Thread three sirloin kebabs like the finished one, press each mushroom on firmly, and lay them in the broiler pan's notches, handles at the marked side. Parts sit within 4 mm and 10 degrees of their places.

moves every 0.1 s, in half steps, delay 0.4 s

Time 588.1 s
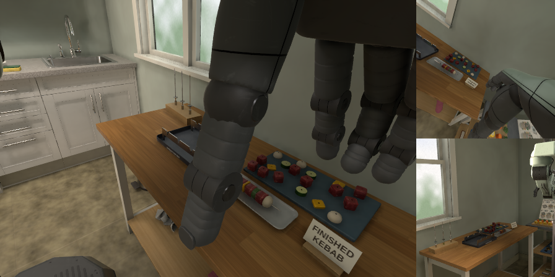C528 R513524281500600500582500557115t519487648i527625649m505626650r484626645e433508307

hold
B500500496
B500500486
B500500473
R498500496 B500500460
B500500451
B500500445
R498498499 B500500444
B500500445
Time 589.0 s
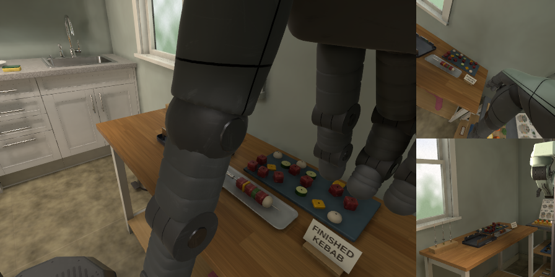C528 R509524272500600500586500552115t519487648i527625649m505626650r484626645e431508304

B500500449
B500500457
R500500503 B500500468
B500500481
R504500505 B501500491
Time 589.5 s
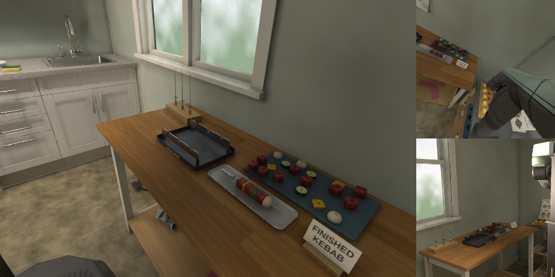C528 R488524239500600500594500533115t519487648i527625649m505626650r484626645e418507287

B508500491
B519500480
B531499465
R506504499 B540498454
B546498448
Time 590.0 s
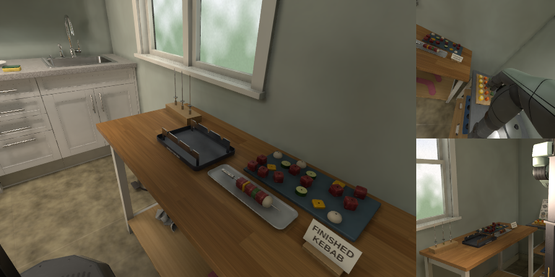C528 R477524227500600500597500524115t519487648i527625649m505626650r484626645e411508280

R501500498 B550498446
R498498499 B550498445
B547498446
B540498453
B532499463
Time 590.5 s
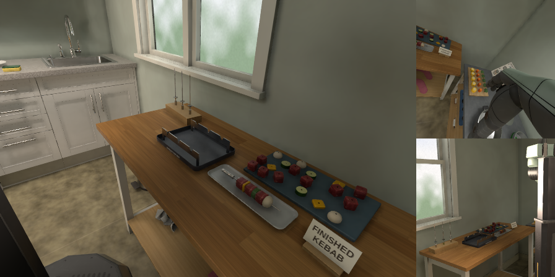C528 R476525212500600500600500509115t519487648i527625649m505626650r484626645e417508275

B522499476
R498498503 B510499489
R499498504
hold
hold
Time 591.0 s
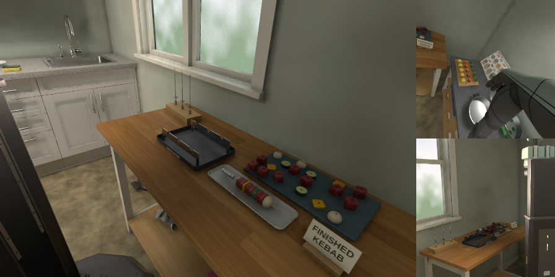C528 R471525194500600500600500491115t519487648i527625649m505626650r484626645e425508267

hold
hold
hold
hold
hold
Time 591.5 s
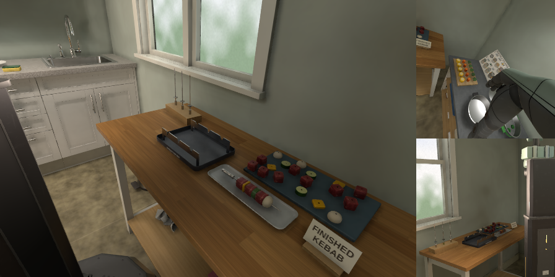C528 R470524194500600500600500490115t519487648i527625649m505626650r484626645e426508266

hold
hold
Ri499500500m500496500
Ri497500500m500472496r500482501
Ri494500500m501440475r500449490
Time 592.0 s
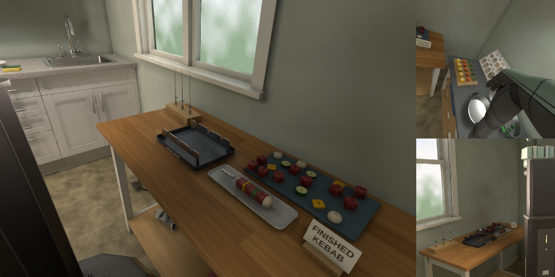C528 R470524194500600500600500490115t519487648i527625649m505626650r484626645e426508266

Ri494500499m502438453r502426457
Rm502459449r503443438
Ri498501499m502484468r503474446
hold
Rm501498493
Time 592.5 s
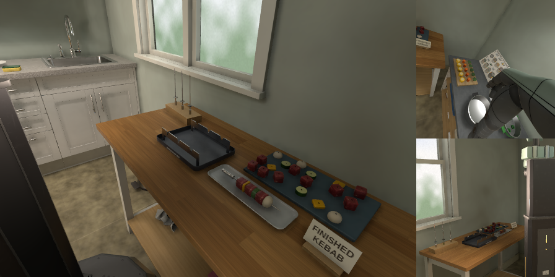C528 R471524194500600500600500490096t519487648i523625649m506580637r484590642e426508266

R500500503t500501500i499501500r500500498
R510504520501506498500t500504501i499497500
R521510542502512497500t500507501i500494500
R532516563504518495500t500510501i500491500
R539518576505524494500t500511501i500490500
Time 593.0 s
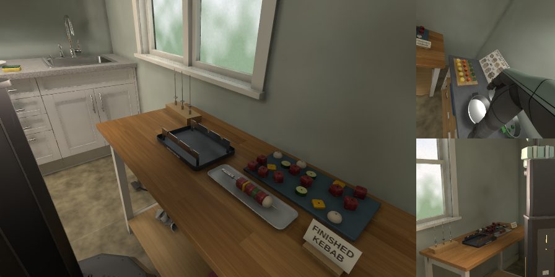C528 R471525194500600500600500490080t520487647i520620650m508553592r487548580e426508266

R545520586506526495500t500511500i500490500
R544520590506524495500t500511500i500489500
R546520591506524495500t500510500i500490500
R546520591505522494500t500510500i500490500
R544520593505520494500t500510500i500496500
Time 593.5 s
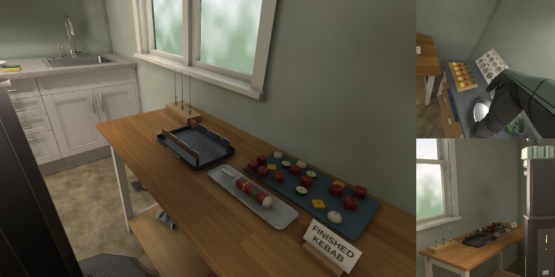C528 R479528209504600502597496474062t520499649i519609650m508553590r487548580e428522275

R543520594506520495500t500509500i500495500
R543520594506520495500t500503499i500493499m500500499r500500499
R544520593506520495500t501515498i502479497m500500496r500500497
R544520593505518496500t499500500i500500499m499500500r499500500
R543520594504518495500t500504500i500501500r500500501
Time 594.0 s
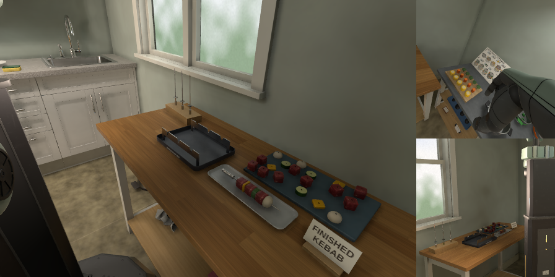C528 R491534235511599505588493453040t520515649i520595650m508553590r487548580e433540294

R542520593504518495500t500495501i499511502m500500502
R540520595505516496500t500498500i499505501
R540520595505516496500
R540520595504516495500
R540520595504516495500
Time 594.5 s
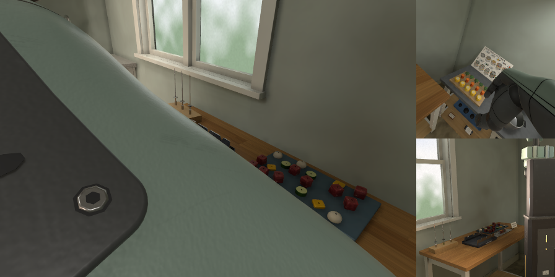C528 R504539261517598506577491437029t520522648i520588649m508553589r486548580e437552314

R542520596502514497500
R540522595502514497500
R539522596505514496500
R539522596505514496500
R540522595502516497500
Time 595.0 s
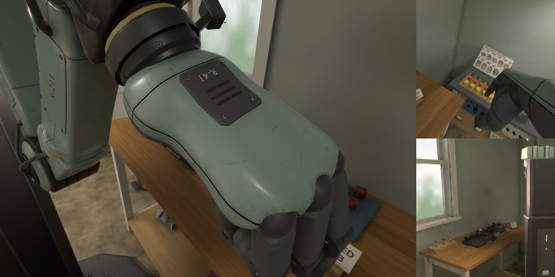C528 R515545287521597506565491425033t520520649i519593650m508553589r487548580e437559334

R537522595502516497500
R539522596505514496500
R539522596505514496500
R537522595502514497500
R537522595502514497500
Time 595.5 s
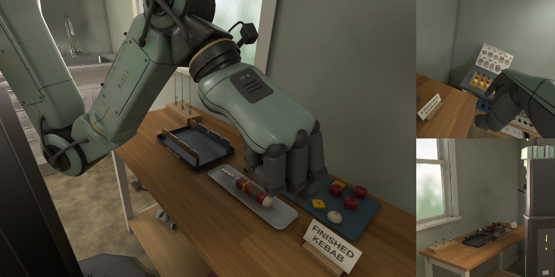C528 R526551314525597505553491416033t520520649i519593650m508553589r487548580e435561348

R537524595505514496500
R537524595505516496500
R537522595505516496500
R536524597505516496500
R536524597504516498500
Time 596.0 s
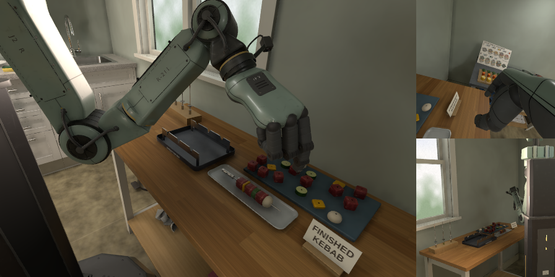C528 R537557340529596504540491409033t520520649i519593650m508553589r487548580e438561358

R536524597504518498500
R536524597505520496500
R536522597506520495500
R535522595506522495500
R533522594506524495500
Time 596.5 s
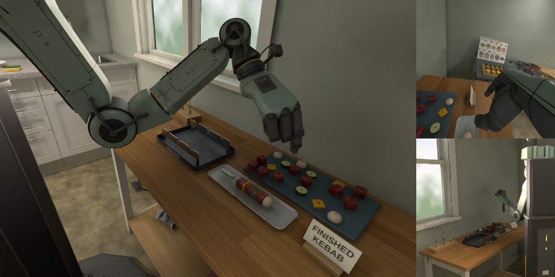C528 R548563367532595502524494403033t520520649i519593650m508553589r487548580e447557369

R530520592506526495500
R524514577505522496500
R517508556505516496500
R508504532502510497500
R501500511501504498500
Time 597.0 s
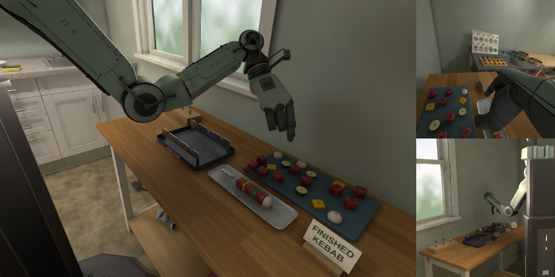C528 R558570393537593498501497400033t520520649i519593650m508553589r487548580e459547384

hold
hold
hold
R500504500
R500516500e500516500
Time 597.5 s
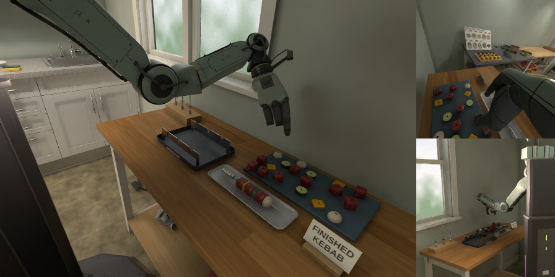C528 R561572404539592495490499401033t520520649i519593650m508553589r487548580e467539393

R500530500e500532500
R501542498e500542500
R501550498e498542499
R500550500e498540499
R499542502e500538500
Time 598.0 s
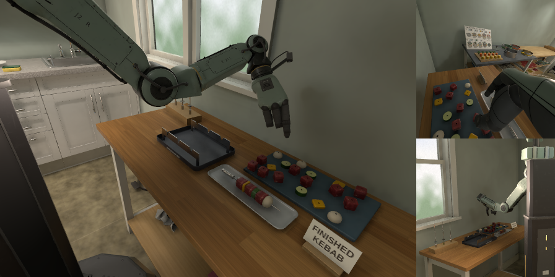C528 R561574404539592496490500400033t520520649i519593650m508553589r487548580e466540393

R499534502e500538500
R500534500e500538500
R501538498e500538500
R501538498e500540500
R500540500e500542500
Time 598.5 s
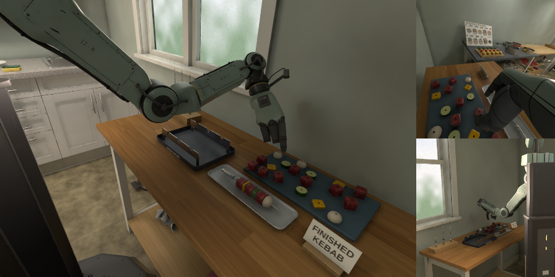C528 R561587404539592496490500400033t520520649i519593650m508553589r487548580e466551392

R500542500e500542500
R500534500e500540500
R500520500e502534501
R500508500
hold
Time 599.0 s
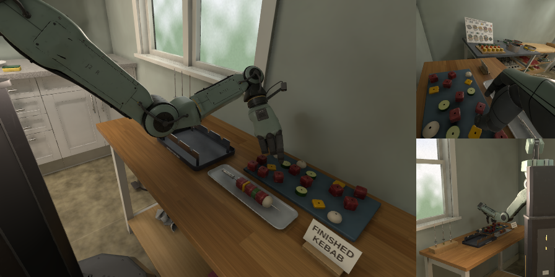C528 R561598404539592496490500400033t520520649i519593650m508553589r487548580e466562392

hold
hold
hold
R502510481
R504522465
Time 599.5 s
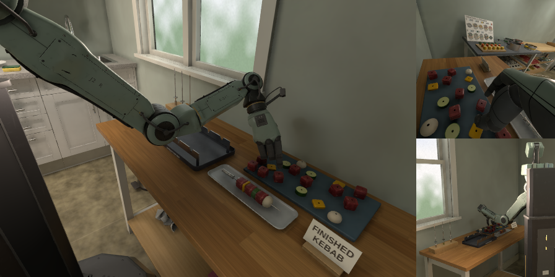C528 R561602404539592496490500400033t520520649i519593650m508553589r487548580e467569393

R506532469500498500500
R504538482
R501538493
R498534499
R500526500
R500518500
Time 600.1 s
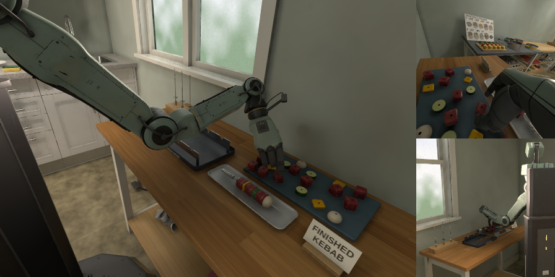C528 R562606399539592496491500400033t520520649i519593650m508553589r487548580e466571390

R500514500
R500512500
R500508500
hold
hold
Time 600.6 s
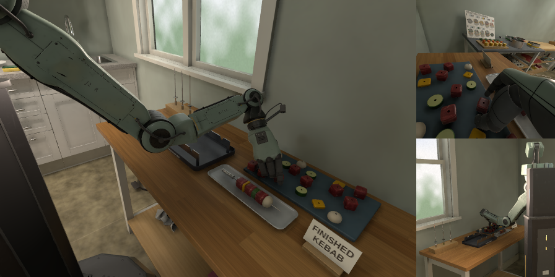C528 R562614398539592496491500400033t520520649i519593650m508553589r487548580e464572388

R500504500
R500508500
R500510500t500499500
hold
hold
R501502498
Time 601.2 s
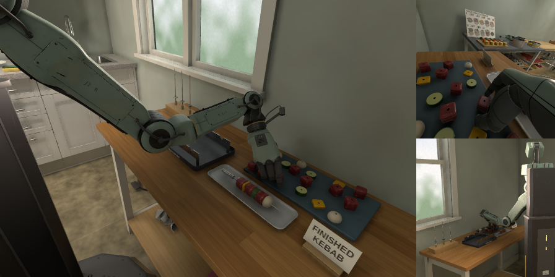C528 R562616398539592496491500400033t520520648i519593650m508553589r487548580e464573388

R500494497t499499501
hold
hold
R500498500t500501500
hold
hold
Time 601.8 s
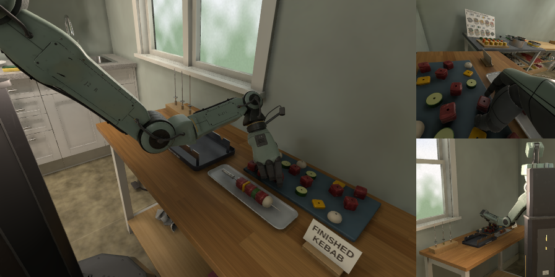C528 R562616398539592496491500400034t520519649i519593650m508553589r487548580e464573388

hold
Rt500504500i500496500
Rt500505500i500495500
Rt500505500i500494500
Rt500505500i500494500
Rt500505500i500494500
Rt500505500i501494500
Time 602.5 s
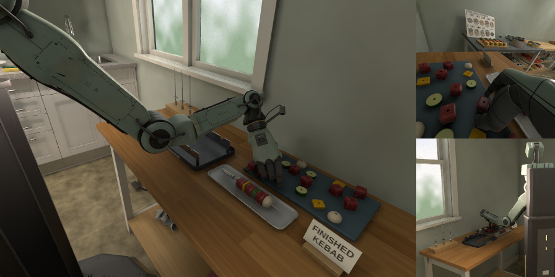C528 R562615398539592496491500400033t519520649i519592650m508553589r487548580e464573388

Rt500505500i501494500
Rt500505500i501494500
Rt500506500i500494500
Rt500506500i500494500
Rt500503499i500497499
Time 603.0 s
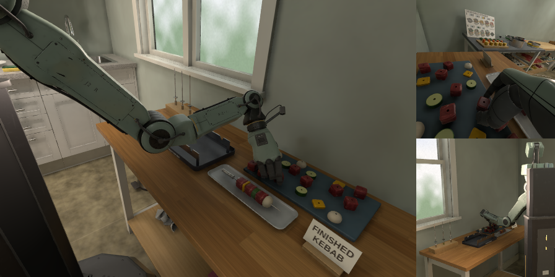C528 R562615398539592496491500400021t519528649i520583650m508553589r487548580e464573388

Rt500506498i501494498m500500498r500500497
R500490500t500507498i501494498m500500496r500500496
R500470500t500509498i501492498
R499462502500498500500t501508498m500500496r500500496
R496468505502492501500m500500496
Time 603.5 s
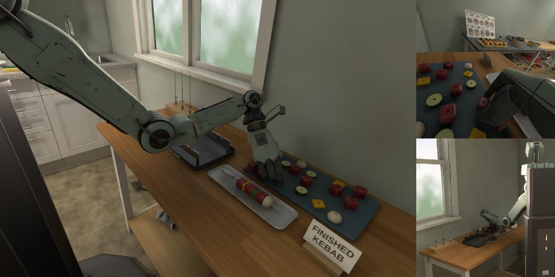C528 R562615398539592496491500400014t519532649i520578650m508553589r487548580e464573388

R489468517500484500500m500500496r500500497
R476460534500474500500m500500496r500501497
R464454553500468500500
R454452566500466500500m500500497r500501497
R451452573500464500500
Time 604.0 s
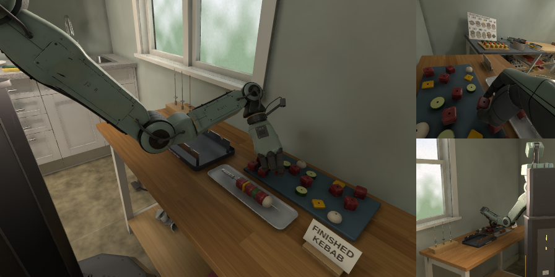C528 R561608399539592498495500400012t519533649i521577650m508553583r487548574e464573388

R451454576500464500500t501507499m500501498r500501498
R450458578500466500500
R449460579500468500500
R447460581500468500500
R447462581502468501500
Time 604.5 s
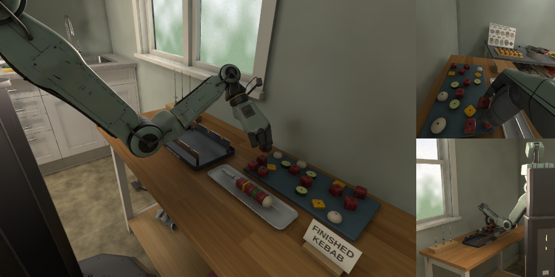C528 R550595416538592511527500404012t519533649i521577650m508553579r487550570e455578390

R447464581502468501500
R449466579500470500500
R447466581500470500500
R446466582502470501500
R447468581502470501500
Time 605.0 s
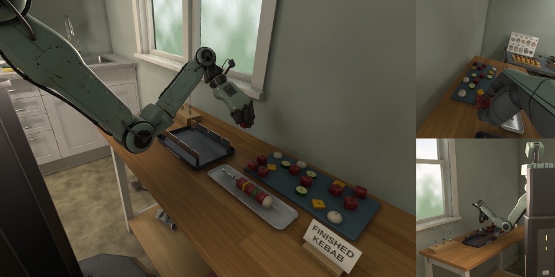C528 R535584439532592521555500417013t519533649i521577650m508554578r487550569e447579396

R447468581502472501500
R446468582503472500500
R443470583501472498500
R443470580500472500500
R443468580502474501500
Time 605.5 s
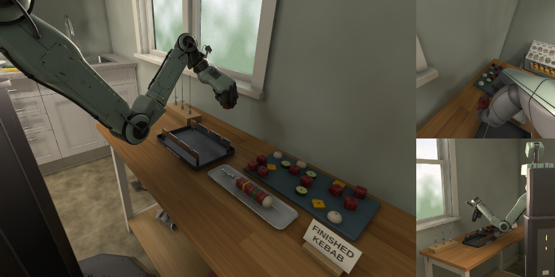C528 R520575462525592529576500436013t519533649i521577650m508554578r487550569e442577404

R441470579502476501500
R440470577502476501500
R440468577500478500500
R438466576500484500500
R438464573502488501500
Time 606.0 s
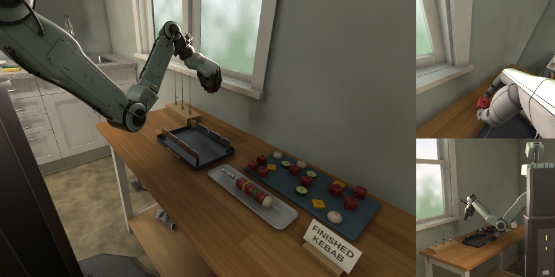C528 R504566485517592535590500457013t519533649i521577650m508554578r487550569e438572414

R440466570502492501500
R451472560
R464480546502496501500
R479488527
R493494509
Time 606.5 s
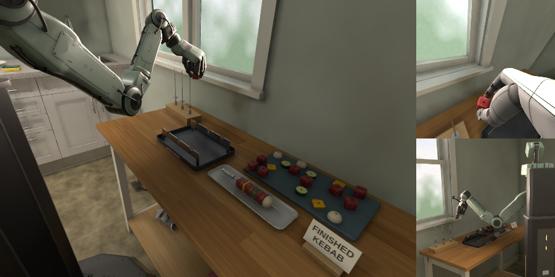C528 R487557506511592537596500472013t519533649i521577650m508554578r487550569e432564426

hold
hold
hold
hold
hold
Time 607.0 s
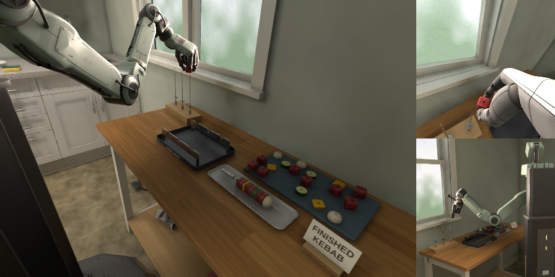C528 R480553515510592538597501474013t519533649i521577650m508554578r487550569e428557433

hold
R499500514
R501500528
R502500530
R502504524
R500506513
R499510504
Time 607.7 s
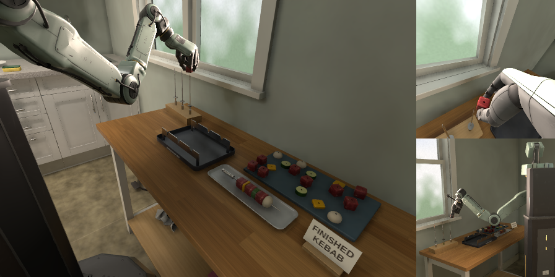C528 R480553517510592538597501474013t519533649i521577650m508554578r487550569e428556434

R500514500501500498500
R500518500
R498524499
R498536499
R500556500
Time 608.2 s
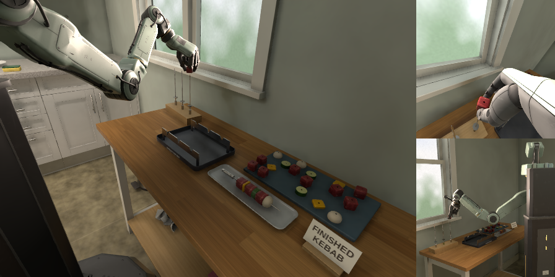C528 R480555521510592538597501474013t519533649i521577650m508554578r487550569e428554436

R500574500
R501586498
R501590498
R500592500
R498590499
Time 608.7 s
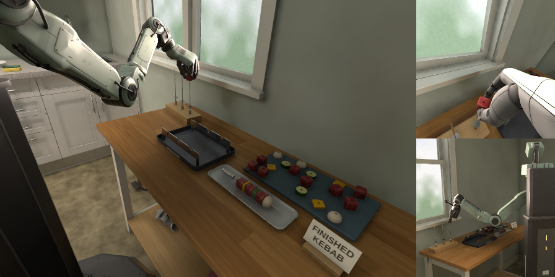C528 R480566522510592538597500474013t519533649i521577650m508554578r487550569e427558433

R498574499
R500554500
R500528500
hold
hold
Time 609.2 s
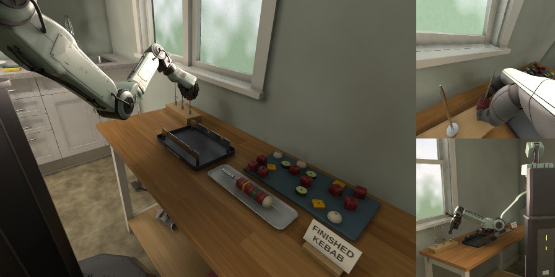C528 R480591521510592538597500474013t519533649i521577650m508554578r487550569e425567425

hold
R500500500
Rt501506499i501496500r500501500
Rt500495501i499508502m500499502r500500501
Rt500478503i499524503m500498504r500499503
Rt499462500i499538499m500500504r500499506
Rt500463498i499537497m499500508r500499507
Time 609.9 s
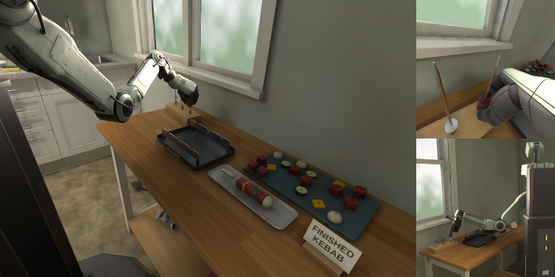C528 R480596522510592538597500474013t519533649i521577650m508554578r487550569e425569423

Rt501476497i500523496m499500508r500499507
Rt501487497i501511497r500499505
Rt500494499i500505499m500500503
Rt500496499i500503499
hold
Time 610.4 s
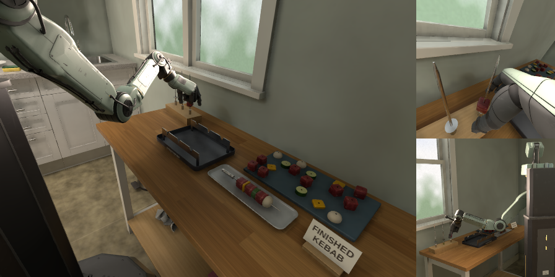C528 R480596522510592538597500474063t519501650i519613651m508553583r487550575e425569423

hold
R494496478t500507501i500492502
R489492456t500511502i500488502
R491490450498494499500t500511501i500486501
R498492453497486500500t500510500i500488500
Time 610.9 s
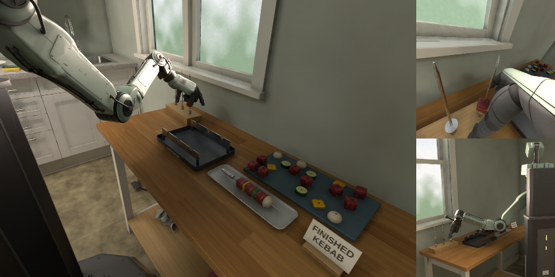C528 R480596522510592538597500474083t520487647i519625648m508552589r487549579e425569423

R517496439494478501500t500510500i500489500
R533498422493470499500t500510500i500490496
R546500412493464499500t500509498i500489490
R553502409494464501500t500510492i502490485
R559504411496464499500t500510486i502491484
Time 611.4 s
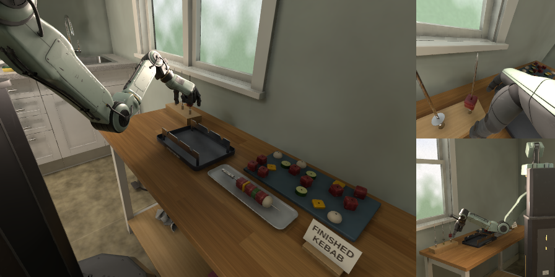C528 R479595512508592538598500479063t520499649i520609650m508552589r487549579e424575415

R563508412494464498500t501510483i501497492
R566510415494464498500t501505490i501496496
R568510416494464498500t501505493
R568512419494464498500t500502500i500498499
R570512420494464498500t500509498i501492497m500500497r500500498
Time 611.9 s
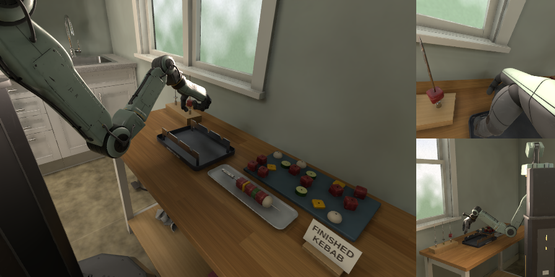C528 R491595488497594533599499512037t520516642i521591635m508552589r487549579e429585395

R571514421496464499500t501501498i500500499m500500501r500500501
R571516421496464499500t500501499i500498499m500500501r499500500
R573516423497464498500t501498499i500504501r500500501
R575516424497464498500
R575516424497464498500i500502501
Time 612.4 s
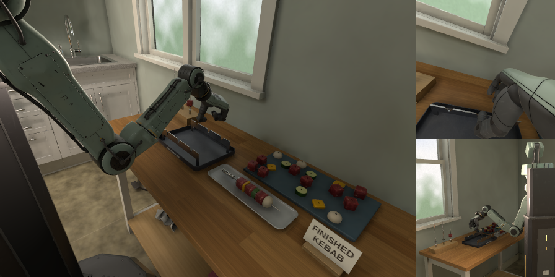C528 R509598465488596526589499545026t521524631i522587630m508553589r487549579e436588382

R576516425498464496500
R578518426498464496500
R577518428497464498500
R572516430498464499500
R570516433500466497500
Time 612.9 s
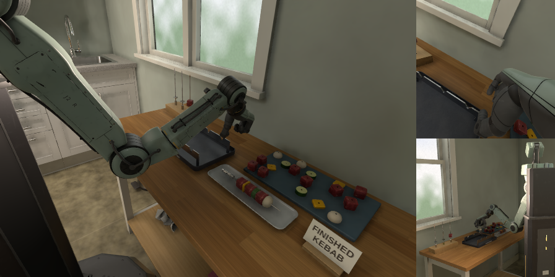C528 R529603443482597518568499573026t522525629i523587630m508552590r487549579e451584375

R562516440498470496500
R555514449498474496500
R548512454497478498500
R539510459497482498500
R532508469498484499500
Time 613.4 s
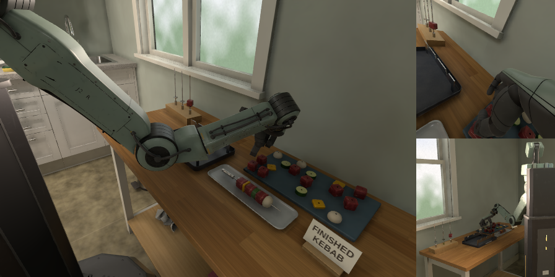C528 R549608423479597510539499592026t522525629i522588631m508552590r487549579e472572369

R519506482
R506500495500498497500
hold
hold
hold
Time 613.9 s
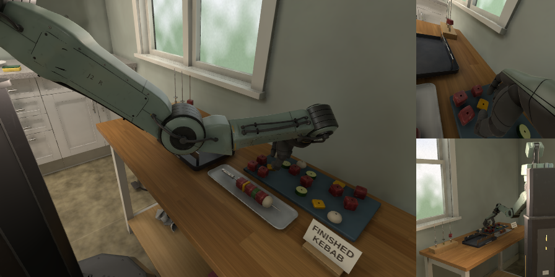C528 R562611410479598505519500598026t522525629i522588631m508552590r487549579e488557366

hold
R500500500
hold
hold
R497508513
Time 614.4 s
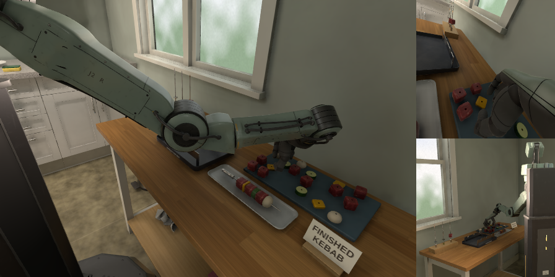C528 R563611410480598504518499598026t522525629i522588631m508552590r487549579e488556366

R496516525
R498524522499502502500
R500532513
R499534504
R500532500
R500518500
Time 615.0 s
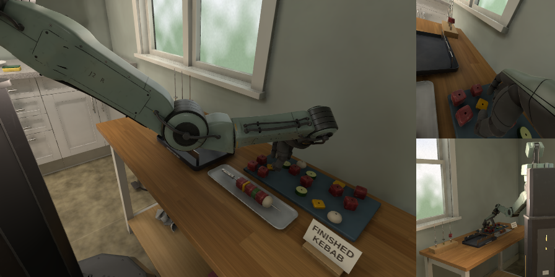C528 R562614413479598504518500598026t522525629i522588631m508552590r487549579e488557367

hold
hold
hold
Rt500502500i500498500
Rt500505500i500495500
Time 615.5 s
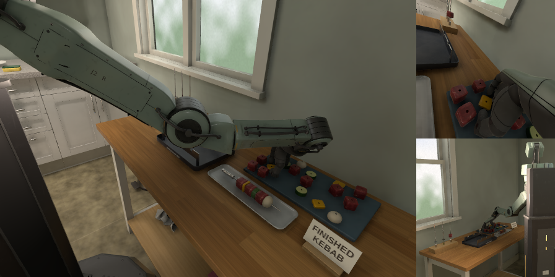C528 R562621414479598504519500598026t522525629i522588631m508552590r487549579e489555368

Ri500495500
Rt500504500i501495500
Ri501495500
Rt500502500i501495500
Rt500502500i500495500
Rt500503500i500495500
Rt500500499i500499499m500500499
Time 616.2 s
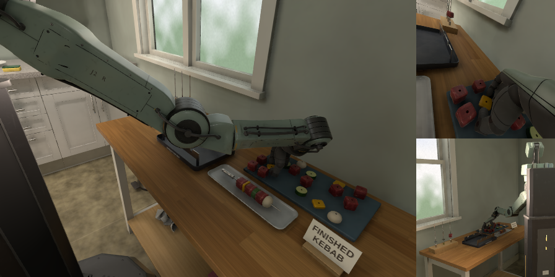C528 R562621414479598504519500598019t522530629i523583631m508552590r487549579e489556368

Rt500502498i500497498m500500496r500500497
R500498500r500500496
R500482500t500504499i500496499m500500496
R498464499i501496499m500500496r500500497
R496462502500506500500m500500496r500500497
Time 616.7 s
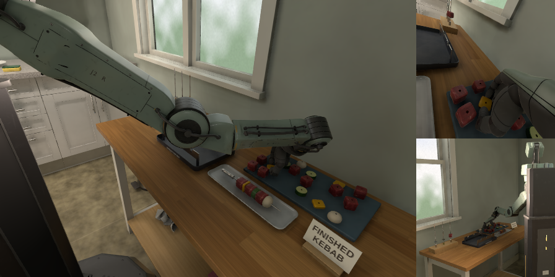C528 R562620414479598504519500598015t522531629i523578631m508552589r487549579e489556368

R491466508500512500500m500500496r500500497
R484466521500518500500m500500496r500500497
R474460530500522500500r500501497
R465456539500526500500m500501497
R458456548500528500500
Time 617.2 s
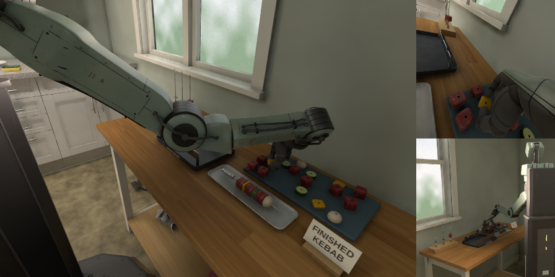C528 R561614414480598505522500598013t522533629i524578631m508553583r487549574e487558368

R451456556502530501500r500501498
R446454562502532501500
R443452567499532502500
R439454572499532502500
R438456573502532501500
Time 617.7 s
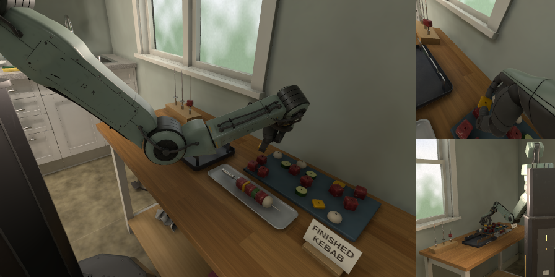C528 R553602425482598509545500590014t522533629i524578631m508554578r487550570e475570371

R438458573502532501500
R439460575500532500500
R438460576500532500500
R437462575500532500500
R437464575500532500500
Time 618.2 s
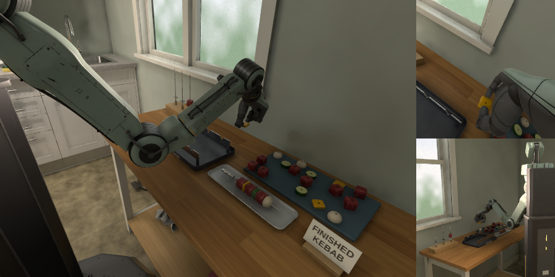C528 R536589444485598515570500571014t522533629i524578631m508554578r487550569e461578379

R437466578502532501500
R437468578500534503500
R437468578499534502500
R439468579500532500500
R437468578500532500500
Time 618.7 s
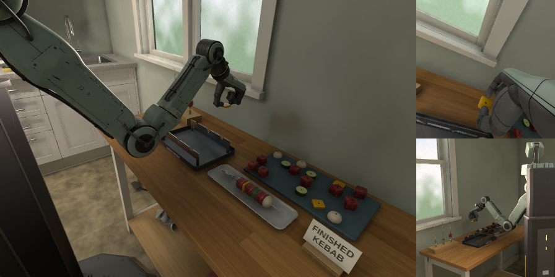C528 R519579465491598519589499546014t522533629i524578631m508554578r487550569e451579391

R437470578500534500500
R436470579500534500500
R436468579500534500500
R437468578500532500500
R439470575500530500500
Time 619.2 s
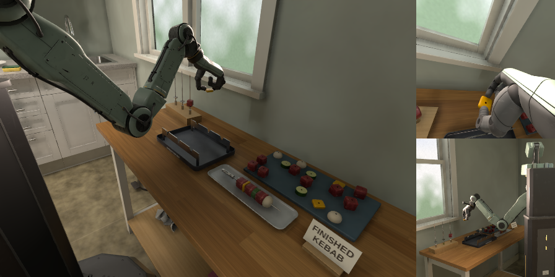C528 R502570487497598521599500515014t522533629i524578631m508554578r487550569e443573410

R444470568500528500500
R457476552500522500500
R470484535500514500500
R486492517500506500500
R496496505
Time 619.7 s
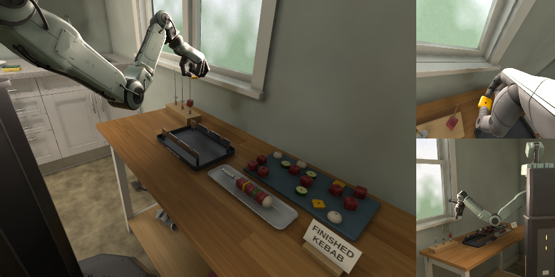C528 R486562509504598521599500483014t522533629i524578631m508554578r487550569e433559430

hold
R501500498502500501500
hold
hold
hold
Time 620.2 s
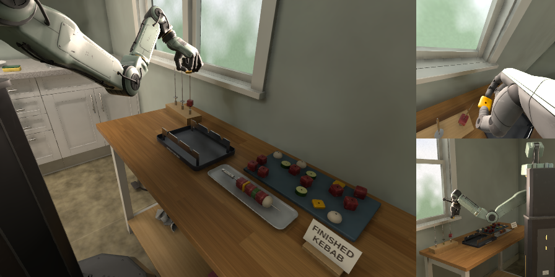C528 R480559516506598520597499474014t522533629i524578631m508554578r487550569e429551438

R502500514
R502500530
R501500531
R502502524
R502506514
R502510504
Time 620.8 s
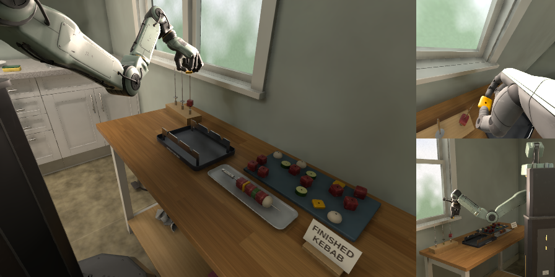C528 R480559517505598520596500474014t522533629i524578631m508554578r487550569e429550439

R500514500
R500516500
R500518500
R498522499501500498500
R500528497510500497500
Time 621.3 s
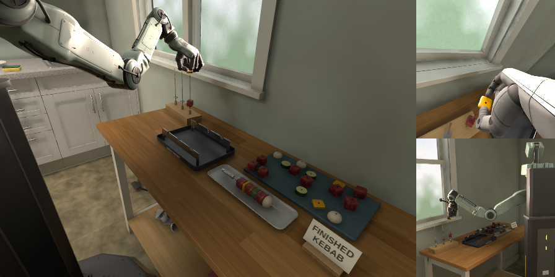C528 R481560522505598520596500474014t522533629i524578631m508554578r487550569e429546441

R500532497519500495500
R501532498523500493500
R498534499523500493500
R498546499515500497500
R500564500
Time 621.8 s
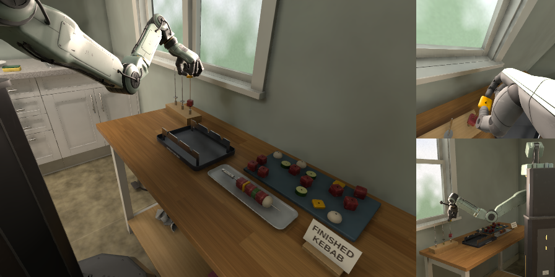C528 R481566522506597523596500474014t522533629i524578631m508554578r487550569e429551438

R500578500
R500584500
R500572500
R500552497
R500526497
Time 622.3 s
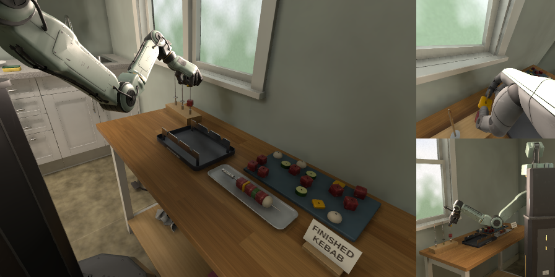C528 R481578523510592538596500474014t522533629i524578631m508554578r487550569e426563429

R500508500
hold
hold
Rt500501500
Rt501499503i499500504m500500501
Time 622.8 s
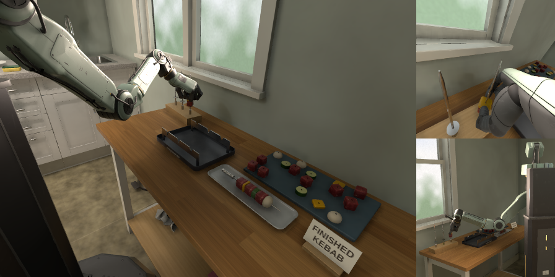C528 R481595523510592538596500474013t523533629i524578631m508554578r487550569e425567425

Rt502491513i497516517m500499503r500500502
Rt498470520i496536519m500500507r500499505
Rt495461515i497540512m500500507r500499507
Rt497466506i499530501m500500507r500499507
Rt498482500m500499506r500499506
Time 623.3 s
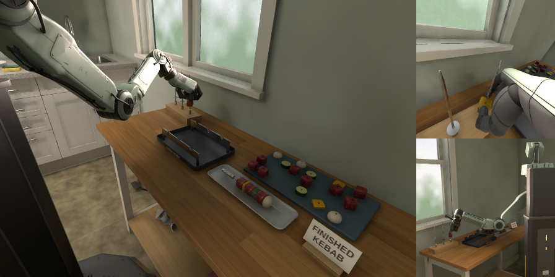C528 R481595523510592538596500474014t523532630i523578633m508554578r487550569e425567425

Rr500499504
Rt499497499
hold
hold
R493494477t500505501i500499500
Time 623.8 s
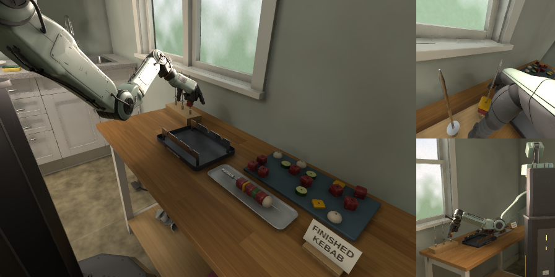C528 R481595523510592538596500474080t520489648i519624649m508552589r487549578e425567425

R490490451t500509501i500496501
R493490431t500512501i500493501
R503490421t500512500i500490501
R522496413500502500500t500511500i500489501
R538500408t500511500i500489500
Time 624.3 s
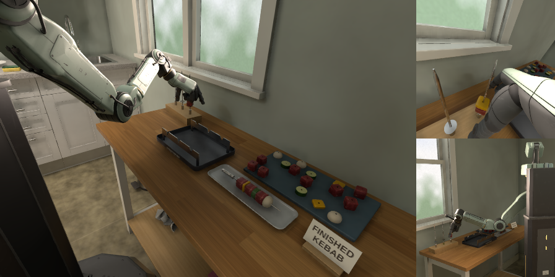C528 R480594519510592538596500474079t519490648i519624649m508552590r487548579e425568423

R551502408t500511500i500490500
R559502411497502500500t500511500i500489500
R561504415497504500500t500511500i500489500
R564506418t500510500i500489500
R567506420t500508500i500489500
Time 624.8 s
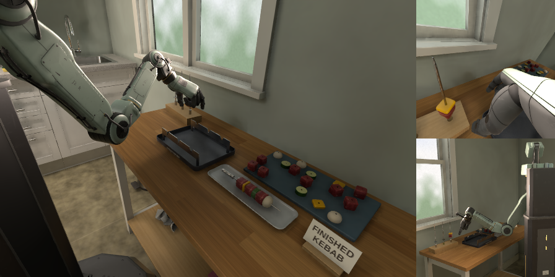C528 R485593497511592538596500473053t520508649i519608650m508552590r487548579e425580408

R569506422500502500500t500502500i500496500m500500499
R569506422t501515497i502483497m500500497r500500498
R570506423t500499500i500498500m500501500r500500501
R571506426498502499500t500503500i500496500m500500501r500500501
R571506426t500494501i499506501
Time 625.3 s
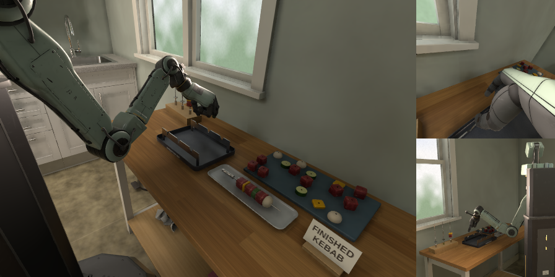C528 R503594473511592537596500472030t520523649i520591650m508552590r487548579e429586393

R572506424i499502500m500500501
R572506424501502498500t500498500
R573506425501504498500
R572508427
R572506427
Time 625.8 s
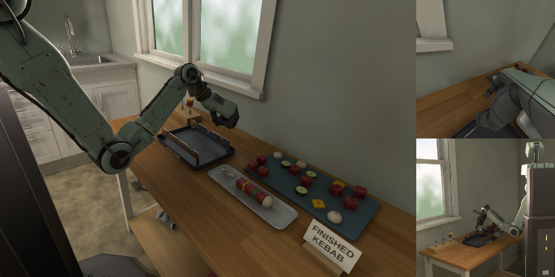C528 R522596452511592537596500471025t520526648i520587650m508552589r487548580e434588384

R573506425
R573508425498502499500
R573508425
R572508427
R572508427
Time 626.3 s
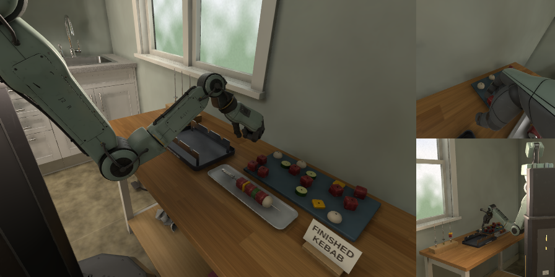C528 R543597431511592538595501470026t520524648i519588650m508552590r487548580e441588377

R574508428
R572508427
R572508427
R574508428
R574508428
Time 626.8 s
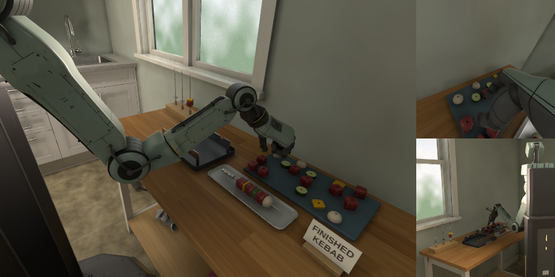C528 R563600411511592537595501469026t520524648i519588650m508552590r487548580e451585371

R572508427498504499500
R571508426
R569508427
R569506427
R564506434
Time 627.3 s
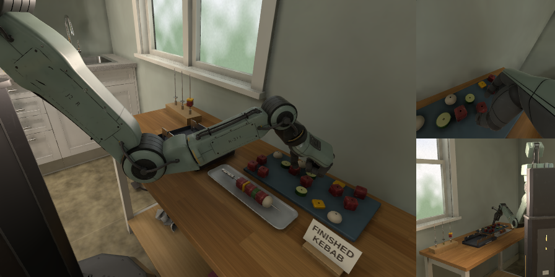C528 R583602390511592537595501469026t520524648i519588650m508552590r487548580e464579364

R548504448
R531502466
R517500485
hold
R500498500
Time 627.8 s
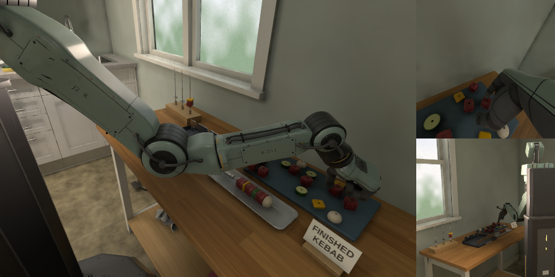C528 R602605371512592537595501468026t520524648i519588650m508552590r487548580e479568356

hold
hold
hold
hold
hold
R510512503
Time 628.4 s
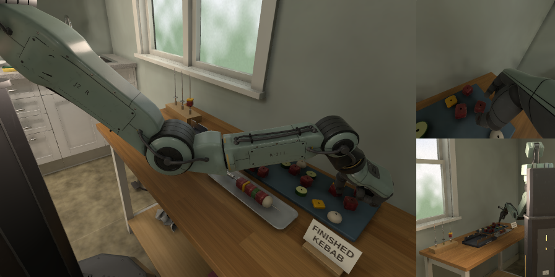C528 R605605367513592536595500468026t520524648i519588650m508552590r487548580e482564354

R518524504
R515532504
R508536503
R502534501501500498500
R500528500
R500516497
hold
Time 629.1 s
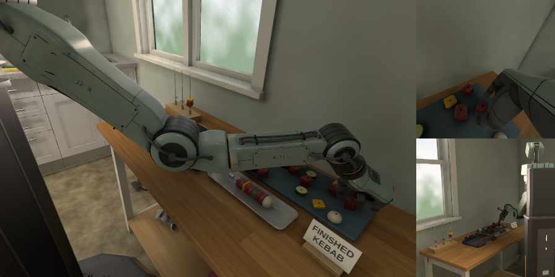C528 R608610368512592537595500468026t520524648i519588650m508552590r487548580e484562355

R500500500
hold
Rt500502500i500499500
Rt500505500i500496500
hold
Ri500496500
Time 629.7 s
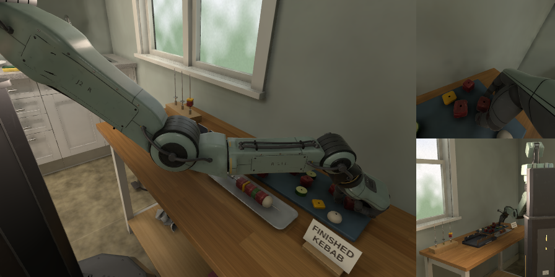C528 R608615368513592537595500468026t520524648i519588650m508552590r487548580e485562354

Rt500503500i501496500
Rt500503500i501496500
Ri500496500
Rt500503500i500496500
Rt500503500i500496500
Rt499503500i500496500
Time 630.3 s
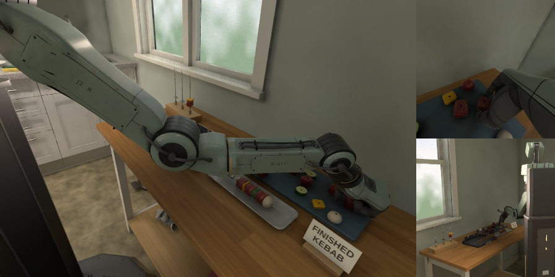C528 R608615368513592537595500468019t520529648i520584650m508552590r487548580e485562354

Rt499500500i500499500
Rt500504499i500495499m500500497r500500497
R500496500t501505499m500499496r500500496
R500480500t501507499i501493499
R499466502m500500496r500500496
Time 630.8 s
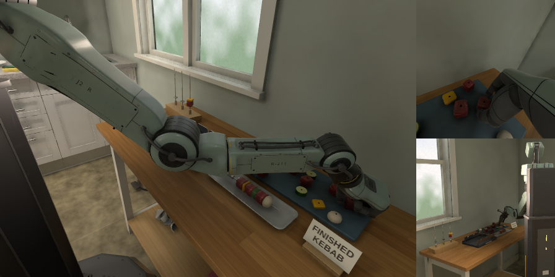C528 R608615368513592537595500468014t520533649i520579650m508552590r487548580e485562354

R492468507m500500496
R485476516i501494498m500500496r500500497
R467476535m500500496r500500497
R451472553
R438468566m500501497r500501497
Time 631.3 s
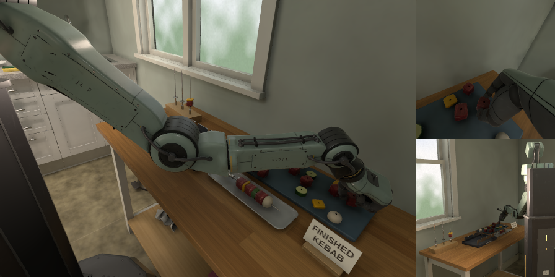C528 R608610368513592537595500468012t520534649i521578650m508552585r487548575e484562355

R432466571
R431468573
R432468574m500501499r499502499
R433468577
R433468577
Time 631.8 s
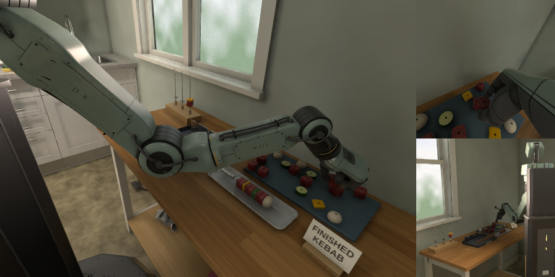C528 R596602381514592537594499467012t520534649i521577650m508553579r487549571e476570360

R431470576500498503500
R431470576
R433470577
R433470577
R433470577500496500500
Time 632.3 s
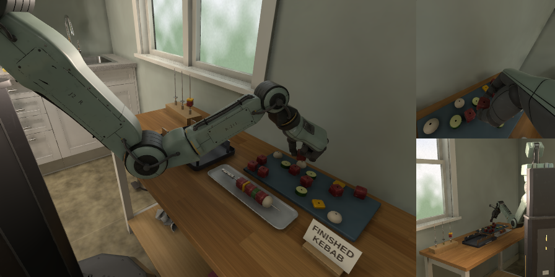C528 R577593401514592537594499467013t520533649i521577650m508554578r486551569e464578368

R433472577
R433472577
R434470578500498503500
R433470580
R433472580
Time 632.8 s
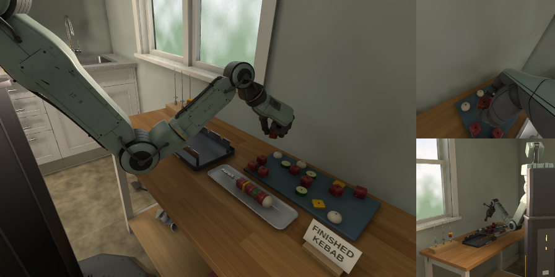C528 R558585422513592537595499469013t520533649i521577650m508554578r486551569e456582376

R434472578t501507498
R434472578502496501500
R434472578
R434474578
R436474579499498502500
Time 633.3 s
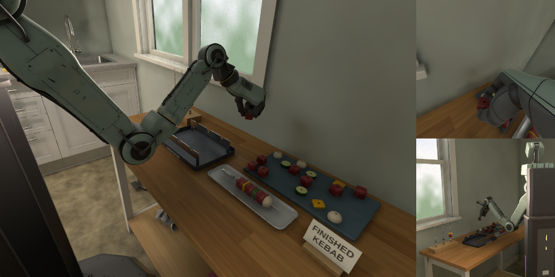C528 R540577444513592537595499469013t520534649i521577650m508554578r486551569e450581386

R436474579
R436474579500496500500
R437474578
R437472578
R434474578
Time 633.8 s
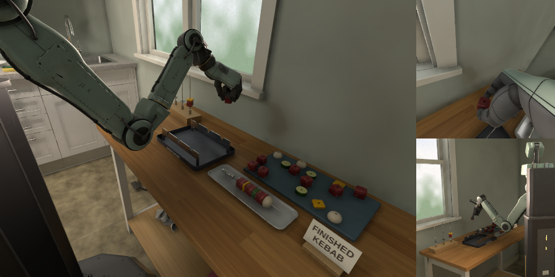C528 R521570465512592537596500471012t520534648i521578650m508554578r486551569e445578399

R433474577502498501500
R434472575
R435472576
R435472576500498500500
R438476573t502506499
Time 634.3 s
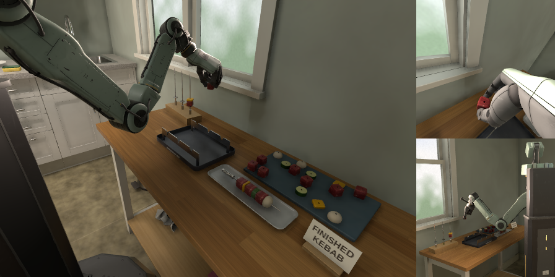C528 R503563487511592537596499472012t520534648i521578650m508554578r486551569e439572414

R443478570
R457482555
R471488538
R486494517
R498498503
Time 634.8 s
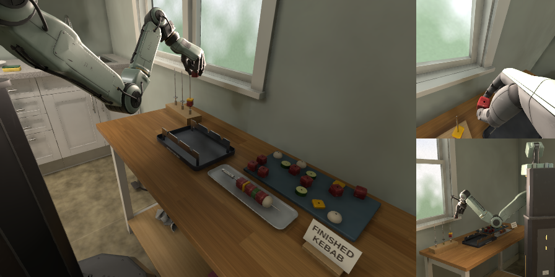C528 R486556508511592537596500473013t520534648i521578650m508554578r486551569e431562428

hold
hold
hold
hold
hold
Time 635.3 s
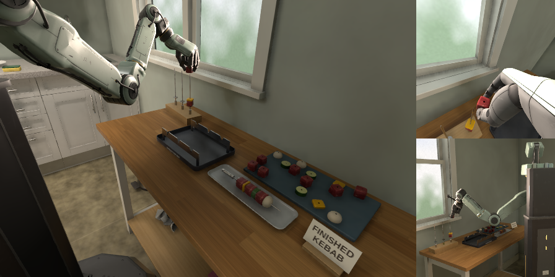C528 R480553515511592538596500473013t521534648i521578650m508554578r486551569e428557434

R500500513
R499500527
R498502529
R498504522
R499506512
R499508504
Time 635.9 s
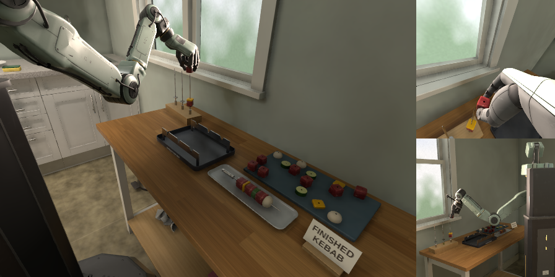C528 R480553517511592538596500473013t521534648i521578650m508554578r486551569e428556434

R500514500
R500518500
R500526500t499506499
R500536500
R498558499
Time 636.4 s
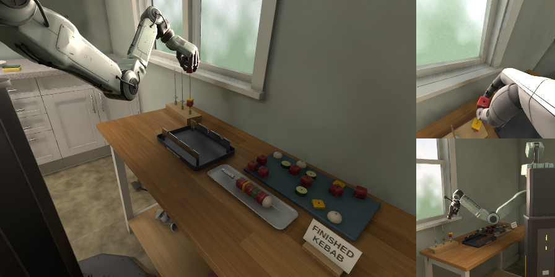C528 R480555522511592538596500473013t521534648i521578650m508554578r486551569e428554436

R498576499
R501588498
R501588498
R501576498
R498556499
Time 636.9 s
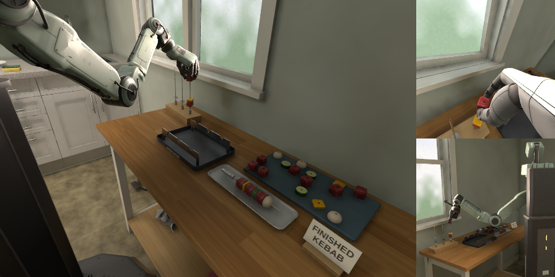C528 R480567522511592538596500473013t520534649i521578650m508554578r486551569e427558433

R498528499
hold
R500498500
hold
Rt501505499i500496499
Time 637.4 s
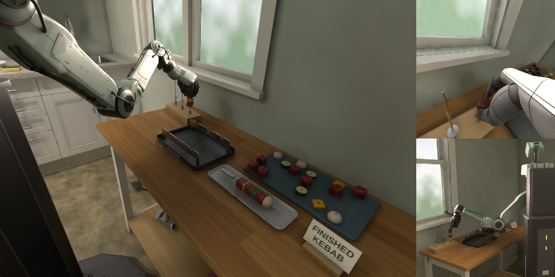C528 R480587521511592538596500473013t520534649i521578650m508554578r486551569e425566426

R500502500t500502500i500499500
Rt500499500i500501500
R500502500
Rt500499500i500501500
Rt500499500
R499498494t500497500i500503500
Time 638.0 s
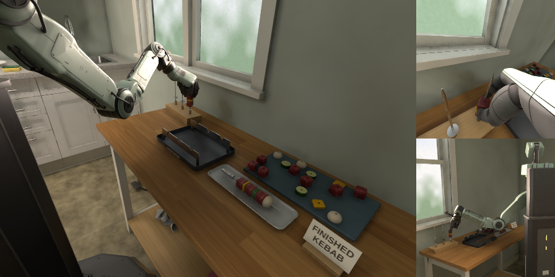C528 R480587522511592538596500473014t520533649i520579650m508554578r486551569e425566426

R494494475t500493500i499507500m500500502r500499503
R490492454t500491500i499509500r500499506
R493492431m500499509r500499506
R504492417m500499509r501499506
R520498409r501499505
R538506405
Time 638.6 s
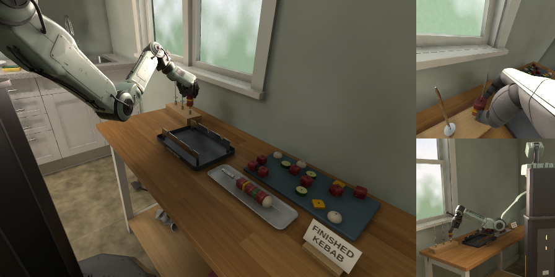C528 R479587518511592538596500473022t520528649i520584650m508554579r486550571e425568424

R549510404m500500502r500499502
R555510406
R560510410
R562512414
R564512415
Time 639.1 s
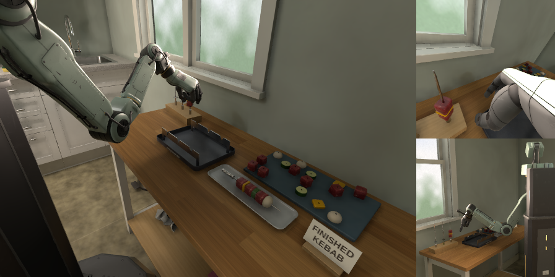C528 R484586494511592538596500474029t520523649i520589650m508553588r487549579e425579409

R565512416
R565512416
R567514418
R567514418
R567512418
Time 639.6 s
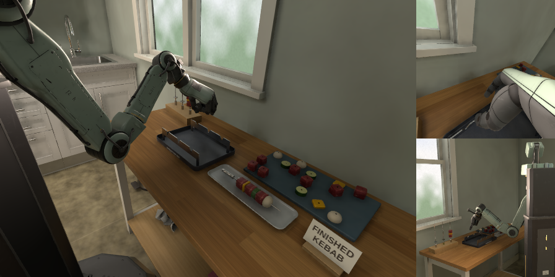C528 R501589470510592538596500474029t520522649i520590650m508552590r487548580e429587392

R567512418
R568512419
R568514419
R568514419
R568514419
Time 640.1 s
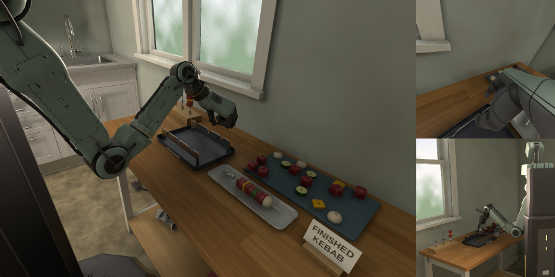C528 R519593447510592538596500474029t520522649i520590650m508552590r487548580e432590380

R568514419
R568514419
R567516420
R567516420
R568516419
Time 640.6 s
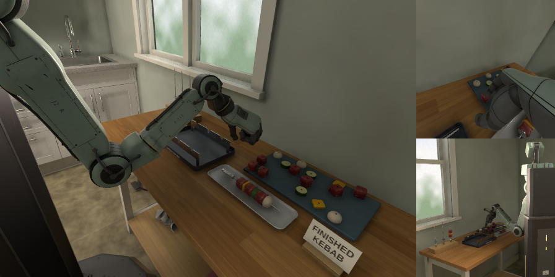C528 R539597424510592538596500474029t520522649i520590650m508552590r487548580e437590372

R568516419
R567516420
R563514422
R559512427
R547510443
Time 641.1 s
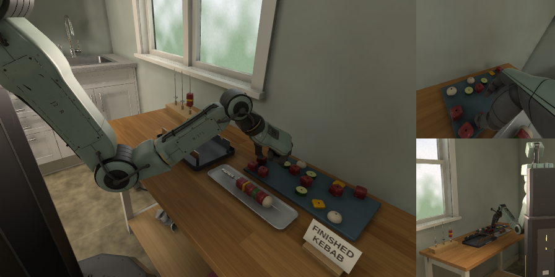C528 R558601402510592538597500474029t520522649i520590650m508552590r487548580e445588366

R531506461
R515504481
hold
hold
hold
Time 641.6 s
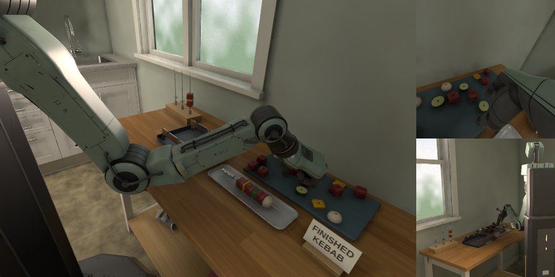C528 R573605383510592538596500474029t520522649i520590650m508552590r487548580e456584360

hold
hold
hold
R509510502
R518522504
R515532504
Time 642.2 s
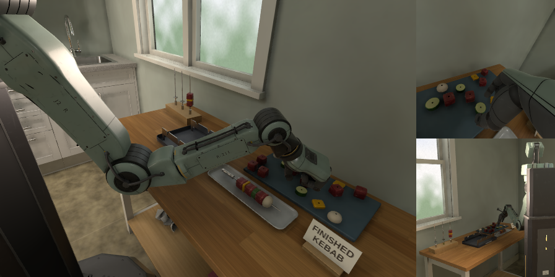C528 R574605381511592538596500473029t520522649i520590650m508552590r487548580e457583359

R507536501
R500536500
R498530499
R500516500
hold
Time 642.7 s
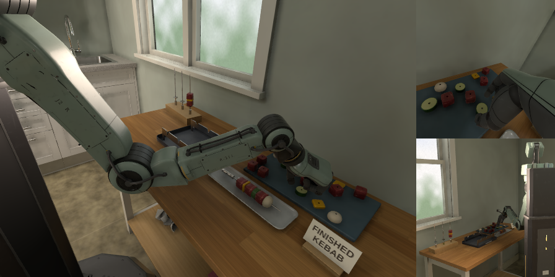C528 R577610382510592538596500473029t520522649i520590650m508552590r487548580e458583359

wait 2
R500500500
Rt500502500i500498500
Rt500506500i500495500
Ri500495500
Rt500505500i500495500
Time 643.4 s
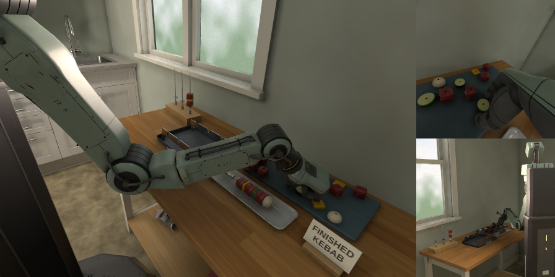C528 R577616382511592538596500473029t520522649i520590650m508552590r487548580e457583359

Rt500504500i501494500
Rt500504500i501494500
Rt500504500i501494500
Rt500501499i500498499
Rt500505499i500495499m500500498r500500498
Rm500499496r500500496
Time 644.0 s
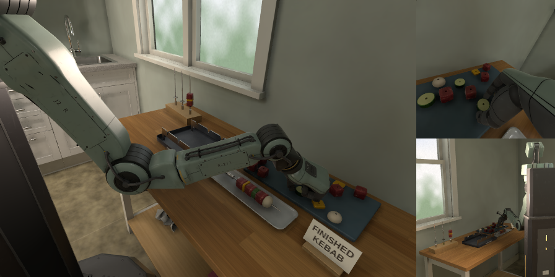C528 R577616382511592538596500473019t520529649i520582650m508552590r487548580e457583359

R500496500t500506499
R500480500i500495499m500500496r500500496
R499464502i501495499m500500496r500500497
R493466509m500500496r500501497
R484474521
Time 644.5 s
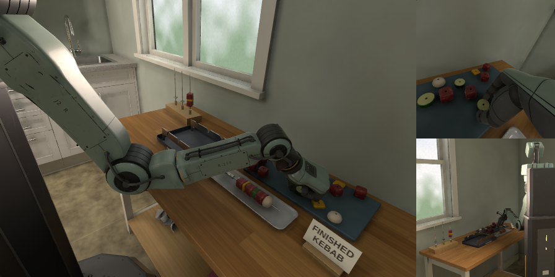C528 R577616382511592538596500473016t520530649i520580650m508552587r487548577e457583359

R470476542m500501497r500501498
R456468562
R445464577
R440464580
R440464583
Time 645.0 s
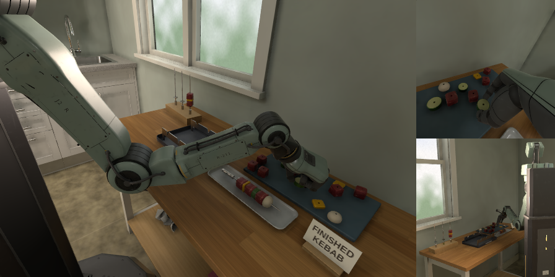C528 R574608385511592538596500473016t520531649i521580650m508552582r487549573e457583360

R440464583
R439464585
R439466585
R439466585
R440464583
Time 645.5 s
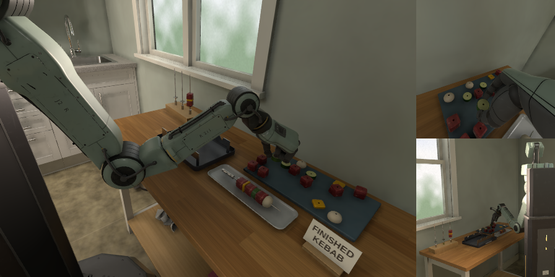C528 R559598406511592538596499473016t520531649i521580650m508553580r487549572e449586367

R440464583
R440466583
R439466585
R439464585
R440464583
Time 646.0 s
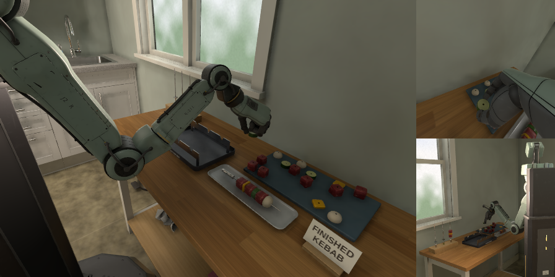C528 R542588429511592538596499473016t520531649i521580650m508553580r487549572e445587376

R440466583
R440466583
R440466583
R440466583
R440466583
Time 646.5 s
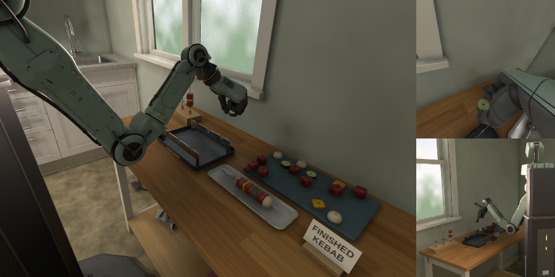C528 R526578453511592538596499473016t520531649i521580650m508553580r487549572e443584388

R440466583
R439464582
R439466582
R439468582500498503500
R439468582
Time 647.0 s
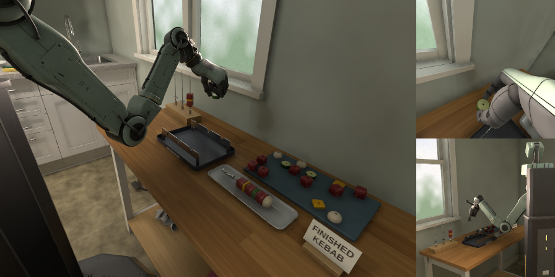C528 R509569476511592538596499473016t520531649i521580650m508553580r487549572e440578404

R440466583
R440468580
R442472574
R456478557t501505499r500501499
R472484539
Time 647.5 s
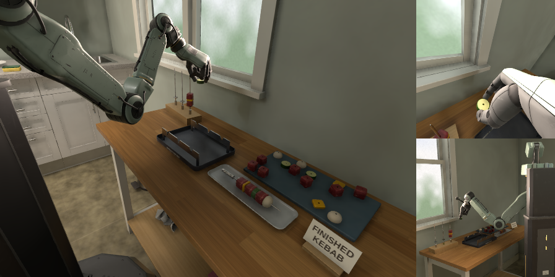C528 R492560499510592537596501474016t520531649i521580650m508553580r487549572e434568421

R487492520
R496498505
hold
hold
hold
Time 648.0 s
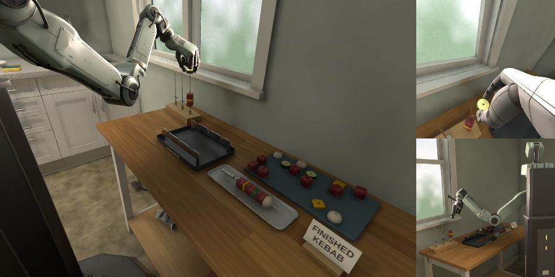C528 R480554515510592537596500474016t520531649i521580650m508553580r487550571e428558433

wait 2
R500500513
R502500527
R502500530
R502504524
R500506513501500498500
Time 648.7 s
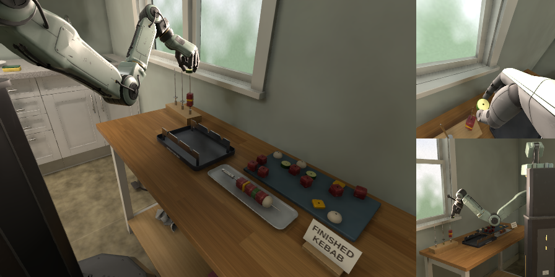C528 R480554515510592538597501474016t520531649i521580650m508553580r487550571e428557433

R499508504
R500514500
R500518500
R500522500
R498528499
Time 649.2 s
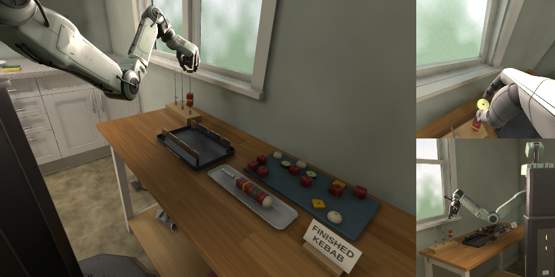C528 R480555521510592538596500474016t520531649i521580650m508553580r487550571e428554436

R498542499
R500556500
R501566498
R501570498
R500560500
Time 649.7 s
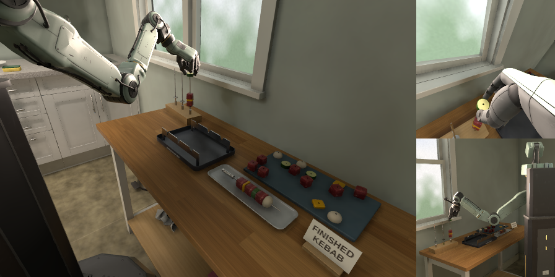C528 R480560522510592538596500474016t520531649i521580650m508553580r487550571e427557434

R498544499
R498522499
R500506500
hold
hold
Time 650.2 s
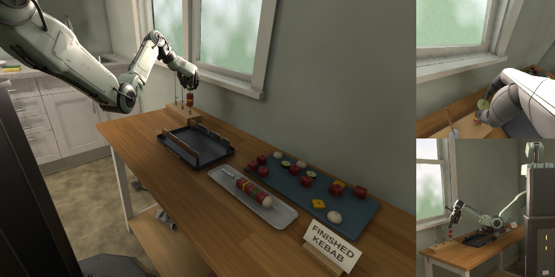C528 R481577522510592538596500474016t520531649i521580650m508553580r487550571e426563428

R500500500t500502500i500497500
R500502500t500501500i500499500
Rt500499500i500501500
hold
Rt500499500i500501500
R499500494t500499500i500501500
R493496477t500495500i499505500m500500501
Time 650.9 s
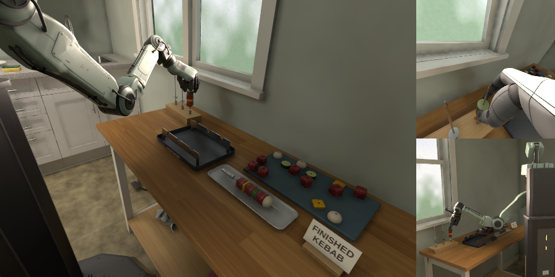C528 R480581522510592538596500474017t520530649i520581651m508553580r487550571e426564427

R489492456t500494500i499507500m500499505r500499504
R494490437500506500500t500495500i499505499m500500507r500499506
R505492425500512500500t500498500m500500507r500499506
R524498417497516500500r500499505
R540504412497518500500m499500503
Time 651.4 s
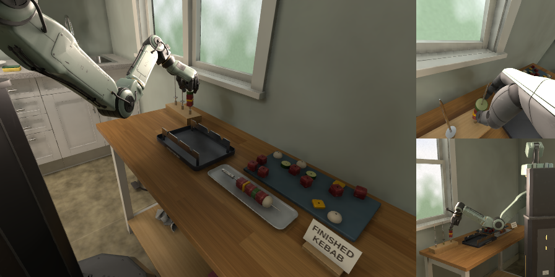C528 R479580518510592538597500474023t520527649i520585651m508553580r487550571e425566426

R553508412500520500500r500499502
R560512413500520500500r500500501
R564512418497518500500m500500501r500500501
R566512422497518500500
R567514423498518499500
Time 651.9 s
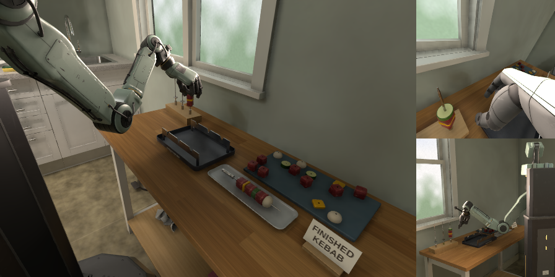C528 R485580497515592537592500462028t520524649i519588650m508552589r487548579e426574416

R568514426498518499500
R571514426500518500500
R574514428500520500500
R572516430498520499500
R574516431498520499500
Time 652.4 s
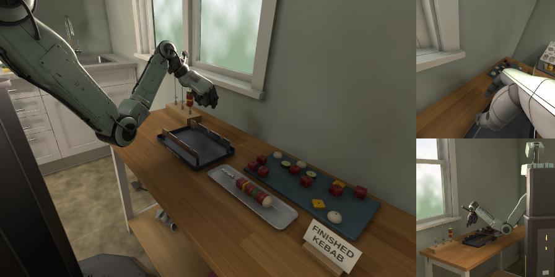C528 R503583474521592533585500447027t520524649i519589650m508552589r487548580e432580405

R574516431498520499500
R574516431500520500500
R574516434500520500500
R576514435498520499500
R574516434498520499500
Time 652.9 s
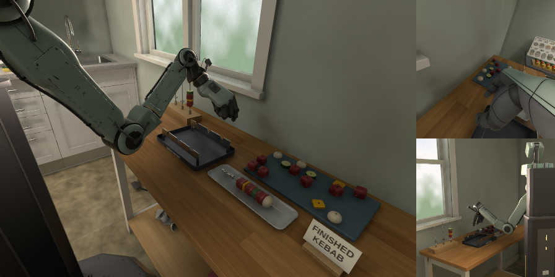C528 R524587454526592529573500432027t520524649i519589650m508552589r487548580e439581398

R574516434500522497500
R576516435500522497500
R576516435500520500500
R576516435500518500500
R576516435498518499500
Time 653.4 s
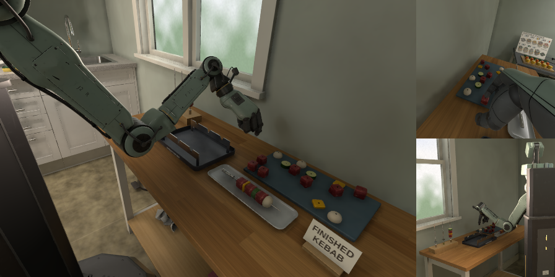C528 R545592435531592523559500419027t520524649i519589650m508552590r487548580e448580393

R576514435500518497500
R576514435500518497500
R577516433500518500500
R576516435500516500500
R576516435500514497500
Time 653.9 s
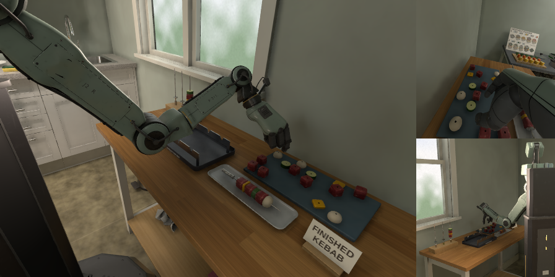C528 R566597417534592517543500410027t520524649i519589650m508552590r487548580e460575390

R576516435500514497500
R574514438500514497500
R567512443500512500500
R553510455500508500500
R536506470500506497500
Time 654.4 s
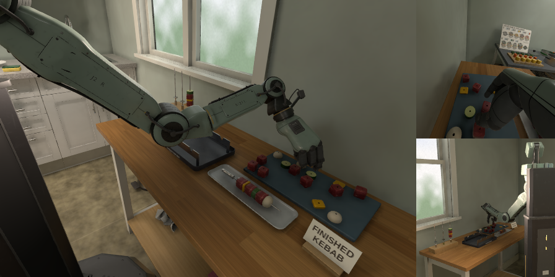C528 R588602398537592511529500404027t520524649i519589650m508552590r487548580e474566386

R517502488
hold
R499498502500500500500
hold
hold
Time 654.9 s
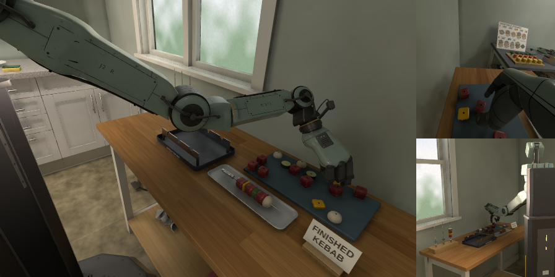C528 R602605385538592508520500402027t520524649i519589650m508552590r487548580e488552383

hold
R500500500
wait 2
R506510492500502500500
R511524486
R510532487500502500500
R505536494
R501534498
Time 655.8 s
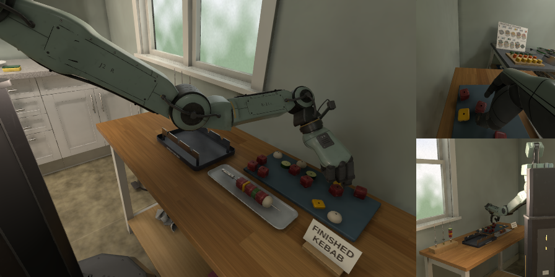C528 R602605385538592508520500402027t520524649i519589650m508552590r487548580e488552383

R499530502
R499516502
hold
hold
hold
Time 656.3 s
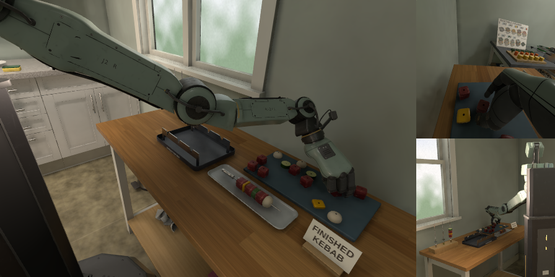C528 R604613382538592507519500402027t520524649i519589650m508552590r487548580e492547382

Rt500504500i500497500
Rt500505500i500496500
Rt500505500
Rt500504500i500496500
Rt500504500i500496500
Rt500504500
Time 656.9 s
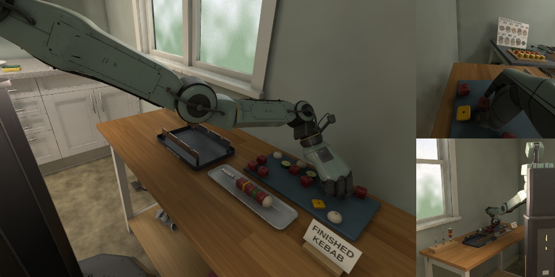C528 R604615383539592507519500402025t520525649i520588650m508552590r487548580e492546383

Rt500504500i501496500
Rt500504500i501496500
Rt499504500i500496500
Rt499501500i499501500
Rt500503499i500497499m500500499r500500499
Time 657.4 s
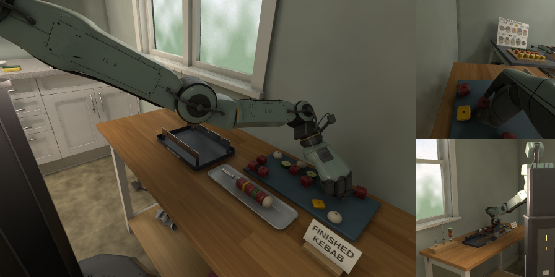C528 R604615383538592507519500402016t520532649i520583650m508552590r487548580e492546383

Rt501506498i501494498m500500496r500500496
R500490500i501494499
R500472500i501494499m500500496r500500496
R498464503m500500496r500500497
R490472510m500500496r500500497
R478480521500496500500m500500496r500500497
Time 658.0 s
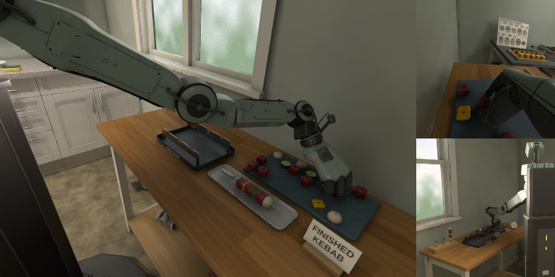C528 R604615383538592507519500402012t519535649i520580650m508552588r487548578e492546383

R466480537500492500500i500495499m500500496r500501497
R456478547500492500500
R446474557500488500500m500501497r500501498
R438470566499484502500
R433470572499482502500r500501498
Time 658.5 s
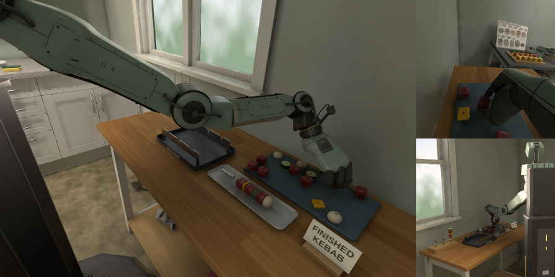C528 R602608385539592508520500402011t520535648i521580650m508552582r487548573e488552383

R432470574500482500500
R432470574500482500500
R433470572500480500500
R433470572502480501500
R433470572502482501500
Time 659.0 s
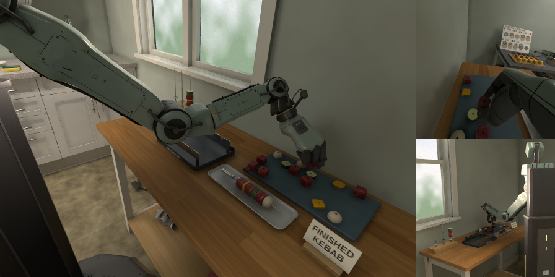C528 R586600402537592512532500405012t520535648i520580650m508553578r487550570e475565387

R433470572499480502500
R433472572499480502500
R433470572502480501500
R432470574502478501500
R432470574500478500500
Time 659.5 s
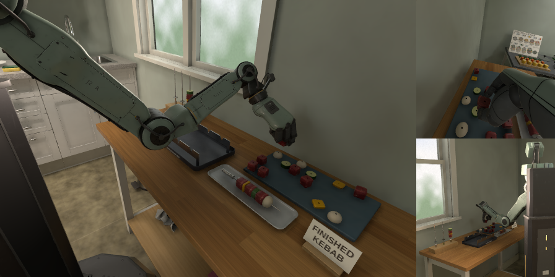C528 R568592422535592519548500413012t520535648i520580650m508553578r487550569e462572392

R433470572500478500500
R433470572499478502500
R433470572500478503500
R433468572502476501500
R433468572500476500500
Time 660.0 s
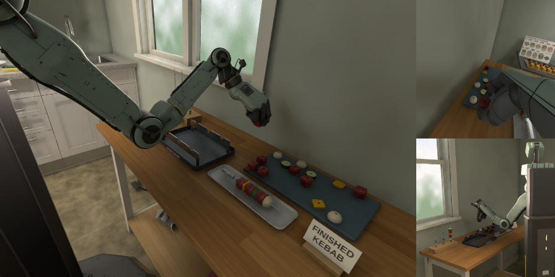C528 R548583442530592525565499424012t520535648i520580650m508553578r487550569e453575398

R435468571500474500500
R435468571502472501500
R433470570502474501500
R432470571502476501500
R433468572500478500500
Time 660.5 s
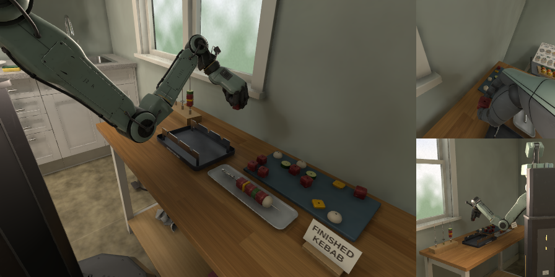C528 R530575463524592531580499440012t520535648i520580650m508553578r487550569e446574405

R433468572500482500500
R433470572500486503500
R433470572502488501500
R432470571500490500500
R430472570500492500500
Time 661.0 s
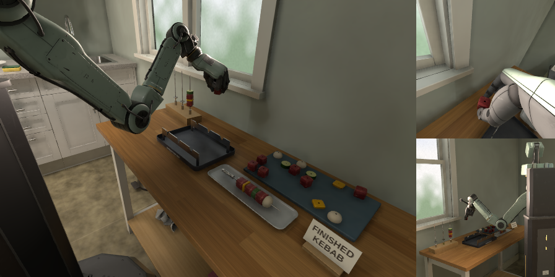C528 R511566483516592536592499460012t520535648i520580650m508553578r487550569e440571414

R433472570502492501500
R439474562502494501500
R453480547500496500500
R467486533
R482492516502498501500
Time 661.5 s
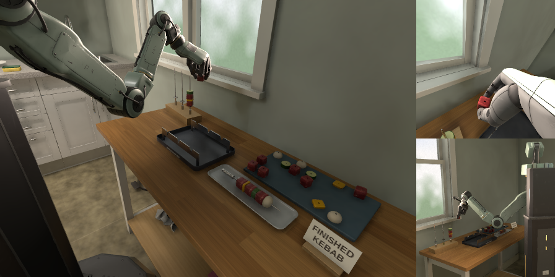C528 R492558503512592537595499470012t520535648i520580650m508553578r487550569e433563426

hold
hold
hold
hold
hold
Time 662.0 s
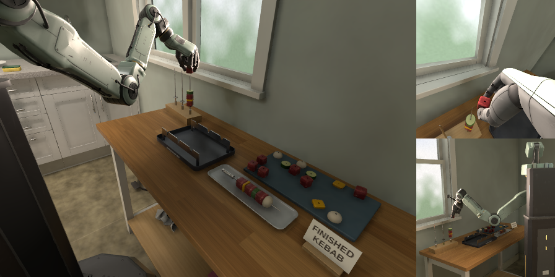C528 R480554515511592537596500473012t520535648i520580650m508553578r487550569e428557434

hold
R499498514
R499498530
R498500532
R499504524
R499506514
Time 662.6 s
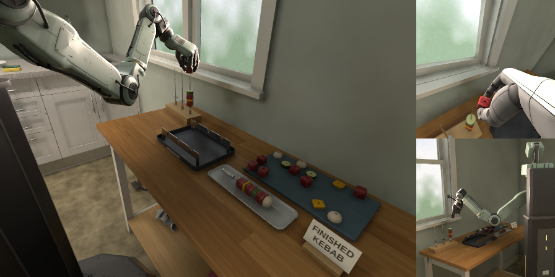C528 R480554515510592538596500473012t520535648i520580650m508553578r487550569e428557433

R499510504
R500514500
R500518500
R500526500
R500536500
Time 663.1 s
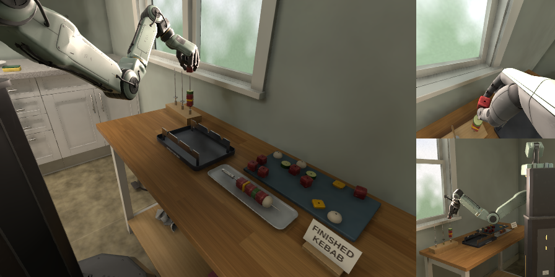C528 R480554522510592537596500473012t520535648i520580650m508553578r487550569e428553437

R500556500
R500572497
R500570497
R500556500
R500530500
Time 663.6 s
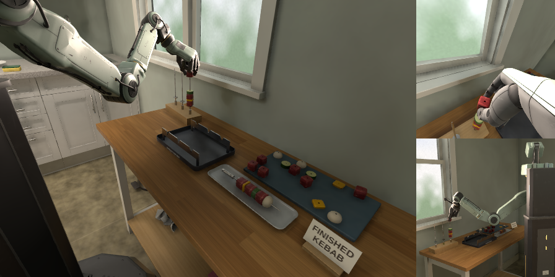C528 R480561522510592538596500473012t520535648i520580650m508553578r487550569e427556434

hold
hold
hold
hold
R500502500t500502500i500497500
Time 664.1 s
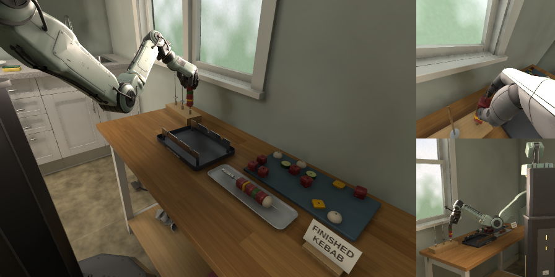C528 R480577522510592538596500474012t520535648i520580650m508553578r487550569e426563429

R500504500t499500500i500499500
Rt500499500i500501500
hold
Rt501499500i500501500
R499500494i500501500
R494496475t500494500i499505500m500500501r500500501
R490490454t500490500i500509500m500499506r500499505
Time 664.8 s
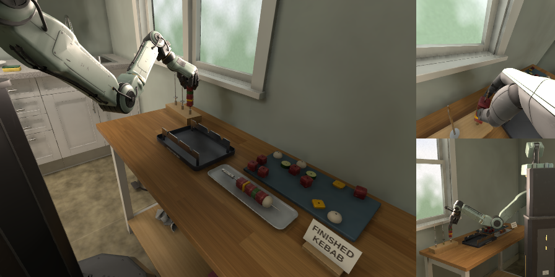C528 R480577522510592538596500473014t519534648i520581650m508553578r487550569e426563429

R495490438t500490500m500500507r500499506
R508496428500502500500i500504500m500500507r500499507
R528502418t500497500m500500506r500499506
R548508413500504500500m500499505
R558512413r500499503
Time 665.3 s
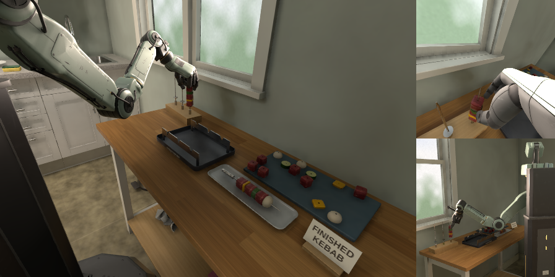C528 R479576515510592538596500474024t520527649i520588650m508553581r487550572e425566426

R565514416
R570516420498504499500r500500501
R570518423
R572520427500504500500
R575520429500504500500
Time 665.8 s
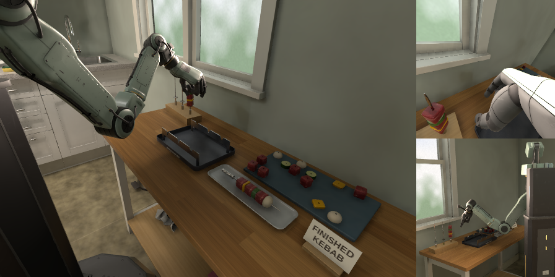C528 R489577492511592538596500472030t520522648i520590650m508552589r487548579e428577412

R578522432500506500500
R580522436500506500500
R582524437498506499500
R582524440500508497500
R584524444501508498500
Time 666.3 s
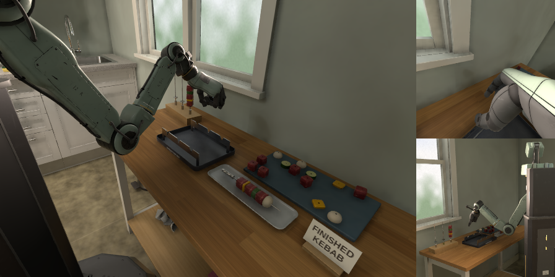C528 R510583471512592538595500469030t520522648i520590650m508552589r487548580e435582398

R586524445500508500500
R586524445498510499500
R587524446498510499500
R587526446500510497500
R586526445500512497500
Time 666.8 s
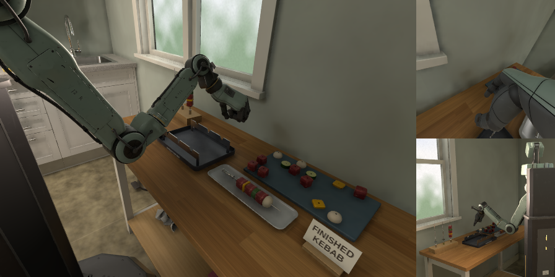C528 R533589455514592537593501463030t520522648i520590650m508552589r487548580e442584390

R584522444500512500500
R584522444500512500500
R584522444500512497500
R584522444500512497500
R583520448498512499500
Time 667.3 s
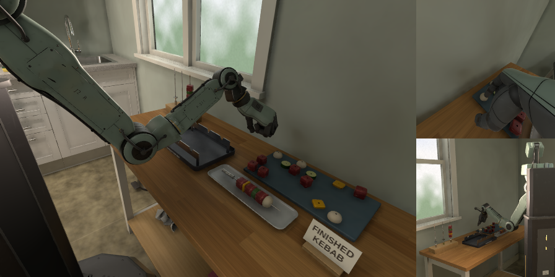C528 R557597439518592535589500454030t520522648i520590650m508552589r487548580e452581386

R578520455498510499500
R563516465500508497500
R541510476500506497500
R520504490
hold
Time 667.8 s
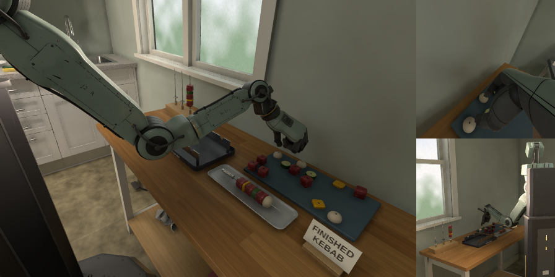C528 R580603424521592533584501445030t520522648i520590650m508552589r487548580e464575383

hold
hold
R500500500
hold
hold
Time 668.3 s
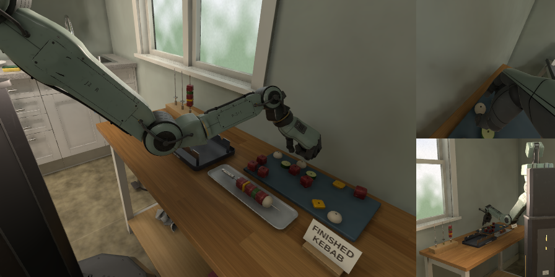C528 R588605419523592532582500442030t520522648i520590650m508552589r487548580e470570382

hold
R510510497
R518522496
R515532497
R507536498
R501534498
R498528499
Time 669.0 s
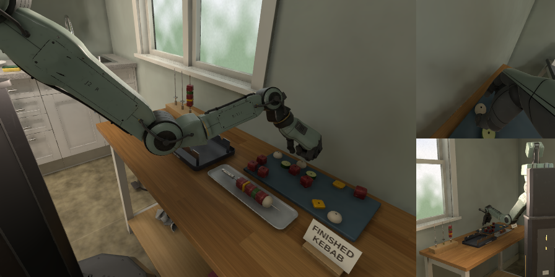C528 R590607419523592532582499442030t520522648i520590650m508552589r487548580e471570382

R498518499
hold
hold
hold
Rt500503500i500497500
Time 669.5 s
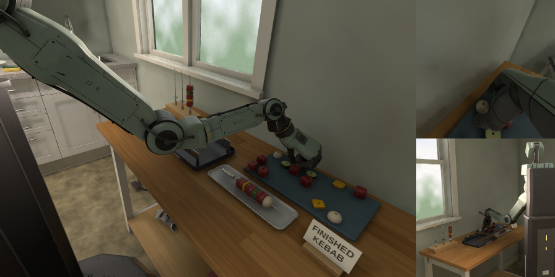C528 R591615419523592532582500442030t520522648i520590650m508552589r487548580e471570382

Rt500505500i500495500
hold
Rt500504500i500495500
Rt500503500i500495500
Rt499503500i500495500
Rt500504500i501495500
Rt500504500i501495500
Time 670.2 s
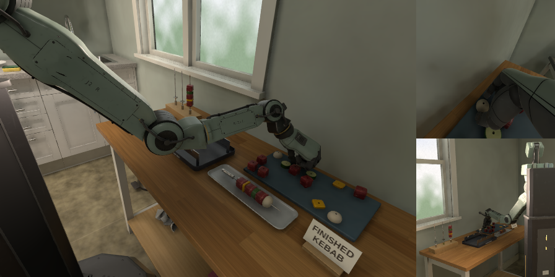C528 R591616419523592532582500442023t520526649i520586650m508552589r487548580e471570382

Rt500504500i500495500
Rt500502499i500497499
Rt500504499i500495499m500500497r500500497
Rm500500496r500500496
R500490500t501506499i501494499
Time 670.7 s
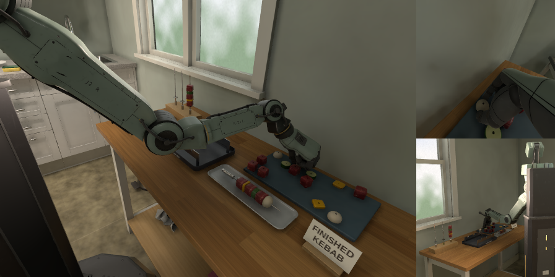C528 R591616419523592532582499442016t520530649i521580650m508552589r487548580e471570382

R500470500i501495499m500500496r500500496
R498462503m500500496
R490470510502498501500t500506499m500500496r500500497
R474476523r500501498
R454470540500496500500m500501498r500501498
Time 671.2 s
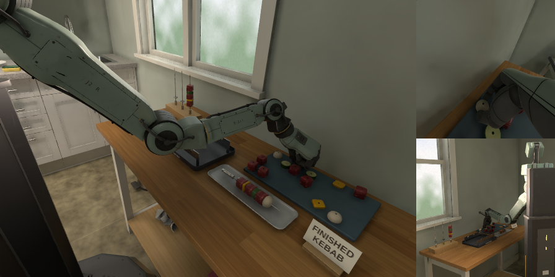C528 R591614419523592532582500442015t519530648i521578650m508552586r487548576e471570382

R437464555
R429460562499496502500
R428460563499496502500
R428460563500496500500
R427462565502496501500
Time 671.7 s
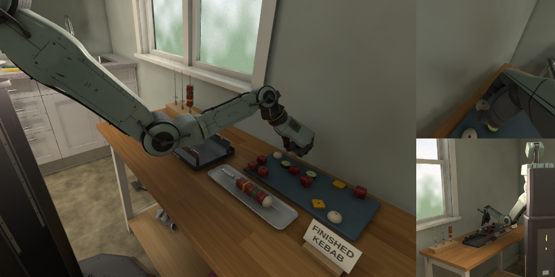C528 R583605425522592533583500444015t519531648i521578650m508553581r487549572e468572383

R426460566500496503500
R424462565499496502500
R426462566500496500500
R426462566
R426462566500496503500
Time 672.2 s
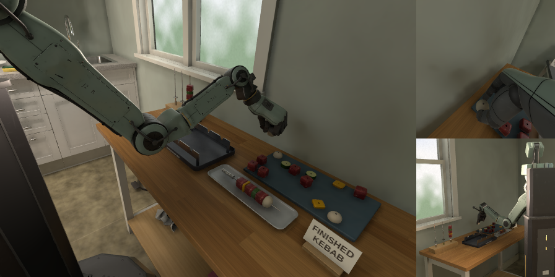C528 R563594443521592533585500447015t519531648i521578650m508553580r487549572e459576390

R424462565
R424462565499496502500
R426460566500496500500
R426460566
R425462563500496500500
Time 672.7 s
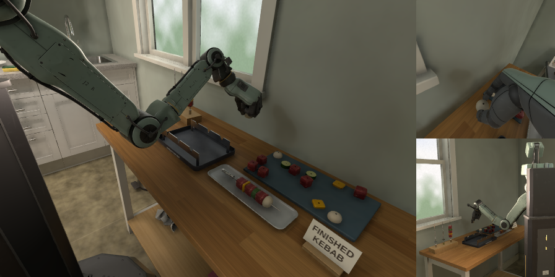C528 R543583461520592534586500449015t519531648i521578650m508553580r487549572e452576399

R425464563
R425462563500496503500
R425464563500494503500
R427464565500492500500
R427464565500488500500
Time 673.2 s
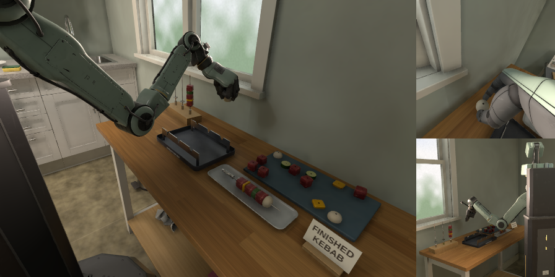C528 R522573479520592534588499452015t519531648i521578650m508553580r487549572e445572410

R426464566500484503500
R427464565502484501500t501505499r500501499
R430466564500484500500
R432468561500484500500
R439472552502486501500
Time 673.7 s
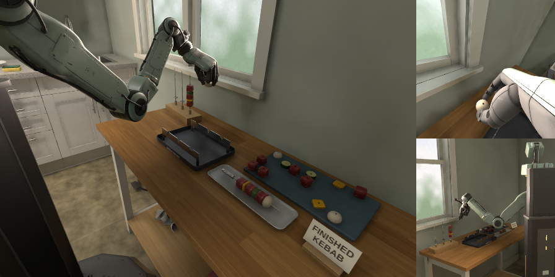C528 R501563497516592536591500459015t519531648i521578650m508553580r487549572e437566422

R456480537502490501500
R476486522500494500500
R491496508
hold
R501500498502500501500
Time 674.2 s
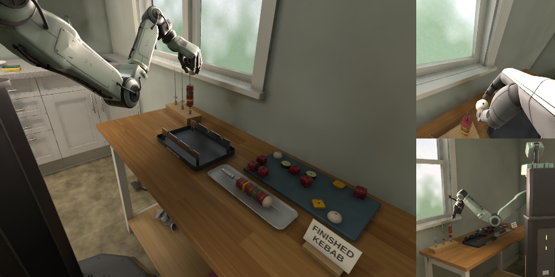C528 R482554513511592538596500472015t520531648i521578650m508553580r487550571e429559432

hold
hold
hold
hold
R502500514
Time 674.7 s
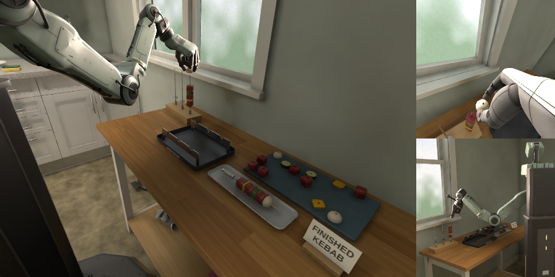C528 R480553515510592538596500473015t520531648i521578650m508553580r487550571e428557433

R502500527
R501502528
R500506523
R500506513
R499508504
R500514500
R500518500
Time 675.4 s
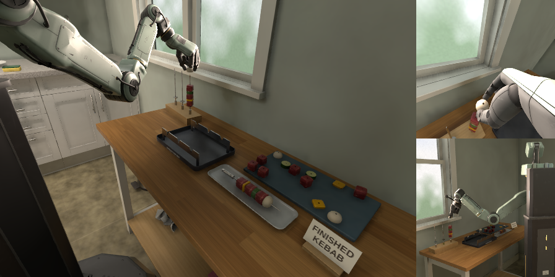C528 R481554519510592538596500473015t520531648i521578650m508553580r487550571e428554435

R500520500
R500524500
R498534499
R498542499
R500540500
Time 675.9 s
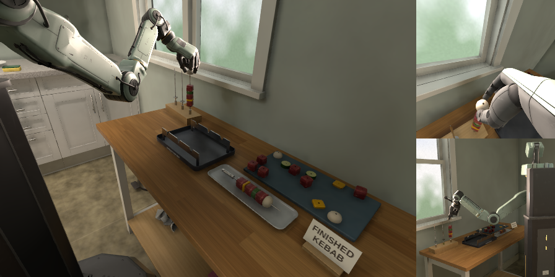C528 R481557521510592538596500473015t520531648i521578650m508553580r487550571e428555435

R501532498
R501518498
hold
hold
R500500500t501504499i500496499
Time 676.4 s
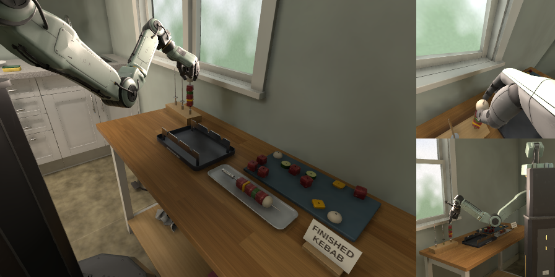C528 R481567521510592538596500473015t520531648i521578650m508553580r487550571e427559432

R500502500t500501500i500499500
Rt500499500i500501500
hold
R497490500t500499500i500501500
R497480500t500499500i500501500
R499478502t500497500i499505500m500500502r500499502
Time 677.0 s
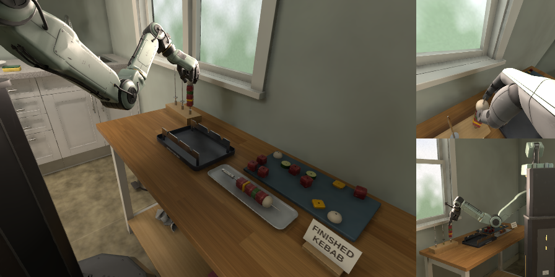C528 R481569521510592538596500473016t520531648i521578650m508553580r487550571e427560431

R499484502t500496500i499506500r500499505
R499490502t500497500m500500503r500499506
Rt500499500m500500503r500499506
R500500500r500499504
Rm500500503
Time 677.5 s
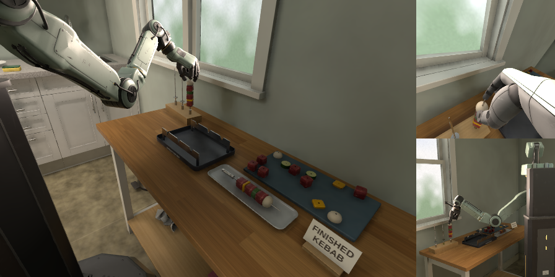C528 R480566522510592538596500473019t520529649i521581650m508553581r487550571e427559432

Rt500502500i500496499m499499505r500500502
Rt500506500i501493500
Rt500509500i501490500
Rt500511500i501490500
Rt500509500i500495500
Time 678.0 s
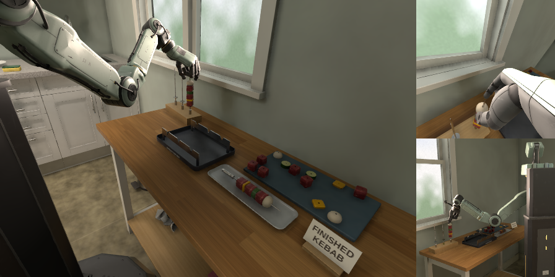C528 R480565522510592538596500473024t520526649i520586650m508553585r487548579e427558433

Rt500503500i500496500
Ri500499500
Rt500504499i501493498r500500499
Rt500501500i500499500
R500506500t500502500i500497500
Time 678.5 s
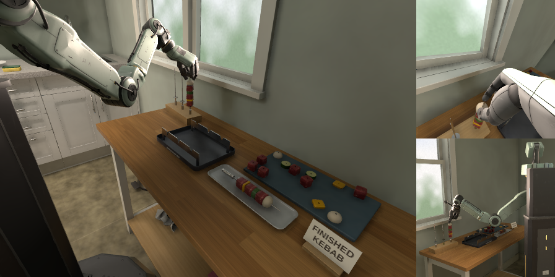C528 R480565522510592538596500473006t520538649i521574650m507552589r487548580e427558433

R500512500t501506498i501494498m501500498r500500498
R498512499t500500501i500501500m500500501r500500501
R498508499t500499501r500500501
R500508500i499504501
R500508500t499498500i499503501
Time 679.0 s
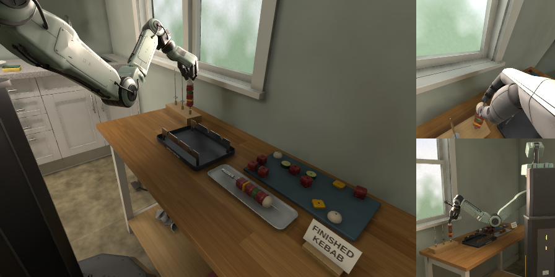C528 R480566522510592538596500473002t520540648i521571650m507552589r487548579e427558432

R500508500i499503501
R500506500t498497500
R500496500
R500488497i500503501
R497484488i500502500
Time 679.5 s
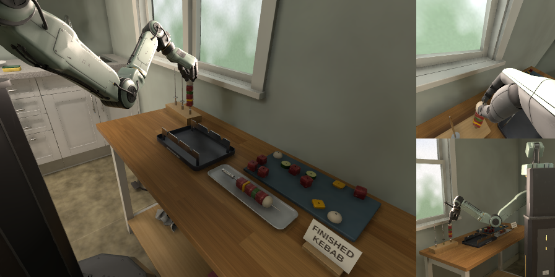C528 R480567522510592538596500473001t521542648i521571650m508552590r487548580e427559432

R494486475t500501500i500500499
R489494461i500499499
R488498457i500499500
R492500474
hold
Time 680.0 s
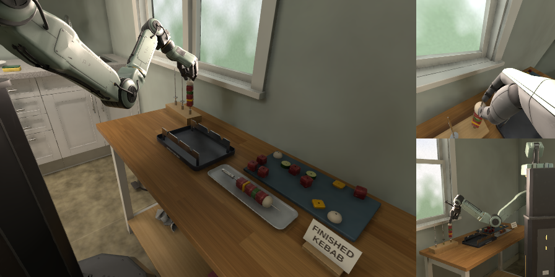C528 R480565520510592538596500473005t519539649i521574651m508552590r487548580e427559432

R500500500
hold
hold
Rt500494502i500508502m500500505
Rt500479503i500524503m499502522
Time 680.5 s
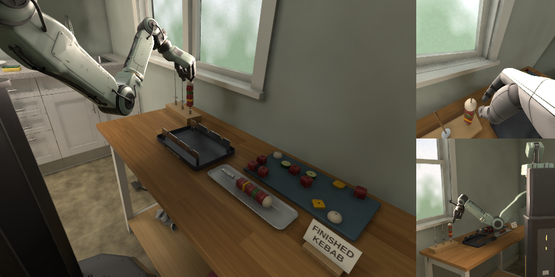C528 R478565513510592538596500473003t519540649i521573650m508552590r487548580e426564428

Rt500461502i503535502m499526548
Rt501455498i508541498m500564553
Rt501466496i507530496m501563536
Ri507517496m502549512
Rm501521500
Ri502503499
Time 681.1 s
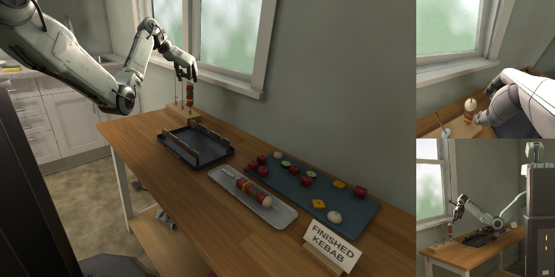C528 R478565513510592538596500473050t519513652i523601653m506563627r487548580e426564428

R500502500t499501501i501500500m500498500
R500508497507500498500t500505501i500497499m500493500
R499516494516500495500t500509501i500493500m500489500
R498528493526500492500t500511501i500491499m500489500
R496536492532500492500t500510500i500491499m500489500
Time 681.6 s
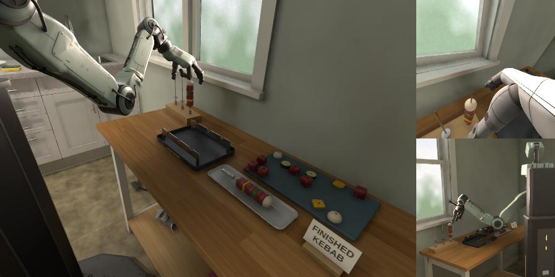C528 R478565513510592538596500473115t520487648i531622650m508625650r487548580e426564428

R496540492535500491500i500490500m500489500
R495542494535500491500t500504499i500490500m500489500
R495544494535502491500t499502498i500489500m500489500
R498544493536502490500t500506500i500489500m500489500
R499544494534500489500t500509500i500489500m500489500
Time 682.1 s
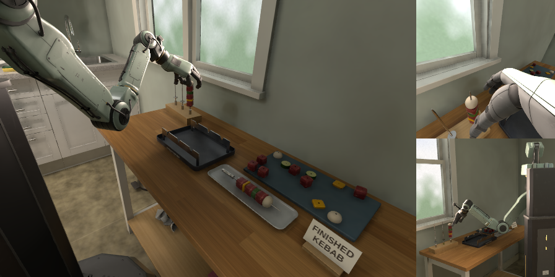C528 R478571513515581556596500474089t520501651i531609650m508609650r487548580e423573418

R498544496533500490500t500511500i500495500m500495500
R496542495535500491500t500511500i500495500m500496500
R498542493535500491500t500510500
R499540492533500490500t500502500m500497500
R501538493534500489500t501514498i499491499m500492498r500500497
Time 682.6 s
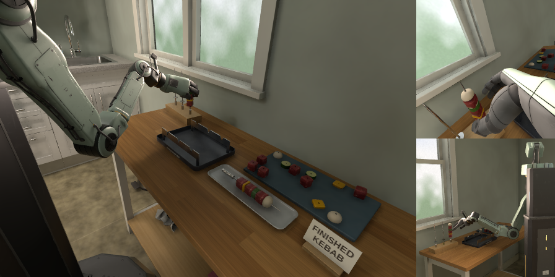C528 R477582512522557579596500473064t520509649i531593650m508592650r487548580e418586397

R501534493535500491500t500501500i500499500m500501500r499500500
R501530493531500493500t500501500m500502500
R502522494523500493500t499498501i501505501r500500502
R502516497516500495500i500502500
R501506498508500499500t500501500i500501500
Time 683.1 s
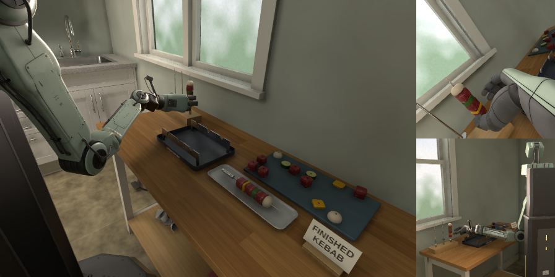C528 R477592511526527593596499474043t520523648i530586650m508585649r487549578e415591383

hold
hold
hold
hold
hold
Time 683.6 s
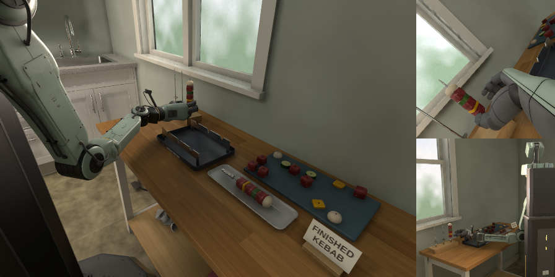C528 R477595510526511596597500474047t519523649i531589650m508589650r487548580e414592379

hold
R507502523
R514506547
R517506554
R512506547
R505502526
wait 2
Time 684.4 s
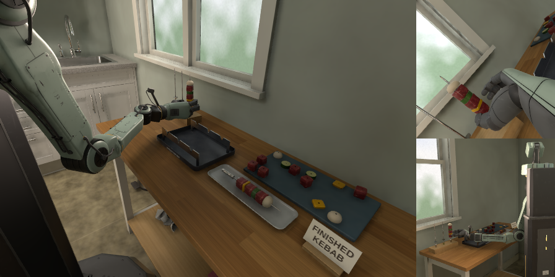C528 R479596517526511596596500474048t520522649i531589650m508589650r487548580e415591385

hold
Rt500502500i500498500m500499500
Rt500505500i500495500m500495500
Rt500505500i500495500
Rt500505500i500495500m500495500
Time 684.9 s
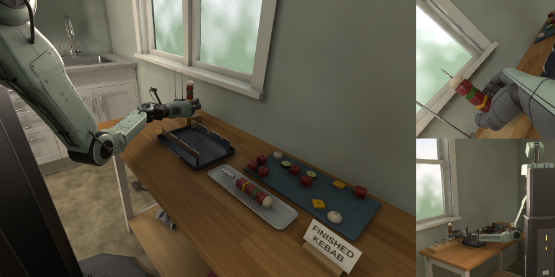C528 R480596522526511596596500474048t520522649i531589650m508589650r487548580e417589391

Rt500505500i500495500m500495500
Ri500495500m500495500
Rt500505500i500495500m500495500
Rt500505500i500494500m500495500
Rt500505500i500494500m500495500
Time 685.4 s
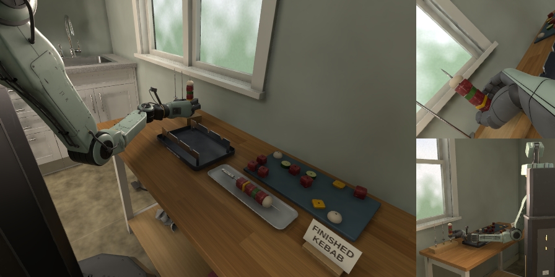C528 R480597522526511596596500474037t520528649i530584650m508584650r487548580e417589391

Rt500502500i500499500m500499500
Rt500506498i500498499m500499499r500500498
Rt501510497i499497498m500498498r500500496
Rt500506498i500497499m500498499
R500494500t500506499i500496499m500496499r500500496
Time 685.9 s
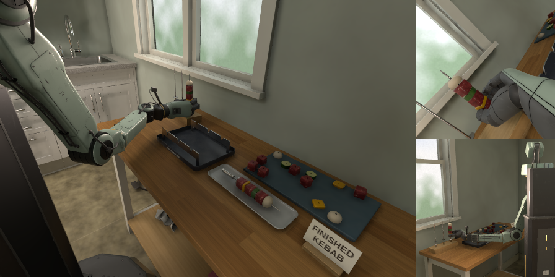C528 R480597522526511596596500474027t520531649i531577651m508578650r487548580e417589391

R500488500r500500497
R500480500t501506499r500500497
R500478500r500501497
R501486498t501508498i499496499r500501497
R501494498503500500500t501509498
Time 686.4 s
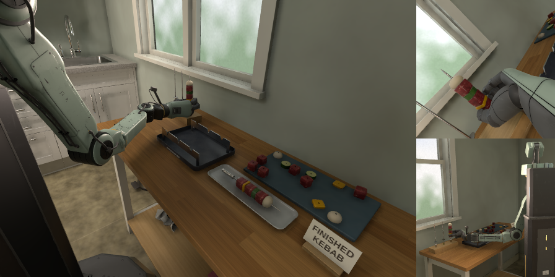C528 R480596522526511596596500474026t519533649i531578650m508578650r487549575e417589391

R500498500i499495499m500496499r500501497
hold
Rt502509498r500501498
Rr500501498
hold
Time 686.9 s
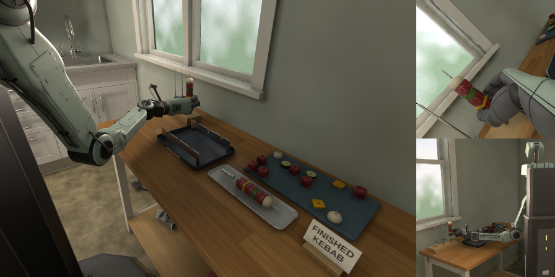C528 R480593522526510596596500474025t519533649i531577650m508578650r487550571e417589391

R500492500e500494500
R500484500e500484500
R500474500e500474500
R498466499e500466500
R498456499e500460500
R501448498e500458500
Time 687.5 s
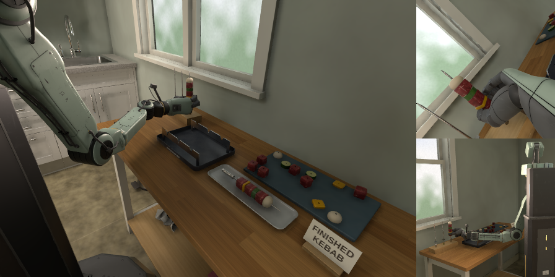C528 R480592522526510596597500474025t520533649i531577650m508577650r487551568e417588391

R501450498e500458500
R500454500e500458500
R500458500e500458500
R500458500e500458500
R498458499e500458500
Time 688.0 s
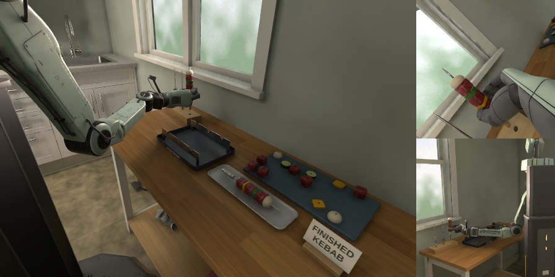C528 R480581522526510596597500474025t520533649i531577650m508577650r487551568e417579391

R498456499e500458500
R500456500e500458500
R501458498e500458500
R501458498e500458500
R500458500e500458500
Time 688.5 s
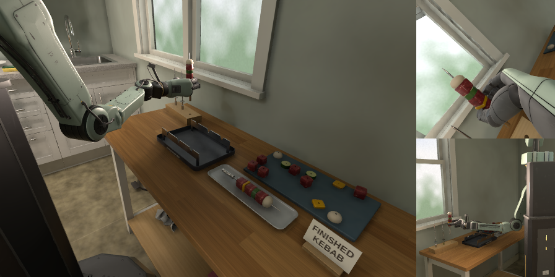C528 R480569522526510596596500474025t520533649i531577650m508577650r487551568e417567391

R498458499e500458500
R498456499e500458500
R500458500e500458500
R500458500e500458500
R500456500e500458500
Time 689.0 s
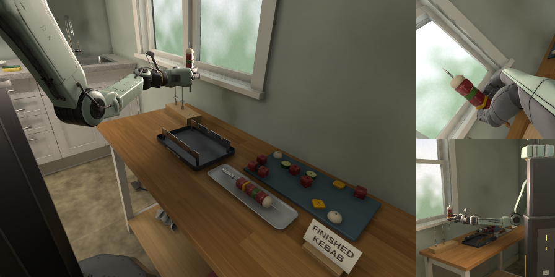C528 R480558522526510596596500474025t520533649i531577650m508577650r487551568e417556391

R500458500e500458500
R498460499e500458500
R500464497e500458500
R501470498e500462500
R500482500e500476500
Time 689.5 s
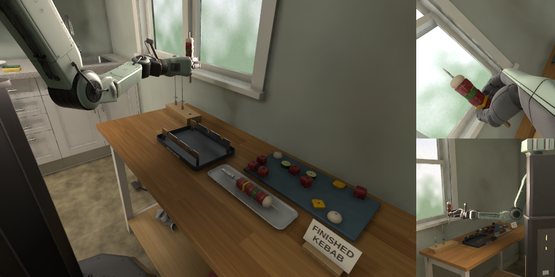C528 R480546522526510596597500474025t520533649i531577650m508577650r487551568e417544391

R500492500
hold
hold
hold
R497508488492504504500
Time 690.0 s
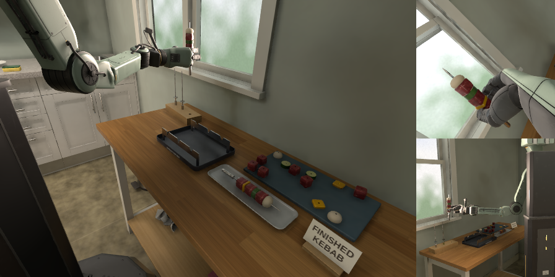C528 R480538522526510596596500474025t520533649i531577650m508577650r487551568e417534391

R494520475484506511500
R491530465478508516500
R491536460474510518500
R489538459471510518500
R489540459471510518500
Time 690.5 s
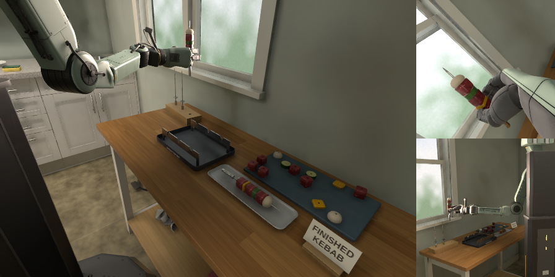C528 R480540520528515595596501472025t520533649i531577650m508577650r487551568e416534390

R489542459470510519500
R489542459470510519500
R492540458471510518500
R492540458471510518500
R494540459470512519500
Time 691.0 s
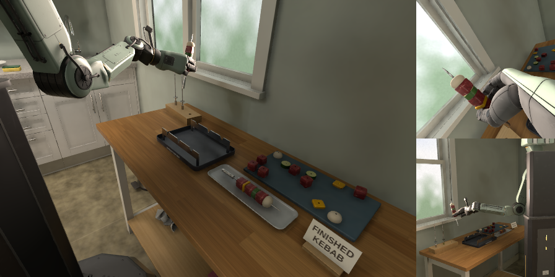C528 R478552508531543585592509462025t520533649i531577650m508577650r487551568e415536386

R494540459470512519500
R494542459470510519500
R494544459470510519500
R495542461471512518500
R494542459471512518500
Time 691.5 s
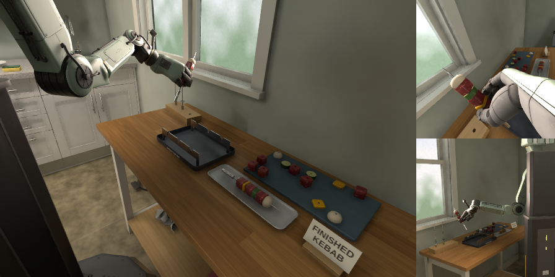C528 R475564496528570566586513450025t520533649i531577650m508577650r487551568e415535387

R494542459470510519500
R494542462470510519500
R494544459470510519500
R494544459470510519500
R494544459470510519500
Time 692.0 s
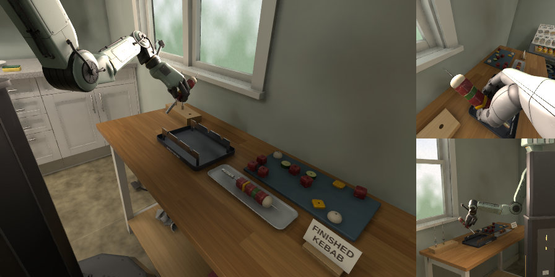C528 R472578484519589541578512438025t520533649i531577650m508577650r487551568e416533392

R495542461471512518500
R495542464471510518500
R494540465474510518500
R497530472480508512500
R498520480487504510500
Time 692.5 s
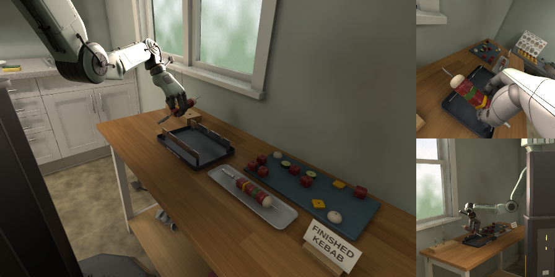C528 R470591471504599513569506428025t520533649i531577650m508577650r487551568e420530399

R499510492494502505500
R500502497
hold
hold
hold
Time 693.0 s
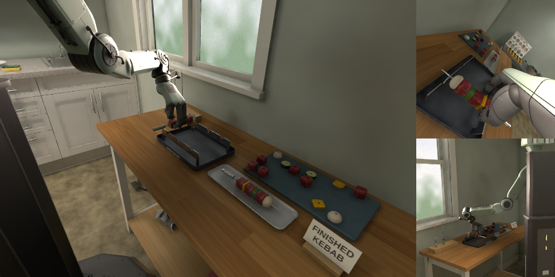C528 R468600463492599494563500423025t520533649i531577650m508577650r487551568e425525407

hold
hold
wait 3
Rt500508499m500496498r500501500
hold
hold
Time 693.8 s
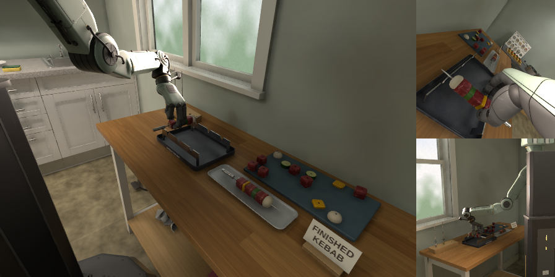C528 R468600463492599494563500423025t520533649i531577650m508577650r487551568e425525408

hold
hold
hold
hold
hold
hold
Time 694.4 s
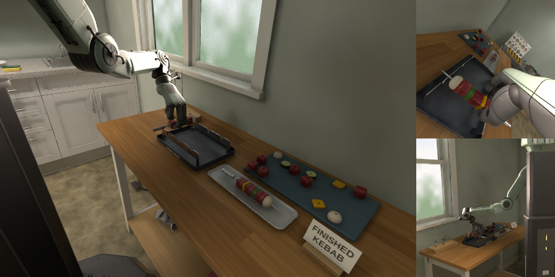C528 R468600463492599494563500423025t520533649i531577650m508577649r487552568e425525408

hold
hold
hold
hold
hold
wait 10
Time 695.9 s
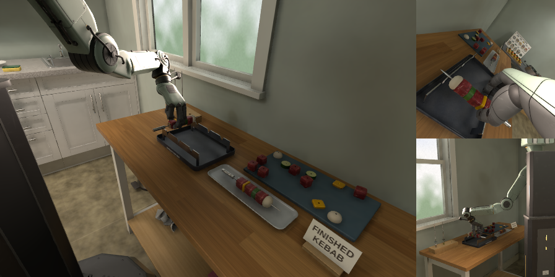C528 R468600463492599494563500423025t520533649i531577650m508577649r487552568e425525408

hold
R500516500500498500500
R500534500501498498500
R497538500501498498500
R497534500
R500526500
R500518500
hold
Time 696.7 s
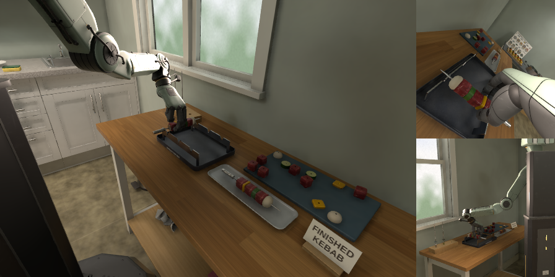C528 R468604463492600494564500423025t520533649i531577650m508577649r487552568e425524408

R500502500
hold
hold
hold
hold
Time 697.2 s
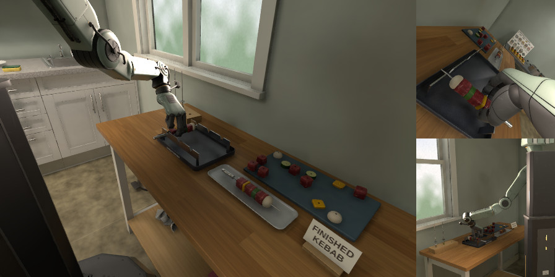C528 R468610463493600494564500423025t520533649i531577650m508577649r487552568e425523411

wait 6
Rt499508498m500497500
Rt500506499i500497499m500498500
Rt500501500i500499500m500499500
Rt500499500i500501500m500500499
Rm500501499
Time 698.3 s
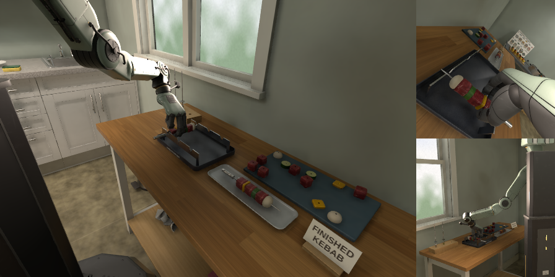C528 R468611463493600494564500424024t520533649i531577650m508577649r487552568e425523410

Rt500499500i500501500
Ri500501500m500501500
R500500500t500496500i500504500m500504500
Rt500493500i500508500m500508501r500498504
Rr500497507
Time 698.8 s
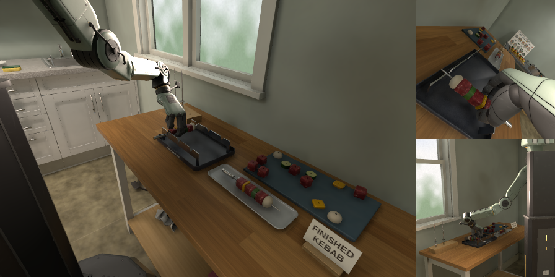C528 R468611463493600494564500424028t520531649i531578650m508578649r487552568e425523410

Rt500497500r500497508
Rt500500499r500498507
Rr500499505
hold
Rr500500502
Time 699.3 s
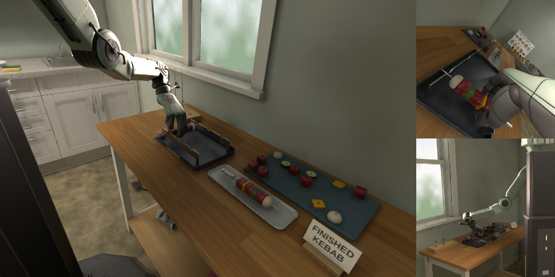C528 R468611463493600494564500424042t520525649i531586650m508586650r487550573e425523410

R500494500
R500478500
R500460500
R500446500
R500442497
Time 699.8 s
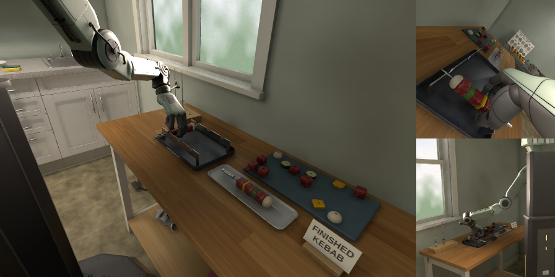C528 R468611463493600494564500424042t520525649i531586650m508586650r487548579e425523410

R500452497
R500470500
R500486500
hold
hold
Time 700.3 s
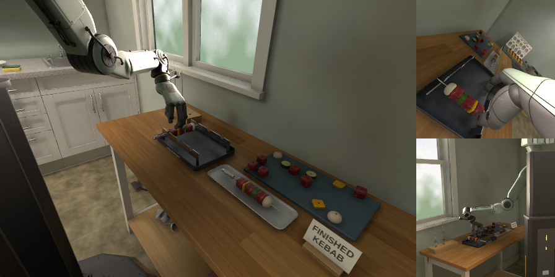C528 R468598463493600494564500424042t520525649i531586650m508586650r487548579e424526406

hold
hold
hold
hold
hold
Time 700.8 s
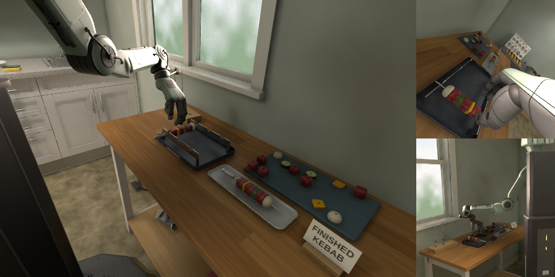C528 R468595463493600494564500423042t520525649i531586650m508586650r487548579e424526406

hold
R500500500
hold
hold
hold
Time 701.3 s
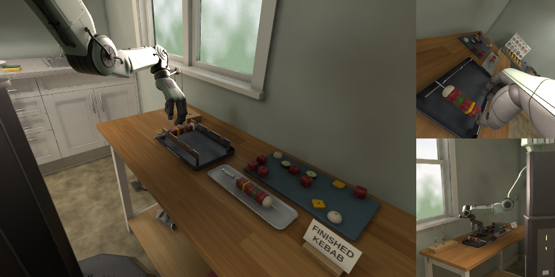C528 R468595463493600494564500424042t520525649i531586650m508586650r487548579e424526406

hold
hold
hold
hold
hold
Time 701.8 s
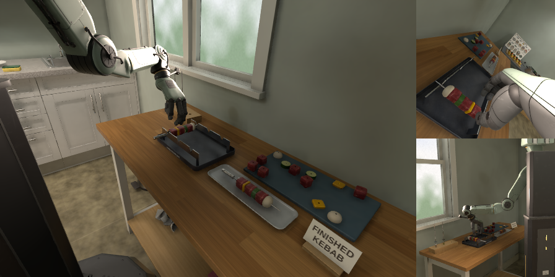C528 R468595463493600494564500424042t520525649i531586650m508586650r487548579e424526406

hold
hold
hold
hold
hold
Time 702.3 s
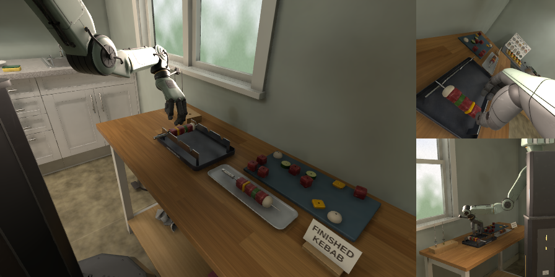C528 R468595463493600494564500424042t520525649i531586650m508586650r487548579e424526406

hold
hold
hold
hold
hold
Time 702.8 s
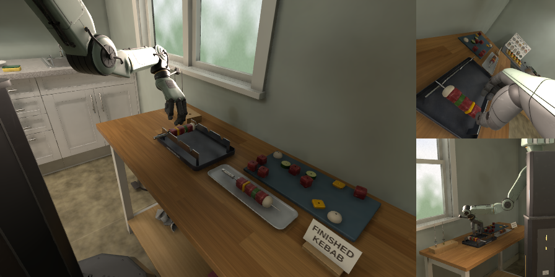C528 R468595463493600494564500424042t520525649i531586650m508586650r487548579e424526406

Ri499501500
Rt499493502i498509502m499491495
Rt499480502i495523502m498478479
Rt500471501i494528500m499468457
Rt501470497i494529496m500476448
Rt500479497i493518496
Rm501497486
Rm501500495
Rt500499500
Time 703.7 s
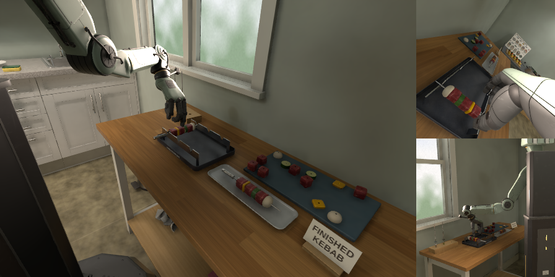C528 R468595463493600494564500424059t519508651i527607652m506563628r487548579e424526406

Rm500501497
R509496495501500498500t500508501i500497501
R529488482505496496500t500511502i500494502
R553480468508494493500t500511501i500491502
R573474455510494490500t500510500i500489501
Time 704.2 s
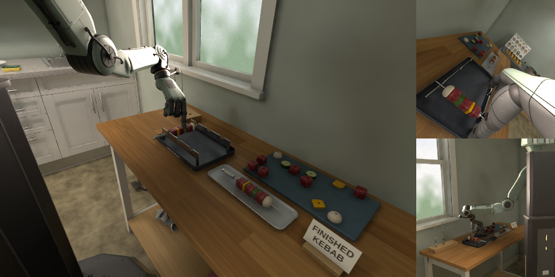C528 R468595463493600494564500423083t519487647i520625648m508552591r487548579e424526406

R585470450510494490500t500510500i500489500
R591468449509494492500t500510499i500491499
R591468449508496493500t500510500i500491500
R591470449505496494500t500511500i500490500
R592470450504498495500t500511500i500489500
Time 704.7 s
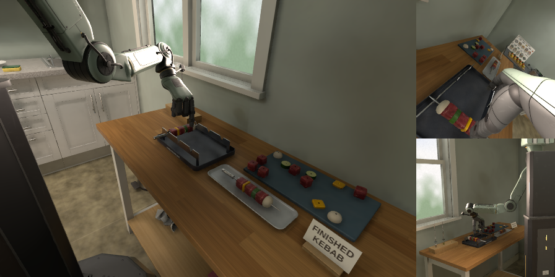C528 R479591457497600499567501426065t519499649i520615651m508553590r487548579e425530397

R592468450504498495500t500510500i500489500
R591466452504498495500t500509500i500489500
R591466452504498495500t500505499i500493499m500500499
R591466452504498495500t500497500i500499500
R591466452502498494500t500499500i499499500
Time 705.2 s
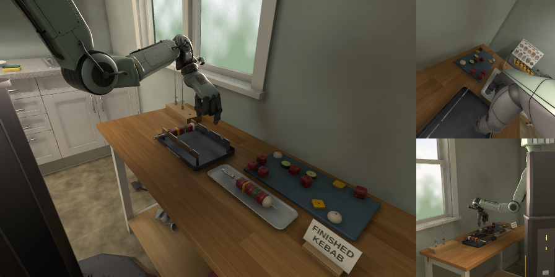C528 R504583443502600506570503429041t519515649i520599650m508553590r487548579e430533388

R591466452502498494500t500502500i500497500
R591466452502498497500t501518497i502482497m500500498r500501498
R592466453502498497500t500501500i500499500m500500501r500500501
R591466452504498495500t500498501r500500501
R591466452504498495500
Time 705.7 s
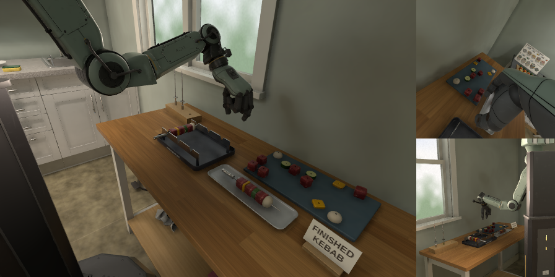C528 R530573430505599510572503431032t519521649i520591650m508553589r487548579e440531385

R591466452504498495500
R591464452503498492500
R589464450505498494500
R589464450505498494500
R589466450505496494500
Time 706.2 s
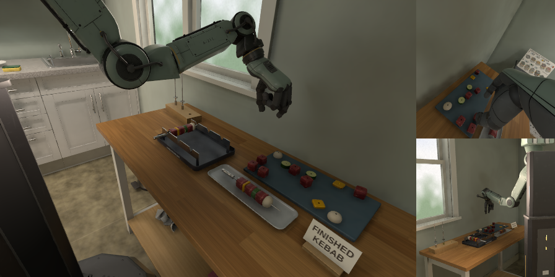C528 R555564416507599513574504433026t519525649i520588650m508553590r487548580e454526383

R591466452505496494500
R589466450506496492500
R589466450507494491500
R591468449509494489500
R589466450510494487500
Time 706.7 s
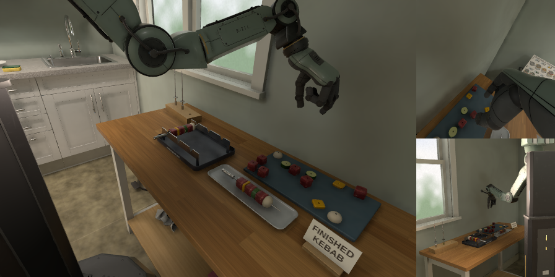C528 R580554402511598517576503435027t519524649i520588650m508553590r487548580e470517379

R585468452511494489500
R576472458511494489500
R559478470509494492500
R536486483505496494500
R515492494
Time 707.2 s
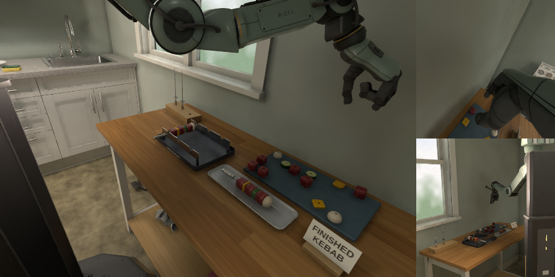C528 R606545388517595525579501439027t519524649i520588650m508553590r487548580e486504372

hold
R499500504
hold
hold
hold
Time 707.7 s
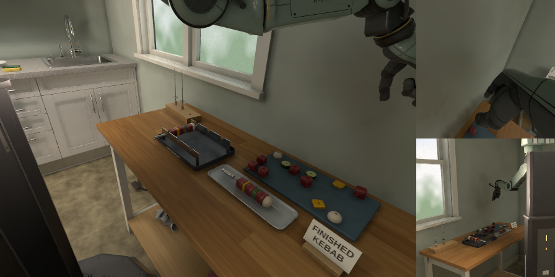C528 R620540381522592532582500443027t519524649i520588650m508553590r487548580e494493366

hold
R499502502
R499510502e498512499
R500520500e500524500
R501530498e500532500
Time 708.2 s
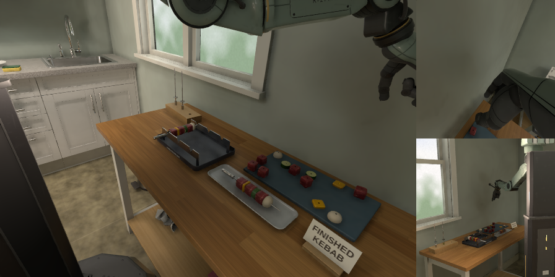C528 R620540381522592532582500443027t519524649i520588650m508553590r487548580e494493366

R501536498e500536500
R500544500e498542499
R499550502e498544499
R500550500e498544499
R500548500e498544499
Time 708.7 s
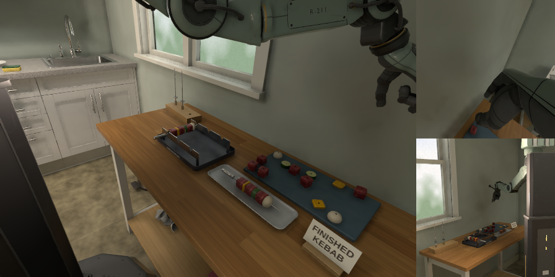C528 R620545381522592532582500443027t519524649i520588650m508553590r487548580e494498367

R500544500e500544500
R500544500e500544500
R500542500e500544500
R500542500e498544499
R500542500e498544499
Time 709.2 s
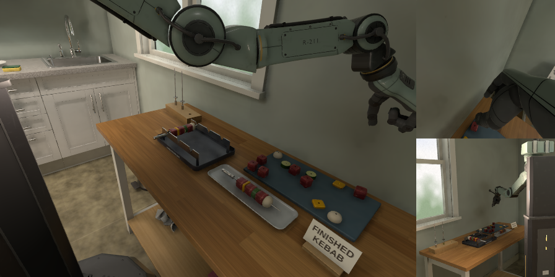C528 R620559381522592532582500443027t519524649i520588650m508553590r487548580e494509366

R500544500e498544499
R500544500e498544499
R500544500e498544499
R500544500e498544499
R500542500e498544499
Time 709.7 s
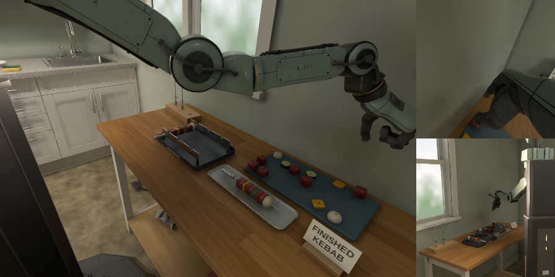C528 R620571381522592532582500443027t519524649i520588650m508553590r487548580e494522366

R500540500e498544499
R500542500e498544499
R500544500e498544499
R500544500e498544499
R500544500e498544499
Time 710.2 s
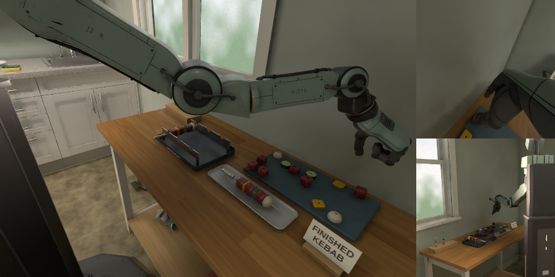C528 R620583381522592532582500443027t519524649i520588650m508553590r487548580e494534366

R500542500e498544499
R500542500e498544499
R500538500e498544499
R500532500e500544500
R500524500e500534500
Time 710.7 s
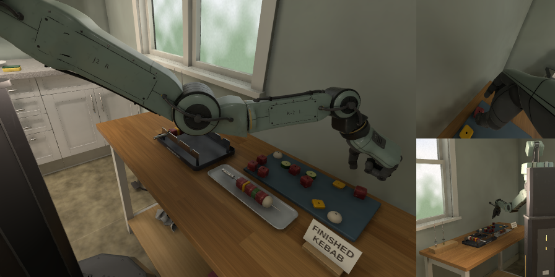C528 R620596381522592532582500443027t519524649i520588650m508553590r487548580e494546366

R500514500
hold
hold
hold
hold
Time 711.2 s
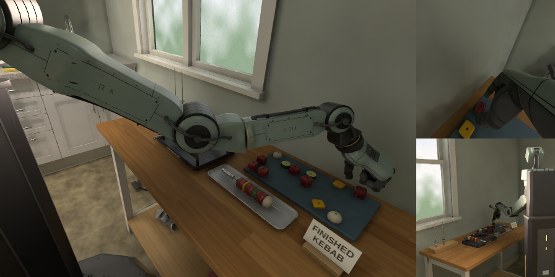C528 R620604381522592532582500443027t519524649i520588650m508553590r487548580e494558367

R508514499
R515526497
R514534495
R507536498
R503536500
R502528501
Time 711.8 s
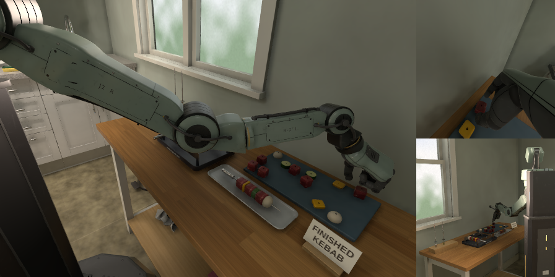C528 R620606381522592532582500443027t519524649i520588650m508553590r487548580e495557367

R500516500
hold
hold
hold
Rt500505500i500497500
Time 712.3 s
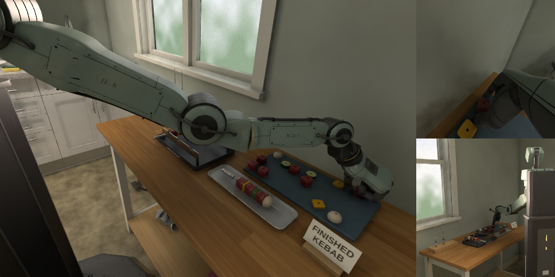C528 R622615381522592532582500443027t519524649i520588650m508553590r487548580e498552366

R500502500t500507500i500495500
hold
Rt500506500i500495500
Rt500505500i500495500
Rt500505500i501495500
Rt500505500i501495500
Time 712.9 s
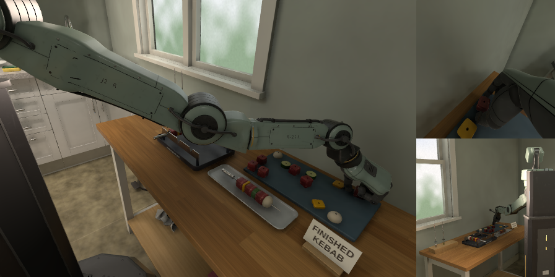C528 R622616381522592532582500443023t520527649i520586650m508553590r487548580e498552366

Rt500501499i500498499
Rt500505498i500495498m500500498r500500498
Rt500506498i500494498m500499496r500500496
hold
Rm500500496r500500496
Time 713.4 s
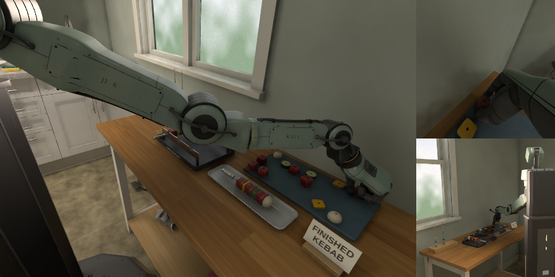C528 R622616380522592532582500443013t520534649i521581650m508553590r487548580e498552366

Rm500500496r500500497
Rm500500496r500500497
Rm500500496r500500497
R500494500
R500480500t501505499m500500497r500501497e498488499
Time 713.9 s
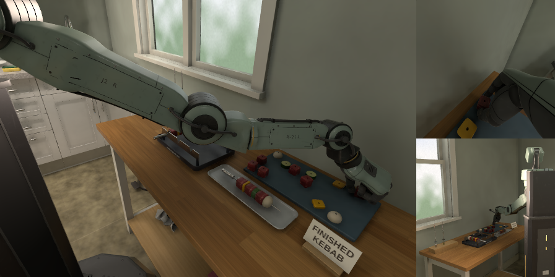C528 R622616380522592532582500443012t519535648i520579649m508552585r487548575e498552366

R500464500e498472499
R500454500m500501498r500501498e498464499
R497456500r500502499e497466500
R498464499e498464499
R500478500e503460500
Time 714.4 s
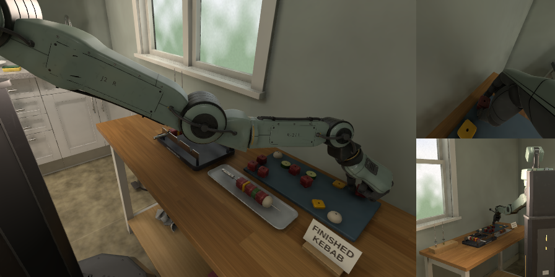C528 R623613381522592532582500443012t519535648i520579649m508552580r487549571e498551366

hold
hold
hold
R502498501501500498500
R500498500
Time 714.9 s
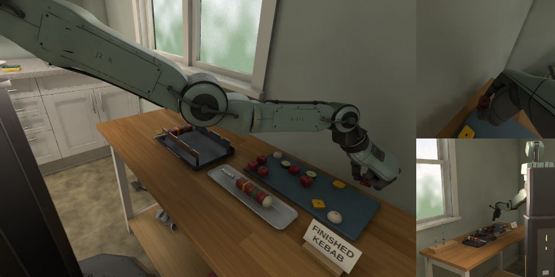C528 R622603380522592532582500443012t520535648i520579649m508553578r487551569e498541366

R491496508
R477490523500498500500
R463488537500494500500
R453484547500494500500
R445482554500494500500
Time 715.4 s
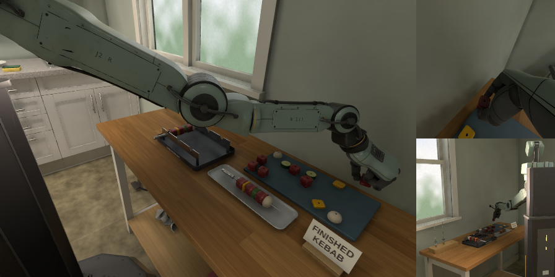C528 R622603381523592532582500443012t520535648i520579649m508553578r487551569e497541366

R438480560500492500500
R432478568500490503500
R428476573500488503500
R428476573500490500500
R429478572502490501500
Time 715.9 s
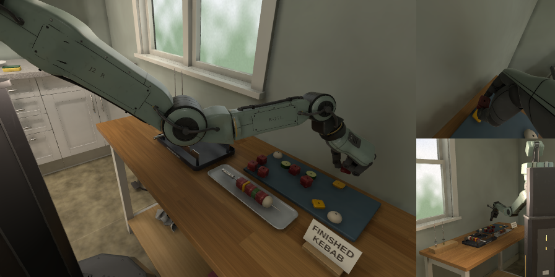C528 R610599393522592533585499447012t520535648i520579649m508553578r487551569e487555370

R431476573502490501500
R431476573500490503500
R428478573500490503500
R428476573500488500500
R428476573500488500500
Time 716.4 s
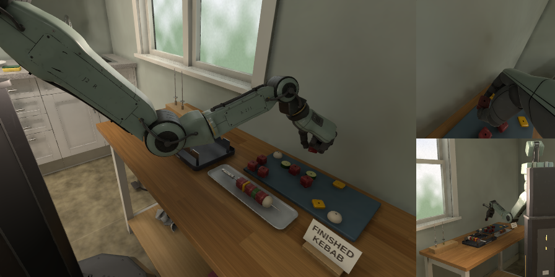C528 R590593412518592535589499455012t520535648i520579649m508553578r487551569e474567376

R428476573500490503500
R429476574500490503500
R429476574500490503500
R429476572500490500500
R429476572500490500500
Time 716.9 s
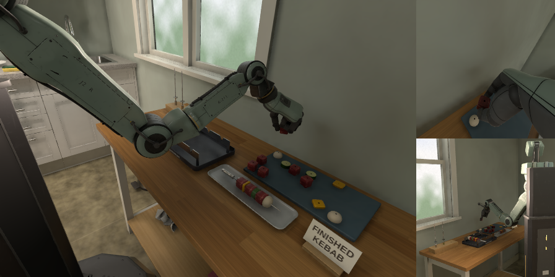C528 R570586432515592536593499463012t520535648i520579649m508553578r487551569e464573383

R428476573500490503500
R429476574500490503500
R429476574500490500500
R429476572500490500500
R429474572502490501500
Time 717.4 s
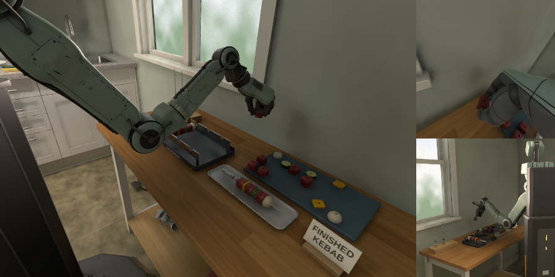C528 R550580453512592537596499472012t520535648i520579649m508553578r487551569e456575391

R429476572502490501500
R429476572500488500500
R429476572499488502500
R429476572499490502500
R429476572502492501500
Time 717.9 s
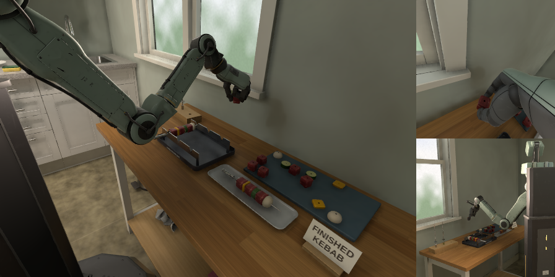C528 R530573473508592539598499480012t520535648i520579649m508553578r487551569e450574400

R429476572502490501500
R429476572500490500500
R428476570500490500500
R428476570502490501500
R429474572502490501500
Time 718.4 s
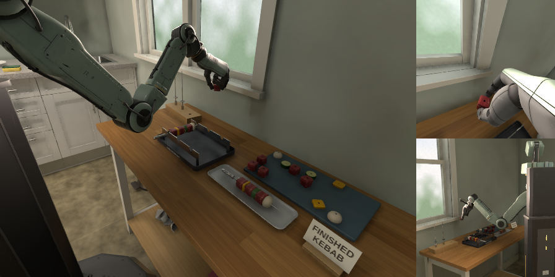C528 R510566493504592539599500490012t520535648i520579649m508553578r487551569e443570411

R429474572500490500500
R429476572500490500500
R432478568502490501500
R434478565502490501500
R447480552500492500500
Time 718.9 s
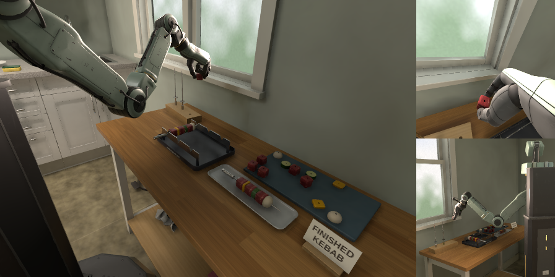C528 R490560513501592539600500499012t520535648i520579649m508553578r487551569e436563423

R462484539500494500500t502506499
R478492521
hold
hold
hold
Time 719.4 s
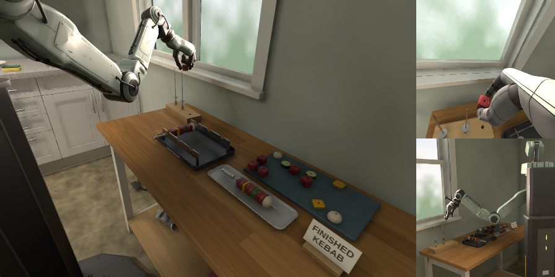C528 R473554530497592538600500507012t520535648i520579649m508553578r487551569e428554434

hold
hold
hold
R495500514
R488500526
R486500527t499505498
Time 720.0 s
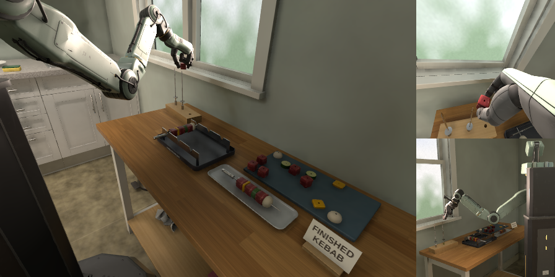C528 R471554532497592539600500508012t521535649i520579649m508553578r487551569e427553435

R491504521
R494508511
R498508503
R500512500
R500518500
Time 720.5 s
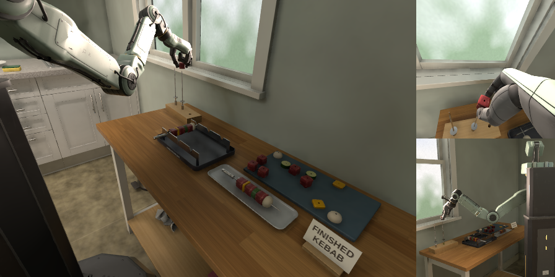C528 R469554537497592539600500508012t520535648i520579649m508553578r487551569e426550437

R500526500
R501536498
R501556498
R500574500
R500586500
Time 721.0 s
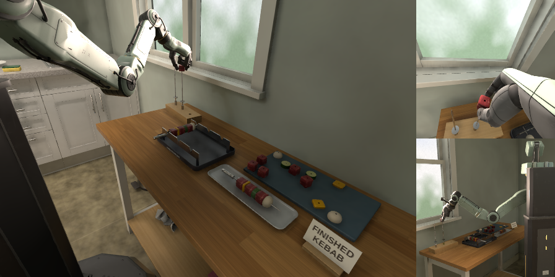C528 R469558538497592539600500508012t520535648i520579649m508553578r487551569e426551437

R500590500
R498594499
R498590499
R500572500
R501554498
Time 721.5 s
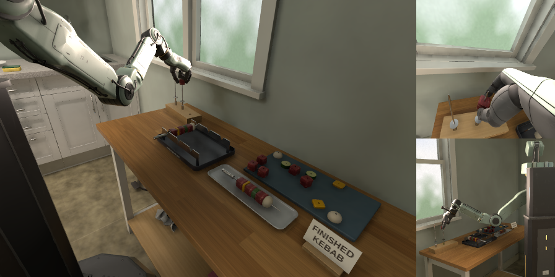C528 R469577538497592539600500508012t520535648i520579649m508553578r487551569e425557432

R501528498
hold
hold
hold
hold
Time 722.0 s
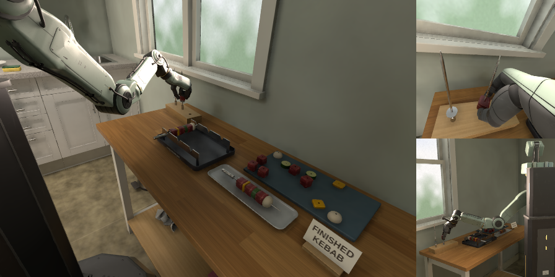C528 R469597538497592539600500508012t520535648i520579649m508553578r487551569e423563427

Rt501504500i500498500
Rt501494502i500507502m500500501
Rt500476504i499528503m500499505r500499503
Rt498459501i498533501r500499506
Rt500463499i500536497m500500507r500499507
Rt501477497m500500507r500499506
Rt501487497i501512497m500500506r500498505
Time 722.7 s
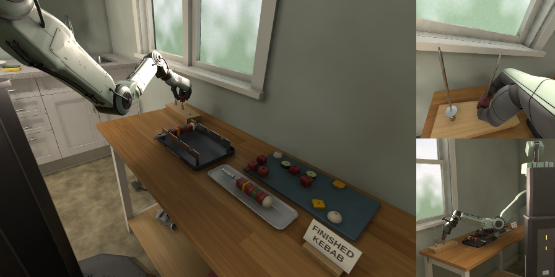C528 R469597538497592539600500508013t520535649i520581650m508553578r487551569e423563427

hold
hold
hold
R501496476t500505501i500496501
R505492451t500509501i500493502
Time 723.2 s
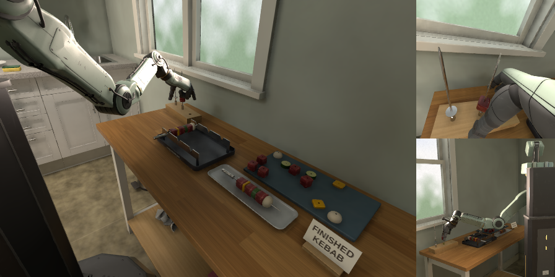C528 R469597538497592539600500508078t520491649i520624649m508552588r487549578e423563427

R514490433500504500500t500511501i500491501
R526490421500508500500t500511500i500490500
R541496415500510500500t499511500i500490500
R554502415500512500500t499511500i500490500
R564504418498514499500t500509498i500490499
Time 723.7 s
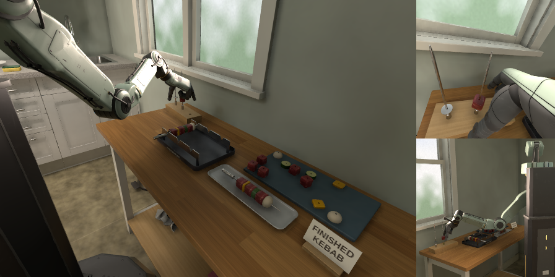C528 R469596533497592539600500508076t520492649i520622649m508552589r487548580e423567423

R570506420498514499500t500510492i499489493
R570508423498512499500t501511485i500489488
R571510426498512499500t502511482i502490484
R574510428500512500500t501505490i503491487
R575508429500512500500t501505493i501497492
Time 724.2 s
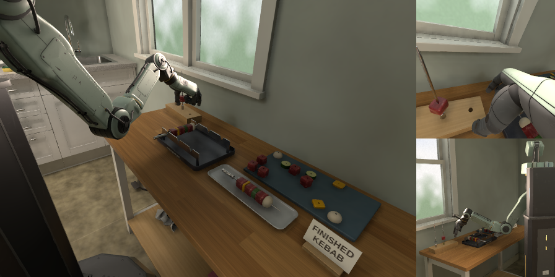C528 R481595511501592540600499498051t519509648i520605650m508552589r487548580e426577408

R575508429498512499500i500501500
R575510429498514499500t501507497i500498501m500500499r500500499
R575512429498514499500t500498500i500498500m499500500r500501500
R574510431498512499500t500497502i500500499
R576508432498512499500t500503499i501495496m500500498r500500499
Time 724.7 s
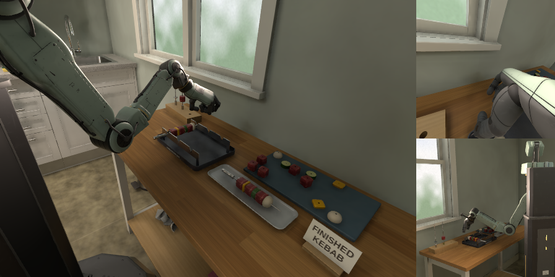C528 R502598490506592539599500487029t521522631i522589631m508552589r487548580e431582398

R577508431500512500500t500500501i501498499m501500500r500499500
R577510431500512500500t500506498i501492498m501500498r500500498
R576510432498512499500t500498500i499502501m500500502r500500501
R577510433500514497500t500499500i499503501
R577508433501514498500
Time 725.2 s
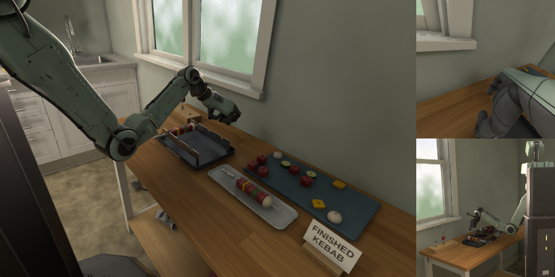C528 R523600470510592537597499476027t522524629i522588631m507552589r487549579e437583391

R576508432500512500500
R577510431498512499500
R577510431498514499500
R577508433500514500500
R577510433501512498500
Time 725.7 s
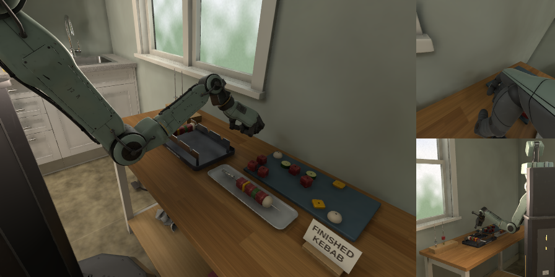C528 R544603451514592536593499464025t522526629i522587630m508552590r487548580e444582386

R577510433501512498500
R576510432500514500500
R577508433498514499500
R577510433498514499500
R576510435500514500500
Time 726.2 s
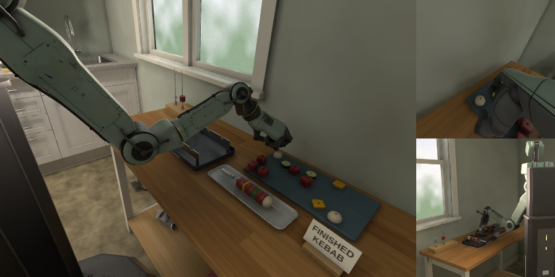C528 R566606432518592535589500454025t522525629i522587631m508552590r487548580e455578382

R576508435501514498500
R576508435501514498500
R573508435498514499500
R568508442498514499500
R553506455498512499500
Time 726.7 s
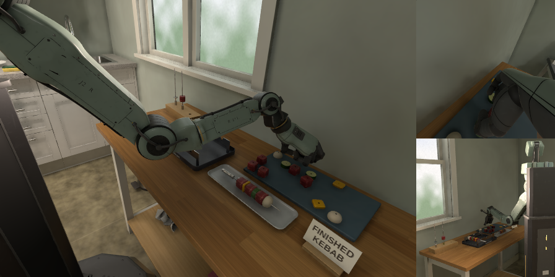C528 R588609413522592532582500443025t522525629i522588631m508552590r487548580e468571379

R536502470500508500500
R517500485
R505498496500502497500
hold
hold
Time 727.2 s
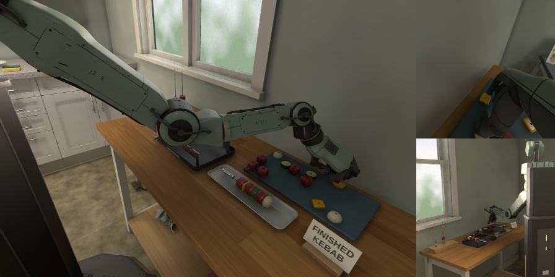C528 R607611397525592529575501434025t522525629i522588631m508552590r487548580e483558376

hold
hold
hold
R511508496
R523516490
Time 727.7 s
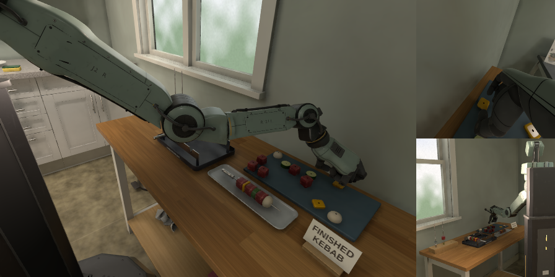C528 R609611395527592529573500432025t522525629i522588631m508552590r487548580e485556375

R520524490500502500500
R512530494
R504534498
R500530500
R498518499
hold
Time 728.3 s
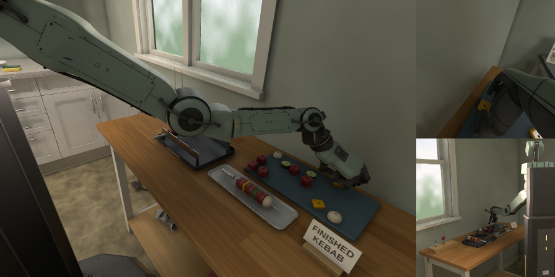C528 R613615393527592529573500432025t522525629i522588631m508552590r487548580e489551375

hold
hold
R500500500t500504500i500496500
Rt501505500i501495500
Ri501495500
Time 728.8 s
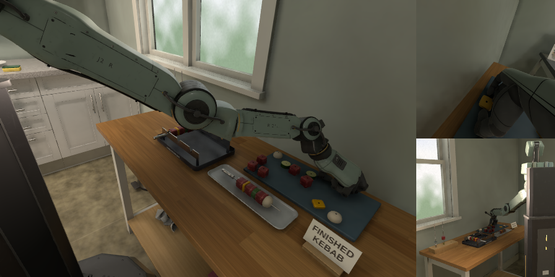C528 R613621393527592529573500431025t522525629i522588631m508552590r487548580e492547376

Rt500503500i500495500
Ri501495500
Rt500502500i501495500
Rt500501500i500498500
Rt500500499i500499499m500500499r500500499
Rt500502498i500497498m500499496r500500496
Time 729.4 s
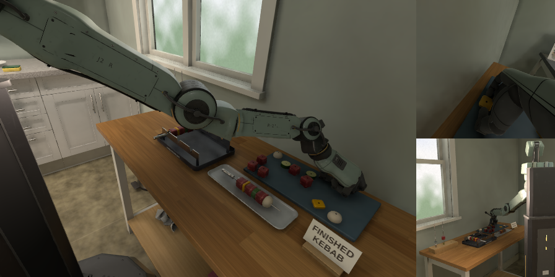C528 R613621393527592529573500431017t522531629i523581631m508552590r487548580e492547376

hold
R500490500t500504499i500496499m500500496r500500496
R500472500m500500496r500500497
R496464505m500500496r500500497
R489472511500498500500m500500496r500500497
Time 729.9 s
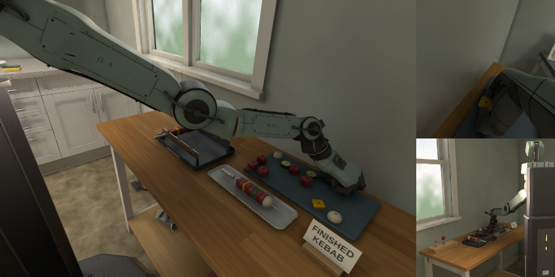C528 R613621393527592529573500431015t522531628i523579630m508552588r487548577e492547376

R476480524500496500500i501496499m500500496r500501497
R459482539499494502500
R449478552500492500500m500501497r500501498
R439472562500490500500
R433470570500488500500m500502499r500501498
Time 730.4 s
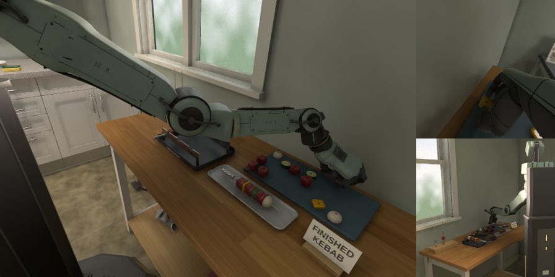C528 R611614395527592529573500432013t522533629i523578630m508552582r487548572e489551376

R431470573502488501500
R428472573500488503500
R427472575499488502500
R427472575500488500500
R427472575502488501500
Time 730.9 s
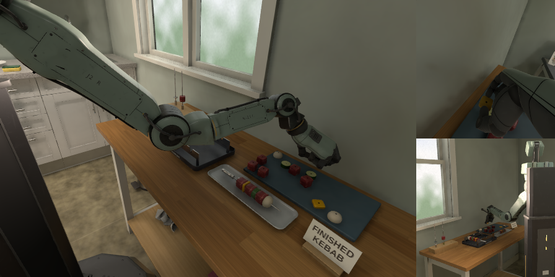C528 R596607411525592531579499439014t522533629i524579631m508553578r487550569e476565379

R429472574502488501500
R429472574500490503500
R428472573499490502500
R427472575500488500500
R427472575502488501500
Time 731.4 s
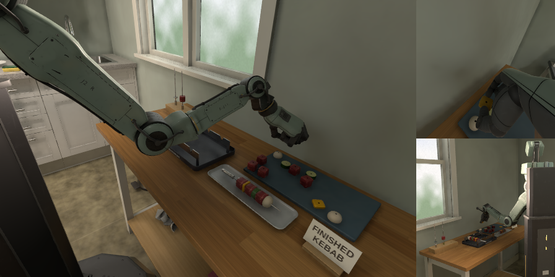C528 R575599431521592533585500448014t522533629i524579631m508554578r487550569e464572385

R428472573502490501500
R428472573499490502500
R427472575499490502500
R428472576502490501500
R428472573502490501500
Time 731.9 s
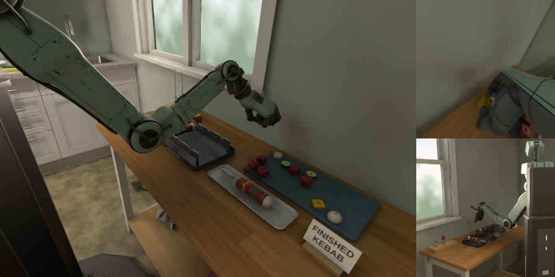C528 R555591452518592535590500456014t522533629i524579631m508554578r487550569e455575391

R428470570500490500500
R429470572500492500500
R428472573500492503500
R426474572500492503500
R426472572500492500500
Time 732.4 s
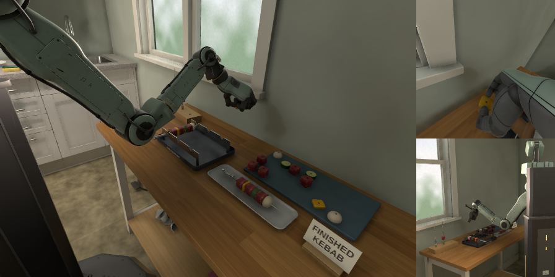C528 R535583472514592537593500464014t522533629i524579631m508554578r487550569e448574400

R425472571500492500500t501501499
R426470569502492501500
R428472570502492501500
R426472572500490500500
R426472572499484502500
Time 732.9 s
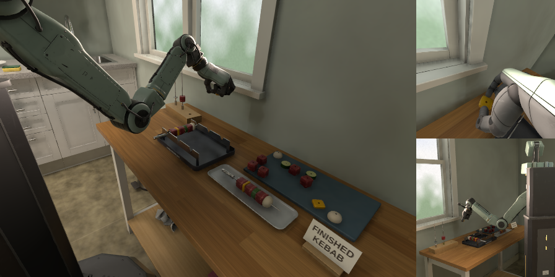C528 R514576492512592537596500471014t522533629i524579631m508554578r487550569e441571411

R428470570500478503500
R428470570502474501500
R429470569500474500500
R431472566500474500500
R436474562502478501500
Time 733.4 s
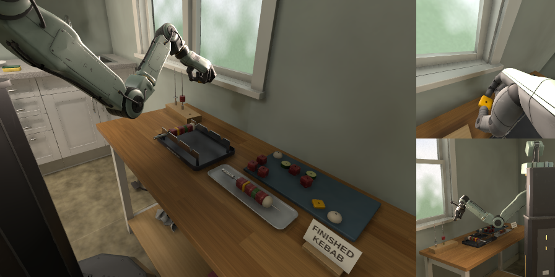C528 R493568512507592538598500482014t523533629i524578631m508554578r487550569e434564423

R450478548502484501500
R467484530502488501500
R485492513
hold
hold
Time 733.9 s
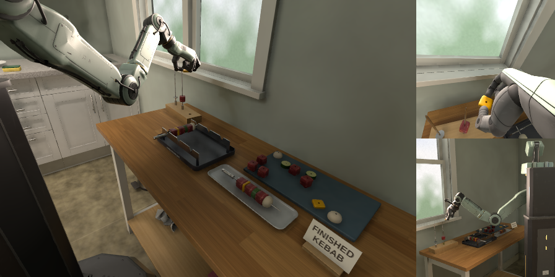C528 R474560530498592539600500504014t523533629i524578631m508554578r487550569e428557432

hold
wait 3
R495500514
R490502525
R489502527
R491504521
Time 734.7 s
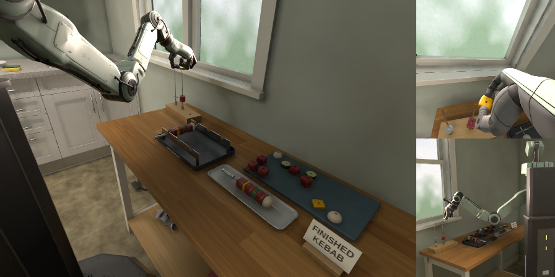C528 R471559533496592539600501508014t523533629i524578631m508554578r487550569e427555434

R496506512501500498500
R500510503
R500514500
R500516500
R500522500
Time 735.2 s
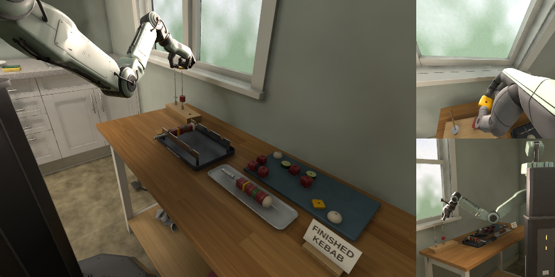C528 R469559539496592539600501508014t523533629i524578631m508554578r487550569e426551437

R500530500
R501544498
R501558498
R500570500
R500578500
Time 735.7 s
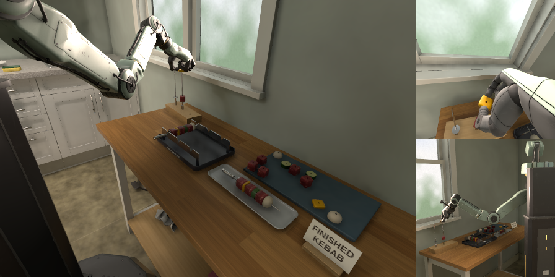C528 R469564539497592539600500508014t523533629i524578631m508554578r487550569e425553436

R498580499
R500574497
R500560500
R500544500
R500522500
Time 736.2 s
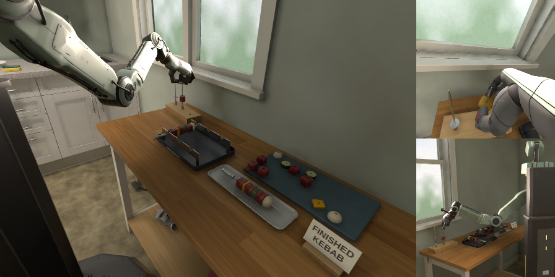C528 R469581539497592539600500508014t523533629i524578631m508554578r487550569e424559431

hold
hold
hold
hold
R500500500t500500501i500497501
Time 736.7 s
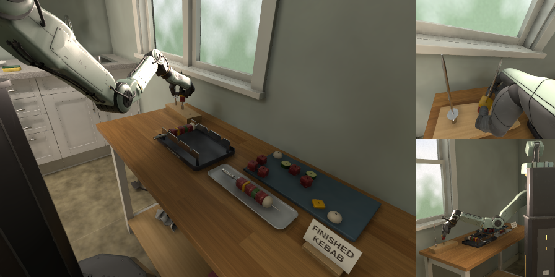C528 R469595539497592539600500508014t523533629i524578631m508554578r487550569e424562428

Rt501494509i498507511m500499501r500500501
Rt500480518i496526519m500499505r500499503
Rt496466518i496539516m500499509r500499506
Rt497463510i499534507m500499509r500499507
Rt497476503m500500507r500499507
Rt499487498i501508498r500499505
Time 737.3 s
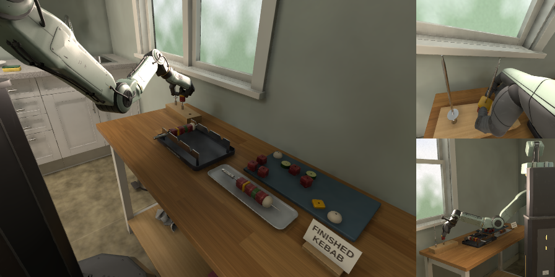C528 R469595539497592539600500508019t524529634i522582638m508553579r487550569e424562428

Ri500504499
hold
hold
hold
R502494474t500508502i500498501
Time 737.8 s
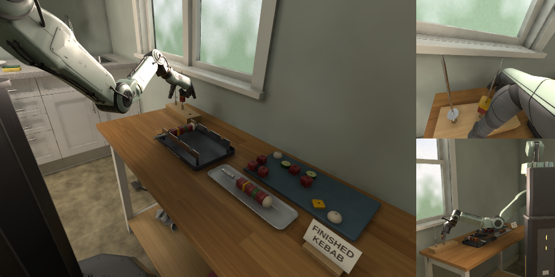C528 R469595539497592539600500508079t520489648i520622649m508552590r487548579e424562428

R507490449t500512501i500494501
R515490428500498500500t500514501i500491501
R525490416500494500500t500512500i500491500
R540496410500492500500t499511500i499492499
R554500408497490500500t499511500i499492499
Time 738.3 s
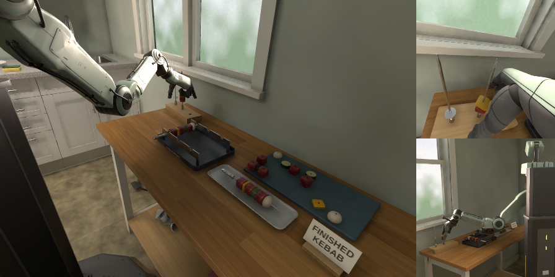C528 R469595536497592539600500508078t520491648i520623649m508553590r487548579e424564426

R564502411497490500500t500512500i500491500
R569504414500492500500t500512500i500490500
R570506417500492500500t500510500i500489500
R571506418498490499500t500508500i500489500
R573506420498490499500t500501500i500489500
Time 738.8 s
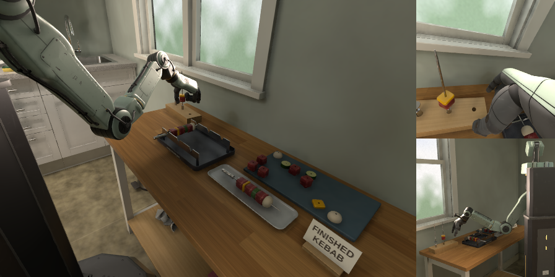C528 R480593512494592539599500515051t519510649i519608650m508553590r487548579e426576409

R574508421500492500500t500501500i500495500
R576508422500492500500t500502500i500495500
R575508424498490499500t501508499i501492499m500500499r500500499
R575506424498490499500t500499500i500499500m500500499r500500501
R576506422500490500500t500499500i500499500m499500500
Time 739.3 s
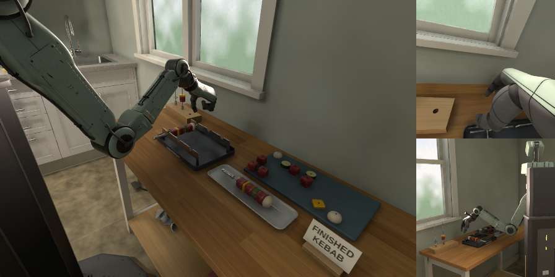C528 R499594489491592538597499524031t519522649i520591650m508553590r487548579e433583394

R576508422500490500500t500498501i499502501m500500501r500500501
R576508422500490500500
R576508422500490500500t500501500
R576508422500490500500
R575508424500490500500
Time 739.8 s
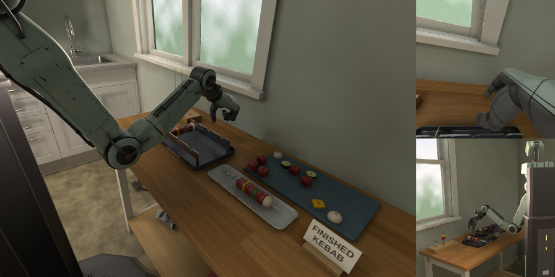C528 R520597468488592537594499533028t519523648i520588650m508552589r487548580e440584384

R576508422500490500500
R574510421498490499500
R573508423498490499500
R575508424500490500500
R576510422500490500500
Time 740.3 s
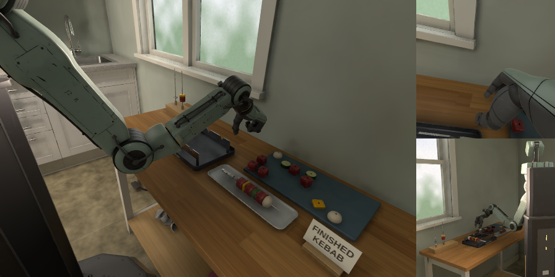C528 R541599446483592536590500543027t520524649i519588650m508552590r487548580e451582377

R576512422500490500500
R573512423500490500500
R571510426498490499500
R567510430498490499500
R553508445498494499500
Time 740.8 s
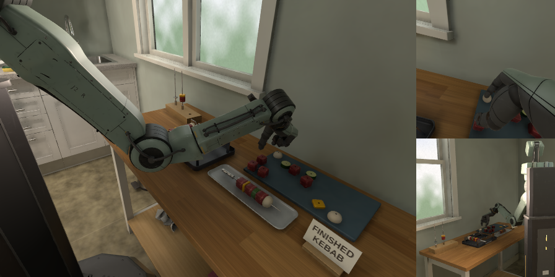C528 R561602424479592534585500552027t519524649i519588650m508552590r487548580e467574369

R537504463498496499500
R516502482
R504500495
hold
hold
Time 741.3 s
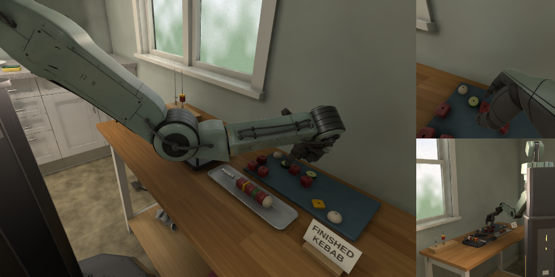C528 R578605406476592532580500560027t519524649i519588650m508552590r487548580e484560361

hold
hold
hold
R504510508500502500500
R508524516
R509532515
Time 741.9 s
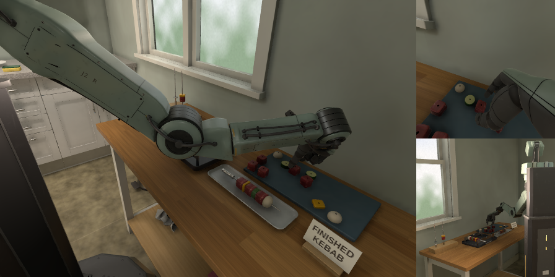C528 R580605405476592531580500560027t519524649i519588650m508552590r487548580e486558360

R505536506
R500534503501502498500
R499528502
R500516500
hold
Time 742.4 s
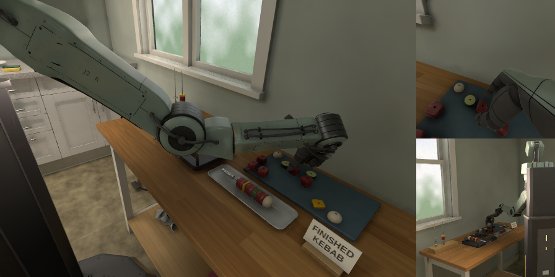C528 R581610407476592531580500560027t519524649i519588650m508552590r487548580e487556362

hold
hold
R498500499t500502500i500496499
Rt500505500i501493500
hold
Rt500504500i501495500
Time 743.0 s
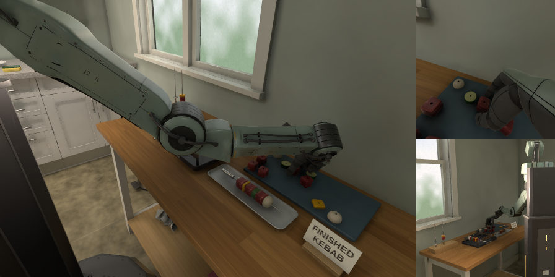C528 R581615408477592532581500559027t519524649i519588650m508552590r487548580e487556362

Rt500504500i500494500
Rt500504500i500494500
Rt500504500i500494500
Rt500501500
Rt500503499i501495499m500500499r500500499
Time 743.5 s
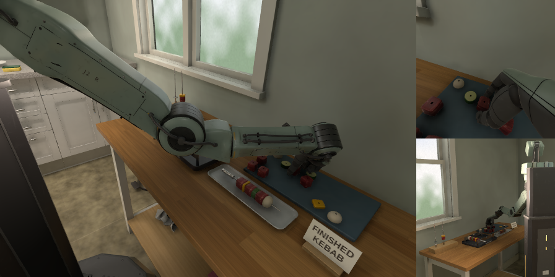C528 R581615408477592532581500559019t520529649i520582650m508552590r487548580e487557362

Rt500507498i501493498m500499496r500500496
R500498500
R500480500t501508499i501493498m500500496r500500496
R499464502m500500496r500500497
R491466508m500500496r500500497
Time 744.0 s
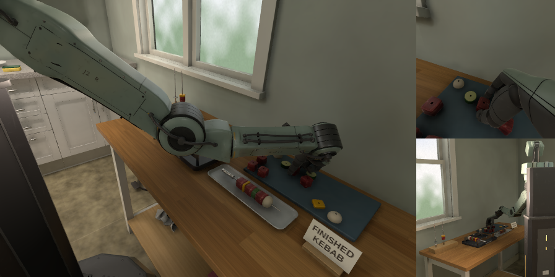C528 R581615408477592532581500559014t520531649i521576651m508552589r487548580e487557362

R482474519m500500496r500500497
R466476537499502502500m500500496r500501497
R450472555499504502500
R439466569500504500500m500501497r500501498
R433464577502504501500
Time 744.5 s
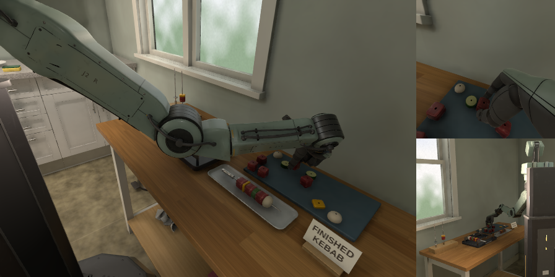C528 R580609409478592532581499559013t520532649i521576650m508552583r487548574e486558362

R430466577502504501500r500501498
R431466576502504501500
R431466576502504501500
R431466578499506502500
R431466578499506502500
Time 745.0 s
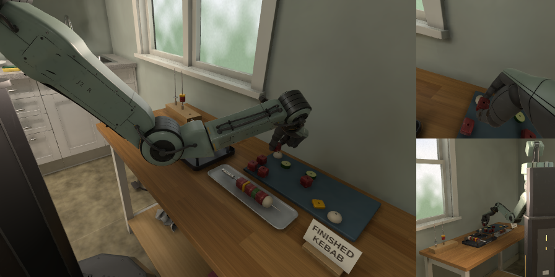C528 R565600426479592532583500555013t520532649i521576650m508553578r487550570e474569369

R430466577502504501500
R431466576502504501500
R433466577500506500500
R431466578500506500500
R430466577502506501500
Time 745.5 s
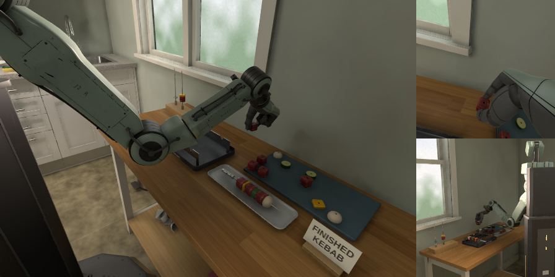C528 R546590447481592533586500551013t520532649i521576650m508553578r487550569e462575378

R431466576502506501500
R431466576499506502500
R431466576499506502500
R431466578502508501500
R431466578502510501500
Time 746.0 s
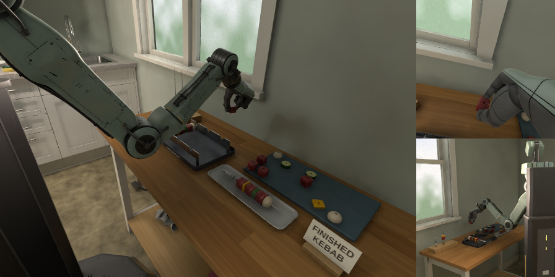C528 R527581469483592535589499545013t520532649i521576650m508553578r487550569e454577387

R430466577500510500500
R430466577500514500500
R431466576500516500500
R430464577500522500500
R430466577500526500500
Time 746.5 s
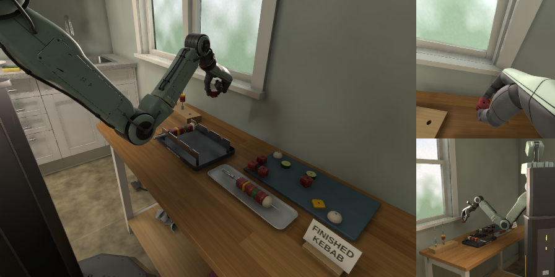C528 R508572490485592536593500537013t520532649i521576650m508553578r487550569e447574401

R428466576500524500500
R431464576500518500500
R432464574500512500500
R438468570500508500500
R451474556500506500500
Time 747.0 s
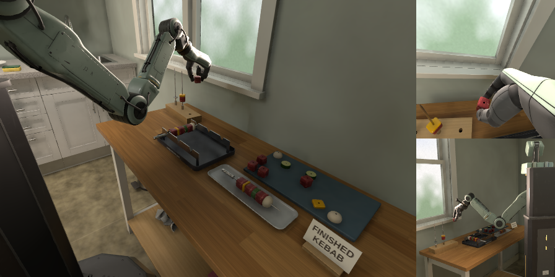C528 R489562512493592538598500518013t520532649i521576650m508553578r487550569e438567418

R466480537
R484490518
R496498505
R500500500
hold
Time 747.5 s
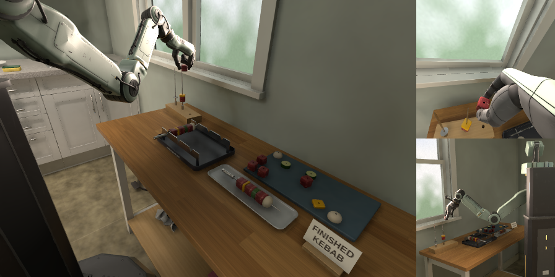C528 R472554530497592539600500508013t520532649i521576650m508553578r487550569e428555434

hold
hold
hold
R497500513
R492500527
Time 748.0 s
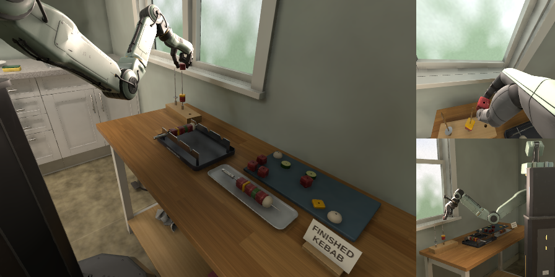C528 R471553532497592539600500508013t520532649i521576650m508553578r487550569e427553435

R491500528
R494502524
R499506512
R500508503
R500514500t502507499r500501500
R500518500
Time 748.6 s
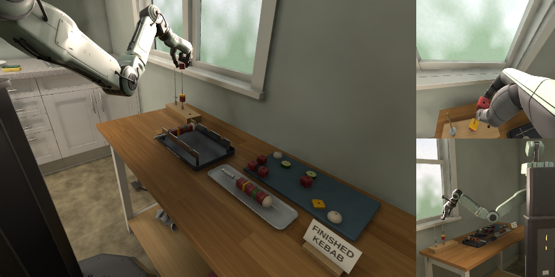C528 R470554536496592539600500508013t520532649i521576650m508553578r487550569e427550438

R500526500
R500536500
R501556498
R500576497
R498588499
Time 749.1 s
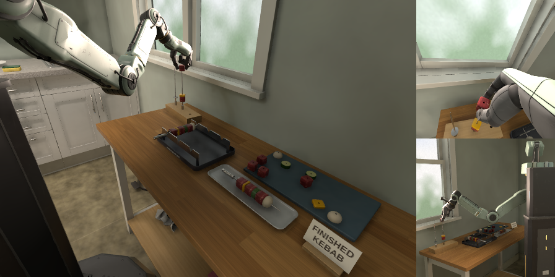C528 R470557538496592539600500508013t520532649i521576650m508553578r487551569e426550437

R500590500
R500576500
R501556498
R500528500
hold
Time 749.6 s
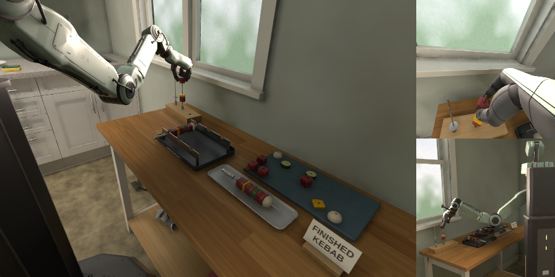C528 R470574538496592539600500508013t521532649i521576650m508553578r487551569e425557432

hold
hold
R500502497t500506499i500496499
Rt500502500i500498500
R500502500t500499500i500501500
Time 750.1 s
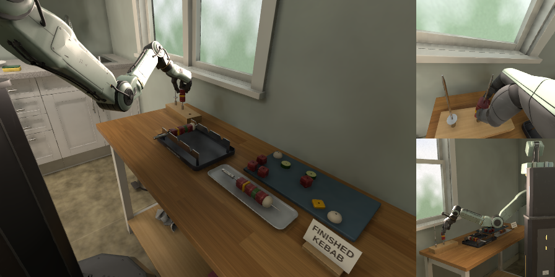C528 R470587538496592539600500508013t521532649i521576650m508553578r487551569e424561429

hold
Rt500499500
R501498496t500499500i500501500
R501494476t500497500i499503500
R505492451t500493499i499508499m500500502r500499503
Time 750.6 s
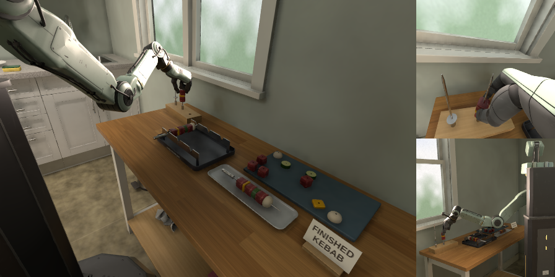C528 R470587538496592539600500508015t521531649i521577651m508553578r487551569e424561429

R516492431t500492499i499510499m500498505r500498506
R527494420t499494500i499509500m500499509r500499506
R542498414t499498500m500500507r500499506
R554504411m500501506r500499505
R563510412
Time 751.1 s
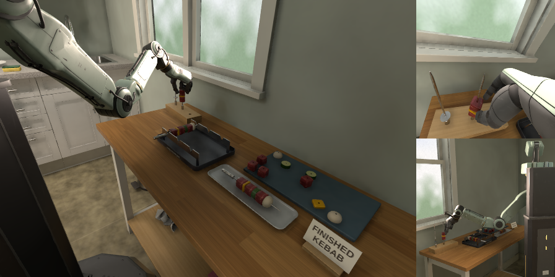C528 R471586531497592539600500508022t520526649i520582650m508553579r487551571e424565425

R568512416
R568512419r500500501
R570512420
R573514423
R573514423m500500501
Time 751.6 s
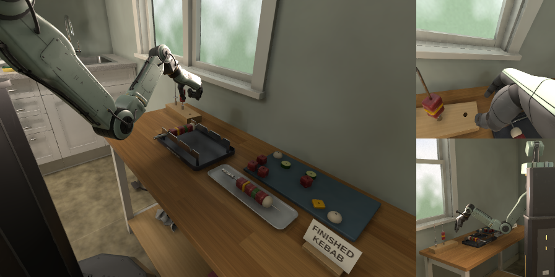C528 R484587507496592539600500508029t520522649i519590650m508552589r487548579e428576409

R573514423
R573512425
R575514427
R576514425
R576514425
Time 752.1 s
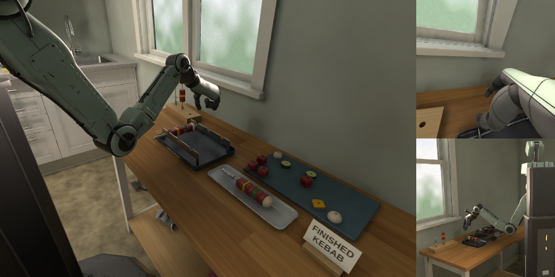C528 R504590485496592539600501509029t520522649i519590650m508552589r487549580e434582395

R577512428
R577512428
R577512428
R577512428
R578512426
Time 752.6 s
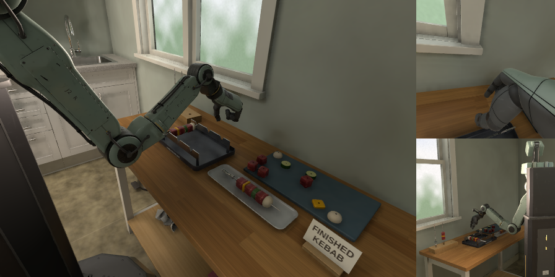C528 R525594464496592539600501509029t520522649i519590650m508552590r487549580e440584385

R579510427
R578510429
R577512428
R578512429500502497500
R577512428
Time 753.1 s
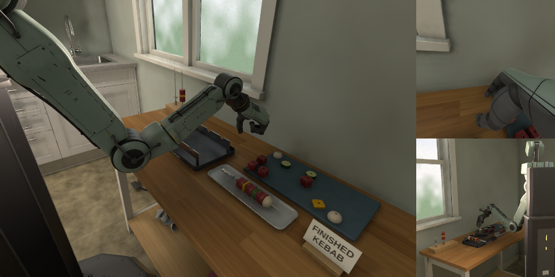C528 R547598444496592539600501509029t520522649i519590650m508552590r487549580e449582378

R577512428
R577512428
R575512427
R572512427
R566510432
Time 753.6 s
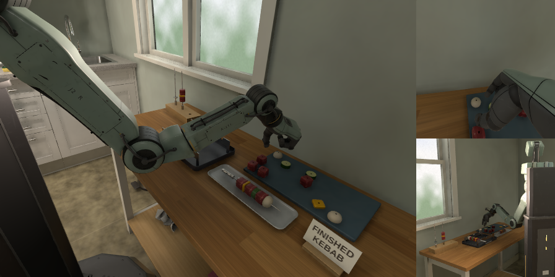C528 R568601424497592539600500508029t520522649i519590650m508552590r487549580e461578372

R551508448
R534506463
R516502482
hold
R499500502
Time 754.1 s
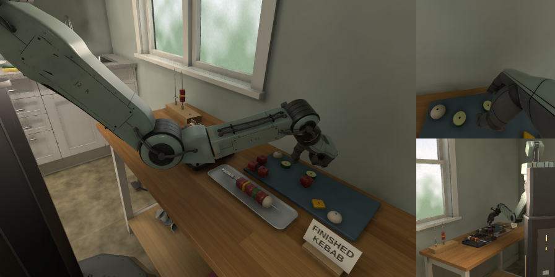C528 R588604404496592539600500508029t520522649i519590650m508552590r487549580e475569365

hold
hold
hold
hold
R509512505
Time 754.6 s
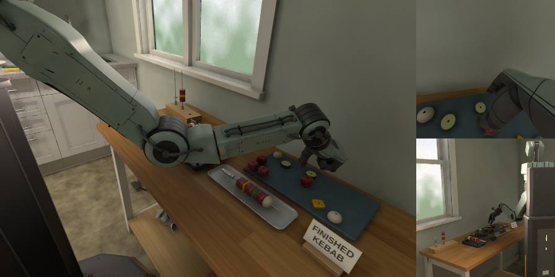C528 R591605401497592539600500508029t520522649i519590650m508552590r487549580e478566363

R515524509
R512532507
R508534503
R502534501
R500528500
R500516500
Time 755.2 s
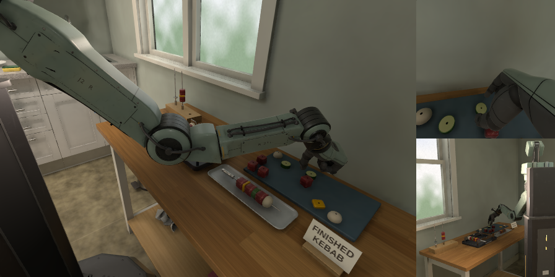C528 R593609402497592539600500508029t520522649i519590650m508552590r487549580e480564364

R500504500
hold
hold
Rt500502500i500497500
Rt500505500i501494500
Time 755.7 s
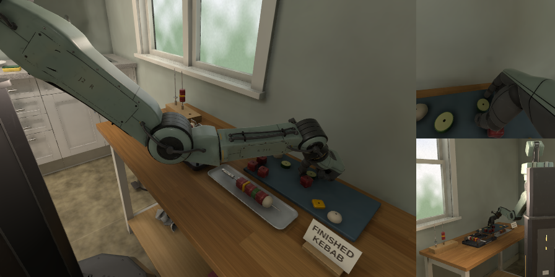C528 R594615403497592539600500508029t520522649i519590650m508552590r487549580e480564364

hold
R500500500t500505500i501494500
Rt500504500i500494500
Rt500504500i500494500
Rt499504500i500494500
Rt500501499i501497499
Rt500505499i501495499m500500497r500500498
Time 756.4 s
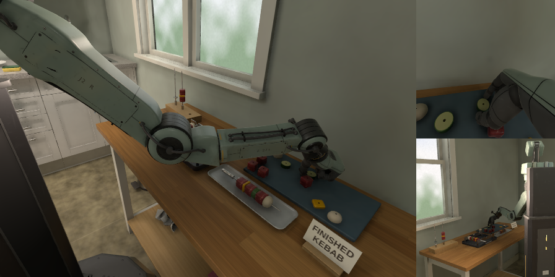C528 R594616403497592539600500508022t520527649i520584650m508552590r487549580e480564364

Rm500499496r500500496
R500496500t500506499i500495499
R500480500m500500496r500500496
R499466502t501505499m500500496r500500497
R491466508r500500497
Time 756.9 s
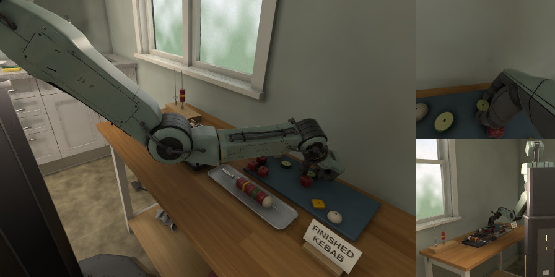C528 R594615403497592539600500508018t519529649i521579650m508552589r487549579e480564364

R482476519m500500497r500501497
R465476539
R447472558
R436468569
R429468574
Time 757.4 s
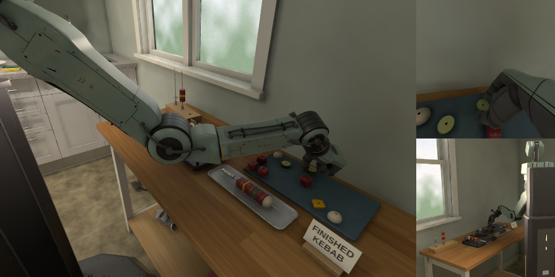C528 R593610403497592539600499508016t520530648i520579650m508552583r487549573e479565364

R428468576
R430468577
R430468577
R430468577t500505499m500501499
R427468577
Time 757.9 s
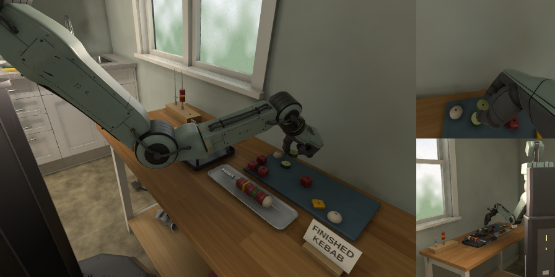C528 R579602419498592539600499508016t520530648i520579650m509552581r487550571e469572370

R428468576
R428470576
R430468577
R430468577
R431468576
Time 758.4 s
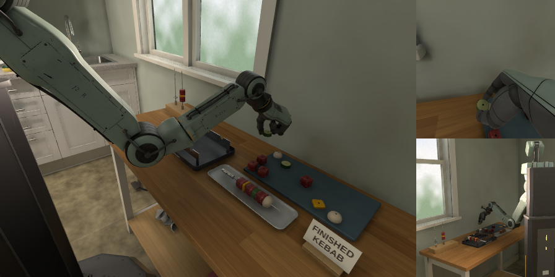C528 R559593440498592539600499508016t520530648i520579650m509553580r487550571e459577379

R429468574
R428468576
R428468576
R428466576
R429468574
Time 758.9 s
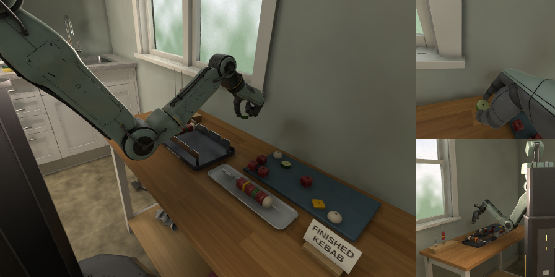C528 R539584461498592539600499508017t520530648i520579650m509553580r487550571e452578388

R429468574
R429468574
R429466574
R428468573
R427468575
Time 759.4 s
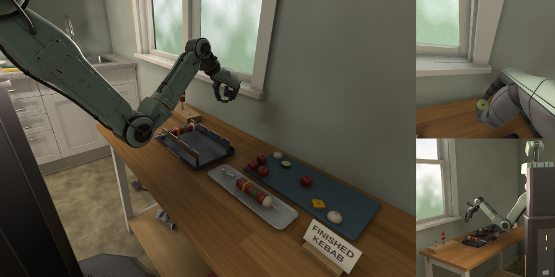C528 R519575482498592539600499508017t520530648i520579650m509553580r487550571e446575400

R428470576
R429468574
R428468573
R428466573502498501500
R430466570
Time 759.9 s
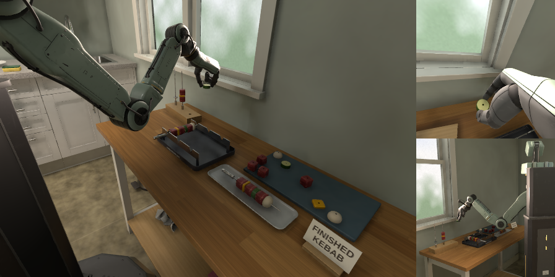C528 R499566503497592539600499508017t520530648i520579650m509553580r487550571e440569415

R435468564
R449476549
R466482534
R482490516
hold
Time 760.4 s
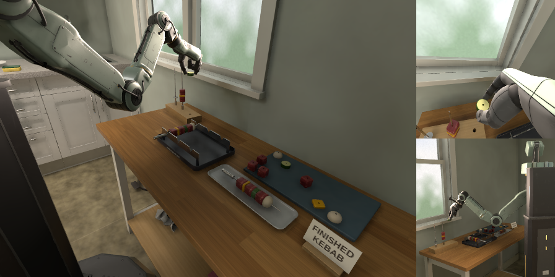C528 R480558523497592539600500508017t520530648i520579650m509553580r487550571e431559429

hold
hold
R500500500
hold
hold
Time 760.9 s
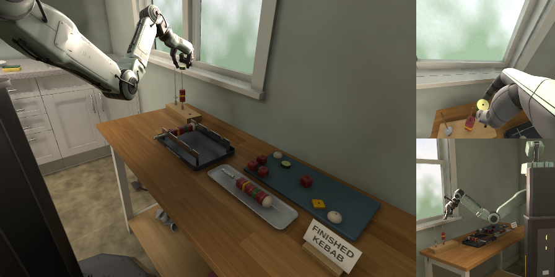C528 R471553532497592539600500508017t520530648i520579650m509553580r487550571e427553435

R496500515
R492500527
R491502528
R492504524500502500500
R496508512
R499508504
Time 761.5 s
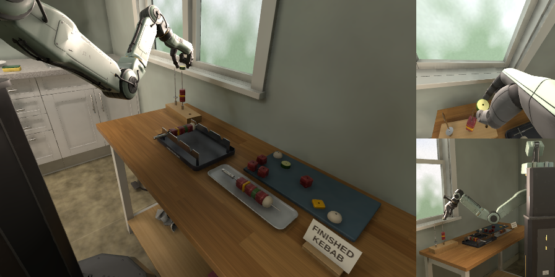C528 R471554534497592539600500509017t520530648i520579650m509553580r487550571e427553436

R502512501
R500516500
R501522498
R501528498
R500542500
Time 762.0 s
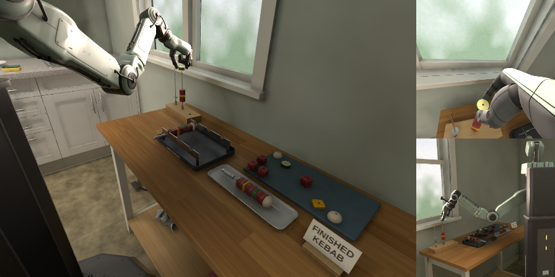C528 R469556538497592539600500508017t520530648i520579650m509553580r487550571e426550438

R500556500
R498568499
R498572499
R500560500
R501542498
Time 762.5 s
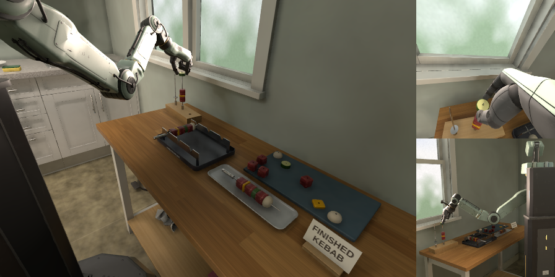C528 R470565538497592539600500508017t520530648i520579650m509553580r487550571e426553436

R501522498
hold
hold
hold
hold
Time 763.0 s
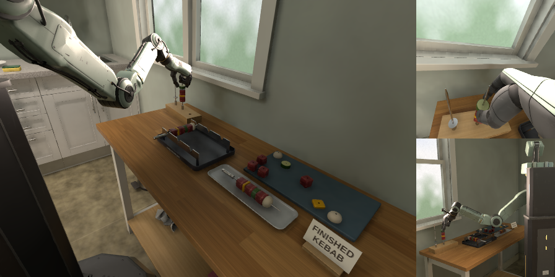C528 R470580538497592539600500508017t520530648i520579650m509553580r487550571e425559431

hold
R500498500
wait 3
Rt500502500i501497500
R498502499t501500500i500499500
Rt500499500i500501500
hold
Rt500499500i500501500
R501500496t500499500i500501500
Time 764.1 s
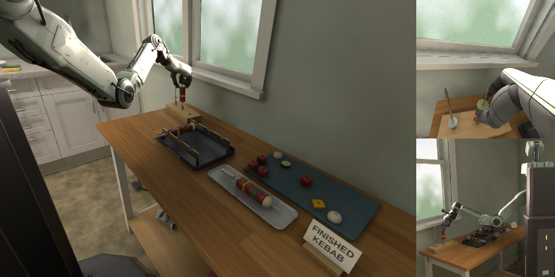C528 R470580538497592539600500508017t520530648i520579650m509553580r487550571e425559430

R503496477t500495500i499506500m500500501
R507492452t500494500i499508500m500500503r500499504
R512490429500496500500r500499506
R521492415500492500500t500499500i500503499m499500507r500499506
R532500406497488500500m499500506r500500504
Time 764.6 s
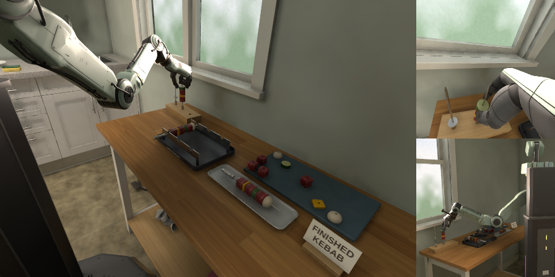C528 R469581538497592539600500508020t520528649i520581651m509553580r487550571e424560430

R542508404497488500500m499500506r500500503
R548512406497488500500m500500502
R552516407497488500500m500500502
R554516408497488500500
R556518409498488499500m500500501
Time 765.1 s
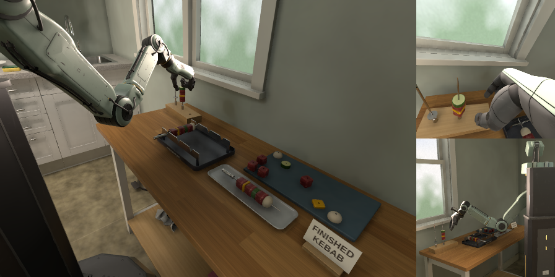C528 R474579518495592539599500513028t520523649i520588650m508553587r487548578e427571417

R557518410498488499500
R559520411497486500500
R559520411499486502500
R559520411500488500500
R560518413500488500500
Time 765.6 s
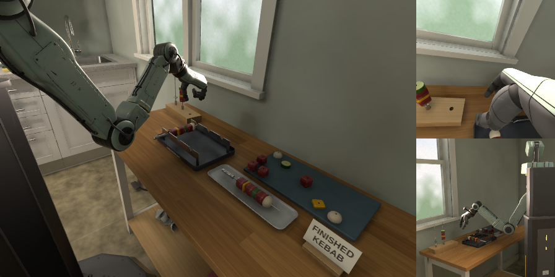C528 R488583492491593537597499525028t520524649i520589650m508552590r487548580e432581398

R559520414498486499500
R559520414498484499500
R560520413500486500500
R563518412500486500500
R562520414499484502500
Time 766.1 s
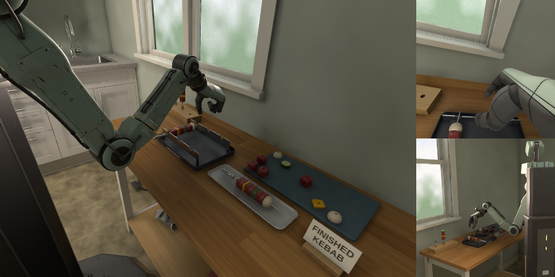C528 R504588468486593535593500537028t520524649i520589650m508552590r487548580e436586383

R561520415499484502500
R562520414502484501500
R562520414502484501500
R562520414500484500500
R561522415500484500500
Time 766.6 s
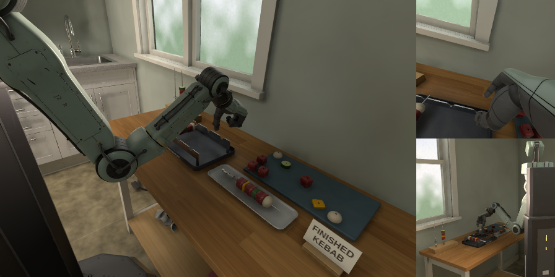C528 R521594443481593532586500551028t520524649i520589650m508552590r487548580e442586373

R562522417500484500500
R561522418500486500500
R555520423500486500500
R542514439500490500500
R529510459498494499500
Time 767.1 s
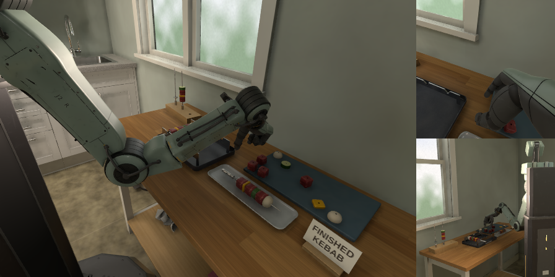C528 R538600419475592530577500564028t520524649i520589650m508552590r487548580e454582365

R513506480
hold
hold
hold
hold
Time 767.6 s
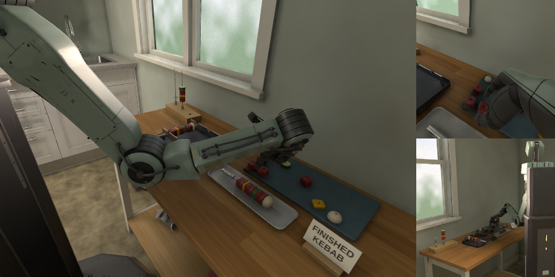C528 R551604401471592527569500572028t520524649i520589650m508552590r487548580e466575358

hold
hold
hold
hold
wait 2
R504512511
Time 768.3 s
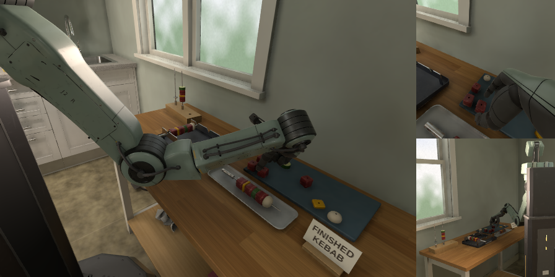C528 R551605400472592527569500572028t520524649i520589650m508552590r487548580e466575358

R506524518
R506532515
R504536508
R500534503
R498530499
R498518499
hold
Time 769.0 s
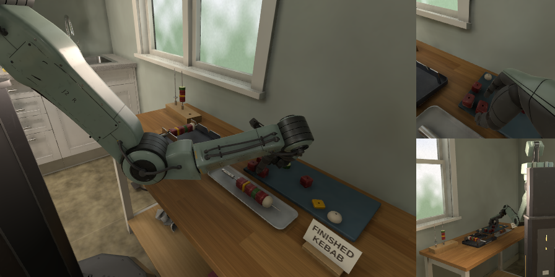C528 R552610403472592527569500573028t520524649i520589650m508552590r487548580e467575359

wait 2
Rt500503500i500498500
Rt500505500i500496500
Rt499505500
Rt499504500i500496500
Rt499504500i500497500
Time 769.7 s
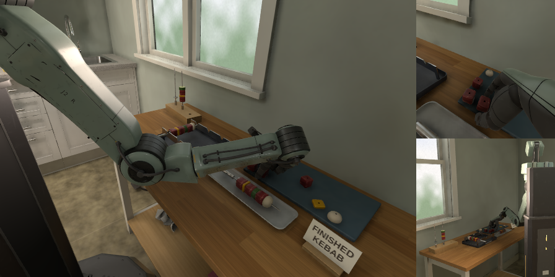C528 R552615403472592527569500572028t520524649i520589650m508552590r487548580e466576359

Rt500504500i500497500
Rt500504500i500496500
Rt500504500
Rt500504500i500496500
Rt500504500i500496500
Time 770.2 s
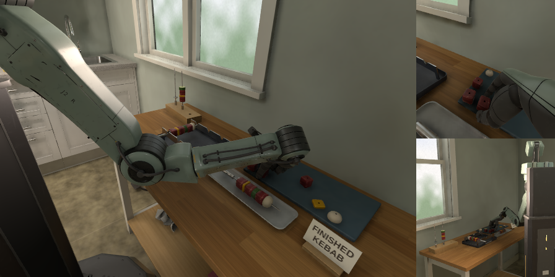C528 R552615403472592527569500572019t519530649i520584650m508552590r487548580e466576359

Rt500501500i500499500
Rt500504499i500496499m500500498r500500498
Rt501505498i501495498m500500496r500500496
Rt501507498i501493498
R500490500i501494499m500500496r500500496
R500470500t500506499m500500496r500500497
R498460506500502500500m500500496r500500497
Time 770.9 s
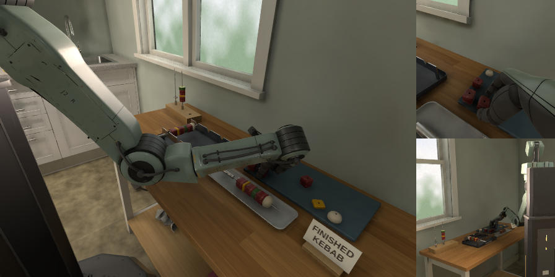C528 R552615403472592527569500572013t520535649i520581650m508552589r487548579e466576359

R493464512500506500500m500500496r500500497
R483462528500508500500
R470448548502510501500m500500497r500501497
R461438563500512500500
R455438574500514500500
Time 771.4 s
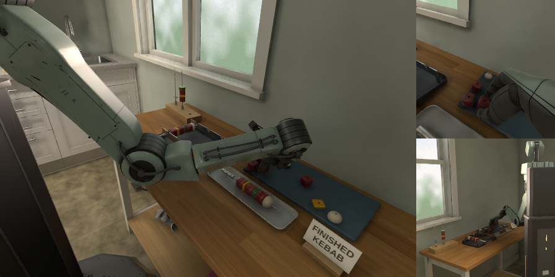C528 R552610404472592527570500572011t519535648i521580650m508553583r487549573e466576359

R453438577502512501500m500501499r499502499
R451442579500510503500
R453446580499510502500
R450448583500510500500
R448452583502510501500
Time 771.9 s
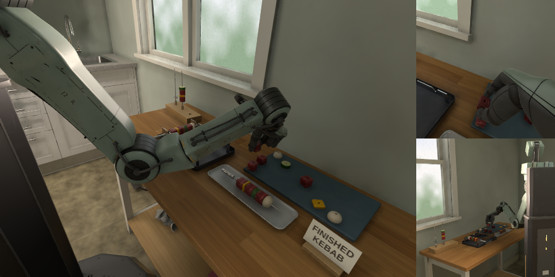C528 R544596418476592530577499564011t519536648i521580650m508553579r487550570e460579365

R448456583502510501500
R446458585500510500500
R444462585500510500500
R442466587502510501500
R441470589502510501500
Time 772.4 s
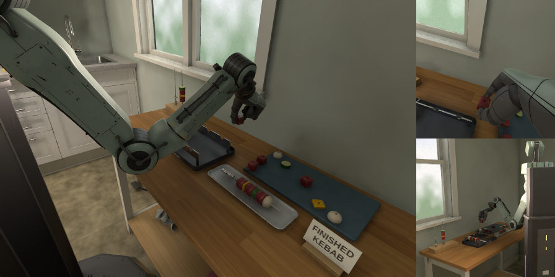C528 R530581440478592532583500555012t519536648i521580650m508554578r486551569e455580375

R441474589500512500500
R441476589500514500500
R441478589501516498500
R440482587501518498500
R438482589502522501500
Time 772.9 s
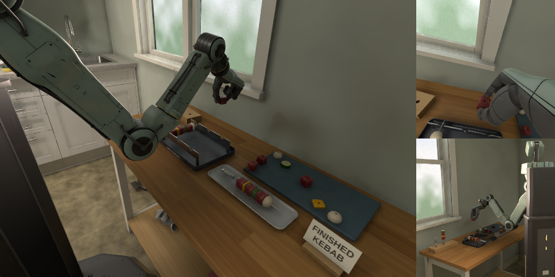C528 R515571465482592534589500546012t519536648i521580650m508554578r486551569e451578389

R438480589502526501500
R441474589500526500500
R441470589500522500500
R441468589500518500500
R442470587500514500500
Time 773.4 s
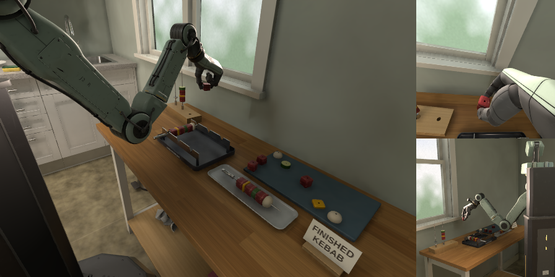C528 R499565490488592537595500530012t519536648i521580650m508554578r486551569e443574405

R444474585501510498500
R445478584
R451482573500502500500
R464488553
R479494530
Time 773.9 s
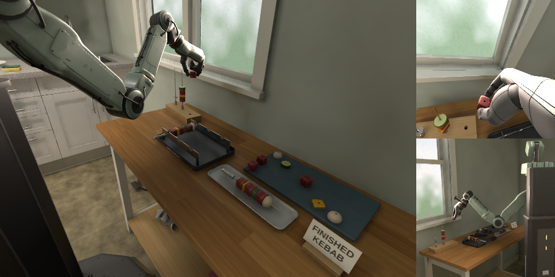C528 R483557514495592539599501511012t519536648i521580650m508554578r486551569e434563424

R494498511
R499500502t502506499
hold
hold
hold
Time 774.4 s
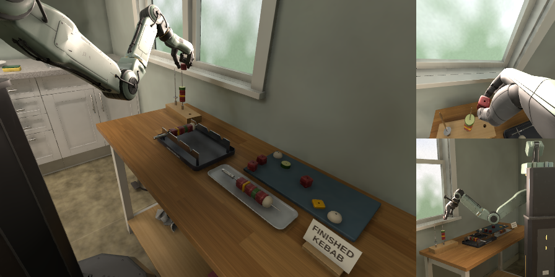C528 R471553532497592539600500508012t519536648i521580650m508554578r486551569e427553435

hold
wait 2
R495500514
R490500525
R489500527
R490502523
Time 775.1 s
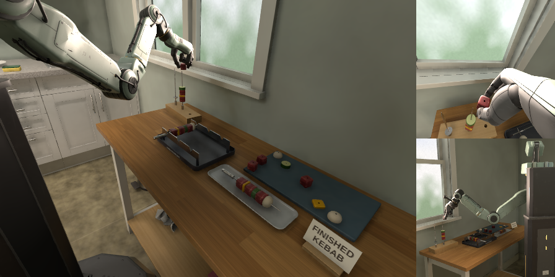C528 R471553532497592539600500508012t520536649i521580650m508554578r486551569e427553435

R494506511
R498508503
R500514500
R500518500t499505499
R500526500
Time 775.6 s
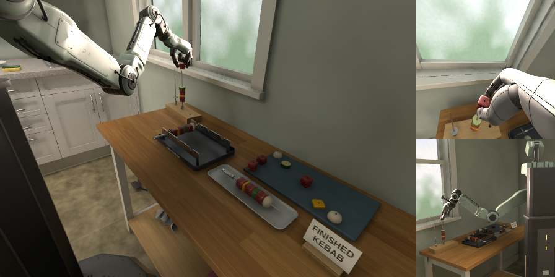C528 R469554537497592539600500508012t521536649i521580650m508554578r486551569e426550438

R500536500
R501556498
R501572498
R501572498
R500554500
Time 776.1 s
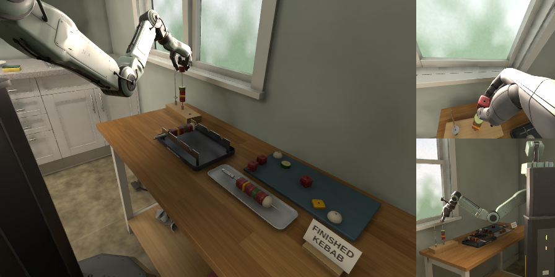C528 R469559538497592539600500508012t520535649i521580650m508554578r486551569e426551437

R498530499
hold
Rt501506499
hold
Rt501504499i500496499
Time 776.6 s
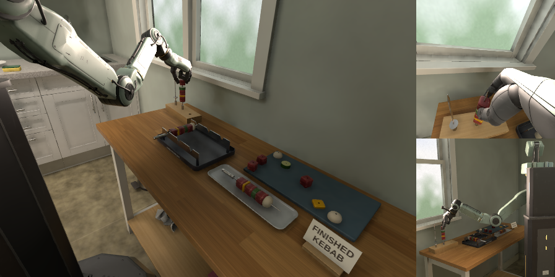C528 R469576538497592539600500508012t519535649i521580650m508554578r486551569e425558432

R500502500t500501500i500499500
Rt500499500i500501500
R500502500
Rt500499500i500501500
Rt500499500i500501500
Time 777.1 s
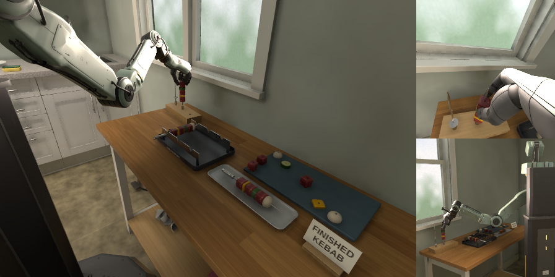C528 R469577538497592539600500508012t519536649i520580650m508554578r486551569e424559431

R501498496t500497500i500503500
R502494474t500491500i499506500m500499503r500499503
R505492451t500489500i499509500m500499507r500499506
R511490430m500499509r501498508
R521492415i500503500m500500507
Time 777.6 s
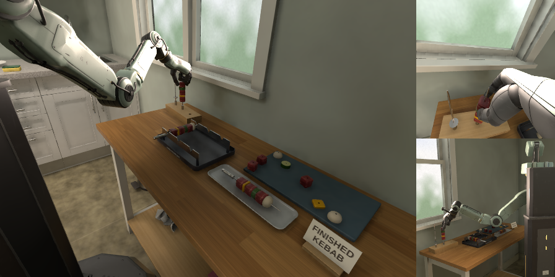C528 R469577538497592539600500508015t519534649i520582650m508554578r486551569e424559431

R533498409m500500505r500499505
R544504405r500499503
R551510405
R554514408
R558514409
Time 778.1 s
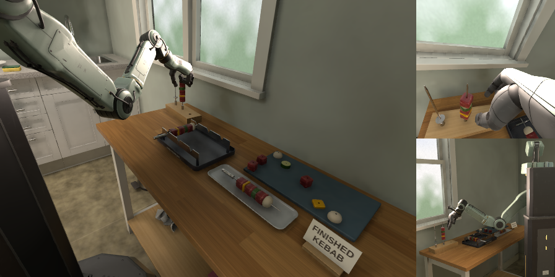C528 R471575523497592539600500508030t519523649i519591650m508552587r487549577e425567422

R560516410
R560518413
R561518415
R561518415
R564518415
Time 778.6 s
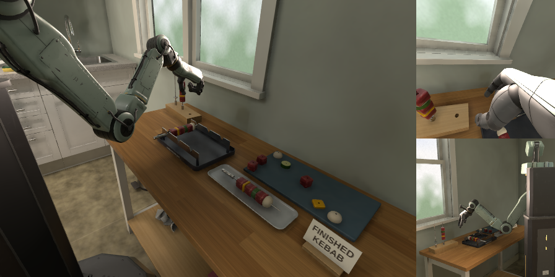C528 R485577498497592539600500508030t519522649i520591650m508552589r487548580e430578405

R564518415
R564518415
R562520417
R564518418
R564518415
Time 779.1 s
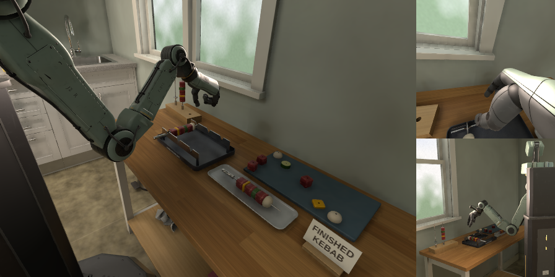C528 R502582474496592539600500508030t519522649i520591650m508552589r487548580e434584390

R564518415
R564518415
R562518417
R562516417
R564516415
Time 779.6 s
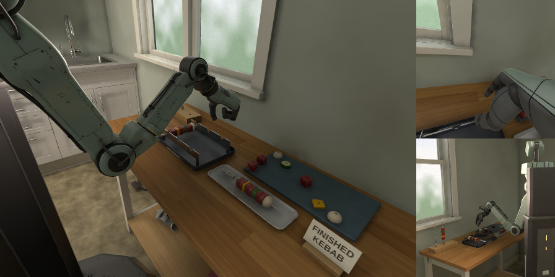C528 R520588450496592539600501508030t519522649i520591650m508552589r487548580e437587378

R564516415
R564514415
R562514414
R562514414
R562514414
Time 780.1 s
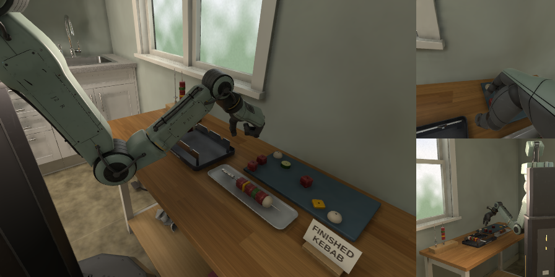C528 R537592427496592539600501509030t519522649i520591650m508552589r487548580e442587370

R561514415
R561514415
R562514414
R560514413
R560514413
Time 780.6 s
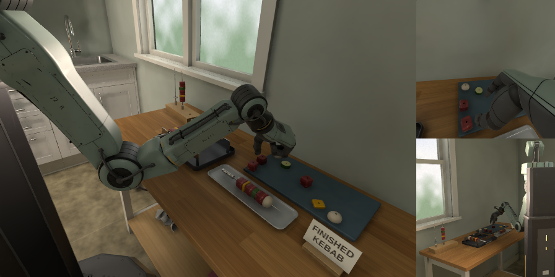C528 R555597403496592539600501509030t519522649i520591650m508552589r487548580e451584362

R562514414
R561514415
R557514417
R553514422
R539510440
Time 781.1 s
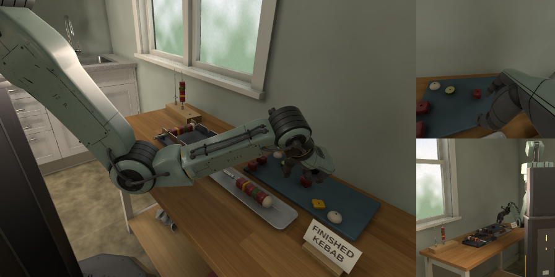C528 R572601379496592539600501509030t519522649i520591650m508552589r487548580e463577353

R526506460
R513504480
hold
hold
hold
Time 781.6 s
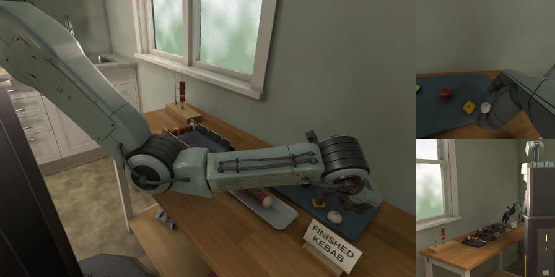C528 R586604357496592540600501509030t519522649i520591650m508552589r487548580e476567343

hold
hold
hold
R509510505
R517522511
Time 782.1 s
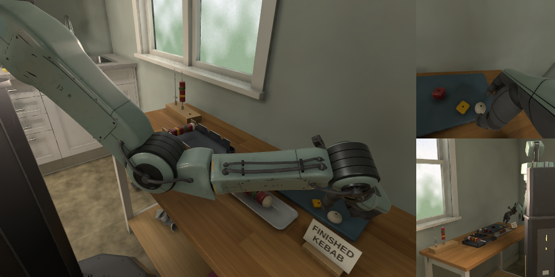C528 R588605355497592539600500508030t519522649i520591650m508552589r487548580e477566342

R514532508
R506538505
R502534501
R500528500
R501516498
hold
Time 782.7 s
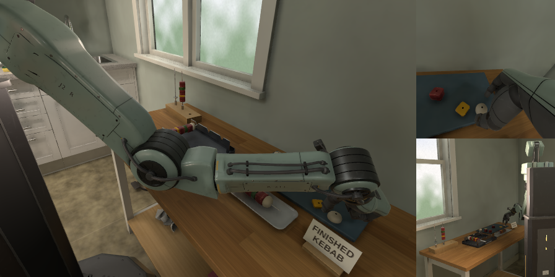C528 R591609356496592539600501508030t519522649i520591650m508552589r487548580e479564343

hold
hold
Rt500503500i500498500
Rt500506500i500495500
Ri500495500
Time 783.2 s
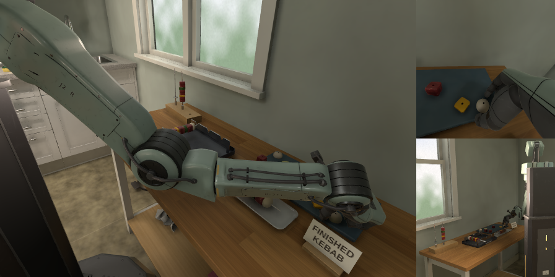C528 R591616356497592539600500508030t519522649i520591650m508552589r487548580e479564343

Rt500505500i500495500
Rt500505500i500495500
Rt500505500i500495500
Rt500505500i500494500
Rt500505500i501494500
Rt500501499i500498499
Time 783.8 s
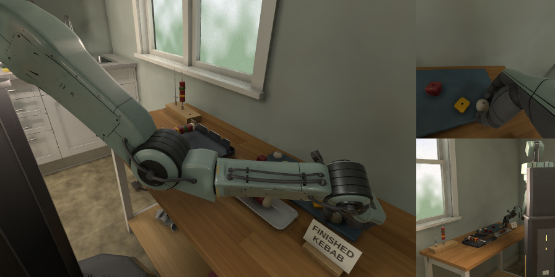C528 R591615356497592539600500508021t519528649i520585650m508552589r487548580e479564343

Rt501505498i501495498m500500498r500500498
R500498500m500500496r500500496
R499482502t501506499
R499464502m500500496r500500496
R494466508t500505499m500500496r500500497
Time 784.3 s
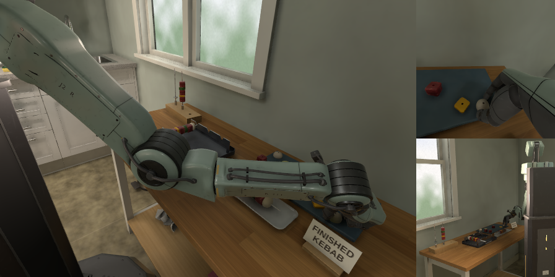C528 R591615356497592539600500508015t519532649i520581650m508552589r487548580e479564343

R487478520m500500496r500501497
R471480543m500500497r500501498
R455476564500500500500
R447474578m500501499r500501498
R442472584
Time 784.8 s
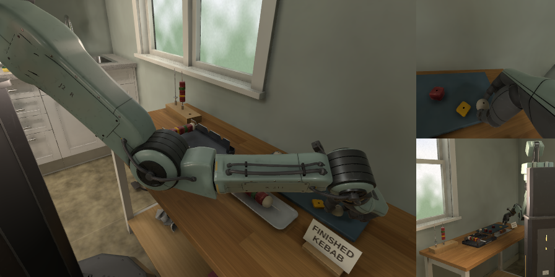C528 R590609358497592539600500508014t520533648i521580650m508552583r487548574e478565343

R441472586
R441474586
R441474586
R442472587
R442472587
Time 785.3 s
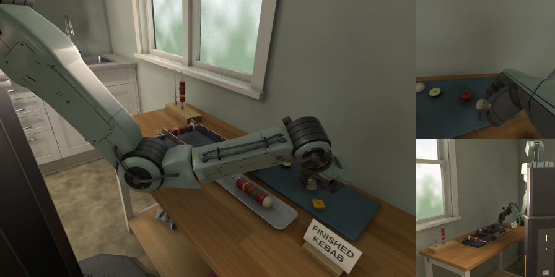C528 R577602377498592539600499508014t519533648i521580649m508553580r487550571e467575352

R442472587
R441474586
R441474586
R441474586
R442472587
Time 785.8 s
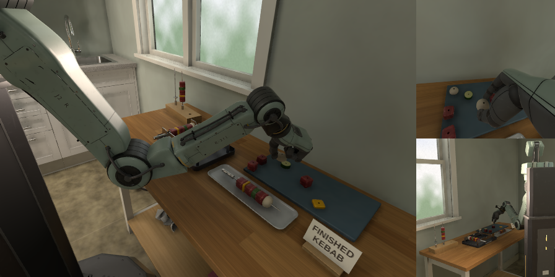C528 R561595401498592539600499507015t519533648i521580649m508553580r487550571e457581361

R442474587
R444474585
R442472584
R442472584
R442472587
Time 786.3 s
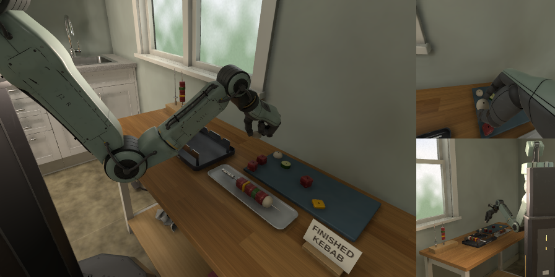C528 R544587425498592539600499508014t519533648i521580649m508553580r487550571e449584370

R442472587t502505499
R444472585
R444472585
R442472584
R441472586
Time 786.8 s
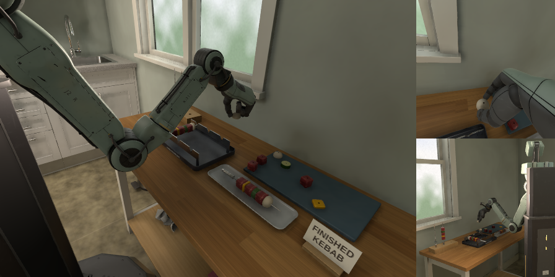C528 R528580449497592539600500508014t519533648i521580649m508553580r487550571e446583380

R442472587
R442472587
R442472584
R442474584
R441474586
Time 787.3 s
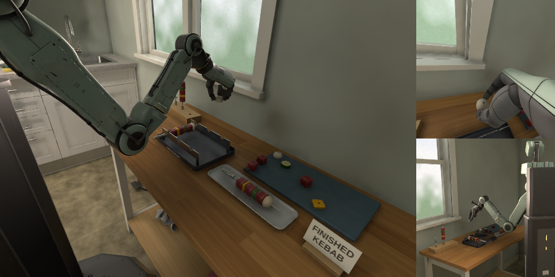C528 R512572473497592539600500508015t521533648i521580650m508553580r487550571e443579394

R441474586
R439474585
R440474583
R440474583
R440474583t499505499
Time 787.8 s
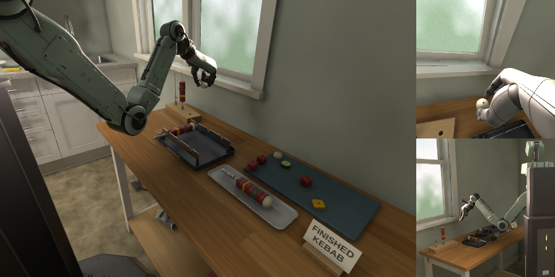C528 R496564497497592539600500508014t521533648i521580650m508553580r487550571e439572410

R442476581
R447478575
R459482559
R472486539
R485492519
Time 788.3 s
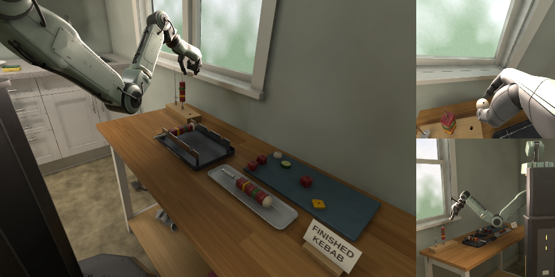C528 R480558520497592538600500508014t520533648i521580650m508553580r487550571e432562426

hold
hold
hold
hold
hold
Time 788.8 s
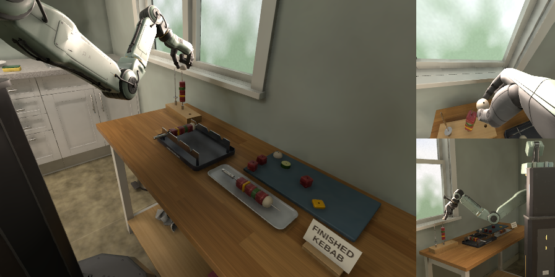C528 R471554532497592539600500508014t519533648i521580650m508553580r487550571e427553435

hold
R496500512t502505499
R490500525
R488500529
R491502521
R496506512
R499508504
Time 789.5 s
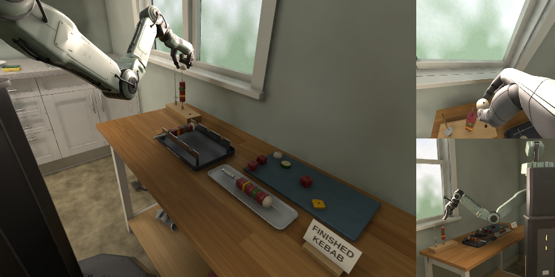C528 R471554533497592539600500508014t519533648i521580650m508553580r487550571e427552436

R500512500
R501518498
R500522500
R500524500
R498534499
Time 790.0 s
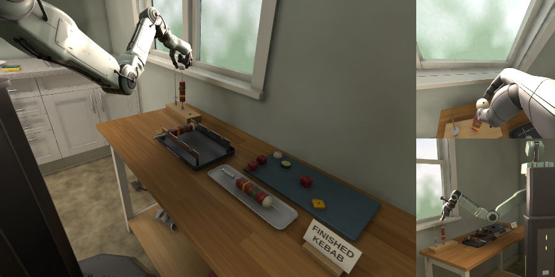C528 R469555538497592539600500508014t520533648i521580650m508553580r487550571e426550438

R500542497
R501540498
R500532500
R500518500t499505499
hold
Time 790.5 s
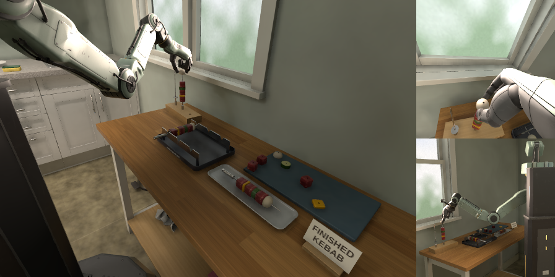C528 R469562538497592539600500508014t520533648i521580650m508553580r487550571e425553436

hold
hold
hold
R500502500t501503500i500496500
Rt500501500i500499500
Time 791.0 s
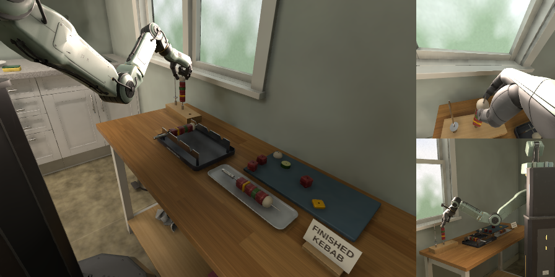C528 R469569538497592539600500508014t520533648i521580650m508553580r487550571e425556433

Rt500499500i500501500
hold
R500492500t500499500i500501500
R500482500t500499500i500501500
R500480500t500496500i500503500m500500501r500500501
R500482500t500495500i499503500m500500503r500499505
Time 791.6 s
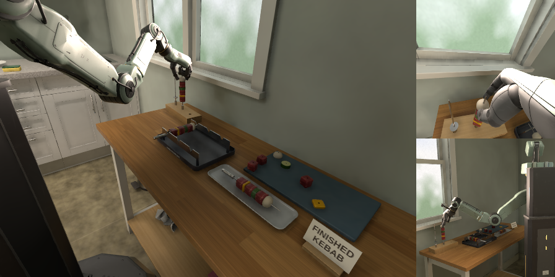C528 R469570538497592539600500508016t519532649i520581650m508553580r487550571e425556433

Rm500499506r500499506
Rm500500506r500499506
R500500500i500501500m500499505r500499504
Rm499500503
Rt500502500i500499500m499500503r500500502
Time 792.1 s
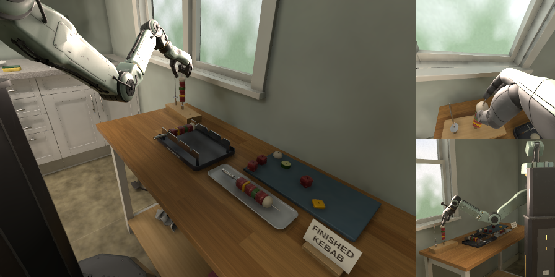C528 R469566538497592539600500508021t519529649i520584650m508553581r487550572e425554434

Rt500506500i500495500
Rt501509500i501491500m500500501
Rt500511500i501489500
Rt500503499i500497499
Rt501515496i502485496m500500497r500500498
Rt500499500i500499500m500501500r500499500
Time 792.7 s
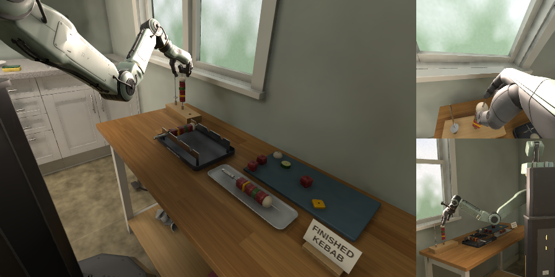C528 R469566538497592539600500508020t519529649i520585650m508552589r487548580e425554435

Rt500500501i500500501m500500501r500500501
Rt499497502i499503502m500500502r500500501
Rt501511497i502489497m500500499r500501498
Rt500500501i500501500m501500500r500500499
Rt500502500i500499500m500499500
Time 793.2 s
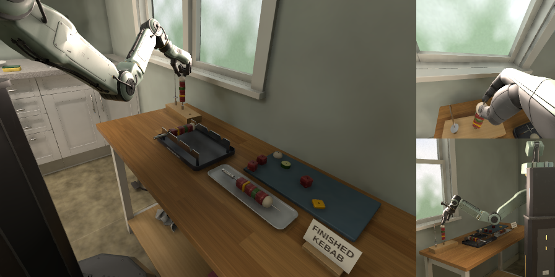C528 R469566538497592539600500508000t520543646i522569648m508552588r487548579e425554435

Rt501507498i501495498m500500497r500500498
R500504500i501490497m500499496r500500496
R500510500t499496501i499503501m500500501r500500501
R498510499t499492502i499507503m500500503
R498510499t499491503i499508503
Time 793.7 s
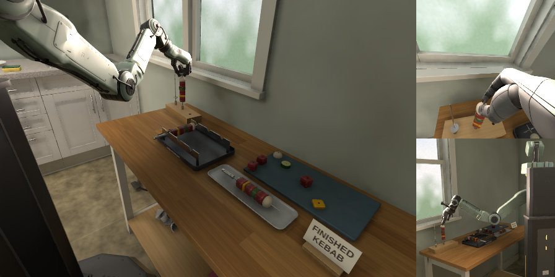C528 R469566538497592539600500508000t520542648i522571649m508552589r487548579e425554435

R500512500t500495501i499506502
R500514500t500499500
R500516500t500501500
R499514502
R499506502t500501500
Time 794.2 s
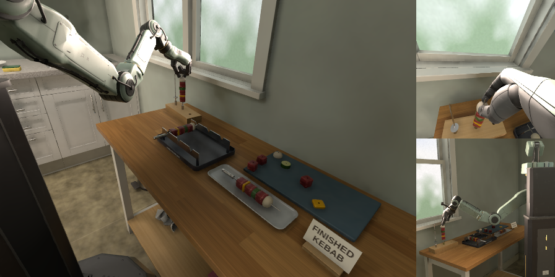C528 R469566538497592539600500508002t519540649i522571650m508552589r487548579e425555434

R498496499
R501492488i499502500
R502490474i499500500
R504492460i500498499
R504496455
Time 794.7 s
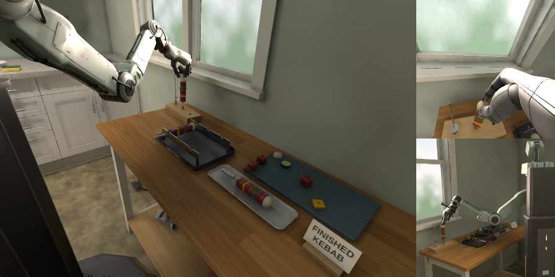C528 R469566538497592539600499508004t519540649i521574651m508552590r487548579e425555434

R502500471i500498499
R500502490i500499500
hold
hold
hold
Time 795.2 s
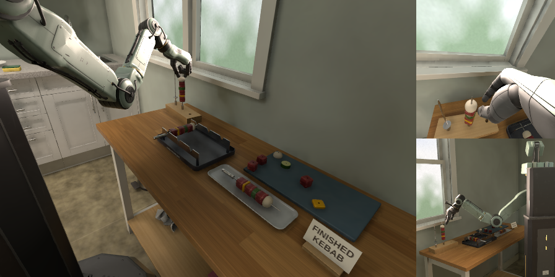C528 R470565529497592539600500508003t519540649i521573650m508552590r487548579e425559430

hold
Rt500494501i500508502m499500505
Rt499479503i502524503m498506526
Rt500461501i505539501m497533551
Rt501458499i507540498m501563553
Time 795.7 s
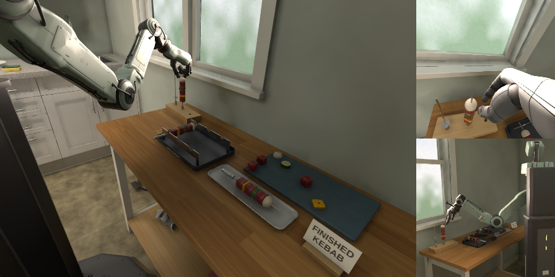C528 R470565529497592539600500508003t519540649i521572650m508552590r487548579e425560430

Rt501466496i505529496m502560533
Ri505516497m502542510
Rm501520500
R500500500
R500502500t500501501i501496501m500498500
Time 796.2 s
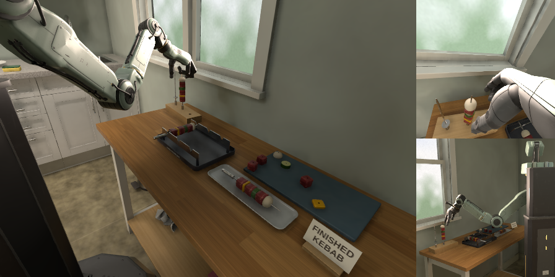C528 R470565529497592539600500508086t520499651i527615652m507595647r487548579e425560430

R500512497509500502500t500505501i500492501m500491500
R500528497519500502500t500509501i500490500m500488500
R499542494527502501500t500511501i500490500m500489500
R499546492533502500500t500509501i500490500m500490500
R499550492536502500500t500506500i500490500m500490500
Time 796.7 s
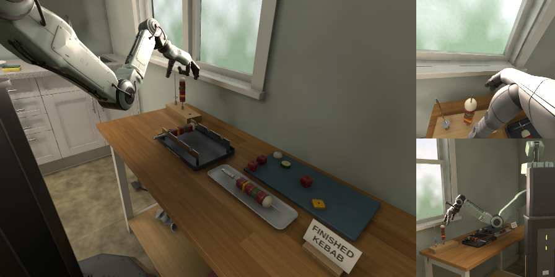C528 R470565529497592540600500508115t520488648i531622650m508623650r487548579e425560430

R499550494536502500500t500504499i500489500m500489500
R499550494536502500500t500503498i500490500m500489500
R499550494536502500500t500506499i500489500m500489500
R499546494536502503500t500508500i500489500m500494500
R499544494536500503500t500510500i500495500m500495500
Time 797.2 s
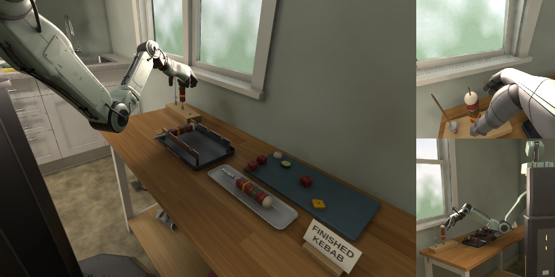C528 R469577529497577564600498507085t520502650i530606650m508605650r487548579e423573415

R499542494536498503500t500511500i500496500m500495500
R499536494535498504500t500511500
R499532494535498504500t500502500i500497500
R502528494535498504500t500514499i500491499m500492498r500500498
R503520492532498505500t500501500i501500500m500500499r500500501
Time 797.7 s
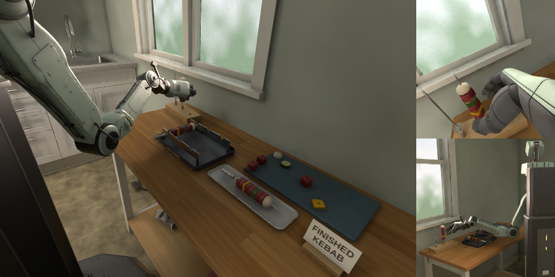C528 R469588528497552585600498505061t520512649i530592650m508593650r487548579e420584397

R503516492528498504500i500501500m500501500r500500501
R503510492524498501500t500498500i500505500m500504501
R503506492519498502500i500502500
R504504495512500501500m500501500
hold
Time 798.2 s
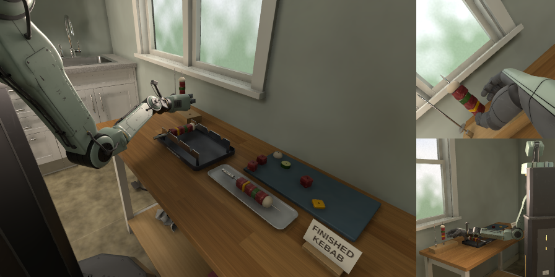C528 R470594527493522597600500507044t520524649i531586650m508587649r487548579e418588387

R500498500502500501500
hold
hold
hold
hold
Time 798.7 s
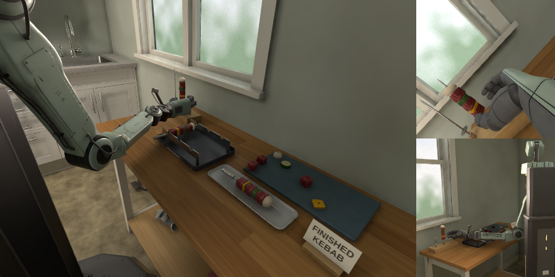C528 R470596526492511599600500508048t520522649i531590650m508590650r487548580e418588385

hold
R499502524
R496504548
R495506555
R495508549
R496502528
R499500507
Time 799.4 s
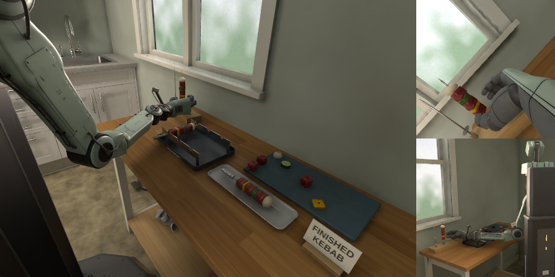C528 R470595530492510599600500508048t520522649i531590650m508590650r487548580e419588387

hold
hold
hold
R500500500
Rt500503500i500496500m500497500
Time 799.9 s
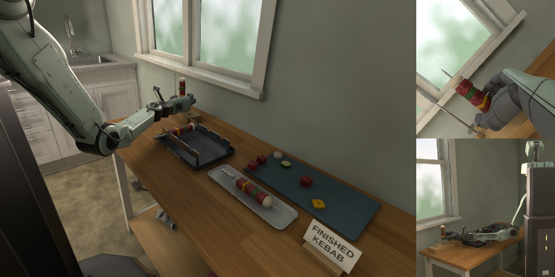C528 R469597538492511599600500508048t520522649i531590650m508590650r487548580e420584397

Rt500505500i500495500m500495500
Ri500495500
Rt499504500i500495500m500495500
Rt499503500i500495500m500495500
Rt500503500i500495500m500495500
Rt500504500i500495500m500495500
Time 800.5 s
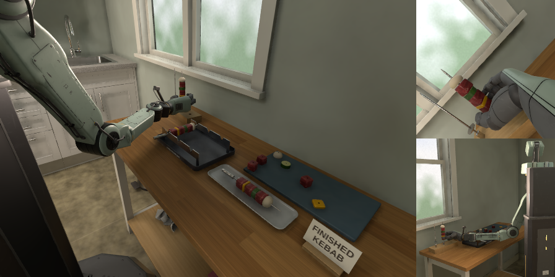C528 R469597538492511599600500508041t520526649i531586650m508586650r487548580e420584397

Rt500504500i500495500m500495500
Rt500504500i500495500m500495500
Rt500499500i500500499m500499500
Rt500504499i499498499m500499499r500500499
Rt501508498i499497499m500498499r500500496
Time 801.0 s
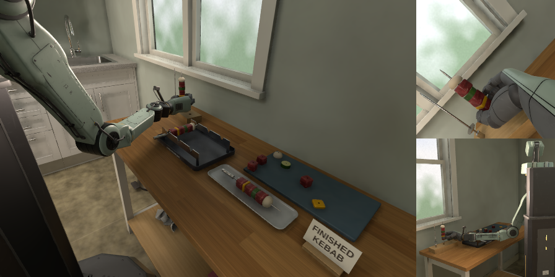C528 R469597538492511599600500508030t520530649i531579650m508579650r487548580e420584397

R500496500t501509498
R500492500m500497499r500500496
R500484500i500496499m500496499r500500497
R500478500t500504499i500497499m500497499r500500497
R500480500t501505499i500496499r500500497
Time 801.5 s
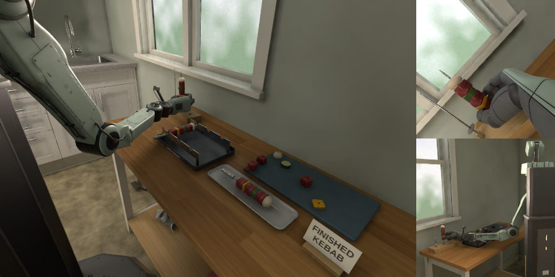C528 R469597538492511599600500508026t520532648i530577650m508578650r487549578e420584397

Rt501504499i500497499r500501497
Rt501506499
Rt501507499r500501498
Rt501508499m500497499r500501498
R498496499i499497500r500501497
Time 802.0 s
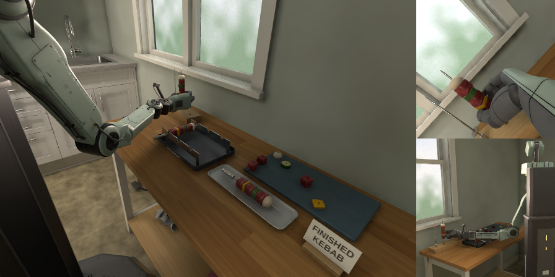C528 R469593538492511599600500508026t519532648i531577650m508577650r487549573e420584396

R498488499e500490500
R500478500i499496499r500501498e500478500
R500468500e500468500
R501460498e500462500
R500450497e501460498
R498450499e500460500
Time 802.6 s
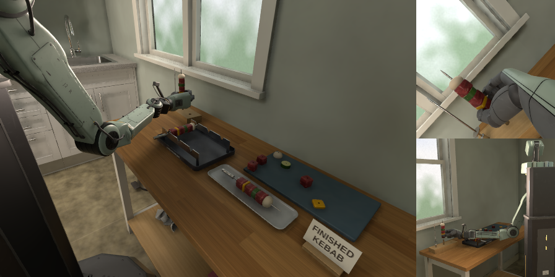C528 R469591538492511599600500508025t519532649i531577650m508577650r487551568e420583396

R500456500e500460500
R500458500e500460500
R500460500e500460500
R500458500e500460500
R500460500e500460500
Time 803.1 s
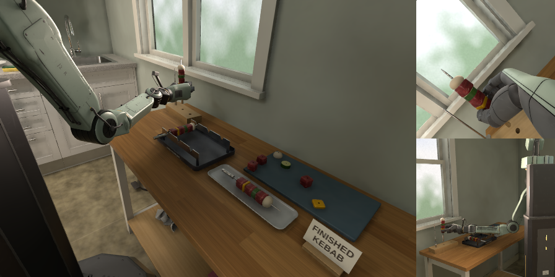C528 R469579538492511599600500508025t519532649i530577650m508577650r487551568e420573396

R500458497e500460500
R500456497e501460498
R500458500e500460500
R500460500e500460500
R500460500e500460500
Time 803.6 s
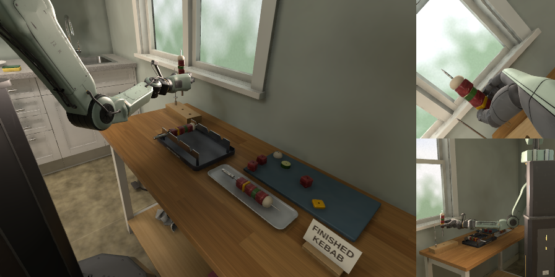C528 R469568538492511599600500508025t519532649i530577650m508577650r487551568e420562396

R500458500e500460500
R498460499e500460500
R498460499e500460500
R500462500e500460500
R501460498e500460500
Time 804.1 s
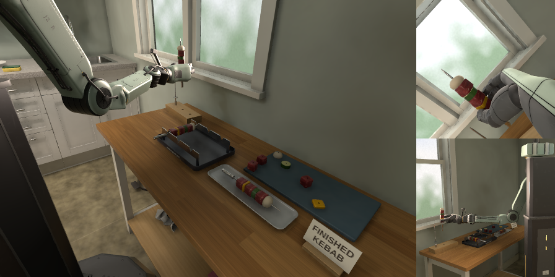C528 R469557538492511599600500508025t519532649i530577650m508577650r487551568e420551396

R501456498e500460500
R500460500e500460500
R500468500t502507498e500460500
R498480499e500468500
R498490499e500484500
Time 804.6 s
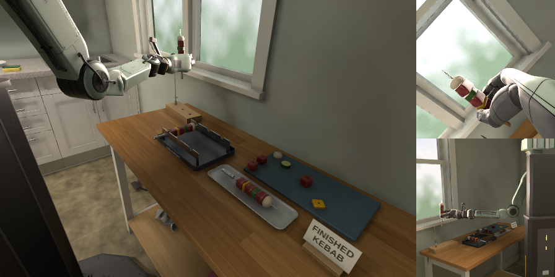C528 R469546538492511599600500508025t519532649i530577650m508577650r487551568e420540396

hold
hold
hold
R500510487493504502500
R501522473485508506500
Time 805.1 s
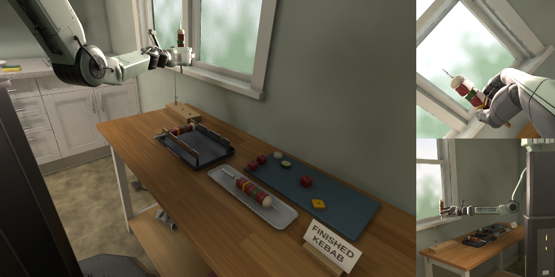C528 R469540538492511599600500508025t520532648i530577650m508577650r487551568e420531396

R499532459477512510500
R500536452473514512500
R502538446470514512500
R503538444469514511500
R504538442469516511500
R507534442470516512500
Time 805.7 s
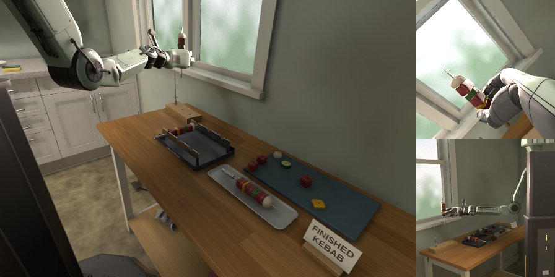C528 R470545533497521598600505502025t520532648i530577650m508577650r487551568e418533392

R508532441470516512500
R510532439469516511500
R512534439469516511500t501507499m499496498
R514534437469516511500
R515534435469516511500
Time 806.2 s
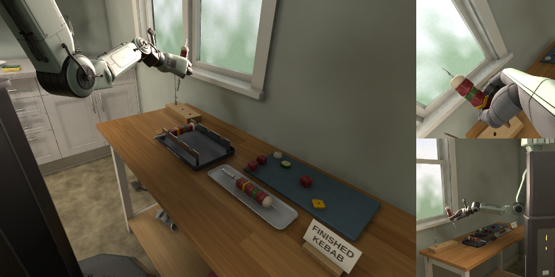C528 R471557517506548588598515485025t520532648i530577650m508577650r487551568e416535386

R515534435469516511500
R515536435470516512500
R515536435470518512500
R516538434469518511500
R516538434467516513500
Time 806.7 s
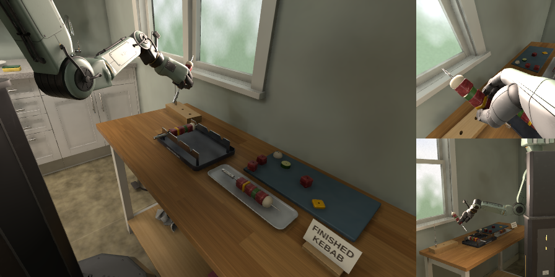C528 R474568499511572569592519466025t520532648i530577650m508576649r487551568e416536384

R515536435469516514500
R515538435469516514500
R515540435470516512500
R514538437470516512500
R514538437469516514500
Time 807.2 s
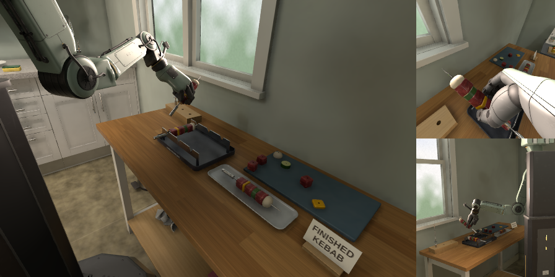C528 R477579480509589544584517448025t520532648i530577650m508576649r487551568e418535386

R512540439469516514500
R511538440470516512500
R510534445471514511500
R509528456478510508500t499507498i500497499m500498499
R507518472486506505500
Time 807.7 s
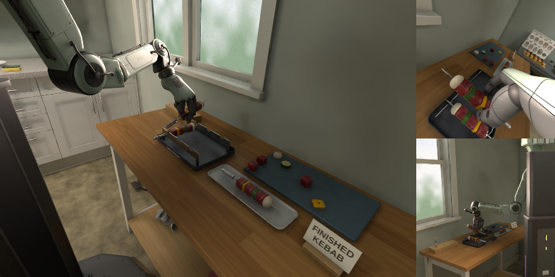C528 R480591461501599516573511432025t520532648i530577650m508576649r487551568e422534389

R502508484493504502500
R501502496
hold
hold
hold
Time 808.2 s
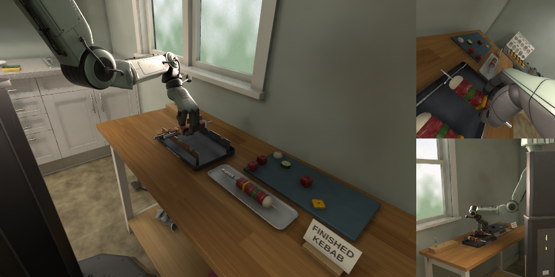C528 R482600447492600495564501423025t520532648i531577650m508577649r487551568e427531394

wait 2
R498516503500502500500
R496534505501504498500
R498538503
R500532500
R500524500
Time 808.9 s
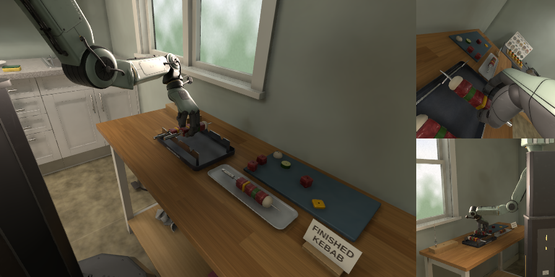C528 R482601446492599494563500423025t519533648i531577650m508577649r487551568e427531394

R500518500
R500508500
hold
hold
R500502500t500504500m500497500
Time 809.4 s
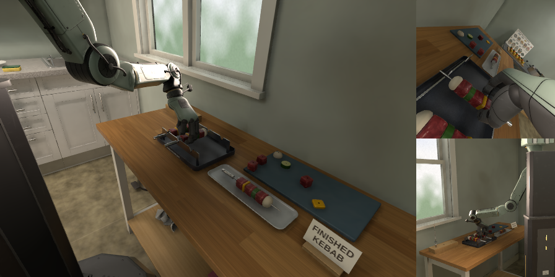C528 R482610447493600494562500422025t519533648i531577650m508577649r487551568e428530397

Rt500501500i500499500m500499500
Rt500499500i500501500m500501500
hold
Rt500499500i500501500m500501500
R500500500i500501500m500501500
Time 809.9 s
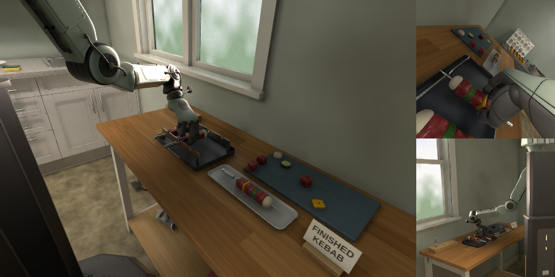C528 R482611447493600494562500422025t519533648i531577650m508577649r487551568e428530397

Rt500497500i500503500m500503500
Rt500494500i500507500m500507500r500499503
Ri500507500r500498507
Rt501497500m500505500r500497508
Rr500498508
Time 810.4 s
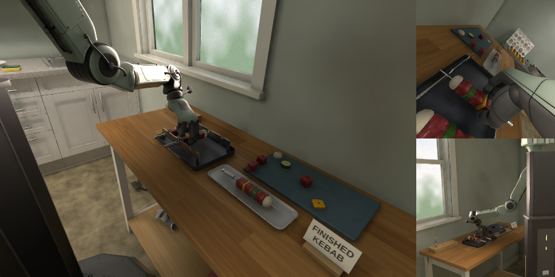C528 R482611447493600494562500422029t519531648i531579650m508579649r487551568e428530397

hold
R500496500r500500504
R500480500
R500462500
R498448499
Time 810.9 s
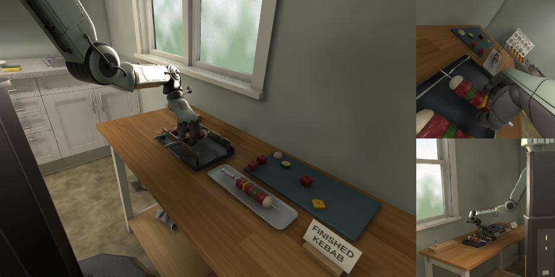C528 R482611447493600494562500422041t519526648i531586650m508586649r487548576e428530397

R500442497
R501452498
R500466500
R500482500
hold
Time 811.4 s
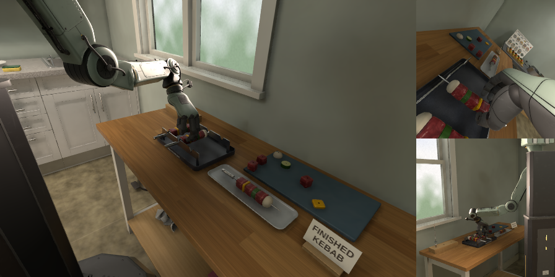C528 R482603447493600495562500422042t520525648i531586650m508586649r487548580e427531395

hold
hold
hold
hold
hold
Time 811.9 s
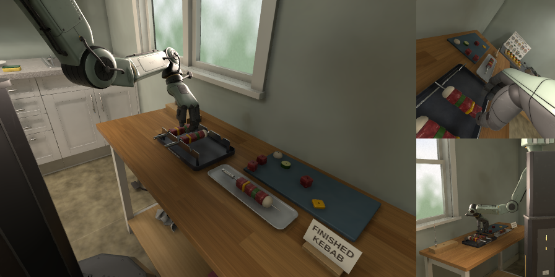C528 R482595447493600495562500422042t520525648i531586650m508586649r487548580e427531394

hold
hold
hold
hold
hold
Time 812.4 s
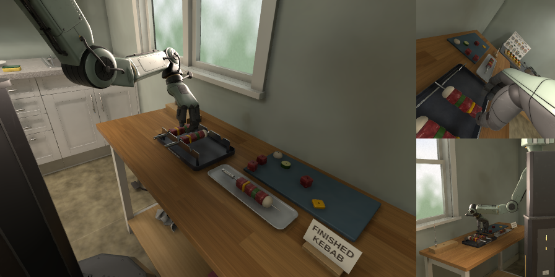C528 R482595447493600494562500422042t520525648i531586650m508586649r487548580e427531394

hold
hold
hold
hold
hold
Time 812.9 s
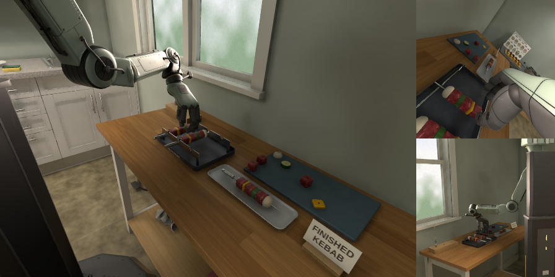C528 R482595447493600494562500422042t520525648i531586650m508586649r487548580e427531394

hold
hold
hold
hold
hold
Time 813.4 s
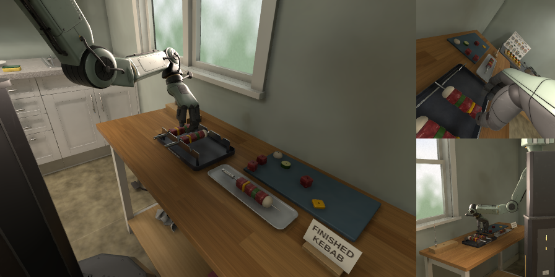C528 R482595447493600494562500422042t520525648i531586650m508586649r487548580e427531394

hold
hold
hold
hold
hold
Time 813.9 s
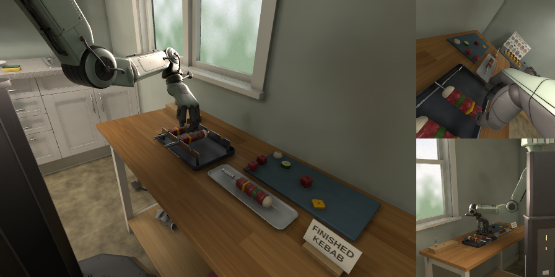C528 R482595447493600494562500422042t520525648i531586650m508586649r487548580e427531394

hold
hold
hold
hold
hold
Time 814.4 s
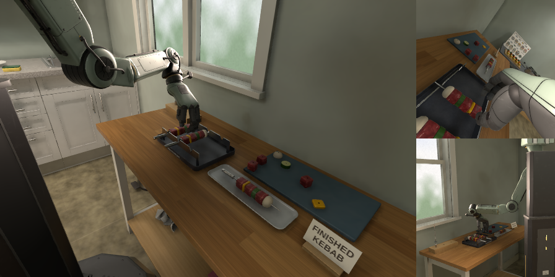C528 R482595447493600494562500422042t520525648i531586650m508586649r487548580e427531394

hold
hold
hold
hold
hold
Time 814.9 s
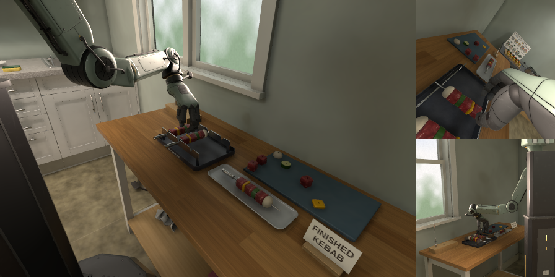C528 R482595447493600494562500422042t520525648i531586650m508586649r487548580e427531394

hold
hold
hold
hold
hold
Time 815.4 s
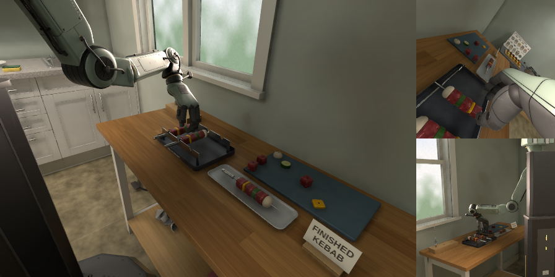C528 R482595447493600494562500422042t520525648i531586650m508586649r487548580e427531394

hold
hold
hold
hold
hold
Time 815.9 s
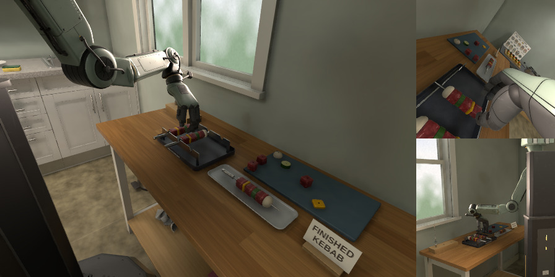C528 R482595447493600494562500422042t520525648i531586650m508586649r487548580e427531394

hold
hold
hold
hold
hold
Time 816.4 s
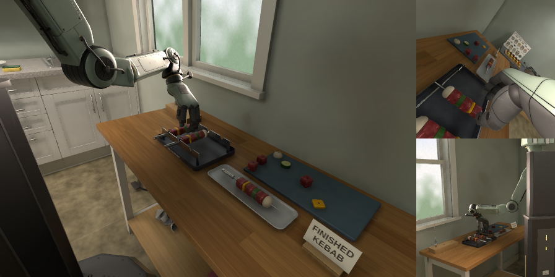C528 R482595447493600494562500422042t520525648i531586650m508586649r487548580e427531394

hold
Rt500499501i500502501
Rt500492502i498511502m500490495
Rt499479502i495523502m499472476
Rt500471500i493528500m499469457
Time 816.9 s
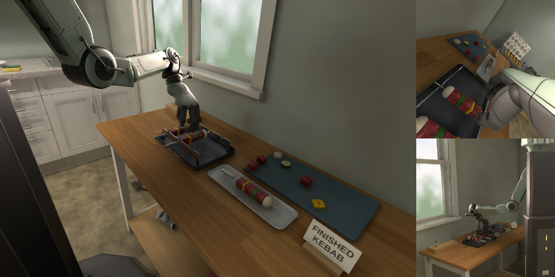C528 R482595447493600494562500422042t520525648i531586650m508586649r487548580e427531394

Rt500471498i493528497m500478451
Rt501480497i494517496m501492469
Ri495508497m501497486
Rm501500493
hold
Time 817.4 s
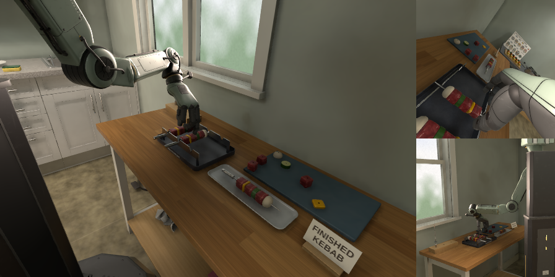C528 R482595447493600494562500422058t519507651i527608652m507560626r487548580e427531394

hold
Rm500500499
R509496495501496498500t500503501i500491502
R532490482504488498500t500506501i500487502
R557484466507480498500t500509501i500485501
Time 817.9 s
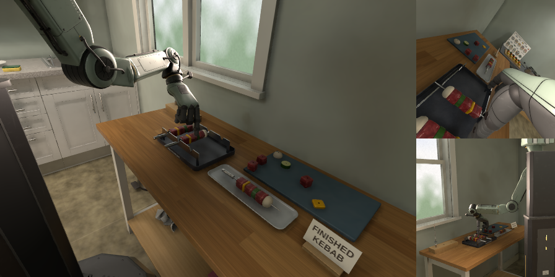C528 R482595447493600494562500422082t520487648i520625648m508552591r487548580e427531394

R577478453512474497500t500510500i500488500
R587472446514470495500t500510500i500489500
R591470444514468495500t500511500i500490500
R592472447514468495500t500511500i500489500
R592472447512468494500t500512500i500489500
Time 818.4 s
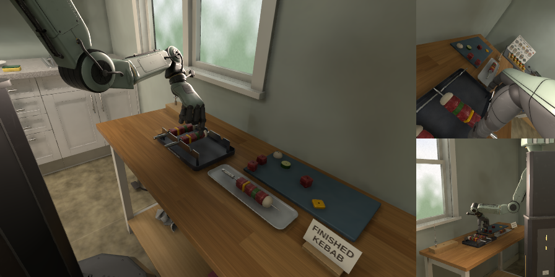C528 R489593443494600497569502427070t520493649i520612650m508552590r487548580e427533389

R593472446513468493500t500511500i500490500
R593472446515468494500t500511500i500495500
R593472446514468495500t500510500i500496500
R593472446513468493500t500506499i501492499m500500499r500500499
R595472447513468493500t500499500i500499500m499500500r500501500
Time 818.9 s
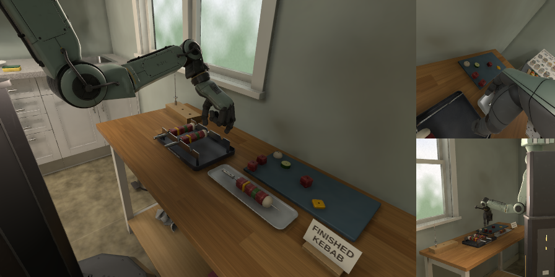C528 R514586429495600508587508452045t520510649i520595650m508552590r487548580e427537375

R595472447514468495500t499500500r500501500
R595472447514468495500t500501500i499500500m500500501r500500501
R596472445515470494500t501516497i502485497m500500498r500500498
R596472445515470494500t500501500i499500500m501500500r500499500
R593472446514468495500t499500501i499504501
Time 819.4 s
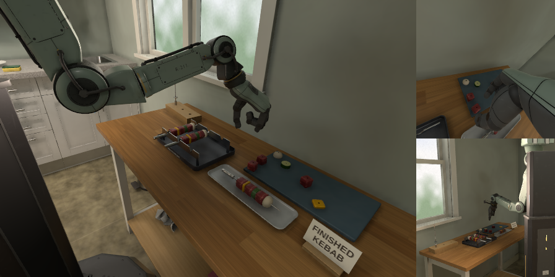C528 R539578415495598519598508482028t520522648i520585649m508552589r487548579e435536369

R591470449514470495500r500500501
R584474454514472495500
R574478457511476496500m499500500
R557482466508482496500
R540486478507486498500
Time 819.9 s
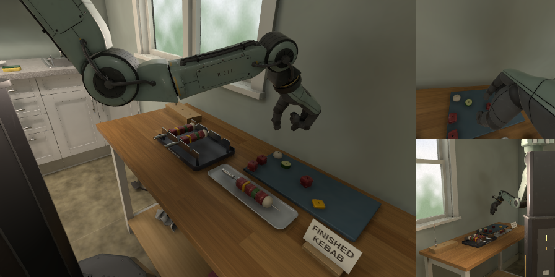C528 R565571401491595530599505513023t520526648i520585650m508552589r487548579e456528363

R521492489
hold
hold
hold
hold
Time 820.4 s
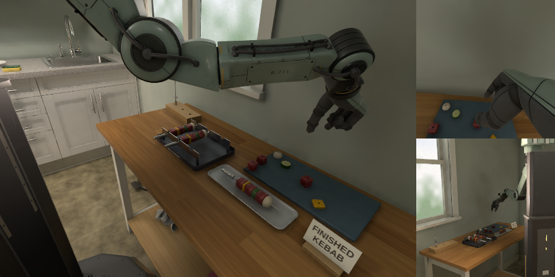C528 R583565390486592536594501535027t519524649i519588650m508552589r487549580e478514356

hold
hold
R500506500
R499516502e500518500
R500528500e500534500
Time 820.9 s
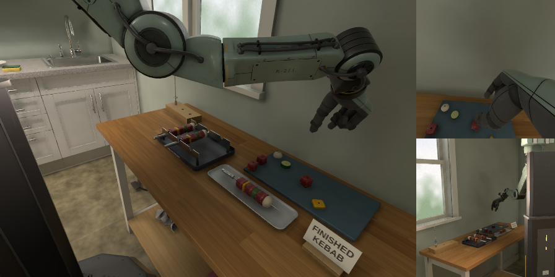C528 R583565390486592537594500535027t519524649i519588650m508552589r487549580e479513355

R500540500e500542500
R500548500e500542500
R500550500e500542500
R500546500e500542500
R500542500e500542500
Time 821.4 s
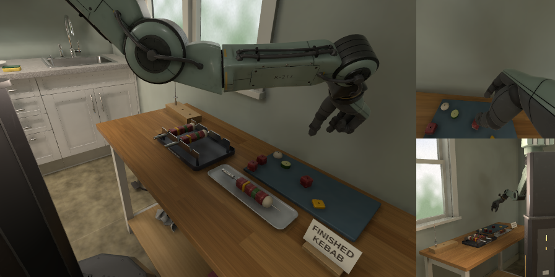C528 R583569390486592537594500535027t519524649i519588650m508552589r487549580e478516355

R500542500e500542500
R500540500e500542500
R500542500e500542500
R500542500e500542500
R500540500e500542500
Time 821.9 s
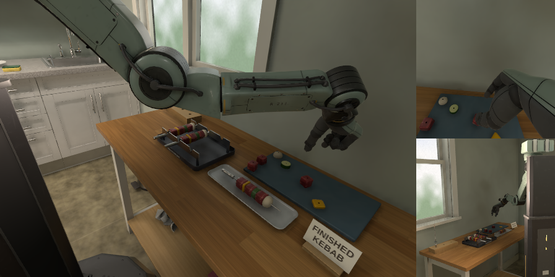C528 R583582390486592537594500535027t519524649i519588650m508552589r487549580e479528355

R500542500e500542500
R500540500e500542500
R500540500e500542500
R500538500e500542500
R498530499e500542500
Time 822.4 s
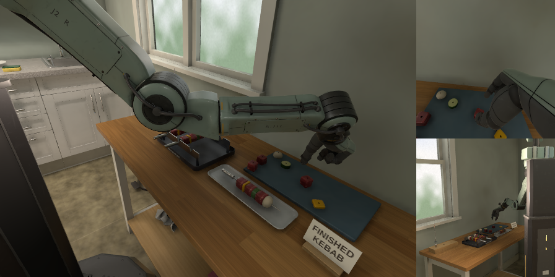C528 R583593390486592537594500535027t519524649i519588650m508552589r487549580e479540355

R498518499e500532500
R500508500
hold
hold
hold
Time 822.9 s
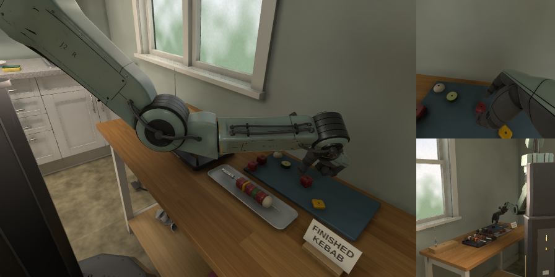C528 R583604390486592537594500535027t519524649i519588650m508552589r487549580e478551355

hold
hold
hold
hold
hold
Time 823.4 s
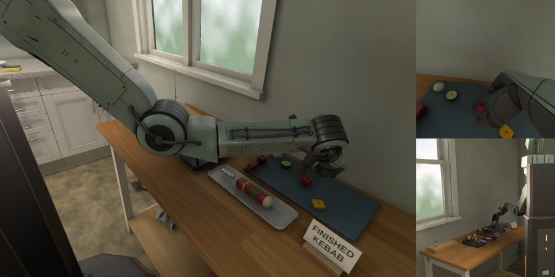C528 R583605390486592537594500535027t519524649i519588650m508552589r487549580e479553355

hold
hold
hold
hold
hold
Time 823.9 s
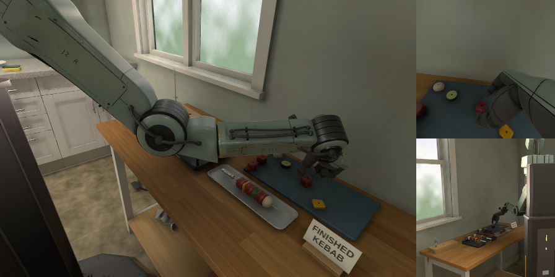C528 R583605390486592537594500535027t519524649i519588650m508552589r487549580e478553355

hold
hold
hold
hold
hold
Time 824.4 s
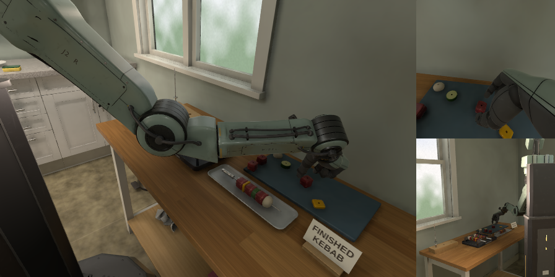C528 R583605390486592537594500535027t519524649i519588650m508552589r487549580e478553355

hold
hold
hold
hold
hold
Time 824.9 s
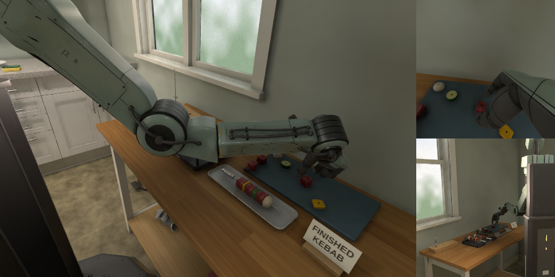C528 R583605390486592537594500535027t519524649i519588650m508552589r487549580e478553355

hold
hold
hold
hold
hold
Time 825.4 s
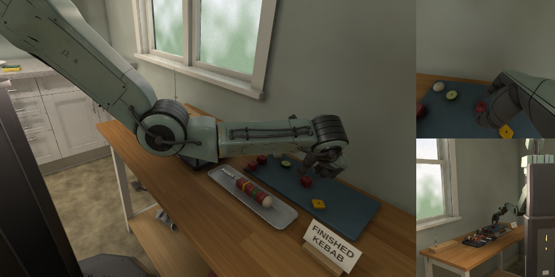C528 R583605390486592537594500535027t519524649i519588650m508552589r487549580e478553355

hold
hold
hold
hold
hold
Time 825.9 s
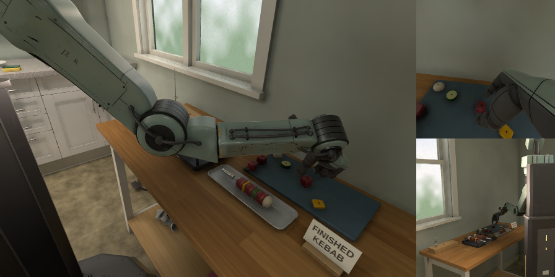C528 R583605390486592537594500535027t519524649i519588650m508552589r487549580e478553355

hold
hold
hold
hold
hold
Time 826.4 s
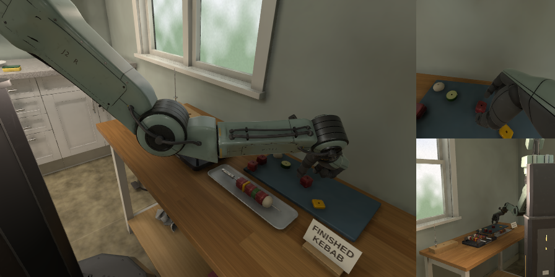C528 R583605390486592537594500535027t519524649i519588650m508552589r487549580e478553355

hold
hold
hold
hold
hold
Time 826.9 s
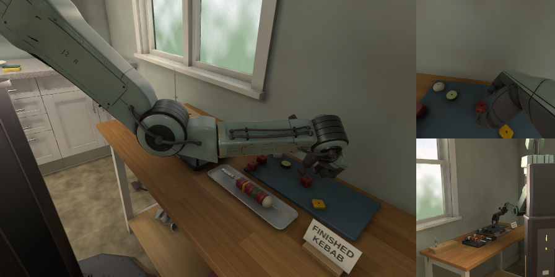C528 R583605390486592537594500535027t519524649i519588650m508552589r487549580e478553355

hold
hold
hold
hold
hold
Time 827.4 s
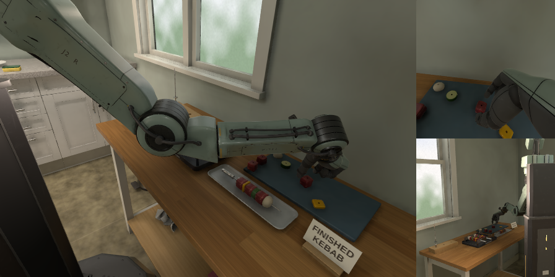C528 R583605390486592537594500535027t519524649i519588650m508552589r487549580e478553355

hold
hold
hold
hold
hold
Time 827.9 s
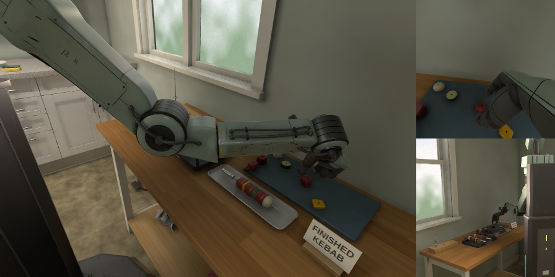C528 R583605390486592537594500535027t519524649i519588650m508552589r487549580e478553355

hold
hold
hold
hold
hold
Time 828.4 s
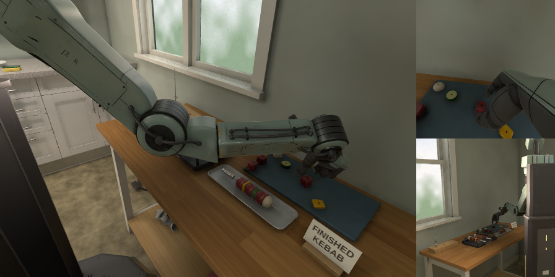C528 R583605390486592537594500535027t519524649i519588650m508552589r487549580e478553355

hold
hold
hold
hold
hold
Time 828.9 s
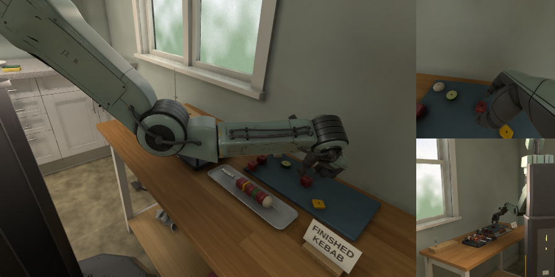C528 R583605390486592537594500535027t519524649i519588650m508552589r487549580e478553355

hold
R505510506
R511522511
R511532511
R507536508498498499500
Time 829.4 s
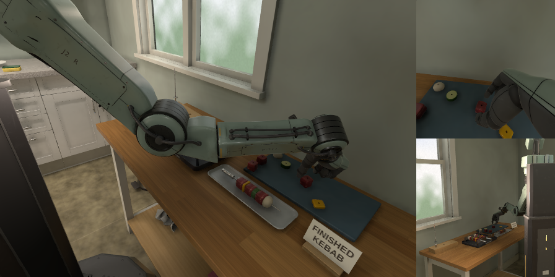C528 R583605390486592537594500535027t519524649i519588650m508552589r487549580e478553355

R502534501
R500528500
R500516500
R500504500
hold
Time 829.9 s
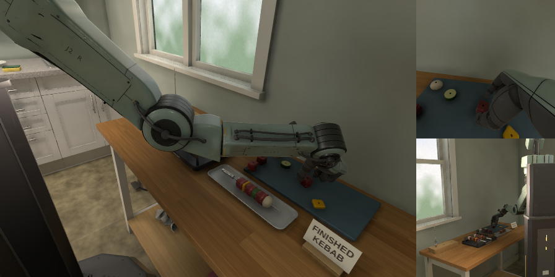C528 R585611392486592536593500536027t519524649i519588650m508552589r487549580e481550356

hold
hold
hold
hold
hold
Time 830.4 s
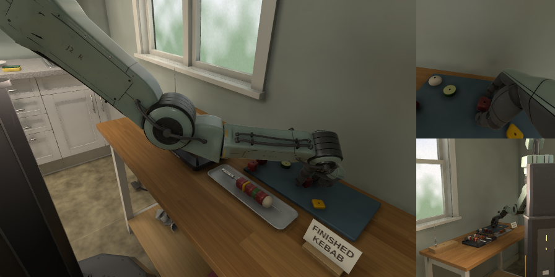C528 R585615392486592536593500536027t519524649i519588650m508552589r487549580e482549356

hold
Rt500502500i500498500
Rt500506500i500494500
Rt501507500i501494500
Rt501506500i501493500
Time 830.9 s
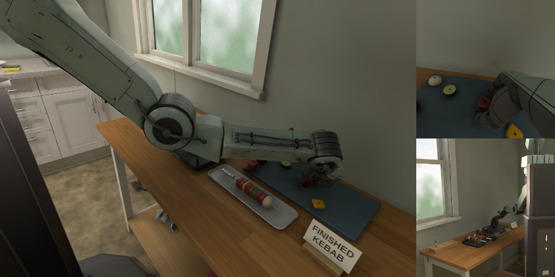C528 R585615392486592536593500536027t519524649i519588650m508552589r487549580e482550356

Rt500506500i501493500
Rt500505500i501494500
Rt500505500i501493500
Rt500503499i500496499
Rt500507498i500492498m500500497r500500497
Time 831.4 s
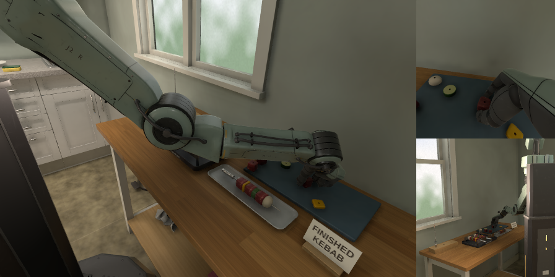C528 R585615392486592536593500536017t520531649i520582650m508552589r487549580e482550356

R500486500m500500496r500500496
R500468500t501510498i501491498
R495464506t501509498m500500496r500500497
R488474516m500500496r500500497
R473480535
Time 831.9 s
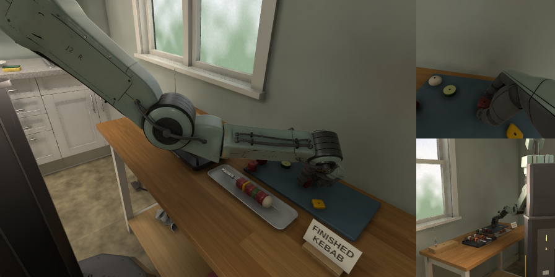C528 R585615392486592536593500536013t519533649i521578651m508552589r487549579e482550356

R459476556m500500496r500500497
R446472572r500501497
R441468579
R439470582m500501498r500501498
R438472583502498501500
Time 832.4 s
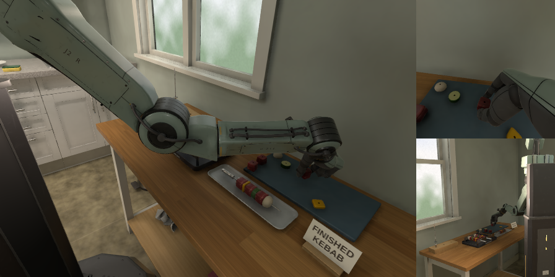C528 R583608396487592536594500535012t519534649i521577651m508552582r487549574e478554358

R438472583r500501499
R437472580
R436470582
R438470583502498501500
R439472582
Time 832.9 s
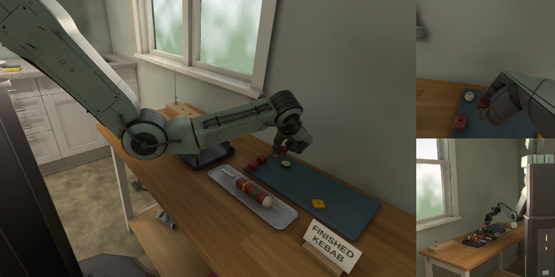C528 R567599418487592536593500536012t519534649i521577651m508553579r487550570e464563367

R439472582
R437472580500498500500
R436472582
R438472583
R439472582502498501500
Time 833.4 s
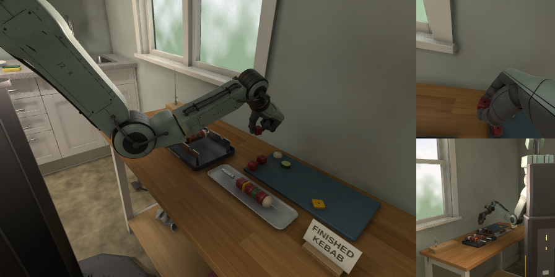C528 R549591441486592536593500536012t519534649i521577651m508553578r487551570e455568374

R437472580
R437472580
R436470582500498500500
R436472582
R436472582500498503500
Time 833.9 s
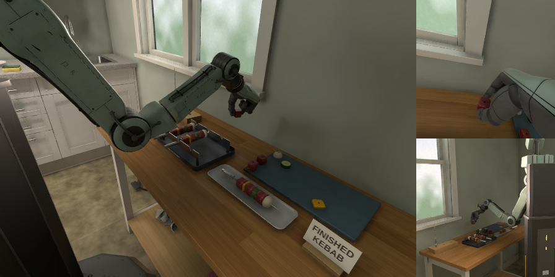C528 R532584464486592536593499537012t519534649i521577651m508553578r487551570e449568383

R437472580
R436472579500498500500
R435472581
R435472581500498500500
R436472579502496501500
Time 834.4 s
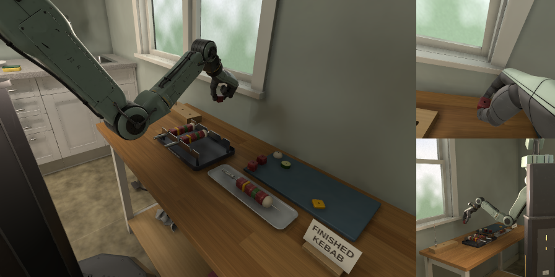C528 R514576486485592536593500538012t519534649i521577651m508553578r487551570e445566395

R436472579502494501500
R436472579500494500500
R437472580501494498500
R436472582501492498500
R436470579500492500500
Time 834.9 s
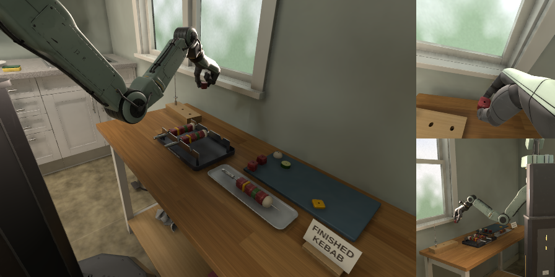C528 R496568509484592536592500540012t519534649i521577651m508553578r487551570e440560409

R436470579502494501500
R437470578502494501500
R439472572
R450476558501496498500
R464482540
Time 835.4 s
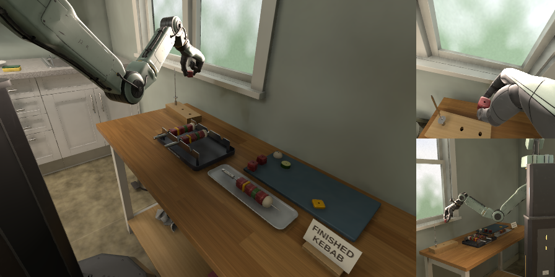C528 R478561531482592534589500546012t519534649i521577651m508553578r487551570e436550424

R480490522
hold
R500500500502500501500
hold
hold
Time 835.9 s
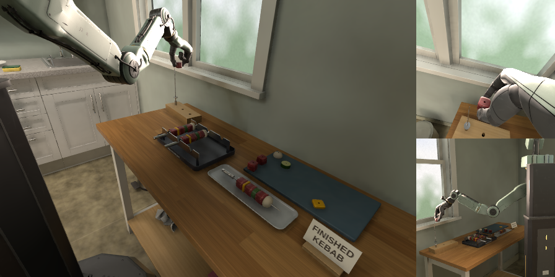C528 R464554549481592533587500549012t519534649i521577651m508553578r487551570e430539436

hold
hold
hold
hold
hold
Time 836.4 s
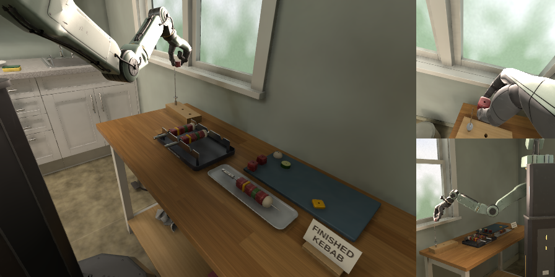C528 R463554550481592534587500549012t519534649i521577651m508553578r487551570e430538436

hold
hold
hold
hold
hold
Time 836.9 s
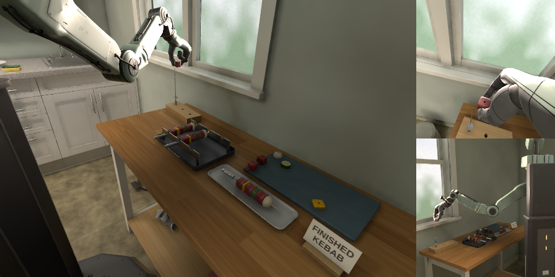C528 R463554550481592534587500549012t519534649i521577651m508553578r487551570e430538436

hold
hold
hold
hold
hold
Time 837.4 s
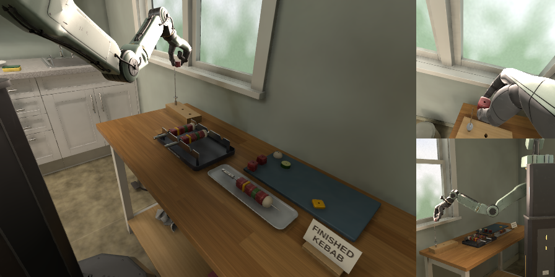C528 R463554550481592534587500549012t519534649i521577651m508553578r487551570e430538436

hold
hold
Rt502508499
hold
hold
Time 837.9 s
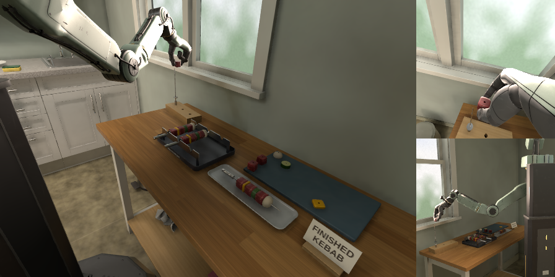C528 R463554550481592534587500549012t519534649i521577651m508553578r487551570e430538436

hold
hold
R490498510
R480498520
R478500521
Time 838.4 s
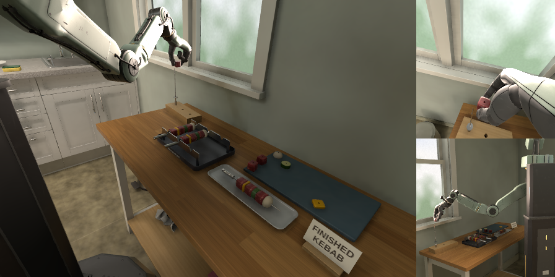C528 R463554550481592534587500549012t520534649i521577651m508553578r487551570e430538436

R484502518
R490506510
R496510502
R500514500
R500518500
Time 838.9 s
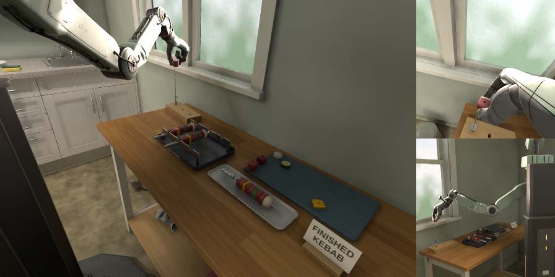C528 R459554554481592534587500549012t520534649i521577651m508553578r487551570e428536438

R501526498
R501536498
R500554500
R500572500
R498586499
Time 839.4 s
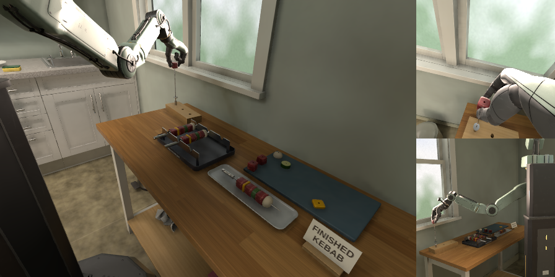C528 R458557555481592534587500549012t520534649i521577651m508553578r487551570e427536438

R501590498t500508498
R501594498
R501590498
R498574499
R498554499
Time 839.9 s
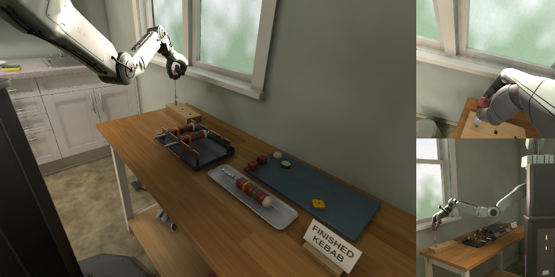C528 R458574555481592534587500549012t520534649i521577651m508553578r487551570e426541435

R498528499
hold
hold
hold
Rt500508498i501492498
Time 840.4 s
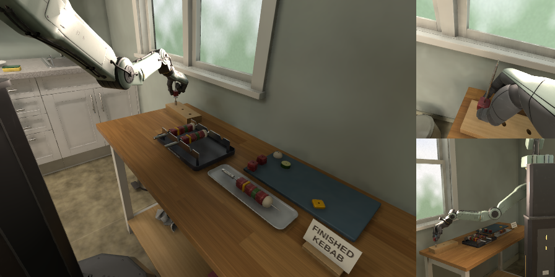C528 R458596555481592534587500549012t520534649i521577651m508553578r487551570e426543433

Rt500502499i500499500
Rt499486502i499517502m500500502r500500501
Rt499468502i498529502m500501505r500499505
Rt499459499i498541498m500499508r500498508
Rt501469497i501527497m500500505r500498508
Rt501481496i501520496m500499506r500499506
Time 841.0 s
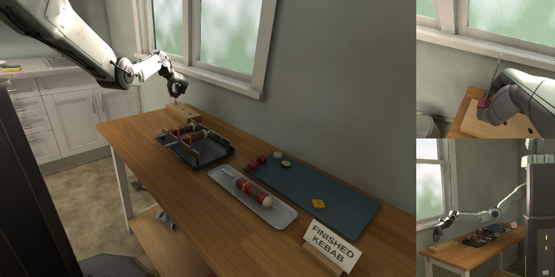C528 R458597555481592534587500549013t520533649i520578651m508553578r487551570e426544433

Rm500500504
hold
hold
R513494480t500501500i500493501
R526490457t500504501i500490502
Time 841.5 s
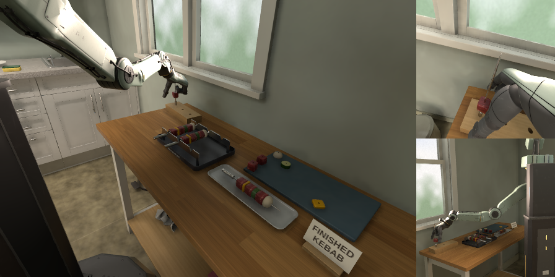C528 R458597555481592534587500549079t520490648i520622649m508553587r487548579e426544433

R538490435500502500500t500508501i500488501
R545490423500506500500t500510501i500489501
R549496414500508500500t500511500i500489500
R553500412497508500500t500511500i500489499
R556504409497508500500t500511500i500490493
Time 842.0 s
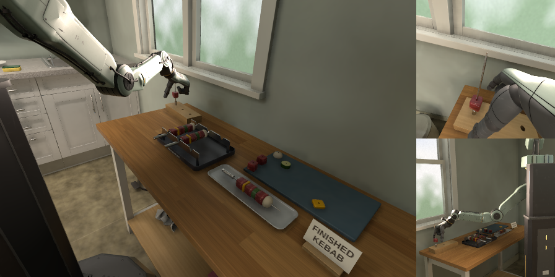C528 R462596549481592534587500549076t520490648i520617650m508553589r487548580e427548429

R558506409500510500500t499510499i500490488
R558508409500510500500t500510493i502491484
R558508409497510500500t500511486i502491487
R559508411497510500500t502511481i501496492
R560508413498510499500t501506488i501497497
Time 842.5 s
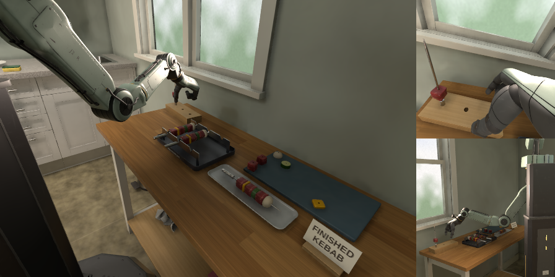C528 R476595524484592535591500542050t520507649i520598646m508553589r487548580e429562411

R562508411498508499500t501504493
R560508410499508502500t499500501i500498499
R559508411499508502500t500504500i501494498m500499498r500500498
R560510413498510499500t501501499i499500500m500500501r499500500
R560508413498510499500t501501499i500499500m500500501r500500499
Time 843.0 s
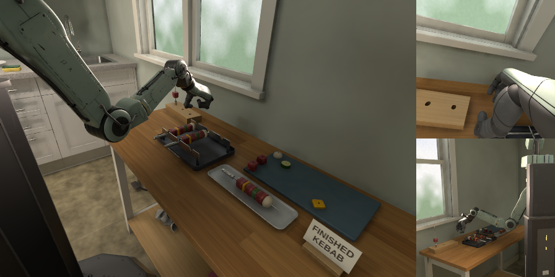C528 R493597500488592536594500533029t522522631i522588630m508553589r487548580e431570395

R562508411500508500500t501504497i501497499m500500498r500500498
R560508413500508500500t500501499i500502501m500500501r500500501
R560510413498510499500t500500499m500500501r500500501
R560508413498510499500i499504501m500500502
R559510411498508499500
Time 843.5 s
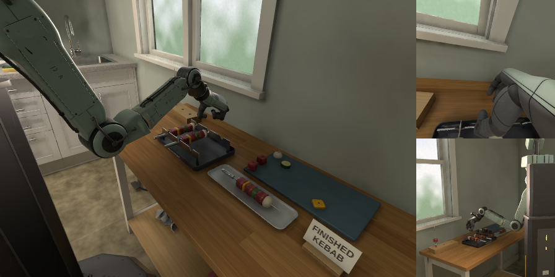C528 R509599475490592537597500526025t522524630i522586630m508553590r486548579e432574382

R560508413500508500500
R562508411500508500500
R560508413498510499500
R560510413498510499500
R560510413500508500500
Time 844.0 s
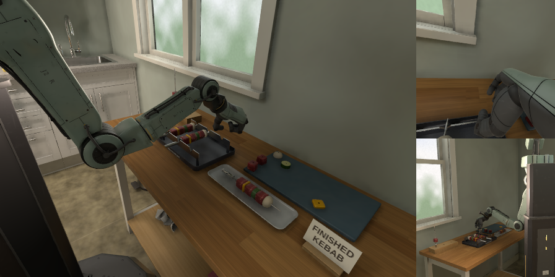C528 R526602450493592537598500518025t522525628i522588630m508553590r486548579e433576373

R560508413500508500500
R560510413498510499500
R559510411498510499500
R558510413500510500500
R559510411500510500500
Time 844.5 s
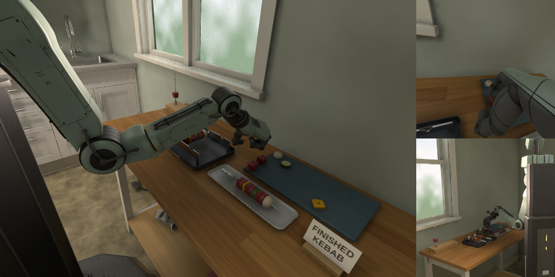C528 R543604426496592538599500510025t522525628i522588630m508553590r486548579e437575368

R559512411498510499500
R560512413498510499500
R559512411500510500500
R559512411500510497500
R556510415500508497500
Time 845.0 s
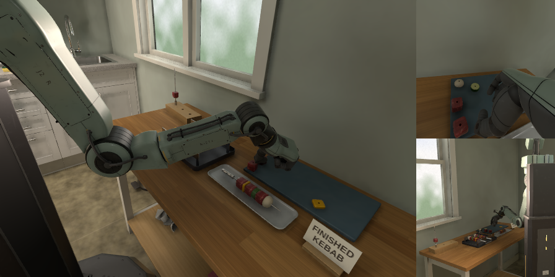C528 R560607401499592539600500501025t522525628i522588630m508553590r486548579e446573362

R553508422498508499500
R542506439
R528504458500504500500
R513502480500504500500
hold
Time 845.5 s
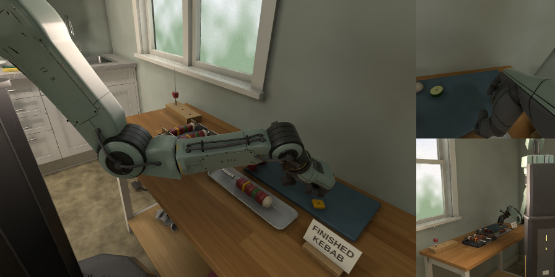C528 R576610377503592539600500493025t522525628i522588630m508553590r486548579e457568355

hold
hold
hold
hold
hold
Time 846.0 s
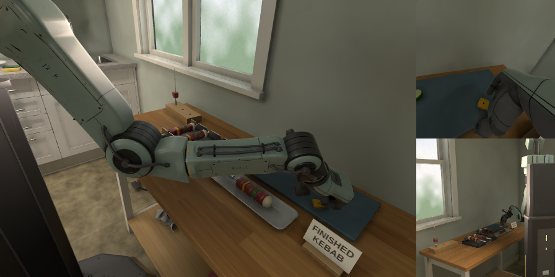C528 R581611369504592539600500490025t522525628i522588630m508553590r486548579e463565352

R513506503
R524516506
R522526504500502500500
R513532503
R504534501
R500530500
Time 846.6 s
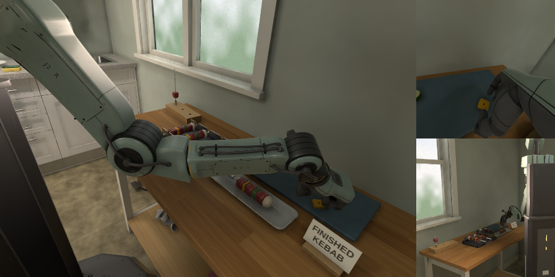C528 R583612370504592539600500490025t522525628i522588630m508553590r486548579e464564352

R498518499
hold
hold
hold
Rt500503500i500497500
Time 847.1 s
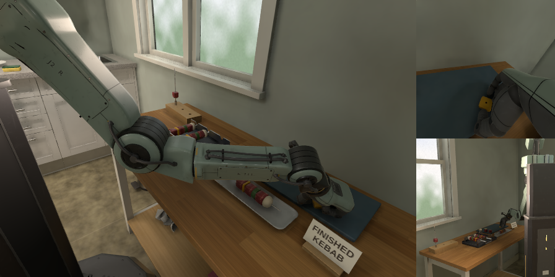C528 R586620370504592539599500490025t522525628i522588630m508553590r486548579e467562352

Rt500505500i500495500
hold
Rt500503500i500495500
Rt500502500i500495500
hold
Rt500502500i500495500
Rt500503500i500495500
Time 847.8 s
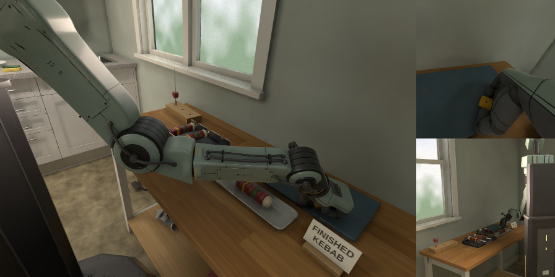C528 R586621370504592539599500489020t522529629i523583630m508553590r486548579e467562352

Rt500499500i500499500
Rt500501499i500498499m500500497r500500498
R500490500m500499496r500500496
R500472500t501504499i501496499
R496466505m500500496r500500496
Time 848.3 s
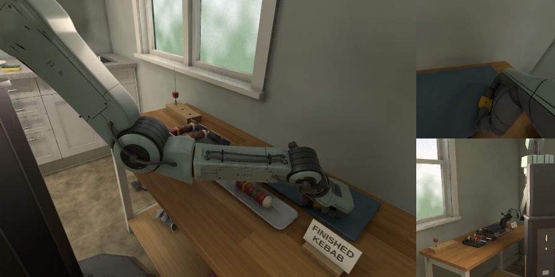C528 R586621370504592539599500489014t522532629i523578631m508553590r486548579e467562352

R492474514500498500500m500500496r500500497
R481480531500496500500t500502499i500498499r500501497
R468478551500494500500m500501498
R454476568500492500500m500501499
R446474579500492500500i500497499
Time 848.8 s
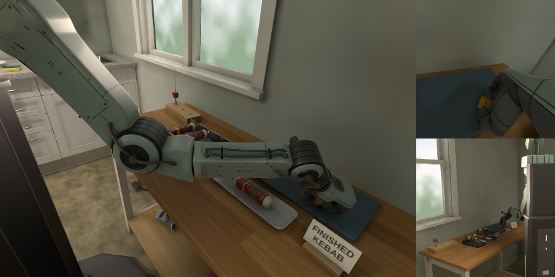C528 R585616371504592539599500489013t523532629i524577631m508552586r486548575e466562353

R445474584500492500500
R445474584502492501500i501496498m500500499
R445474584502492501500r500501499
R444474585502492501500t500502499i501495498m500500498r500501498
R444474585500492503500m500500497
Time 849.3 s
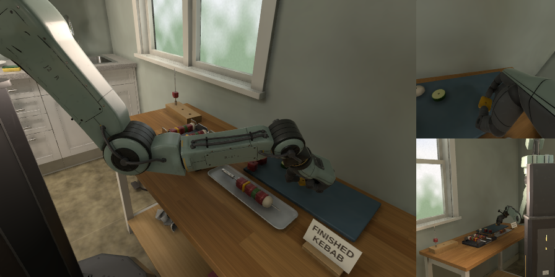C528 R575609386503592539600499495013t523533629i523578631m508553582r486549572e458568358

R445474584499492502500r500501498
R445476584500492500500t499503498
R446474585502492501500
R444474585502492501500
R445476584502494501500
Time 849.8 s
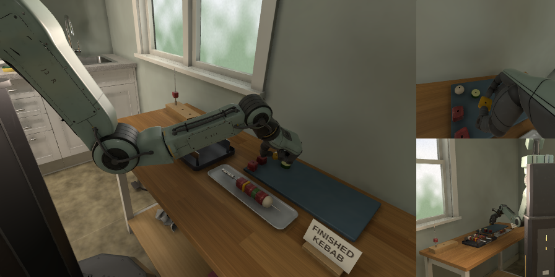C528 R560602409500592539600500501013t523533629i524578631m508553580r486550571e448572365

R442476584502494501500
R444474585500492500500
R445474584500492500500
R445474584502492501500
R443476583502494501500
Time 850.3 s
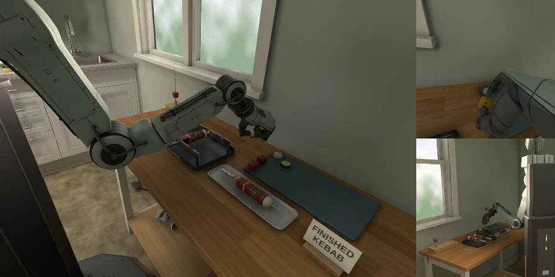C528 R544595433497592538600500508013t522533629i523578631m508553578r486551570e442574371

R444474585500494500500
R442474584500494500500
R443474583502494501500
R445474584502492501500
R443476583
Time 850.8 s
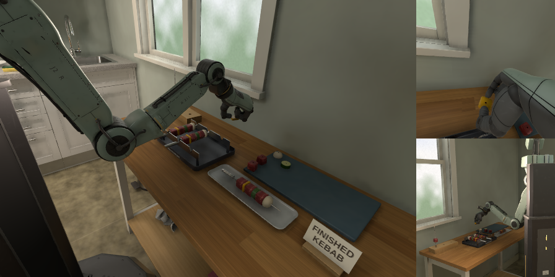C528 R528588456495592538599500514013t522533629i523578631m508553578r486551570e439573379

R443474583500494500500
R442476584500492500500
R442474584502494501500
R442474584502494501500
R443474583500494500500
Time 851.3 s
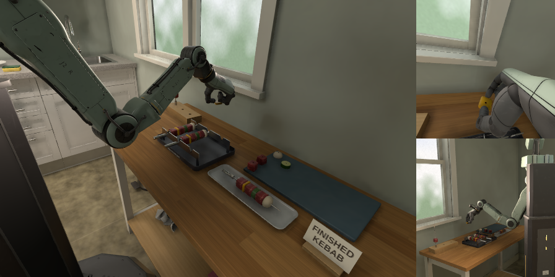C528 R513581480493592538598500519013t522533629i523578631m508553578r486551570e438570390

R442476581500494500500
R442474581502492501500t500502499i500496499
R443474583502492501500
R443474583500488500500i501496498
R442474581500484500500t500503498
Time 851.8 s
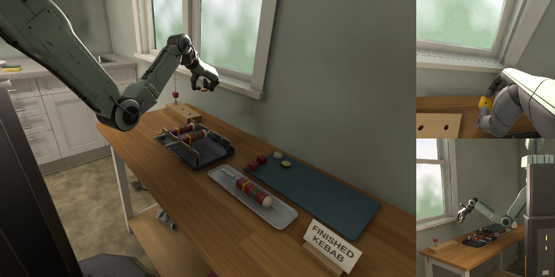C528 R496574503491592537597500525013t522533629i523578631m508553578r486551570e436564404

R443474583502482501500
R442472584503482500500
R443472580501484498500
R444474575500486500500
R452478564502488501500
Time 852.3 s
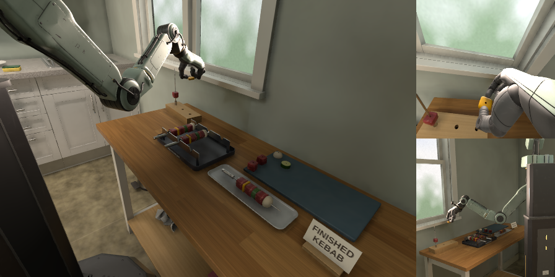C528 R480567526487592536594500535013t522533629i524578631m508553578r486551570e433555419

R466484547503492500500
R480490525
R493496509t500502499i500496499
Rt500501499i500497499m500500501r500499501
Rm500500502r500499502
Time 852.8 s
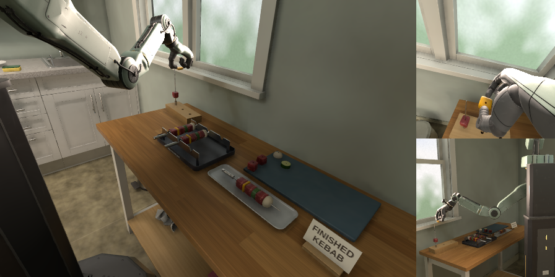C528 R465561548481592534588500548013t522533629i524578631m508553578r486551570e430542433

Rm500500503
Rr500499502
hold
hold
hold
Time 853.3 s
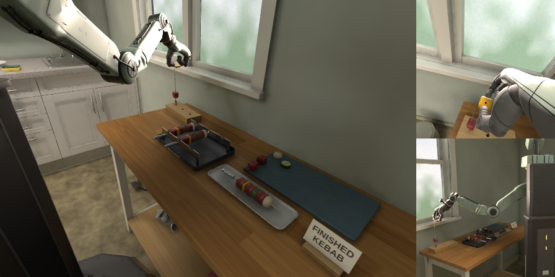C528 R462559551481592534587500549013t522533629i523578631m508553579r486550570e429539435

R490498510
R482496519
R481496521
R484500518
R490506510500498500500
R496508502
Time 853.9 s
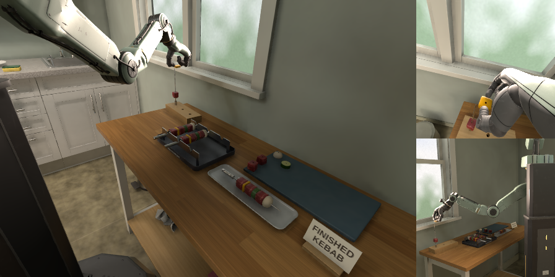C528 R461559552481592534587500549013t522533629i523578631m508553581r486549572e428539436

R498514499
R500518500
R500522500
R501528498
R501544498
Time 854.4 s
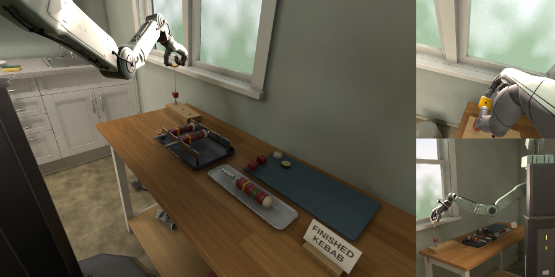C528 R458560556481592534587500550013t522533629i523578631m508553581r486549572e427536438

R501558498
R500570500
R500578500
R498580499
R500576497
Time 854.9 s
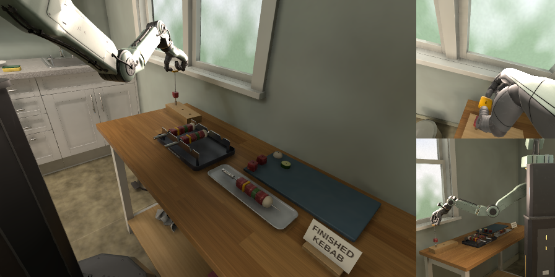C528 R458568556481592534587500550013t522533629i523578631m508553581r486549572e427539436

R501560498
R501542498i501496499
R500522500t500502498m500500499r500501499
Rt500501499i501497499
Ri500497499m501500500
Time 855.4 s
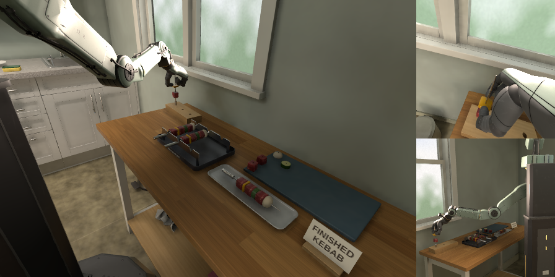C528 R458589556481592533587500550013t522533629i523578631m508553581r486549572e426542434

Rm500500501r500500501
hold
Rt500498504i499501505m500500501
Rt502487514i497517516m500500503r500499502
Rt499471520i496536518m500499505r500499504
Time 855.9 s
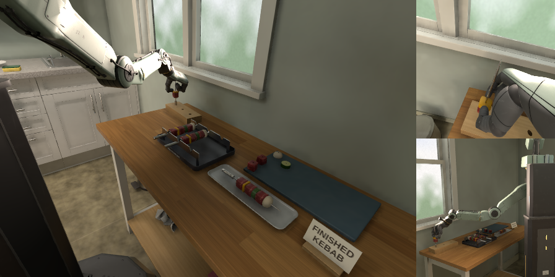C528 R458595556481592534587500550013t523533629i524578631m508553581r486550572e426542434

Rt497462515i498539511m500500507r500499506
Rt499469506i500529501r500499505
Rt498481499
hold
Rt498497499i500502500r500500501
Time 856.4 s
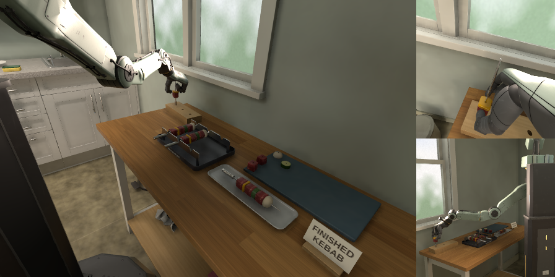C528 R458595556481592534587500550035t524520642i520596647m508553584r486549574e426542434

hold
hold
R512494479t500501501i500492502
R526490454500502500500t500505501i500489502
R536490434499506502500t500508501i500488501
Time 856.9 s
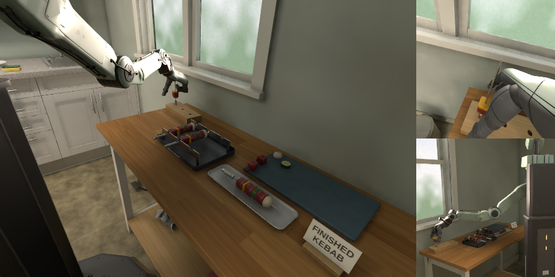C528 R458595556481592534587500550082t520488648i520625648m508553589r486548579e426542434

R543490422499508502500t500511501i500490500
R550494412499514502500t500510501i500491500
R552500407496520502500i500490500
R552502404496522502500t500504499i500490500
R554504405497522500500t499502498i499489500
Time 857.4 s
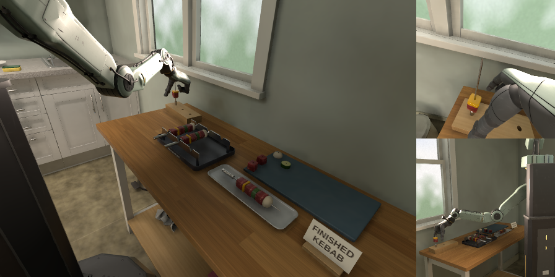C528 R463593547481592534588500548074t520491648i520614650m508553589r486548580e427550426

R554504405496522502500t499506499i499489500
R554504405496524502500t500509500i500489500
R554506405497524500500t500510500i500495500
R552506404497524500500t500511500i500496500
R552506404499524502500t500510500
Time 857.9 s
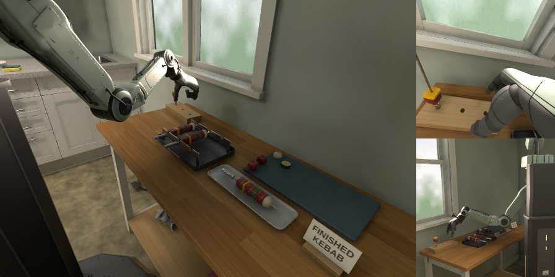C528 R477593522487592536595501532054t520502649i520599650m508553589r486548580e429563410

R554506405497524500500t500510500
R554506405497524500500t501503499i501494499r500500499
R554508405498524499500t501513498i502484497m500500497r500500497
R552510404498524499500t500501500i500501500m500500501r501500500
R551508405498524499500t500502500i500502500m500500501r500500501
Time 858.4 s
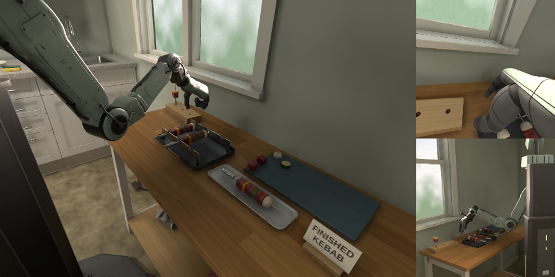C528 R492594496493593537599503510035t519517649i519589650m508553589r486548580e429570395

R552508407498526499500t499497501i499509502
R552508407500526497500i499504500
R551510405500528497500
R552512407500528497500
R554514408500530497500
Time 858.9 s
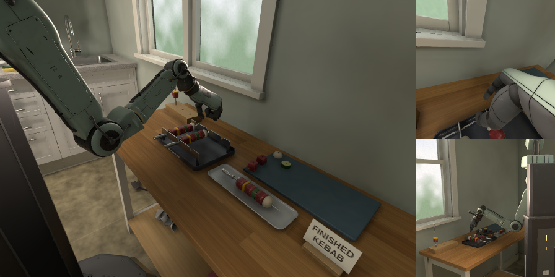C528 R506596469502593537599503488024t520525648i520584650m508553589r487548579e428575383

R556514409500532497500
R554516411500532497500
R556518412500530497500
R555518416500528497500
R553516422500526497500
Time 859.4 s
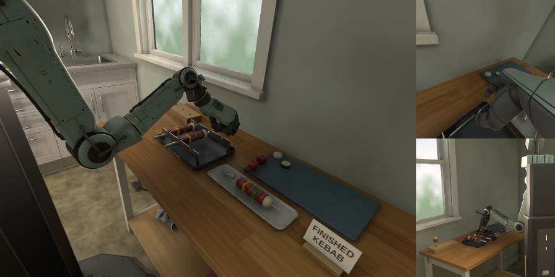C528 R521599443513593535593502462027t519524649i519588650m508553589r486548580e427577374

R542512439498522499500
R529508459498514499500
R515504481
R505500494498502499500
hold
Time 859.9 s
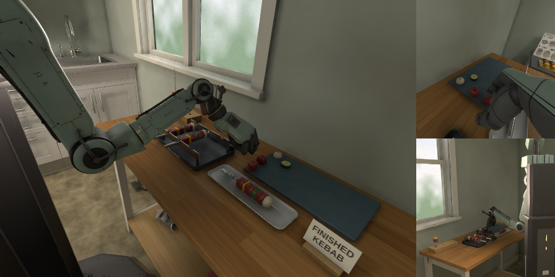C528 R537603419524592531579501438027t519524649i519588650m508553589r486548580e429577370

R499500502
hold
hold
hold
R508512499
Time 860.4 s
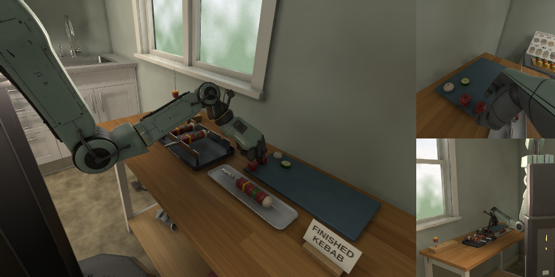C528 R541604413526592529575500433027t519524649i519588650m508553589r486548580e431577370

R515524497
R514532495
R508536499
R503534500
R500528497
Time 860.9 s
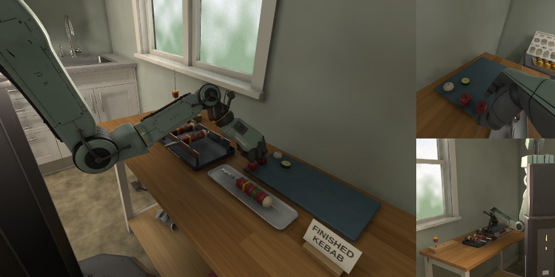C528 R542606413526592529575500433027t519524649i519588650m508553589r486548580e431577370

R498516499
hold
hold
hold
Rt500505500i500498501
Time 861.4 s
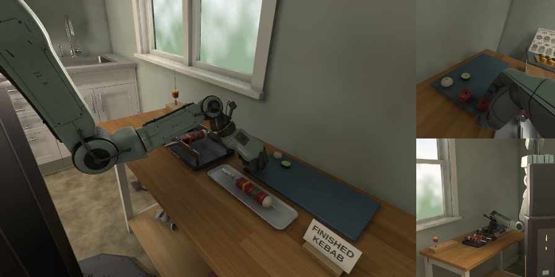C528 R544615413526592529575500433027t519524649i519588650m508553590r486548580e431577369

Rt500507500i500496501
hold
Rt500505500i501493500
Rt500505500i501492500
Ri501492500
Rt500505500i501493500
Rt500503499i500496499
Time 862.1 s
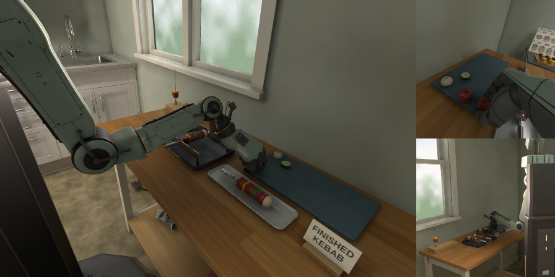C528 R544615413526592529575500433020t519530649i519585651m508553589r486548580e430577369

Rt501507498i501493498m500500497r500500497
Rm500499496r500500496
R500490500t500509498i501492498
R500470500i501492498m500500496r500500497
R498464503500498500500m500500496r500500497
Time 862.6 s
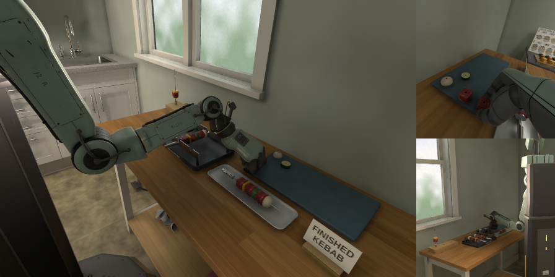C528 R544615413526592529575500433013t519533649i520578651m508553589r486548580e430577369

R493470512500496500500
R484474531500490500500t501507498m500500496r500501497
R473470555500482500500
R462466569500476500500m500500497r500501497
R456462580500472500500m500501497
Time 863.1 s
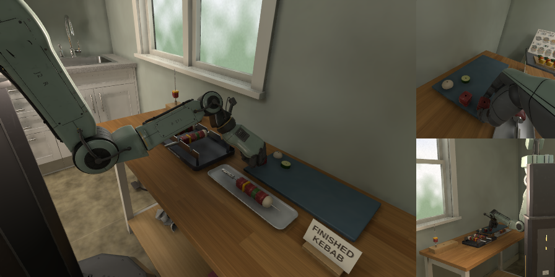C528 R543610413526592529575500434012t519534649i520577650m508553584r487549575e431577370

R453462583500470500500r500501498
R452462584502470501500
R452462584502470501500
R454462586502468501500
R454464586502468501500
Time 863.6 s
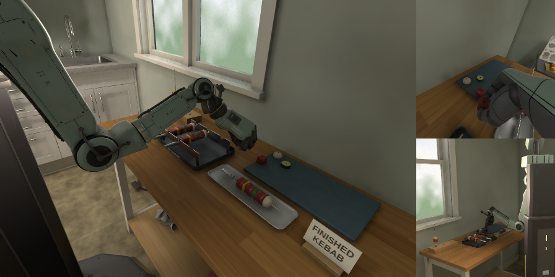C528 R535602428521592533585499448012t519534648i520577650m509553579r486550570e430577372

R454464586502470501500
R452464584500470500500
R451464586500470500500
R452464587502470501500
R452466584502470501500
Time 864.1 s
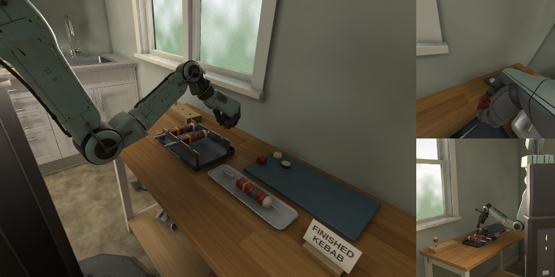C528 R521591452510592537597499475012t519534648i520577650m509554578r486551570e430576378

R452466584502468501500t502508499
R452464584502468501500
R452466584502470501500
R451466586500470500500
R451468586500470500500
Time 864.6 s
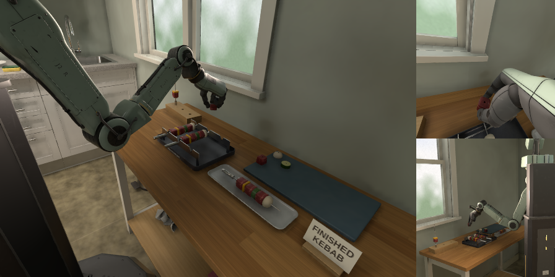C528 R507582476499592539600499503012t519534648i520577650m509554578r486551570e433572388

R451468586502472501500
R450468588502476501500
R448466586502484501500
R449466585502492501500
R449466585500494500500
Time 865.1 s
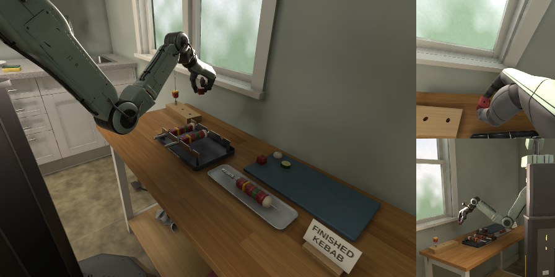C528 R493572500488592536595500532012t520534649i520577650m509554578r486551570e436565402

R448466583500494500500
R448466583503496500500
R449468582503496500500
R449470579
R457474568500498500500
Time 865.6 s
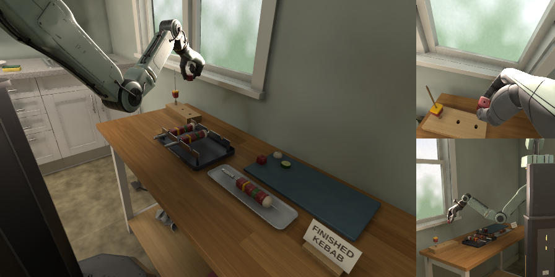C528 R479563524482592534589500545012t520534649i520577650m509554578r486551570e435555418

R469480549500498500500
R482486529503498500500
hold
hold
hold
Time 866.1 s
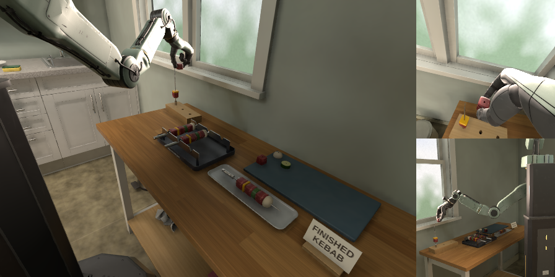C528 R465555546481592533587501549012t520534649i520577650m509554578r486551570e431541434

hold
hold
hold
hold
hold
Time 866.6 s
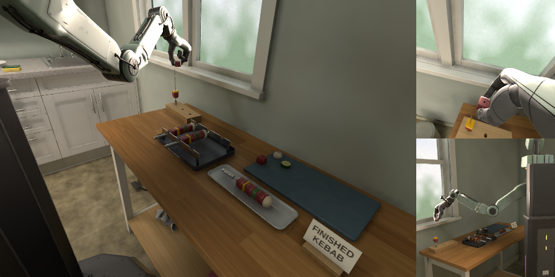C528 R463553550481592534587500550012t520534649i520577650m509554578r486551569e430538436

R490500510
R480500520
R478500521
R484502518
R491506511
R498510503
R500514500
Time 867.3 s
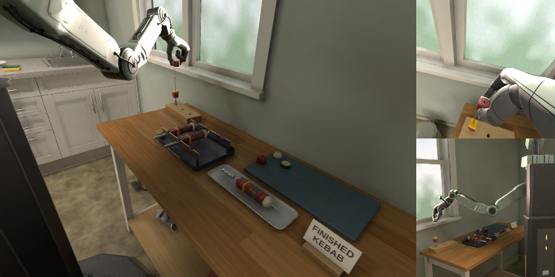C528 R460554553481592534587500550012t520534649i520577650m509554578r486551570e429537437

R500518497
R500526497
R500536500
R500556500
R500576500
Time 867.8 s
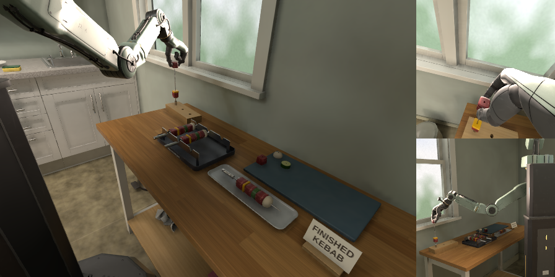C528 R458556555481592534587500550012t520534649i520577650m509554578r486551570e427536438

R501588498
R501588498t500508498
R500576497
R498556499
R500528500
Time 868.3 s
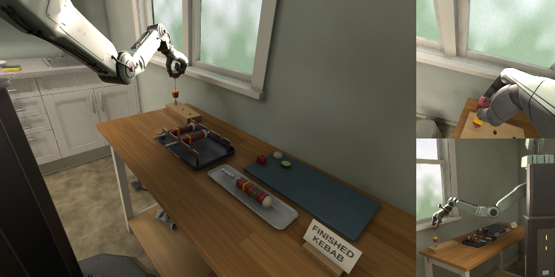C528 R458572555481592534587500550012t520534649i520577650m509554578r486551569e427540436

hold
hold
hold
R498500499
hold
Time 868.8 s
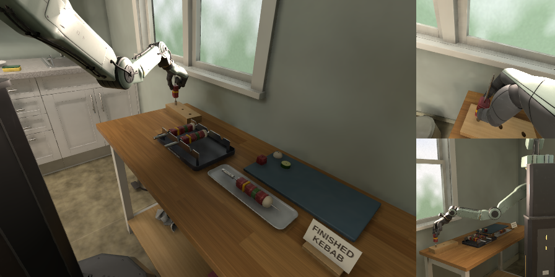C528 R458587555481592534587500550012t520534649i520577650m509554578r486551569e426543433

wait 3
R498502499t500504499i500496499
R498504499t501500500i500499500
Rt500499500i500501500
hold
Rt500499500i500501500
R502500497t500499500i500501500
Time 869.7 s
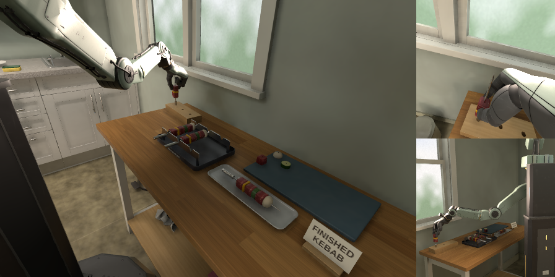C528 R458587555481592534587500550012t520534649i520577650m509554578r486551569e426543433

R512496479t500495500i499505500m500500501r500500501
R525492458t500492500i499509499m500498504r500499505
R538488441t500491500i499510500m500498505r500499506
R547490430t500494500i500506500m499499509r500499506
R556498422500502500500m499500508r500499505
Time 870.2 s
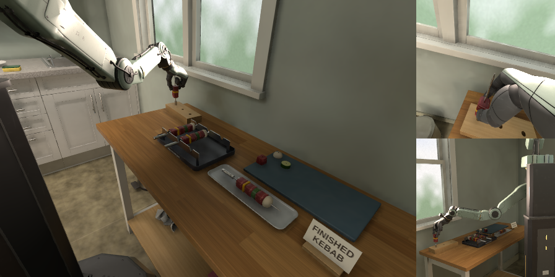C528 R458587554481592534587500550016t520531649i520580651m509554578r486551570e426544433

R561502418r500499504
R564506418
R567508418m500501501
R568510419500502500500m500501501r500500501
R568510419
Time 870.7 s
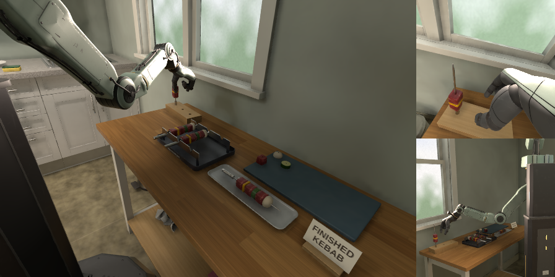C528 R471586535482592535587499549029t520522649i520590650m508552588r487549578e429555420

R567512420
R567512420
R567512420500502500500
R567512420
R567514420498502499500
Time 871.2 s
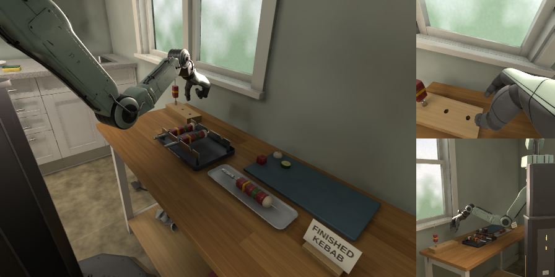C528 R489588513482592535588499548030t520522649i520590650m508552589r487548580e435564405

R567514420
R567514423500502500500
R566514422
R567514420499502502500
R569514422
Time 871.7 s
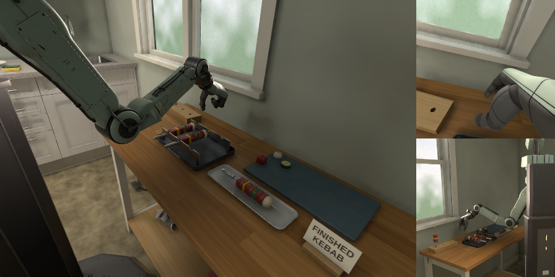C528 R508592491483592535588499547030t520522649i520590650m508552589r487548580e439569392

R569514422498502499500
R569514422
R569514422500502500500
R569514422
R569514422498502499500
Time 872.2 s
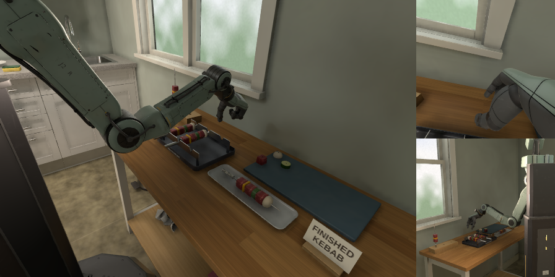C528 R526596469482592535589500546030t520522649i520590650m508552589r487548580e444570383

R569514422498504499500
R569514424
R569514424
R570514423499502502500
R570512423
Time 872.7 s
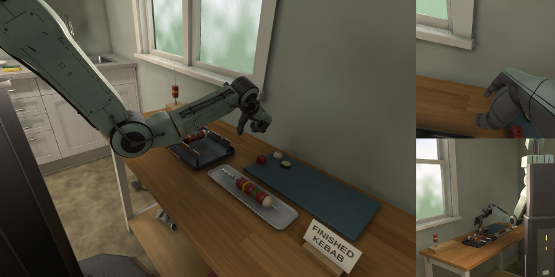C528 R545600447483592535590499544030t520522649i520590650m508552589r487548580e452568376

R568510426498502499500
R563510432
R549508447498502499500
R534504463
R516502482
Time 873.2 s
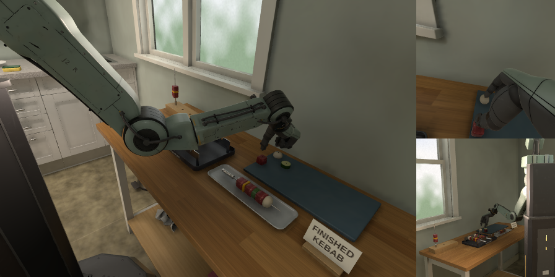C528 R565603426483592536590501543030t520522649i520590650m508552589r487548580e465563370

hold
hold
hold
R500500500
hold
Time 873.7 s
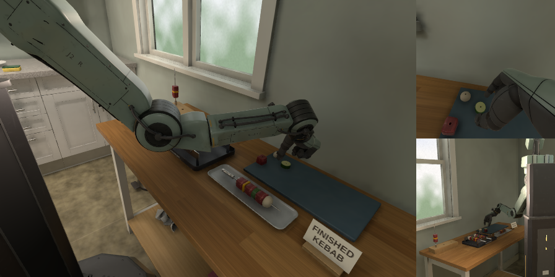C528 R575605415483592535591500542030t520522649i520590650m508552589r487548580e474557365

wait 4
R502500501
hold
hold
hold
R507510508
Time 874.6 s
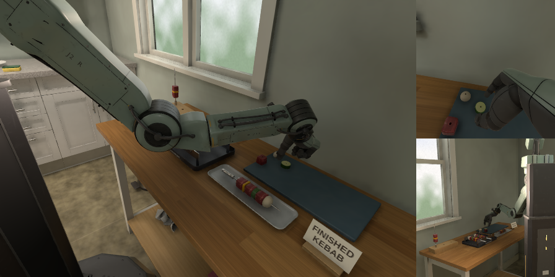C528 R575605415484592535591500542030t520522649i520590650m508552589r487548580e473557366

R512522514
R512532514
R507536508
R502534501
R501528498501502498500
R501516498
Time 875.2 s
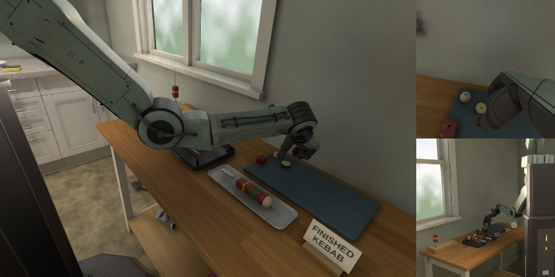C528 R576607417483592535591500542030t520522649i520590650m508552589r487548580e475555366

hold
R500500500
hold
Rt500503500i500497500
Rt500506500i500494500
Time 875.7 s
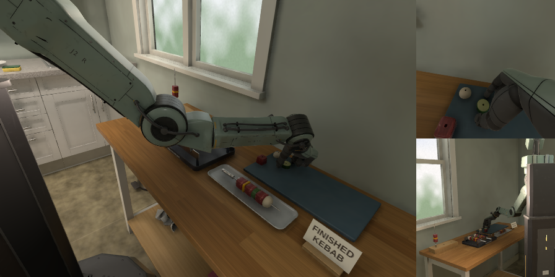C528 R577616418484592536591500542030t520522649i520590650m508552589r487548580e477554367

Ri500494500
Rt500505500i500493500
Rt500505500i501493500
Rt500505500i501493500
Rt500505500i501493500
Rt500503499i500495499r500500499
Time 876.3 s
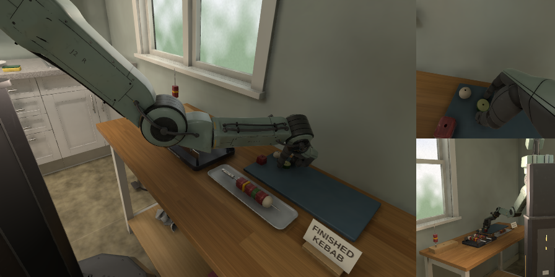C528 R577616418484592536591500542022t520527649i520585651m508552589r487548580e476554367

R500496500t500505499i500493498m500500496r500500497
R500480500t500505498i500494498r500500496
R499466502t501509498i501492498
R491468508m500500496r500500497
R482476519500498500500t501508499r500500497
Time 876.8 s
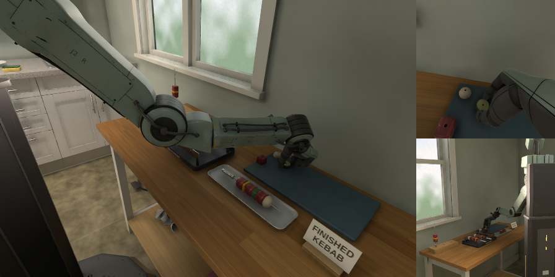C528 R577615418484592536591500542017t520530649i521579651m508553589r487548579e476554367

R468476538
R453470557m500500497r500501497
R440468570
R435466576500498500500
R434466578
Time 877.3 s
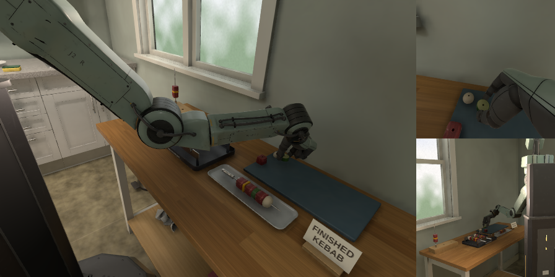C528 R574608421484592536591499542016t520530649i521578650m508553583r487549574e474556368

R434466578500498503500
R434468578500498503500
R436466579
R434468578500498500500
R434468578
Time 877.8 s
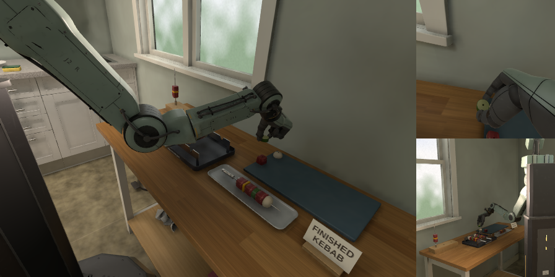C528 R557599441484592535591499542016t520530649i521578650m508553580r487549572e463563374

R434468578502498501500
R435468576
R433468577
R433468577500498500500
R434468578
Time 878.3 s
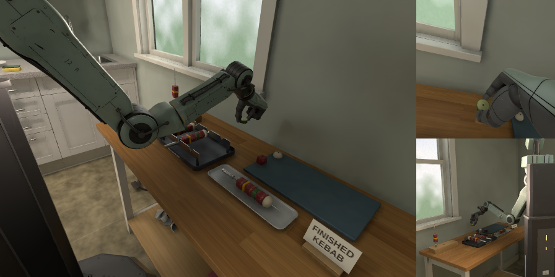C528 R539590463484592535590500543016t520530649i521578650m508553580r487549572e454566382

R434468578502498501500
R434466578502498501500
R434468575
R434470575
R433468577500498500500
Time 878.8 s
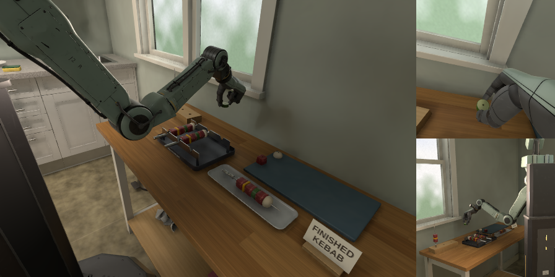C528 R521581484483592535590500544016t520530649i521578650m508553580r487549572e448565392

R433468577
R433468577
R433470577502498501500
R433468577
R432468574500498500500
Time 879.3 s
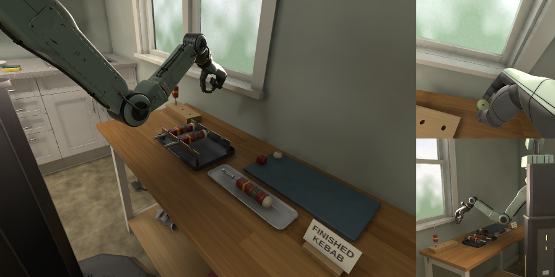C528 R502572506483592535589500545016t520530649i521578650m508553580r487549572e444561404

R432470574
R431468576500498500500
R432468574500496500500
R435468571
R438468566502496501500
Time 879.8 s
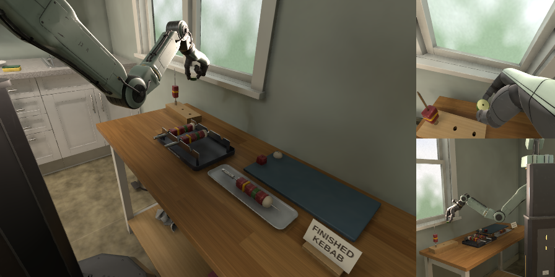C528 R484564527482592534589500547016t520530649i521578650m508553580r487549572e438554418

R451474550
R467482533
R485492516
R496496505
hold
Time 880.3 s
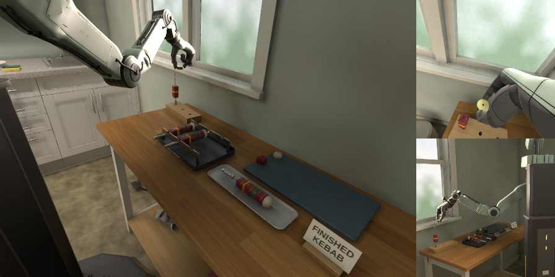C528 R466555547480592534587501549016t520530649i521578650m508553580r487549572e432542433

hold
hold
hold
hold
R491500511
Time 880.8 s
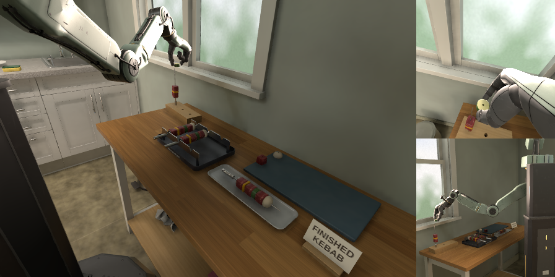C528 R463554550480592534587500549016t520530649i521578650m508553580r487549572e430538436

R483500522
R480500522
R484502518
R491508511
R498510503501500498500
R500514500
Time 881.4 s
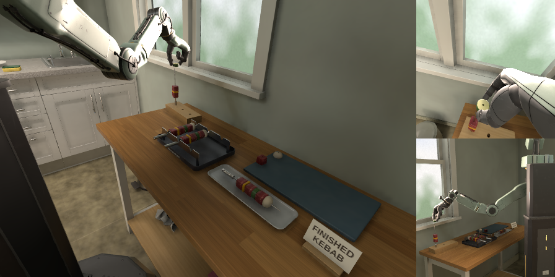C528 R460554553480592534587501549016t520530649i521578650m508553580r487549572e429537437

R498516499
R498522499
R500528500t502508499r500501499
R501542498
R501556498
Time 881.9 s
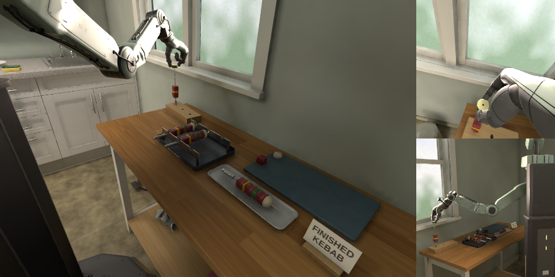C528 R459557555481592534587500549016t520530649i521578650m508553580r487549572e427536438

R501568498
R500570500500500500500
R500560500
R500544500
R500520500
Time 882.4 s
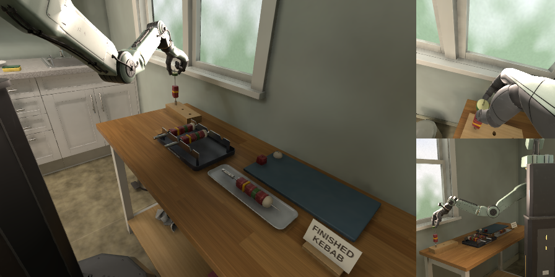C528 R459568555481592534587500550016t521530649i521578650m508553580r486550571e427539436

R500504497
hold
hold
hold
hold
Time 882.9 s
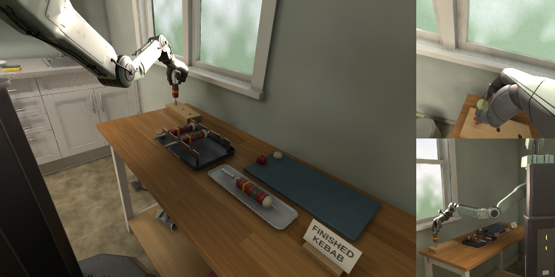C528 R459580555481592534587500550016t521530649i521578650m508553580r486550571e427542434

R500502500t500504499i500497499
Rt500501500i500499500
R500502500t500499500i500501500
Rt500499500
Rt500499500i500501500
R502500497t500499500
R510496480t500495500i499505500m500500501
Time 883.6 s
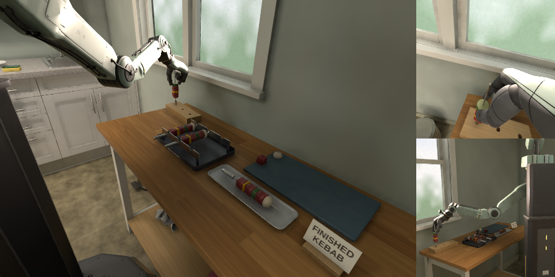C528 R459581555481592534587500549017t520530649i520579650m508553580r486550571e426542434

R522490459t500492499i499509499m500499504r500499504
R534490440t499495499i499507499m500498505r500499506
R542492429500498500500t499499500m500498505r500499506
R550498420m500499504r500499505
R555504416500496500500t500502500m500502504
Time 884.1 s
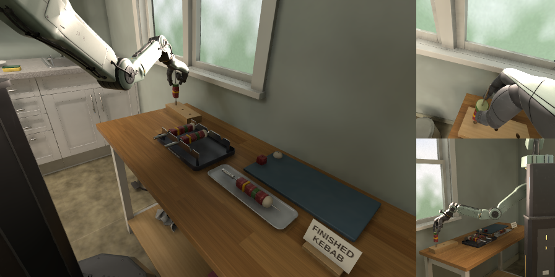C528 R460580552481592534587500549022t520526649i520583651m508553581r486550571e427544432

R556510415m500501502r500499502
R558514413499496502500m500501502r500500501
R558516413
R558516416500498500500m500501501
R560516417500498500500
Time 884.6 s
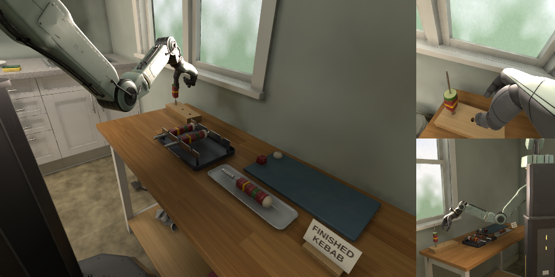C528 R473579531481592534586499551027t520524649i519589650m508552588r487549579e431556418

R560516417
R560518417497498500500
R558520419498496499500
R558518419
R560518417500498500500
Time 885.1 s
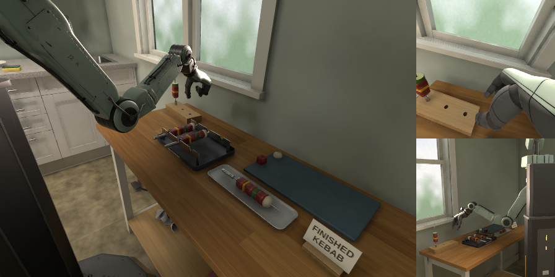C528 R489584507480592534585499553027t520524649i519589650m508552589r487548579e436565402

R561518418
R561518418499498502500
R560518420
R560518420500498500500
R561520418
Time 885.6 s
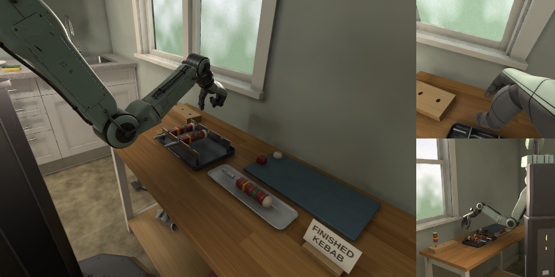C528 R505589484479592533583499555027t520524649i519589650m508553589r487548579e439570389

R561520418498498499500
R560518420
R560518420
R561518418500498500500
R563518420
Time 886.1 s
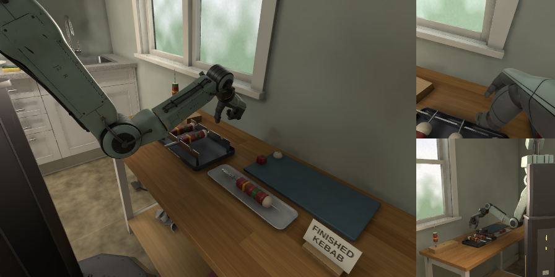C528 R522594462478592533582499557027t520524649i519589650m508553589r487548579e443572379

R563520420497498500500
R561522421497496500500
R559520424
R552518429498498499500
R540514445498498499500
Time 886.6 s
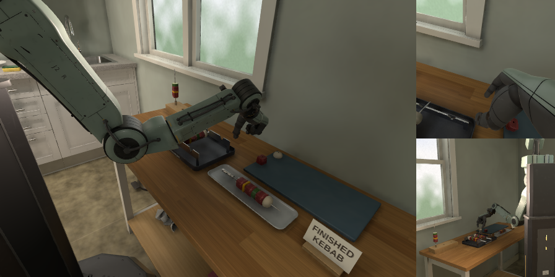C528 R539599439477592533581499558027t520524649i519589650m508553589r487548579e451570372

R528510464
R515506481
hold
hold
hold
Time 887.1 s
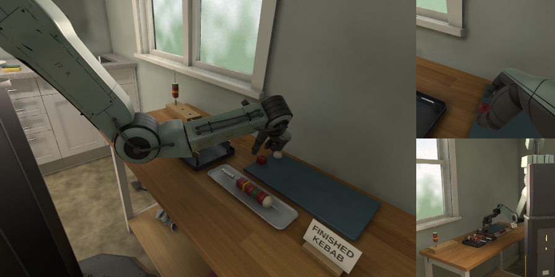C528 R553604421476592531579500561027t520524649i519589650m508553589r487548579e461566366

hold
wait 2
R504512508
R508524516
R506532515
R504536508
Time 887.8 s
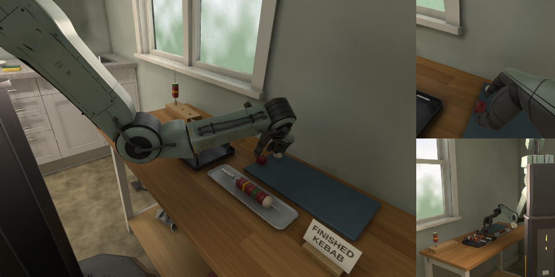C528 R554605419477592531580500561027t520524649i519589650m508553589r487548579e462565365

R500534503
R500528500
R500516500
hold
R500500500
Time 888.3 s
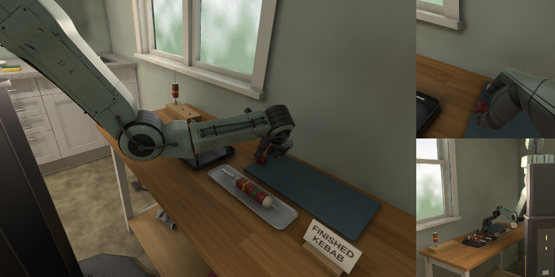C528 R555611422476592531579500561027t520524649i519589650m508553589r487548579e463564366

hold
Rt500501500i500499500
Rt500505500i500496500
hold
Ri500496500
Rt500504500i501496500
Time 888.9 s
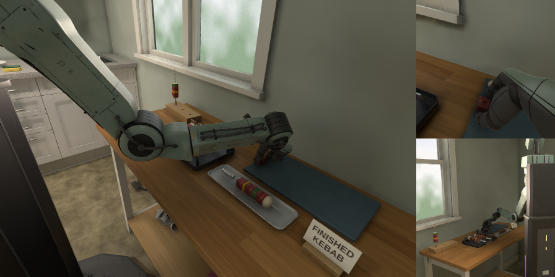C528 R555615422477592531580500561027t520524649i519589650m508553589r487548579e463564366

Ri501496500
Rt499504500i500496500
Rt500504500i500496500
Rt500504500i500496500
Rt500504500i500496500
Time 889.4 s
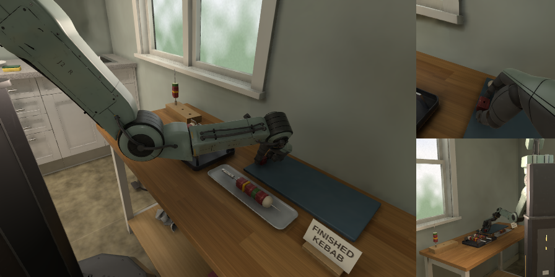C528 R555615422477592531580500561019t520530649i520584650m508553589r487548579e463564366

Rt500502499i500498499
Rt500505498i500495498m500500497r500500497
R500498500m500499496r500500496
R500482500t501506499i501495499m500500496
R499466502m500500496r500500497
R494466508m500500496r500500497
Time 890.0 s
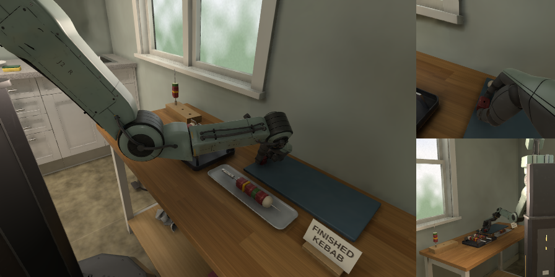C528 R555615422477592531580500561013t520534649i520580650m508553589r487549579e463564366

R486474517t500505499m500500496r500500497
R473474538m500500496r500501497
R459470556
R449466572m500501497r500501497
R443464580
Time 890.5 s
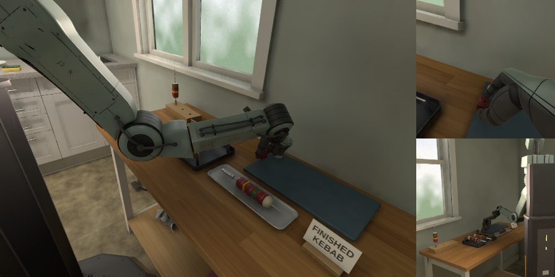C528 R554609423477592531580500560012t520535648i521579650m508552583r487549574e463564367

R442464581
R443466580502502501500
R443466580
R443464580
R443464580
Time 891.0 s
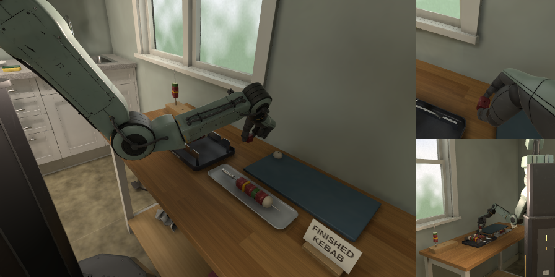C528 R542600441477592531580500560012t519535648i521579650m508554578r487550570e456568372

R441466579
R441466579
R443464580
R442464581500502500500
R442466581
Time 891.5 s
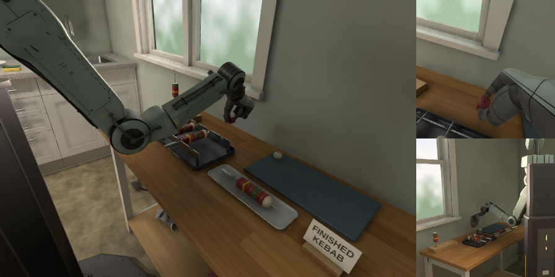C528 R526591464477592531580500559012t519535648i521579650m508554578r487550570e449569380

R443466580
R443466580502500501500
R441466579
R441466579
R441466579500502500500
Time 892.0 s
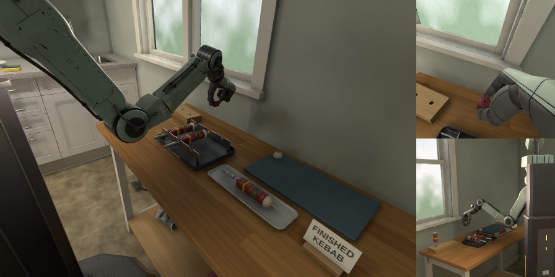C528 R510581486477592531581500559012t519535648i521579650m508554578r487550570e446567391

R441466579
R441466579501502498500
R441466579503502500500
R441464579502504501500
R441464579500506500500
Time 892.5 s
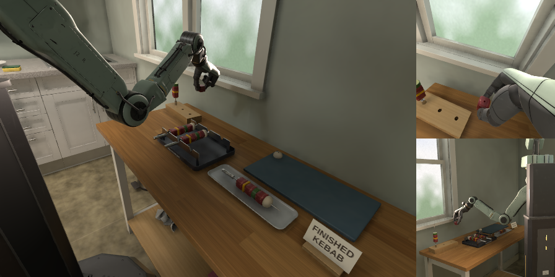C528 R493572508477592531582500558012t519535648i521579650m508554578r487550570e443562404

R440464577500508500500
R440464577500508500500
R443464573501506498500
R447466568501504498500
R458474551502504501500
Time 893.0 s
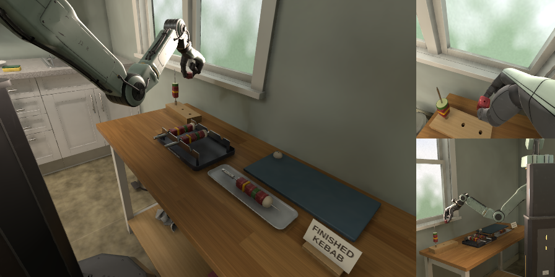C528 R477562530478592533584500554012t519535648i521579650m508554578r487550570e437552420

R471482533t501505499r500501500
R486492517501502498500
hold
hold
hold
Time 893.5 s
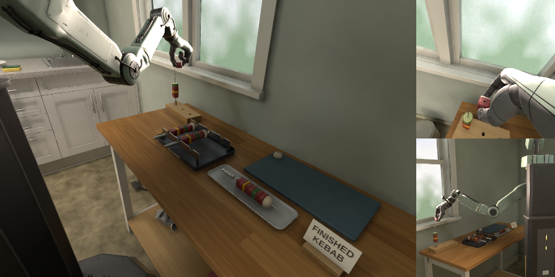C528 R463554548480592534586501550012t519535648i521579650m508554578r487550570e431540434

hold
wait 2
R490498510
R480498520
R476500522
R481504518
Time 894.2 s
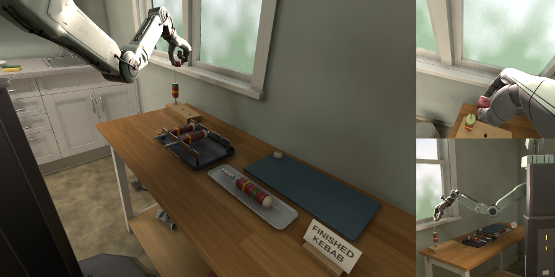C528 R463553550481592534587500550012t520535648i521579650m508554578r487551570e430539436

R490506510
R498510503
R500514500
R500518500
R500526500
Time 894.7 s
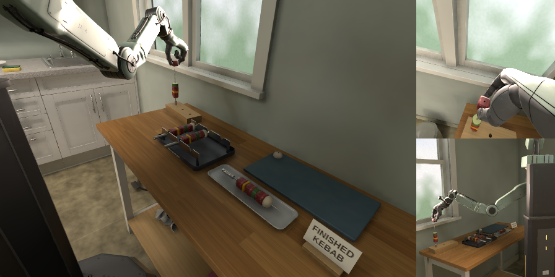C528 R458554554481592534587500550012t520535648i521579650m508554578r487551570e427536438

R501536498
R501556498
R500572497
R498570499
R500554500
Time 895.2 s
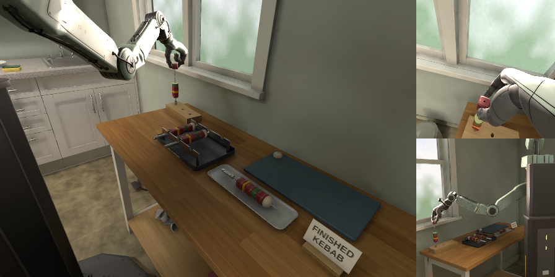C528 R458559555481592534587500550012t520535648i521579650m508554578r487551570e427537438

R500530500
hold
hold
hold
hold
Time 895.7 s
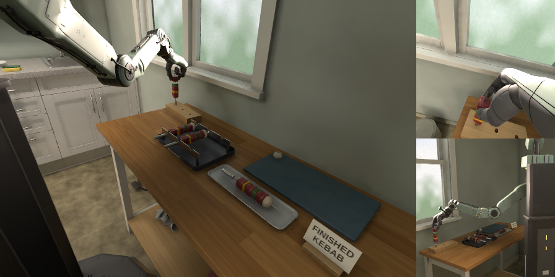C528 R458575555481592534587500550012t520535648i521579650m508554578r487551570e426542434

R500502500t501502500i500497500
Rt499500500i500499500
R501502498t500499500i500501500
hold
Rt500499500i500501500
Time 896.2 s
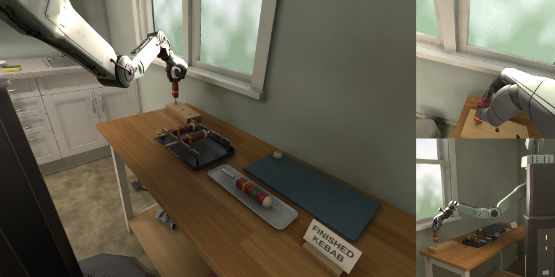C528 R458576555481592534587500550012t520535648i521579650m508554578r487551570e426542434

R501498496t500499500i500501500
R510494480t500495500i499505500m500500501
R524492460t500490500i499509500m500499505r500499505
R537492440t500490500m500499508r500499506
R548492428m500499508r500499507
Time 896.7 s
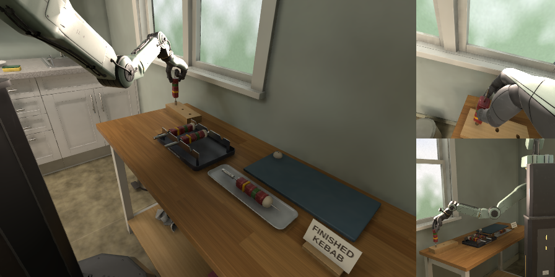C528 R458577554481592534587500550015t520533649i520581650m508554578r487551570e426542434

R557498423499502502500i500501500m500500506r500499505
R564506421r500499504
R569512422m500500502
R572516424500502500500
R573516425r500500501
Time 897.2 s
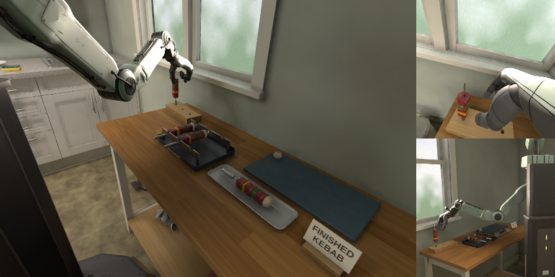C528 R467575540481592535587499549029t519523649i519590650m508552586r487549576e429551425

R573518425500502500500
R572522427
R572524427498502499500
R574522428498504499500
R574522428
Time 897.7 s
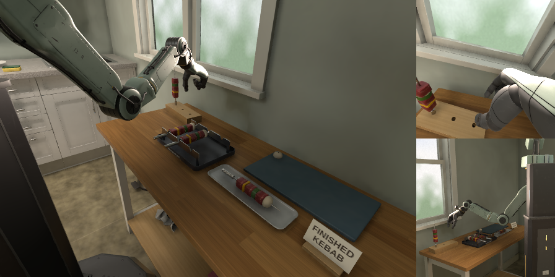C528 R486578519481592535588500548030t519522649i520590650m508552589r487549580e436560411

R574522428499502502500
R571522428
R572522427500502500500
R572524427
R572524427500502500500
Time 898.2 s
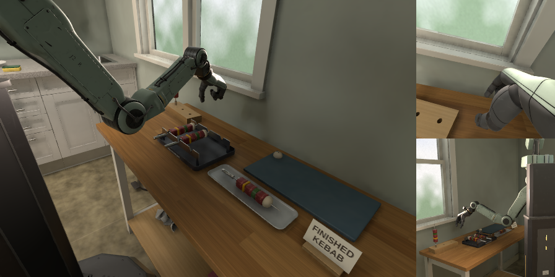C528 R507585499482592535589500546030t519522649i520590650m508552589r487549580e441565399

R572522427
R572522427498502499500
R569522427
R569520427500502500500
R571520426
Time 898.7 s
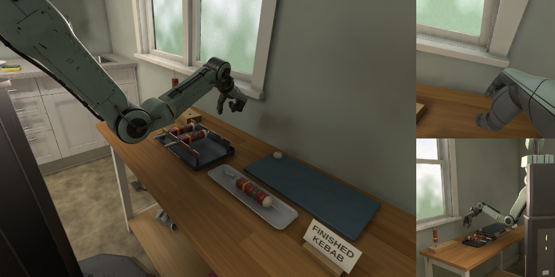C528 R527591478482592535589500545030t519522649i520590650m508552589r487549580e448566389

R571522426498502499500
R571522426
R571522426500502500500
R571520426500502500500
R570520430
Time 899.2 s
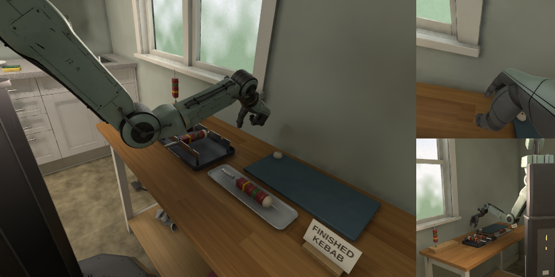C528 R546597458482592535590501544030t519522649i520590650m508552589r487549580e456565382

R565518436500504497500
R549514450
R533510465
R516504482
hold
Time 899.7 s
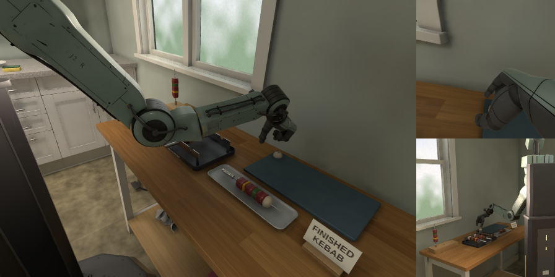C528 R566603438483592535590501543030t519522649i520590650m508552589r487549580e467560375

hold
hold
hold
R500500500
hold
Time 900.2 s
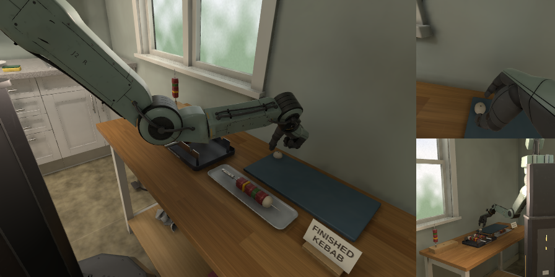C528 R572605431484592536591500542030t519522649i520590650m508552589r487549580e472556373

hold
R507510508
R512524514
R510532513
R505536506
R502534501500500500500
R500528500
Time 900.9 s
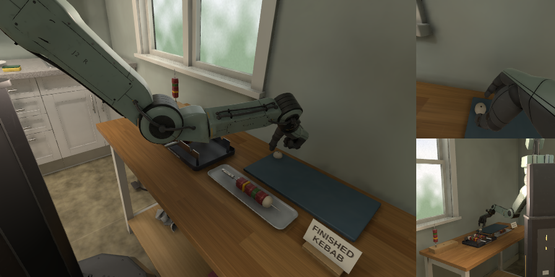C528 R573607432484592535591500542030t519522649i520590650m508552589r487549580e473556373

R500516500
hold
hold
hold
Rt500503500i500497500
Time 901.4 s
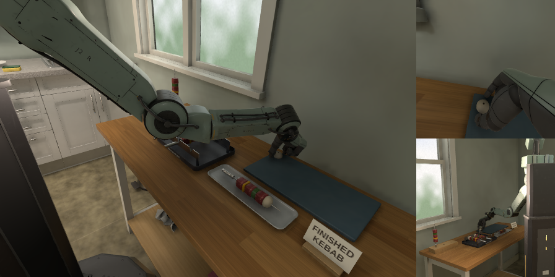C528 R574616434483592535591500542030t519522649i520590650m508552589r487549580e476553374

Rt500505500i500495500
hold
Rt500504500i500495500
Rt500504500i500495500
Ri500495500
Rt500504500i501495500
Rt500504500i501495500
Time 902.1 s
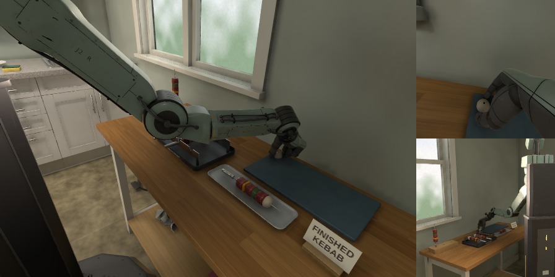C528 R574616434484592535591500542024t519526649i520586650m508552589r487549580e475554374

Rt500501500i501495500
Rt500502499i500497499r500500499
Rt500504499i500496499m500500497r500500497
Rt500507499i500495499m500500496r500500496
R501488498
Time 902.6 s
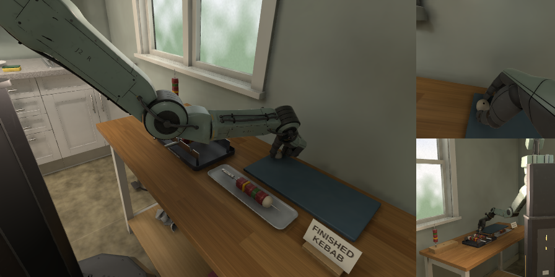C528 R574616434484592535591500542017t520530649i520580650m508552589r487549580e475554374

R501470498t501506499m500500496r500500497
R495464504m500500496r500500497
R489472511r500501497
R475476526m500501497r500501497
R457474545i501494498
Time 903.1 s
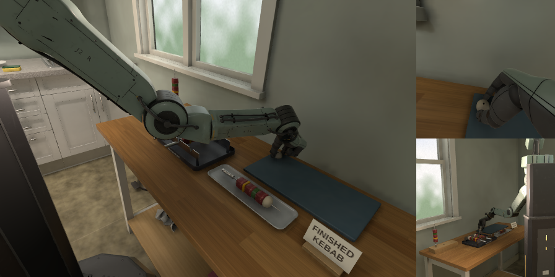C528 R574615434484592535591500542015t519531649i520579650m508552586r487549576e475554374

R442468561500498500500
R432464568
R429464572
R431466573
R431466573
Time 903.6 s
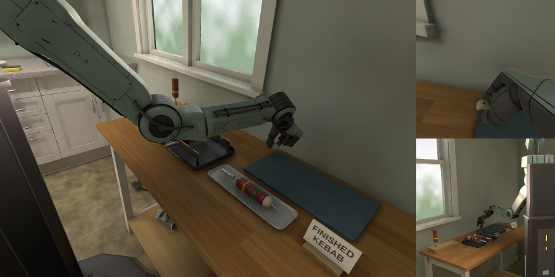C528 R569606439484592535591500542015t520532649i520579650m508553581r487550572e470557376

R432464571500498503500
R432464571
R431464573
R429466572
R431466573500498500500
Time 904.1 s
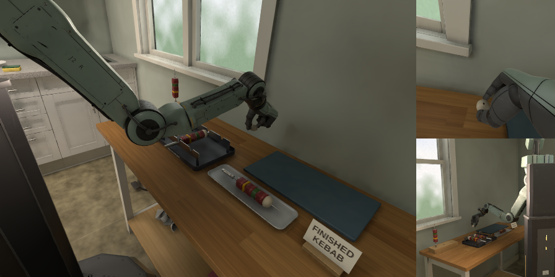C528 R550597459484592535591499542015t520531649i521578650m508553580r487550572e459563383

R431466573
R431464573
R429466572
R432466571502498501500
R432466571
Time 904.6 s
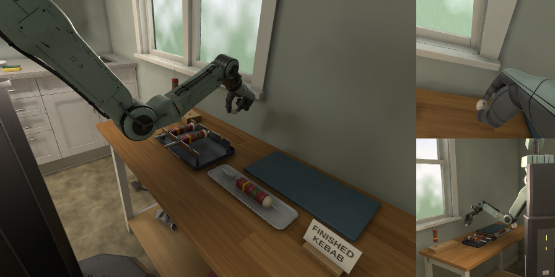C528 R530587479483592535590500543015t520531649i521578650m508553580r487550572e451564391

R429464572
R429464572500498500500
R431464573
R430466570500498500500
R430466570500496500500
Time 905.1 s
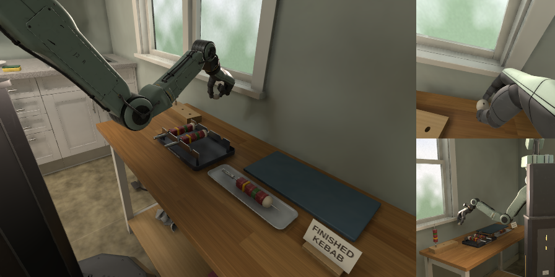C528 R511577499483592535590500544015t520531649i521578650m508553580r487550572e446562401

R429464572502496501500
R429466572502496501500
R431466573500496500500
R431466573500496500500
R433466570
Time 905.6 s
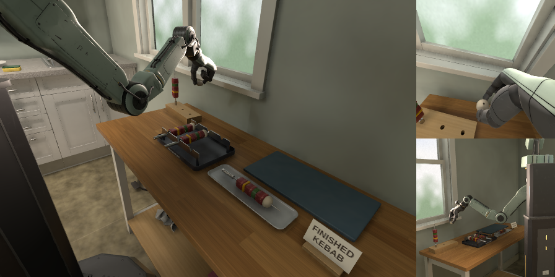C528 R491568519482592535589500545015t520531649i521578650m508553580r487550572e440556414

R437468568502498501500
R446470559
R460478542501498498500
R476486524501498498500
R491494508
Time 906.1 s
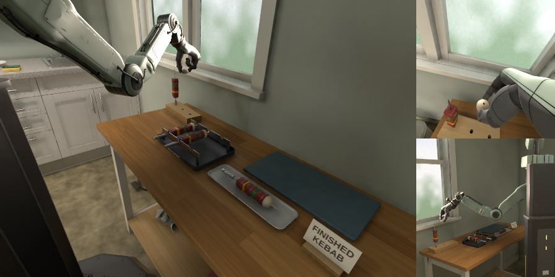C528 R472559539481592534588501548015t520531649i521578650m508553580r487550572e434546429

hold
Rt501506499i500496499r500501499
hold
hold
hold
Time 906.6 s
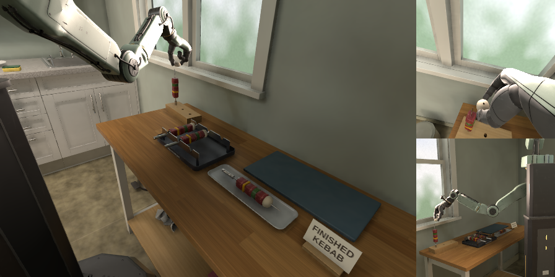C528 R463553550481592534587500549015t520531649i521578650m508553580r487550572e430538436

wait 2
R490500513
R480500522
R479502524
R484504518
R490506510
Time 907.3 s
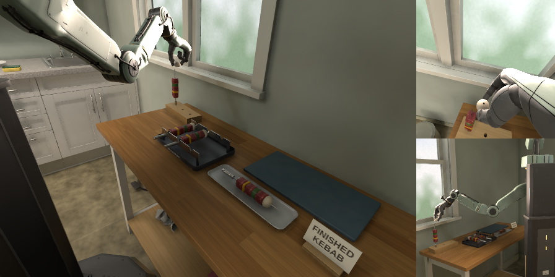C528 R463554550481592534587500549015t520532649i520579650m508553580r487551571e430539436

R498508503
R500514500
R500518500
R500522500
R500524500
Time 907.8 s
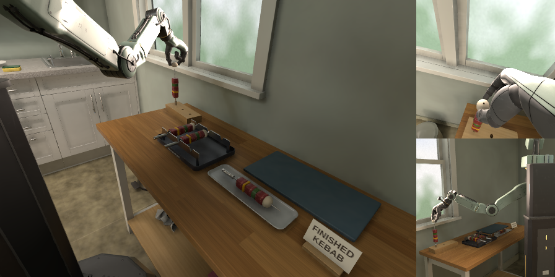C528 R458555555481592534587500550015t520532649i520579650m508553580r487551571e427536439

R501532498
R500540497
R498540499
R500534500
R500518500
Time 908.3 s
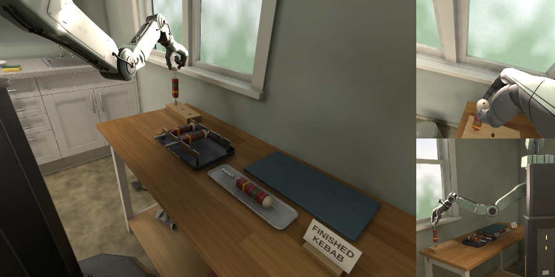C528 R458561555481592534587500549015t520532649i520579650m508553580r487551571e427537437

hold
hold
hold
hold
R500502500t501503500i500497500
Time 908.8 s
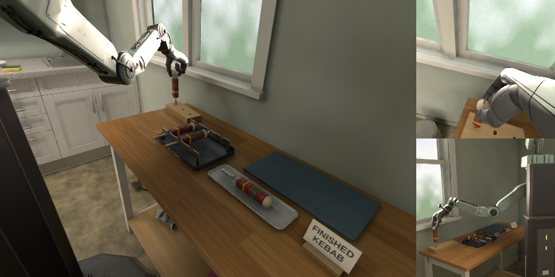C528 R458569555481592534587500550015t520532649i520579650m508553580r487551571e427540435

Rt499500500i500499500
Rt500499500i500501500
hold
R498490499t500499500i500501500
R498482499t500499500i500501500
R498480499t500496500i499504500m500500502r500499502
R498482499i499504500r500498505
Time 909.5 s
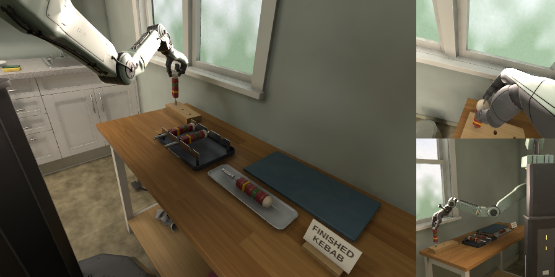C528 R458569555481592534587500549017t519530649i520580650m508553580r487551571e427540435

Ri499504500m500500503r500499506
R500496500i500502500m500500503r500499506
hold
Rm499500503r500499503
Rt500503500i500498500m499499505
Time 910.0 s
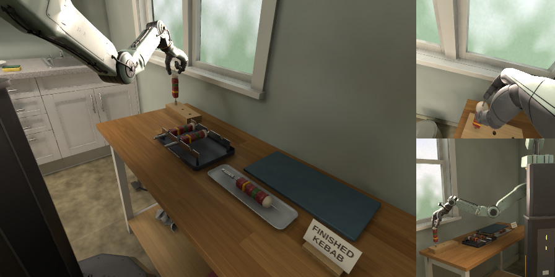C528 R458566555481592534587500549022t519527649i520584650m509553582r487549573e427539436

Rt500506500i500494500r500500501
Rt500509500i501491500
Rt500511500i501489500
Rt500504499i501495499
Rt501516495i502483495m500500498r500500497
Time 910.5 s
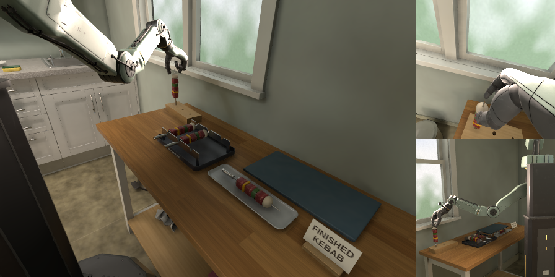C528 R458565555481592534587500549023t519527649i520586650m508553586r487548579e427539436

Rt500499500i500498500m500500501r500501500
Rt500500501i500500501r500500501
Rt499496503
Rt501509498i502491497m500500499r500500499
Rt500500501i500500501m500501500r499500500
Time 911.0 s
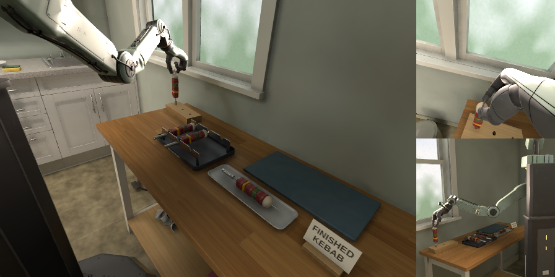C528 R458565555481592534587500549004t520539648i521572649m508552589r487548579e427539436

R501506498t500499500i499502501r499500500
R501510498m500500501r500500501
R498510499
R498508499
R500508500
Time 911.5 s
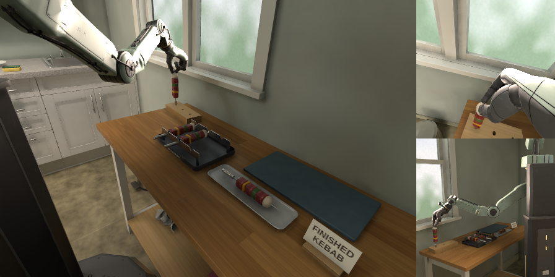C528 R458565555481592534587500549000t520544648i523567648m508552589r486549579e427539436

R500508500
R500508500i500501500
hold
R500498500
R501488496t499499500
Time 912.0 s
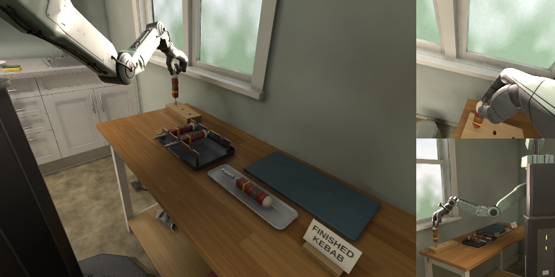C528 R458567555481592535587500550002t520540648i521572650m508552590r486549580e427540435

R507484488
R513486477
R520494465
R522498462t500501500
R514500475
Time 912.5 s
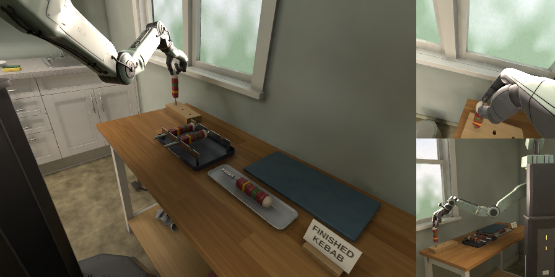C528 R458566554481592534587500549003t520540648i521572650m508552590r486549580e427540435

R503500492
hold
hold
R500500500t500498501i500503501
Rt500487503i500516503m500501511
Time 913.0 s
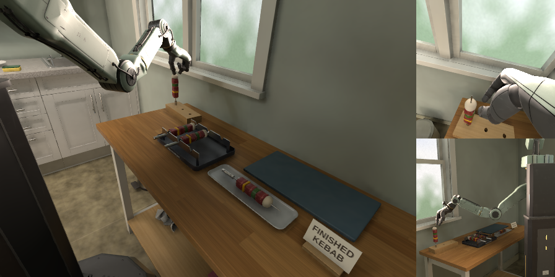C528 R462565547481592535587500549003t519540648i521572650m508552590r486549580e429545431

Rt499469503i503533503m498515538
Rt500458500i506536501m497548555
Rt500459496i506535497m500563547
Ri507523496m502556523
Rm503532504
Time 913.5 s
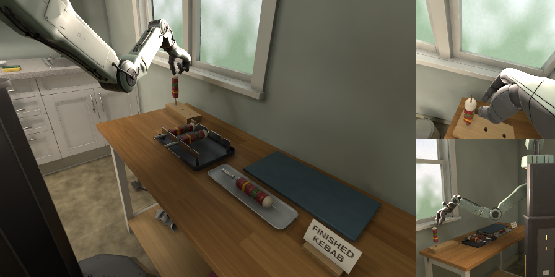C528 R462565547481592534587500549008t519537650i521577651m508552592r486549580e429545431

Rm502514499
hold
Ri500501500
Rm500501500
R502506497503500502500t500508501i500495501m500497500
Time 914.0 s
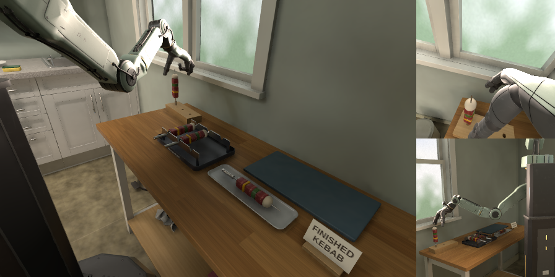C528 R462565547481592534587500549114t519488648i530624650m508620651r486549580e429545431

R508522496511500506500t500511501i500493500m500493500
R512540494520498510500t500513501i500491500m500490500
R515554494527494514500t500511500i500493499m500489500
R516560492531490516500t500511500i500493499m500489500
R515560491533490516500t500511500i500491500m500489500
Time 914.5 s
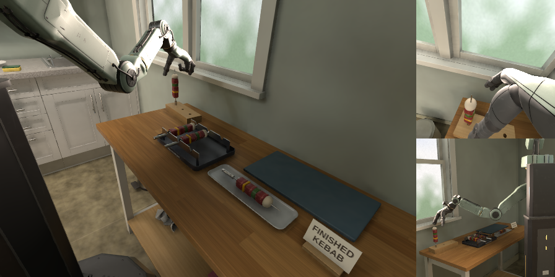C528 R463566547479591536587500550111t519491648i530620651m508624650r486549580e429545430

R512558494535488514500t500511500i500490500m500489500
R509556495535488514500t500512500i500489500m500489500
R506548495532490515500t500510500i500489500m500489500
R505538494527492514500t500508500i500489500m500489500
R504532495523494513500t500501500i500495500m500495500
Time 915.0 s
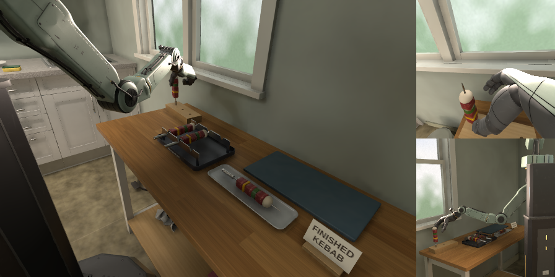C528 R466580546465575556583497556078t519509649i530607650m508607650r486549580e432557417

R504526495523498513500t500501500i500495500m500495500
R501520496520500513500t500499500i500499500m500499500
R498518496517502514500t501508499i500495499m500495499r500500498
R498516496517502514500t500501500i500498500m500499500r500499500
R498514496518504516500t500505500i500497500m500497500r500500499
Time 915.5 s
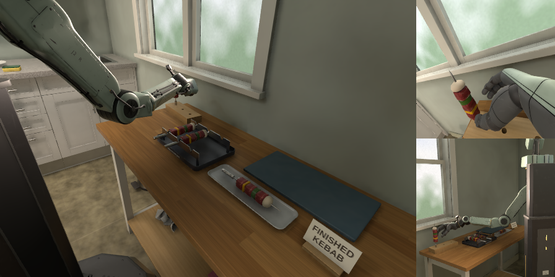C528 R466590545451553569579492561053t519520649i530593650m508592650r486549580e434562409

R497510498516506518500t500498500i500501500m500501500r500500501
R494508498515508517500t500499500
R494506498512508517500
R492506497512508517500
R492506497513508515500
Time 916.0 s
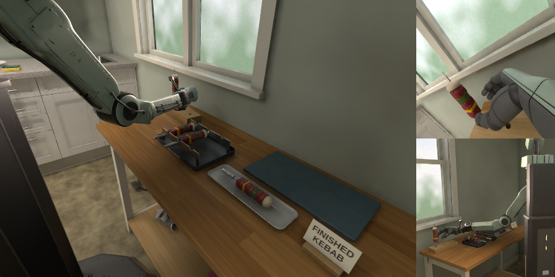C528 R466594545447533578581493558045t520524649i530588650m508589650r486548579e435563407

R492504497512508514500
R494502498510504510500
R497502498505502506500
R500500500
hold
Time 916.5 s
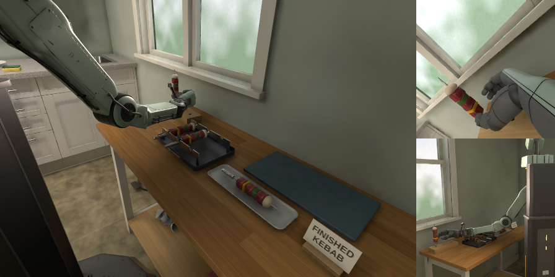C528 R465595544450516585586499551048t519523648i530590650m508590650r486548580e433564406

hold
hold
hold
hold
R487502520
R475504542
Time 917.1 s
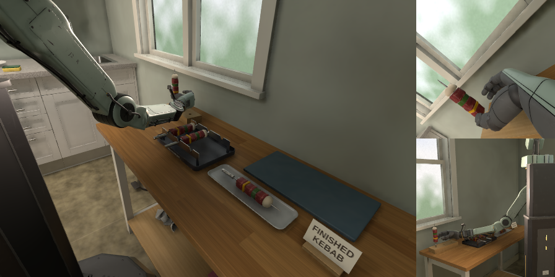C528 R464595544451511586587501549048t519523648i530590650m508590650r486548580e432564406

R472506549
R477508543500500500500
R486504525
hold
hold
R500498500
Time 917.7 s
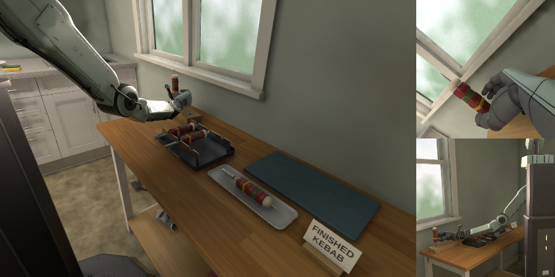C528 R459596553451510586587500550048t519523648i530590650m508590650r486548580e432559414

Rt500501500i500499500m500499500
Rt500505500i500496500m500496500
hold
Ri500496500m500496500
Rt500503500i500496500m500496500
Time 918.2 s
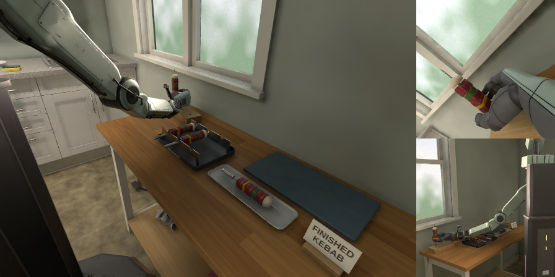C528 R458597555451510586587500550048t519523648i530590650m508590650r486548580e433555419

Rt500503500i500496500m500496500
Rt500503500i500496500m500496500
Rt500503500i500496500m500496500
Rt500504500i500496500m500496500
Ri500496500m500496500
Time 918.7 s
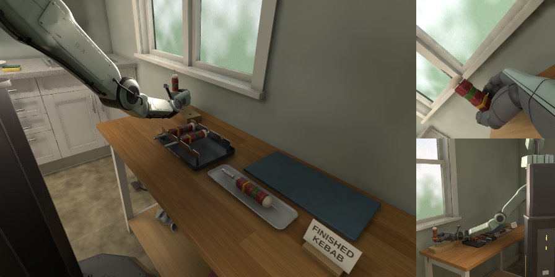C528 R458597555451511586587500550036t520528648i530584650m508584649r486548580e433555419

Rt500499500i500501500m500496500
Rt500502500i501500500m500499500
Rt500506498i500498499m500499499r500500498
Rt501509498m500499499r500500496
Rm500497499
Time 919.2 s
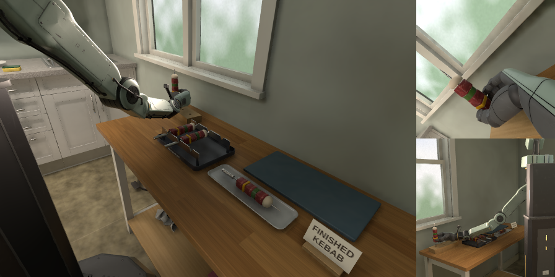C528 R458597555451511586587500550028t520532649i530579650m508579650r486548580e433555419

R501494498t500506499i499497500m500496499r500500496
R501486498r500500497
R500480500t500504500i500497500r500500497
R500478500r500501497
R500486500501500498500t501504499i500498499m499497499r500501497
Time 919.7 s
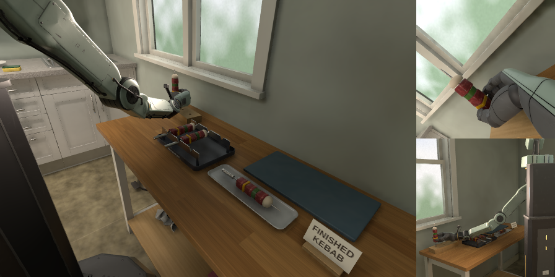C528 R458597555451511586587501550026t520534648i531579649m508579650r486548576e433555419

Rt501506498
R500496500r500501498
Rt501507499i500498500m500497499r500501498
Ri500497500r500501498
Rr500501498
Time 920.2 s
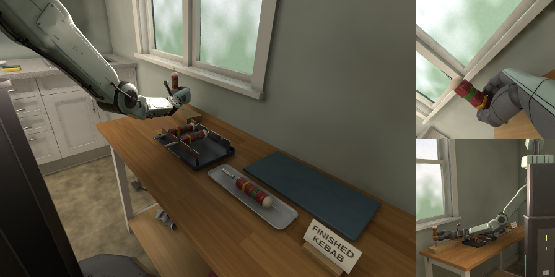C528 R458593555451511586587500550026t519533649i531578650m508578650r486549571e432558416

hold
hold
R500496500
R500486500e500488500
R498472499e500472500
R498460499e500462500
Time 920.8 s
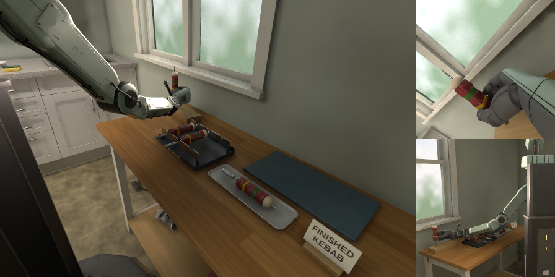C528 R458593555451511586587500550026t519533649i531578650m508578650r486551568e432558416

R500452497e499464494
R501448498e498464493
R501454498e500462497
R500460500e500460500
R500462500e500462500
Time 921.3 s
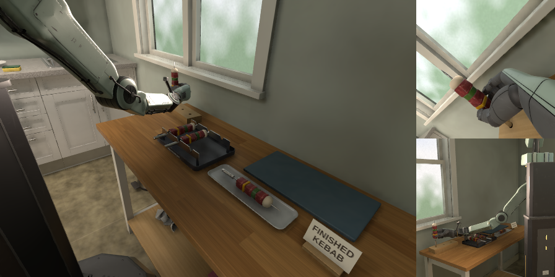C528 R458587555451510586587500549026t519533649i531578650m508578650r486551568e432553416

R498462499e500462500
R500458497e498462499
R500458497e500460500
R500460500e502458501
R500462500e502460501
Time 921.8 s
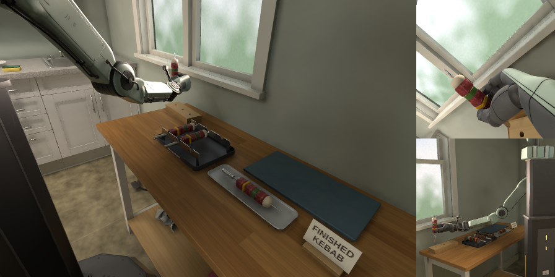C528 R458575555451511586587500550026t519533649i531578650m508578650r486551568e431542415

R500460500e500462500
R500462500e500460500
R500470500e502456504
R498482499e502466507
hold
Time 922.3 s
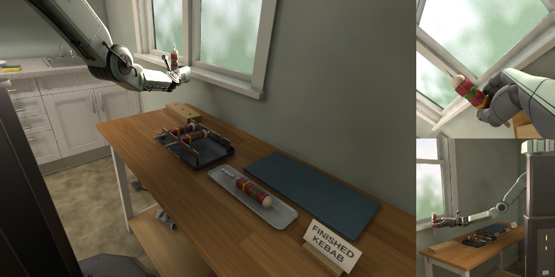C528 R458564555451510586587500549026t519533649i531578650m508578650r486551568e431531415

hold
hold
hold
hold
R517504478497502500500
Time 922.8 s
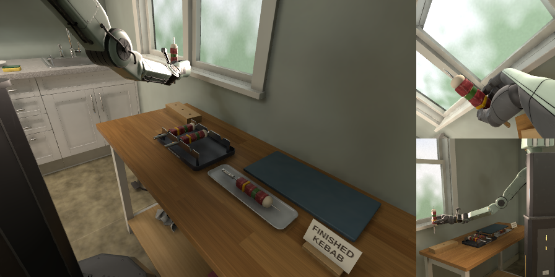C528 R458558555451511586587500550026t519533649i531578650m508578650r486551568e432522416

R532512456494504501500
R539518444493504502500
R539514444493504502500
R540516445493504502500
R536518447492504504500
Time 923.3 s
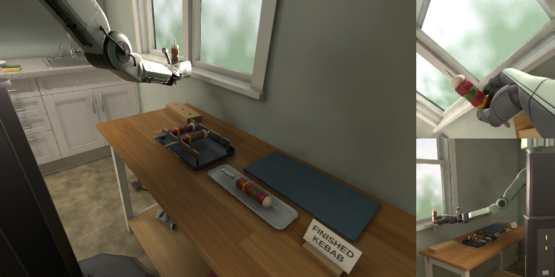C528 R460559552452512587587501549026t519533649i531578650m508578650r486551568e432524414

R534518450490504503500
R534518450490506503500
R532516449489506504500
R529516449488506503500
R528516451486508505500
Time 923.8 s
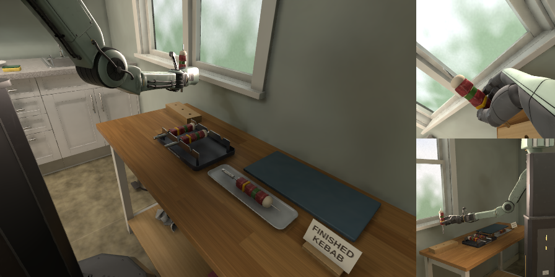C528 R471564537455518587589506545026t519533649i531578650m508578650r486551568e432532400

R527518452486508505500
R527518450484508505500
R526516447481510505500
R526518444481512505500
R525518436475514506500
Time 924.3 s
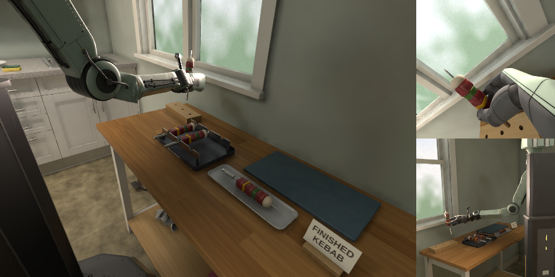C528 R480570523460527588591515538025t519534649i531578650m508578650r486551568e430537390

R527520427471516505500
R526520424469518507500
R523518424469518507500
R519514426468518505500
R517514427468518505500
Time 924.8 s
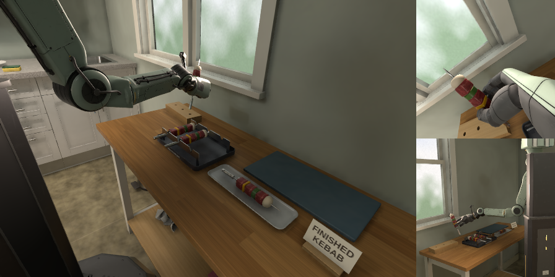C528 R487576506468543585594526523025t519534649i531578650m508578650r486551568e427541381

R516514431469518504500
R512514433469518504500
R509514433468518505500
R508514435468518505500
R505514438468518503500
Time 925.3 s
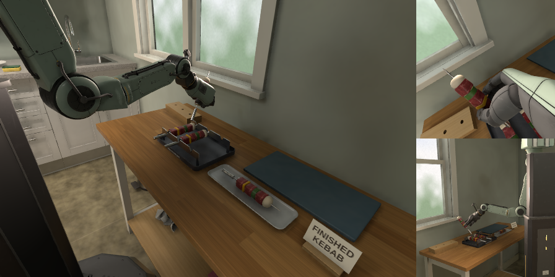C528 R494581485479564574594534497025t520534649i531579650m508578650r486551568e423543374

R501514443468518503500
R500516444468518503500
R499516446469520504500i499496499r500501499
R497518449469520504500
R494520452466518504500
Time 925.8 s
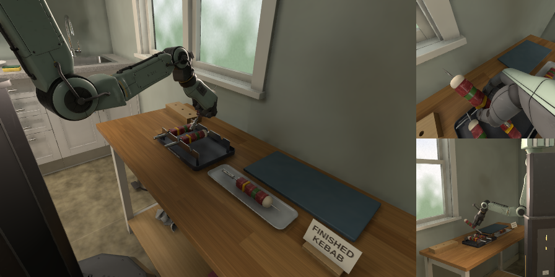C528 R497586465489583555590532469025t520534649i531579650m508578650r486551568e422543373

R493520454466518504500
R493520454469518504500
R491522453468518505500
R493522454468518505500
R493522457469518507500
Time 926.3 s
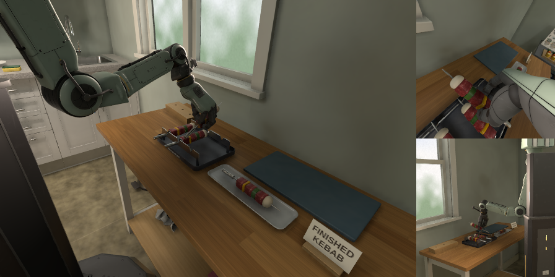C528 R497592449495595530580522444025t520534649i530579650m508578650r486552567e423542376

R495522458472516506500
R497516468478512506500
R498510476485510503500
R500504487492506501500
hold
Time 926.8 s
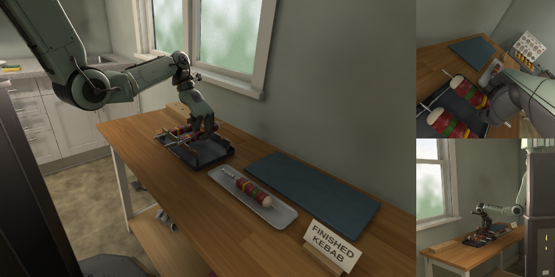C528 R495598435494600503567506426025t520534649i530579650m508578650r486552567e426540381

hold
hold
Rt499506499
hold
hold
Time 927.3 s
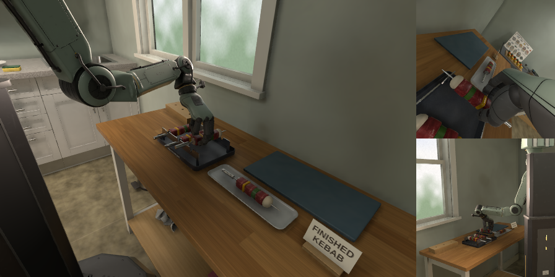C528 R495600430492599493563500422025t520534649i530578650m508578650r486552567e428539384

hold
hold
hold
R500518500502498497500
R500534500504496495500
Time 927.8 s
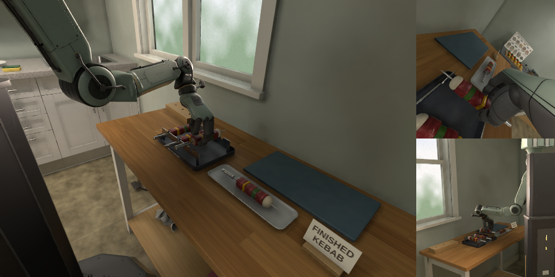C528 R495600430492599493563500422026t519533649i530578650m508578650r486552567e428539384

R500538500
R500534500
R500526500
R500518500
R500508500
hold
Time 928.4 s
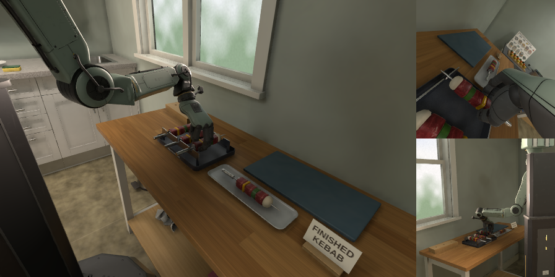C528 R495607430494600495564500423026t519533649i530578650m508578650r486552567e428540384

hold
R500504500t501505499i500498499m500498500
Rt500502500i500499500m500499500
Rt500499500i500501500m500501500
hold
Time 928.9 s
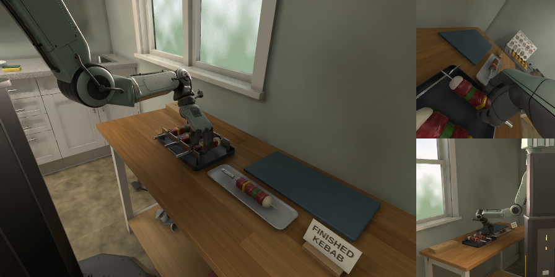C528 R495610430494600495564500423025t519533649i530578650m508578649r486552567e428539384

Rt500499500i500501500m500501500
Rt500499500i500502500m500501500
Rt500497500i500503500m500503500
Rt501493500i500507500m500507500r500498504
Rr500497507
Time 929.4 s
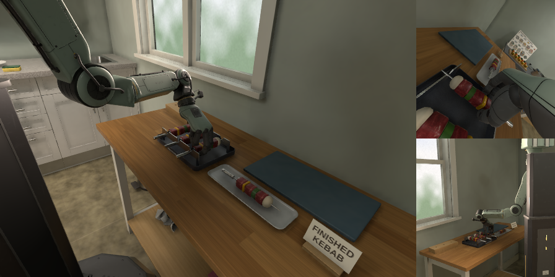C528 R495611430494600495564500423028t518532649i530579650m508579650r486552567e428539384

Rt501496500r500497509
Rr500498508
hold
R500494500r500500503
R500474500r500500502
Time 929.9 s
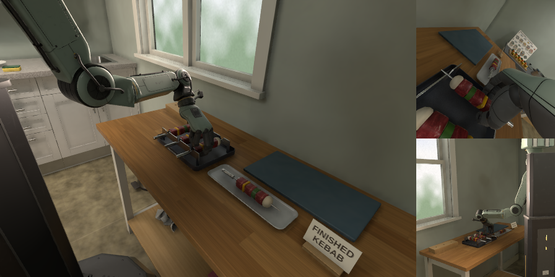C528 R495611430494600495564500423041t519526649i530586650m508586650r486550572e428539384

R500450500
R500430500500494500500
R500416500500488500500t500501500
R498410499500484500500
R498412499500480500500
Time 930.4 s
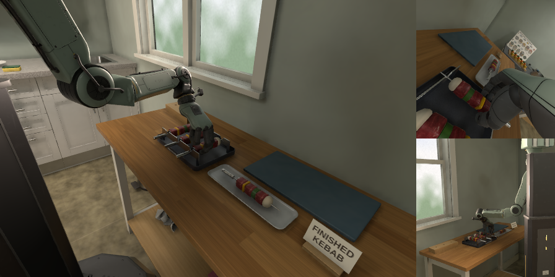C528 R495607430494600495564500423042t519525649i530586650m508587650r486548579e428540384

R500430500499482502500
R500454500499488502500
R500478500
R500494500
hold
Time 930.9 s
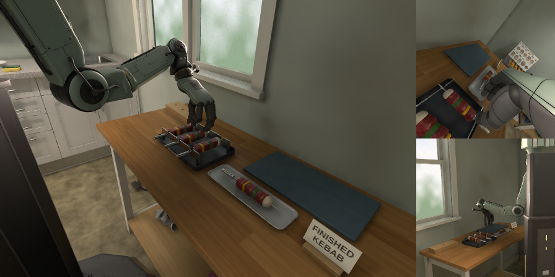C528 R495584431495600495574500433041t519526649i530586650m508587650r486548580e425541380

R500500500
hold
hold
hold
hold
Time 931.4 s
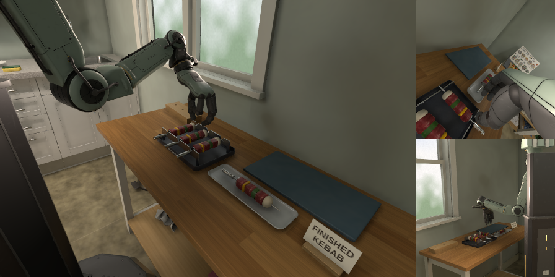C528 R495580430495600494576500435041t519526649i530586650m508587650r486548580e425541380

hold
hold
hold
hold
hold
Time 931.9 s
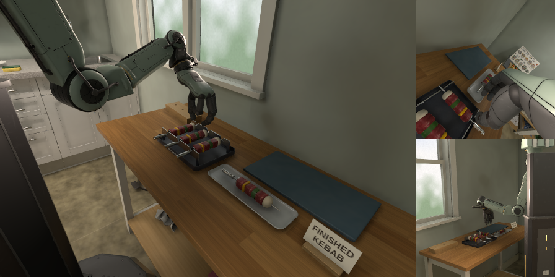C528 R495580431495600494576500435041t519526649i530586650m508587650r486548580e425541381

hold
hold
hold
hold
hold
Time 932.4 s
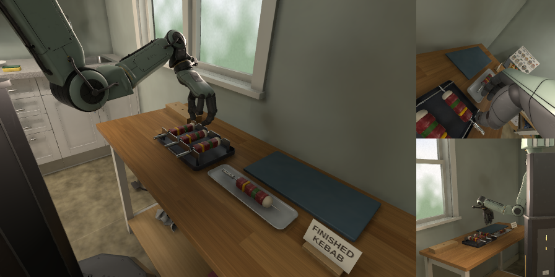C528 R495580431495600494576500435041t519526649i530586650m508587650r486548580e425541381

hold
hold
hold
hold
hold
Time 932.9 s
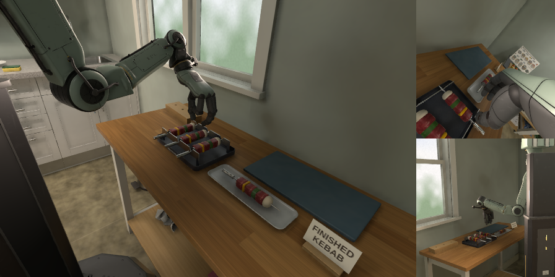C528 R495580431495600494576500435041t519526649i530586650m508587650r486548580e425541381

hold
hold
hold
hold
hold
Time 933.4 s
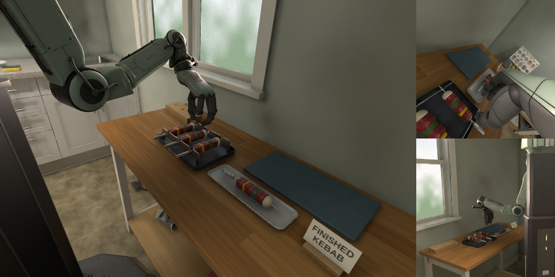C528 R495580431495600494576500435041t519526649i530586650m508587650r486548580e425541381

hold
hold
hold
hold
hold
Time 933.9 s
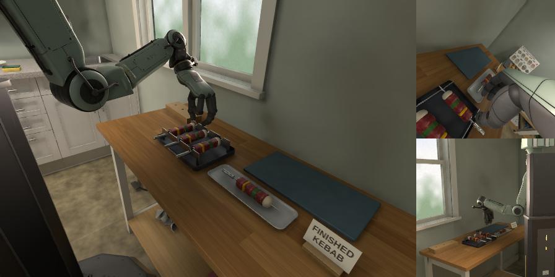C528 R495580431495600494576500435041t519526649i530586650m508587650r486548580e425541381

hold
hold
hold
hold
hold
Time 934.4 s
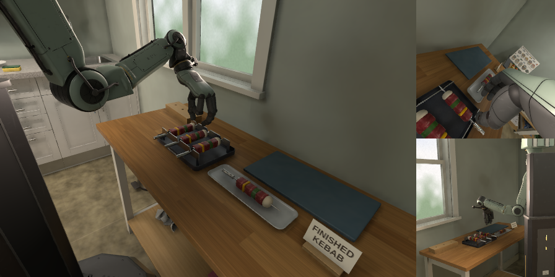C528 R495580431495600494576500435041t519526649i530586650m508587650r486548580e425541381

hold
hold
hold
hold
hold
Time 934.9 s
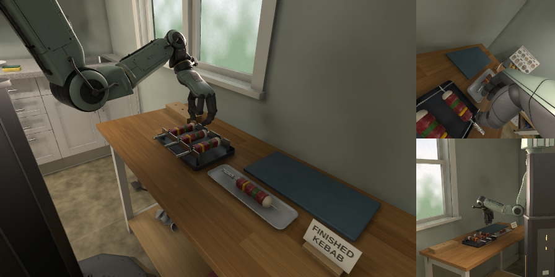C528 R495580431495600494576500435041t519526649i530586650m508587650r486548580e425541381

hold
hold
hold
hold
hold
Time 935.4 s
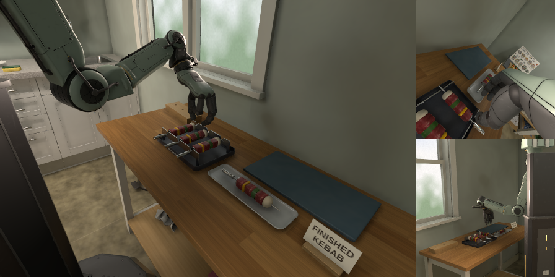C528 R495580431495600494576500435041t519526649i530586650m508587650r486548580e425541381

hold
hold
hold
hold
hold
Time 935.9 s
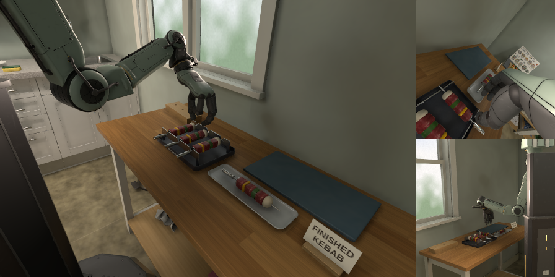C528 R495580431495600494576500435041t519526649i530586650m508587650r486548580e425541381

hold
hold
hold
hold
hold
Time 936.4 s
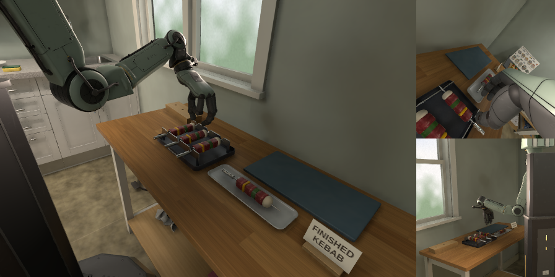C528 R495580431495600494576500435041t519526649i530586650m508587650r486548580e425541381

hold
hold
hold
hold
hold
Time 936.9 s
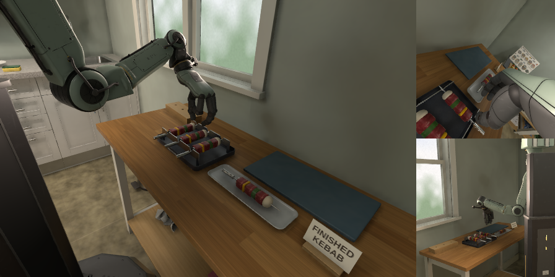C528 R495580431495600494576500435041t519526649i530586650m508587650r486548580e425541381

hold
hold
hold
hold
hold
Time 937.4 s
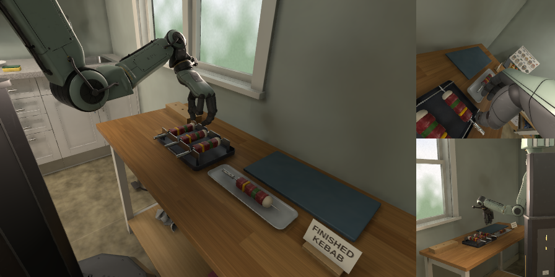C528 R495580431495600494576500435041t519526649i530586650m508587650r486548580e425541381

hold
hold
hold
hold
hold
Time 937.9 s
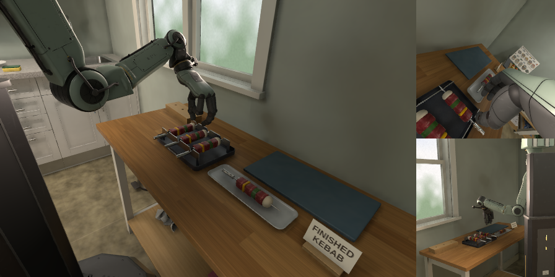C528 R495580431495600494576500435041t519526649i530586650m508587650r486548580e425541381

hold
hold
hold
hold
hold
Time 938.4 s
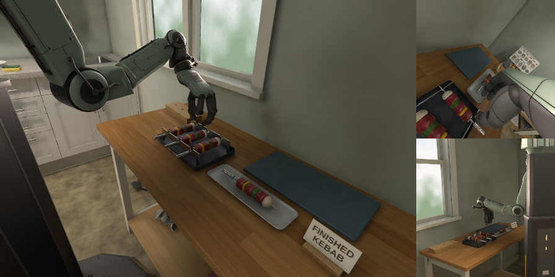C528 R495580431495600494576500435041t519526649i530586650m508587650r486548580e425541381

hold
hold
hold
hold
hold
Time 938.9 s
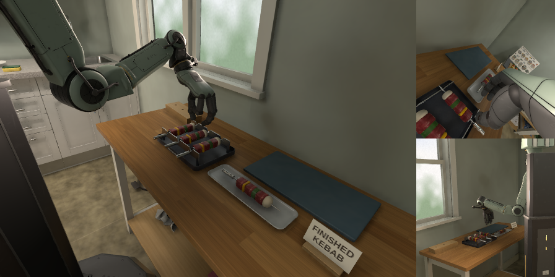C528 R495580431495600494576500435041t519526649i530586650m508587650r486548580e425541381

hold
hold
hold
hold
hold
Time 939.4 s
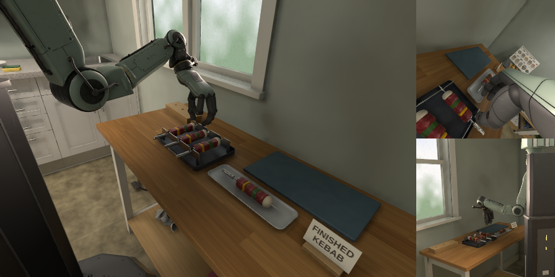C528 R495580431495600494576500435041t519526649i530586650m508587650r486548580e425541381

hold
hold
hold
hold
hold
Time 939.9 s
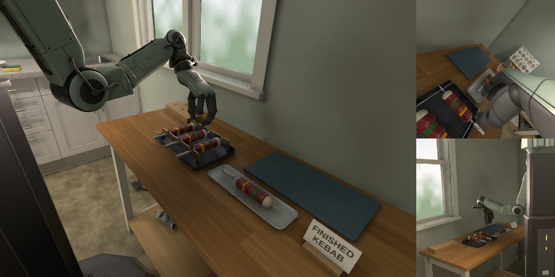C528 R495580431495600494576500435041t519526649i530586650m508587650r486548580e425541381

hold
hold
hold
hold
hold
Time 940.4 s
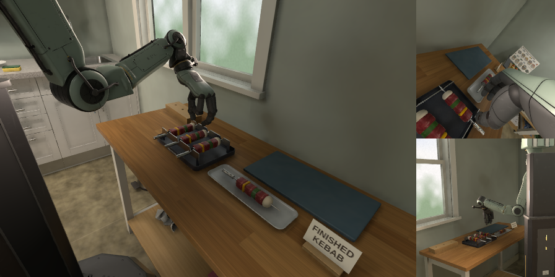C528 R495580431495600494576500435041t519526649i530586650m508587650r486548580e425541381

hold
hold
hold
hold
hold
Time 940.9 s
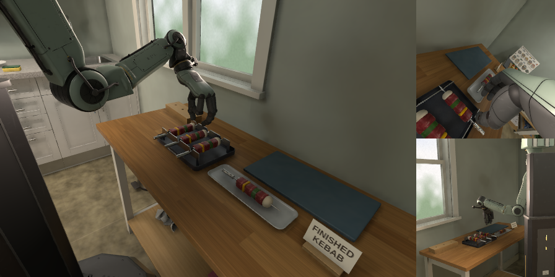C528 R495580431495600494576500435041t519526649i530586650m508587650r486548580e425541381

hold
hold
hold
hold
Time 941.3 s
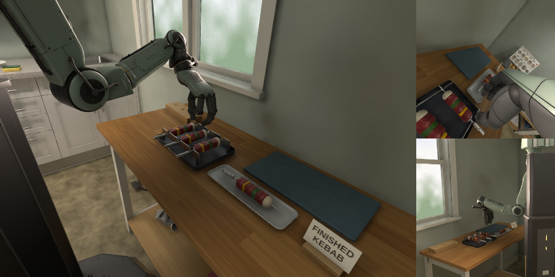C528 R495580431495600494576500435041t519526649i530586650m508587650r486548580e425541381

hold
hold
hold
hold
hold
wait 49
done
